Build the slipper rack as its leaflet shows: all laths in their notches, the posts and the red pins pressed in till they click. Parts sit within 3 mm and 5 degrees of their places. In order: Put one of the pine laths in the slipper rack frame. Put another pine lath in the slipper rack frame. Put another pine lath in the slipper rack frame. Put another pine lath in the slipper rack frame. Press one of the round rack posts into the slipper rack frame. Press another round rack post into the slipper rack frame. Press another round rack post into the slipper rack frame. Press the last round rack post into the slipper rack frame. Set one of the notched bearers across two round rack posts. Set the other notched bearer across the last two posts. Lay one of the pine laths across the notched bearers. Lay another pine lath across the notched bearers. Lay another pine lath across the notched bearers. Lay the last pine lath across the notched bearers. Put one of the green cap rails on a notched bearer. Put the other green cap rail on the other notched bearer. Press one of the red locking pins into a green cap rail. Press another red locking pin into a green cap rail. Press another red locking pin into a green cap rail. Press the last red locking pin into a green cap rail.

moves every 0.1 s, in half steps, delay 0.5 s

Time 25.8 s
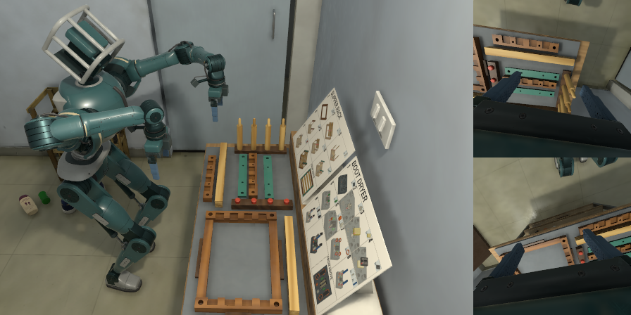C540 R435712497500600500512500599110e368653462 L479715582500600500512500599110e444679646

hold
R500494500 L500494500
R500482500e500482500 L500482500e500482500
R500466500e500464500 L500464500e500464500
R500452500e500454500 L500452500e500452500
R500446500e499454502 L500446500e500452497
R500450500e499456502 L500450500e500454497
R500456500e500458500 L500458500e500458500
R500462500e500458500 L500462500e502460501
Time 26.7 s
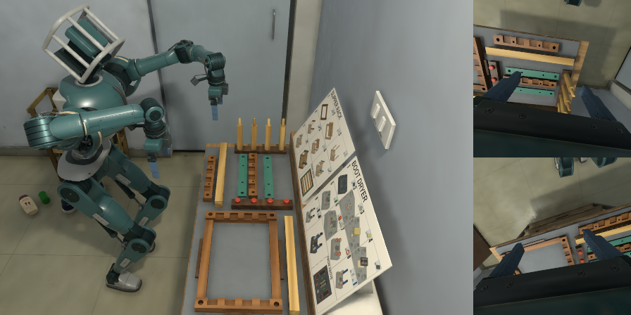C540 R435708496500600500512500599110e368649462 L479711582500600500512500599110e443675646

R500470500e501460498 L500470500e500462503
R500484500e501474498 L500484500e502476504
hold
hold
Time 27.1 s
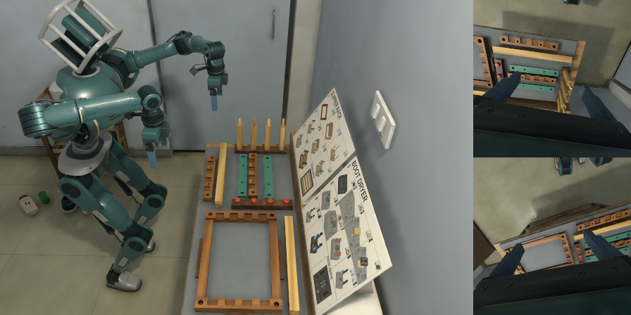C540 R435698497500600500511500599110e368640462 L479701582500600500512500599110e443665646

hold
hold
hold
B501499500
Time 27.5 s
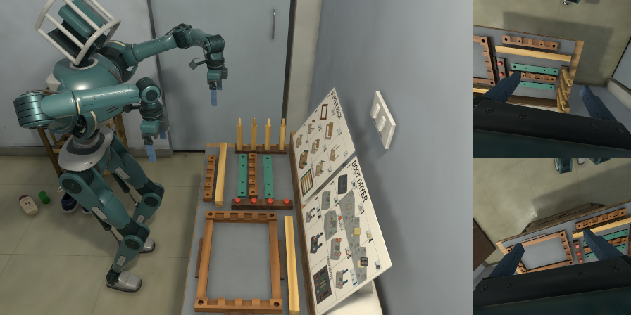C540 R435694497500600500512500599110e368634462 L479697582500600500512500599110e444660646

B502496499
B504492497
B506489496
B508486495
B510483494
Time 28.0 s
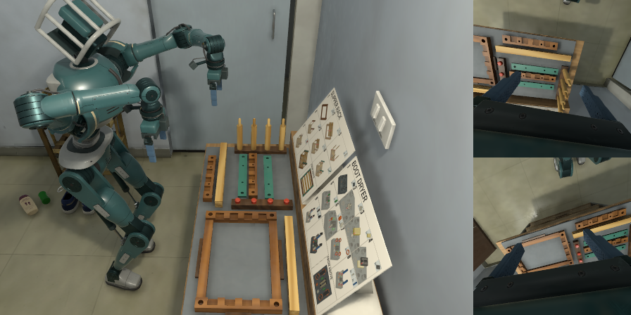C540 R435694497500600500512500599110e368634462 L479697582500600500512500599110e444660646

L500500500 B511480493
B513477492
B514475491
B516472491
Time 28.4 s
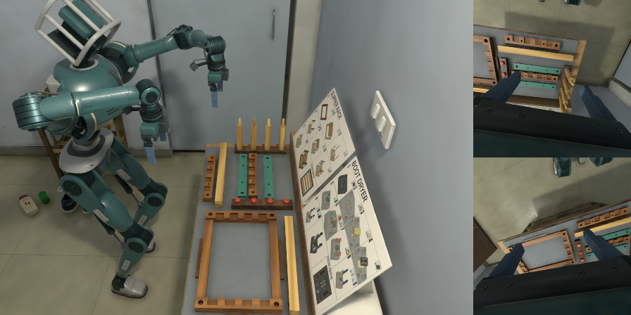C540 R435694492500600500512500599110e369634458 L480696577500600500513500599110e446660641

B517470490
B518468489
B519466488
B520464487
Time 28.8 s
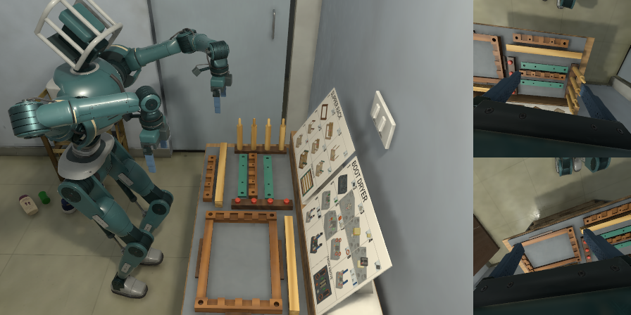C540 R437694481500600500514500599110e370634447 L484696565500600500515500599110e451660629

B521462487
B522461487
B522460486
B522459486
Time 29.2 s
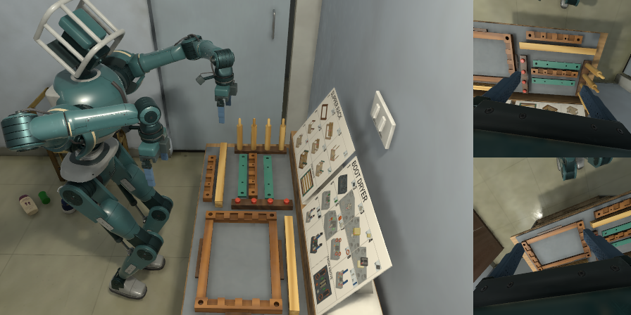C540 R440694465500600500517500598110e372634433 L489696548500600500518500598110e459660611

B523459486
B523459486
B523459485
B522459486
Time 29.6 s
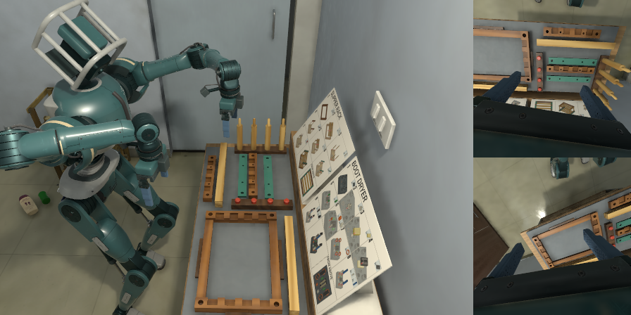C540 R442694444500600500521500598110e373634414 L495696525500600500522500598110e467660590

B522459486
B522460487
B522462487
B521463487
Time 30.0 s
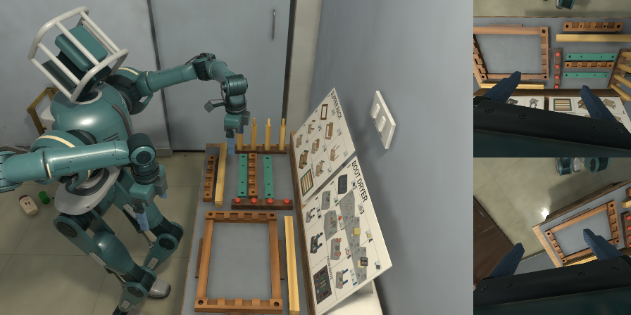C540 R444694422500600500525500597110e373634395 L500697501500600500526500597110e474660566

B520465487
B518467488
B517468489
B516470490
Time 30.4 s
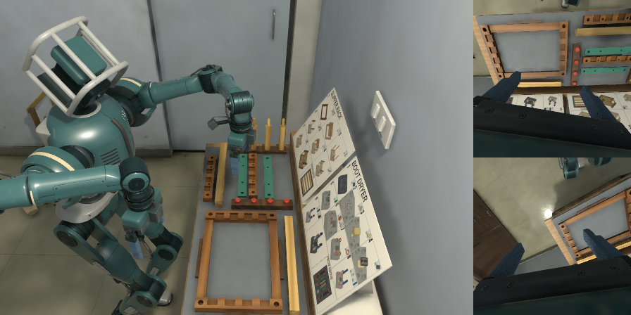C540 R444694401500600500529500596110e373634377 L503696477500600500530500595110e480660544

B516473491
B514476492
B512479493
B510481493
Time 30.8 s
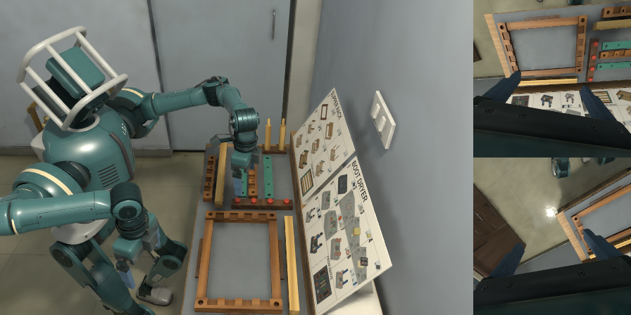C540 R444694382500600500533500595110e371634361 L506697456500600500533500594110e485660524

B509484494
B507488496
B505491497
B504494498
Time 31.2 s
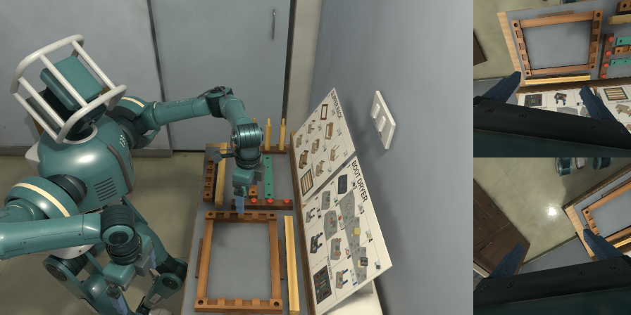C540 R444694368500600500535500594110e371634349 L507697440500600500536500593110e488660510

hold
hold
hold
hold
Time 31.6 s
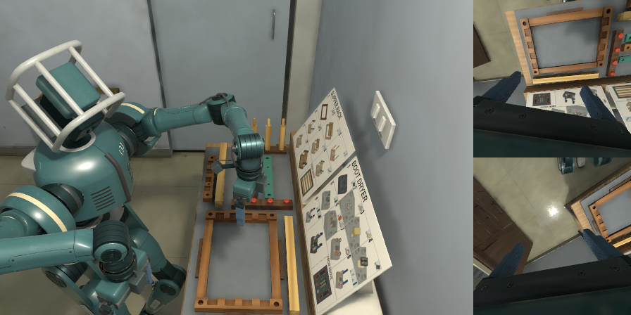C540 R443694360500600501536499593110e370634343 L508697431500600500537500593110e490660502

hold
hold
hold
R495492506 L500488500
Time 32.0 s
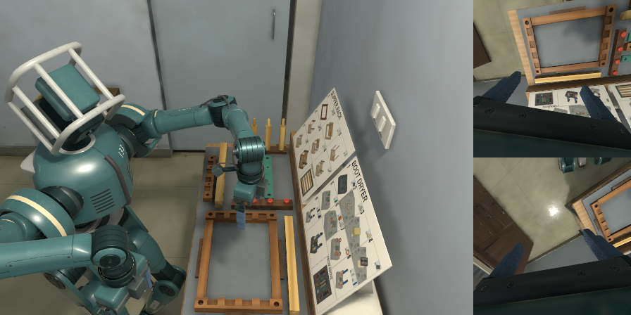C540 R443694358500600500537500593110e370634343 L508697430500600500537500593110e490660501

R490484512500498497500 L503476503500498500460e494480498
R482474521498492493500 L510468506500492500460e492474501
R475464529495486488500 L519468511500486500460e490470502
R470454535494480482500 L530482517500480500460e492476506
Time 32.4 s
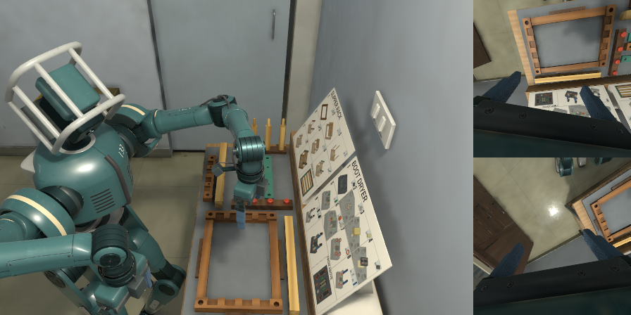C540 R443694359500600500537500593110e370634343 L508696430500600500537500593110e490660501

R469450539494474479500 L537500521500472500460e497488510
R467448543495472478500 L539516522500466500462
R467444545497472476500 L539524519500462500500
R467444545498472475500 L536530520500462500500
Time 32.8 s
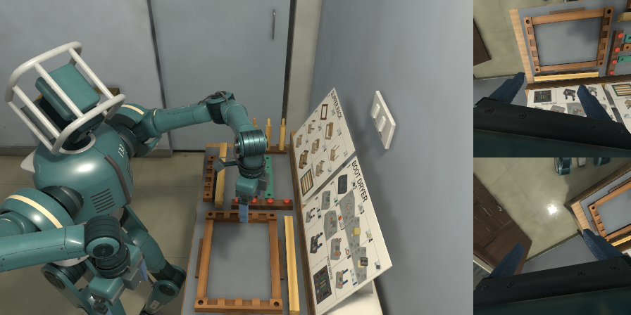C540 R440689362505600499532500595110e365634343 L510691431500600500532500595090e488656501

R467446545498472475500 L534532518500460500500
R468448544498474477500 L533534517500460500500
R471452541501476480500 L533534517501460498500
R473458535503480484500 L533532517501462498500
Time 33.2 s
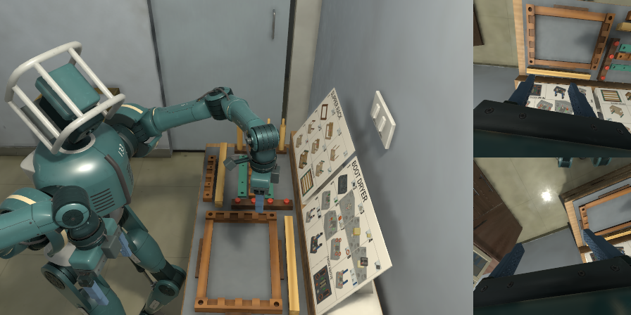C540 R433678371522598497513500599110e354639342 L518693435500600500510500600054e489655503

R475466529502486488500 L531532519500460500500
R483474520 L531532519498460499500
R490484515501498498500 L534534518498460499500
R496492507 L533536517500462500500
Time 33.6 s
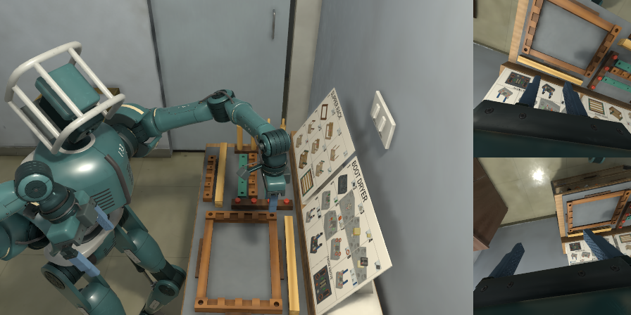C540 R426667380539592502494501600110e346644341 L525700439500600500481500598043e490658504

L530538515500462500500
L525538513500462500500
L522542514500460500500
L521542512500460500500
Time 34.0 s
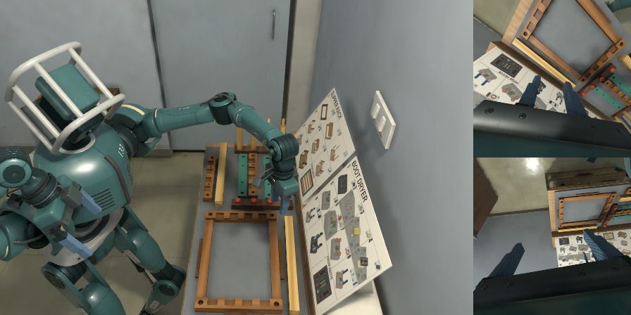C540 R422661385543590505487500599110e344645342 L531707443500600499454501589043e491662506

L519544511501460498500
L518544510501460498500
L516546509500462500500
L513546506498462499500
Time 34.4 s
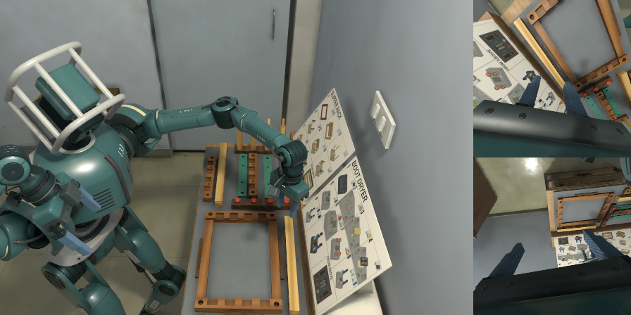C540 R422661385543590506487500599110e344645342 L537715446500600500431500572043e492666506

L510548506498462499500
L509548505500460500500
L509548505500460500500
L506550502500466500500
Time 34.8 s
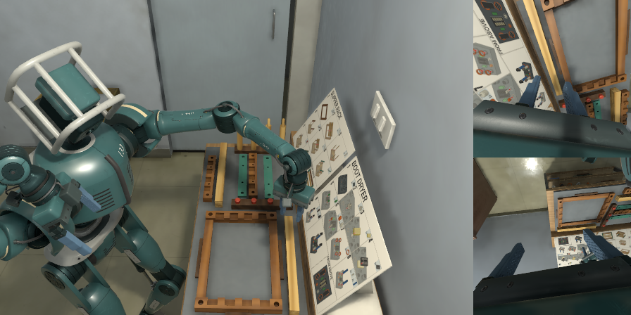C540 R422661385543590506487500599110e344645342 L541724448500600500413500549043e493670506

L505550504500470500500
L503552503500478500500
L502552501500486500500
L500542500
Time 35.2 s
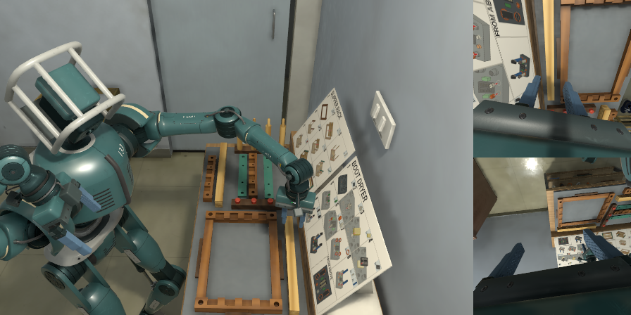C540 R422661385543590506487500599110e344645342 L543734449500600500402500522043e493675506

L500526500
L500512500
L500504500
hold
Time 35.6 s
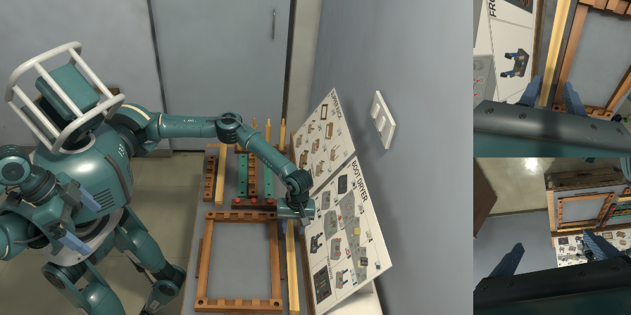C540 R422661385543590506487500599110e344645342 L544745450500600500400500505043e493680505

hold
L501510498
L503522497
L501544496
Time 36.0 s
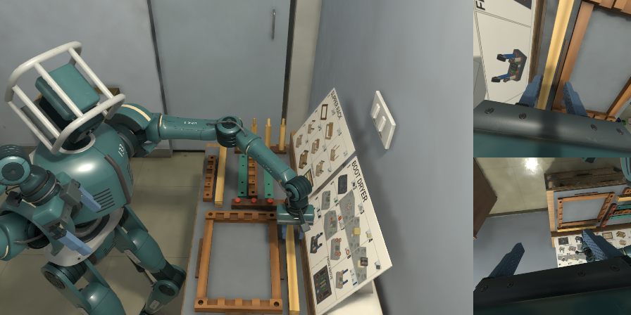C540 R422661385543590506487500599110e344645342 L544749450500600500400500505043e493682504

L504562495
L502574494
L502574494
L501564496
L500552500
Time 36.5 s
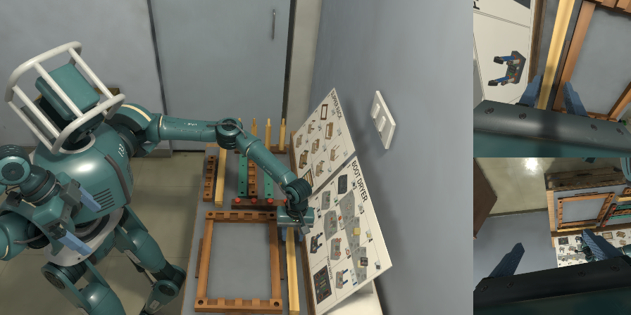C540 R422661385543590506487500599110e344645342 L544753449500600500400500505043e493685503

L500536500500500497500
L500522500
L501510498
hold
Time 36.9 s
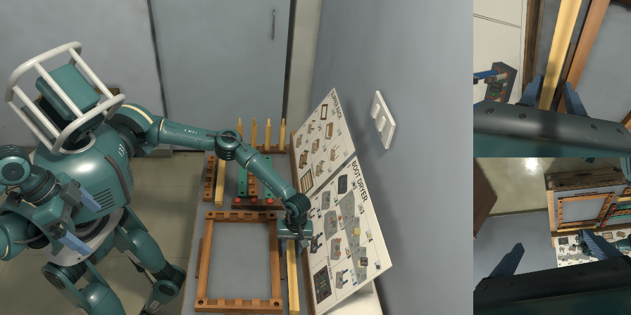C540 R422661385543590506487500599110e344645342 L544768448499600500400499505043e492693498

L500500500
L500498500500500500460
L500498500500500500460
L500500500500500500460
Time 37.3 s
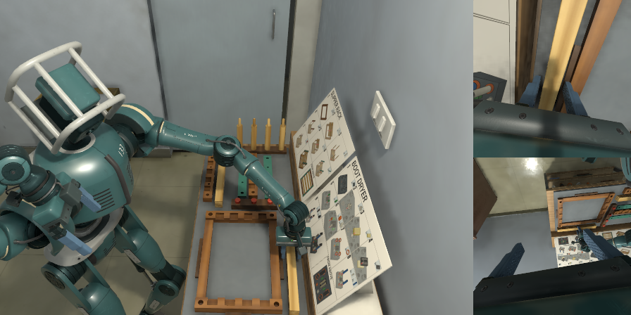C540 R422661385543590506487500599110e344645342 L545774448501600500400501505043e491696496

L500500500500500500467
hold
hold
hold
hold
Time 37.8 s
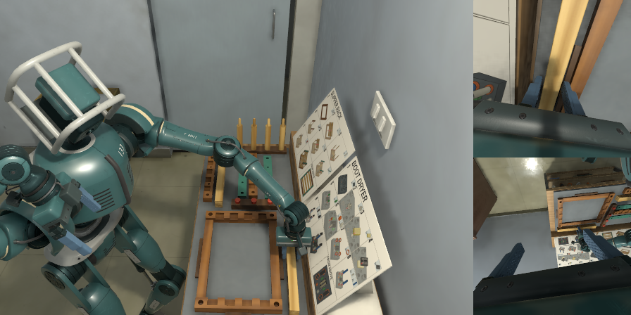C540 R422661385543590506487500599110e344645342 L544774448501600500400501505030e491696496

L500490500
L499478502
L496460502
L489450504
L472452505499498502500
L454464511
L437478515500498500500
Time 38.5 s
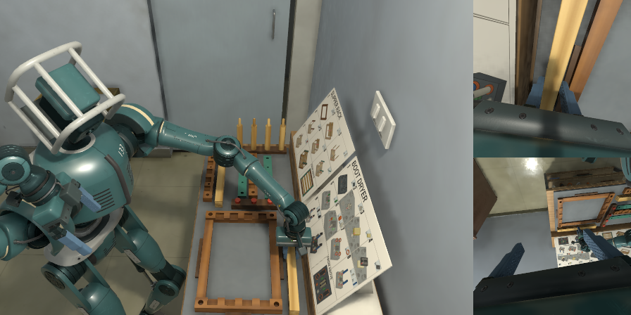C540 R422661385543590506487500599110e344645342 L544773448501600500400501505029e491695497

L426492516
L429506516
L439520514500498503500
L458532509
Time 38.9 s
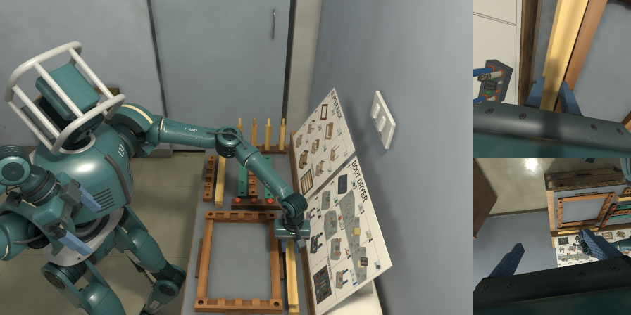C540 R422661385543590506487500599110e344645342 L540763449501600500400501504029e493688507

L474540506500498500500
L486534504
L496522502500500500500
L500510500
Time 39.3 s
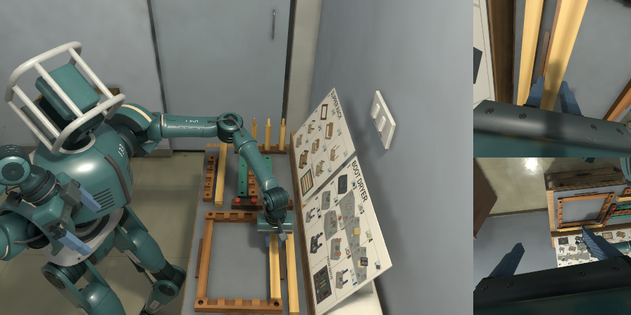C540 R422661385543590506487500599110e344645342 L526762452501600500400501503029e493686518

hold
hold
hold
L501508498
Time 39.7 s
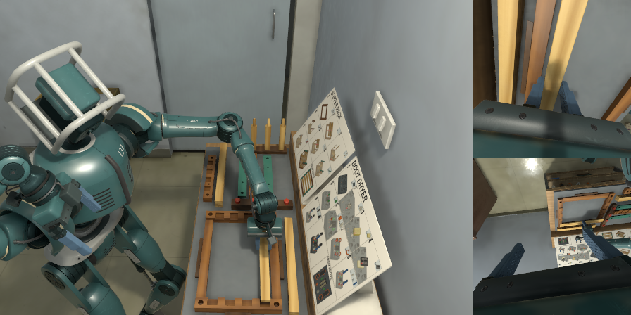C540 R422661385543590506487500599110e344645342 L521769453501600500400501502029e493689519

L500516497
L498524499
L500524500
L500520500e500504494
L500516500
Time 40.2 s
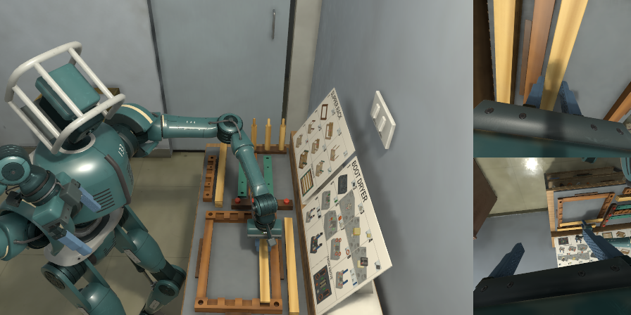C540 R422661385543590506487500599110e344645342 L521770453501600500400501502029e493690518

hold
hold
hold
L500502500500500500513
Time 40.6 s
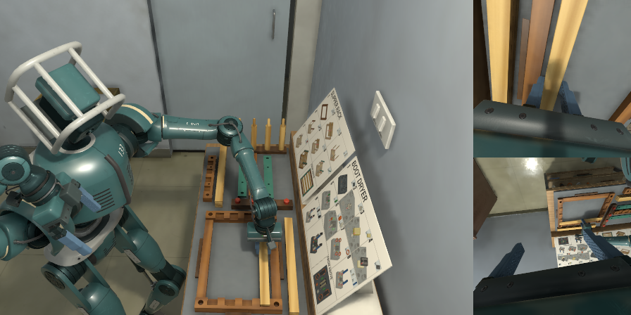C540 R422661385543590506487500599110e344645342 L521775453501600500400501502029e493692517

hold
hold
hold
L500494500
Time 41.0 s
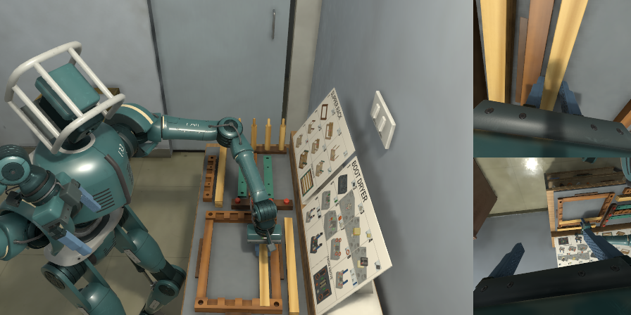C540 R422661385543590506487500599110e344645342 L521776453501600500400501502029e493692517

L500486500
L503470500
L506456500
L514450499
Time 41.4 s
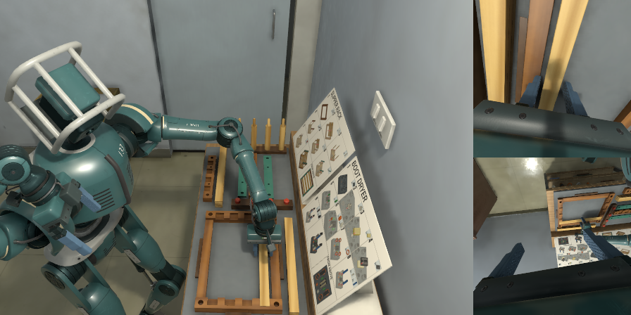C540 R422661385543590506487500599110e344645342 L521777453501600500400501502042e493692517

L528452500500502500500
L547460500
L561468499502502501500
L568478500502502501500
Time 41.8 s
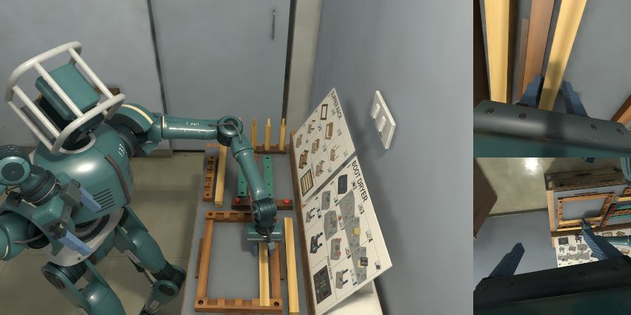C540 R422661385543590506487500599110e344645342 L522772453501600500400501502042e493689518

L571486500500502500500
L561496502
L547508500
L528514500
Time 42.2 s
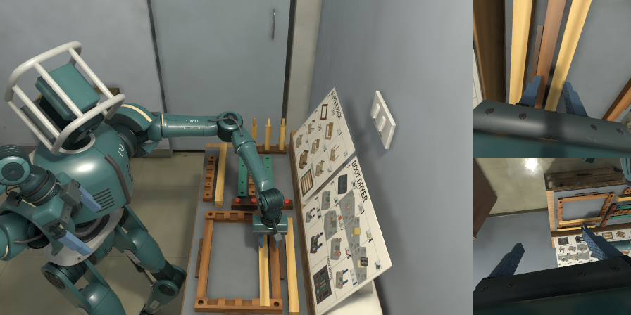C540 R422661385543590506487500599110e344645342 L529763453501600499400501503042e493686515

L511516499
L503514500
hold
hold
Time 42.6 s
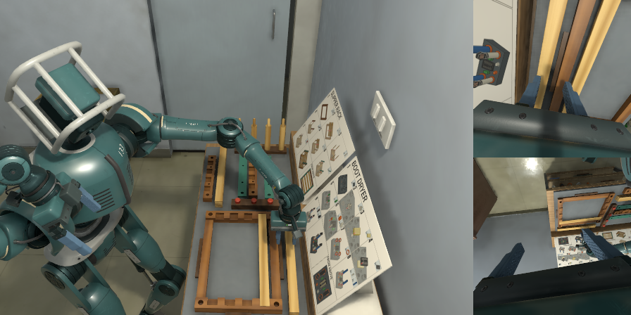C540 R422661385543590506487500599110e344645342 L542761453500600500400500504042e493688507

hold
L502506501
L500516500500502500500
L500532500
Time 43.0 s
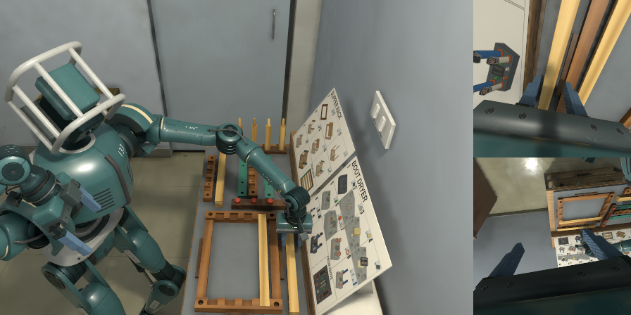C540 R422661385543590506487500599110e344645342 L545764453500600500400500504042e493690505

L500542500
L500546500
L498540499
L500528500
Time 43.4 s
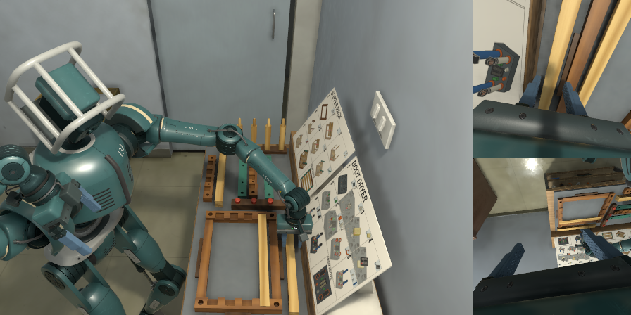C540 R422661385543590506487500599110e344645342 L545765453500600500400500505042e493691504

L502516501
L500508500
hold
hold
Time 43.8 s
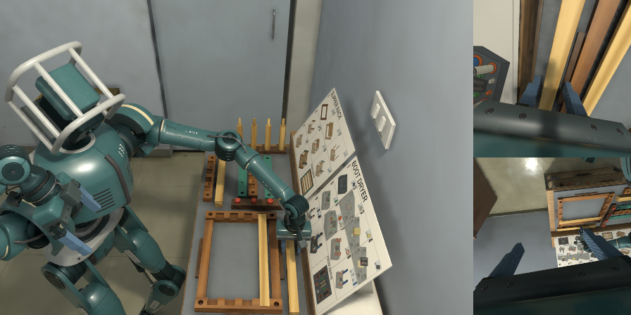C540 R422661385543590506487500599110e344645342 L545774453500600500400500505042e492696501

L500500500500500500460
L501500498500500500460
L501500498500500500460
L500500500500500500467
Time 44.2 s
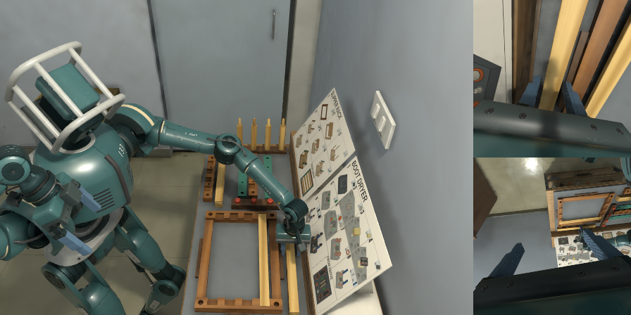C540 R422661385543590506487500599110e344645342 L545776453500600500400500505042e491697501

hold
hold
hold
hold
L500488500
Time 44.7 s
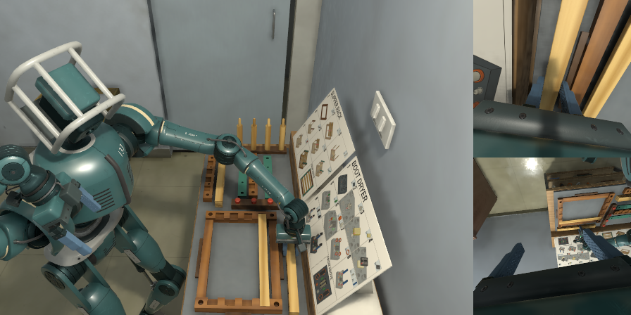C540 R422661385543590506487500599110e344645342 L545776453500600500400500505029e491697500

L497476500
L492460501
L482454503
L464456506
L438470511499498502500
L413484513e502466569
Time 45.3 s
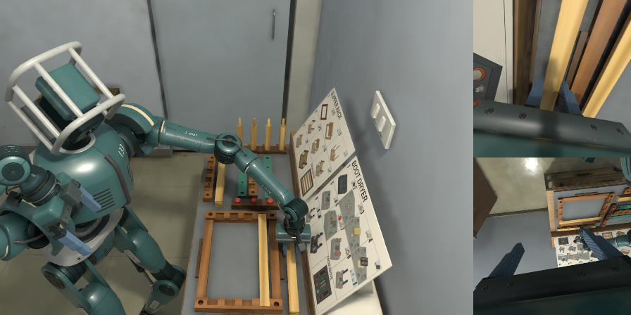C540 R422661385543590506487500599110e344645342 L545774453500600500400500505029e492696502

L399494514499498502500e498472564
L395504516502498501500e495482556
L402510517e494496545
L420516514502498501500e494500532
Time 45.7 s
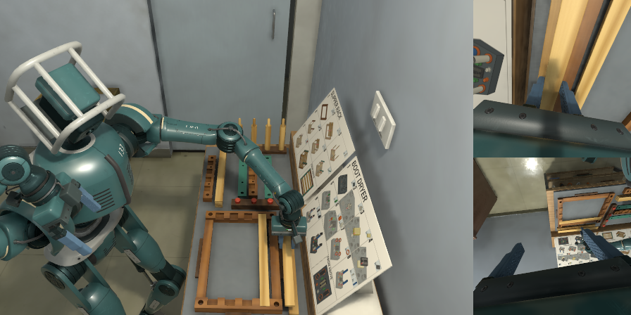C540 R422661385543590506487500599110e344645342 L537766454501600500400501505029e493689512

L440520509
L465522504
L485520503499500502500
L497510500
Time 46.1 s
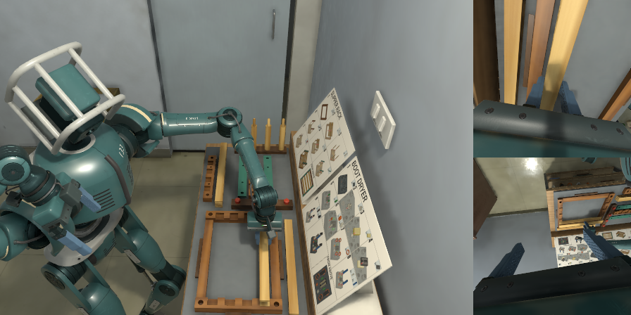C540 R422661385543590506487500599110e344645342 L517766458501600500400501503029e492685524

L500504500
hold
hold
L500508500
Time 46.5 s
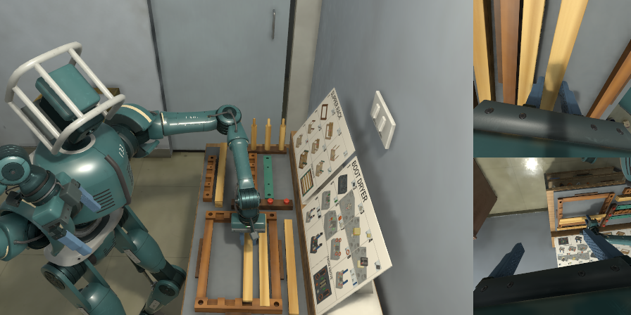C540 R422661385543590506487500599110e344645342 L508770459500600500400500503029e492686527

L500516500
L500524500
L500524500
L500520500
L500516500
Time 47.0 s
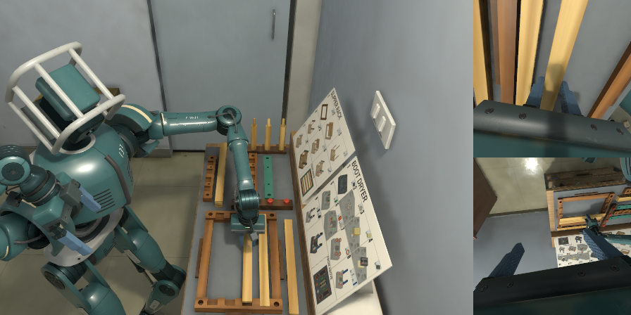C540 R422661385543590506487500599110e344645342 L508771459500600500400500503029e492687527

hold
hold
L500502500
hold
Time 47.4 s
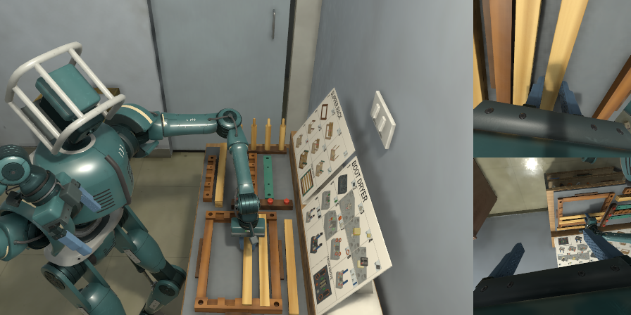C540 R422661385543590506487500599110e344645342 L508776459500600500400500503029e492690526

L500502500500500500513
hold
hold
hold
L500498500
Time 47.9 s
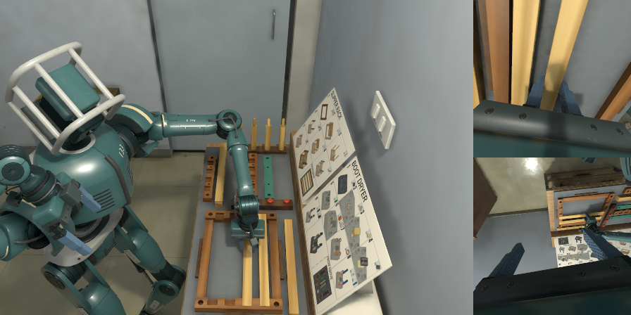C540 R422661385543590506487500599110e344645342 L508777459500600500400500503029e492690526

L500490500
L501480498
L504466498
L511456496500500500497
L528454492
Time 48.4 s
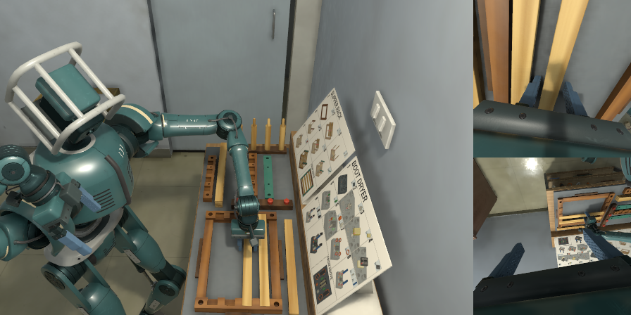C540 R422661385543590506487500599110e344645342 L508777459500600500400500503042e492690526

L546460486501500498500
L566470480500500497500
L583476476500502497500
L592484475500502497500
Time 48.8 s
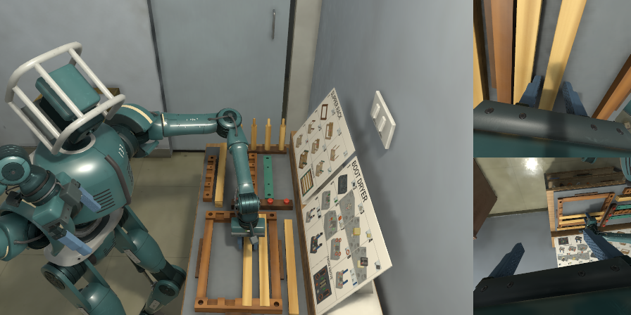C540 R422661385543590506487500599110e344645342 L509772459500600500400500503042e492687527

L593490474500502497500
L583498476501502496500
L571502478
L555510484500502497500
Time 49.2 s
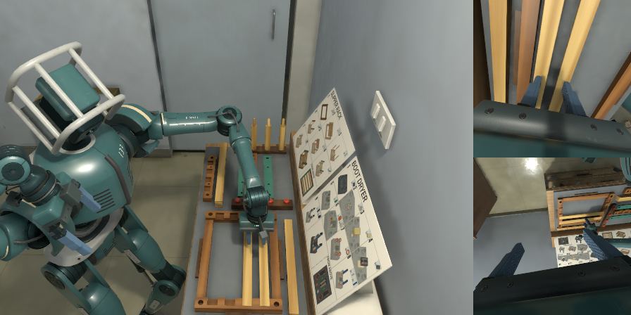C540 R422661385543590506487500599110e344645342 L520764455502600499400502503039e493685521

L540516490
L521518494
L507516498
hold
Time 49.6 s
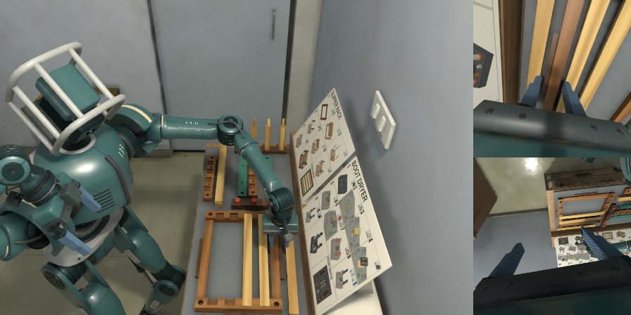C540 R422661385543590506487500599110e344645342 L538762450503600500400503504039e493688508

hold
hold
L500508500
L500518500
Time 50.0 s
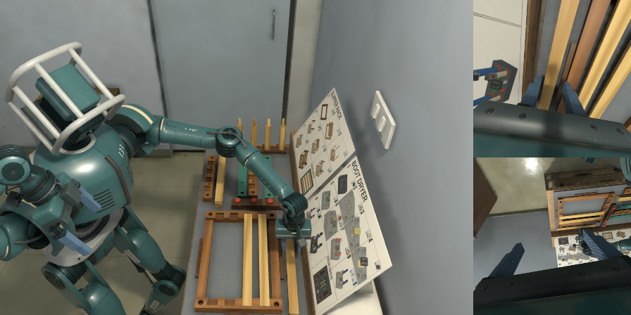C540 R422661385543590506487500599110e344645342 L545765448503600500400503505039e492691501

L500534500
L500542500
L500544500
L500538500
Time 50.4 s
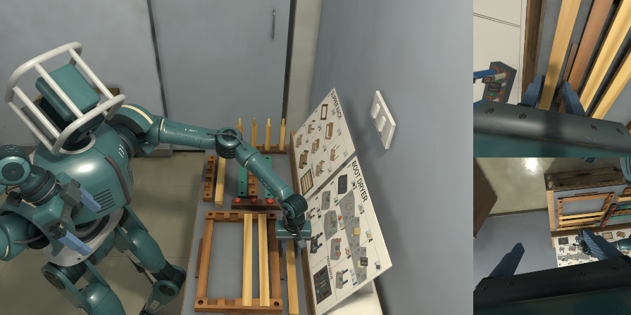C540 R422661385543590506487500599110e344645342 L545766448504600500400504505039e492692501

L500528500
L500518500
hold
L500502500
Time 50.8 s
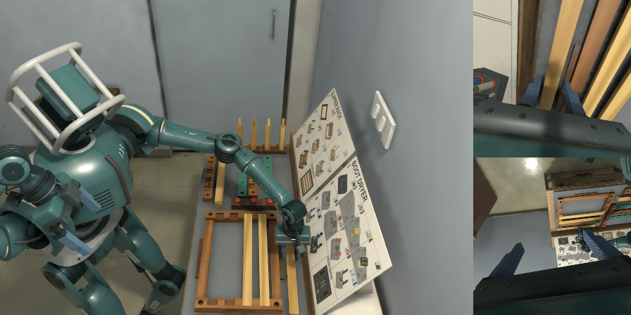C540 R422661385543590506487500599110e344645342 L545774448504600500400504505039e491696499

L498500499500500500461
hold
L500500500
hold
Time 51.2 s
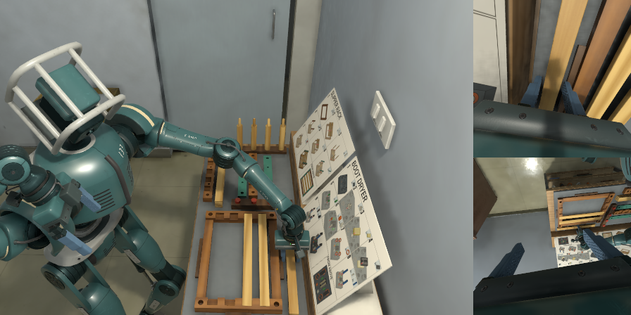C540 R422661385543590506487500599110e344645342 L545779448504600500400504505039e491699497

hold
hold
L500490500
L497476500
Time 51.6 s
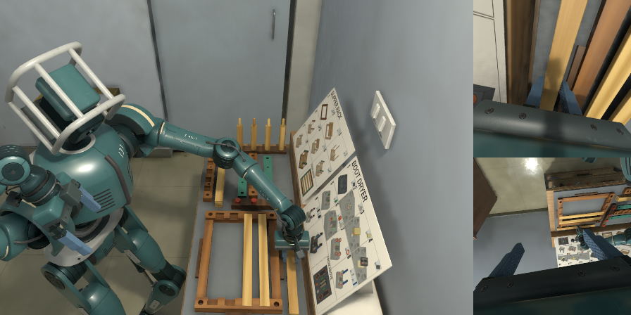C540 R422661385543590506487500599110e344645342 L545779448504600500400504505029e491699497

L492460501
L479454503
L455458507500498500500e510458556
L430466509e508454565
L407476511e504464566
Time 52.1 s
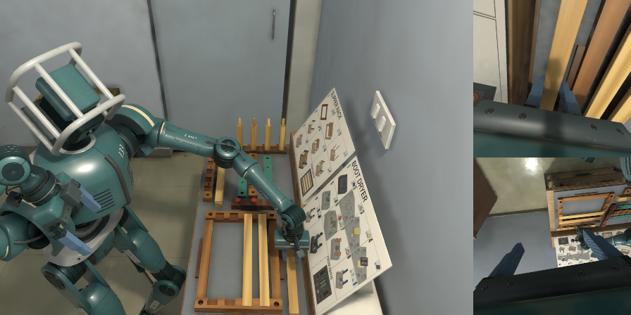C540 R422661385543590506487500599110e344645342 L544777448504600500400504505029e491698498

L392486513e499472567
L388494515500498503500
L388500515
L394504510
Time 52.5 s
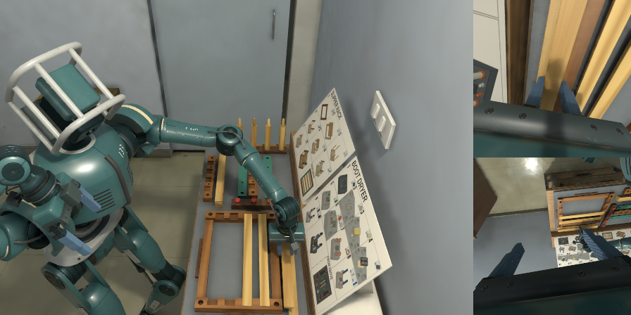C540 R422661385543590506487500599110e344645342 L536768449505600499400505504029e493689509

L406506509500498500500
L421510509
L441514508
L466518503
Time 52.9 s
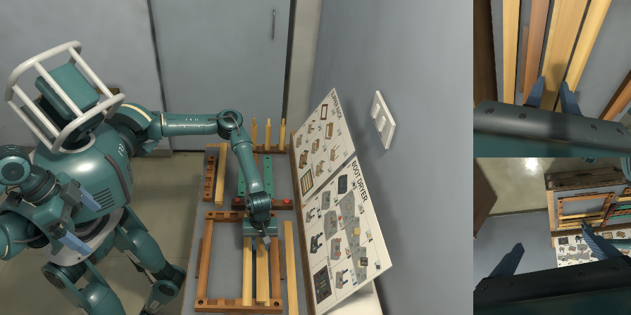C540 R422661385543590506487500599110e344645342 L513766452504600499400504503029e493685521

L486516501
L497510500
hold
hold
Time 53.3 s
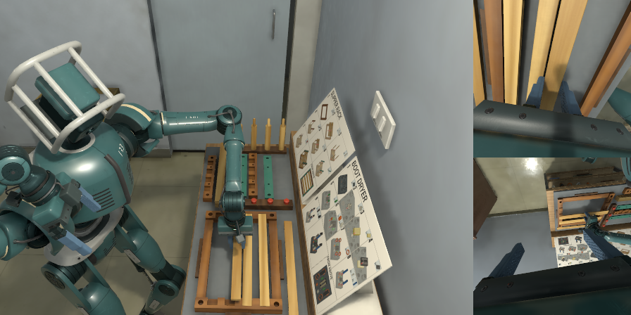C540 R422661385543590506487500599110e344645342 L496768454505600499400505502029e492685525

hold
L498508499
L498518499
L499524502
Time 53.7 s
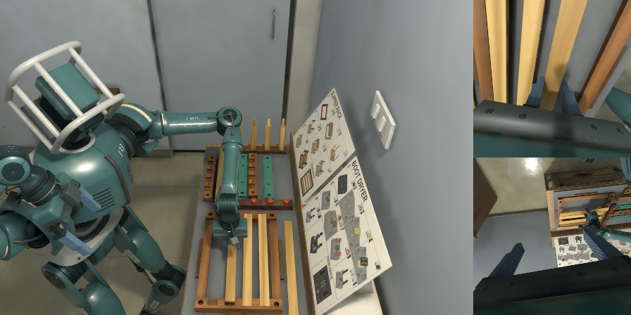C540 R422661385543590506487500599110e344645342 L495770454504600500400504502029e492687524

L500524500
L500520500
L500516500
hold
hold
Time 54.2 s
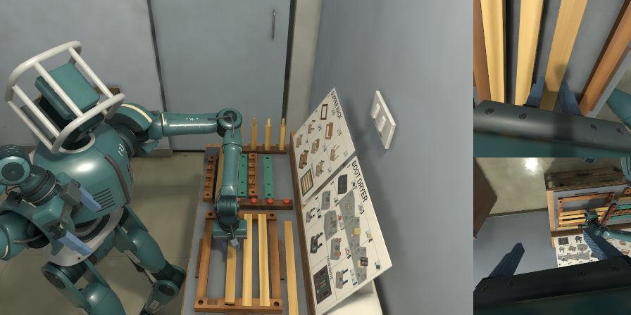C540 R422661385543590506487500599110e344645342 L494773454504600500400504502029e492688524

L500502500
hold
L500502500500500500511
hold
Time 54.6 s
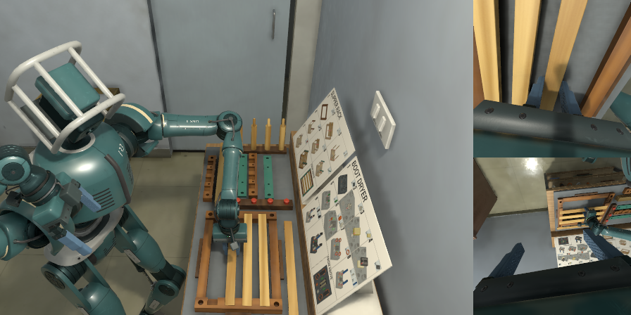C540 R422661385543590506487500599110e344644342 L494776454504600499400504503029e492690523

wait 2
L500498500
L500490500
L502478501e502484501
L507464504e502474504
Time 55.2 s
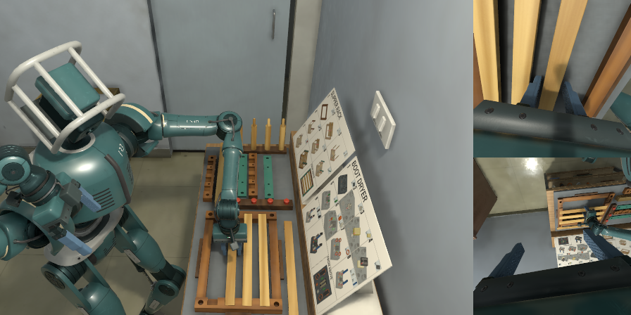C540 R422661385543590506487500599110e344645342 L494777454504600499400504503040e492690523

L518456507500500500503
L538458517
L560466525
L582476533501500498500
L594482538500502497500
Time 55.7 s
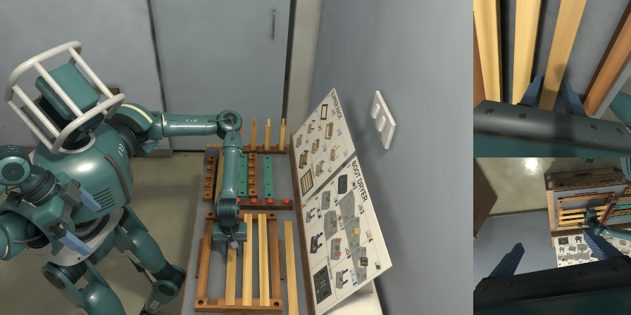C540 R422661385543590506487500599110e344645342 L495774454504600499400504503040e492687524

L599490541500502497500
L599496541500502497500
L599500541
L597502540501500496500
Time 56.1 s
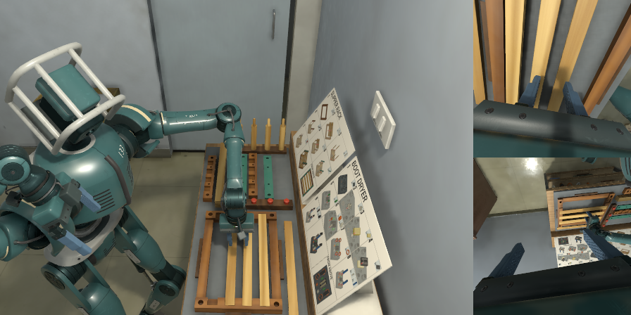C540 R422661385543590506487500599110e344645342 L504766458504600499400505503043e491683529

L587504537
L574508531500502497500
L556512524
L541516516
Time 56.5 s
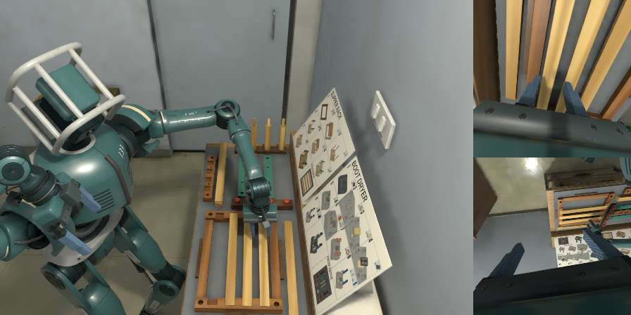C540 R422661385543590506487500599110e344645342 L525764467506600499400506504043e491684531

L522516508
L509516502
hold
hold
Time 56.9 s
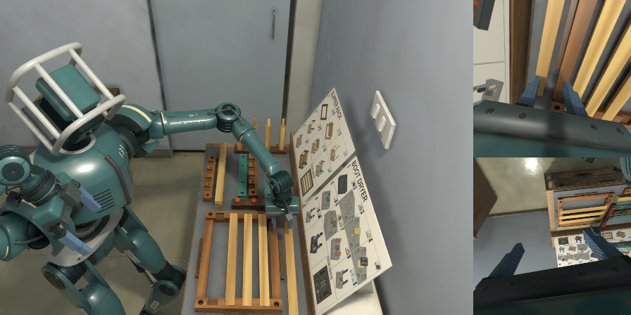C540 R422661385543590506487500599110e344645342 L542765474507600499400507505043e491687528

hold
L499508502
L500518500
L500532500
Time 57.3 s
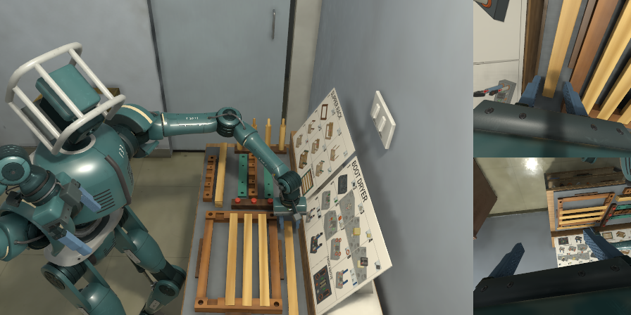C540 R422661385543590506487500599110e344645342 L546768476508600499400508505043e492689526

L500542500
L500544500
L500540500
L498528499
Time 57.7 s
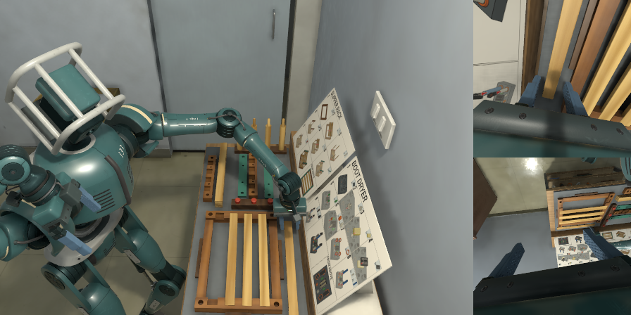C540 R422661385543590506487500599110e344645342 L546770476508600499400508505043e492689526

L500518500501500498500
hold
hold
hold
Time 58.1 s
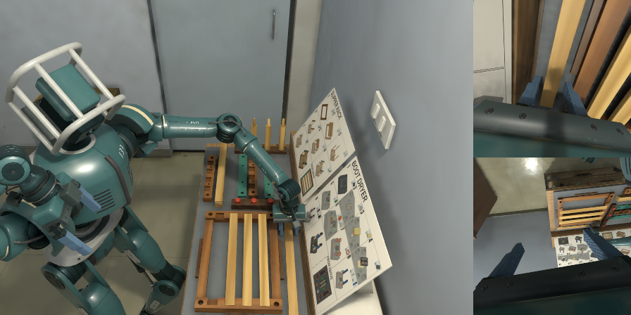C540 R422661385543590506487500599110e344645342 L546779476508600499400508505043e491694524

L500500500500500500460
L500500500500500500460
L500500500500500500460
hold
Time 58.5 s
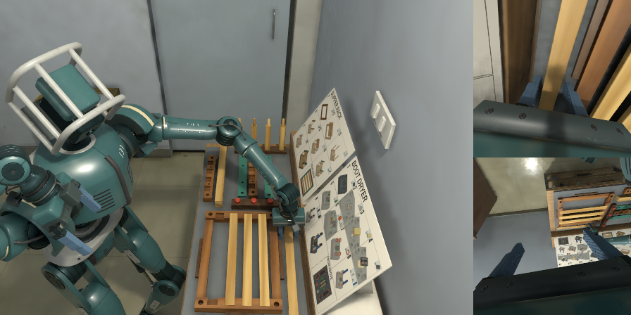C540 R422661385543590506487500599110e344645342 L546781476508600500400508505043e491695523

hold
hold
hold
hold
L500490500
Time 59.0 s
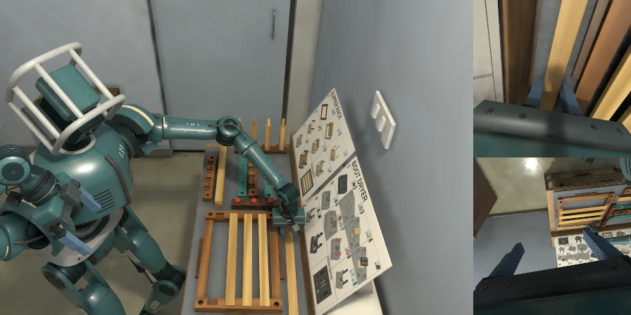C540 R422661385543590506487500599110e344645342 L546781476508600500400508505029e491695523

L497478500
L494460500e500468516
L485448503
L461448503
L434456507
L413468510499498502500
L400478510
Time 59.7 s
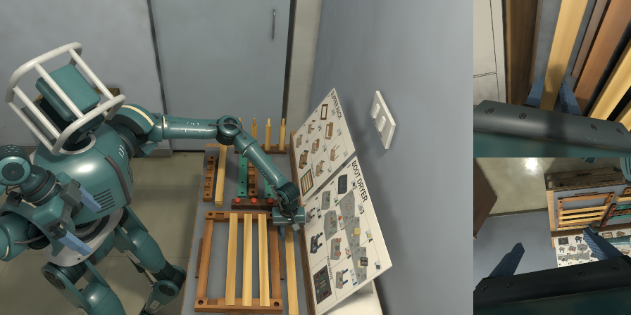C540 R422661385543590506487500599110e344645342 L546778476508600500400508505029e491692525

L396484509
L394486510
L393488512502498501500
L392490511e482490537
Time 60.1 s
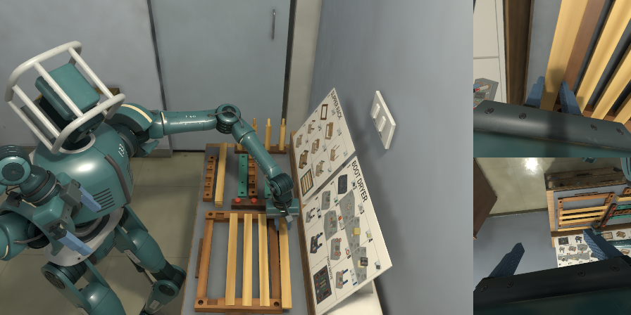C540 R422661385543590506487500599110e344645342 L536768477509600500401509505029e489685535

L393490509e483492533
L397490510e485498530
L409502509499498502500e489504519
L423514508
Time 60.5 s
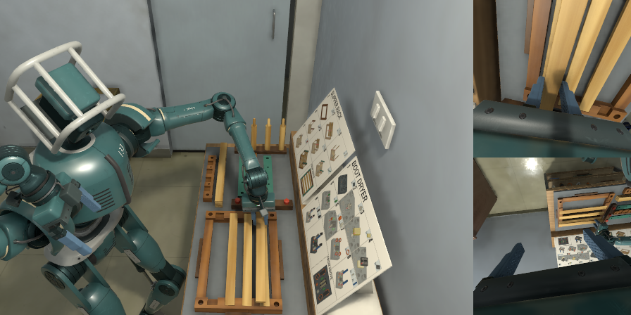C540 R422661385543590506487500599110e344645342 L514764479509600500400509504029e485682546

L445526506
L465534504
L483532501
L494522500
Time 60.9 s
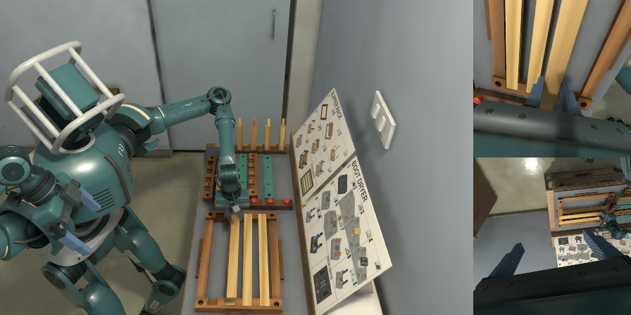C540 R422661385543590506487500599110e344645342 L492762481509600500400509503029e481682552

L500510500
hold
hold
hold
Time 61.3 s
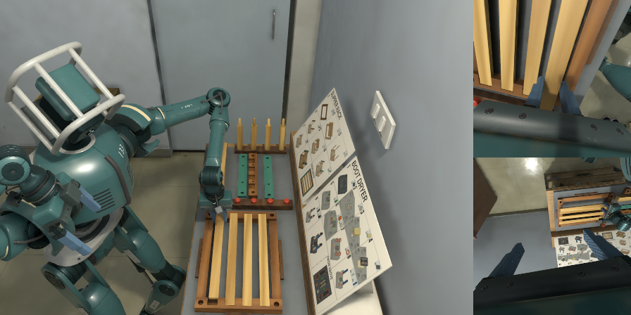C540 R422661385543590506487500599110e344645342 L482768482508600500400508502029e481685552

L501508498
L501516498
L500524500
L500524500
L500522500
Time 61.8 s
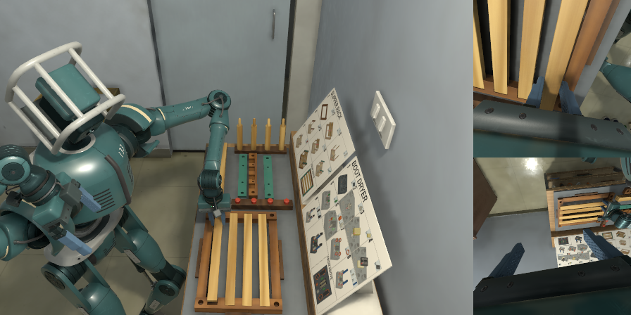C540 R422661385543590506487500599110e344645342 L482770482508600500400508502029e481686552

L500516500
hold
hold
L500502500
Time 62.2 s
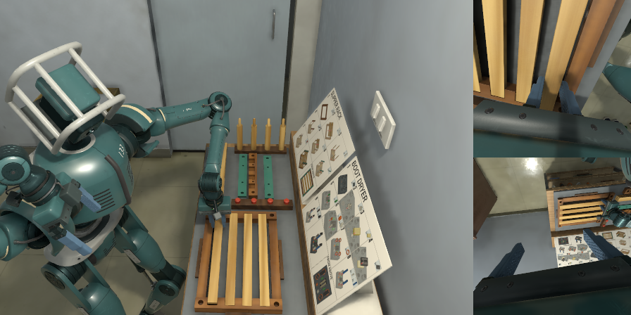C540 R422661385543590506487500599110e344645342 L482775482508600500400508502029e482688551

hold
L500502500500500500513
hold
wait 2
L500498500
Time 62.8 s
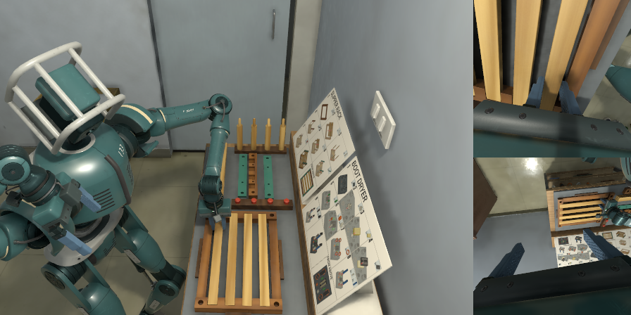C540 R422661385543590506487500599110e344645342 L482776482509600500400509502029e482689550

L500490500
L502478501
L504466508
L512458520502502501486e485472527
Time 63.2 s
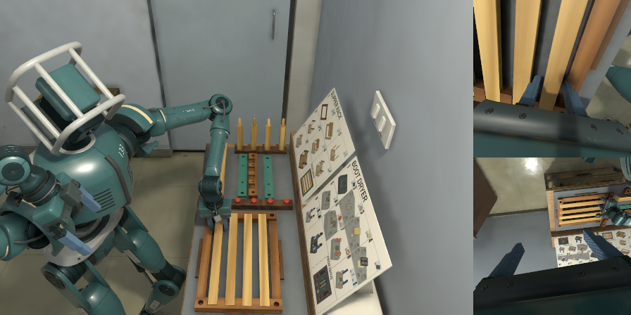C540 R422661385543590506487500599110e344645342 L482777482508600500400508502042e482689550

L526452543502504501500e469466549
L537452565502508501500
L544456581504514501500
L549458588507518501500
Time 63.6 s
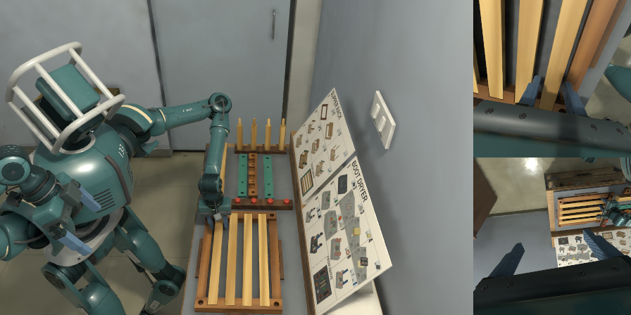C540 R422661385543590506487500599110e344645342 L482773483508600500400508502042e481687552

L553462592509520502500
L555464593510522501500
L555466593510524501500
L552466594508524499500
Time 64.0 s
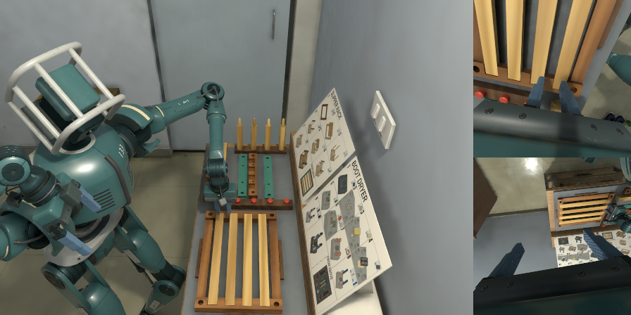C540 R422661385543590506487500599110e344645342 L489763495508600501401508509028e472681564

L553468595508522499500
L553470595510522498500
L556470595510524498500
L556470595510524498500
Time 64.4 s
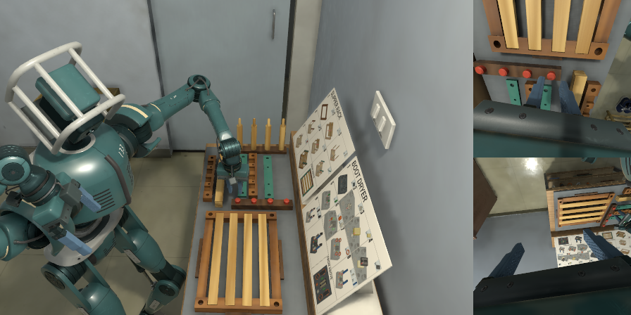C540 R422661385543590506487500599110e344645342 L500755515508600506403506524028e459681575

L555470596510522498500
L555472596510522498500
L556472595510524498500
L556472595508524496500
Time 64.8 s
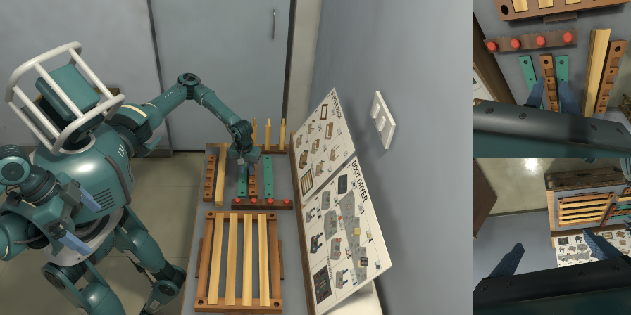C540 R422661385543590506487500599110e344645342 L512748535510599510409505540028e451682579

L556472595508524496500
L556472595510522495500
L557472593510522495500
L557474593510522495500
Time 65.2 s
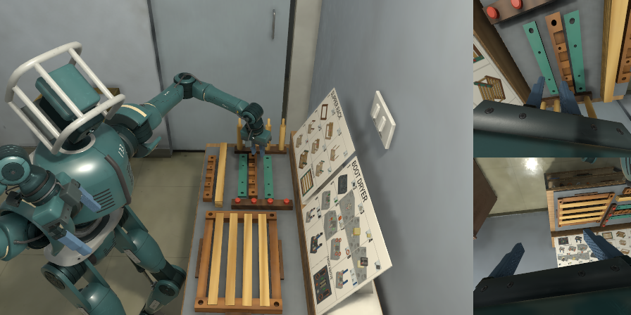C540 R422661385543590506487500599110e344645342 L523742555513598514416503555028e449682580

L556476595507522495500
Re500500500 L556476592507520495500e537482478
L551480582505514497500e543478471
L546480570504508495500
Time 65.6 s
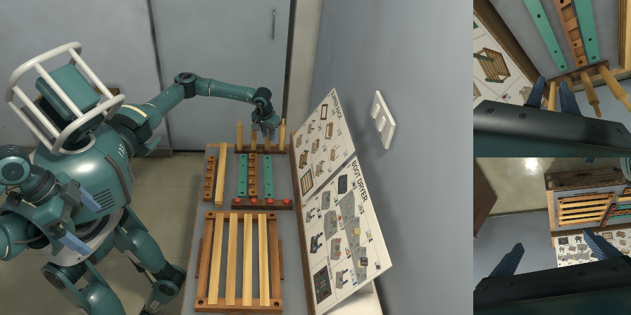C540 R422661385543590506487500599110e344645342 L535736575518597517426502568028e451682579

L533492554503504497500
L525500539
L516508521
L508510509
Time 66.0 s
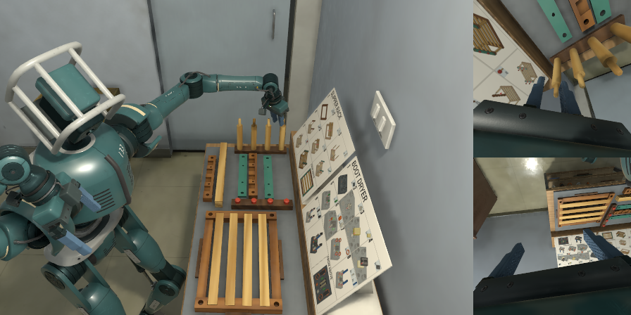C540 R422661385543590506487500599110e344645342 L546731594523596518436501577028e459678575

L502508501
L500504500
hold
hold
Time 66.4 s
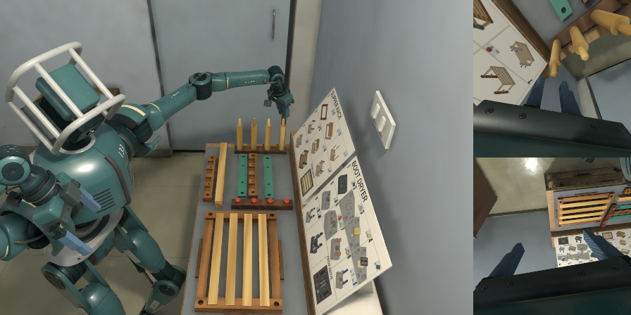C540 R422661385543590506487500599110e344645342 L551731602525595518438501578028e466677569

L500506500
L500516500
L500532500
L500542500502500501500
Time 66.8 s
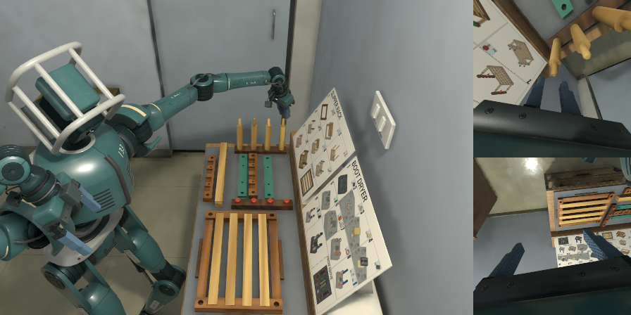C540 R422661385543590506487500599110e344645342 L552732603525595518438501578028e467678569

L500542500
L500536500
L500526500
L500518500
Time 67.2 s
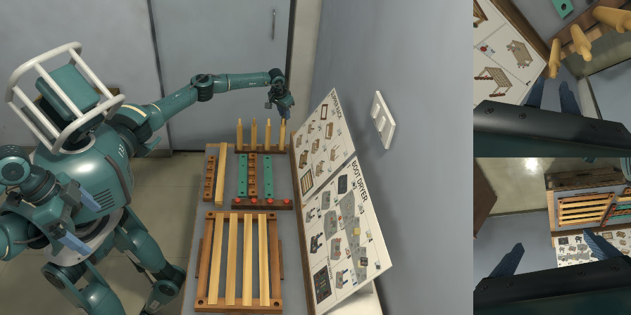C540 R422661385543590506487500599110e344645342 L552735603525595518438501578028e467679569

hold
hold
hold
L500500500500500500472
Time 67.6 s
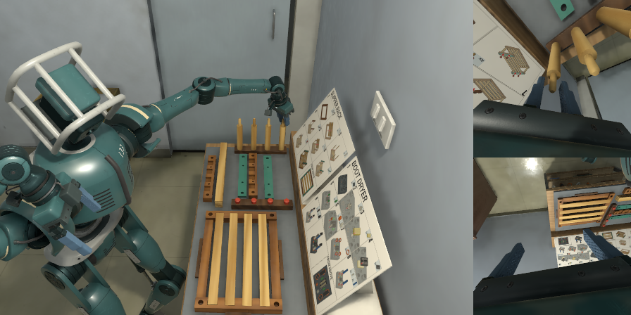C540 R422661385543590506487500599110e344645342 L552743603524595519438500578028e468681568

hold
hold
hold
hold
hold
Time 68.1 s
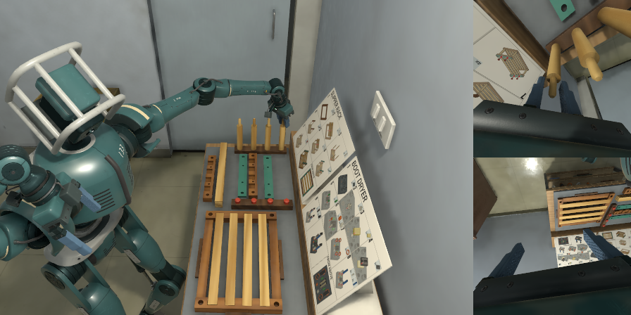C540 R422661385543590506487500599110e344645342 L552744603524595519438500578028e468682568

hold
hold
L500488500
L500476500
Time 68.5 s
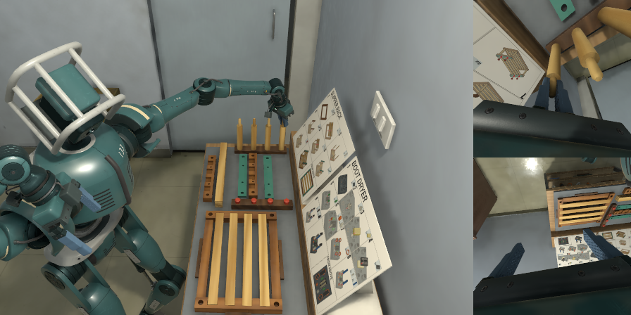C540 R422661385543590506487500599110e344645342 L552744603524595519438500578011e468682568

L500466494
L497462485
L495464459
L493470434500502500500
L492476407500504500500
L489480392497504500500
L487484385497506500500
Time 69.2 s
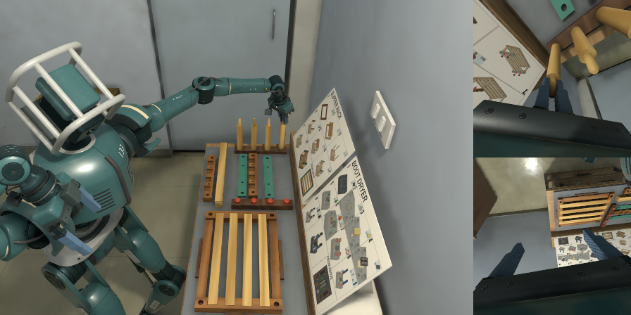C540 R422661385543590506487500599110e344645342 L552739602524595519438500578011e466679569

L487488385499508502500
L487490385500508500500e504490495
L489492383500508500500
L489492383499510502500
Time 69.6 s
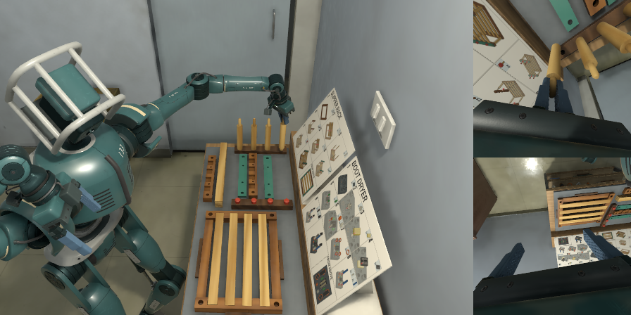C540 R422661385543590506487500599110e344645342 L550733587525595519439500579011e461678574

L487496382499510502500
L489494383499508502500
L489494383500508500500
L487496385500510500500e539482463
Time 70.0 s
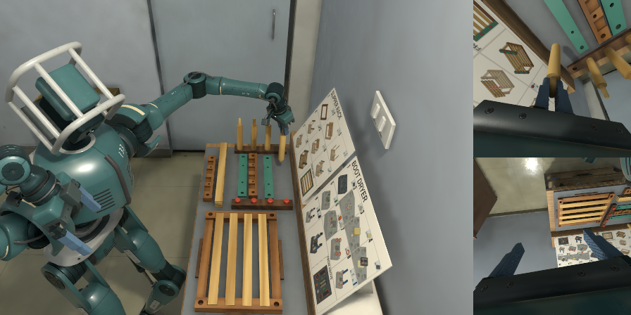C540 R422661385543590506487500599110e344645342 L547730563526595518443501582011e461677573

L489496383500510500500e540480458
L489496383499508502500e544482451
L487498385499508502500e542480447
L487498385500508500500
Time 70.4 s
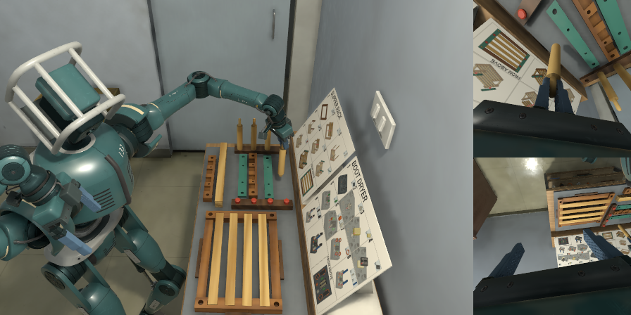C540 R422661385543590506487500599110e344645342 L545729538526595516448500586011e467675568

L487496385498510499500
L489496383497510500500
L487498385499508502500
L489498383500508500500
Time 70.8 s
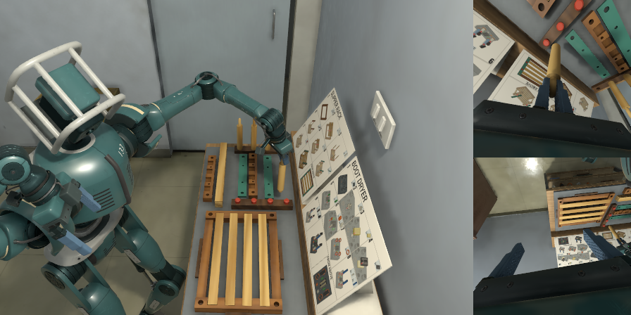C540 R422661385543590506487500599110e344645342 L542728514527595514454500589011e476671558

L489498383500510500500
L487498385500510500500
L487500385498508499500e522490406
L489502386498508499500
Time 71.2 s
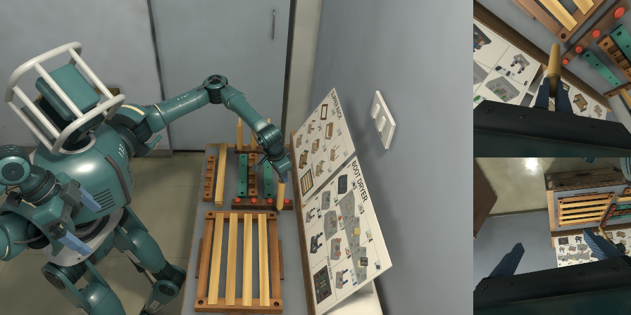C540 R422661385543590506487500599110e344645342 L540727489528595512460501592011e485668544

L490500384500510500500
L489502383500510500500
L489504383498508499500
L487506385498508499500
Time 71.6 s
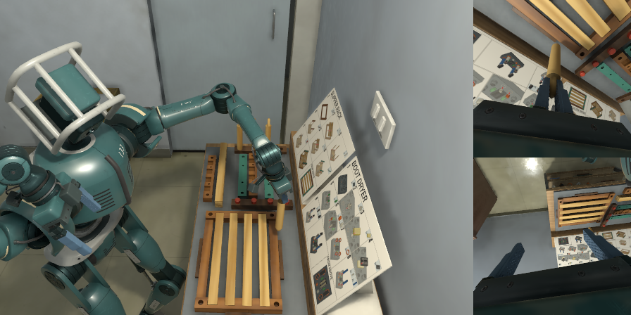C540 R422661385543590506487500599110e344645342 L537727465528595510466500594011e491667525

L489506386498508499500
L488512390500506500500
L490514400
L492518420500502497500
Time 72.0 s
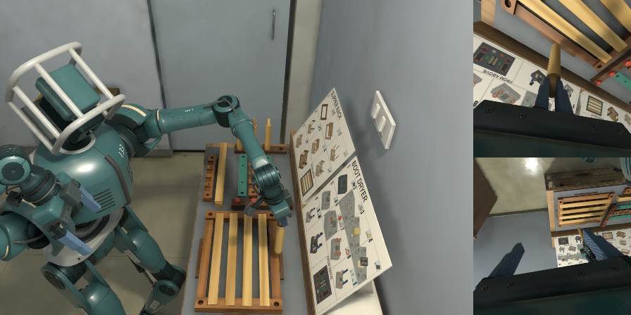C540 R422661385543590506487500599110e344645342 L535728440529595509472500596011e492668503

L495520441
L497522466498502499500
L500518484
L503510497
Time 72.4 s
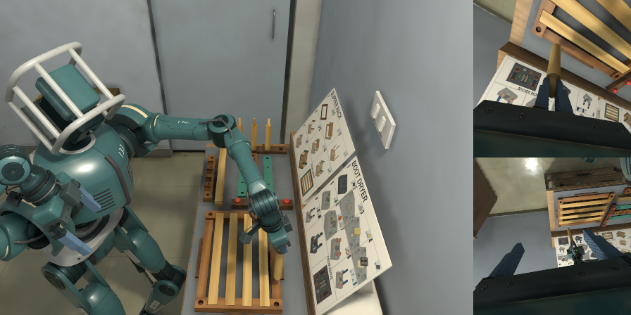C540 R422661385543590506487500599110e344645342 L532730417528596507476500597011e487672480

hold
L500500500
hold
hold
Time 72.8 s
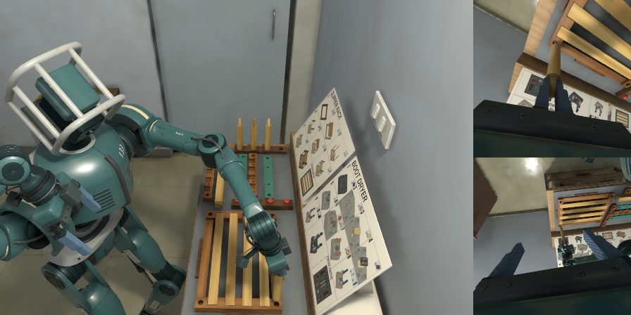C540 R422661385543590506487500599110e344645342 L531734406529595507477500597011e482676470

L500506500
L500514500
L500522500501500498500
L500522500
L500520500
L502514501
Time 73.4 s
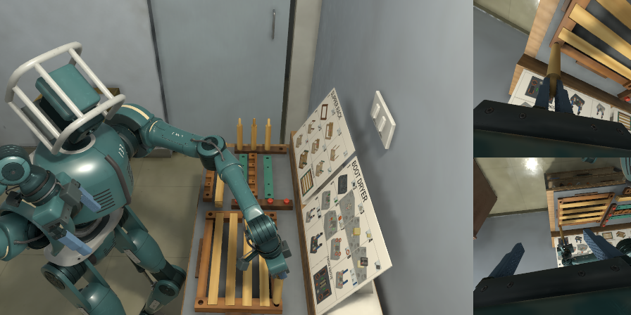C540 R422661385543590506487500599110e344645342 L531735406529595506477501597011e482677470

L502508501
hold
hold
hold
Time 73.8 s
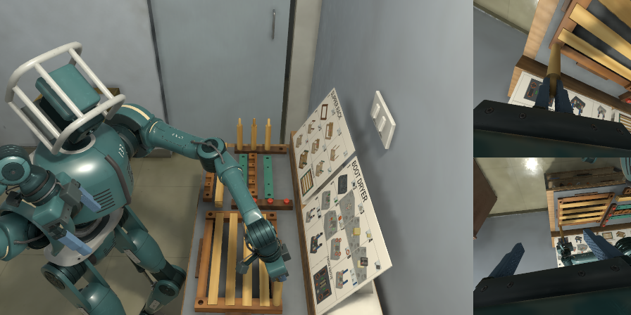C540 R422661385543590506487500599110e344645342 L531739406530595507477500597011e482679470

L500508500
L500514500
L500520500
L500526500
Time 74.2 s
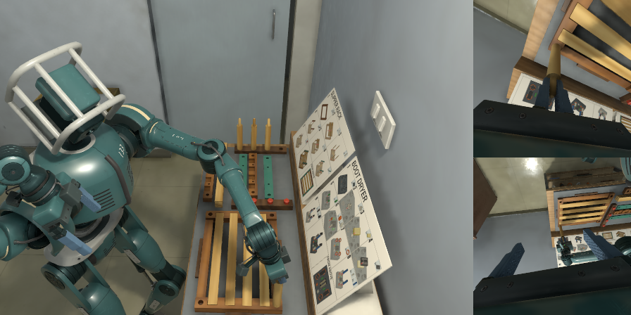C540 R422661385543590506487500599110e344645342 L531741406530595507477500597011e482680470

L500528500
L500530500
hold
hold
L500522500
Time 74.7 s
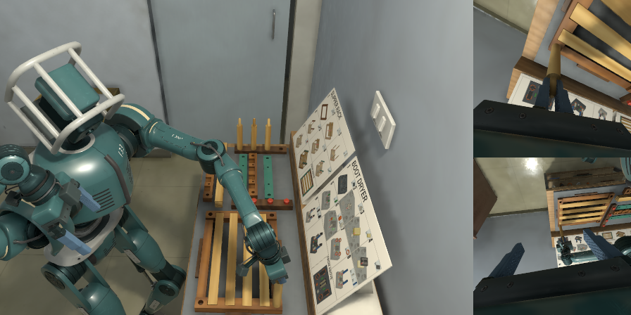C540 R421661385543590506487500599110e344645342 L531741406530595507477500597011e482680469

L500512500
L500504500
L498498499
L498496499
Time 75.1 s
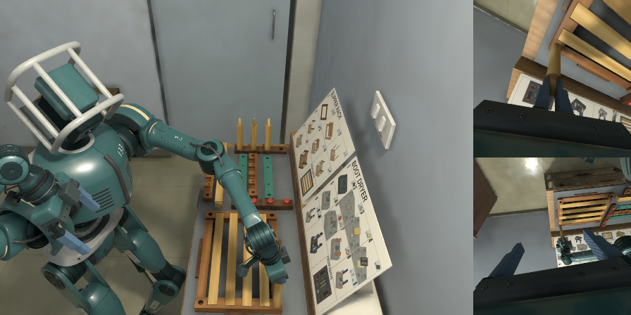C540 R421661385543590506487500599110e344645342 L531742406531595507477500597011e482680469

hold
hold
L500500500
L499502502
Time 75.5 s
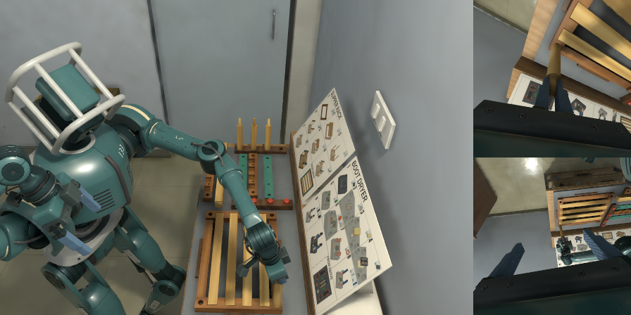C540 R422661385543590506487500599110e344645342 L531742406531595507477500597011e482680470

hold
L500502500500500503517
hold
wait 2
L500500500
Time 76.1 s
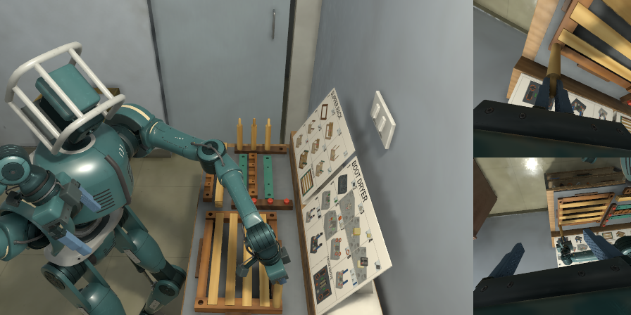C540 R422661385543590506487500599110e344645342 L531742406531595507477500597011e482680470

L499490502
L499476502
L500460500
L500450503
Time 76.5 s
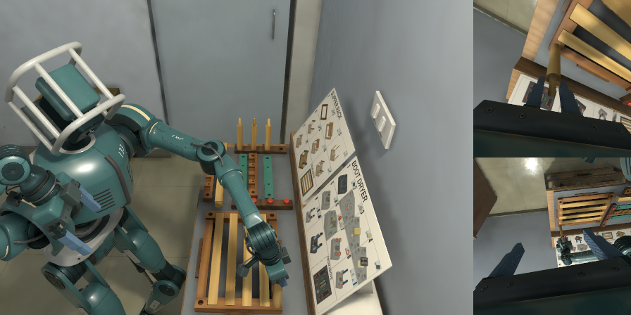C540 R422661385543590506487500599110e344645342 L531742406529595507477500597028e482680469

L501452517
L502462535500498500500
L501472564
L502478588500496500500
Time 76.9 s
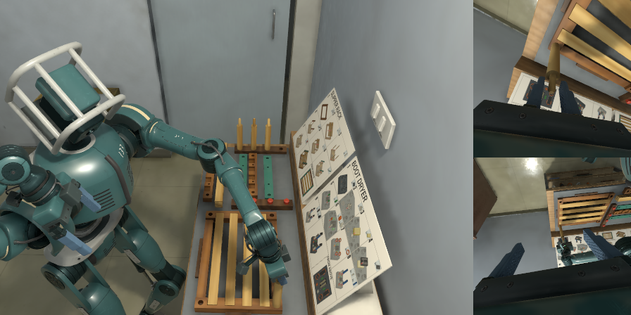C540 R422661385543590506487500599110e344645342 L531737406529595507477500597028e482678470

L502482606500492500500
L502486612500488500500
L503488615500486500500
L501492616500486503500
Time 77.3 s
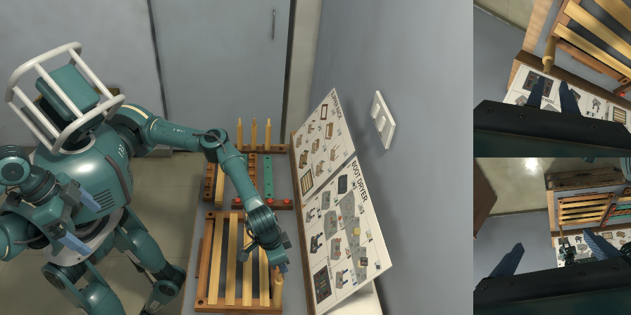C540 R422661385543590506487500599110e344645342 L531729413530595507476500597028e486671479

L503494618500484503500e499484604
L503496618502484501500
L503494615502484501500
L503496615502484501500
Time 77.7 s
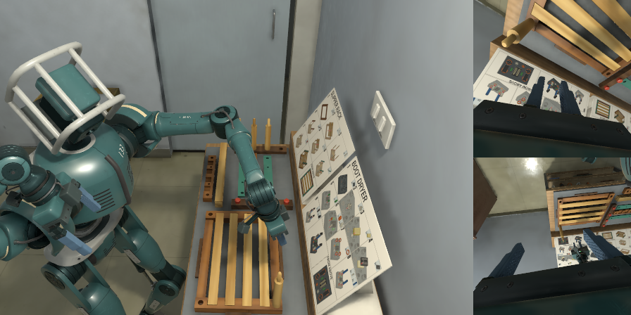C540 R422661385543590506487500599110e344645342 L532725436530595509469501595028e492667502

L503496615500484500500
L501498616500484500500
L503498615502484501500
L503498615502486501500
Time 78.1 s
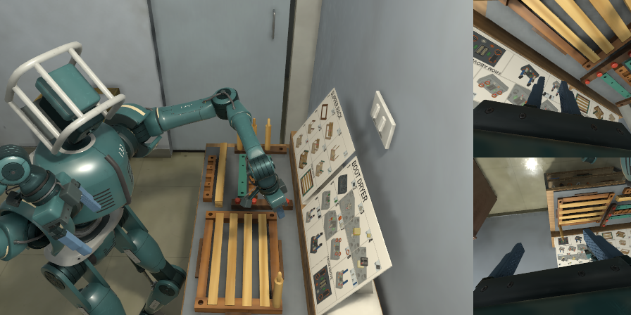C540 R422661385543590506487500599110e344645342 L532724460528595512459501591028e490664524

L501498613502486501500
L501498613500484500500e454510573
L503500615500484500500e452514569
L503500615500484500500e450514562
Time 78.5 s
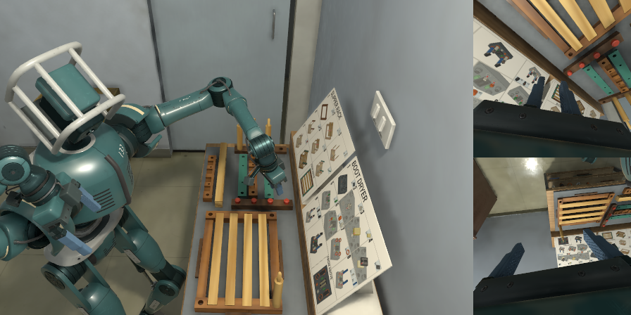C540 R422661385543590506487500599110e344645342 L533723484527595515449501586028e484666543

L501500613502484501500e448518558
L501500613500484500500
L503498615500484500500
L503500615502484501500
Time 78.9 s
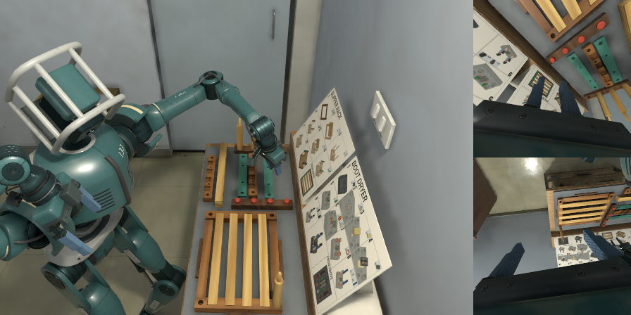C540 R422661385543590506487500599110e344645342 L533723508525595518440501580028e475669559

L503502615503486500500
L503502615501486498500
L501504613500484500500
L501504613500484500500
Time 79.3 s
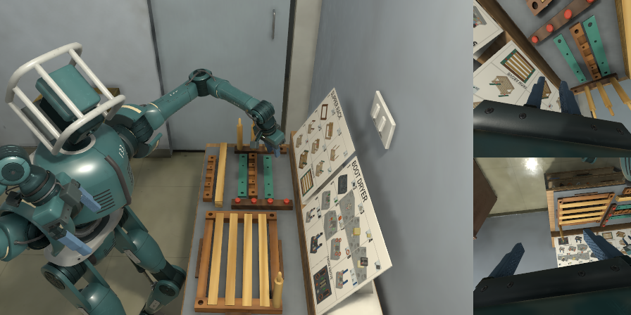C540 R422661385543590506487500599110e344645342 L534723532523595520431501573028e464674570

L501506613502484501500
L503506615503486500500
L504506613501486498500
L502510612501488498500
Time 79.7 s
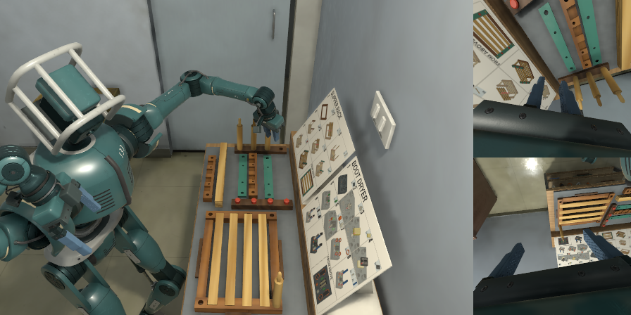C540 R422661385543590506487500599110e344645342 L534723556520595522424501565028e456678577

L503512605500492500500
L502516593500494500500
L502520575
L502524554
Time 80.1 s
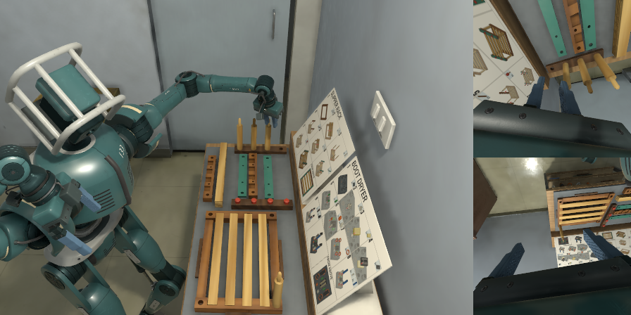C540 R422661385543590506487500599110e344645342 L534724580517595525417501556028e451681579

L501522530
L501518511
L502510501
L501504498
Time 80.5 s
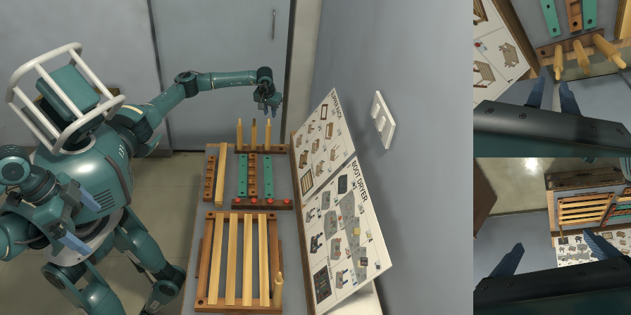C540 R422661385543590506487500599110e344645342 L535728600516595525415501552028e451681579

hold
hold
L500508500
L500518500
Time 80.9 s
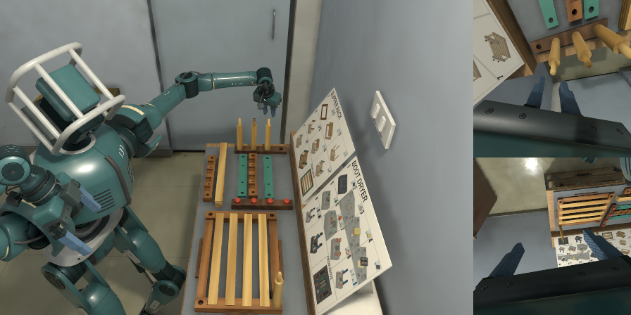C540 R422661385543590506487500599110e344645342 L535732604516595525415501552028e451681579

L500532500
L500540500
L500542500
L500538500
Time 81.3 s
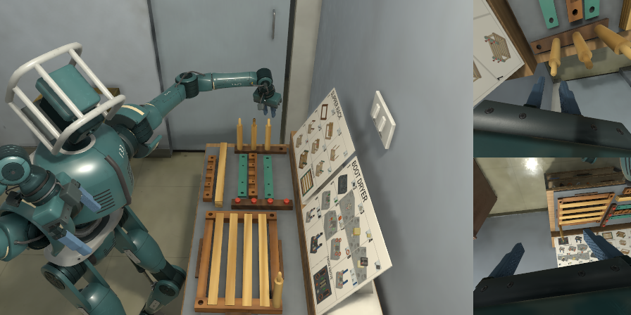C540 R422661385543590506487500599110e344645342 L535732604516595526415501552028e451681579

L500528500
L500516500
L500506500501500498500
L500502500
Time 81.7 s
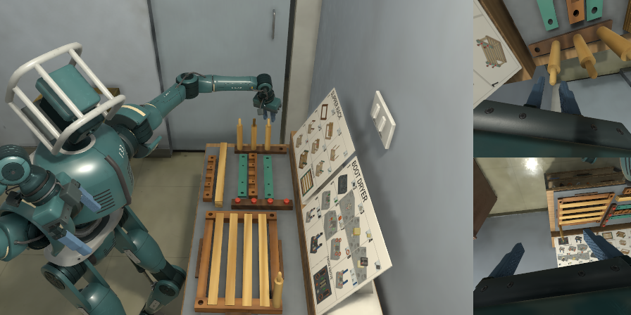C540 R422661385543590506487500599110e344645342 L535740604516595526415501552028e452682579

hold
L500500500500500500472
hold
hold
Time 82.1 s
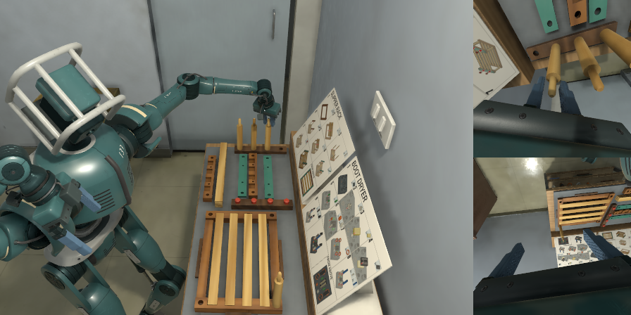C540 R422661385543590506487500599110e344645342 L535744604517595526415501552028e452682579

hold
hold
hold
hold
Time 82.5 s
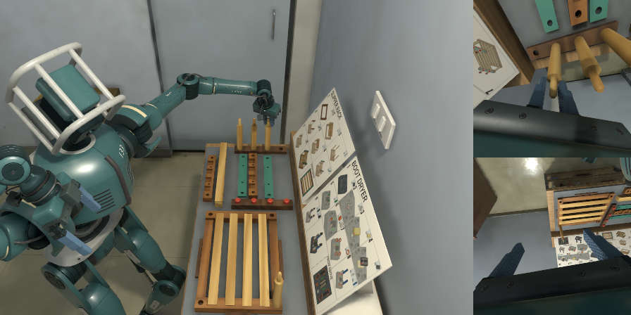C540 R422661385543590506487500599110e344645342 L535744604517595526415501552014e452682579

hold
L500490500
L500478500
L500466494
L496460486
L490462463
L479470438500502500500
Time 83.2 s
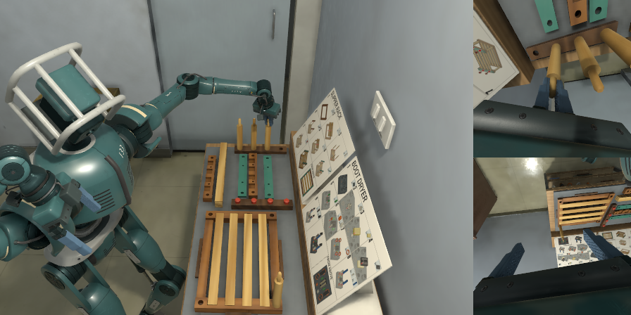C540 R422661385543590506487500599110e344645342 L535743604517595526415500552011e452682579

L471478413499506502500
L467482399499508502500
L465484392499510502500
L467488391499512502500
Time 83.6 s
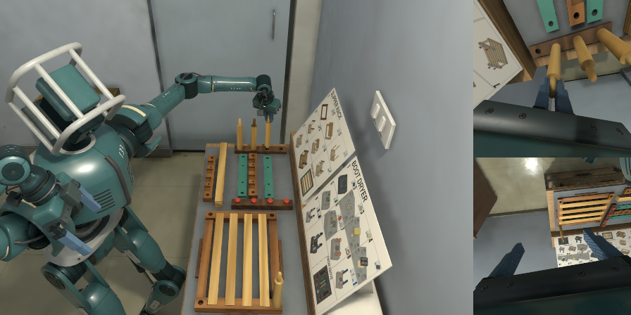C540 R422661385543590506487500599110e344645342 L534736600517595526415501552011e449682580

L465492389499516502500
L465494389499516502500
L465494389499516502500
L466494388499516502500
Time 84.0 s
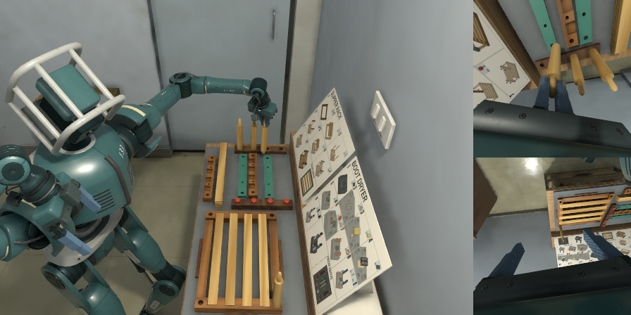C540 R422661385543590506487500599110e344645342 L528731580518595525418501557011e444683583

L464496388499518502500
L465494389500518500500
L465496389500516500500
L465498389499516502500
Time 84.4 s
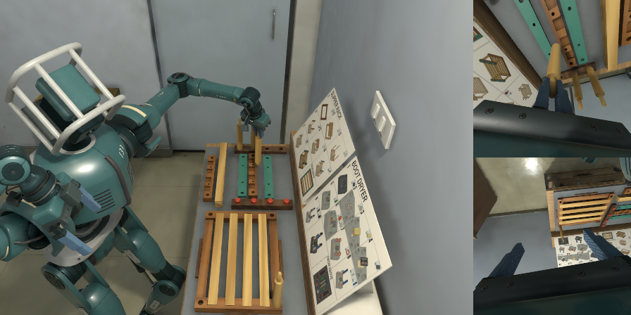C540 R422661385543590506487500599110e344645342 L520730558521595523424501566011e444683583

Re500500500 L465498389499516502500e556478468
L467496391499516502500
L467494391500516500500
L465498392500516500500
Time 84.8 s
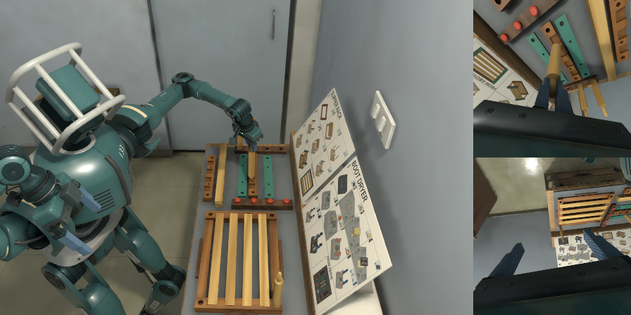C540 R422661385543590506487500599110e344645342 L513728535524595521433500574011e450682580

L467498391499518502500
L465498389499518502500e569470425
L465498389500516500500e567466415
L467498391498516499500
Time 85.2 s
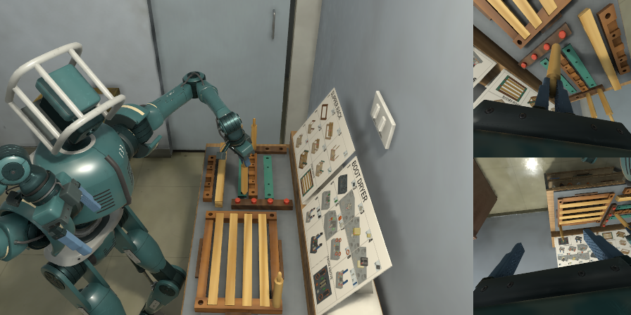C540 R422661385543590506487500599110e344645342 L506728511525595518442500582011e463677571

L467500391499516502500
L467500391499516502500
L464500391500516500500
L465500389498516499500
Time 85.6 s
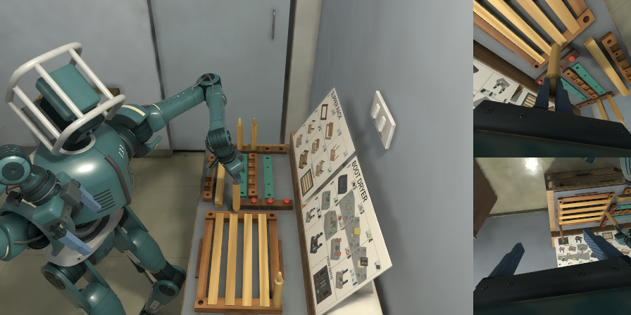C540 R422661385543590506487500599110e344645342 L498727488528595515452500588011e478671555

L467502391498518499500e522488387
L467502391499518502500
L465502392500516500500
L465504392500516500500
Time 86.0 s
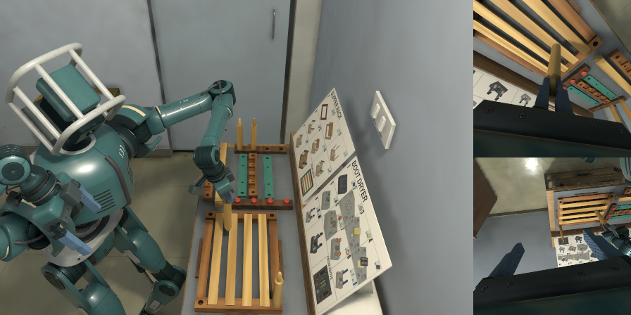C540 R422661385543590506487500599110e344645342 L491727465529595512463500593011e489668533

L465506389498516499500
L467508391497512500500
L469510398498510499500
L472514409
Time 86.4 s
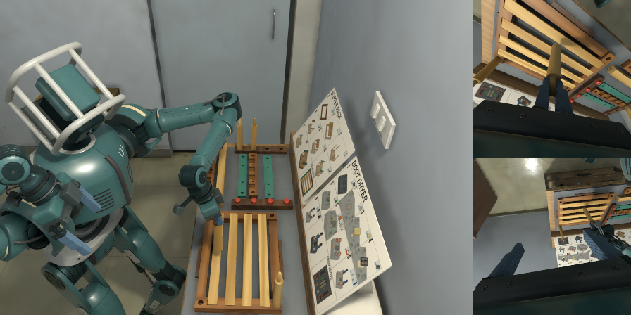C540 R422661385543590506487500599110e344645342 L484728442530595508474499597011e492666509

L478520427498504499500
L483522446
L490520468
L498518487
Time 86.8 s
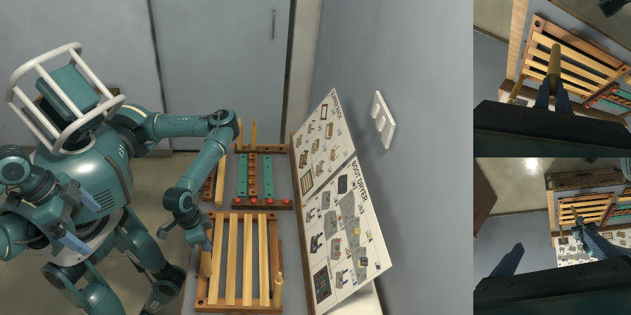C540 R422661385543590506487500599110e344645342 L476729420530595505483500599011e488668486

hold
hold
L500500500
hold
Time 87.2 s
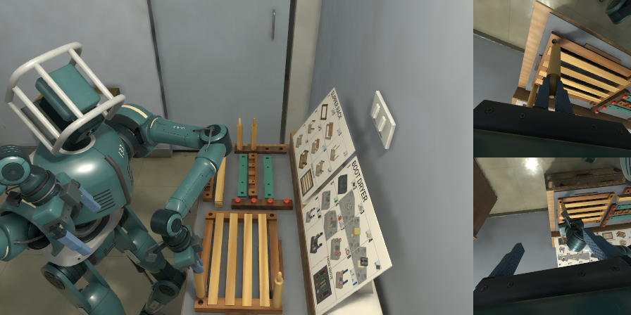C540 R422661385543590506487500599110e344645342 L472734408531595505485500599011e484671474

hold
L500506500
L501514498
L501522498
L500522500
L499520502
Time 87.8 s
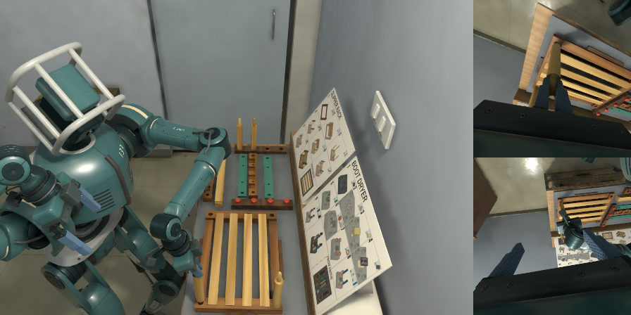C540 R422661385543590506487500599110e344645342 L472735407531595504485500599011e484672474

L500516500
hold
hold
hold
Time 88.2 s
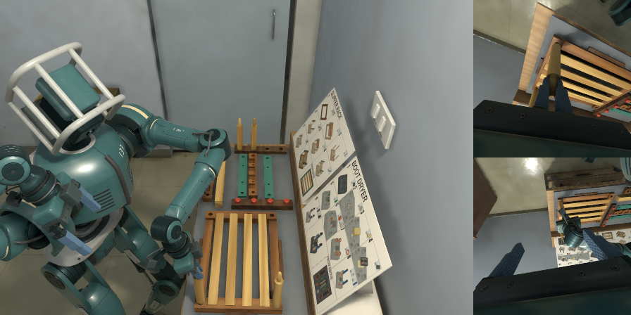C540 R422661385543590506487500599110e344645342 L472738407531595505485500599011e484674473

L500508500
L500516500
L500520500
L500526500
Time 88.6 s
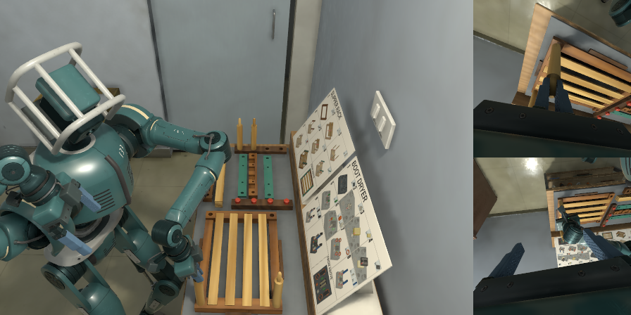C540 R422661385543590506487500599110e344645342 L472741407531595504485500599011e484675473

L500528500
L500530500
L500532500
L500530500
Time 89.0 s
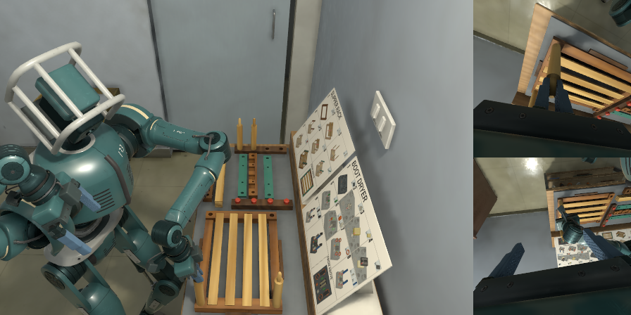C540 R421661385543590506487500599110e344645342 L472741407531595504485500599011e484675473

L500522500
L500512500
L500504500
L500498500
L500496500
hold
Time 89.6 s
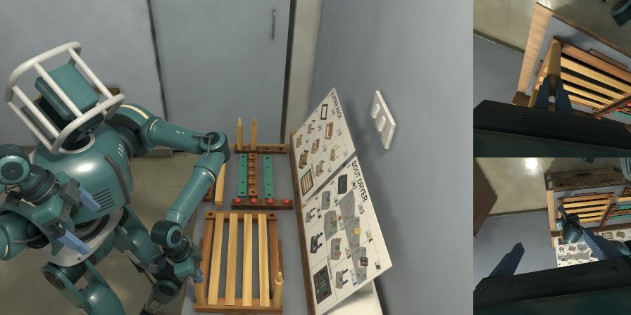C540 R421661386543590506487500599110e344645342 L472741407532595504485500599011e484675473

hold
L498500499
L498502499
L498502499
L500502500500502503517
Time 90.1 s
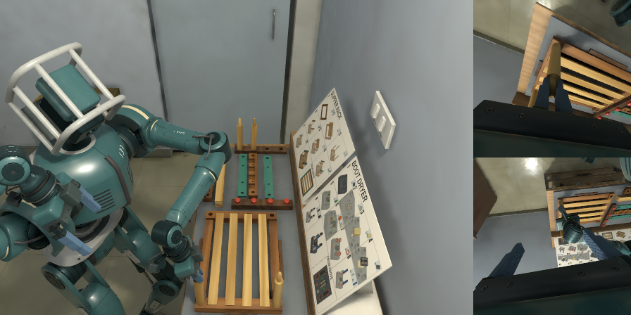C540 R422661385543590506487500599110e344645342 L472741407531595505485500599011e484675473

hold
hold
hold
L500500500
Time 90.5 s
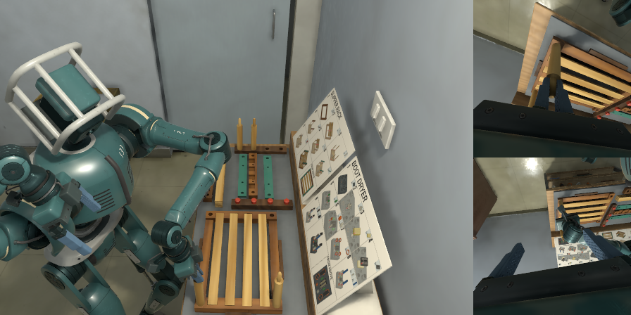C540 R422661385543590506487500599110e344645342 L472741407531595505485500599011e484675473

L500490500
L500476500
L500460500
L500448503
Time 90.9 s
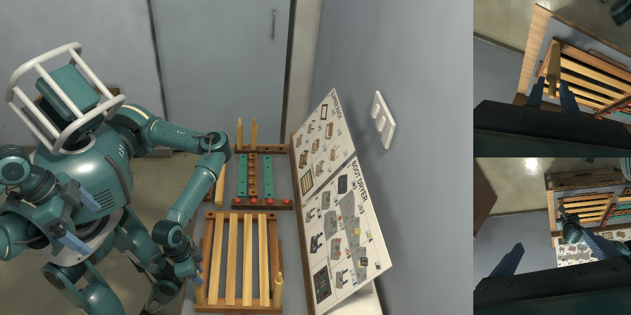C540 R422661385543590506487500599110e344645342 L472742407530595504486500599028e484675473

L506452518
L510462537500498500500
L517472567500496500500
L520478591500492500500
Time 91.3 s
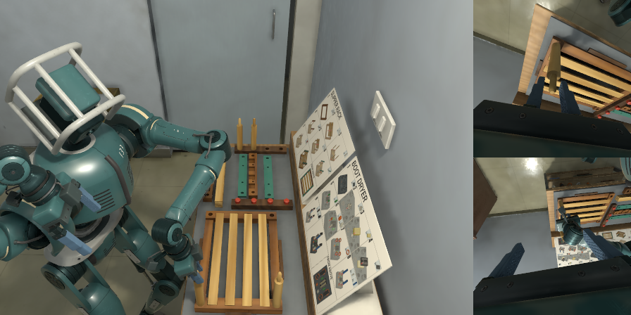C540 R422661385543590506487500599110e344645342 L472737407530595504486500599028e484673474

L525482607500488500500
L526486611500486500500
L528490613502484501500
L527492614502480501500
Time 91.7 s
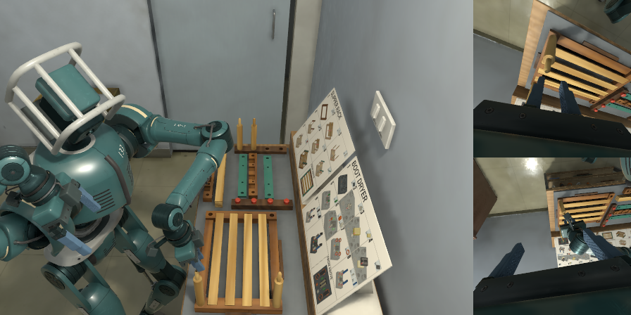C540 R422661385543590506487500599110e344645342 L474729415530595504484500599028e487668482

L525494616502478501500e496492610
L525494616501478498500
L527494614501480498500
L527496614502480501500
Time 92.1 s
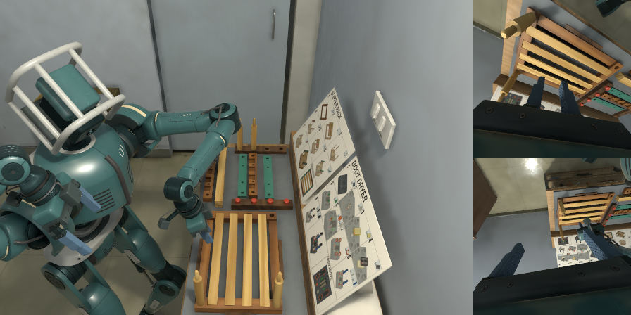C540 R422661385543590506487500599110e344645342 L480725438530595507475501597028e492666504

L527496614502480501500
L527498614502480501500
L527498614502480501500
L525498613500478500500
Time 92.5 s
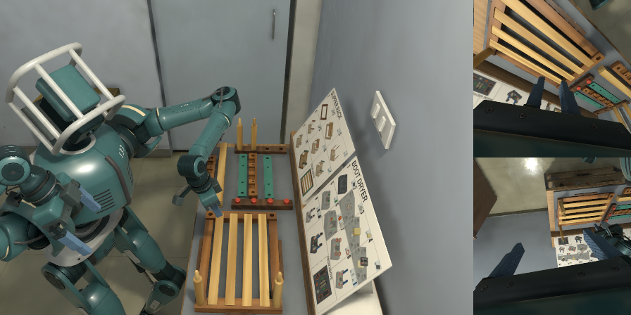C540 R422661385543590506487500599110e344645342 L485724461529595511461501592028e490665528

L525498613501478498500
L526498611501480498500
L526498611502480501500
L527498614502480501500
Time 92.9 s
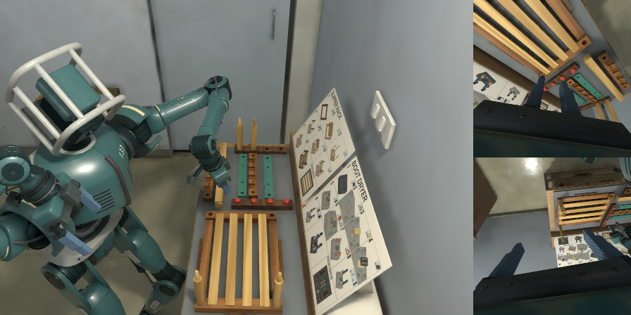C540 R422661385543590506487500599110e344645342 L491723486526595515448501586028e480670553

L527500614500480500500
L527500614501480498500
L525500613503480500500
L526500611503480500500
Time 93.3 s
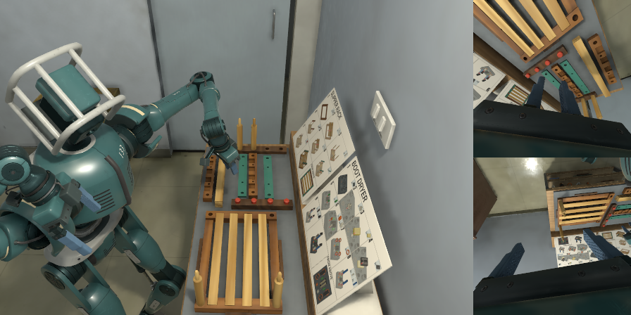C540 R422661385543590506487500599110e344645342 L497723509524595519436501577028e464676571

L526502611500480500500e446522520
L527502614500480500500e454522514
L527502614501480498500e463516510
L526504611501480498500e474510506
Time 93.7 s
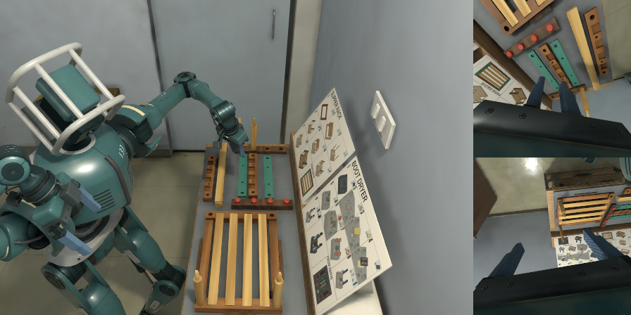C540 R422661385543590506487500599110e344645342 L502723533520595522426500567028e447682581

L526506611501480498500e481508504
L528506613501480498500e490504502
L528506613500482500500e497502500
L526510611500484500500
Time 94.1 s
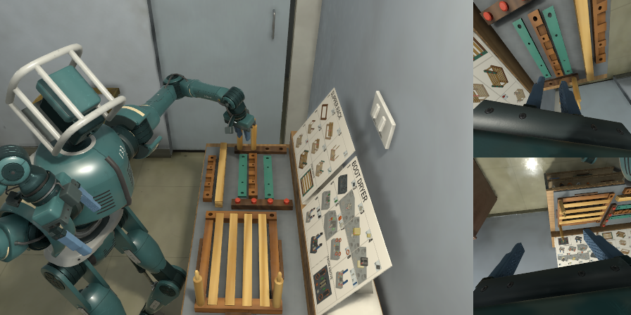C540 R422661385543590506487500599110e344645342 L508723557517595525417500555028e437686585

L526512603501488498500
L525516594503492500500
L520520575
L516522553
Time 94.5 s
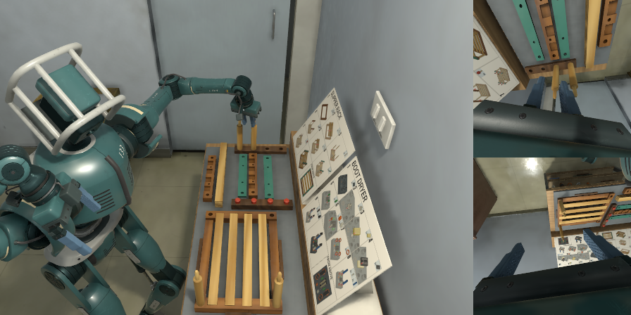C540 R422661385543590506487500599110e344645342 L513724581513595527410500543028e434687585

L511522527501500498500
L507518511
L502512501
hold
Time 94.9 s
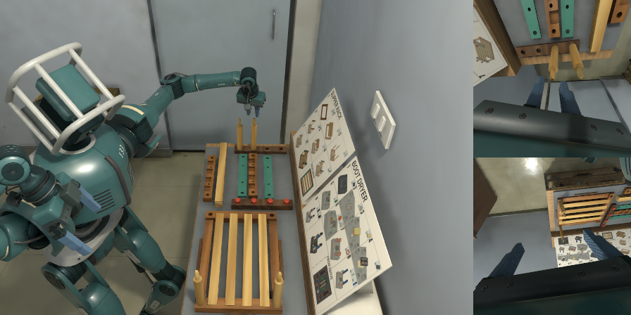C540 R422661385543590506487500599110e344645342 L517728601511596528407500537028e437686585

hold
hold
L500506500
L502516501
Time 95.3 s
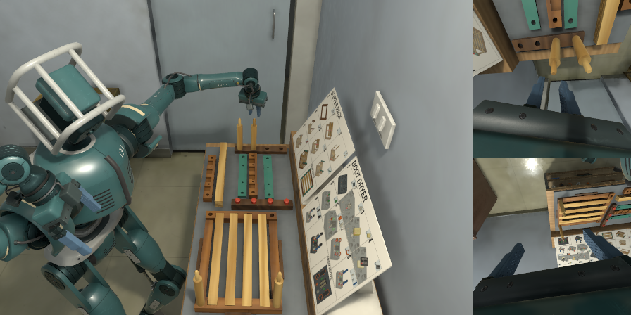C540 R422661385543590506487500599110e344645342 L519732604511595528407500537028e437685585

L500532500
L501542498
L500544500
L500538500
L500526500
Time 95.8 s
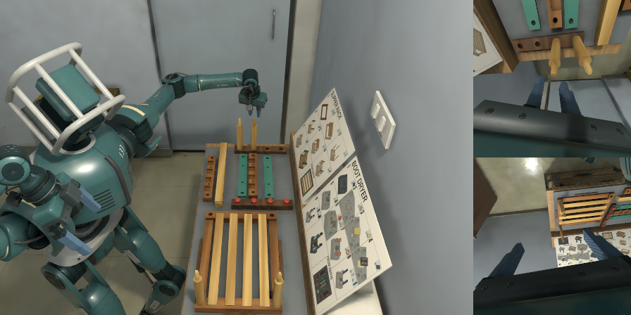C540 R422661385543590506487500599110e344645342 L519733604511595528407500537028e437685585

L500516500e498506499
L500508500e496510499
Le497504500
hold
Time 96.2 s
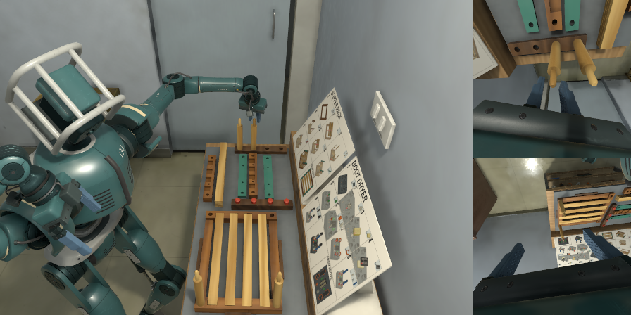C540 R422661385543590506487500599110e344645342 L519741604511595528407500537028e437685585

L500500500500500500472
hold
hold
hold
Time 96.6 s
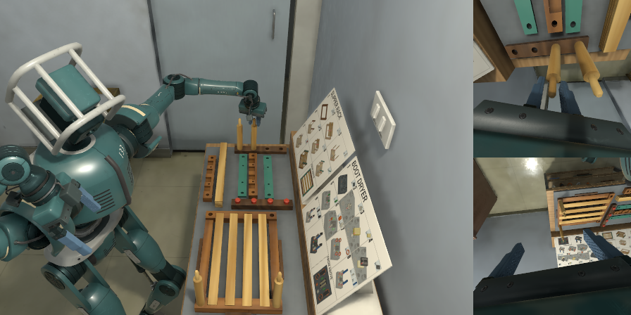C540 R422661385543590506487500599110e344645342 L519744604511595528407500537028e437686585

hold
hold
hold
hold
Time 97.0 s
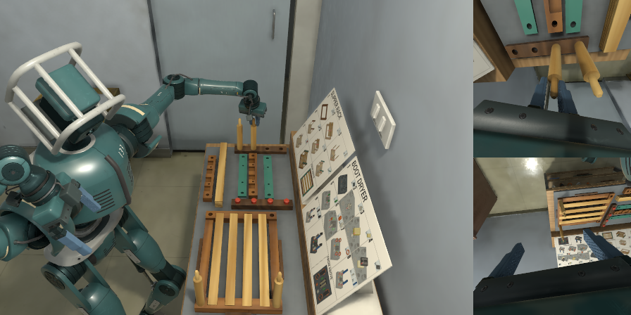C540 R422661385543590506487500599110e344645342 L519744604511595528407500537012e437686585

L500490500
L500476500
L501458498
L501442496
L502424486500502500500
L505410473500506500500
L509414450500512500500
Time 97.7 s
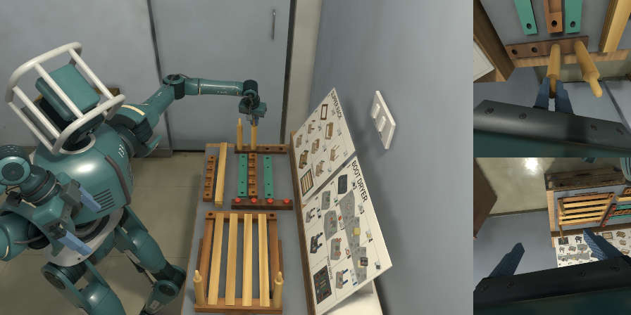C540 R422661385543590506487500599110e344645342 L519743604511595528407500537011e437686585

L512426427500514500500
L515446408502516501500
L516464398500516500500
L515482392500516500500
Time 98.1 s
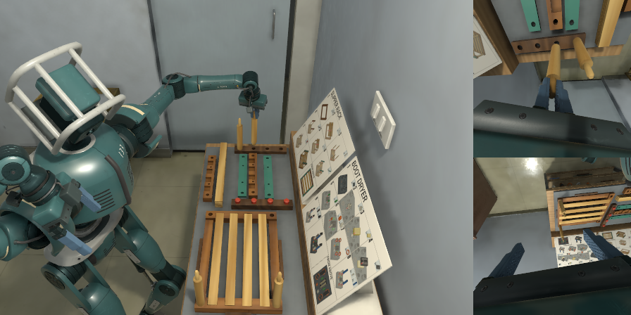C540 R422661385543590506487500599110e344645342 L519729602512595528407501538011e438685585

L515490389499518502500
L515496389499518502500
L515496389499518502500
L515496389500516500500
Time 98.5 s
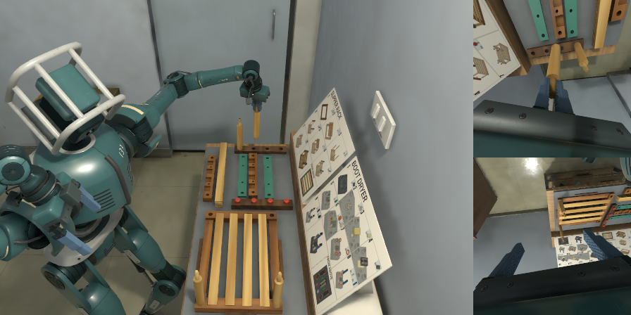C540 R422661385543590506487500599110e344645342 L521715586515595527412500547011e442683583

L516496388500516500500
Re502500501 L518496389498518499500e550476469
L516494391497518500500
L515492389500518500500
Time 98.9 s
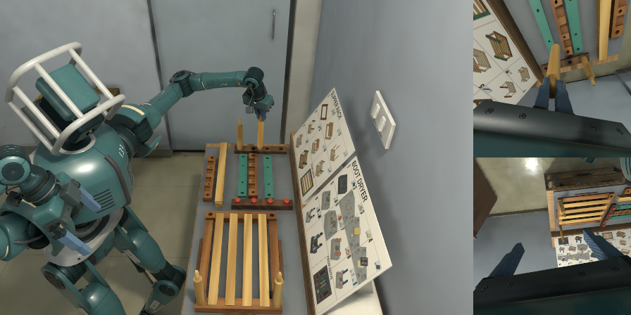C540 R422661385543590506487500599110e344645342 L524713563518595525419500558011e450680580

L515498389500518500500
L516504391498516499500
L515512392497516500500
L514528399500516500500
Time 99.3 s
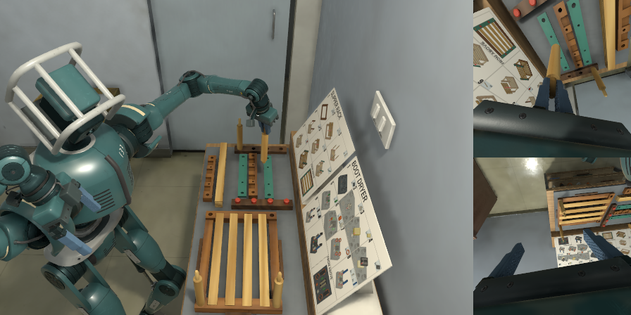C540 R422661385543590506487500599110e344645342 L528712540521595522426500568011e461676573

L511548410500516500500
L510566432500512500500
L506574455500510500500e520510473
L502570476
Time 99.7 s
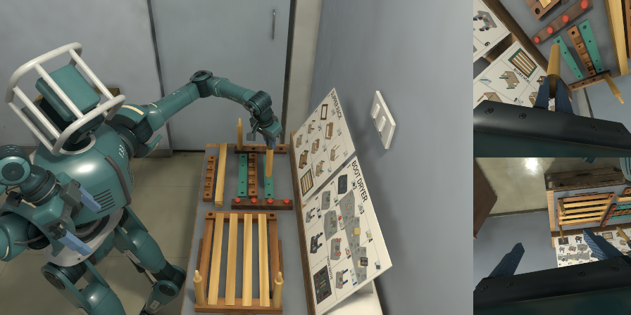C540 R422661385543590506487500599110e344645342 L531712517523595520435500576011e472672562

L502556488498504499500
L500540497
L500524500
L500510500
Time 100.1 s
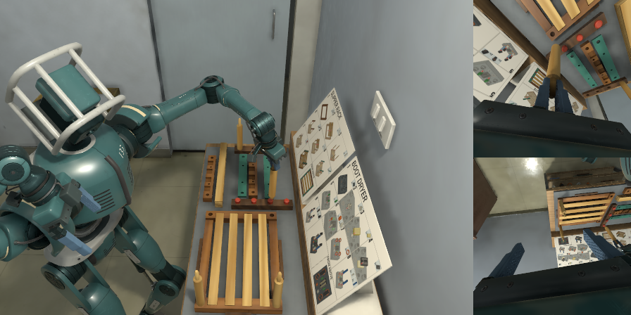C540 R422661385543590506487500599110e344645342 L533723500525595518443500582011e480674554

hold
hold
hold
L498508499
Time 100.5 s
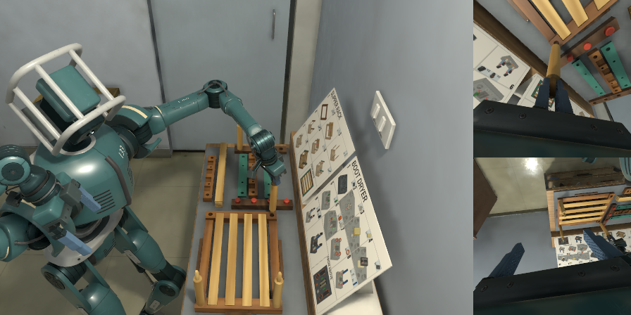C540 R422661385543590506487500599110e344645342 L533734497526595516445500584011e480676553

L498516499
L497522500501500498500
L499522502
L500518500
L500514500
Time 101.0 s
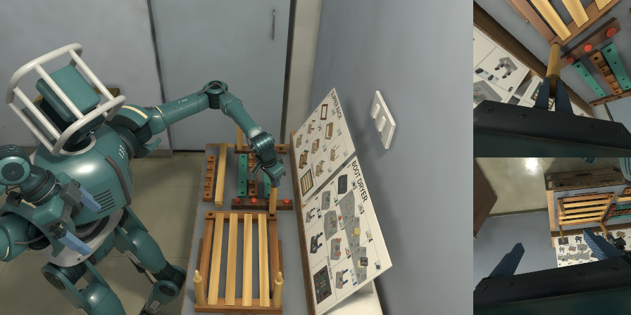C540 R422661385543590506487500599110e344645342 L534735497526595516445500584011e481676553

L500508500
hold
hold
L500506500
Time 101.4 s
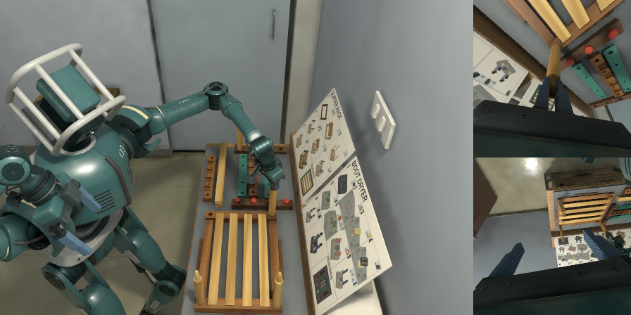C540 R422661385543590506487500599110e344645342 L533739497526595517445500584011e481678553

L500514500
L500518500
L500524500
L502528501
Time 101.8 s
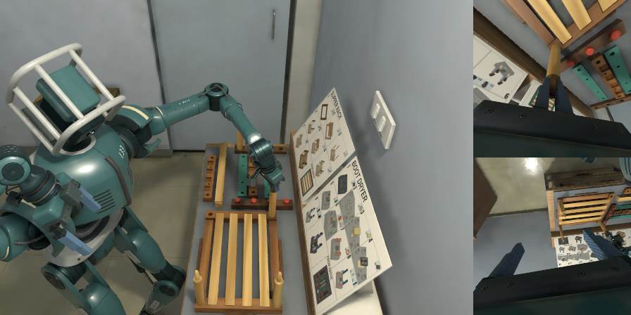C540 R422661385543590506487500599110e344645342 L533741497526595517445500584011e481678553

L500530500
hold
hold
L499522502
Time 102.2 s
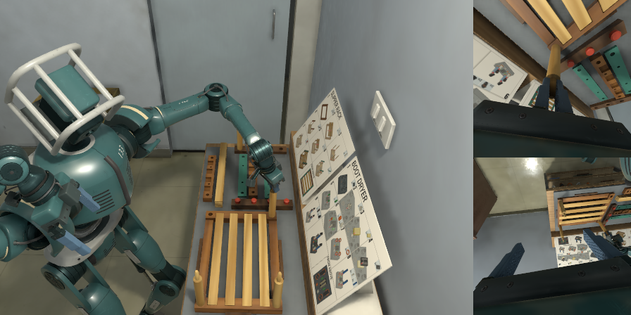C540 R421661385543590506487500599110e344645342 L533741497527595517445501583011e481679552

L499512502
L499504502
L500498500
L500496500
hold
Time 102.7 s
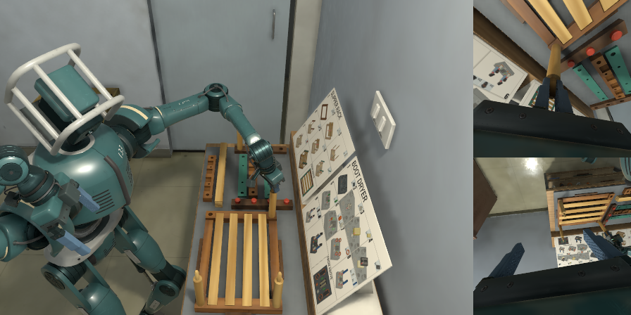C540 R421661385543590506487500599110e344645342 L533741497527595517445501583011e481679552

hold
L500498500
L500502500
hold
L500502500499500502517
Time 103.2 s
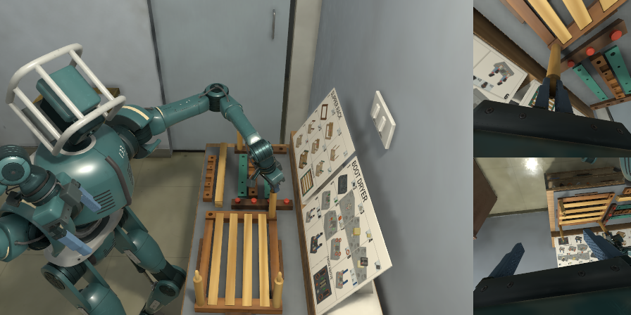C540 R422661385543590506487500599110e344645342 L533741497527595517445500583011e481679552

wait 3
L499500502
L500490500
L500476500
L500454500
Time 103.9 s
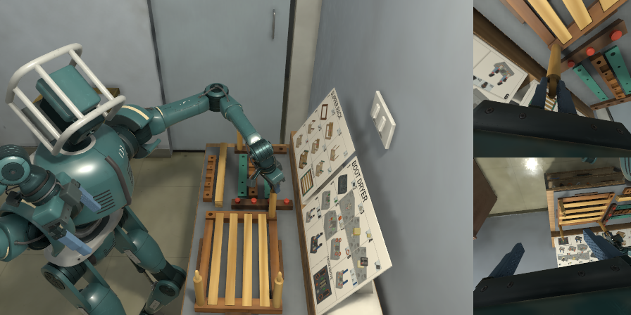C540 R422661385543590506487500599110e344645342 L533741497526595517445501583027e481679552

L499438502
L494428516500494500500
L490428533500488500500
L483436557500480500500
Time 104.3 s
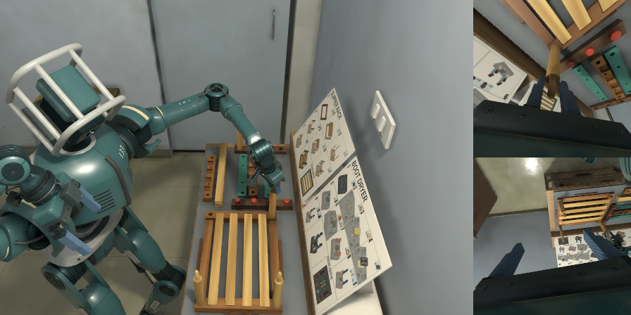C540 R422661385543590506487500599110e344645342 L533740497526595517445501583028e481678553

L478448576502472501500
L476462587502466501500e460494547
L475472589500464500500e458500546
L474480590500462500500e454502545
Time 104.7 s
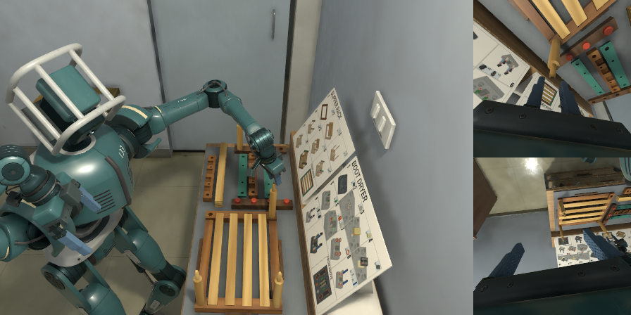C540 R422661385543590506487500599110e344645342 L533727500526595517443501582028e478674555

L472486592502460501500e454508542
L472488592502462501500e458518538
L472490592500462500500e458520535
L472494592500462500500e453516534
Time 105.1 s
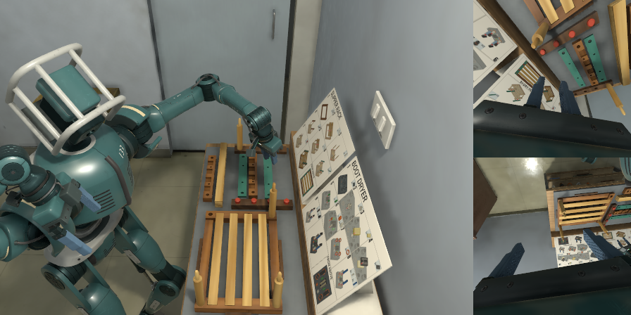C540 R422661385543590506487500599110e344645342 L528717515522595522427501568028e470673565

L472494592500462500500
L472496592502462501500
L472498592502462501500
L472500592500462500500
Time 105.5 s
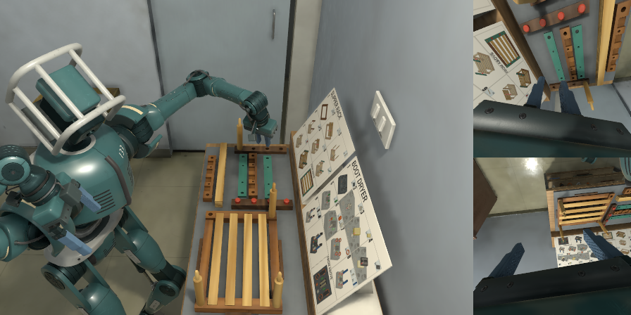C540 R422661385543590506487500599110e344645342 L522714535514595527411500546028e461676573

L472502592500462500500
L472506592500462500500
L471508590500462500500
L471510590502462501500
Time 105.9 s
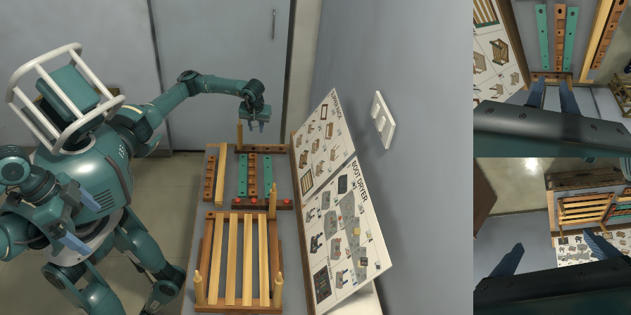C540 R422661385543590506487500599110e344645342 L516713554506595530402500520028e451680579

L471514590502464501500
L473522587501464498500
L475530586501464498500
L477540577500470500500
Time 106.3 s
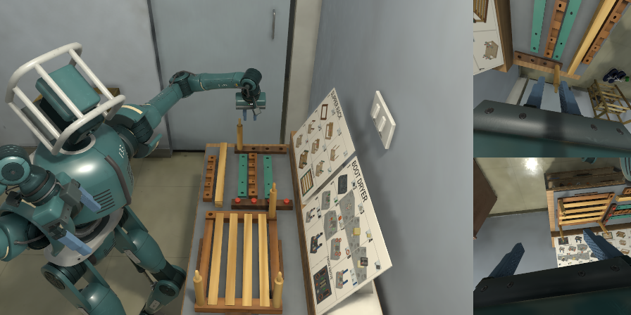C540 R422661385543590506487500599110e344645342 L511713573498595530400500492028e443683583

L479550566502478501500
L487552544503488500500
L492550525501494498500e487508502
L498538509e492512501
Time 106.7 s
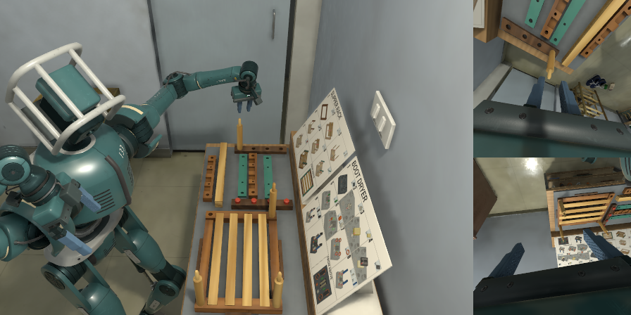C540 R422661385543590506487500599110e344645342 L505717592490595528406500465028e437685585

L500524503e497508500
hold
hold
hold
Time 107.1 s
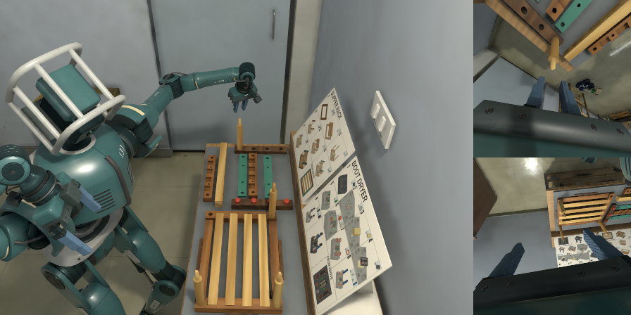C540 R422661385543590506487500599110e344645342 L501727604486595527412500453028e434687586

L500508500
L500518500
L500532500
L500542500
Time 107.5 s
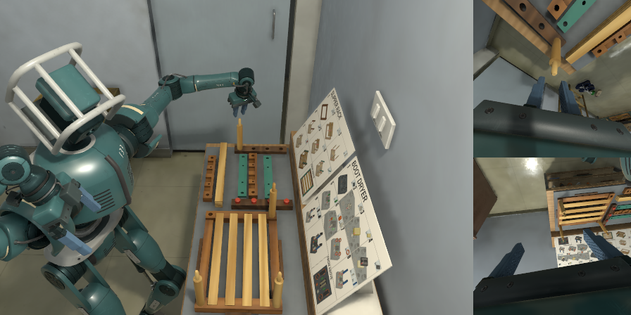C540 R422661385543590506487500599110e344645342 L501732605486595527412501452028e434688586

L500544500
L500538500
L500526500
L500516500
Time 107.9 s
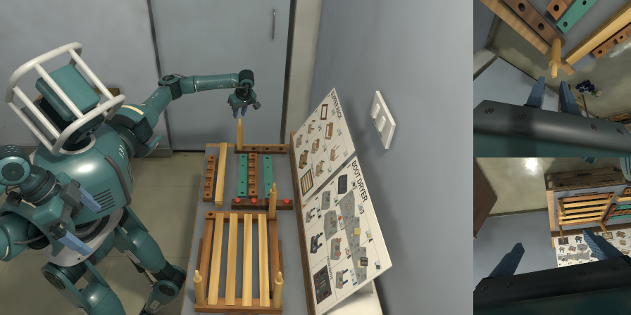C540 R422661385543590506487500599110e344645342 L501735605486595527412501452028e433688586

L500508500
hold
hold
L500500500500500500472
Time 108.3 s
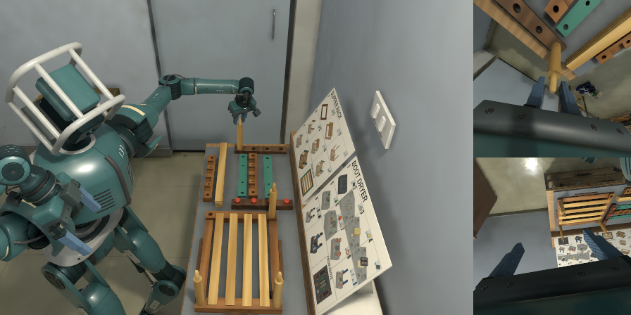C540 R422661385543590506487500599110e344645342 L501743605486595527412501452028e433687586

hold
hold
hold
hold
hold
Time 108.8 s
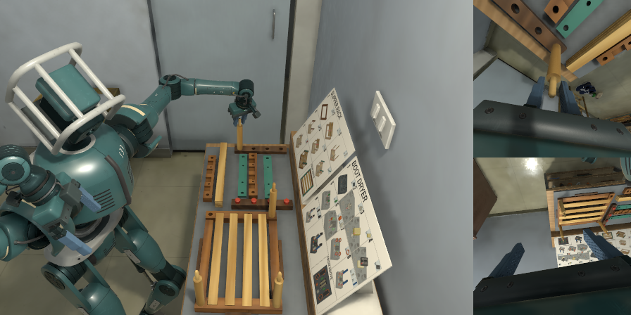C540 R422661385543590506487500599110e344645342 L501744605486595527412501452028e433687586

hold
hold
L500490500
L500476500
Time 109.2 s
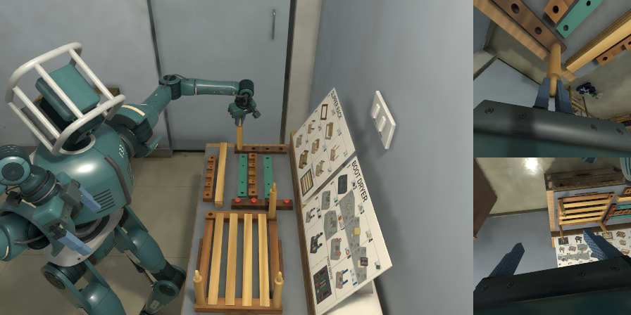C540 R422661385543590506487500599110e344645342 L501744605486595527412501452011e433687586

L498458499
L500442497
L496424486500494500500
L495416475500490500500e510500498
L492432467502488501500e510502498
L490454465500488503500e507500498
L488468464499488502500e504486501
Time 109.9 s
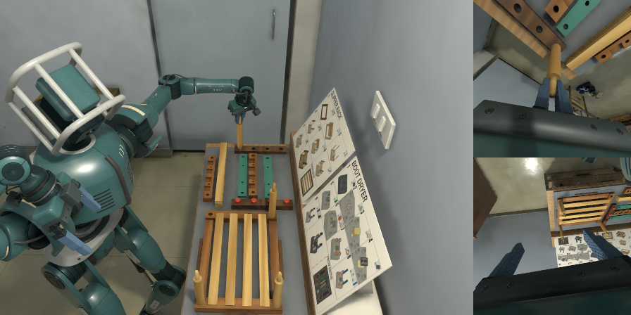C540 R422661385543590506487500599110e344645342 L501738605486595527412501452011e433687586

Re500500500 L488468464500488500500e499470502
Re499500502 L486472454500484500500e495458503
L482478438500480500500e496458499
Re498498499 L480482425500480500500e496460499
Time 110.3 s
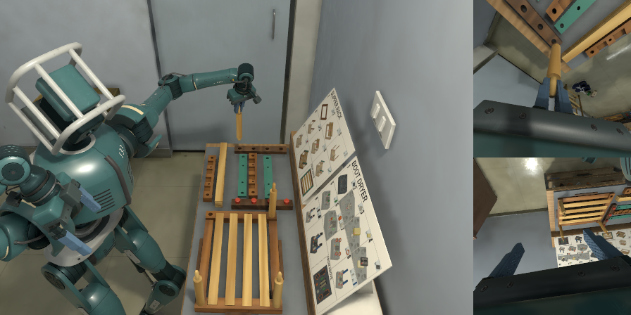C540 R422661385543590506487500599110e344645342 L499723599484595526416501446011e434687585

L476488414500476500500e497462497
L473496401499472502500e503474497
L470500393499470502500e508484496
L470500393497470500500e515488494
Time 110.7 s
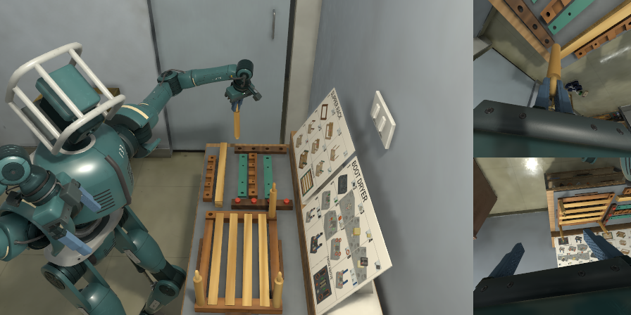C540 R422661385543590506487500599110e344645342 L497717590482595524422501438011e433680586

L470500393497470500500e521494494
L471500392499470502500e531502492
L470502390500470500500e537512490
L471502395500472500500e543520486
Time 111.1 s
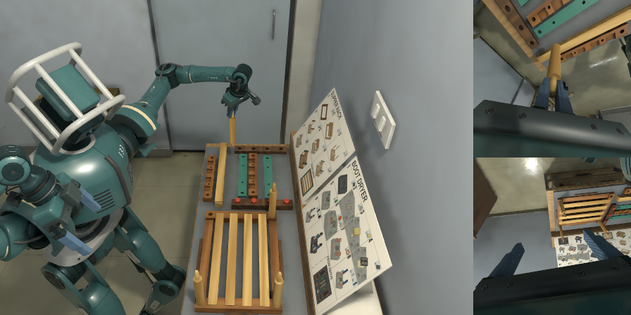C540 R422661385543590506487500599110e344645342 L491715571478595521434501425011e434674585

L479500419498478499500e534512487
L487502450497486500500e523510491
L493500468497490500500e515510494
L495500472500492500500e514510493
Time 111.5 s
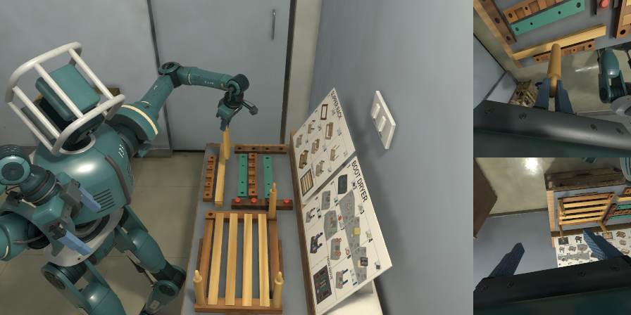C540 R422661385543590506487500599110e344645342 L485715549473595515451501413011e440674584

L494500474500494500500e516506493
Re500500497 L492502472500494500500e512500495
L492500475500492500500e500460497
L490500468499490502500e493408489
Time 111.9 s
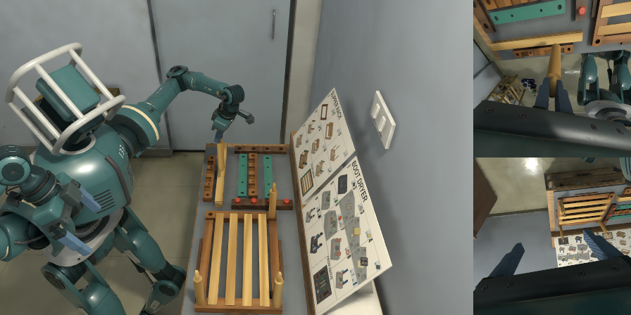C540 R422661385543590506487500599110e344645343 L481715534472595511464500407011e445677582

L485500435500484500500e507374470
L478506405500476500500e527384452
L474522394498472499500
L475536400497472500500
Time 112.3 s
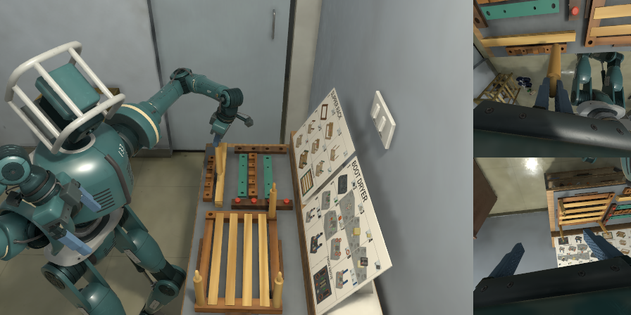C540 R422661385543590506487500599110e344645342 L479715529472595510469500405011e448675581

L476552420497478500500
L484562442498484499500
L491562464498490499500
L496554483498494499500
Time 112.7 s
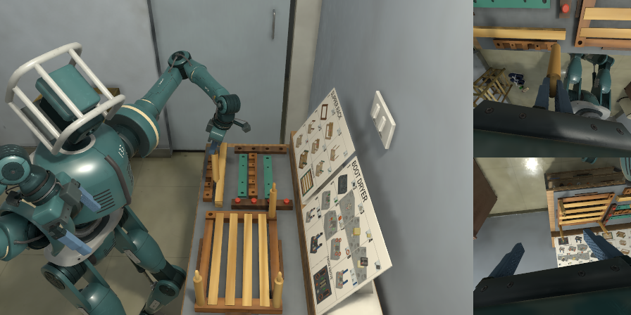C540 R422661385543590506487500599110e344645342 L475716515470595507482501402011e452652572

L500538494
L500524500
hold
hold
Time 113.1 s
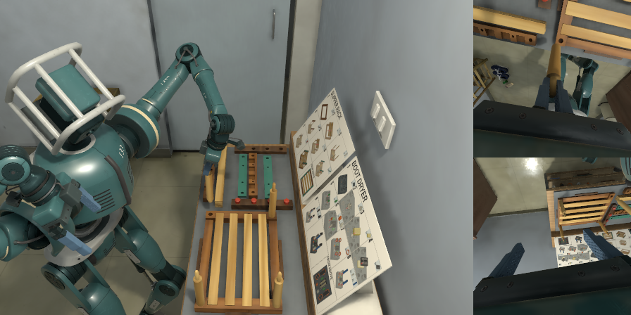C540 R422661385543590506487500599110e344645342 L471728499469595502495501400011e462645561

hold
L502508501
L502516501
L502522501499498502500
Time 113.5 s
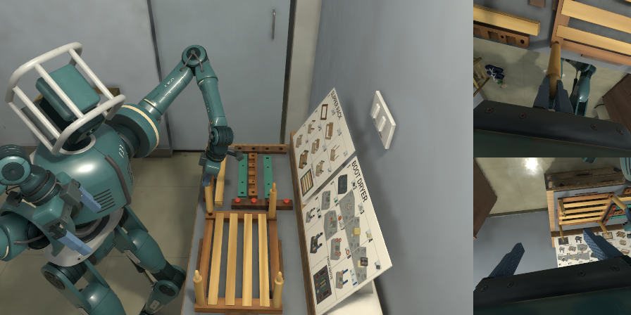C540 R422661385543590506487500599110e344645342 L471735498470595501497500400011e464646559

L500522500
L500520500
L500514500
L500508500
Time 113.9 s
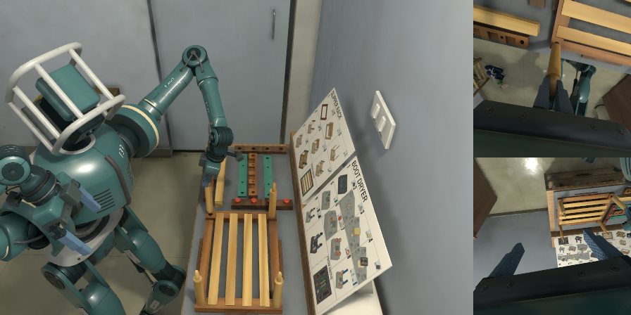C540 R422661385543590506487500599110e344645342 L471736498470595501497500400011e465647559

hold
hold
hold
L500506500
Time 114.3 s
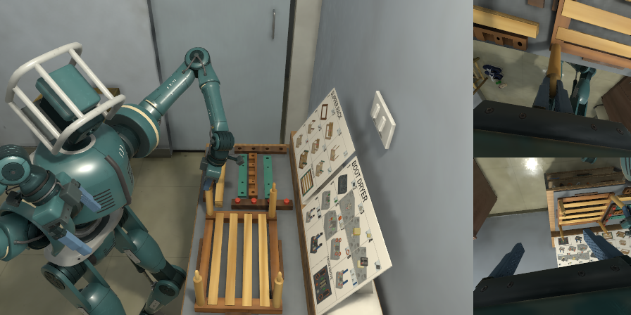C540 R422661385543590506487500599110e344645342 L471740498469595500498500400011e467648558

L500514500
L500518500
L500524500
L500526500
L500530500
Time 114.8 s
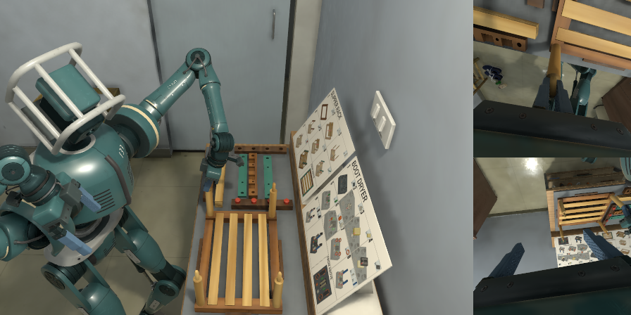C540 R422661385543590506487500599110e344645342 L471741498469595500498499400011e467648558

hold
L500528500
L500520500
L500512500
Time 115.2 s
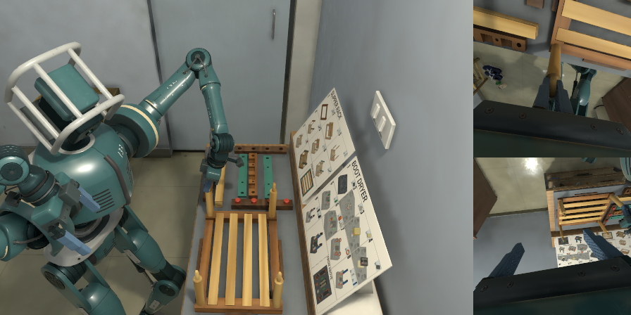C540 R421661385543590506487500599110e344645342 L471742498469595500498500400011e468648557

L500502500
L500496500
L500494500
hold
hold
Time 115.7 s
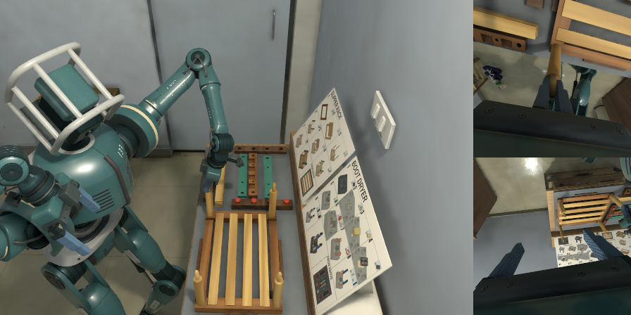C540 R421661385543590506487500599110e344645342 L471742498469595500498500400011e467648557

hold
L500500500
L500504500
hold
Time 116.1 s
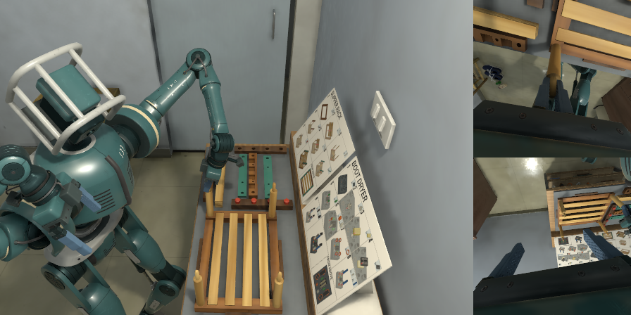C540 R422661385543590506487500599110e344645342 L471741498469595500498500400011e467648558

L500500500500500500517
hold
hold
hold
L500500500
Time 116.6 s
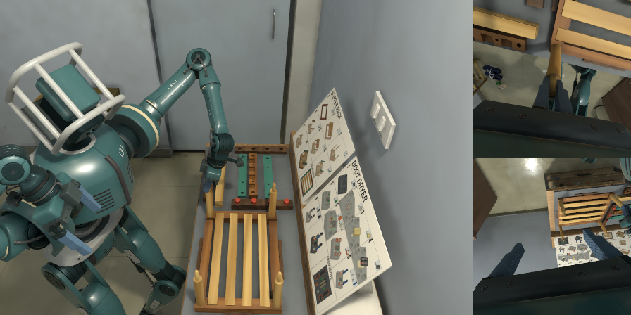C540 R422661385543590506487500599110e344645342 L471742498469595500498500400011e467648557

L500490500
L500476500
L500454500
L500438503500498500512e468492525
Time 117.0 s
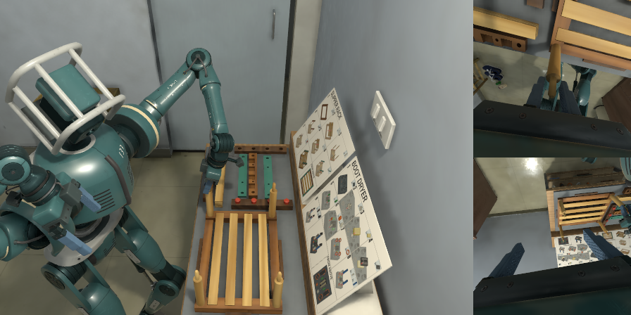C540 R422661385543590506487500599110e344645342 L471742498469595500498500400028e467648557

L500436513500492497500e458500538
L498448527500484497500e450514550
L498466540500476494500e443534562
L498484548500470494500e440558567
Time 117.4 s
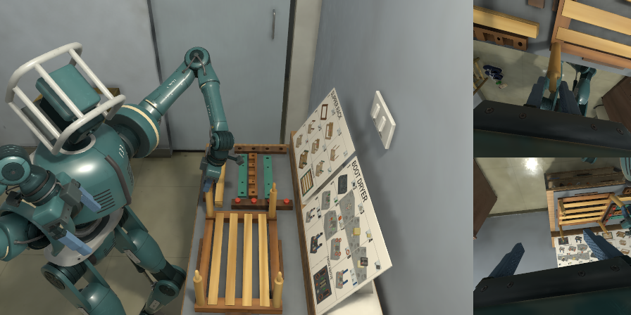C540 R422661385543590506487500599110e344645342 L471737498470595500498500400028e465647559

L498498548500468494500e442562559
L498506546501470496500e442522538
L497510547502468494500e434480520
L497514553502464494500
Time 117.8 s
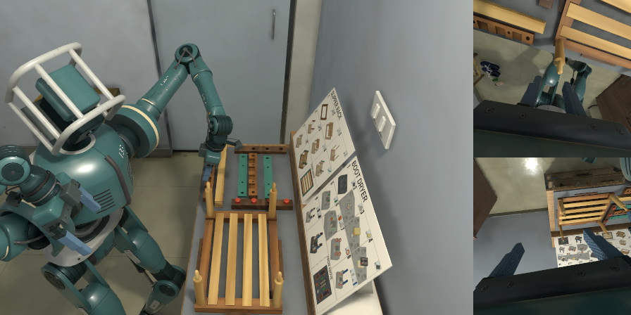C540 R422661385543590506487500599110e344645342 L471725503472596496509499400040e454650569

L499516554501462493500
L498518556502462491500
L499520554504462493500
L499522554504462493500
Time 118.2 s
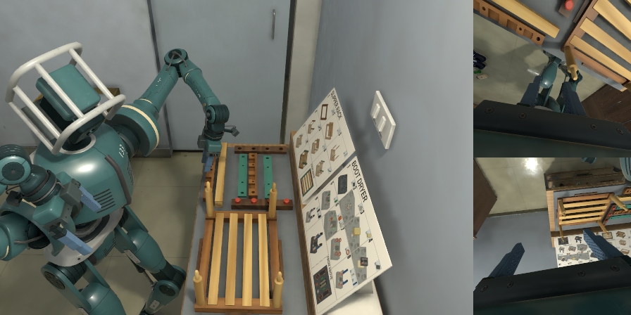C540 R422661385543590506487500599110e344645342 L471726513478597490531498405040e441655578

L500522555504462493500
L499524554504462493500
L499526551505462494500
L499530551505462494500
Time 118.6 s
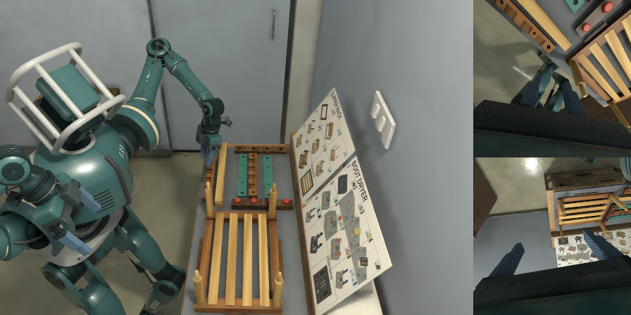C540 R422661385543590506487500599110e344645342 L470730524486598486556496417040e427645578

L500532550508462494500
L500536547507462495500
L499540544507462495500
L499544541507462495500
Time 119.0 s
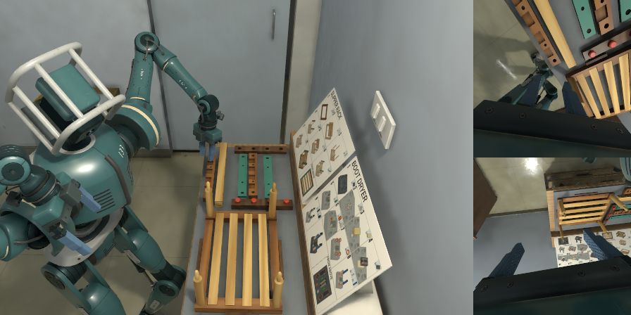C540 R422661385543590506487500599110e344645342 L470735535495599486576495435040e418640575

L499546536507462495500e523500498
L500548531507462495500e531506500
L501550527508464496500e540510502
L500552521507468498500
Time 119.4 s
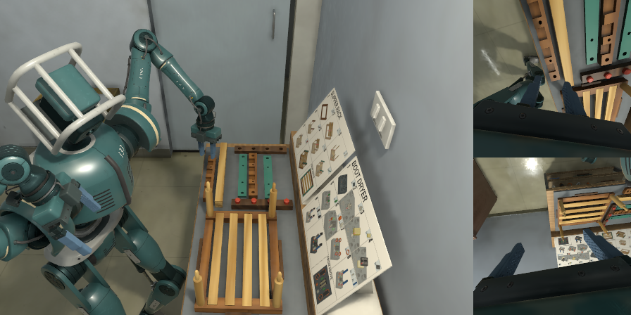C540 R422661385543590506487500599110e344645342 L470743545502599490591494459040e418637573

L500554516504476498500
L499556510504484498500
L498548506503490500500
L499534502
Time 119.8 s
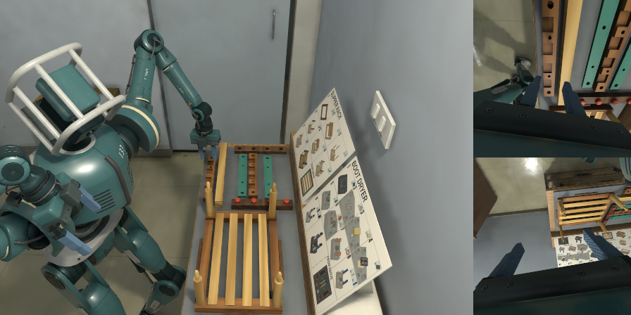C540 R422661385543590506487500599110e344645342 L470753552507600496598492484040e425638573

L500518500
L500506500
hold
hold
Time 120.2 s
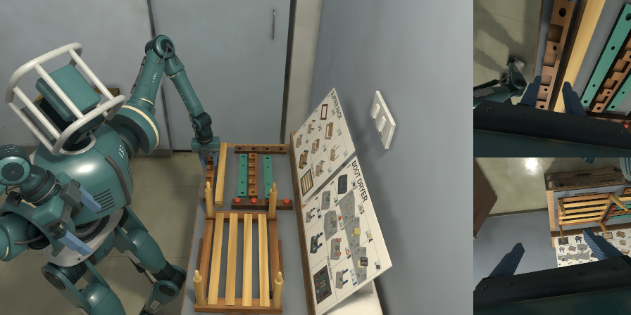C540 R422661385543590506487500599110e344645342 L470764554508600499600492497040e432645576

hold
L500508500
L500518500
L500532500
L500542500
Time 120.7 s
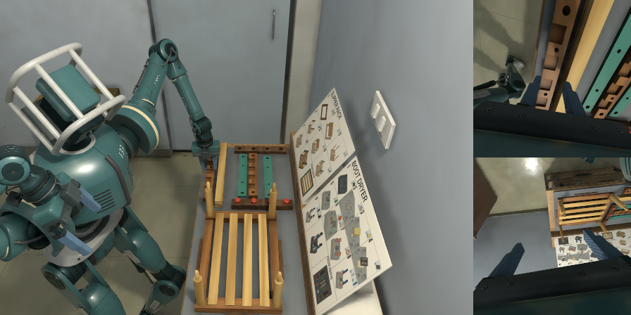C540 R422661385543590506487500599110e344645342 L470766555508600500600492498040e433647577

L500544500
L500538500
L500528500
L500518500
L500508500
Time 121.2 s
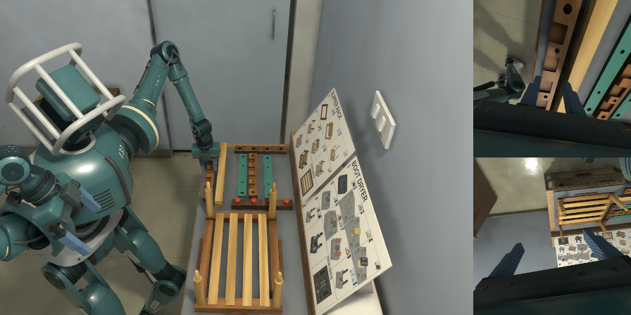C540 R422661385543590506487500599110e344645342 L470771554508600500600492498040e435653579

hold
hold
L500500500500500500460
hold
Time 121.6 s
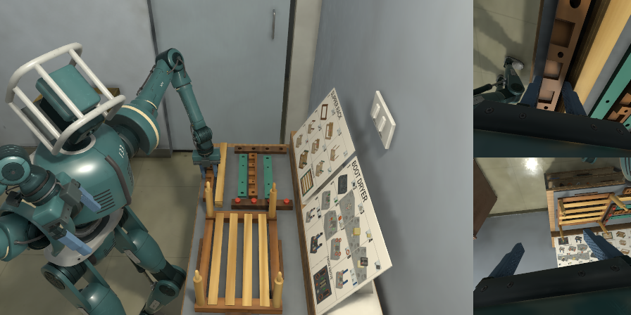C540 R422661385543590506487500599110e344645342 L470778554508600500600492498040e438659581

hold
hold
hold
hold
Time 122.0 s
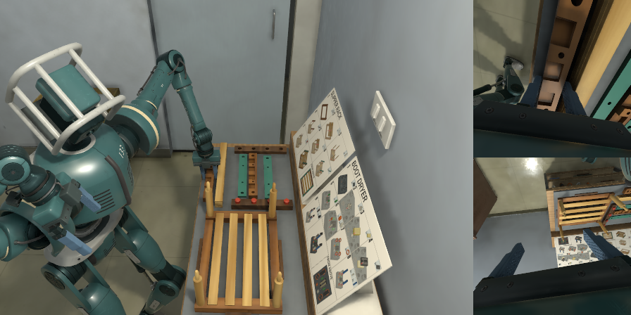C540 R422661385543590506487500599110e344645342 L470779554508600500600492498037e438659581

hold
Le485508508
Le473518514
Le474518512
Le475518511
Le471516512
Le473520511
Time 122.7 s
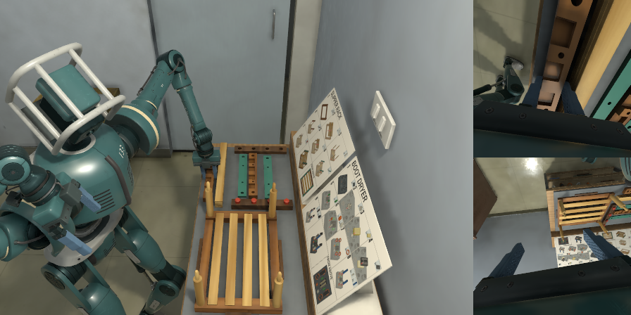C540 R422661385543590506487500599110e344645342 L470779555508600500600492498036e437660582

Le474520509
Le474518509
Le471520510
Le472524508
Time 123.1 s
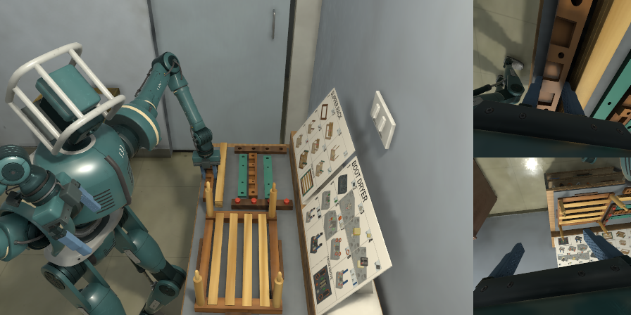C540 R422661385543590506487500599110e344645342 L470779554508600500600492498036e431664584

L498500499e471528507
Le471526507
Le472526505
Le469526505
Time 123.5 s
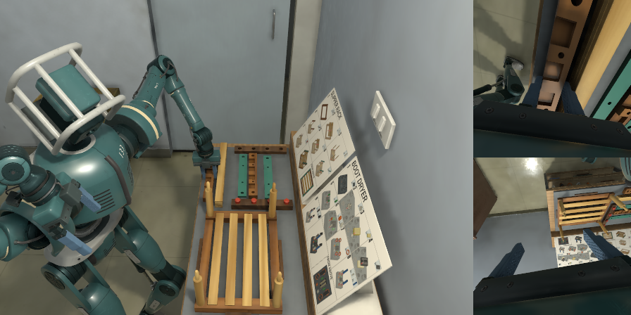C540 R422661385543590506487500599110e344645342 L470779555508600500600492498036e426668586

Le468530504
L501502498498500499500e469534503
Le466540503
L501498498e470532498
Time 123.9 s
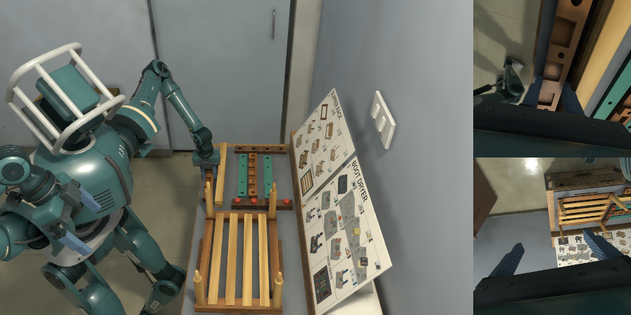C540 R422661385543590506487500599110e344645342 L470779554508600500600492498036e420674587

L500486500e480512499
L500470500e482492500
Re500500497 L500450500e476486498
Re501504498 L500430497500502500500e466486497
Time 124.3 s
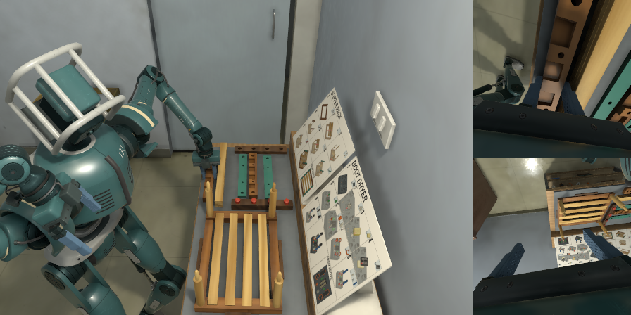C540 R422661385543590506487500599110e344645342 L470779554508600500600492498036e413681588

Re503504500 L501408493500506500500e460488495
L505394488500512500500e464490493
Re501500498 L507388480500520500500e477494496
Re501502498 L512392471500524500500e498500499
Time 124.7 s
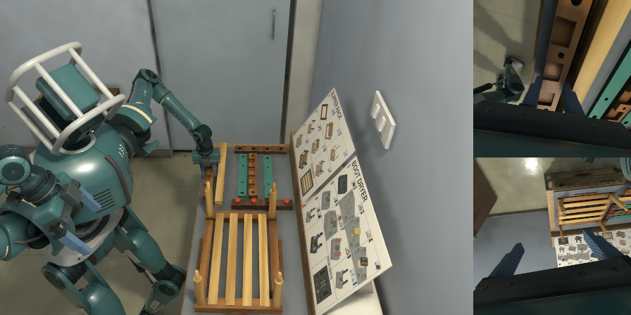C540 R422661385543590506487500599110e344645342 L470773554509600499600491498036e408681587

Re500502500 L519398459500528500500e526504504
Re500500500 L525406445500532500500e553506508
L531416432499532502500e579508509
L536430420499532502500e604506504
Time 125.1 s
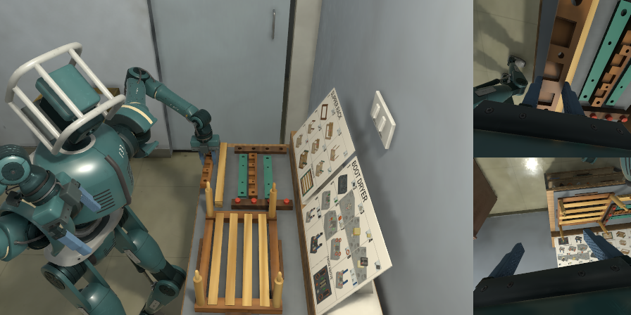C540 R422661385543590506487500599110e344645342 L470752552509600499599491489036e401679586

L539446407500532500500e626506497
L540460397500532500500
L541474393500532500500
L539486392500532500500
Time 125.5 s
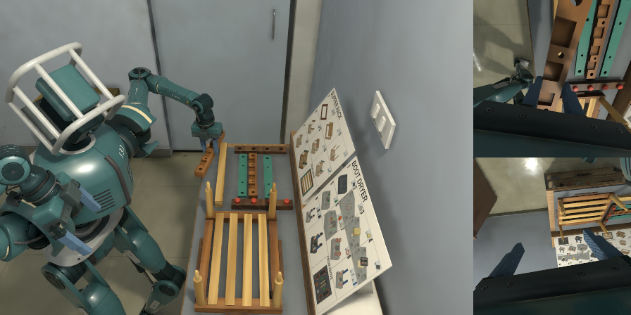C540 R422661385543590506487500599110e344645342 L475732541508600497595492469036e410680588

L538492390500532500500
L536494389498532499500
L533496387498532499500
Re502500501 L532496385498532499500e604494415
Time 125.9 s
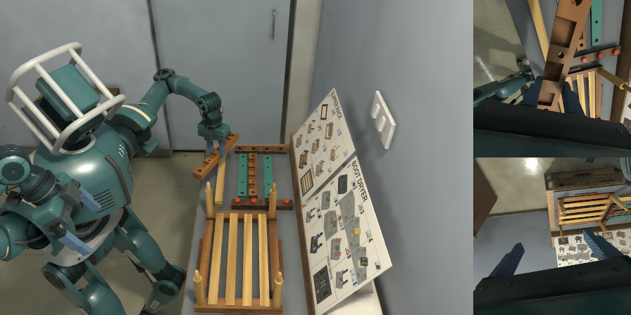C540 R422661385543590506487500599110e344645342 L483723521507600496585492448036e438681585

L529496385498532499500
L527494387498534499500
L523494386500534500500
L520494386500534500500
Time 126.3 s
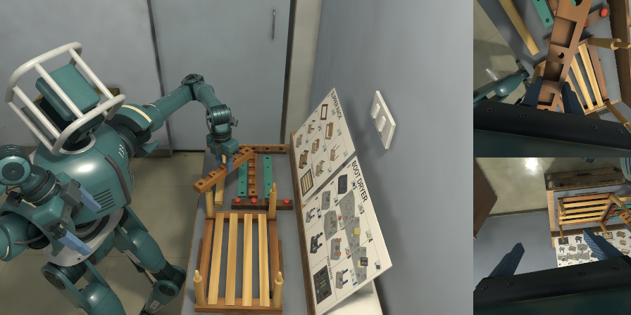C540 R422661385543590506487500599110e344645342 L490722497505600494570492429036e464681571

L516496385498534499500
L514496384498534499500
L512496384498534499500
L512494384498534499500e522488393
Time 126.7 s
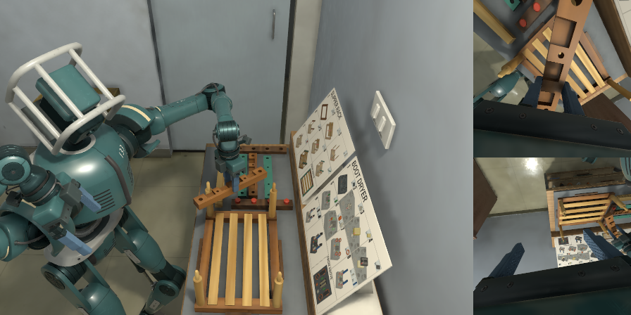C540 R422661385543590506487500599110e344645342 L496721473504600493551492414036e482680550

L509496384498534499500
L505498386498532499500
L504502390498528499500
L503506400498522499500
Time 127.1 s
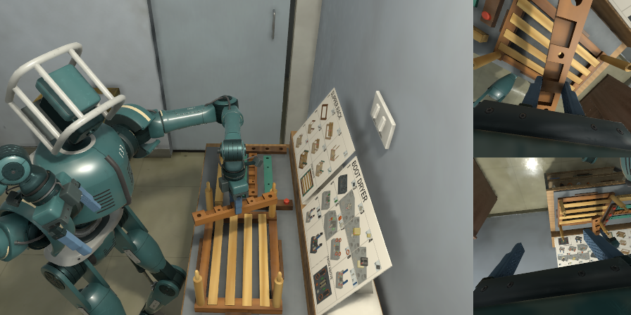C540 R422661385543590505487500599110e344645342 L499720449502600493529493405036e492680527

L500510413498516499500
L499516426498510499500
L503526440
L505532457498502499500
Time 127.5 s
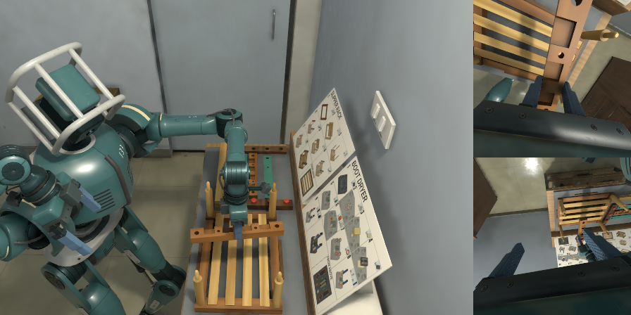C540 R422661385543590506487500599110e344645342 L499720425500600492506492400036e493678504

L505528478
L504518493
L502508501500500500500
hold
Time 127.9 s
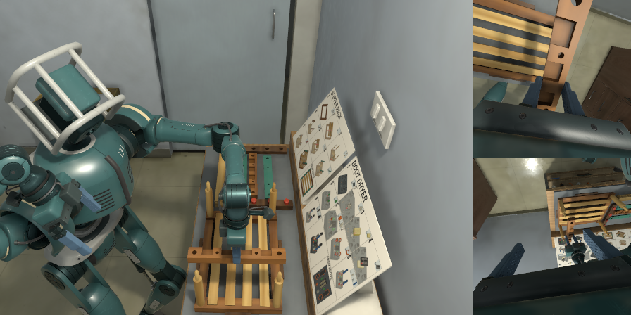C540 R422661385543590506487500599110e344645342 L499723409500600492498492400036e490679488

hold
L500508500
L500518500502500501500
L500530500
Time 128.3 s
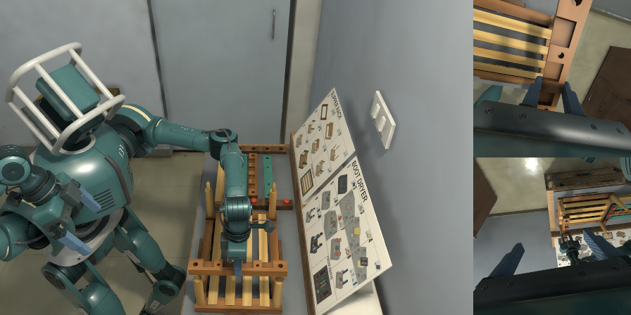C540 R422661385543590506487500599110e344645342 L500728406500600492497492400036e489681485

L500534500
L500534500
L500534500
L500528500
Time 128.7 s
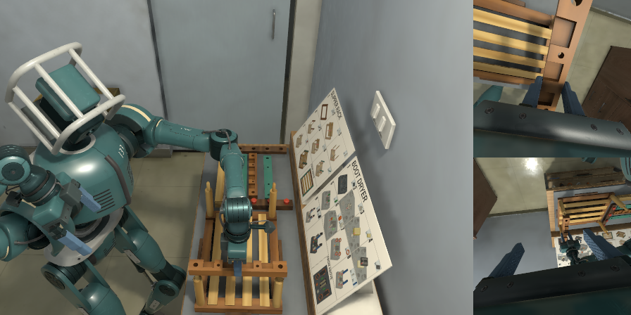C540 R422661385543590506487500599110e344645342 L500730406499600492497492400036e489682485

L500520500
L500510500
hold
hold
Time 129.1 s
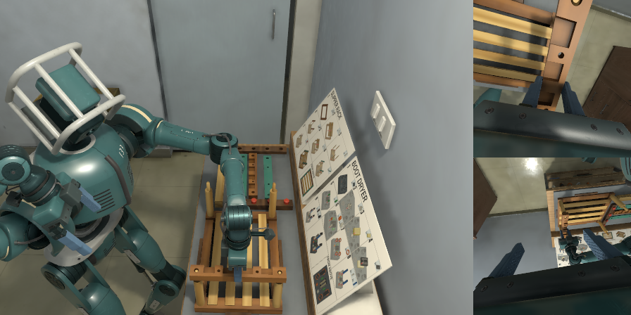C540 R422661385543590506487500599110e344645342 L500737406499600493497493400036e489685485

L500504500500500500510
L500504500500500500509
hold
hold
L500496500
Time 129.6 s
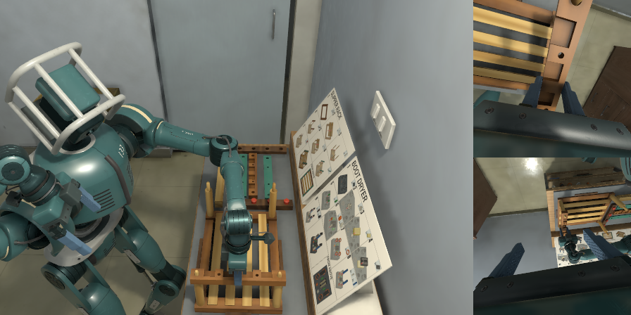C540 R422661385543590506487500599110e344645342 L500739406499600493497493400036e489686485

L502488501
L502476501
L500466503
L501462508500500500503
L502470528
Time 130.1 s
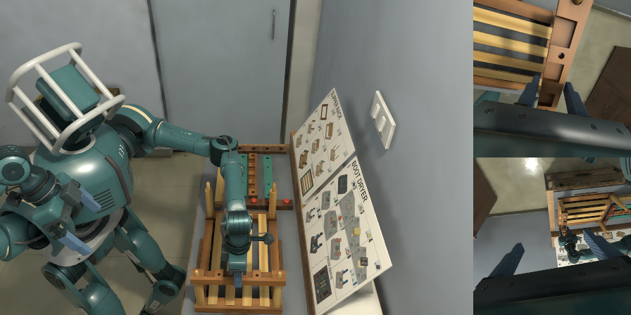C540 R422661385543590506487500599110e344645342 L500740406499600493497493400045e489687485

L504486554500504500500
L510502582500512500500
L510512600502520501500
L511518611502528501500
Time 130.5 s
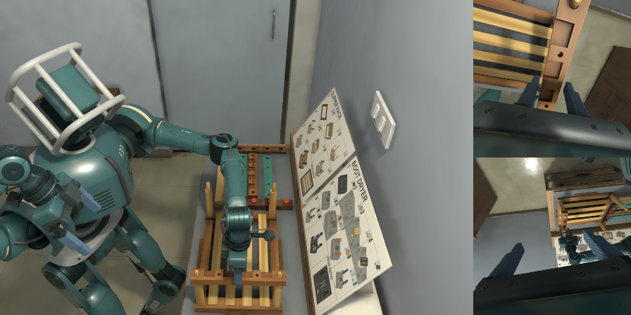C540 R422661385543590506487500599110e344645342 L500734407499600493497493400045e490683485

L509520613502534501500
L511520614503538500500
L511520614503540500500
L511522614502540501500
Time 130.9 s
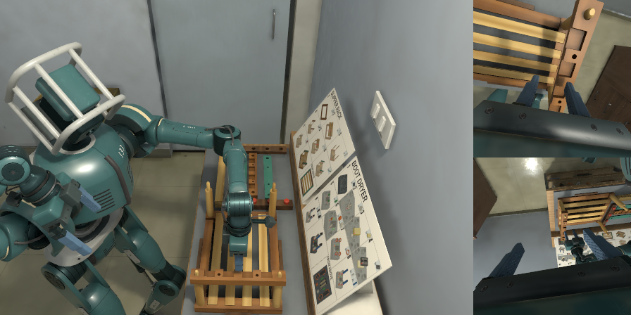C540 R422661385543590506487500599110e344645342 L501732419499600492492492401048e493684501

L511520614502538501500
L511520614502538501500
L511520614501538498500
L512520613501540498500
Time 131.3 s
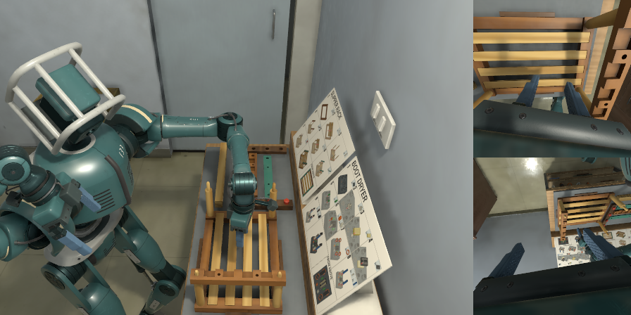C540 R422661385543590506487500599110e344645342 L504736443498600494467493406048e492686524

L512520613502540501500
L512520613502540501500
L511520614501538498500
L511520614501538498500
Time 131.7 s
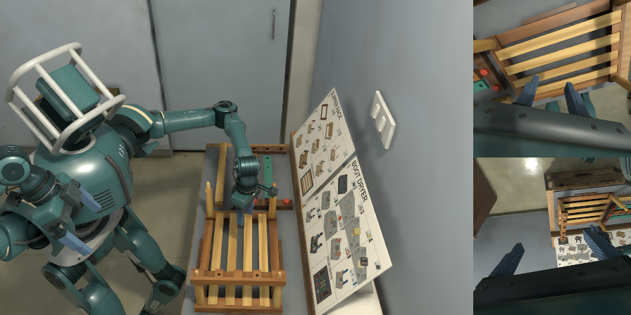C540 R422661385543590506487500599110e344645342 L506740467496600495442494418048e485688545

L512520613500540500500
L512520613500540500500
L512522613501540498500
L512524613501540498500
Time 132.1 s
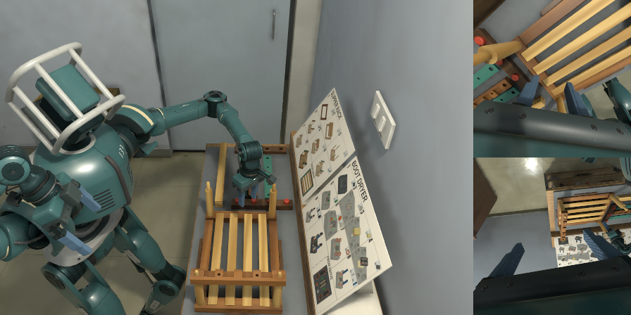C540 R422661385543590506487500599110e344645342 L509745491496600497422494438048e474688561

L512526613501540498500
L512528613500538500500
L512530610500534500500
L510534603501528498500
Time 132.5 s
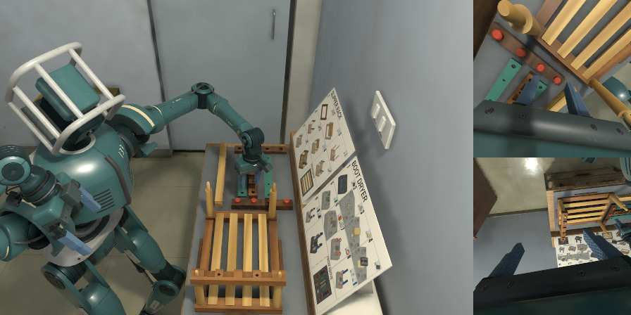C540 R422661385543590506487500599110e344645342 L511749515496600498407495462048e462686573

L509536591501520498500
L507538572500512500500
L507536550500506500500
L504530527
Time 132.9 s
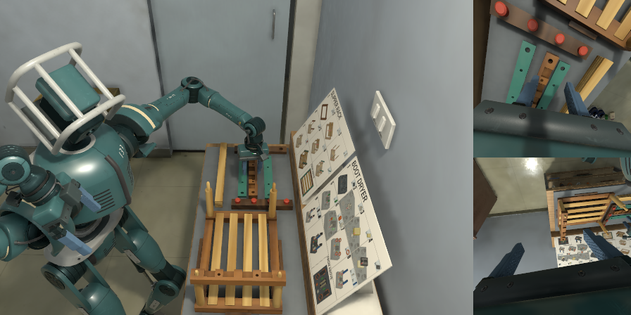C540 R422661385543590506487500599110e344645342 L514755538496600499401496489048e453684579

L501522508
L500512500
hold
hold
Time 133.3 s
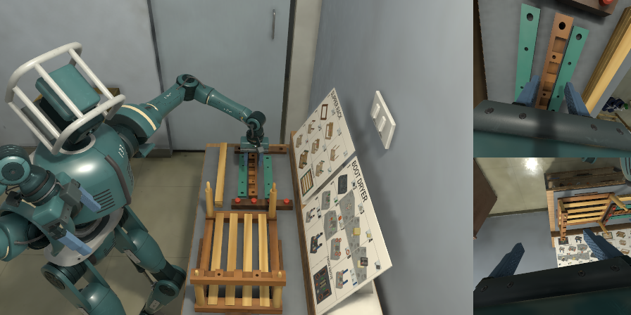C540 R422661385543590506487500599110e344645342 L516762556496600499400496502048e450684580

hold
L500508500
L500518500
L500532500
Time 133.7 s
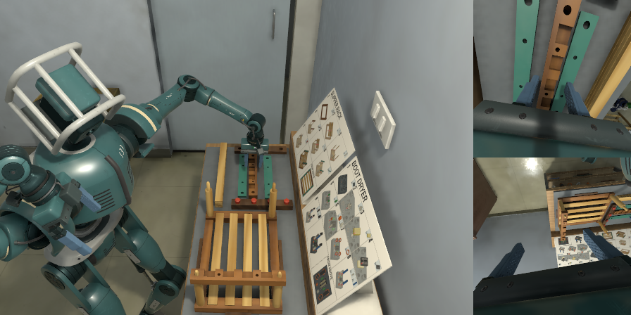C540 R422661385543590506487500599110e344645342 L516766558496600500400496502048e451685579

L500542500
L498544499
L500538500
L500528500
L500518500
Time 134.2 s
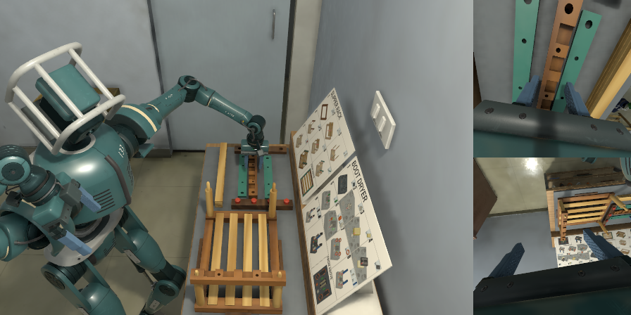C540 R422661385543590506487500599110e344645342 L516770558496600500400496502048e452685579

hold
hold
hold
L500500500500500500460
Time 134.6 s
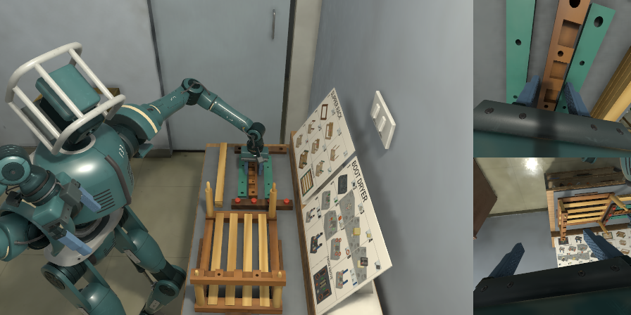C540 R422661385543590506487500599110e344645342 L516778558496600500400496502048e454688577

L500500500500500500460
L500500500500500500460
L500500500500500500462
hold
hold
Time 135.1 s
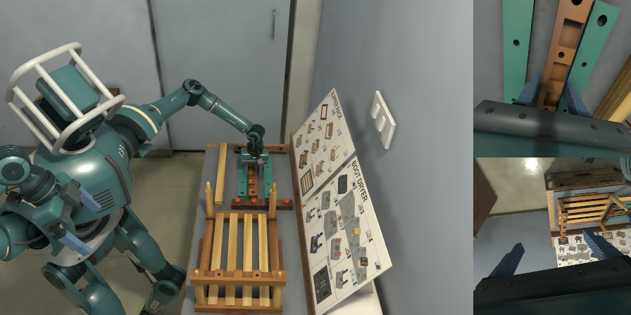C540 R422661385543590506487500599110e344645342 L516779558496600500400496502048e455688577

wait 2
L500490500
L500478500
L500458500
L500444497500498500500
L500430494500490500500
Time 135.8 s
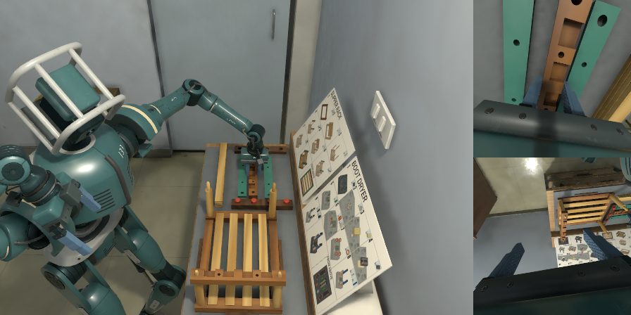C540 R422661385543590506487500599110e344645342 L516779558496600500400496502036e455688577

L498424490500480500500
L498426487500470500500
L497432482500466500500
L495438475500464500500
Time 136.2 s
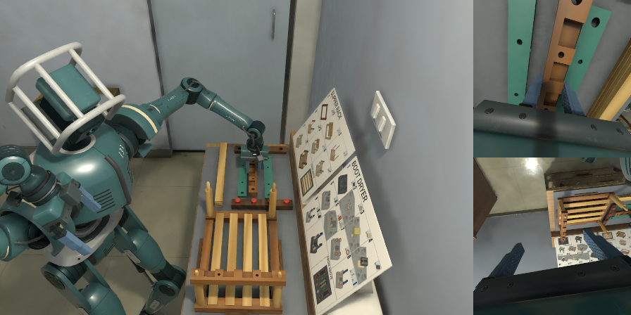C540 R422661385543590506487500599110e344645342 L516771558496600500400496502036e452686579

L493440471500462500500
L492442467499462502500
L493446462499462502500
L492450457500462500500
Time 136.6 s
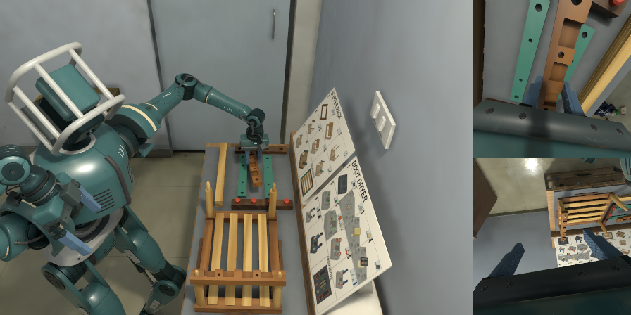C540 R422661385543590506487500599110e344645342 L515756555497600499402497483036e448683581

L490452453500462500500
L490456450500462500500
L490460447499462502500
L488464446499462502500
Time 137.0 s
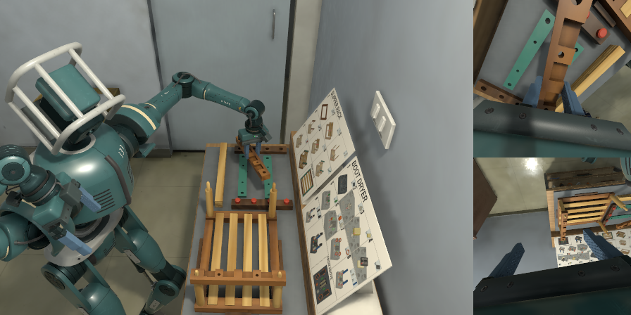C540 R422661385543590506487500599110e344645342 L514744548497600498410496456036e447682581

L488466443500462500500
L487468442500462500500
L488468440500462500500
L487470442500462500500
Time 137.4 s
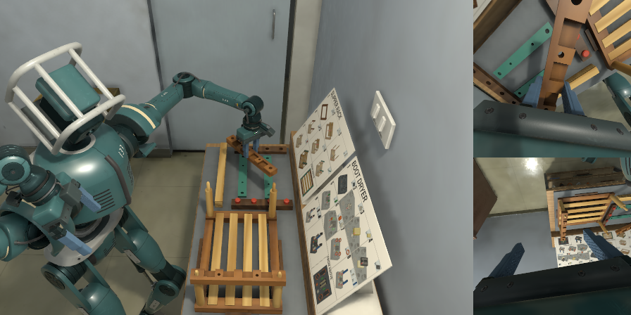C540 R422661385543590506487500599110e344645342 L512735538497600497425496433036e450682580

L487472442500462500500
L488474440499462502500
L488476440499464502500e535498477
L486480439500464500500e536496476
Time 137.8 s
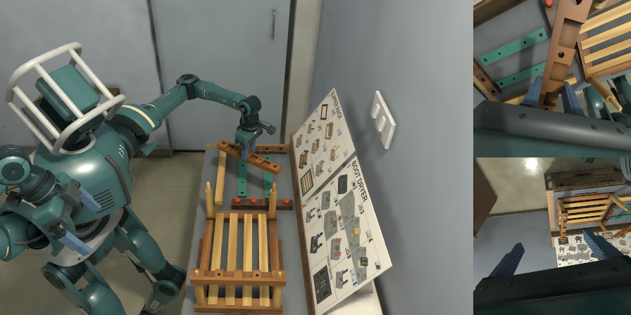C540 R422661385543590506487500599110e344645342 L509728526498600497447496416036e454683578

L486484439500464500500e536494476
L487496442500470500500e532500475
L488506446500476500500e530504473
L491524458500484500500
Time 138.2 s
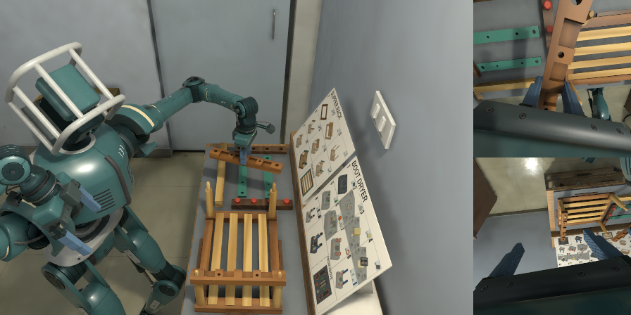C540 R422661385543590506487500599110e344645342 L506722513499600496471496404036e461683573

L493534471500492500500
L496532486498496499500
L498522496
L500510500
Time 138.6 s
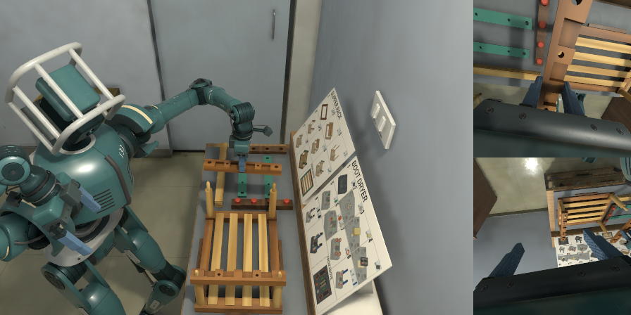C540 R422661385543590506487500599110e344645342 L503721501500600496493496400036e468683568

hold
L500500500
hold
L500500500
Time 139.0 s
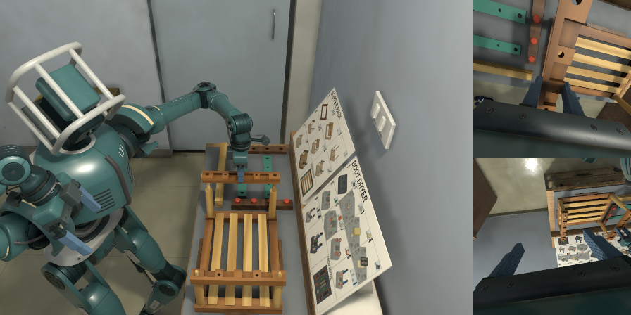C540 R422661385543590506487500599110e344645342 L503727497501600496498496400036e469685566

L502508501
L502520501
L500528500
L500532500
L500536500
L500536500
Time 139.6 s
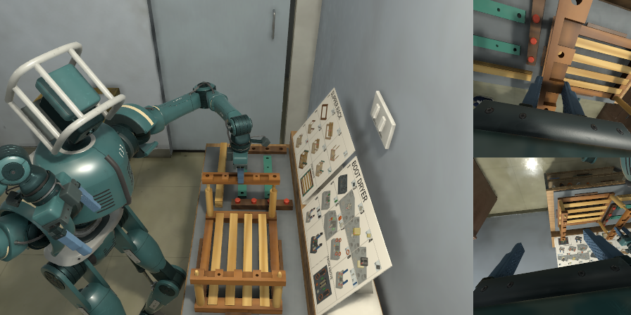C540 R422661385543590506487500599110e344645342 L503728497501600496497496400036e469685566

L499528502
L499518502
L500510500
hold
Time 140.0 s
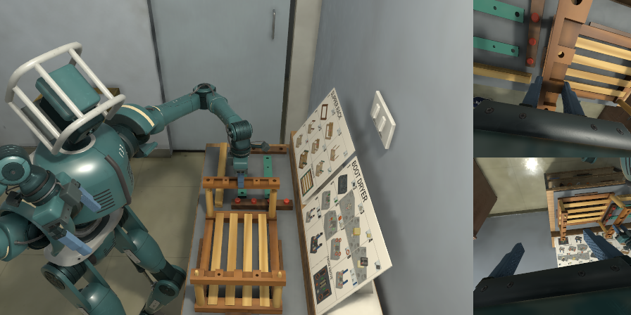C540 R422661385543590506487500599110e344645342 L503735497501600496498496400036e469687567

hold
L500504500500500500512
hold
R500500500
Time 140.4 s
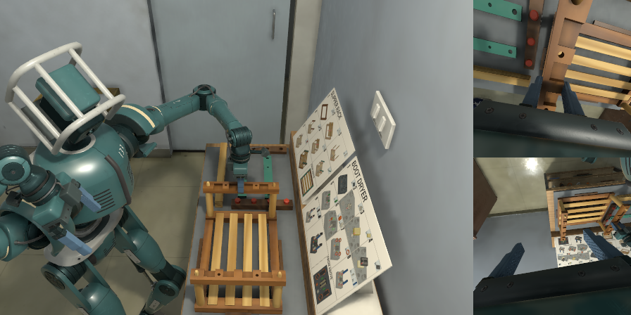C540 R422661385543590506487500599110e344645342 L503739497501600496497496400036e468688567

hold
L500496500
L500488500
L500478500
L499458502
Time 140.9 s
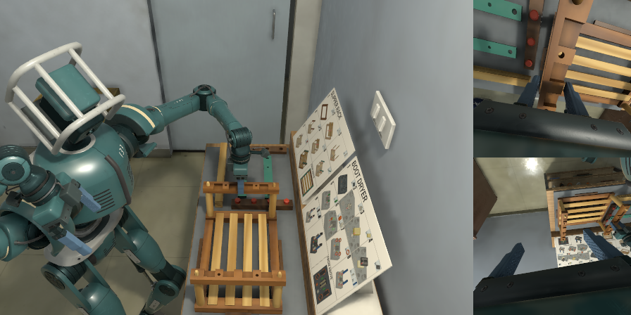C540 R422661385543590506487500599110e344645342 L503740497501600496498496400048e468688567

L498444506502504501494
L493444520502510501500
L489456535500518500500
L484472550500526500500
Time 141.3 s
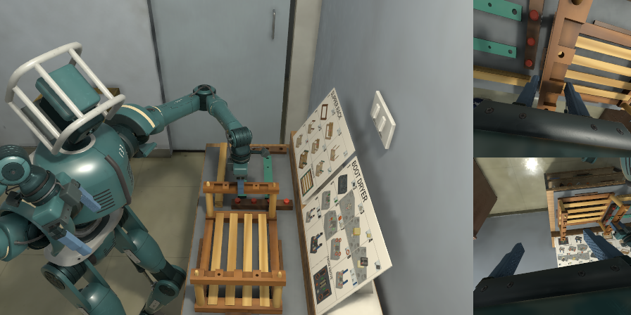C540 R422661385543590506487500599110e344645342 L503738497501600496497496400048e468687567

L482486555502532501500
L481496557502536501500
L479502559500536500500
L479506559500538500500
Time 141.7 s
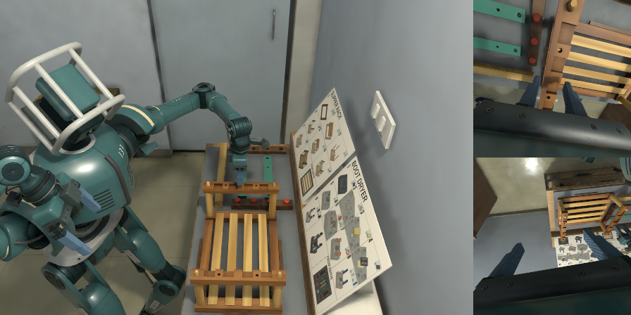C540 R422661385543590506487500599110e344645342 L502728500500600496493496400042e466685569

L481508560502538501500
L482510558502538501500
L481514557501538498500
L479516559501538498500
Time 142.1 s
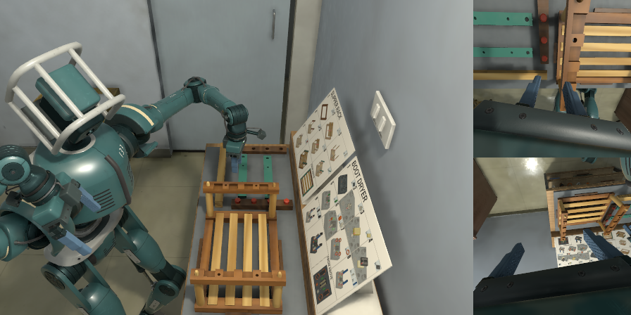C540 R422661385543590506487500599110e344645342 L498725512499600497469497405042e456682577

L479516559501538498500
L481518557500538500500e446494514
L482520555500538500500
L482522555501538498500
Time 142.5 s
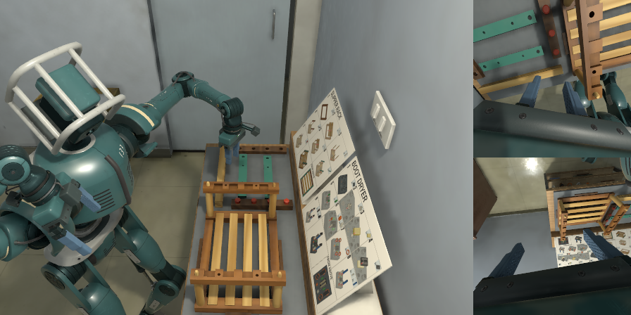C540 R422661385543590506487500599110e344645342 L494727524498600497445497417042e444680583

L483526554503538500500
L483530551503538500500
L484532550500538500500
L484536547498538499500
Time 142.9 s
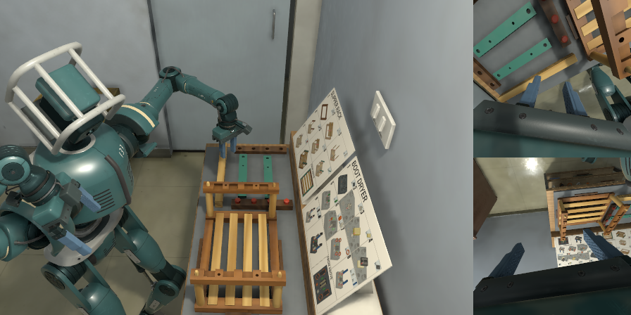C540 R422661385543590506487500599110e344645342 L490731536499600498424498435042e431678586

L485542545501538498500
L488546539501536498500
L490548533501536498500e484500500
L491554526500532500500e492504501
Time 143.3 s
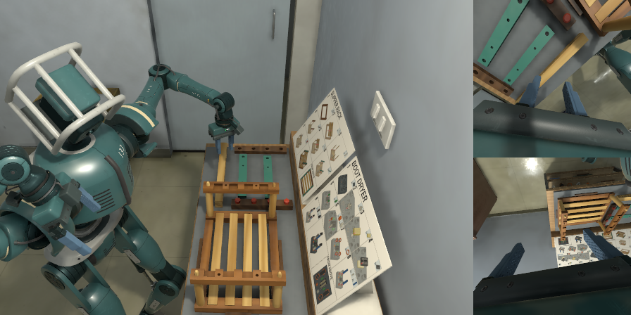C540 R422661385543590506487500599110e344645342 L486736547499600500409499458042e422675587

L493556520500528500500
L495556512500518500500
L498552506501510498500
L499538504
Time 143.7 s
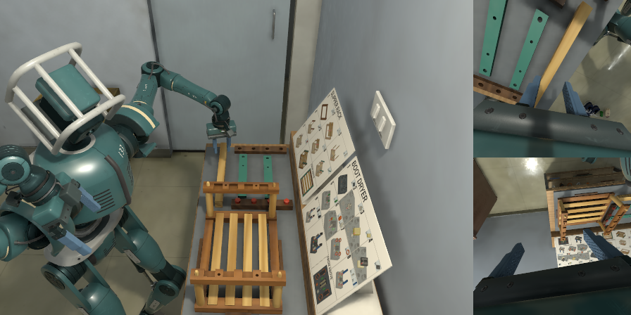C540 R422661385543590506487500599110e344645342 L483745556500600500401500484042e417674587

L500524503500502500500
L500510500
hold
hold
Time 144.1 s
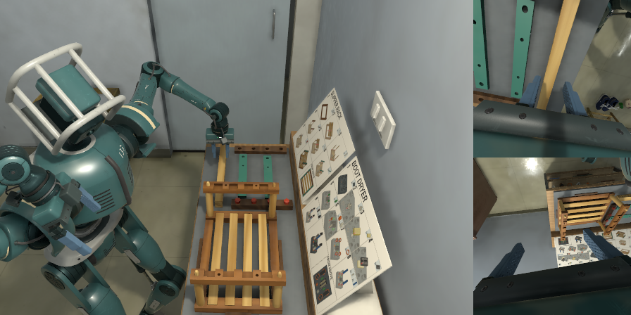C540 R422661385543590506487500599110e344645342 L482757560500600500400500501042e418674587

L500508500
L500518500
L500532500
L500540500
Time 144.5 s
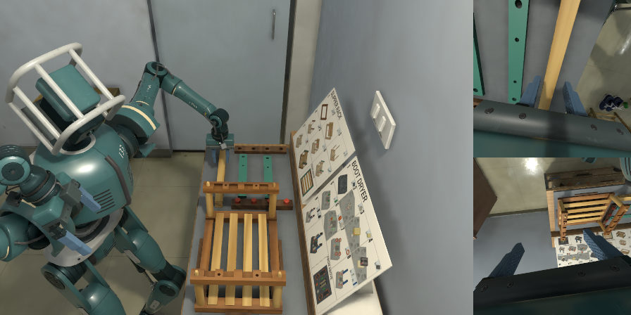C540 R422661385543590506487500599110e344645342 L482762560500600500400500503042e420674587

L500544500
L500538500
L500528500
L500516500
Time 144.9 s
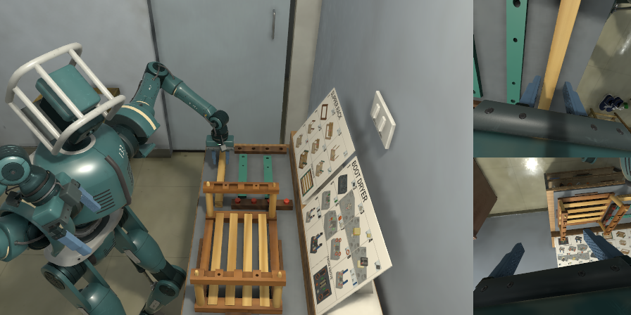C540 R422661385543590506487500599110e344645342 L482765560500600500400500503042e421675587

L500508500
L500502500
hold
L500500500500500500460
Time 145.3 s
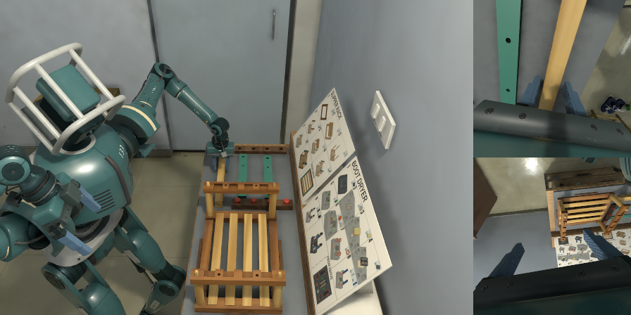C540 R422661385543590506487500599110e344645342 L482773560500600500400500503042e426676587

L500500500498500499460
L500500500500500500463
L500500500500500500500
hold
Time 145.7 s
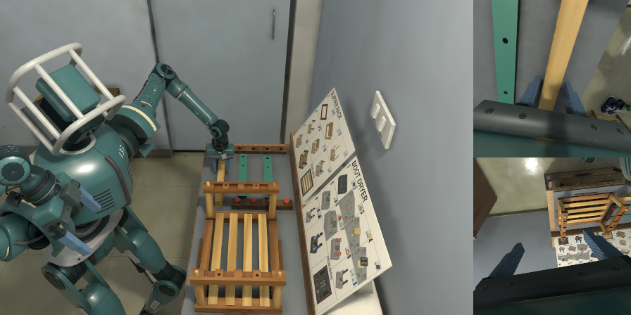C540 R422661385543590506487500599110e344645342 L482774560500600500400500503042e426676587

hold
L500488500
L500474500e479502503
L500448500
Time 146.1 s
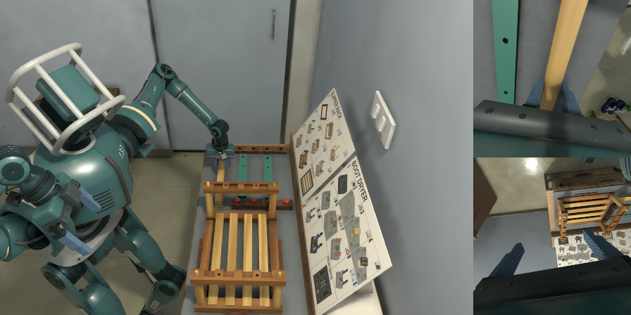C540 R422661385543590506487500599110e344645342 L482774560500600500400500503029e426676587

L500428497
L501406496
L504394493
L506390487e473500501
L508394478e489504501
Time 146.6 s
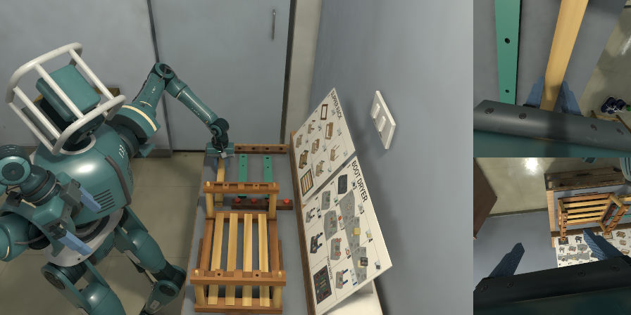C540 R422661385543590506487500599110e344645342 L482770560500600500400500503029e422676587

L511408468e510508501
L515428458
L522456443
L527480431
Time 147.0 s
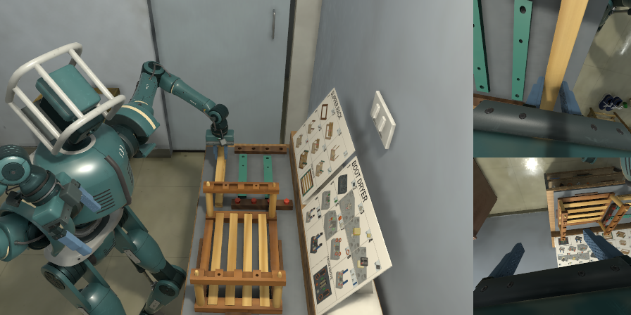C540 R422661385543590506487500599110e344645342 L482750559501600500400501503029e415674587

L533492415
L536496402
L538496393
L539496392
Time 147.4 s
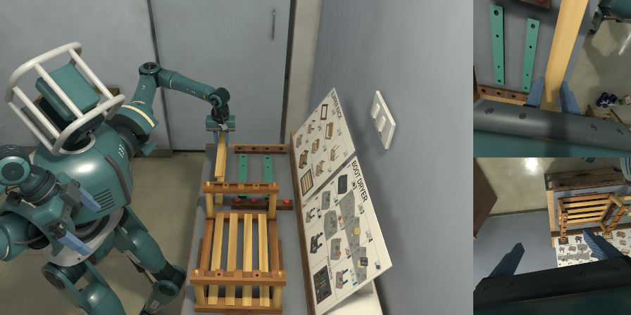C540 R422661385543590506487500599110e344645342 L485732552501600500400501503029e420675587

L539496392
L539496392
L541496393
L541496393e596518424
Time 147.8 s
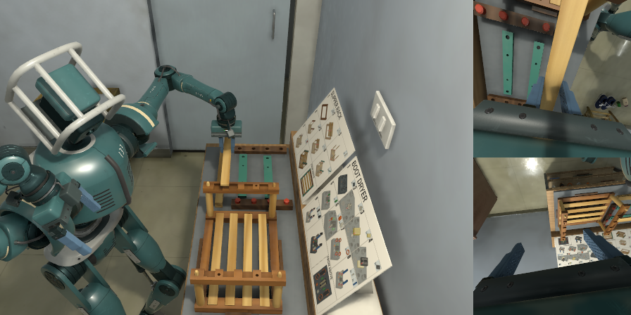C540 R422661385543590506487500599110e344645342 L492731533500600500400500503029e440679584

L539496392e588510417
L538496393
L538498393
L541498393
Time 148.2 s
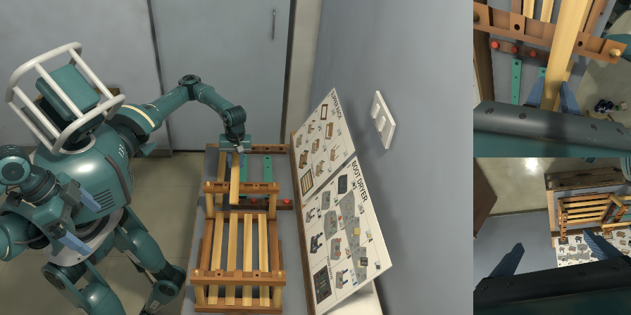C540 R422661385543590506487500599110e344645342 L500730510500600500400500502029e463685572

L539498395
L538500396
L536502402
L532504412
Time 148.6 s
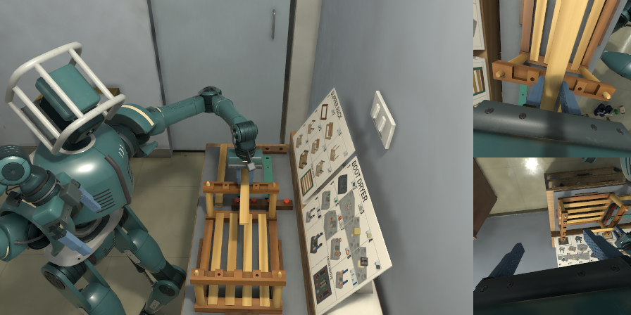C540 R422661385543590506487500599110e344645342 L508729488500600500400500503029e480687553

L528508430
L521510447
L513512469
L506514487
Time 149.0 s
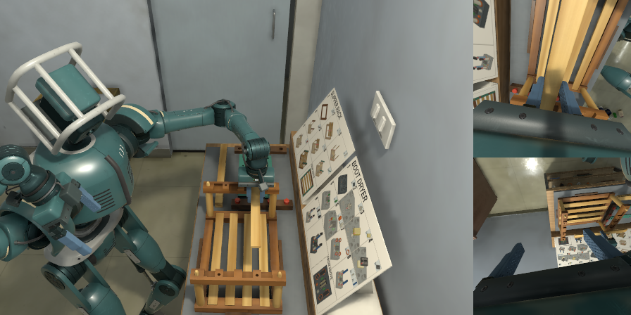C540 R422661385543590506487500599110e344645342 L516729466499600500400499502029e490688532

hold
hold
hold
L500508500
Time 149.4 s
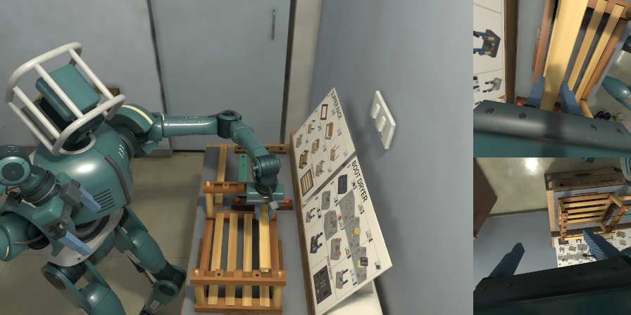C540 R422661385543590506487500599110e344645342 L521731452500600500400500503029e493688520

L499518502
L499524502
L500524500
L500520500
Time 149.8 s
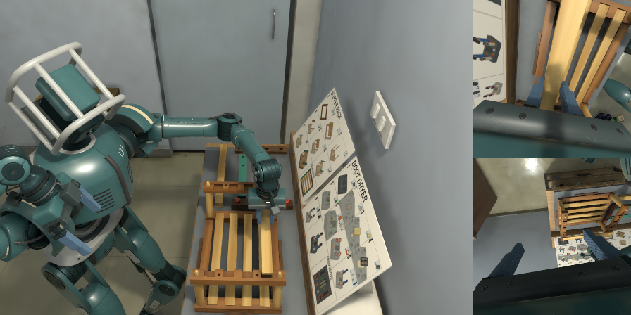C540 R422661385543590506487500599110e344645342 L521732451500600500400500503029e493689520

L500516500
L500508500
hold
L500502500
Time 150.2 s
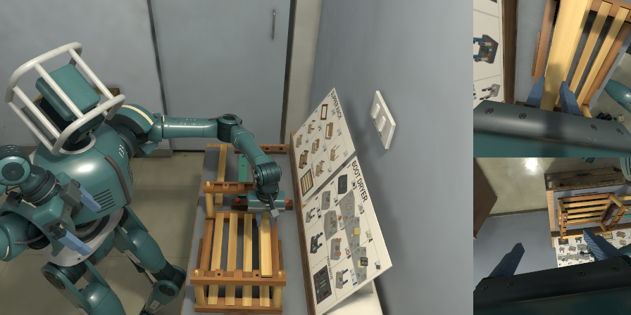C540 R422661385543590506487500599110e344645342 L521736451500600500400500503029e492691520

hold
L500502500500500500513
hold
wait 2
L500498500
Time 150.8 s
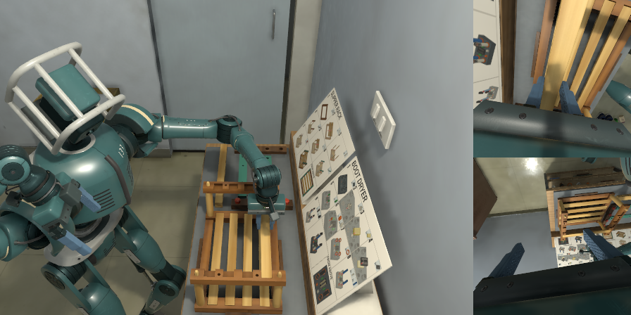C540 R422661385543590506487500599110e344645342 L521738451500600500400500503029e492692520

L500490500
L499478502
L496468507
L493466520
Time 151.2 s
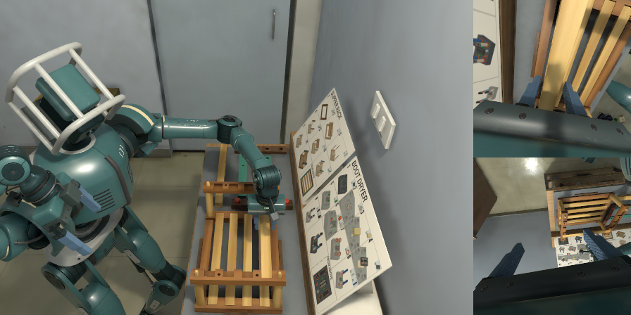C540 R422661385543590506487500599110e344645342 L521739451500600500400500503042e492692520

L485468545
L475474570
L468484591
L463492600
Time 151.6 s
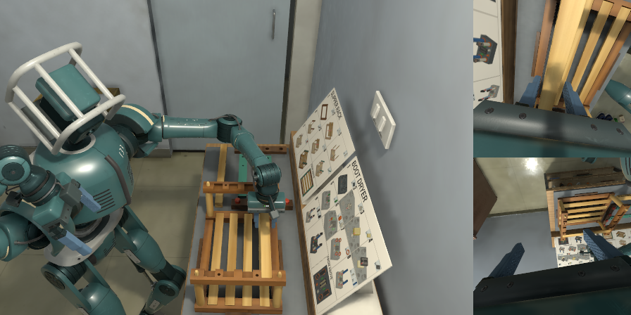C540 R422661385543590506487500599110e344645342 L521735452500600500400500503042e492690521

L462496604
L462500604
L462502604
L462504604
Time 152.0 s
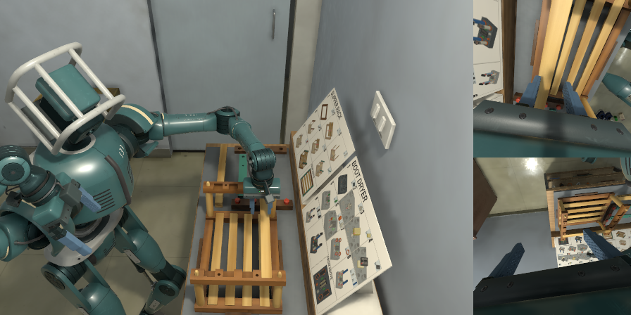C540 R422661385543590506487500599110e344645342 L516729465501600499400501503042e489688534

L462506604
L462508604
L462508604
L462510604
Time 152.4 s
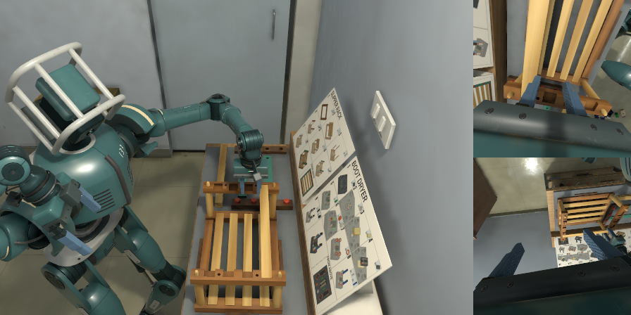C540 R422661385543590506487500599110e344645342 L509729486501600499400501503042e479688555

L463512602
L463516602
L463522600
L463528600e396474533
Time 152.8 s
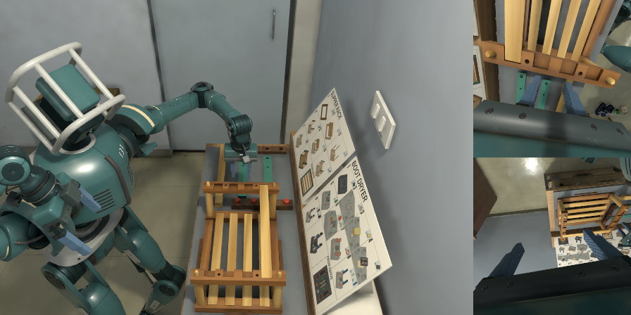C540 R422661385543590506487500599110e344645342 L501730508501600499400501503042e462685573

L464536598e401482524
L467542595e412482515
L470554588
L473564579
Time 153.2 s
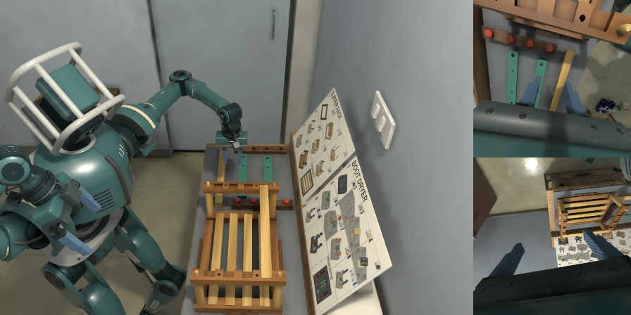C540 R422661385543590506487500599110e344645342 L493734530501600500400501503042e440679584

L478572560
L484576544
L491568526
L494556513
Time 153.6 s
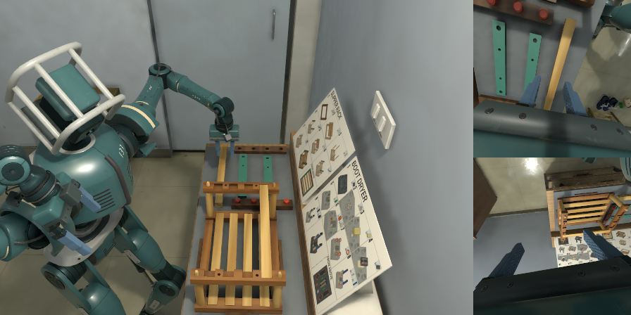C540 R422661385543590506487500599110e344645342 L486743549500600500400500503042e422674587

L497538503
L500524500
hold
hold
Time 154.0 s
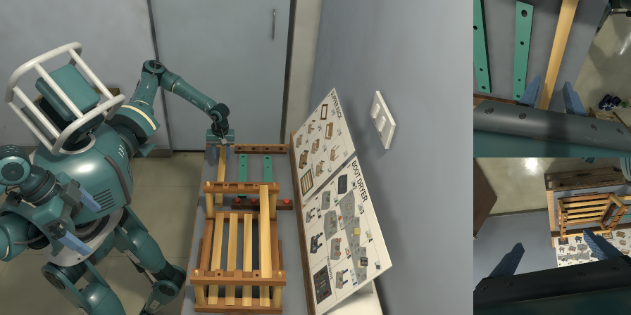C540 R422661385543590506487500599110e344645342 L482758559500600500400500503042e419672587

L500500500
hold
L500502500
L500508500
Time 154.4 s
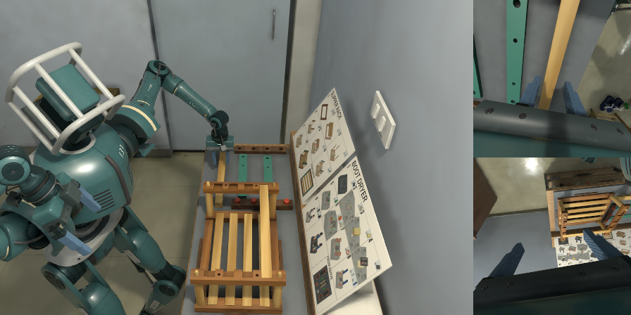C540 R422661385543590506487500599110e344645342 L482764560500600500400500503042e422673587

L500516500
L500530500
L500542500
L500544500
L500538500e520514498
L500528500e514512499
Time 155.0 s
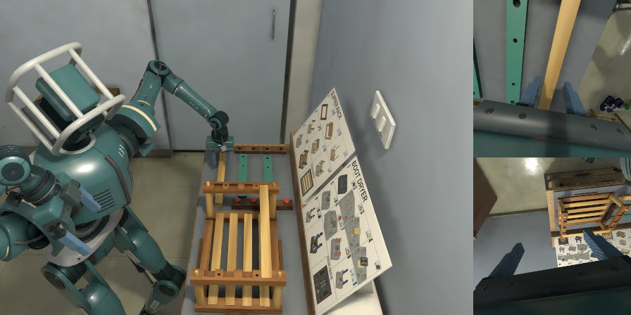C540 R422661385543590506487500599110e344645342 L482765560500600500400500503042e422673587

L500516500e506508500
L500508500
hold
hold
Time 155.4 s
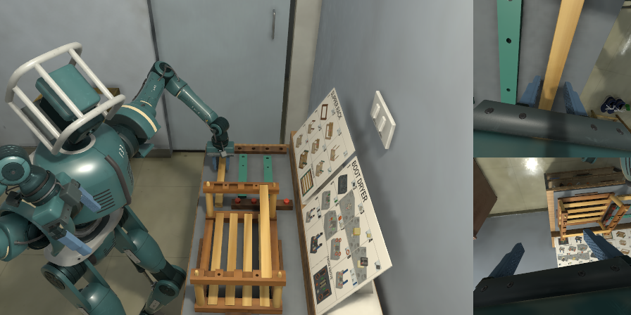C540 R422661385543590506487500599110e344645342 L482773560500600500400500503042e427675587

L500500500500500500460
L500500500500500500460
L500500500500500500463
hold
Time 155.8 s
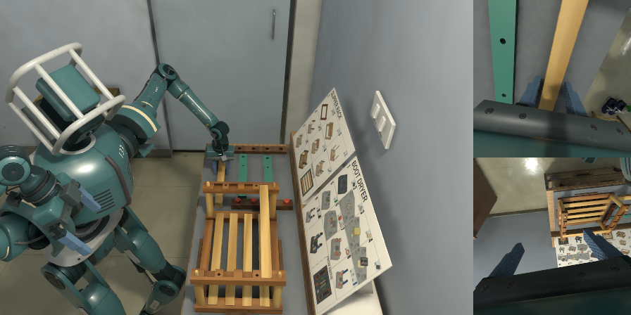C540 R422661385543590506487500599110e344645342 L482777560500600500400500503042e428676587

hold
hold
L500488500
L500474500
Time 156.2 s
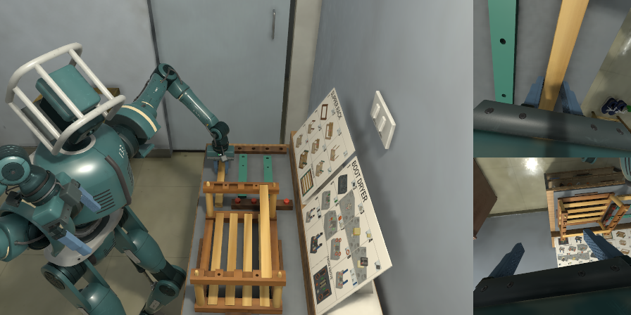C540 R422661385543590506487500599110e344645342 L482777560500600500400500503030e428676587

L500448500
L501426498
L501404496
L501394493e453490502
L503388490e462498502
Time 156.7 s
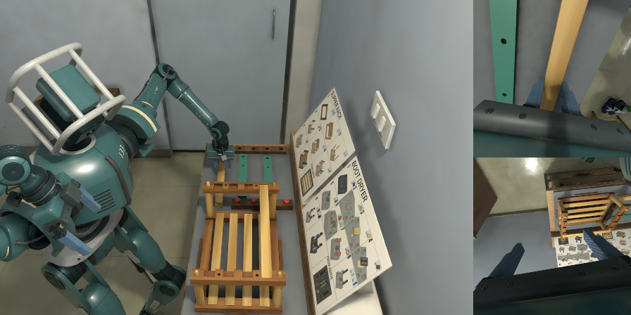C540 R422661385543590506487500599110e344645342 L482774560500600500400500503029e427675587

L504388485
L505398475
L507412467
L512436455
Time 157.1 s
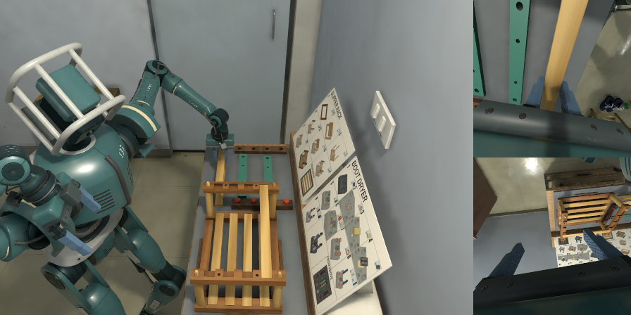C540 R422661385543590506487500599110e344645342 L482755559501600500400501503029e418672587

L515462445
L518484426
L522494409
L527498397
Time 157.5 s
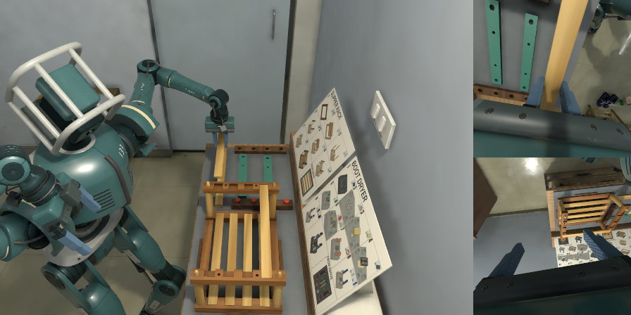C540 R422661385543590506487500599110e344645342 L483734555501600500400501503029e415672587

L528500390
L526500389
L526500389
L529498388
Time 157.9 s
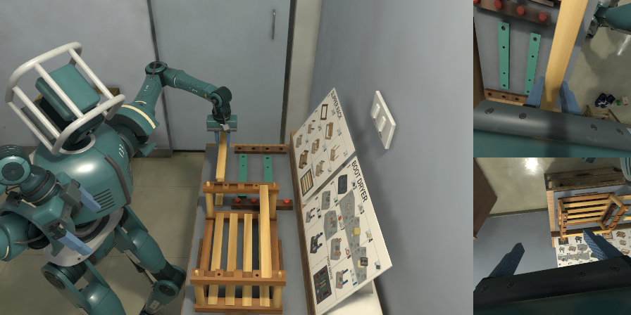C540 R422661385543590506487500599110e344645342 L487729540500600500400500503029e428675587

L527498387e608530431
L527498387
L526498389
L526500389
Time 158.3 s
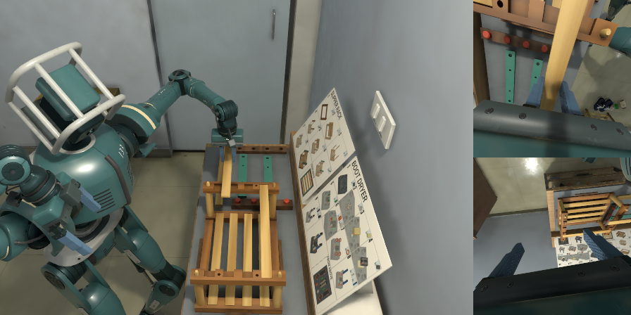C540 R422661385543590506487500599110e344645342 L492728517500600500400500503029e451682579

L526500389
L527500387
L528502390
L524506397
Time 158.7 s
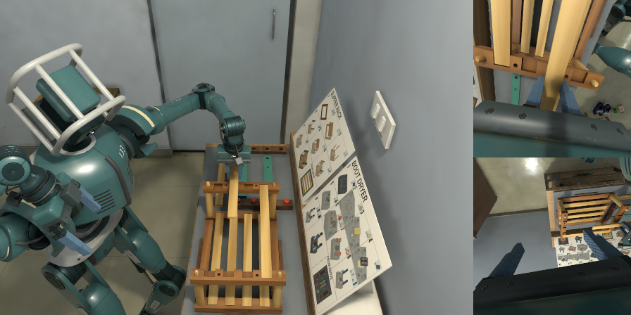C540 R422661385543590506487500599110e344645342 L498728493500600500400500502029e473688563

L522506409
L519508425
L514512444
L509514468
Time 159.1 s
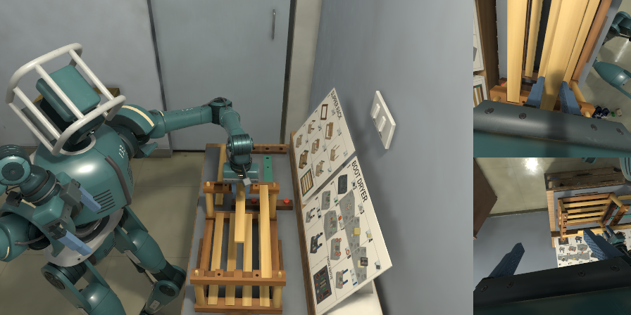C540 R422661385543590506487500599110e344645342 L504728470500600500400500503029e487690541

L504514485
hold
L500504500
hold
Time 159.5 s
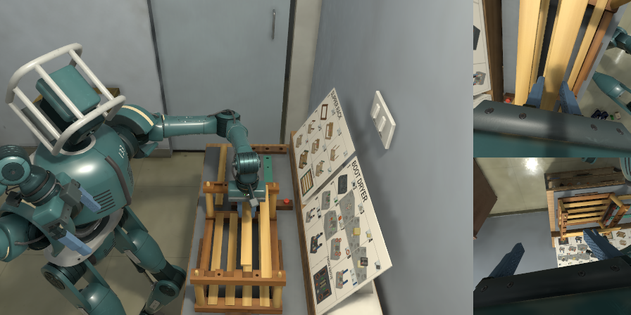C540 R422661385543590506487500599110e344645342 L507730453500600500400500502029e492691525

hold
L500508500
L500516500
L500524500
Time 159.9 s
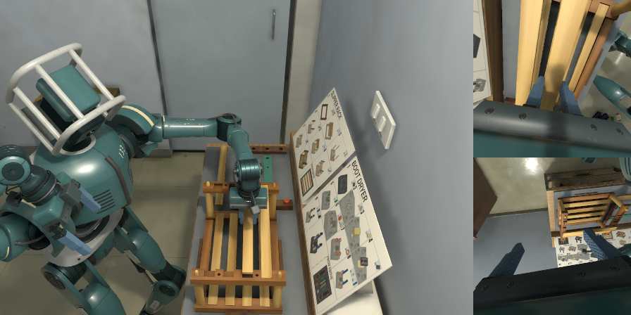C540 R422661385543590506487500599110e344645342 L508732451500600500400500503029e492692524

L500524500
L500522500
L502516501
L502508501
L500502500
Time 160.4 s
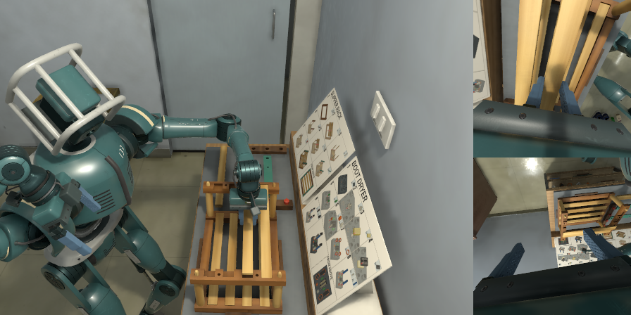C540 R422661385543590506487500599110e344645342 L508734451500600500400500503029e492693524

hold
hold
L500502500500500500513
hold
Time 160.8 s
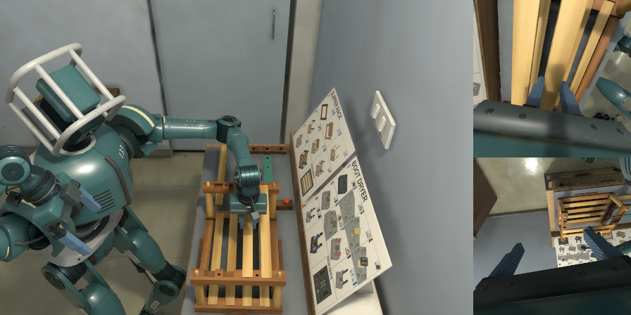C540 R422661385543590506487500599110e344645342 L508738451500600500400500503029e491695524

hold
hold
L500494500
L500484500
L498472506
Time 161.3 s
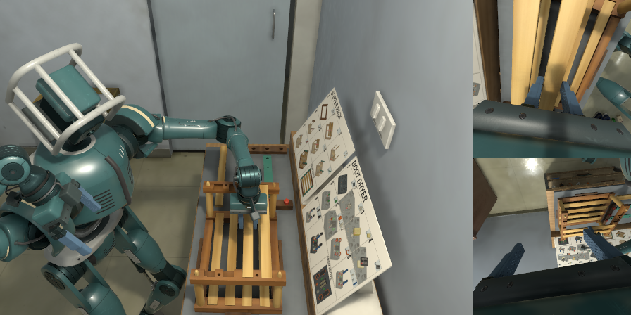C540 R422661385543590506487500599110e344645342 L508739451500600500400500503041e491695524

L496464515
L491464539
L484474568
L479484593
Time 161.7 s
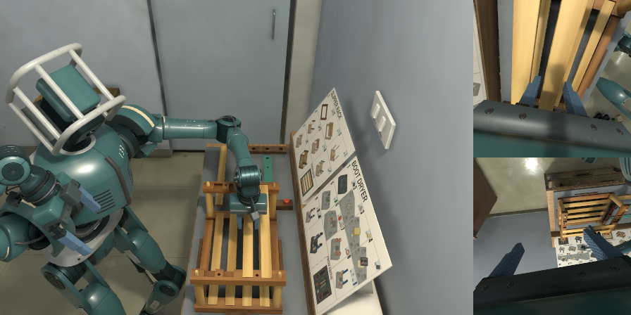C540 R422661385543590506487500599110e344645342 L508737452500600500400500503042e491694524

L473492606
L472498610
L473502613
L473504613
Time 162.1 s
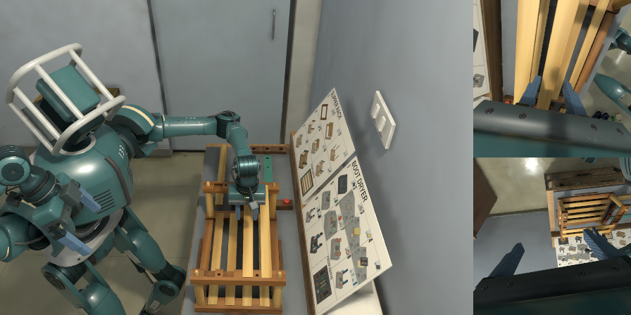C540 R422661385543590506487500599110e344645342 L506730459500600499400500503042e490691532

L473506613
L473510613
L473512613
L471512612
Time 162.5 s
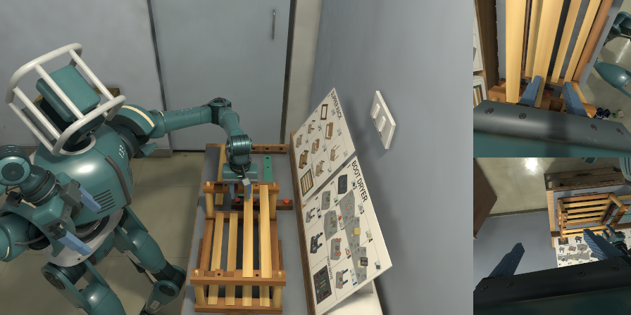C540 R422661385543590506487500599110e344645342 L501730482501600499400501503042e480690553

L472514610
L472520610
L472524610
L474530609
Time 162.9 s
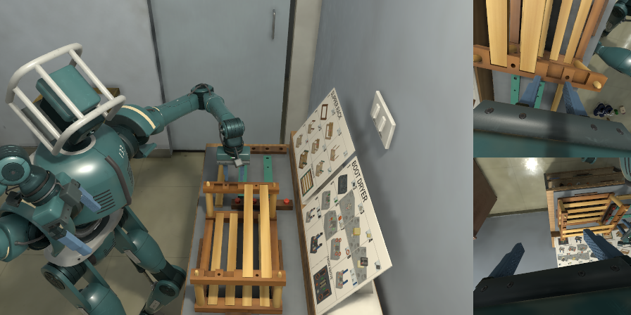C540 R422661385543590506487500599110e344645342 L495731506501600499400501503042e461686573

L476538606
L477550601e424476509
L478562594
L481572578
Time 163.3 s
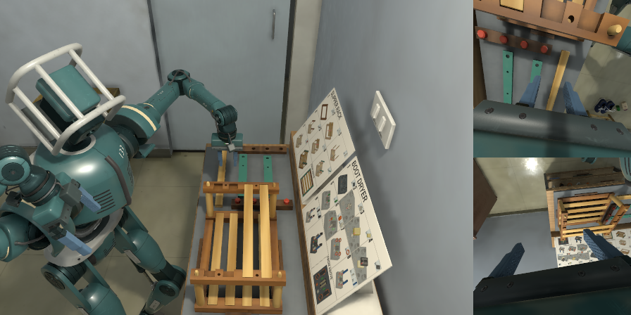C540 R422661385543590506487500599110e344645342 L489735529500600500400500503042e438678584

L484580560
L489578541
L493568523
L497550510
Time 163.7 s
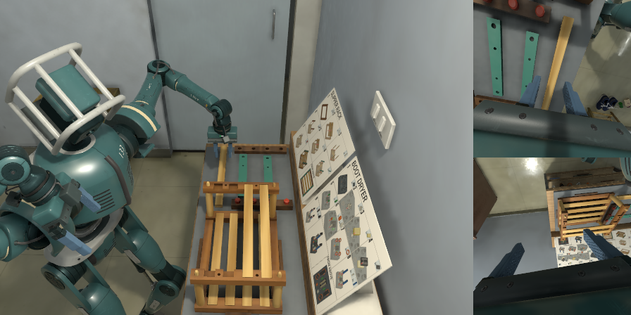C540 R422661385543590506487500599110e344645342 L484746550500600499400500503042e421671587

L500534503
L502518501
L501506498
hold
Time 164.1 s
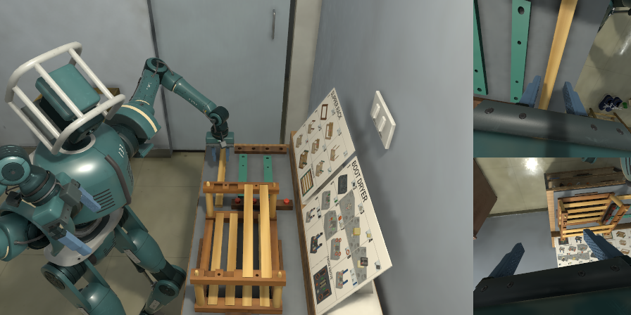C540 R422661385543590506487500599110e344645342 L482762560500600500400500503042e421670587

hold
L500500500
L500504500
L500512500
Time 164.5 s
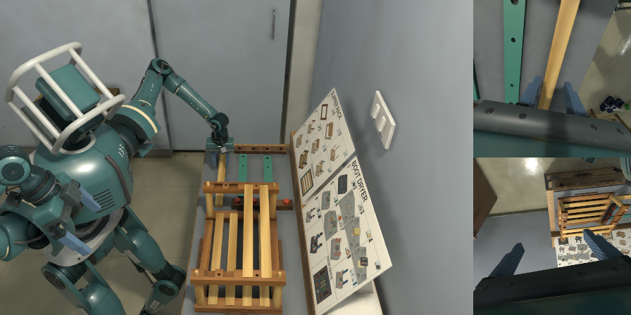C540 R422661385543590506487500599110e344645342 L482766560500600500400500503042e424671587

L500524500
L500538500
L500544500
L500542500
L500532500
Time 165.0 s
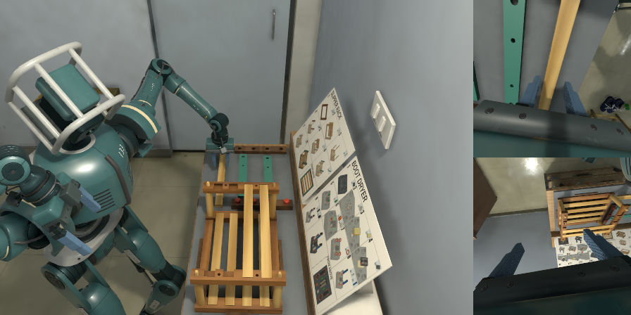C540 R422661385543590506487500599110e344645342 L482767560500600500400500503042e424671587

L500522500
L500512500
hold
hold
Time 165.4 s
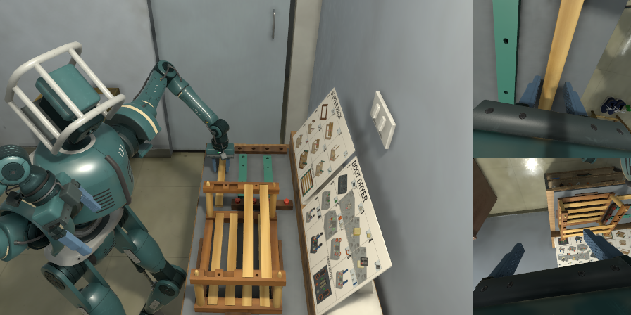C540 R422661385543590506487500599110e344645342 L482776560500600500400500503042e429673586

L500500500500500500460
L500500500500500500460
L500500500500500500464
hold
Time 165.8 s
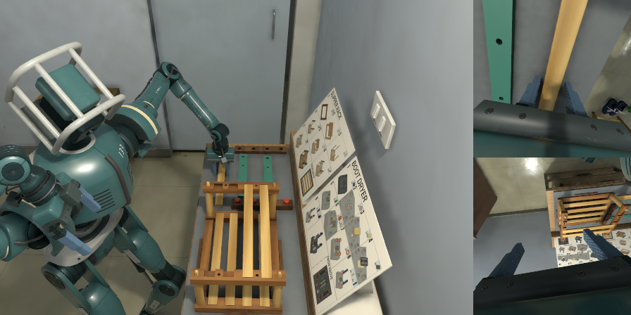C540 R422661385543590506487500599110e344645342 L482779560500600500400500503042e431674586

hold
hold
L500488500
L500474500e482496503
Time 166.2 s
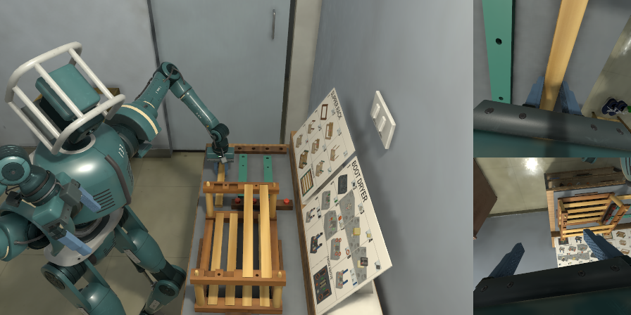C540 R422661385543590506487500599110e344645342 L482779560500600500400500503029e431674586

L501450498e468492504
L501428498e461486503
L501406496e453480502
L501394493e452482501
L501388490e459488499
L502388486e470492498
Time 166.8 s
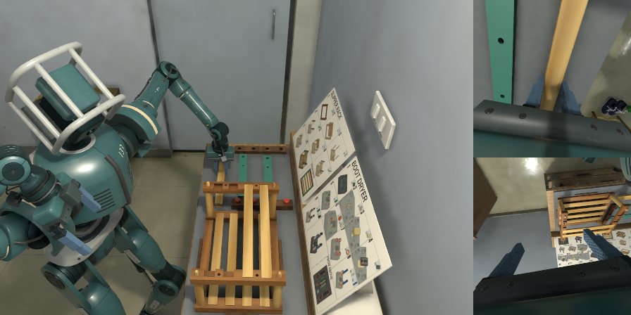C540 R422661385543590506487500599110e344645342 L482775560500600500400500503029e428673586

L504396477e482498500
L504408467
L505432457
L505458447
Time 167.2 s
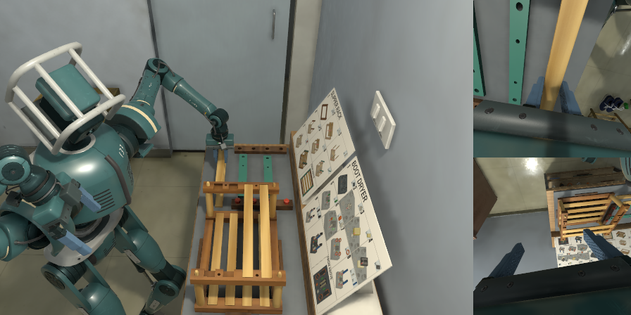C540 R422661385543590506487500599110e344645342 L482755559501600500400501503029e417670587

L510478430
L512488411
L514492397
L514492391
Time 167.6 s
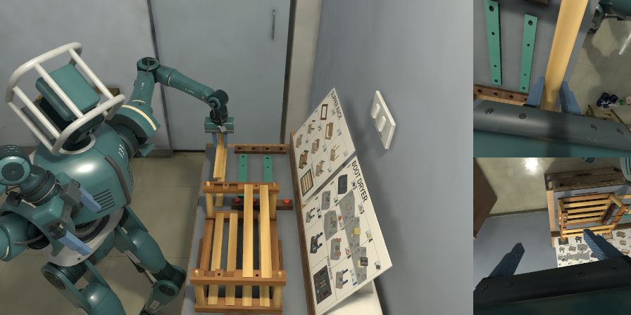C540 R422661385543590506487500599110e344645342 L483734554501600500400501503029e416670587

L513490388
L513490385
L513492385
L513492388
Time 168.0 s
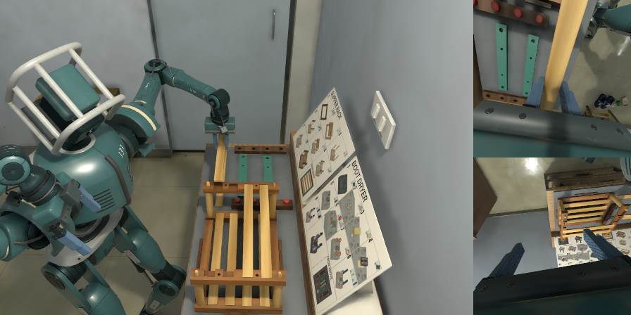C540 R422661385543590506487500599110e344645342 L485730538500600500400500503029e430673586

L515490387e611536418
L515490387
L513492385
L513494385e581510395
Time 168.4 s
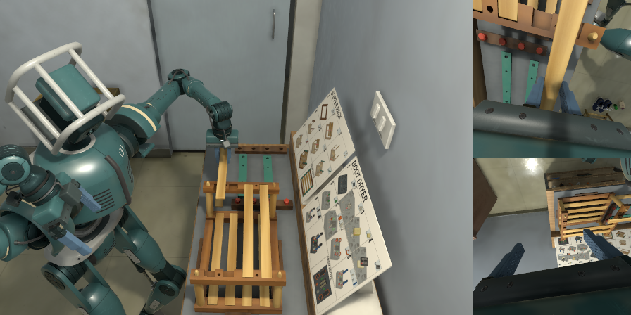C540 R422661385543590506487500599110e344645342 L487728514500600500400500503029e454683578

L513498385e568484398
L513500388e556472403
L513506395e543484408
L510512404
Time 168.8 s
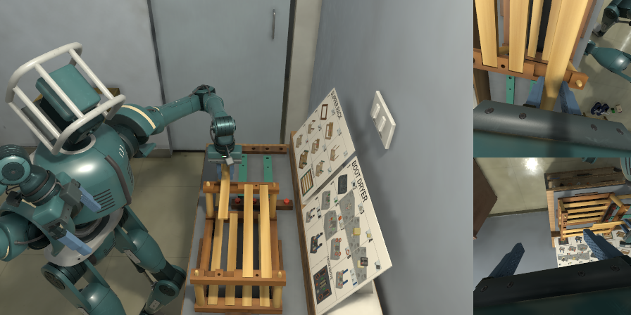C540 R422661385543590506487500599110e344645342 L490726491500600500400500502029e476690559

L509522424
L507528446
L503526471
L501522490
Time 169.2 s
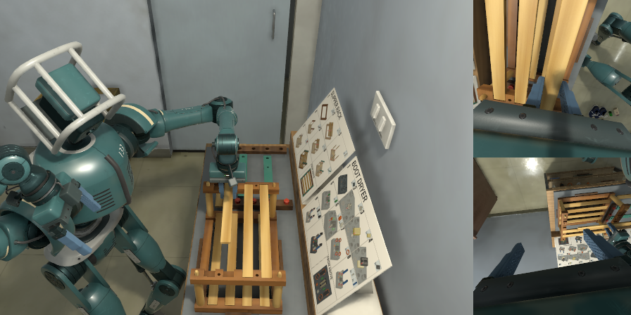C540 R422661385543590506487500599110e344645342 L493725467500600500400500503029e488687538

hold
hold
hold
L500508500
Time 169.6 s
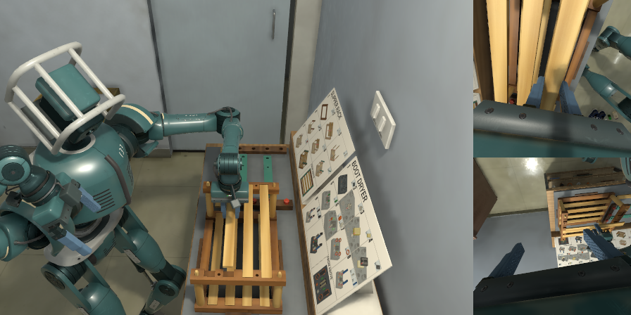C540 R422661385543590506487500599110e344645342 L494730452500600500400500502029e492689526

L503518500
L502524501500498500500
L500524500
L500522500
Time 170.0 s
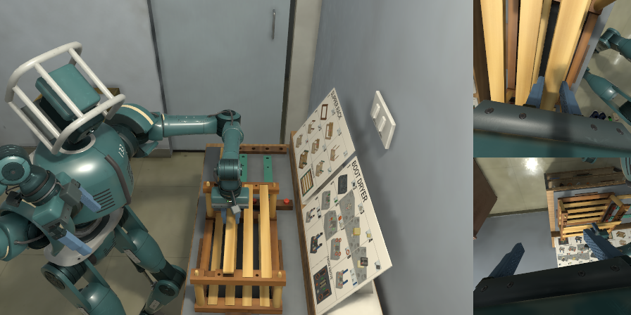C540 R422661385543590506487500599110e344645342 L494732452500600500400500503029e491690526

L500518500
L499512502
hold
hold
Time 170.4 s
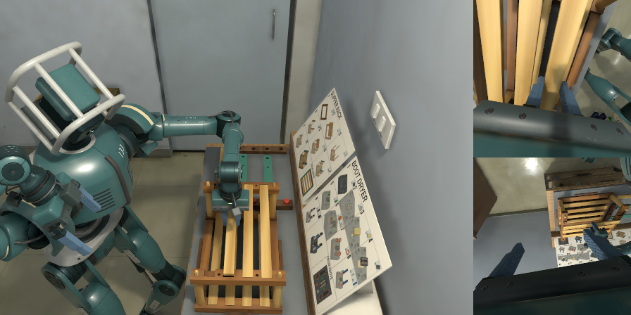C540 R422661385543590506487500599110e344645342 L495736452500600500400500502029e491692527

L499504502
L499496502
hold
L499496502
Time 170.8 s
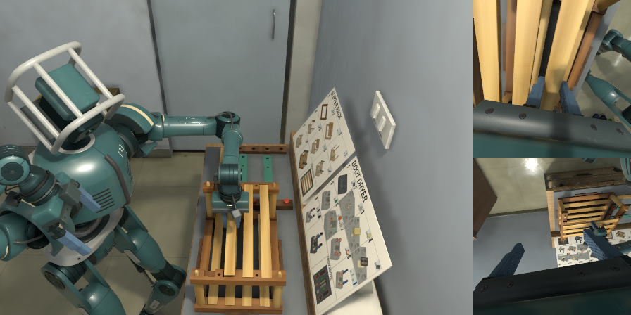C540 R422661385543590506487500599110e344645342 L495737452501600499400501502029e491692527

L499502502
L500508500
L500512500
L500510500
L500506500
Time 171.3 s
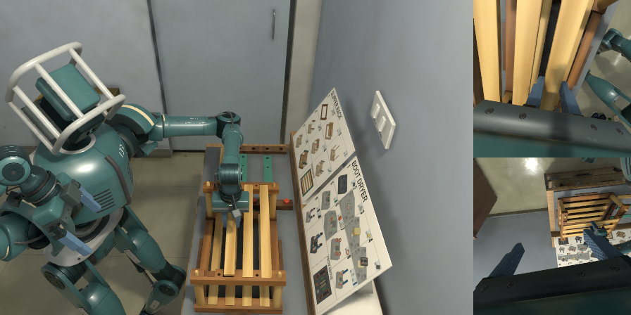C540 R422661385543590506487500599110e344645342 L494737452500600499400500502029e491692527

hold
hold
L500502500497500500513
hold
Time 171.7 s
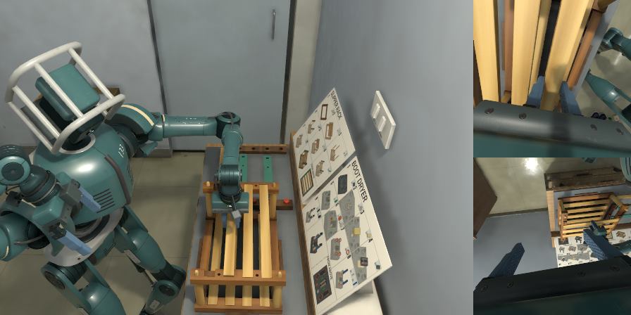C540 R422661385543590506487500599110e344645342 L494738452500600500400500502029e491693527

hold
L500500500500500500500
L500494500
L500484500
L500470506
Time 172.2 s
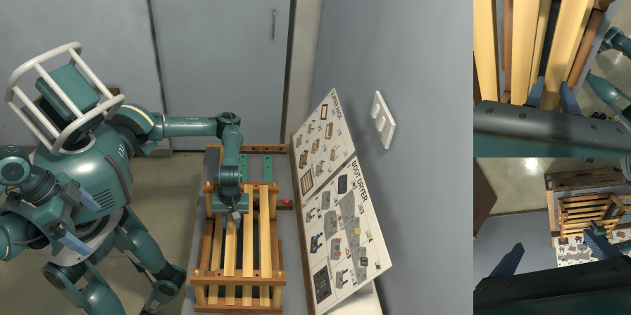C540 R422661385543590506487500599110e344645342 L494739452500600500400500502039e491693527

L499464517
L495466540
L492472569
L488480595
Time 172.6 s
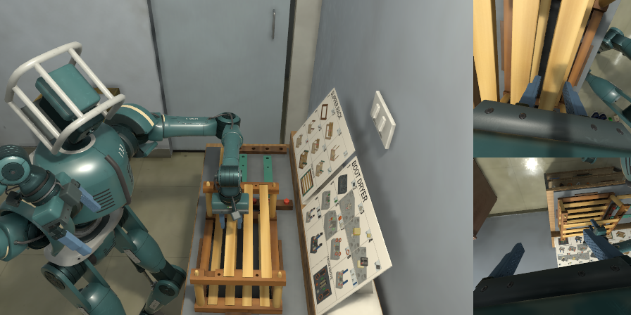C540 R422661385543590506487500599110e344645342 L494738452500600500400500502042e491692527

L488488610
L487496615
L487502615
L487504615
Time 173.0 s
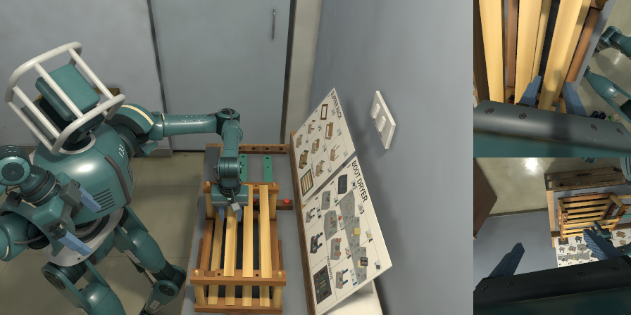C540 R422661385543590506487500599110e344645342 L494731458500600500400500502042e489689535

L487506615
L485506613
L484508615
L487510615
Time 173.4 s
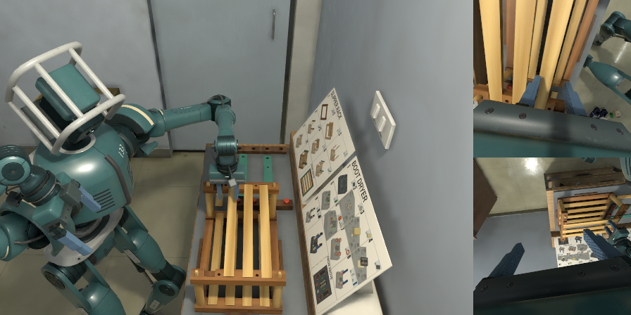C540 R422661385543590506487500599110e344645342 L491729481501600499400501502042e478688557

L487516615
L487522612e387474544
L487528612
L488536607
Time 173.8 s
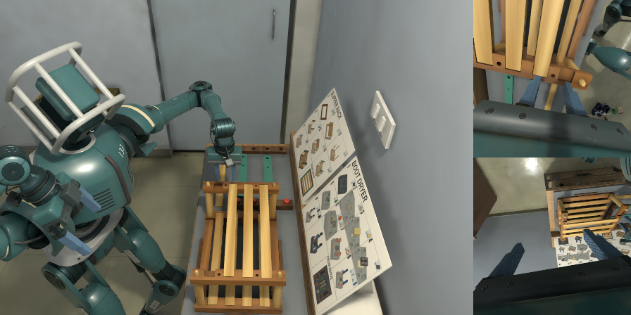C540 R422661385543590506487500599110e344645342 L488730505500600500400500502042e457683576

L487546605
L488560597
L490572586e456488502
L492582569e477496502
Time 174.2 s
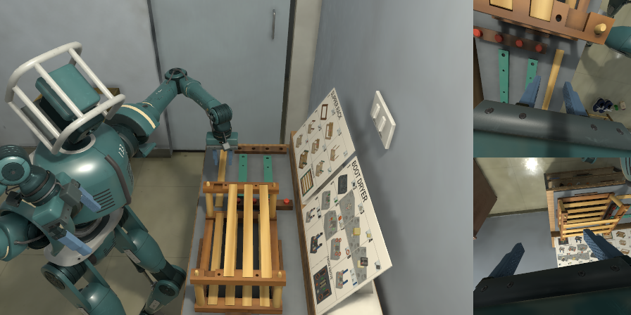C540 R422661385543590506487500599110e344645342 L486734529500600500400500502042e433677586

L494588550
L496582533
L497572519
L499552507
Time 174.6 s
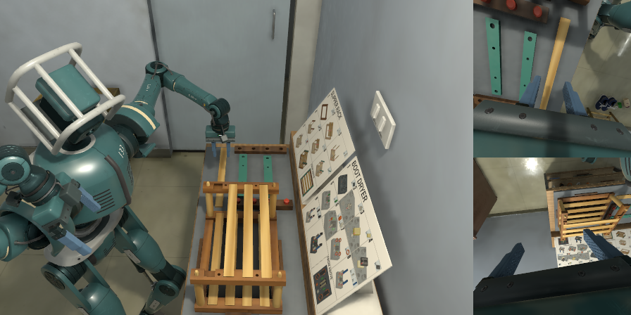C540 R422661385543590506487500599110e344645342 L483745550500600500400500502042e419673587

L500534503
L500518500
hold
hold
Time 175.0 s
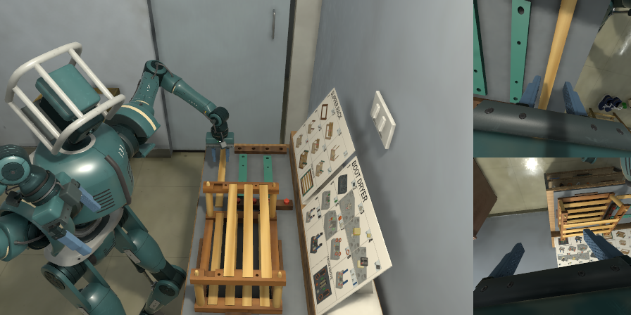C540 R422661385543590506487500599110e344645342 L482762560500600500400500502042e422673587

hold
L501508498
L501518498
L500532500
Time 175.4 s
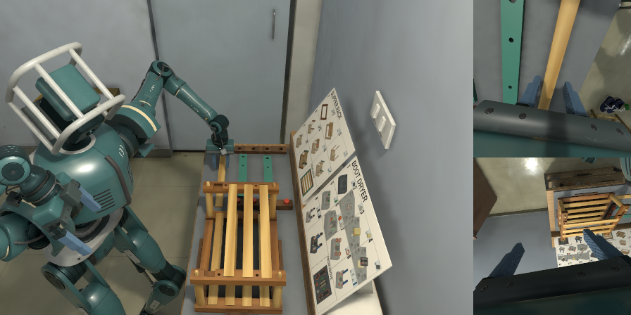C540 R422661385543590506487500599110e344645342 L482769560500600500400500502042e424674587

L502540501
L500542500
L500538500
L500528500
L500518500
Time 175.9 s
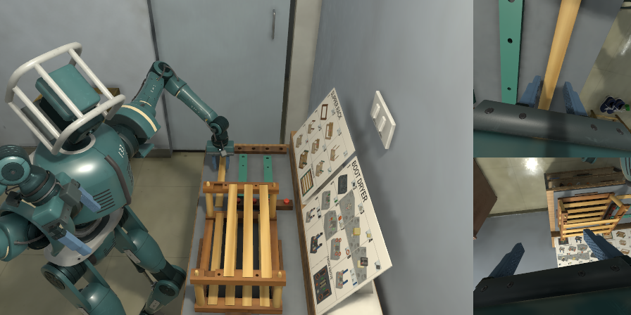C540 R422661385543590506487500599110e344645342 L482771560500600500400500502042e426674587

hold
L500502500
hold
L500500500500500500460
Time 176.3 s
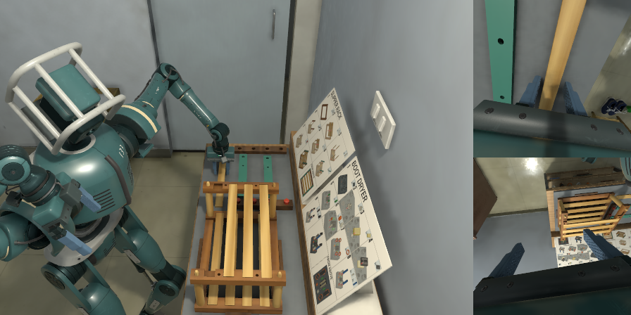C540 R422661385543590506487500599110e344645342 L482780560500600500400500502042e431676586

L500500500500500500460
L500500500500500500460
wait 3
L500500500500500500465
hold
hold
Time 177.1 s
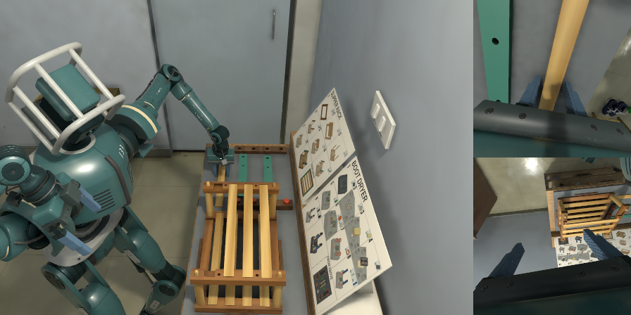C540 R422661385543590506487500599110e344645342 L482781560500600500400500502042e432677586

hold
hold
hold
L500488500
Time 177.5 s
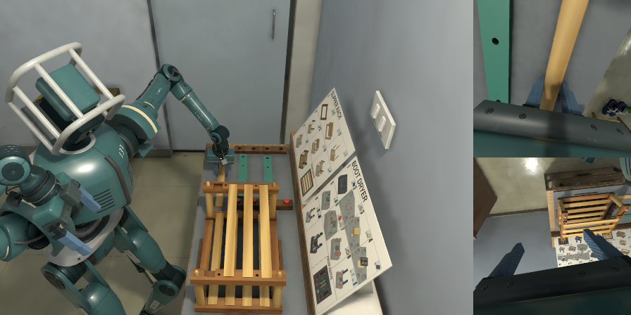C540 R422661385543590506487500599110e344645342 L482781560500600500400500502029e432677586

L500472500e478496505
L501448498e464492506
L498426499e454486505
L500404497e446482504
L501390496e448484503
L499386492e455488501
L500386487e466494500
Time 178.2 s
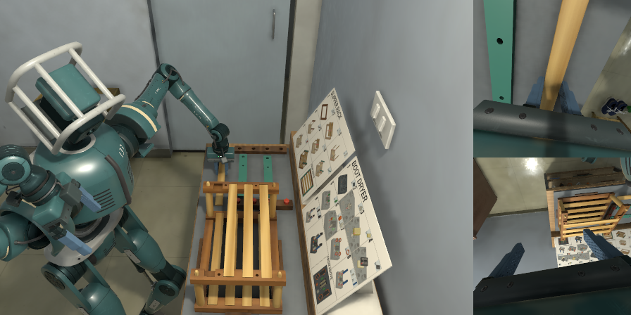C540 R422661385543590506487500599110e344645342 L482776560501600500400501502029e428676587

L501390480
L501396474
L500418466
L501442456
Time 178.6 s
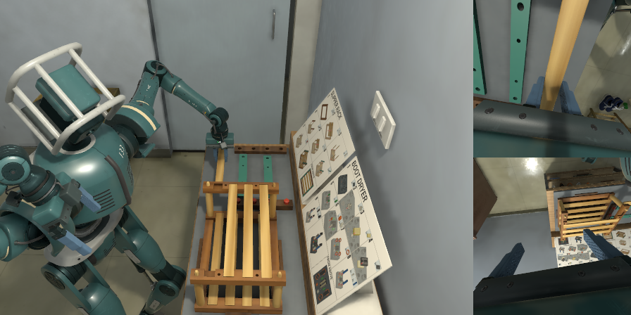C540 R422661385543590506487500599110e344645342 L482754559501600500400501502029e417672587

L501468440
L501488425
L501498406
L501500391
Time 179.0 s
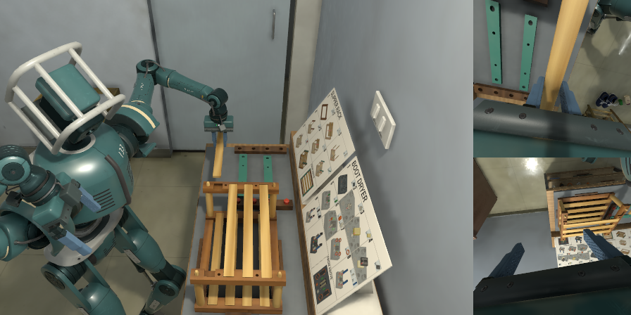C540 R422661385543590506487500599110e344645342 L482733554501600500400501502029e414672587

L499500384
L499500384
L499498384
L499498384
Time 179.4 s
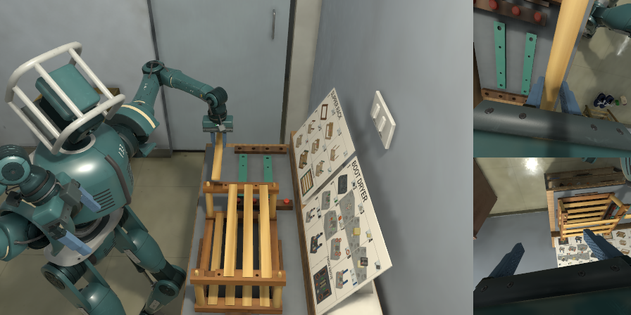C540 R422661385543590506487500599110e344645342 L482728539500600500400500502029e424674587

L499498384
L499498384e617532411
L500498382e609522399
L500500382
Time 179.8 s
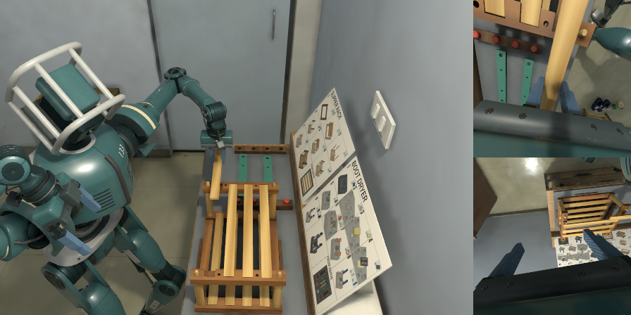C540 R422661385543590506487500599110e344645342 L482728514500600500400500502029e448680581

L499502384
L497502385
L499504392e552492398
L499506402e539484404
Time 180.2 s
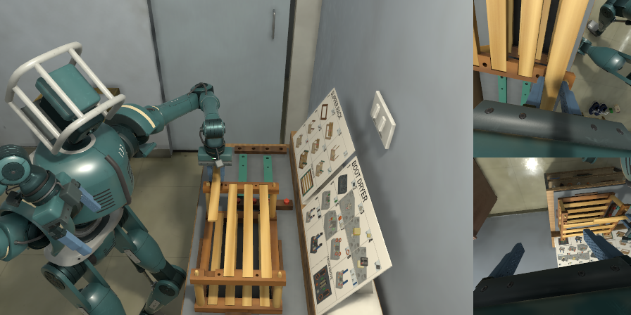C540 R422661385543590506487500599110e344645342 L481728490500600500400500502029e472688563

L499510421e526490423
L499512439e516502440
L501512464e507506467
L500514484
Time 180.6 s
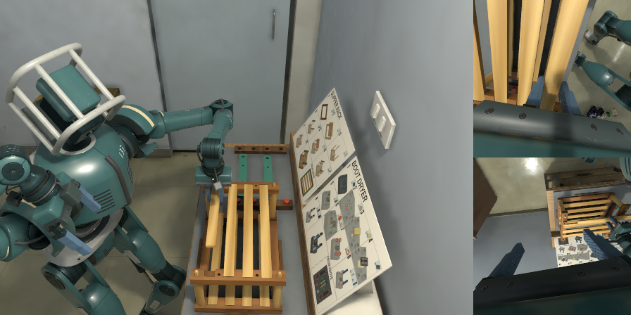C540 R422661385543590506487500599110e344645342 L481729466500600501400500502029e488690539

hold
L500504500
hold
hold
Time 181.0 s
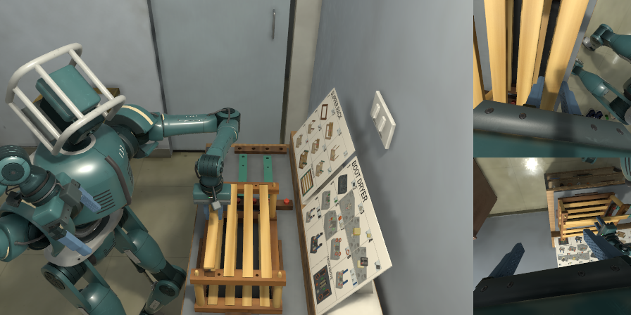C540 R422661385543590506487500599110e344645342 L481731453500600500400500502029e492689526

L500508500
L500516500
L502522501
L500524503
L499522502
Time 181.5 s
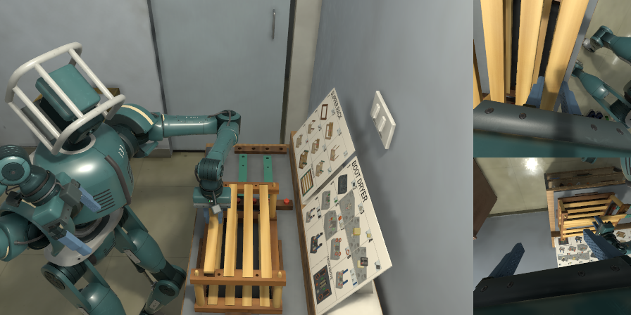C540 R422661385543590506487500599110e344645342 L481732452500600500400500502029e492690526

L500516500
hold
L500502500
hold
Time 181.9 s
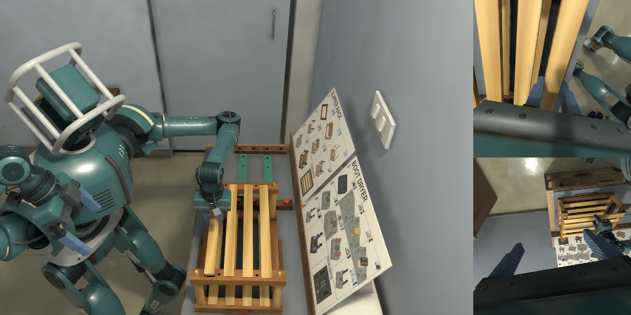C540 R422661385543590506487500599110e344645342 L481736453500600500400500502029e491692527

hold
L500502500500502500513
hold
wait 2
L500494500
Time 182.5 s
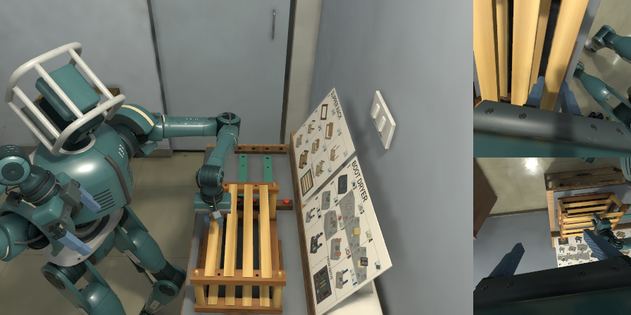C540 R422661385543590506487500599110e344645342 L481738452500600500400500502029e491693527

L500484500
L502474504
L502466513
L507466532500498500506
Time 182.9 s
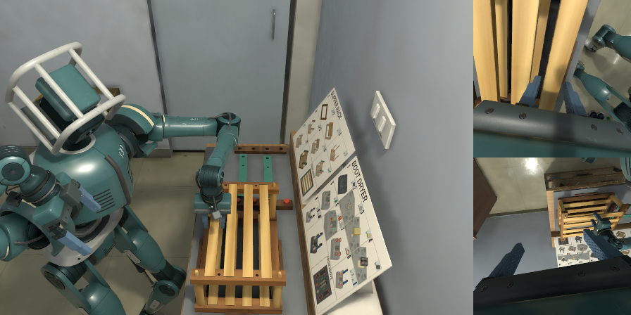C540 R422661385543590506487500599110e344645342 L481739452500600500400500503042e491693527

L513470558
L518480584500500500500
L521486599
L522494605
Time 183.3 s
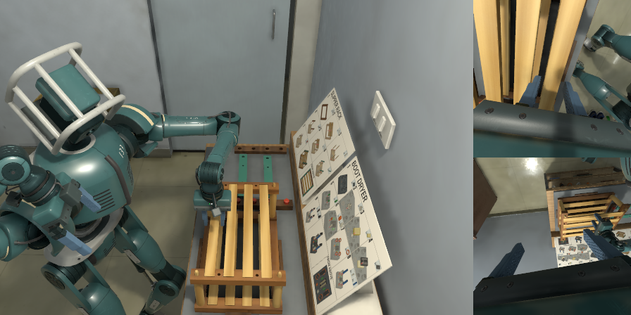C540 R422661385543590506487500599110e344645342 L481734454500600500400500503042e491691528

L523498606
L525502607501500498500
L523502606
L523504606
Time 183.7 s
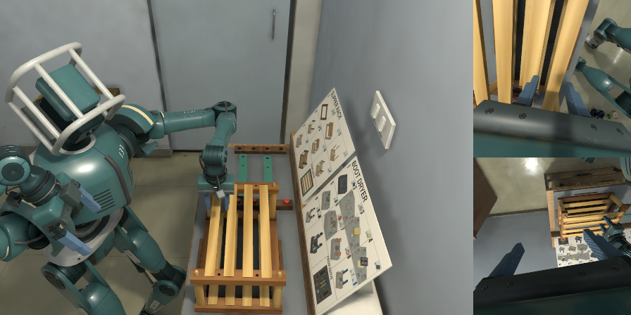C540 R422661385543590506487500599110e344645342 L485729469500600499400500503048e486688544

L523506606501500498500
L523508606
L523510606
L523514606
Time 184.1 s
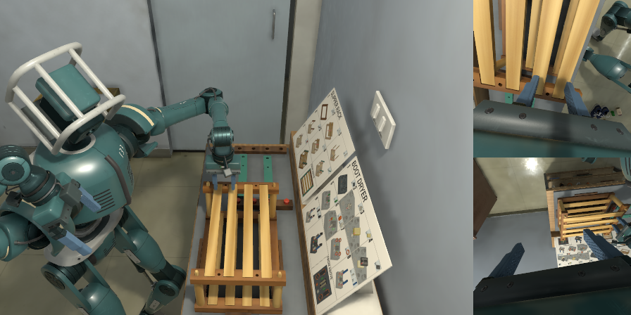C540 R422661385543590506487500599110e344645342 L490729492501600499400501503048e471686564

L523518606501500498500
L523524603500500497500
L524532602
L521542599e456492515
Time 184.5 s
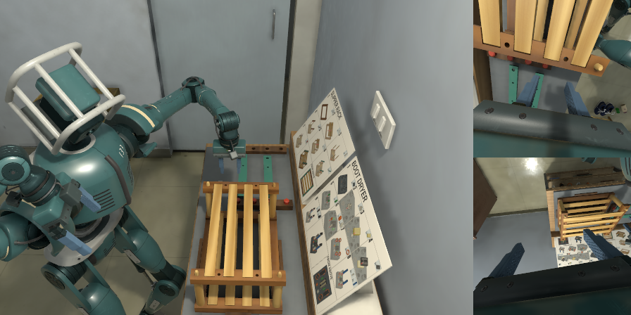C540 R422661385543590506487500599110e344645342 L495731514502600500400502503048e454683578

L521550593501500498500
L518560584
L516572574501500498500
L513580558
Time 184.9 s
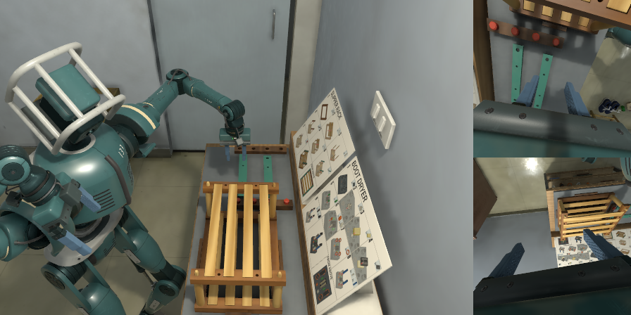C540 R422661385543590506487500599110e344645342 L499736536503600499400503503048e440678584

L509582542
L505576525
L502564513
L502546504
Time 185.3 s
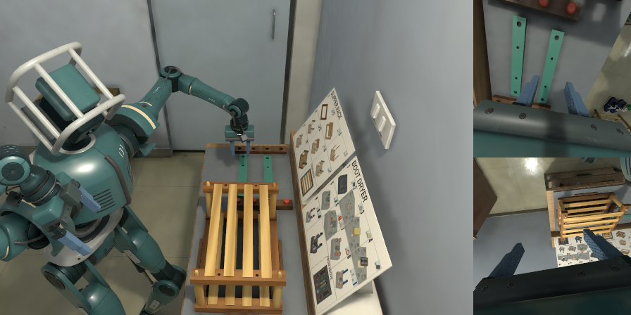C540 R422661385543590506487500599110e344645342 L503748554503600500400503503048e435678585

L502530501
L500516500
hold
hold
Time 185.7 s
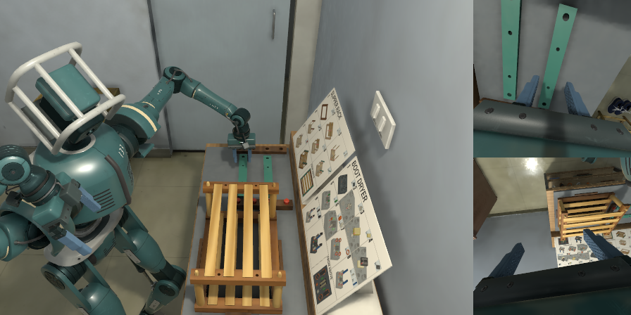C540 R422661385543590506487500599110e344645342 L505764560504600500400504503048e438679584

hold
L500508500
L500518500
L500532500
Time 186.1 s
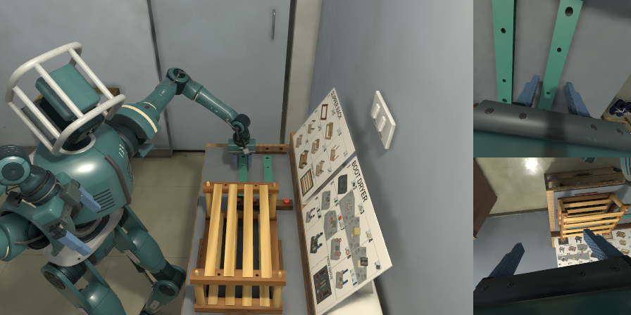C540 R422661385543590506487500599110e344645342 L505768560504600500400504503048e440679584

L501540498500500497500
L500544500
L499538502
L500528500
L500518500
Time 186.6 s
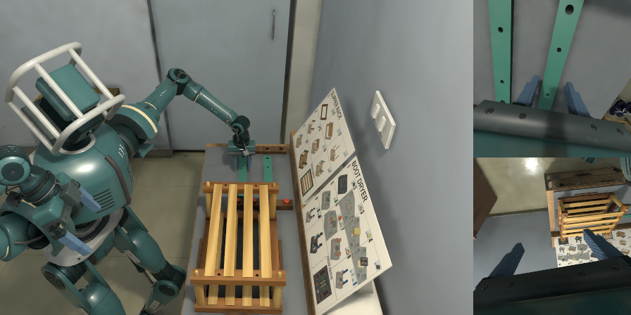C540 R422661385543590506487500599110e344645342 L505772560504600500400504503048e441680584

hold
hold
hold
L500500500500500500460
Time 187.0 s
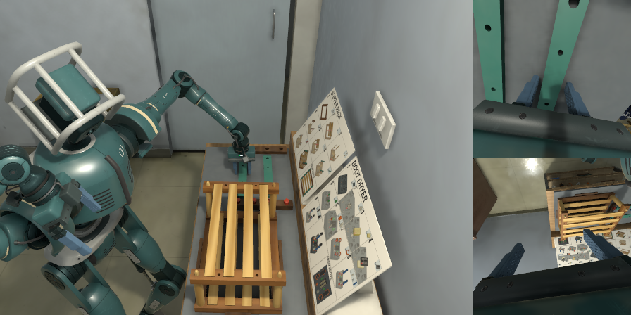C540 R422661385543590506487500599110e344645342 L505780560505600500400505503048e444682582

L500500500500500500460
L500500500500500500460
L498500499500500500462
hold
L500500500
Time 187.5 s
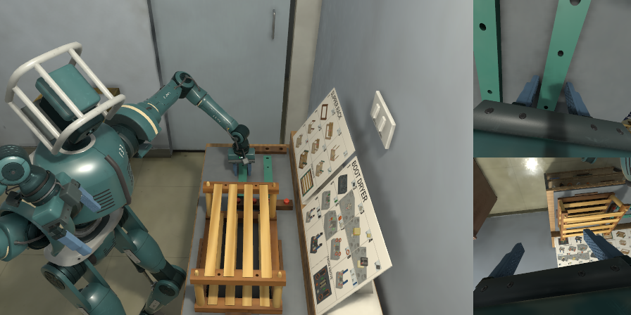C540 R422661385543590506487500599110e344645342 L505781560505600500400505503048e445682582

hold
hold
hold
L501490498
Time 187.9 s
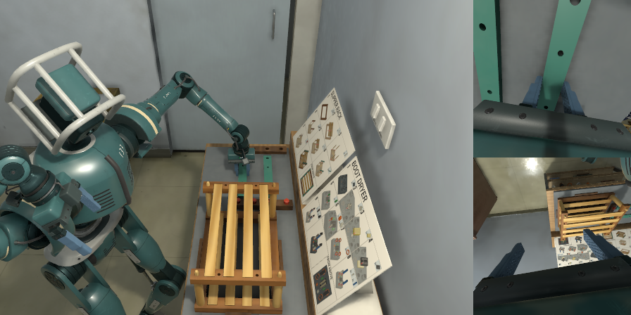C540 R422661385543590506487500599110e344645342 L505781560505600500400505503036e445682582

L501476498
L500452500
L498430499500502500500
L499410492499508502500e466488513
L500396484499512502500
L499394476500518500500
L499396467502526501500
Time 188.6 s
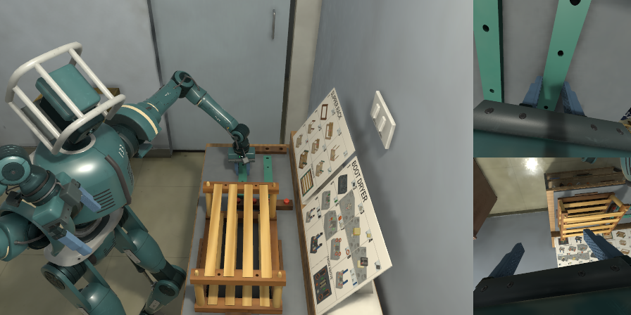C540 R422661385543590506487500599110e344645342 L505778560505600500400505503036e443681583

L499400455502530501500
L499406442499532502500
L498420425499532502500
L498434412500532500500
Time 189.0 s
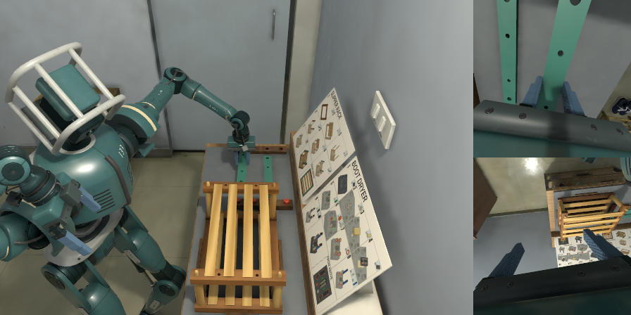C540 R422661385543590506487500599110e344645342 L505758558505600499401505509036e435678585

L497452401500532500500
L497468395500532500500
L498482391499532502500
L498490388499532502500
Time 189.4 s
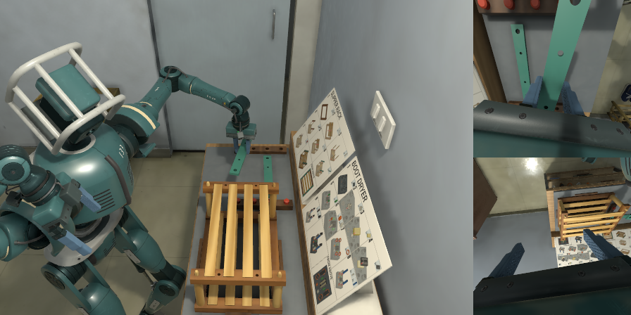C540 R422661385543590506487500599110e344645342 L504738548505600498405505530036e437678585

L496496387500532500500
L498496388500532500500e582510446
L498498388500530500500e580512437
L498496388498530499500e578512427
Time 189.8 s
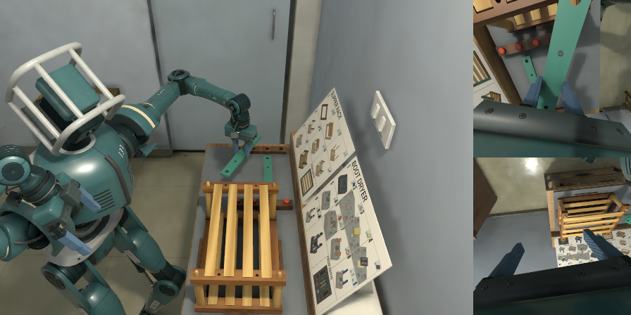C540 R422661385543590506487500599110e344645342 L504728527504600498414505551036e450682580

L495500388498532499500e572510424
L496498390498532499500e567508418
L496498390500532500500e563508410
L496496387499532502500
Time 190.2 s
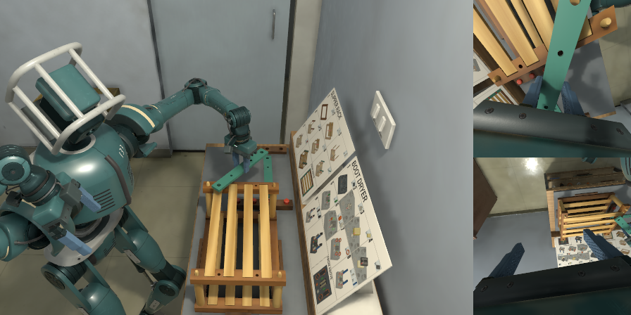C540 R422661385543590506487500599110e344645342 L503727504503600497429504570036e467685568

L498498388500532500500
L498496388498532499500
L496498390498532499500
L495498388498532499500
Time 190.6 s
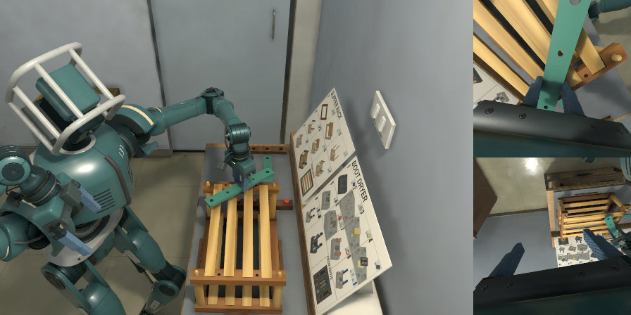C540 R422661385543590506487500599110e344645342 L502727480503600496446505584036e482687551

L496498390498532499500
L498498388500530500500
L498500388500528500500
L496500390498524499500
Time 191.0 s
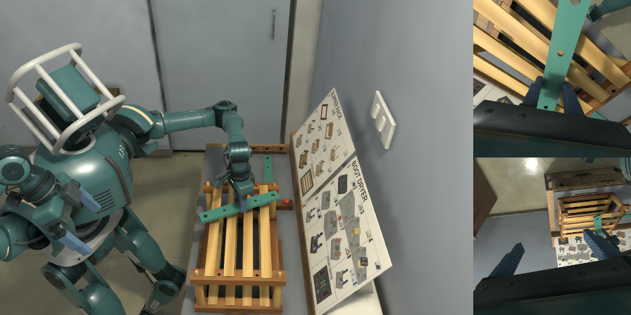C540 R422661385543590506487500599110e344645342 L502726457502600496467504594036e491687529

L497502398498518499500
L498504409498512499500
L499510426498508499500
L501512443
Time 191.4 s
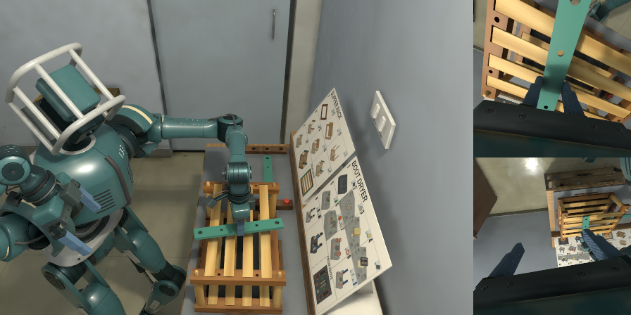C540 R422661385543590505487500599110e344645342 L501726433500600496489504599036e493686506

L500514466
L500512484
L500508497
hold
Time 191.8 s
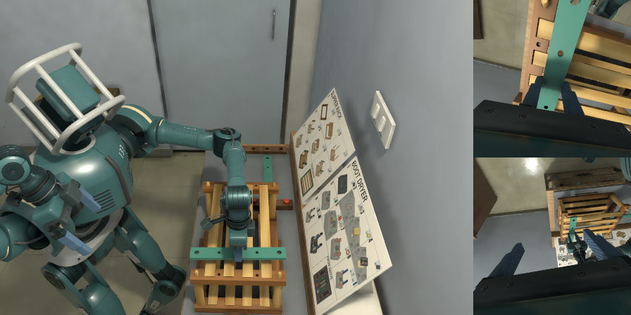C540 R422661385543590506487500599110e344645342 L500727413500600496502504600036e490685487

hold
hold
L500508500
L501516498499500502500
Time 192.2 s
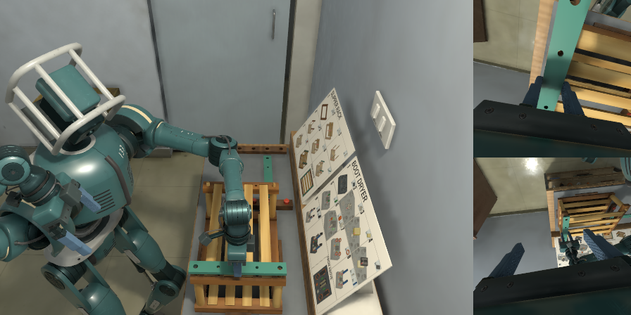C540 R422661385543590506487500599110e344645342 L500729406500600495503505600036e488685482

L500522500
L502522501
L500520500
L500516500
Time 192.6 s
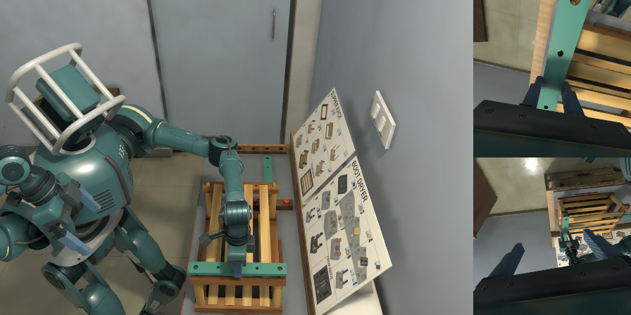C540 R422661385543590506487500599110e344645342 L500730406500600495503505600036e488686483

hold
L500502500
hold
hold
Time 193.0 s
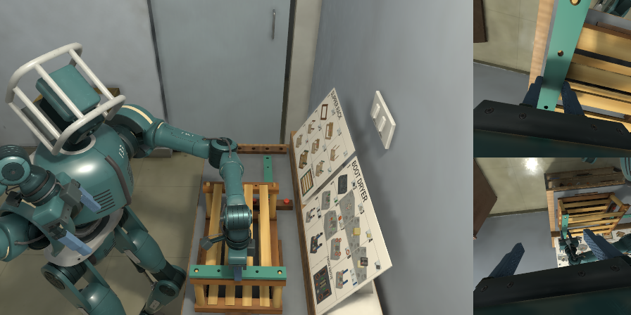C540 R422661385543590506487500599110e344645342 L500735406500600495503505600036e489688483

L500504500500500500513
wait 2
L500498500
L500492500
L500482500
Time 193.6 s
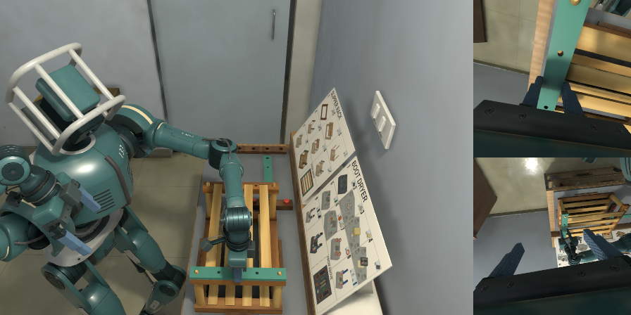C540 R422661385543590506487500599110e344645342 L500735406500600495503505600037e488689483

L500470506
L503460515
L509460539500496500500
L517470570500492500500
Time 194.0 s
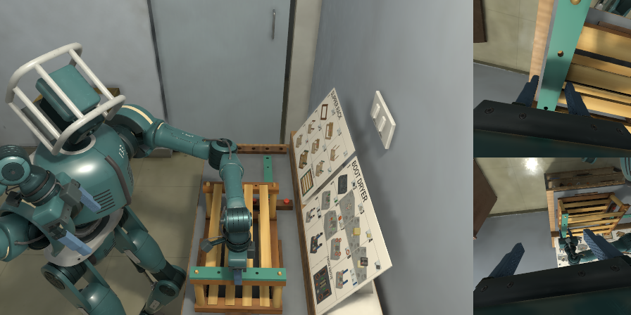C540 R422661385543590506487500599110e344645342 L500736406500600495503505600049e488689483

L522480595500486500500
L522488607502478501500
L524498612502472501500
L524504612502468501500
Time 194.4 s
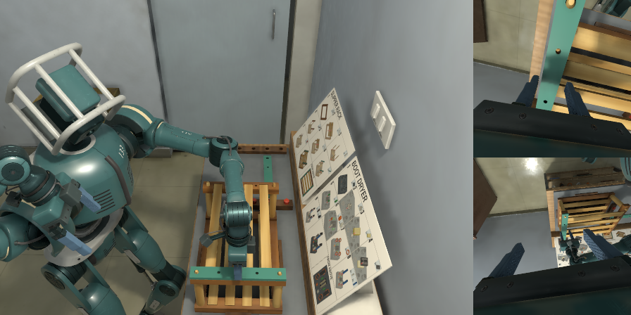C540 R422661385543590506487500599110e344645342 L500729408500600495502505600049e490685487

L524506614502466501500
L524506614502466501500
L525508613502466501500
L524508612503464503500
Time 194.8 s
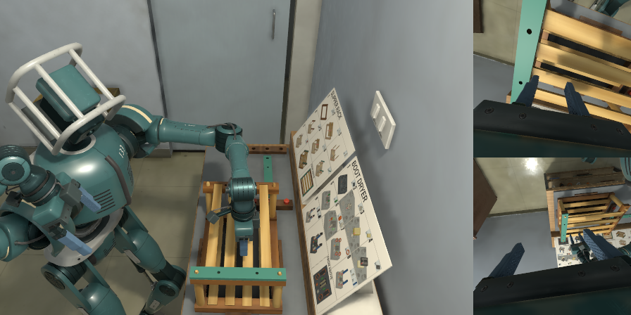C540 R422661385543590506487500599110e344645342 L505725428501600495490505599049e493685507

L524508612503464503500
L524508612503466500500
L525508613503466500500
L524508614502466501500
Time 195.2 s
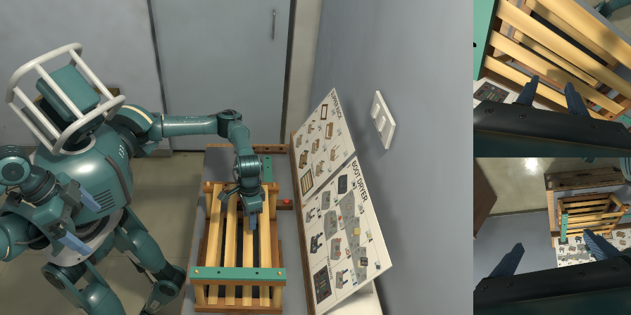C540 R422661385543590506487500599110e344645342 L510726452502600495466505594049e491687529

L525508613502466501500
L524508612502466501500
L524508612502464501500
L524508612500464500500
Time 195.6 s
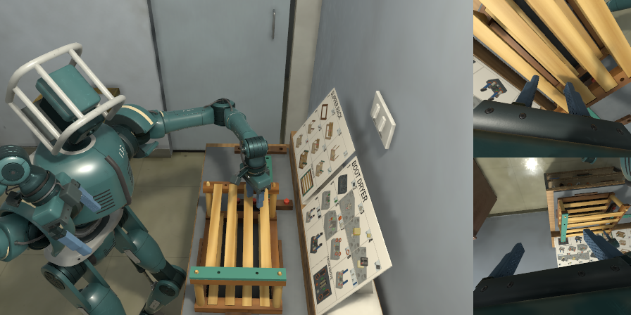C540 R422661385543590506487500599110e344645342 L515728475502600497444504582049e484687547

L525508613500466500500
L525510613502466501500
L524514612502466501500
L522520610502466501500
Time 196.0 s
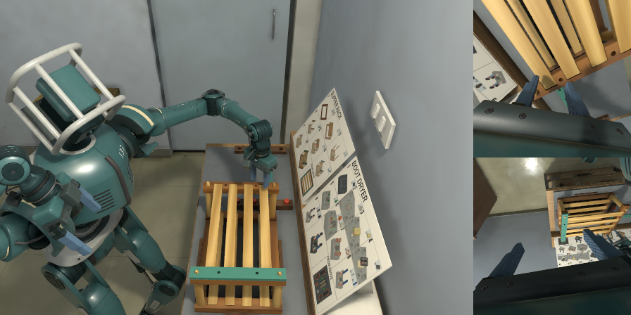C540 R422661385543590506487500599110e344645342 L520730499502600498425502566049e474687562

L522532607502466501500
L521546602503466500500
L520564591501466498500
L516578577500468500500
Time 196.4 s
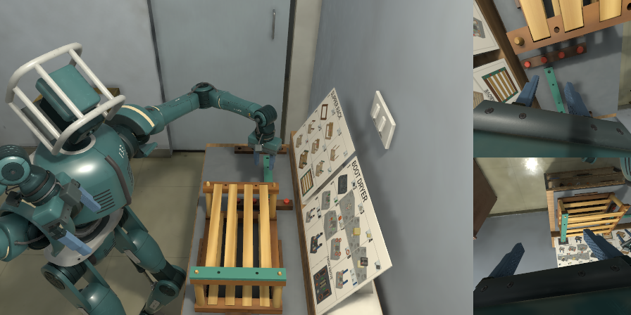C540 R422661385543590506487500599110e344645342 L525732523501600499411502545049e465686571

L512590560500474500500
L509594539500482500500
L506586524500488500500e513512490
L502570513
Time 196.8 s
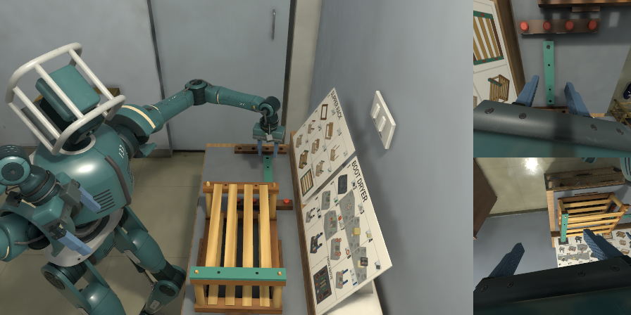C540 R422661385543590506487500599110e344645342 L530740545501600500402501521049e459686574

L502552504501498498500
L499536502
L500518500
hold
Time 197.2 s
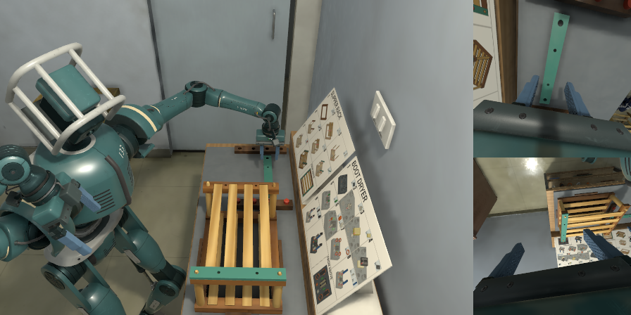C540 R422661385543590506487500599110e344645342 L532758556500600499400500504049e461689573

hold
hold
L500508500
L500518500
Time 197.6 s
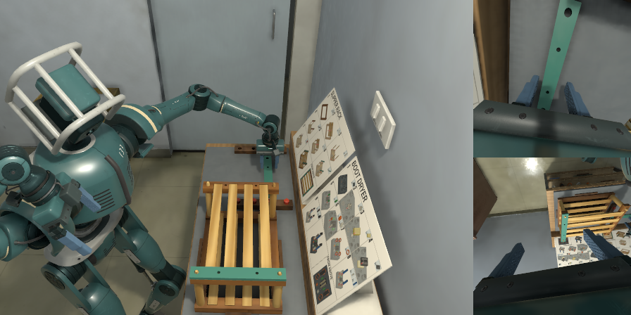C540 R422661385543590506487500599110e344645342 L533768557500600500400500502049e462691572

L498532499
L500542500
L500544500
L500538500
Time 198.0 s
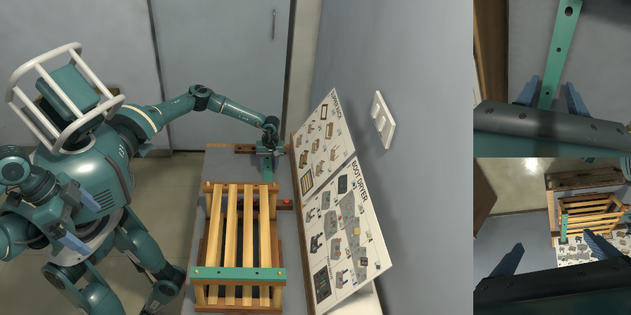C540 R422661385543590506487500599110e344645342 L533769557501600500400501502049e462691572

L500528500
L500516500
L501508498
hold
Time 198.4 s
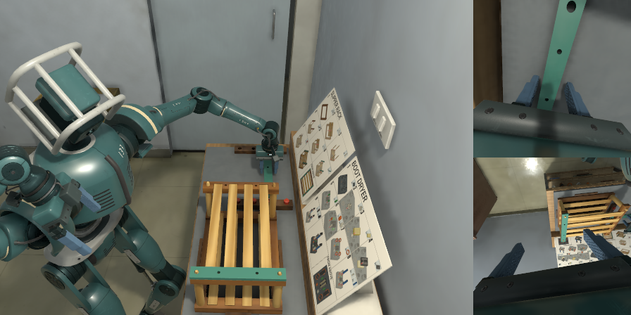C540 R422661385543590506487500599110e344645342 L532777557500600500400500502049e464694570

hold
L500498500500500500460
L500498500500500500460
L500500500500500500460
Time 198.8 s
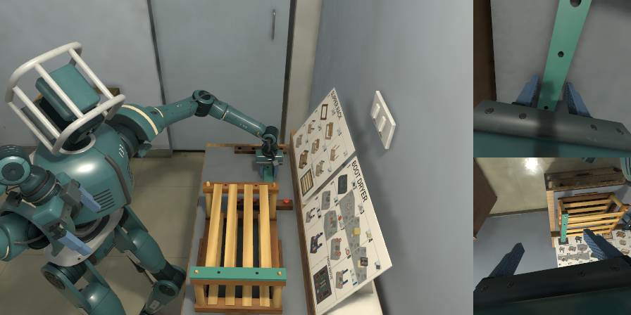C540 R422661385543590506487500599110e344645342 L532781557500600499400500502049e464695569

L500500500500500500461
hold
hold
hold
hold
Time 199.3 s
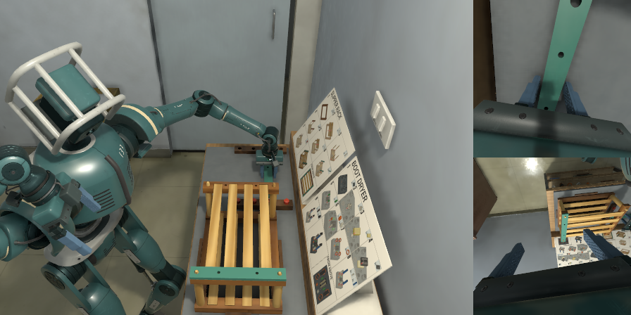C540 R422661385543590506487500599110e344645342 L532781557500600499400500502036e464695569

L500490500
L500474500
L498450499500496500500
L497430495500490500500
L493422486500480500500
L491426479500472500500
L488432474500466500500
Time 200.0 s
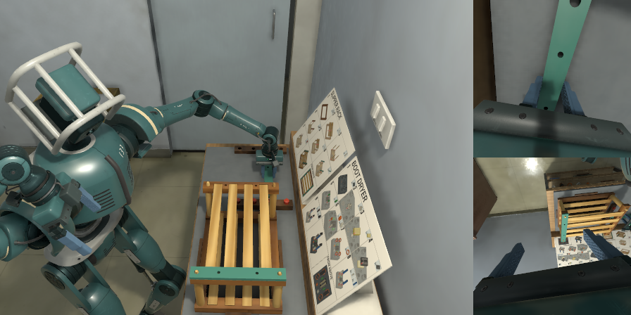C540 R422661385543590506487500599110e344645342 L532780557500600500400500502035e464695570

L485436469499462502500
L481440463499460502500
L480444459500460500500
L479448456502460501500
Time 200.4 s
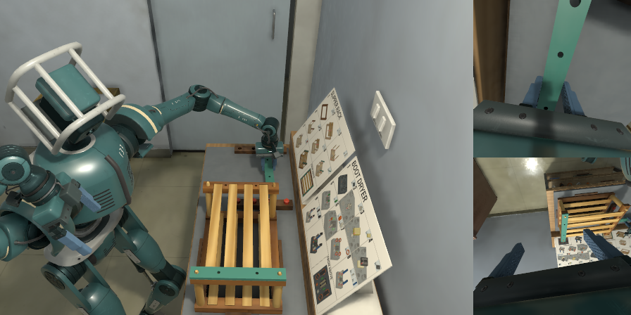C540 R422661385543590506487500599110e344645342 L531766555501600500400501492035e460689573

L478452455500460500500
L477456449499460502500
L474458447499460502500
L474460444500460500500
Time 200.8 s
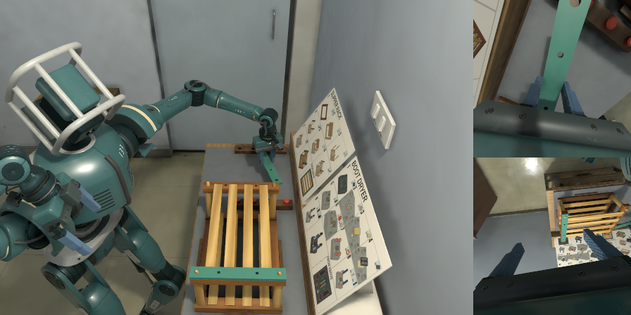C540 R422661385543590506487500599110e344645342 L528752548501600500406501465035e458686575

L473462446500460500500
L473462446500460500500
L473464446499460502500
L472466443499460502500
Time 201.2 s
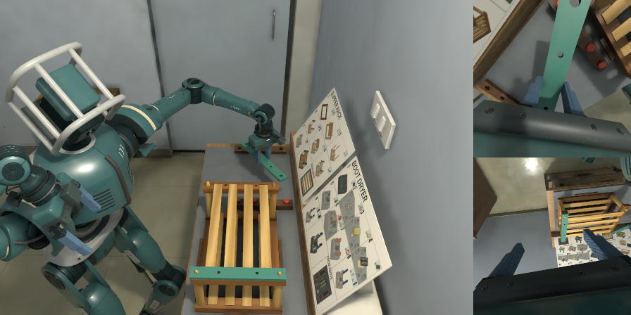C540 R422661385543590506487500599110e344645342 L523742539500600500420500440035e458685576

L472466443500460500500
L471466441500460500500e523494485
L471468441500462500500e524490484
L471472441499462502500e525496479
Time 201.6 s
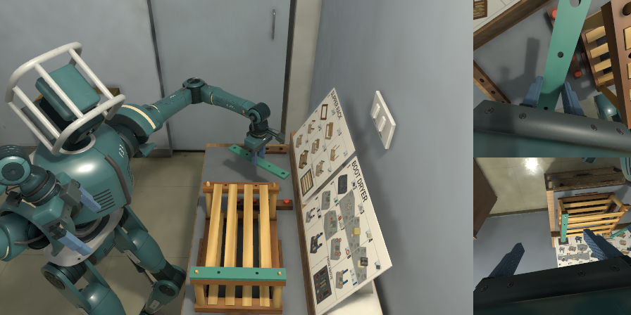C540 R422661385543590506487500599110e344645342 L517734527501600500441501419035e459685574

L471478441499462502500
L471488441500466500500
L472498443500474500500
L478516455500484500500
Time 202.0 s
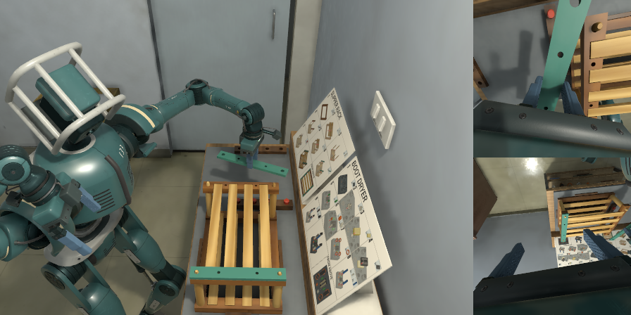C540 R422661385543590506487500599110e344645342 L512727515501600500466500406035e464684571

L485532471499490502500
L493534486
L498524496500498500500
hold
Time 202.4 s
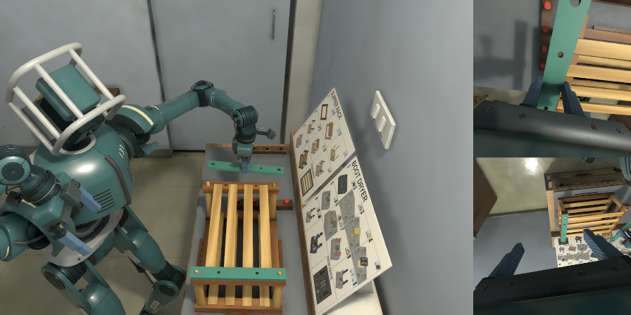C540 R422661385543590506487500599110e344645342 L505723503501600500491500400035e470685566

hold
L500500500
hold
L500502500
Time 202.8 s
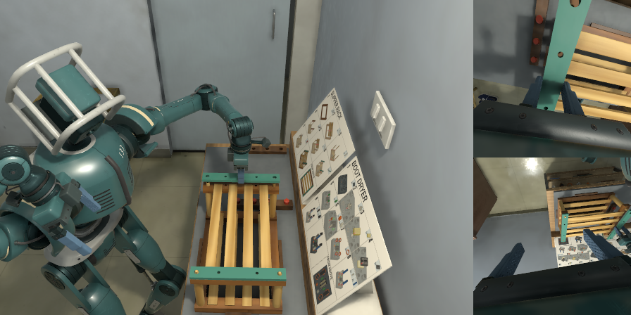C540 R422661385543590506487500599110e344645342 L503729497500600500498500400035e471686565

L498508499
L498514499
L500520500
L500524500
L499522502
L499516502
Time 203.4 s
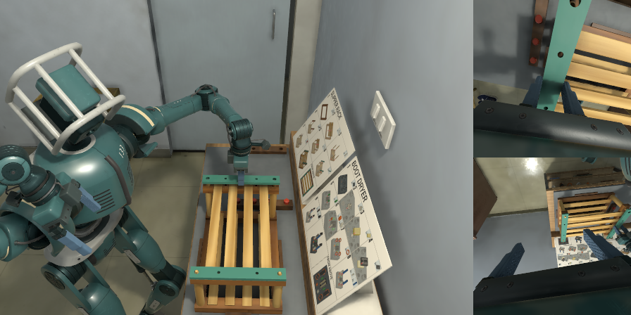C540 R422661385543590506487500599110e344645342 L503730497500600500498500400035e471687565

hold
hold
hold
L500504500500500500513
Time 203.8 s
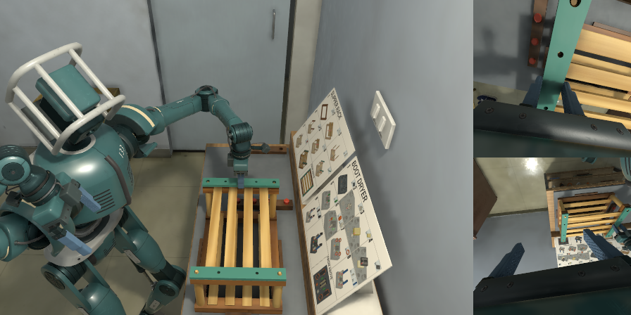C540 R422661385543590506487500599110e344645342 L503735497500600500498500400035e471688565

hold
hold
hold
L500494500
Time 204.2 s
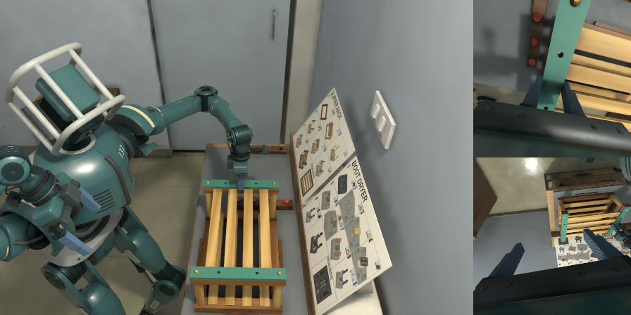C540 R422661385543590506487500599110e344645342 L503736497500600500498500400035e470688565

L500482500
L503466500500498500500
L509450502500494500500
L519448506500486503487
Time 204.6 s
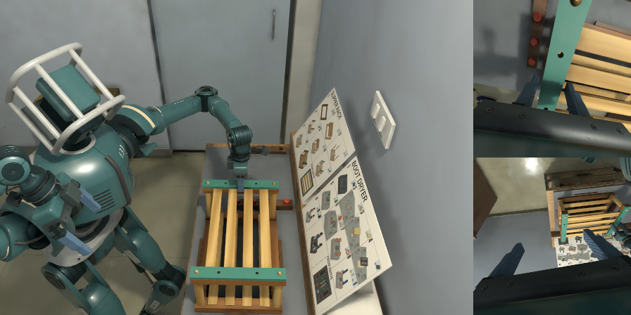C540 R422661385543590506487500599110e344645342 L502736497500600500498500400048e470688565

L531458510500478503500
L541472514500470503500
L547484516500466503500
L548496517499462504500
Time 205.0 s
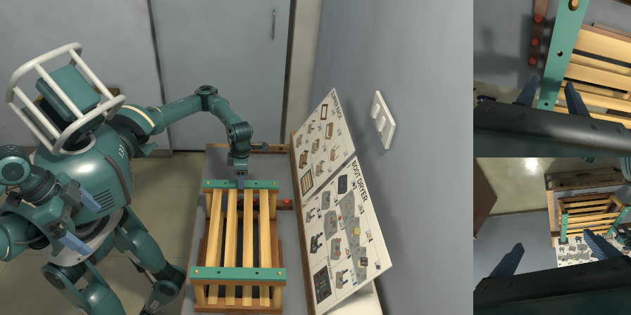C540 R422661385543590506487500599110e344645342 L503730498500600500499500400048e471687565

L550504519499460504500
L550508519499462504500
L551512517497462503500e508498491
L551514517499462502500e509498489
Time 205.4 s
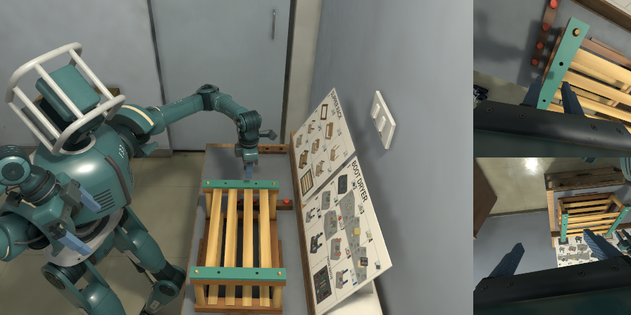C540 R422661385543590506487500599110e344645342 L511723500498600500519500402035e473685562

L550514516499460502500e510498488
L547518516497462503500
L547520516497462503500
L545528515497462503500
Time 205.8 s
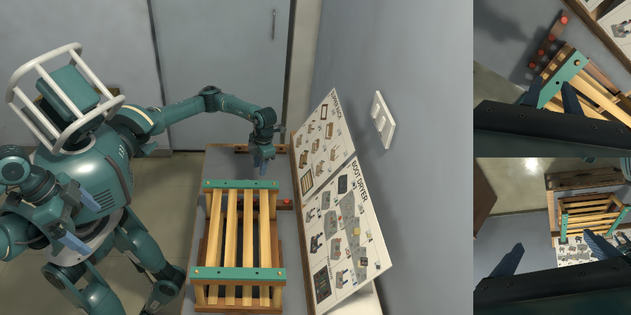C540 R422661385543590506487500599110e344645342 L522724504495600497546500411035e475686560

L542532512496460502500
L539536512497460500500
L535538511497462500500
L531544510497462500500
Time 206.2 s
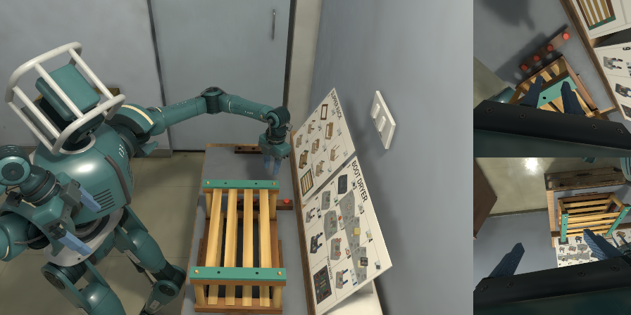C540 R422661385543590506487500599110e344645342 L532728507493600494569500428035e478686557

L529548509496462502500
L523548507496462502500
L519550506497460500500
L515552504496462499500
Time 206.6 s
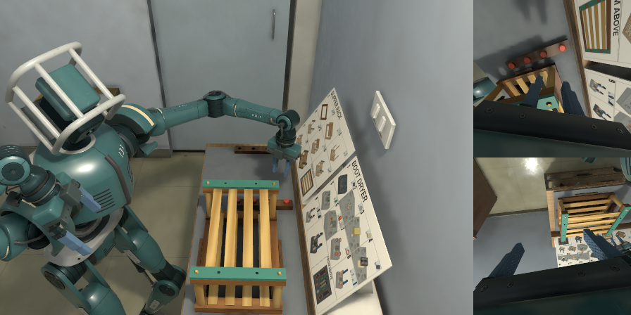C540 R422661385543590506487500599110e344645342 L540735510494599490587500450035e479689554

L512552502496468499500
L509552502497474500500
L507554501498482499500
L504546501498490499500
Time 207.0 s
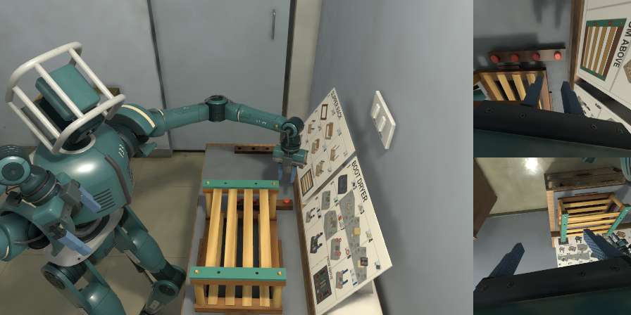C540 R422661385543590506487500599110e344645342 L545746511496599486597500476035e480692553

L500532500
L500518500
hold
hold
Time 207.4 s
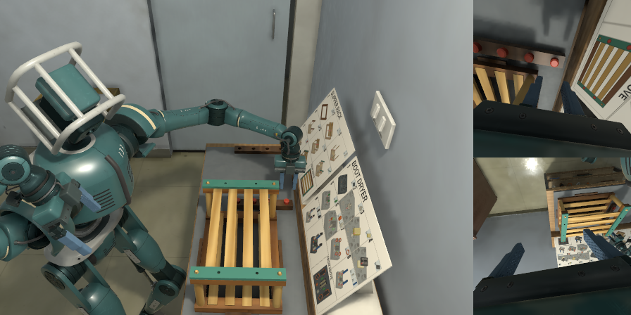C540 R422661385543590506487500599110e344645342 L547757512499599483600500496035e479696553

hold
L500506500
L500516500
L500532500
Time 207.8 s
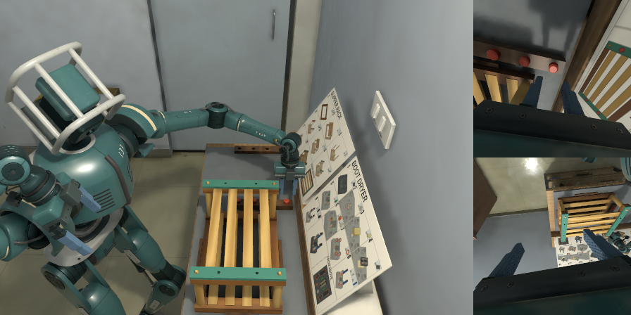C540 R422661385543590506487500599110e344645342 L547761512500598482600500497035e479698552

L500544500
L498544499
L500538500
L500528500
L500518500
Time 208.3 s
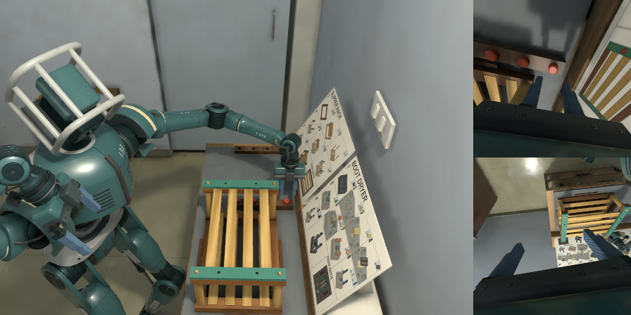C540 R422661385543590506487500599110e344645342 L547764512500598482600500497035e479699551

L500508500
hold
hold
L500500500500500500465
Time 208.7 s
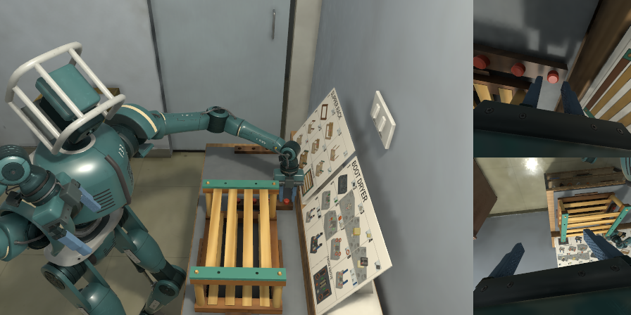C540 R422661385543590506487500599110e344645342 L547772512500598482600500497035e480702550

hold
hold
hold
hold
hold
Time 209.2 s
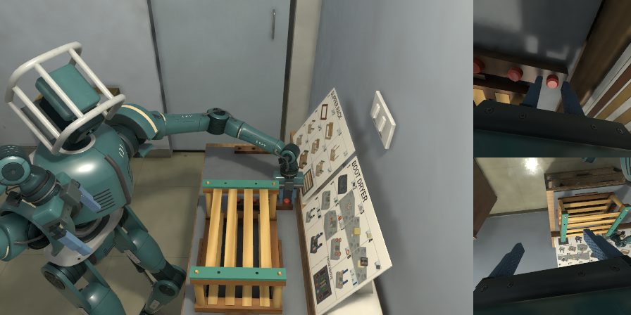C540 R422661385543590506487500599110e344645342 L547774512500598482600500497035e480703549

hold
hold
L500488500
L500474500
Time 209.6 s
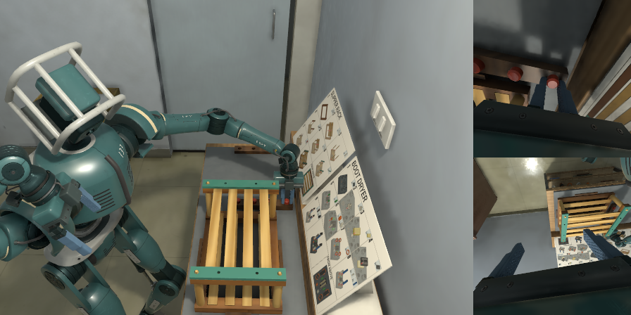C540 R422661385543590506487500599110e344645342 L547774512500598482600500497021e480703549

L500458500
L500444500
L500422497
L498406493500502500500
L496394489502506501500
L493390481500510503500
L490392468499512502500
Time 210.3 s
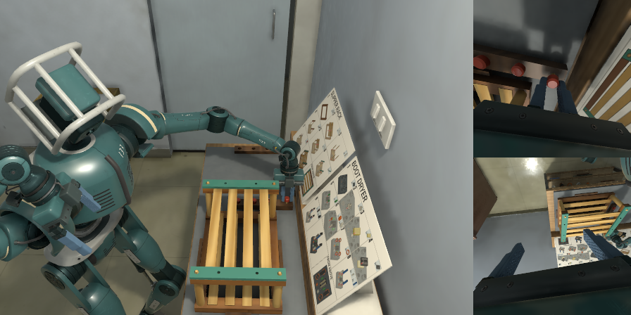C540 R422661385543590506487500599110e344645342 L547768512500598482600500497021e479700551

L486396457500514500500
L481406442500514500500
L477418425500514500500
L471440410500514503500
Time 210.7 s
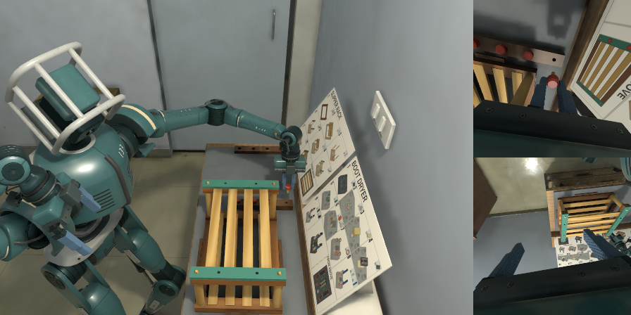C540 R422661385543590506487500599110e344645342 L547748510499599483600500495021e480693553

L469458400499514502500e525480455
L467474393500514500500
L465482392500514500500
L464488391500514500500
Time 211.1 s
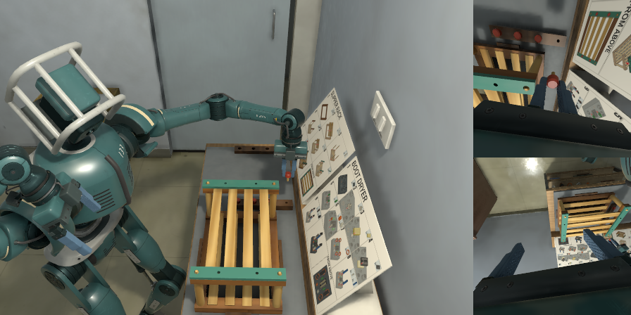C540 R422661385543590506487500599110e344645342 L543726500498598483599500485021e483687549

L465488389500514500500
L465488389500514500500
L464488391499512502500
L464486391497512500500
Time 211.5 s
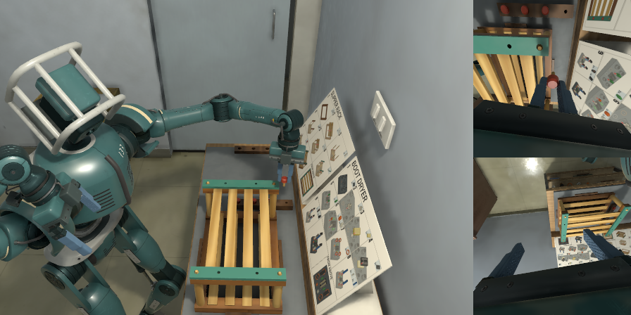C540 R422661385543590506487500599110e344645342 L537718479496599483597500475021e488684538

L465486389498514499500
L467488391500514500500
L465490389500514500500
L465492392498514499500
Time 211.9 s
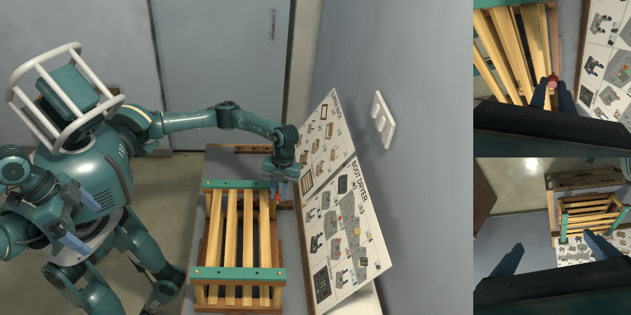C540 R422661385543590506487500599110e344645342 L529716456494599484594500465021e493682523

L465500392498512499500
L469516400498510499500
L473530414498508499500
L481542442
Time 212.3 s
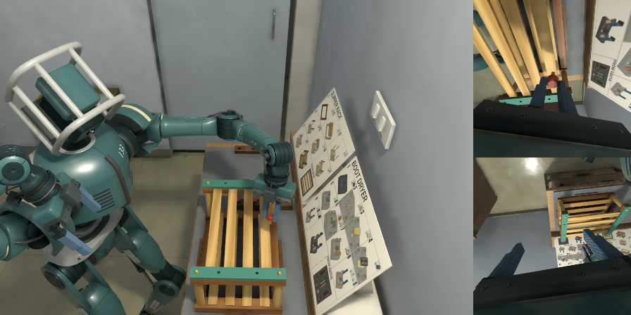C540 R422661385543590506487500599110e344645342 L522713433492598485590501456021e493680503

L490548465
L496540486500500500500
L497526495
L498512499
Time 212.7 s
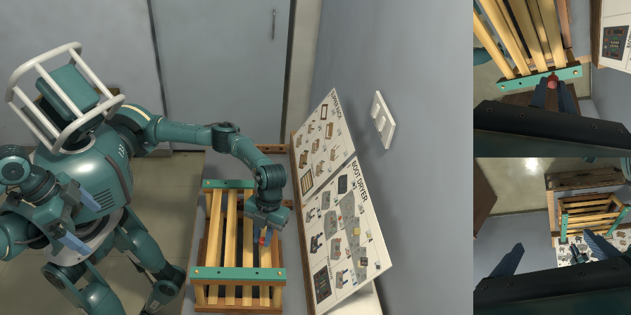C540 R422661385543590506487500599110e344645342 L515714411491598485586500449021e489679485

hold
hold
L502500501
L502502501
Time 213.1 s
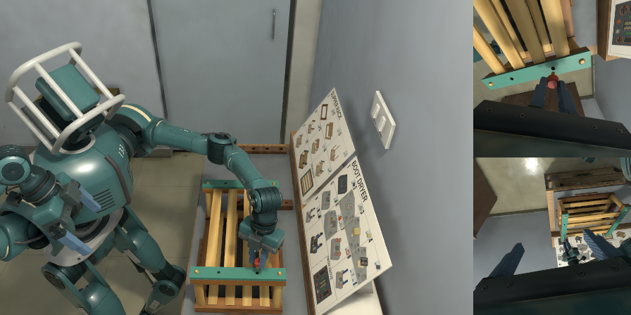C540 R422661385543590506487500599110e344645342 L513723405491598485585500448021e488682481

L500508500
L500516500
L500520500
L502518501498500499500
L500510500
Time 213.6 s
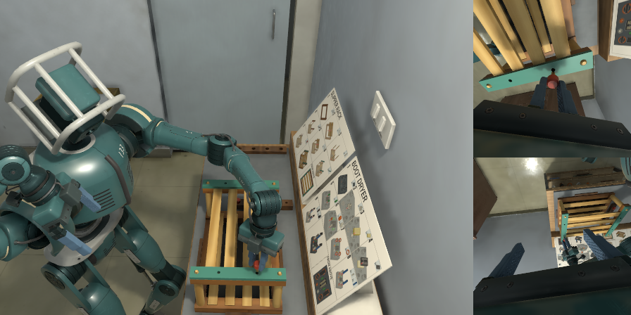C540 R422661385543590506487500599110e344645342 L512724405491598485585500448021e488683481

hold
hold
L500508500
L500516500
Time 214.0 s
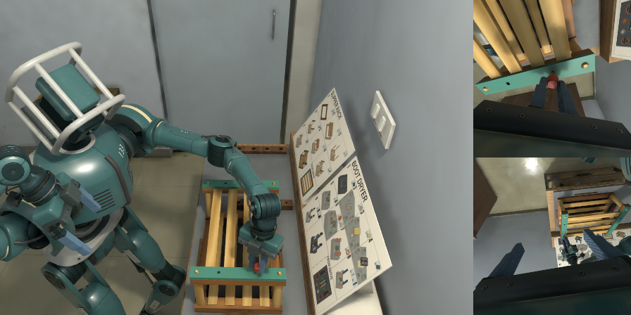C540 R422661385543590506487500599110e344645342 L513728405491598485585500448021e488685482

L500520500
L500522500
L500520500
L500522500
L500524500
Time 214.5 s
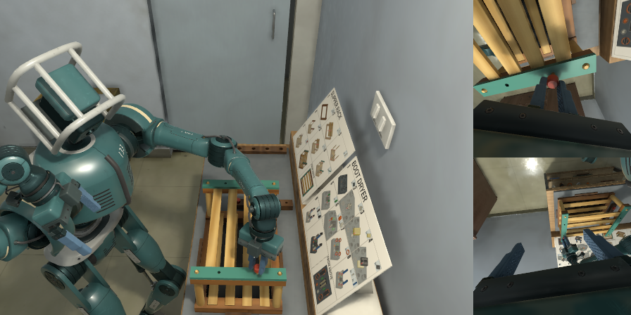C540 R422661385543590506487500599110e344645342 L512729405491598484585499448021e488685482

L500528500502500501500
L500524500
L500522500
hold
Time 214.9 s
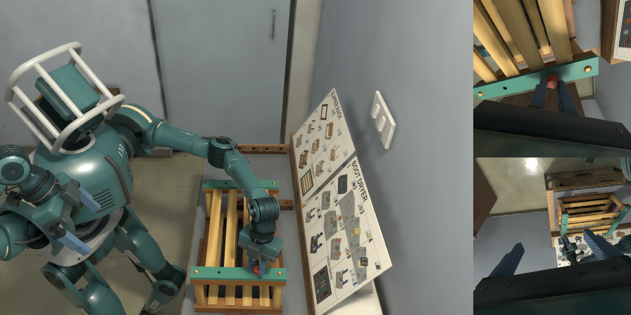C540 R421661385543590506487500599110e344645342 L512731405492598484585499448021e488686482

hold
L500516500
L500508500
L500504500
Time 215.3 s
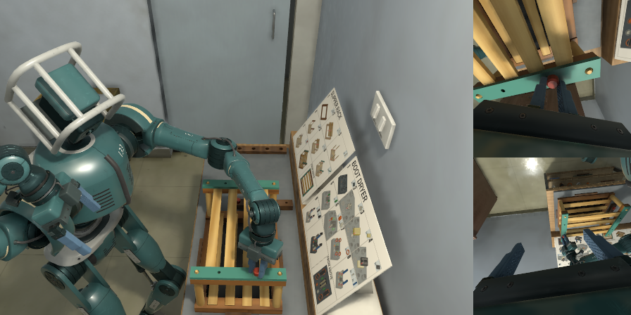C540 R421661385543590506487500599110e344645342 L512732405492598484585499448021e488687482

L500500500
L500498500
hold
hold
L500500500
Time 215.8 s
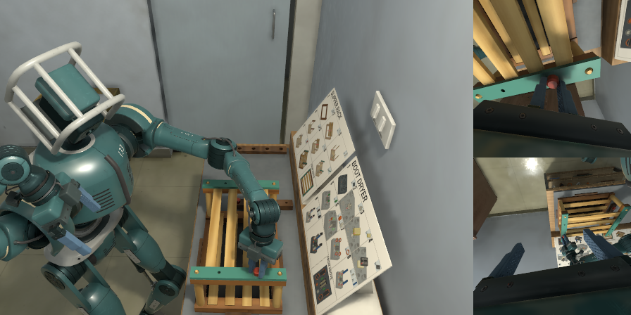C540 R422661385543590506487500599110e344645342 L512732405491598484585499448021e488687482

L500502500
hold
L499502502500500500514
hold
L500502500
hold
L500500500
L500490500
L500478503
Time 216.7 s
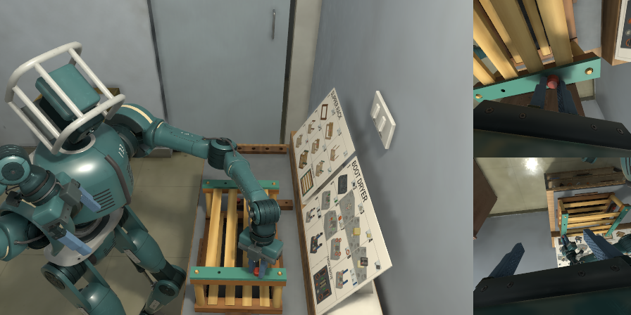C540 R422661385543590506487500599110e344645342 L512733405491598484585499448029e488687482

L502466510
L505462522
L508464549500498500500
L512472576500496500500
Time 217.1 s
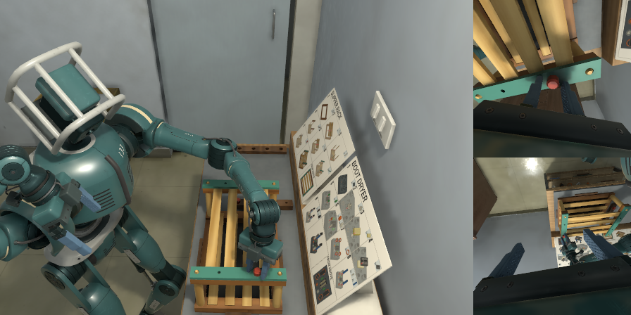C540 R422661385543590506487500599110e344645342 L512733405491598485585499448035e488687482

L517482598502494501500
L519490605502492501500
L519498608502492501500
L518502609500492500500
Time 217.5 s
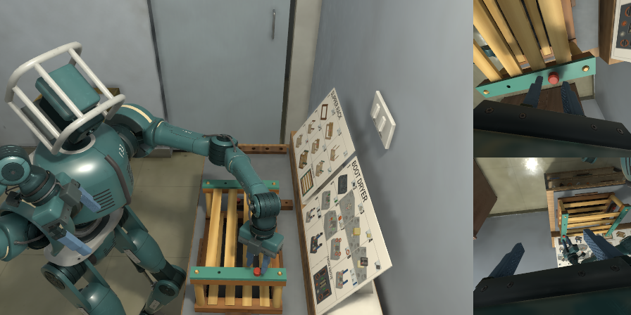C540 R422661385543590506487500599110e344645342 L513726408491598484585499448035e490684487

L516504611500490500500
L518504609502490501500
L519506608500490503500
L519506608500492503500
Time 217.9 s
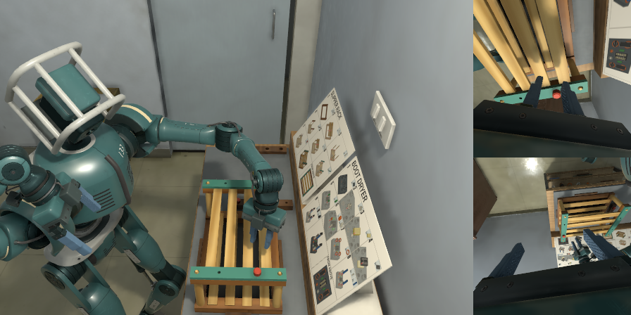C540 R422661385543590506487500599110e344645342 L517722428492598484588499452035e493685508

L519506611502492501500
L519506611500490500500
L518508609500490500500
L519506608502490501500
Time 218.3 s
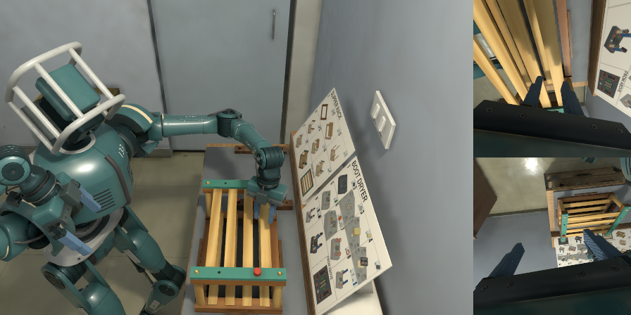C540 R422661385543590506487500599110e344645342 L520723451493598484591499458035e491687528

L519506608502490501500
L517506604500492500500
L515508591500492500500
L514512577501492498500
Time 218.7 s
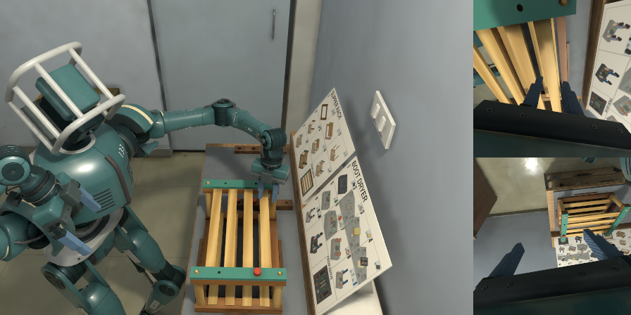C540 R422661385543590506487500599110e344645342 L524724474494598483594499465035e485687546

L511530562503494500500
L509552552502494501500
L506580539500492500500
L505596528500492500500
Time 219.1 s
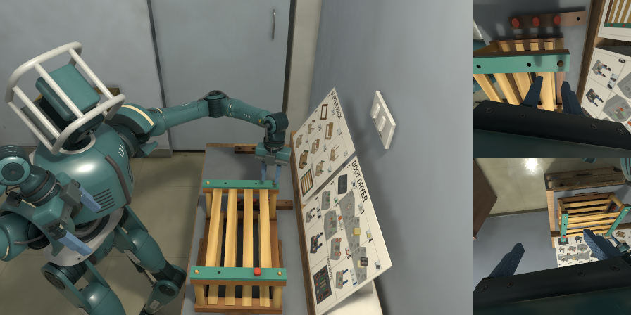C540 R422661385543590506487500599110e344645342 L528725496495598483596499471035e477687558

L503600518500494500500
L502592510500494500500
L502576504
L502560501
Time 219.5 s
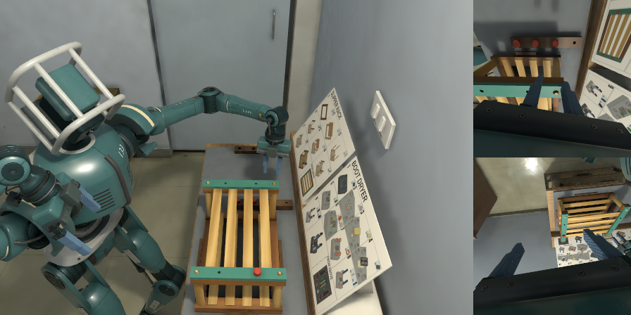C540 R422661385543590506487500599110e344645342 L530733509496598483597500476035e472689563

L500540500
L499524502
L500510500
hold
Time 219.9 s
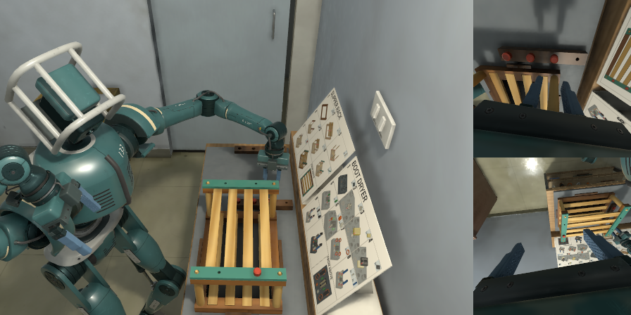C540 R422661385543590506487500599110e344645342 L531754512496598483598500480035e471694564

hold
hold
L500508500
L500518500
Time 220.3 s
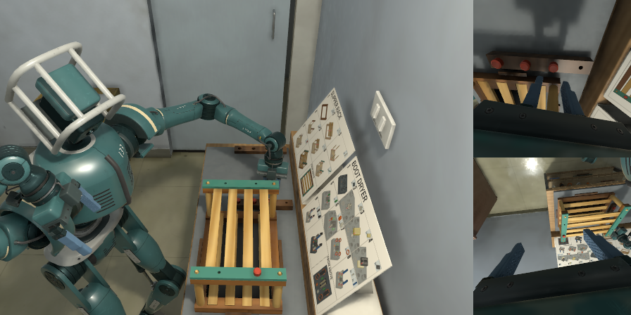C540 R422661385543590506487500599110e344645342 L531761512496598483598500480035e471696563

L500532500
L500540500
L500544500
L500540500
L500528500
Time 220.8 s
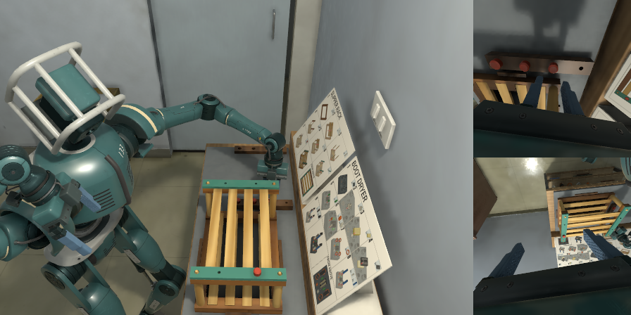C540 R422661385543590506487500599110e344645342 L531762512497598483598500480035e471696563

L500518500
hold
L500502500
L500500500500500500466
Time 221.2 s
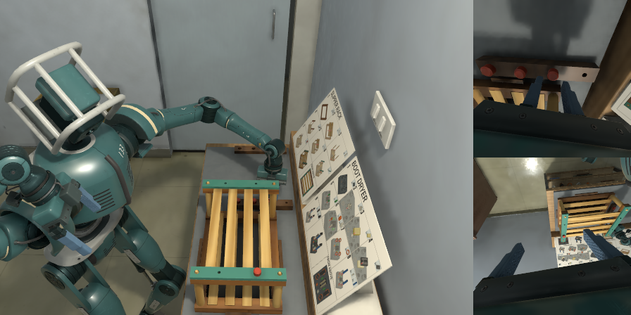C540 R422661385543590506487500599110e344645342 L531771512496598483598500480035e472699561

hold
hold
hold
hold
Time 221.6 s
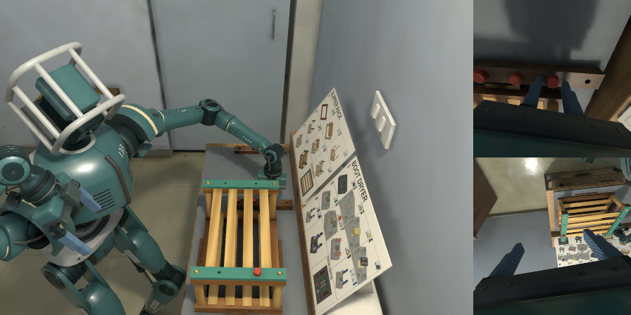C540 R422661385543590506487500599110e344645342 L531774512496598483598500480035e472700561

hold
L500488500
L500474500
L500458500
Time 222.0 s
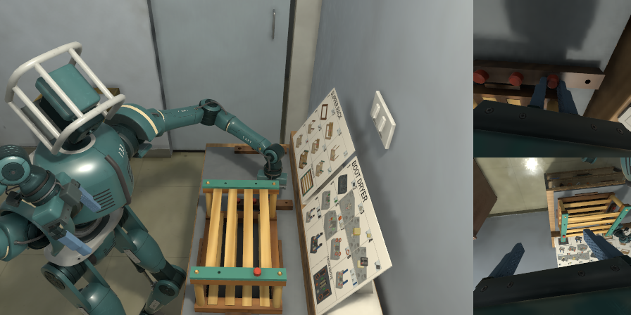C540 R422661385543590506487500599110e344645342 L531774512496598483598500480021e472700561

L500444500
L500424500
L500408497500502500500e499466510
L497396495500504500500
L496390492500506500500
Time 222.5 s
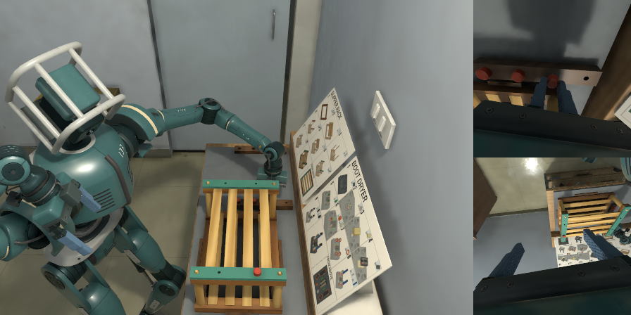C540 R422661385543590506487500599110e344645342 L531769512497598483598500480021e471698562

L493388486500508500500
L491392479502508501500
L489404470502508501500
L484424460499508502500
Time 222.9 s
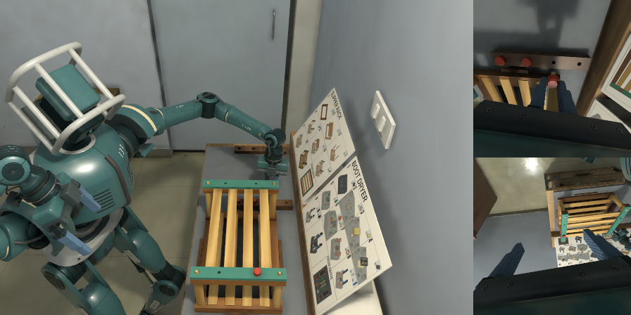C540 R422661385543590506487500599110e344645342 L531751512497598483598499479021e471692564

L477454449499508502500
L474478438500506500500
L466492419500506500500
L461496404500508500500
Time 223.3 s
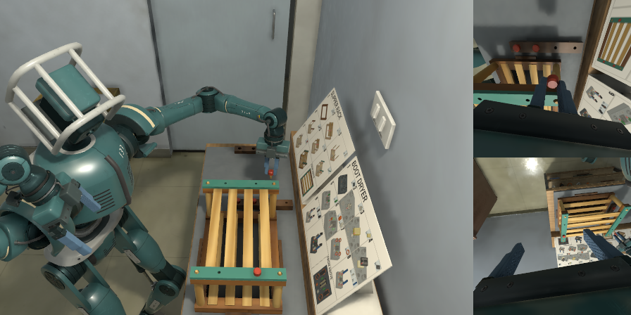C540 R422661385543590506487500599110e344645342 L529728508496599484597500474021e473687563

L457498396500510500500e534500450
L456498394499510502500e534498447
L456498394499508502500
L454498396500508500500
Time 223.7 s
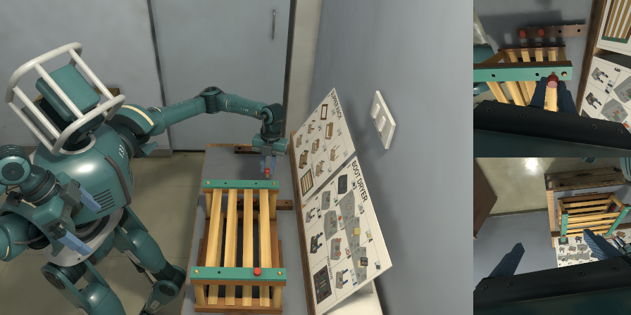C540 R422661385543590506487500599110e344645342 L523722495495599484595500469021e477686558

L456496394500510500500
L456498394499510502500
L456498394499508502500
L456498394498508499500
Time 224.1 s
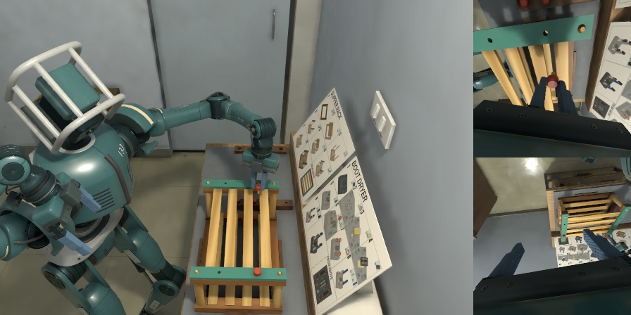C540 R422661385543590506487500599110e344645342 L514721473493599484593500463021e485687546

L456498394498510499500
L456498394498510499500
L456500394500508500500
L456502394500506500500
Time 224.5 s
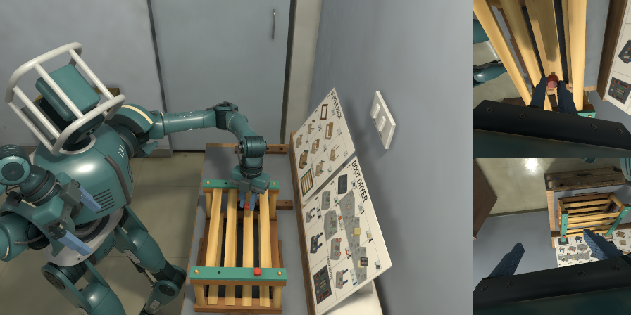C540 R422661385543590506487500599110e344645342 L505721451492598485590501457021e491687529

L458502401500506500500
L463504414498504499500
L471508429
L478512445497502500500
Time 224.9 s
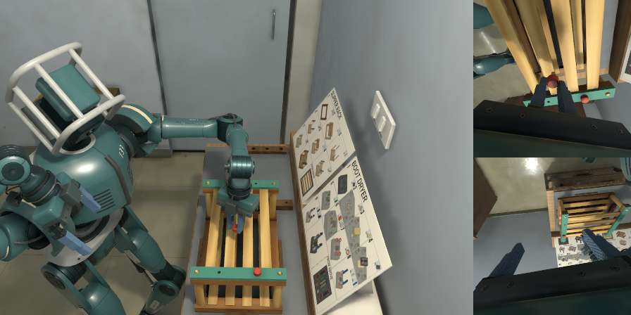C540 R422661385543590506487500599110e344645342 L495720428491599485587500451021e493686509

L487514468
L493514486
L498508496
hold
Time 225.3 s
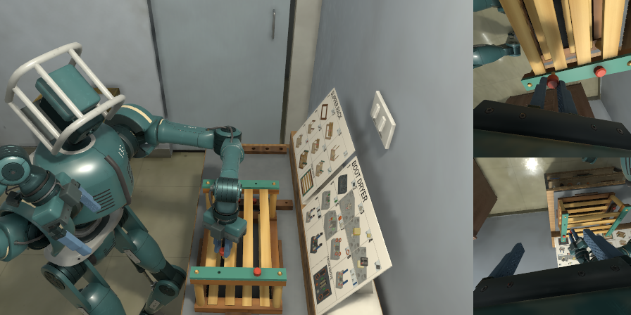C540 R422661385543590506487500599110e344645342 L487721410491599486586500448021e491685491

hold
hold
L500510500
L499518502
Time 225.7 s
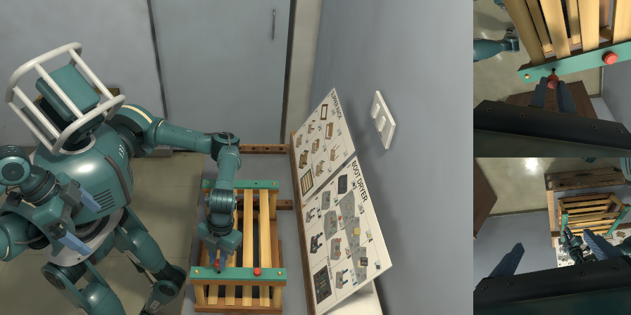C540 R422661385543590506487500599110e344645342 L485724405491598485585500448021e490686487

L499522502
L500516500
L500510500
hold
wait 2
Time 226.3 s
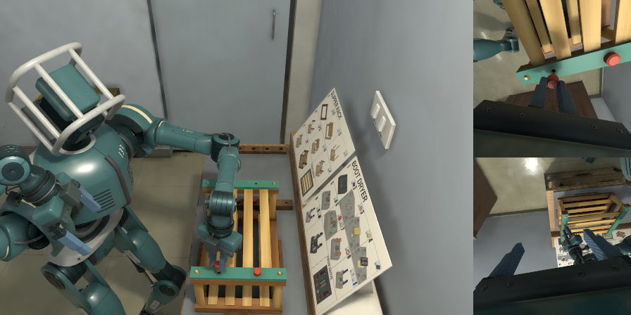C540 R422661385543590506487500599110e344645342 L485726406491598485585500448021e490687488

L500508500
L500516500
L500520500
L500522500
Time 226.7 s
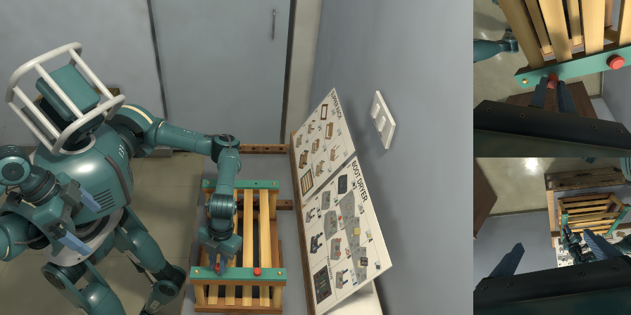C540 R422661385543590506487500599110e344645342 L485728406491598485585500448021e490688488

L500520500
L500522500
L500524500
L500526500
L500522500
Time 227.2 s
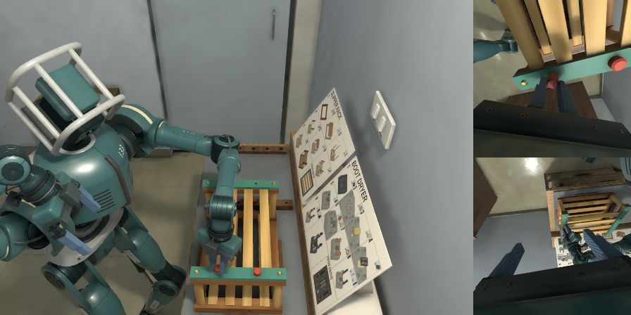C540 R422661385543590506487500599110e344645342 L485730405491598485585500448021e490689488

L500522500
L500524500
L499522502
L499516502
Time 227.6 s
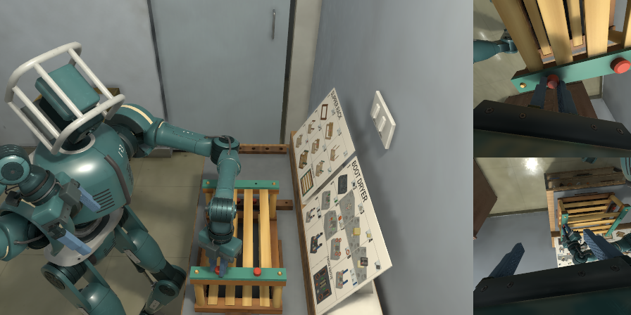C540 R422661385543590506487500599110e344645342 L485732405491598484585500448021e490690488

L499508502
L499502502
L500498500
hold
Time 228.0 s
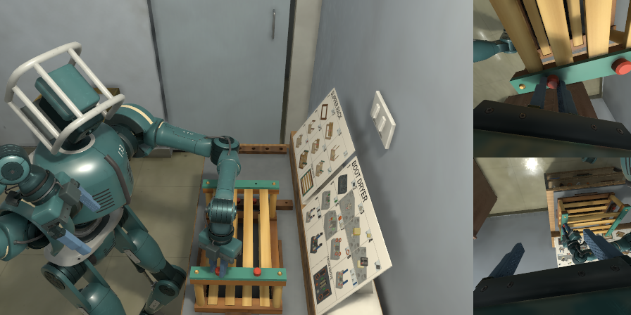C540 R421661385543590506487500599110e344645342 L485732405491598484585499448021e490690489

hold
hold
L499500502
L499502502
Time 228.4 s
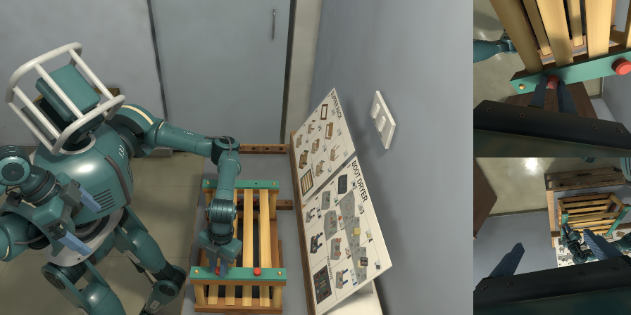C540 R422661385543590506487500599110e344645342 L485732405491598484585500448021e490690489

hold
L500502500503500500515
hold
L500502500500500500500
hold
L500498500
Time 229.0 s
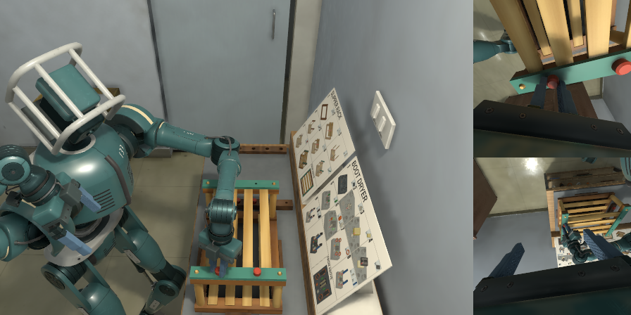C540 R422661385543590506487500599110e344645342 L485732406491598484585500448021e490690489

L500490500
L502480501
L502474510
L506476521
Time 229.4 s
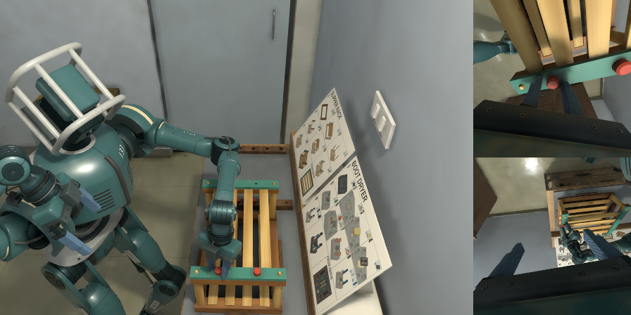C540 R422661385543590506487500599110e344645342 L485733406491598485585500448036e490690488

L512482544500498500500
L520486569500496500500
L525490592500492500500
L527494604502488501500
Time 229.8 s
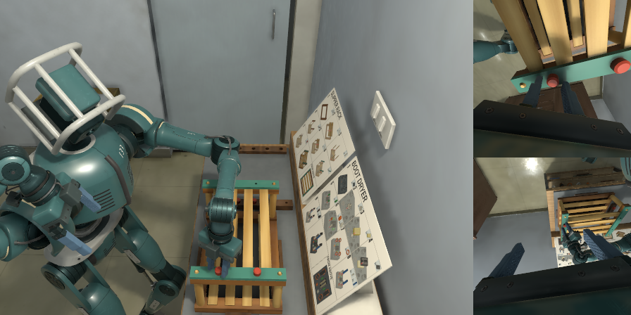C540 R422661385543590506487500599110e344645342 L486730406491598485585500448036e490689489

L529498608502486501500
L530498610502486501500
L530500610500486500500
L530502610500484500500
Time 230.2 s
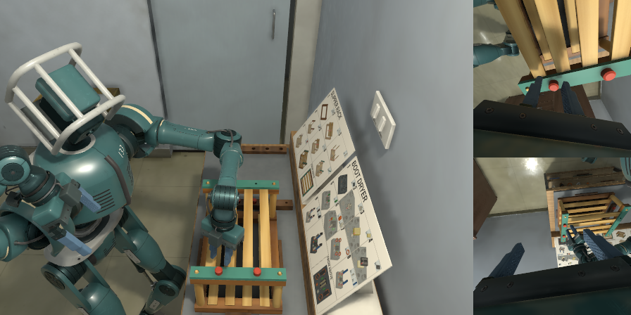C540 R422661385543590506487500599110e344645342 L489726417492598484586499449036e493688502

L529502608502484501500
L530500607502484501500
L529502608502486501500
L530502610500486500500
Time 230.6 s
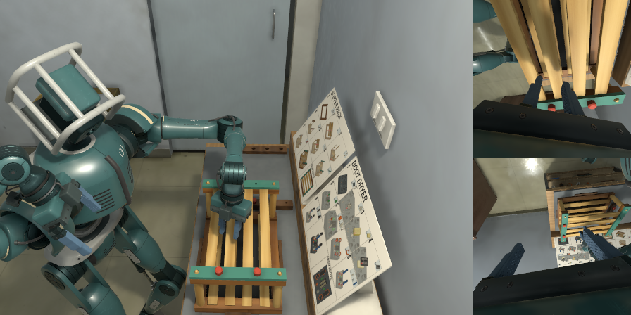C540 R422661385543590506487500599110e344645342 L495725439493598484591500458036e492689524

L530502610501484498500
L529500608503484500500
L530500607502484501500
L530502604502486501500
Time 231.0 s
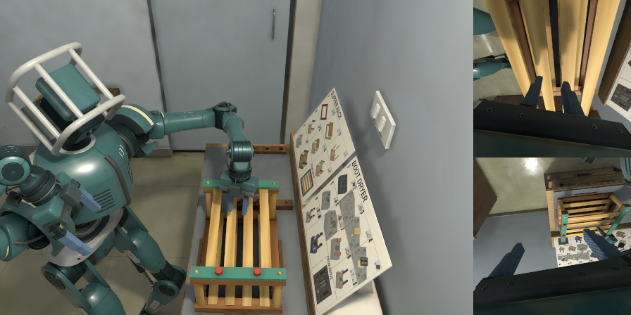C540 R422661385543590506487500599110e344645342 L501726462495598483595500469036e485689545

L526504593500486500500
L521506581500488500500
L518524568500490500500
L514546554500490500500
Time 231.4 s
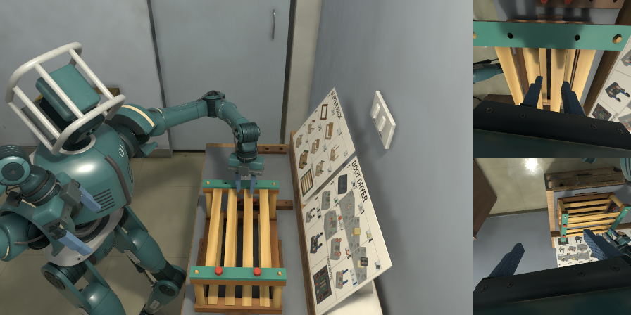C540 R422661385543590506487500599110e344645342 L507726485497599483598500480036e474688562

L512576542503488500500
L510596529503486500500
L506600518500488500500
L504594511500492500500
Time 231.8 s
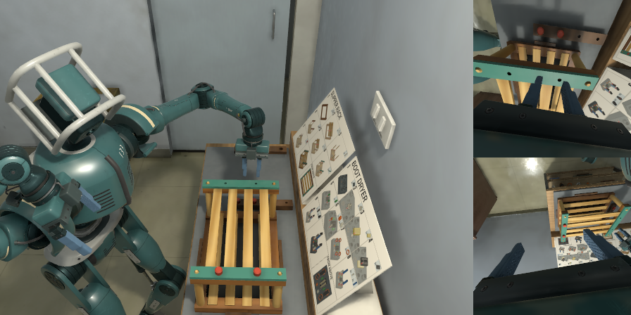C540 R422661385543590506487500599110e344645342 L513727504498598482599500489036e464686571

L500580506
L500562503501498498500e501508498
L500540503e501502498
L500524500e500502500
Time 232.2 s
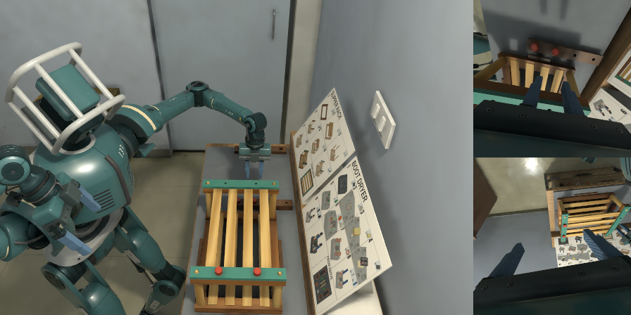C540 R422661385543590506487500599110e344645342 L515744512499599483600500498036e461688573

L498512499e500502500
hold
hold
hold
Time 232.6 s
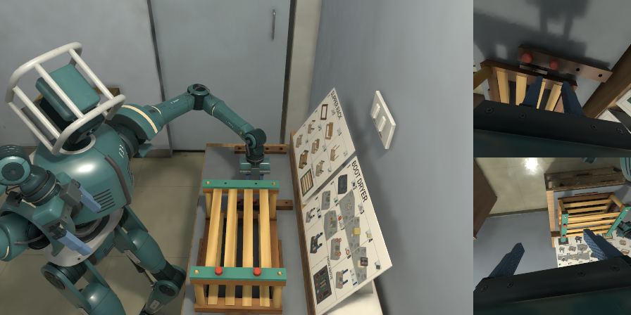C540 R422661385543590506487500599110e344645342 L515759513500599483600500501036e461690573

L501508498
L501518498
L500532500
L500542503
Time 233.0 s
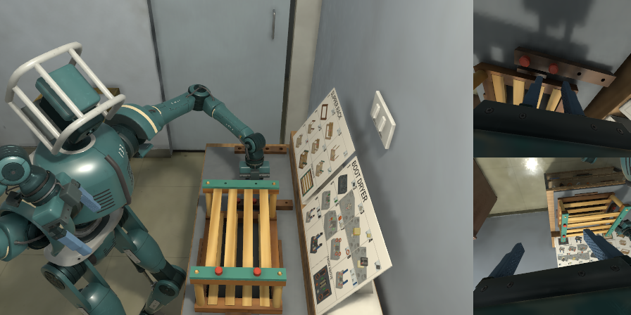C540 R422661385543590506487500599110e344645342 L515761513500599483600500501036e462691572

L500544500
L500540500
L500528500498500499500
L500516500
L500506500
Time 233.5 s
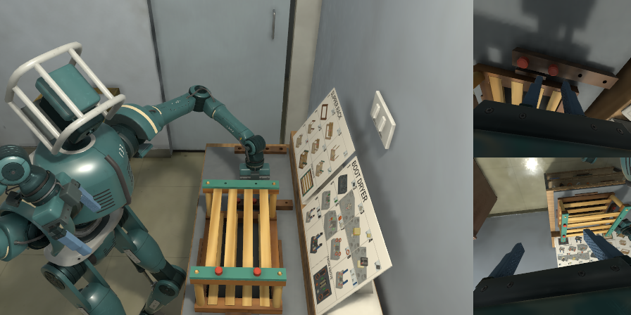C540 R422661385543590506487500599110e344645342 L515766513500599483600500501036e462692571

L500502500
hold
L500500500500500500465
hold
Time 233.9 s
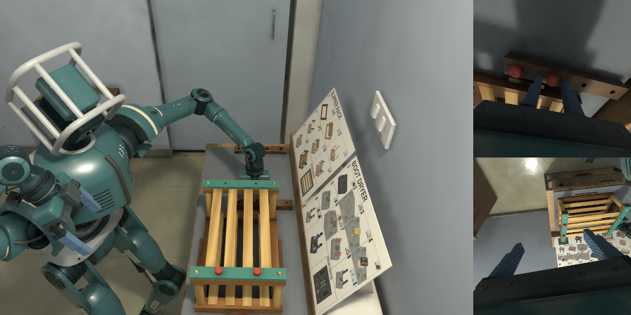C540 R422661385543590506487500599110e344645342 L515774513500599483600500501036e463694571

hold
hold
hold
hold
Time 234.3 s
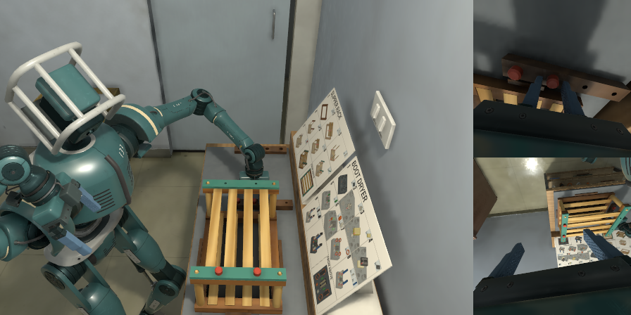C540 R422661385543590506487500599110e344645342 L515774513501599483600500501035e463694571

L500490500
L500476500
L500460500
L500448500
L500432500
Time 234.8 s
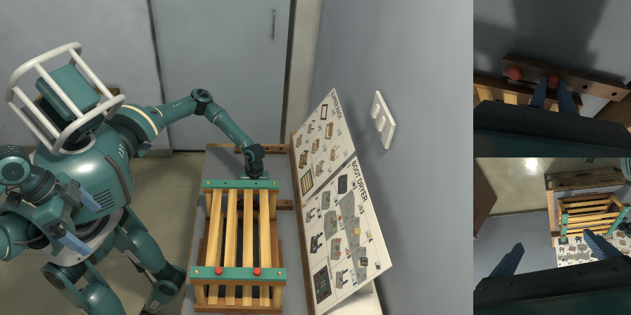C540 R422661385543590506487500599110e344645342 L515774513501599483600500501021e463695571

L501416498499504502500
L500404497499508502500
L500394494502510501500
L501390490502512501500
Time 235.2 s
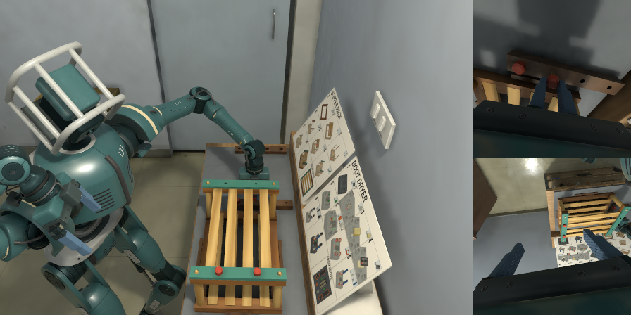C540 R422661385543590506487500599110e344645342 L515767513501599483600499501021e462692572

L500392484500512500500
L500404479500510500500e520480488
L499416473500508500500e524486481
L501434464500508500500e532492475
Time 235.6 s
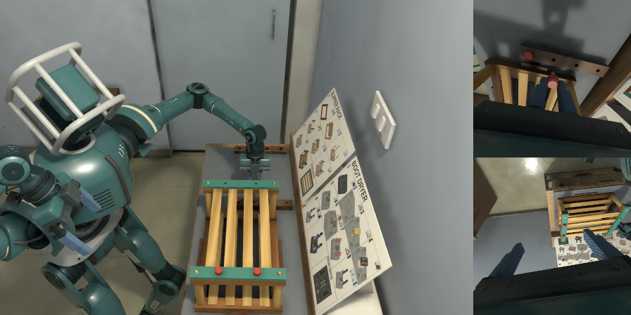C540 R422661385543590506487500599110e344645342 L515747512500598483600500497021e461688573

L502452454499508502500
L502468452500506500500
L502484454500504500500
L500508466
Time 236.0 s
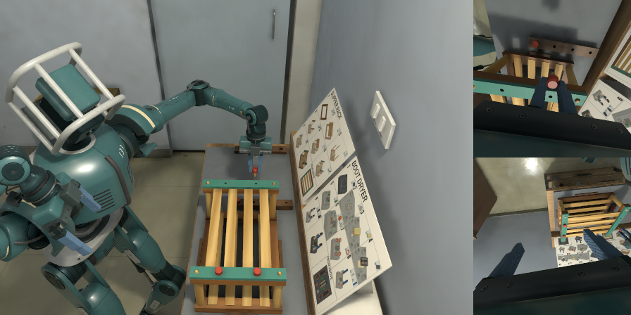C540 R422661385543590506487500599110e344645342 L515726508499599483599499489021e464685571

L501528477500502500500
L501532490
L500522497
L500510500
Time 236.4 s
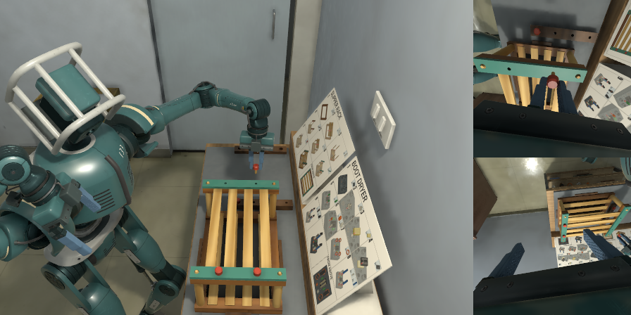C540 R422661385543590506487500599110e344645342 L516718499498599483599499484021e471685565

L500504500
hold
hold
L500508500
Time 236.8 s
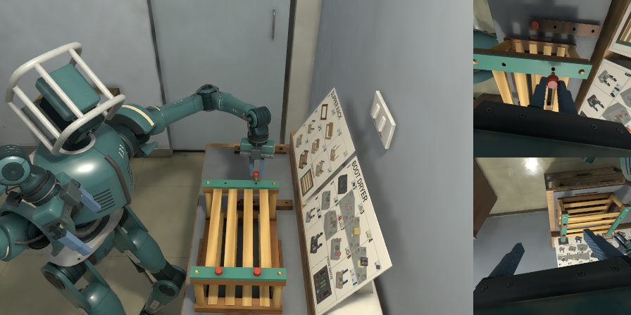C540 R422661385543590506487500599110e344645342 L516724496498599483599500484021e472686563

L500518500
L499520502
L500518500
hold
L500504500
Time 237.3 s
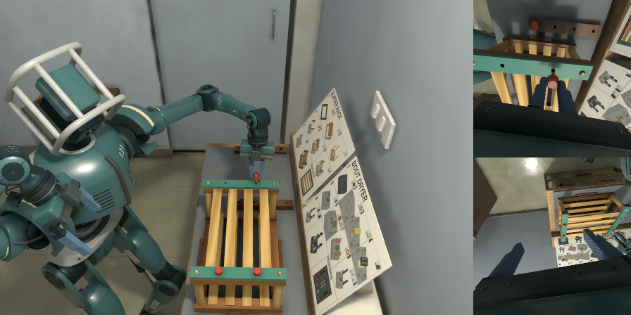C540 R422661385543590506487500599110e344645342 L516724496498599483599499484021e472686564

hold
hold
L500508500
L500516500
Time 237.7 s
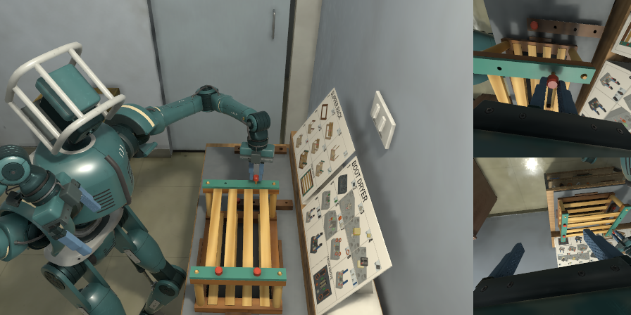C540 R422661385543590506487500599110e344645342 L516728496498599483599500484021e472687564

L500520500
L500522500
L500520500
L500522500
L500524500
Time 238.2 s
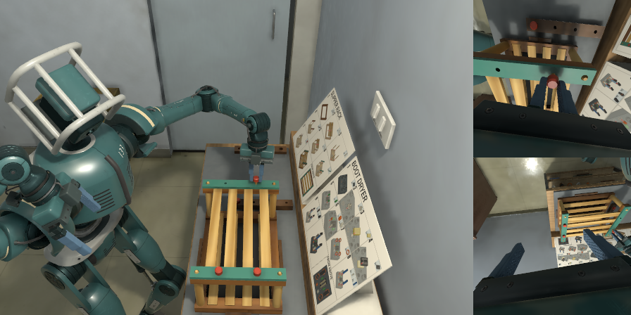C540 R422661385543590506487500599110e344645342 L516729496498599483599499484021e472688564

L500524500
L500522500
L500522500
L500524500
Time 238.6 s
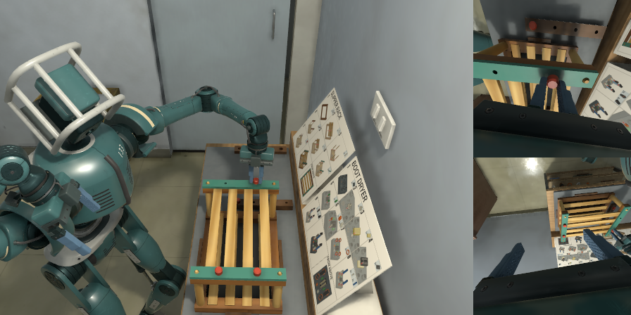C540 R421661385543590506487500599110e344645342 L516731496498599483599499484021e471688564

L500522500
L499514502
L499508502
L500502500
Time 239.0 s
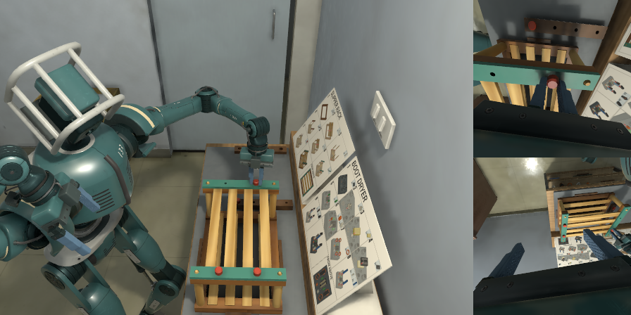C540 R421661385543590506487500599110e344645342 L516733496499598483599499484021e471688564

L500498500
L500496500
hold
hold
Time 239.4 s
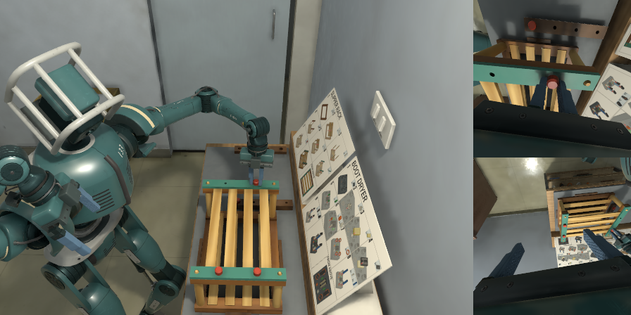C540 R422661385543590506487500599110e344645342 L516733496498598483599499484021e471689564

L500500500
L500502500
hold
L500502500500500500515
hold
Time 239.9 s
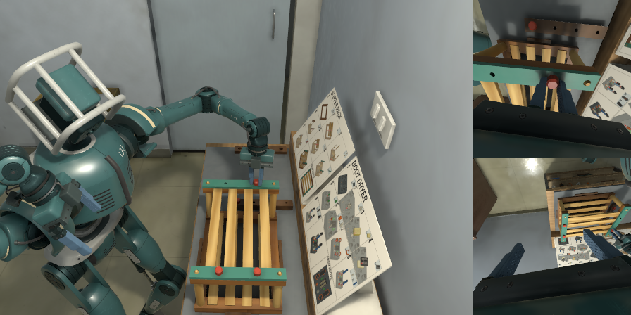C540 R422661385543590506487500599110e344645342 L516733496498599483599499484021e471689564

hold
hold
L499498502
L500490500
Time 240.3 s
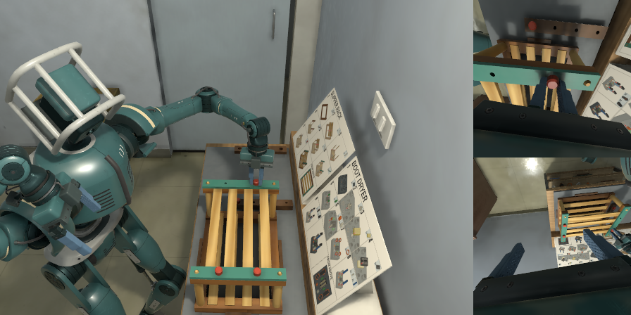C540 R422661385543590506487500599110e344645342 L516733496498599483599499484023e471689564

L500478500
L496464502
L489456509
L478466523500496500500
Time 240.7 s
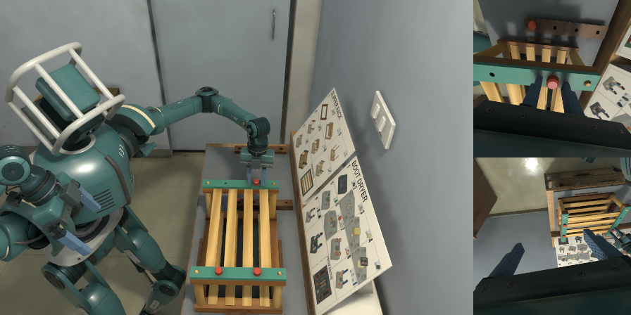C540 R422661385543590506487500599110e344645342 L516733496498599483599499484036e471689564

L467486535500494500500
L457510545500492503500
L456526549500492503500
L458544546500492500500
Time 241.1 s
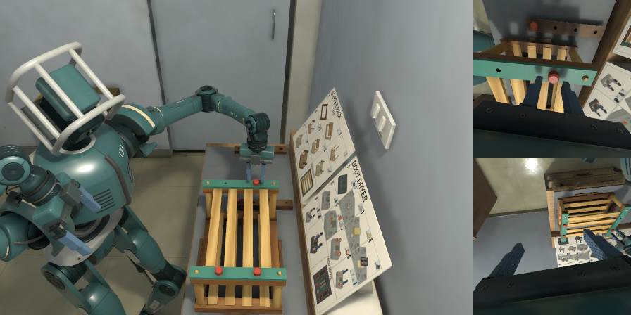C540 R422661385543590506487500599110e344645342 L515726496498599483599499484036e471687565

L463558537500492500500
L473576529500490500500
L481590523500490500500
L486594517500490500500
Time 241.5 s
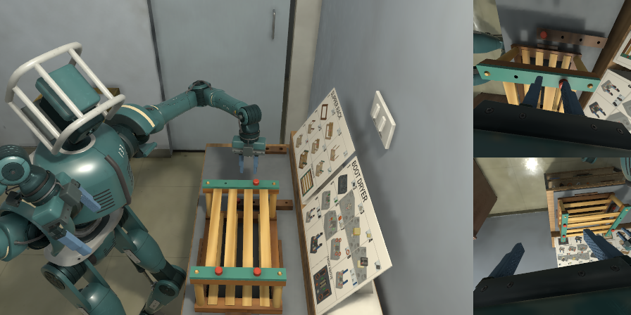C540 R422661385543590506487500599110e344645342 L507727505498599483599500489036e462685573

L489590509500490500500
L495576506
L499560502500496500500
L500540500
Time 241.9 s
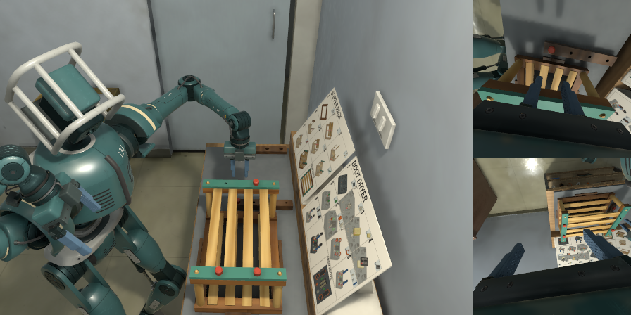C540 R422661385543590506487500599110e344645342 L501742512500599483600500496036e452684579

L500524500
L500510500
hold
hold
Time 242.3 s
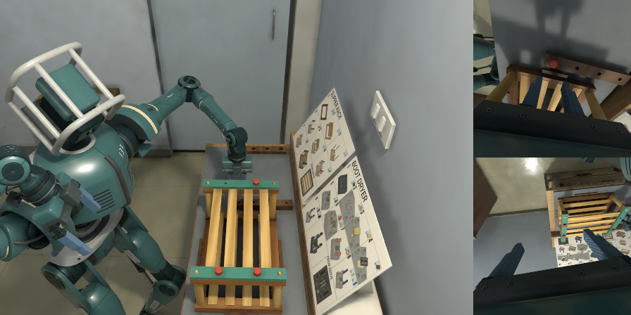C540 R422661385543590506487500599110e344645342 L499758513500599483600500501036e452685579

hold
L500506500
L500516500
L500532500
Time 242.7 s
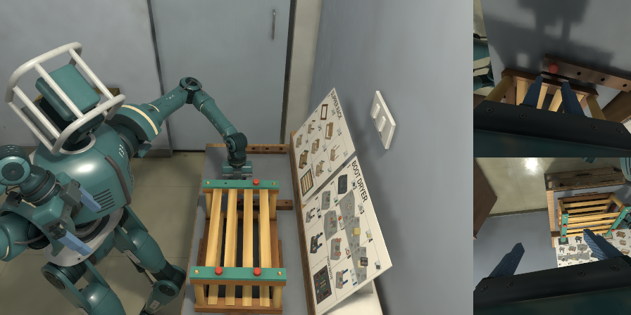C540 R422661385543590506487500599110e344645342 L499762513501599483600500501036e453686578

L500542500
L500544500
L500538500
L500528500
L500518500
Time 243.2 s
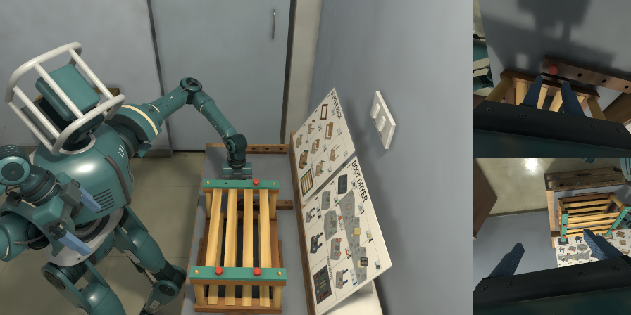C540 R422661385543590506487500599110e344645342 L499765513500599483600500501036e454687578

L501508498
hold
hold
L500500500500500500465
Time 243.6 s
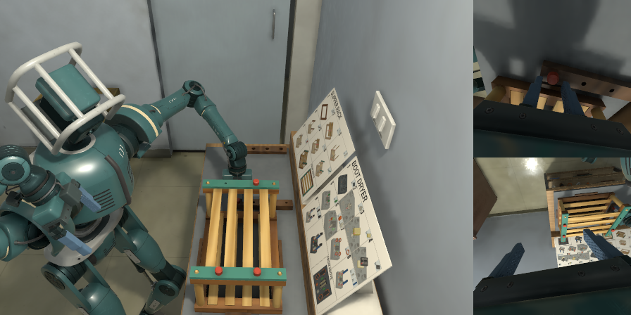C540 R422661385543590506487500599110e344645342 L499773513500599483600500501036e455690577

hold
hold
hold
hold
hold
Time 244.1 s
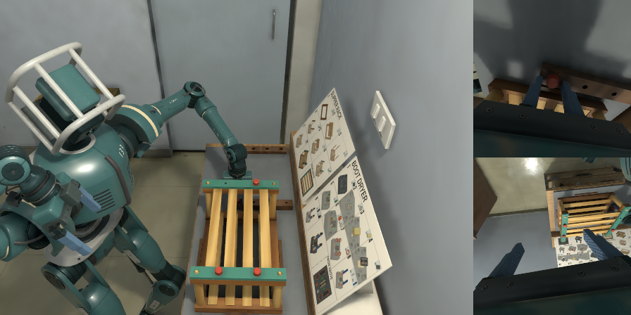C540 R422661385543590506487500599110e344645342 L499774513500599483600500501036e456690576

hold
hold
L500490500
L500476500
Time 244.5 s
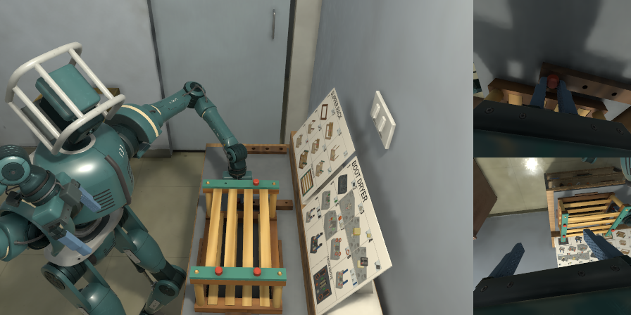C540 R422661385543590506487500599110e344645342 L499774513500599483600500501021e456690576

L500460500
L500446500
L500430500500504500500
L498416499499508502500
L497402497499512502500
L495394493500516500500
L493392489500518500500
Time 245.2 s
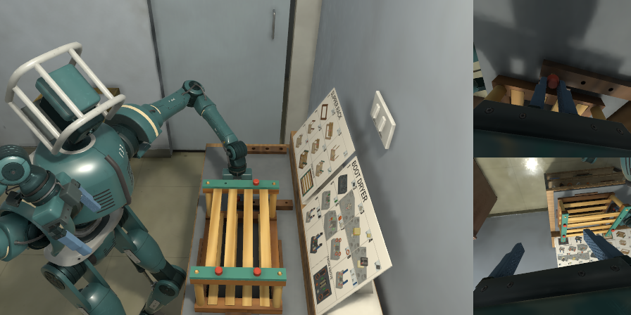C540 R422661385543590506487500599110e344645342 L499768513501599483600500501021e454688578

L492394485502518501500
L487402478502518501500
L482414472500516500500
Re500500500 L477434462499514502500e527496484
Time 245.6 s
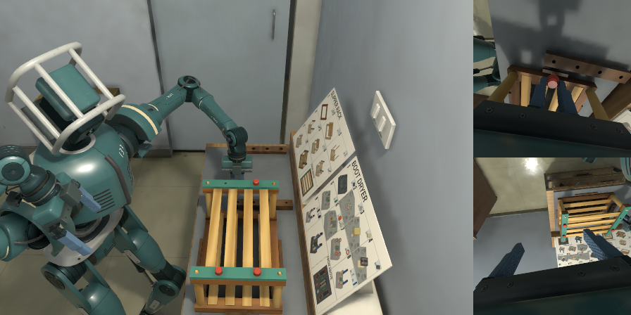C540 R422661385543590506487500599110e344645342 L499749513499598482600500495021e451684579

L472452456499512502500
L472470453500510500500
L472486456500508500500
L480508468500506500500
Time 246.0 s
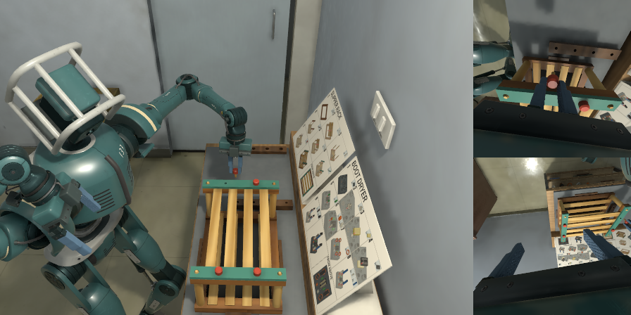C540 R422661385543590506487500599110e344645342 L497728509498599483598499482021e454683578

L488526480
L492530491
L495522496
L500512500
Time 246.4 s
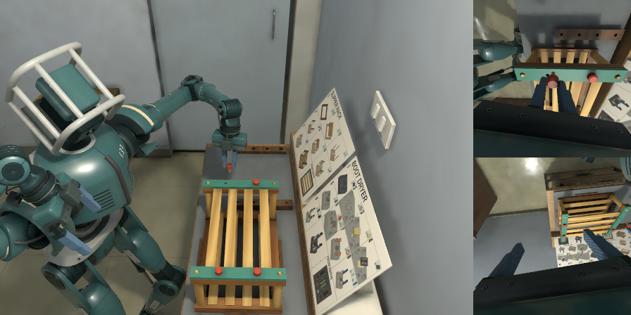C540 R422661385543590506487500599110e344645342 L491719500496599483596499474021e460683574

hold
hold
hold
L500508500
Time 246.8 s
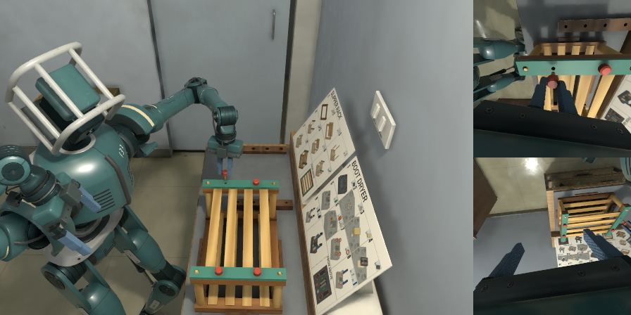C540 R422661385543590506487500599110e344645342 L488723496496599483596500472021e461684573

L500516500
L500520500
L500518500
L500512500
hold
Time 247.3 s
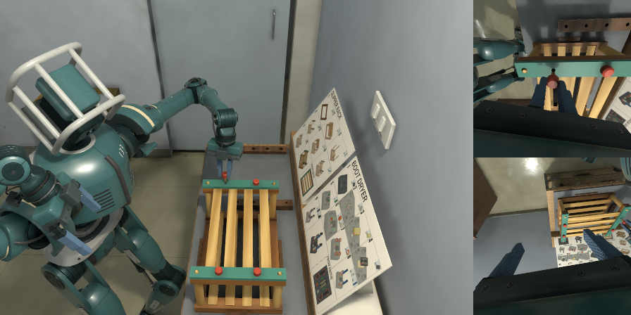C540 R422661385543590506487500599110e344645342 L488724496496599483596499472021e461684573

hold
L500506500
L500514500
L500520500
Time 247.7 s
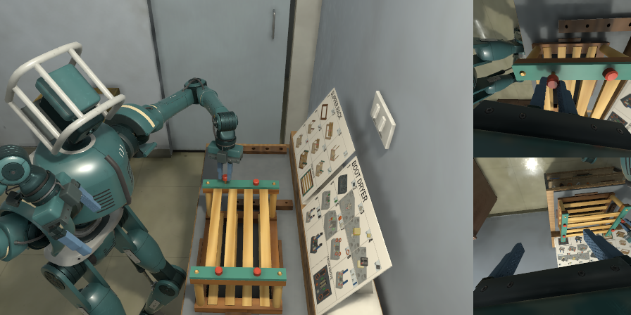C540 R422661385543590506487500599110e344645342 L488728496496599483596500472021e460685574

L500522500
L500518500
L500520500
L500524500
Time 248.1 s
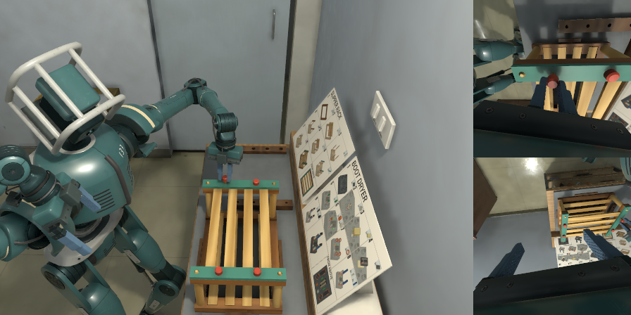C540 R422661385543590506487500599110e344645342 L488729496496599483596499472021e460685574

L500524500
L500520500
L500522500
hold
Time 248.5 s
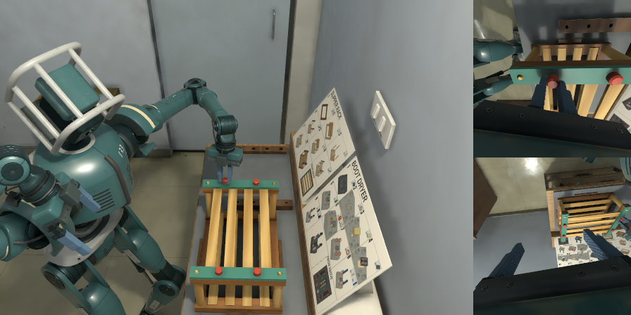C540 R421661385543590506487500599110e344645342 L488731496496598483596499472021e460685574

hold
L499512502
L499504502
L500500500
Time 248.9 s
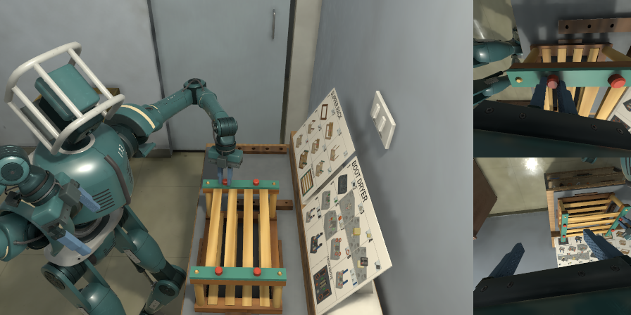C540 R421661385543590506487500599110e344645342 L489733496497598483596499472021e460685574

L500496500
L500494500
hold
hold
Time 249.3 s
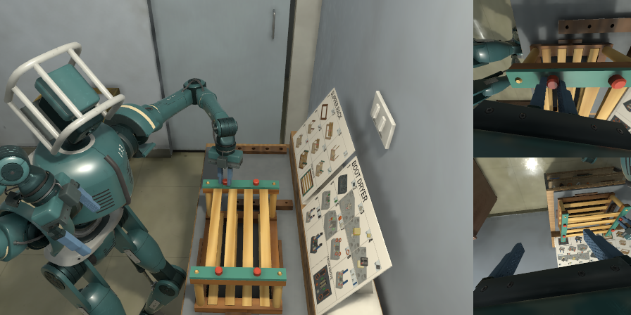C540 R422661385543590506487500599110e344645342 L489733496496598483596499472021e460685574

hold
L500500500
L500502500
hold
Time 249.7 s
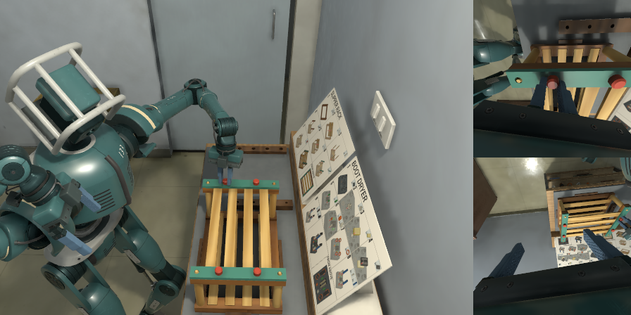C540 R422661385543590506487500599110e344645342 L489732497496598483596500472021e460685574

L500502500500500500515
hold
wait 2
L500498500
L500490500
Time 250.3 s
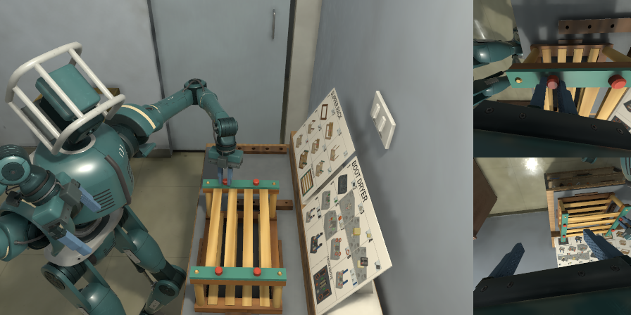C540 R422661385543590506487500599110e344645342 L489733496496598483596499472026e460685574

L500478500
L499460502
L499444504500500500534
L500438516
L502440528
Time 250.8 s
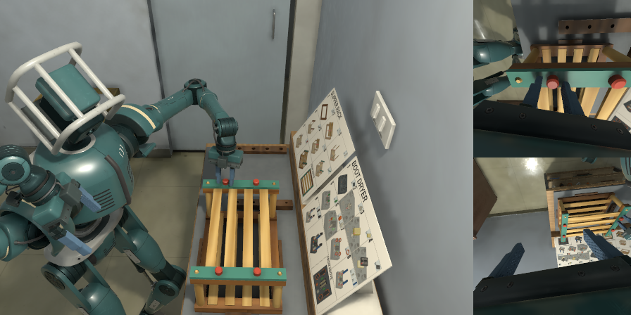C540 R422661385543590506487500599110e344645342 L489732497496599483596499472036e460685574

L502450544
L502460557
L502470569
L503480581
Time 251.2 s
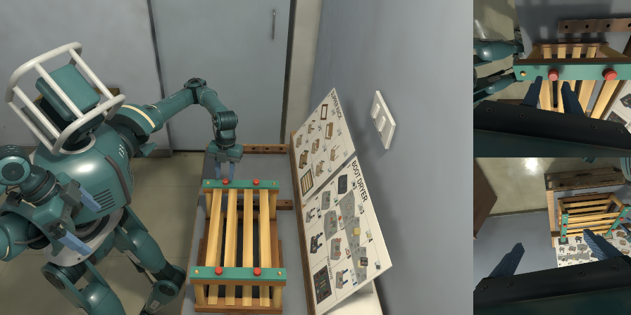C540 R422661385543590506487500599110e344645342 L488723497496598483596499472044e460684574

L501486585
L501492582
L502494569
L503496555502500501500e467498511
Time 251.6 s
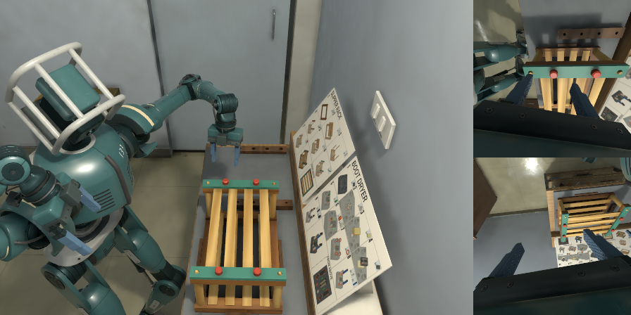C540 R422661385543590506487500599110e344645342 L489713507496598483596499472070e452681579

L503498537e482504506
L502500523
L499500510
hold
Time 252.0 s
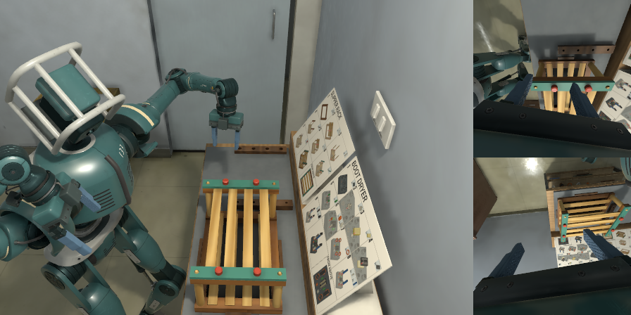C540 R422661385543590506487500599110e344645342 L489710524496598483596499472070e439678584

hold
hold
hold
L500500500
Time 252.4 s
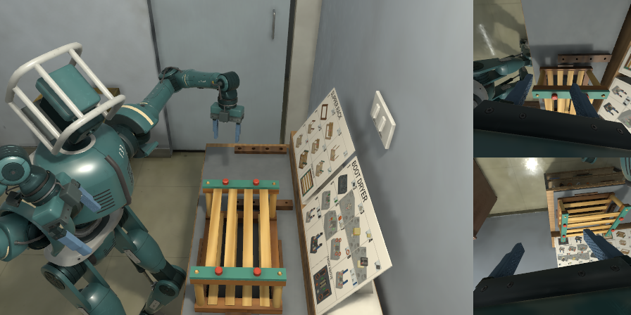C540 R422661385543590506487500599110e344645342 L490710531495599483596500472070e436678585

hold
hold
hold
hold
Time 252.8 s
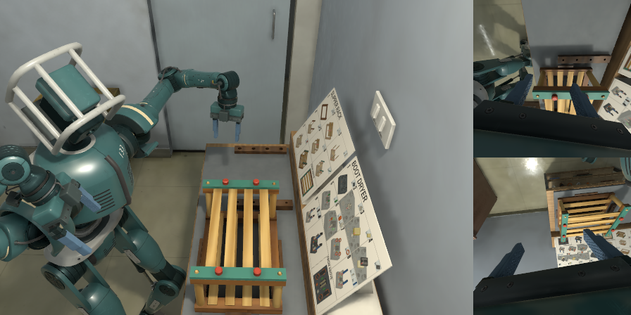C540 R422661385543590506487500599110e344645342 L490710531495599484596500472070e436678585

hold
hold
hold
hold
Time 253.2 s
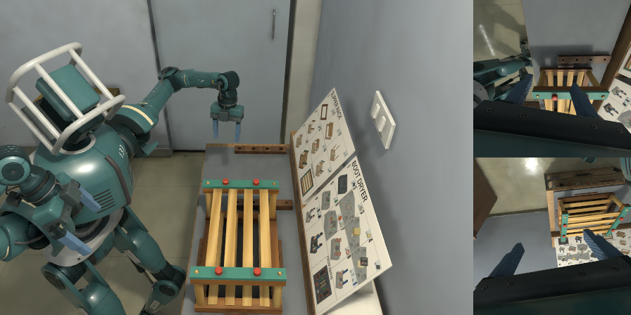C540 R422661385543590506487500599110e344645342 L490710531495599484596500472070e436678585

done
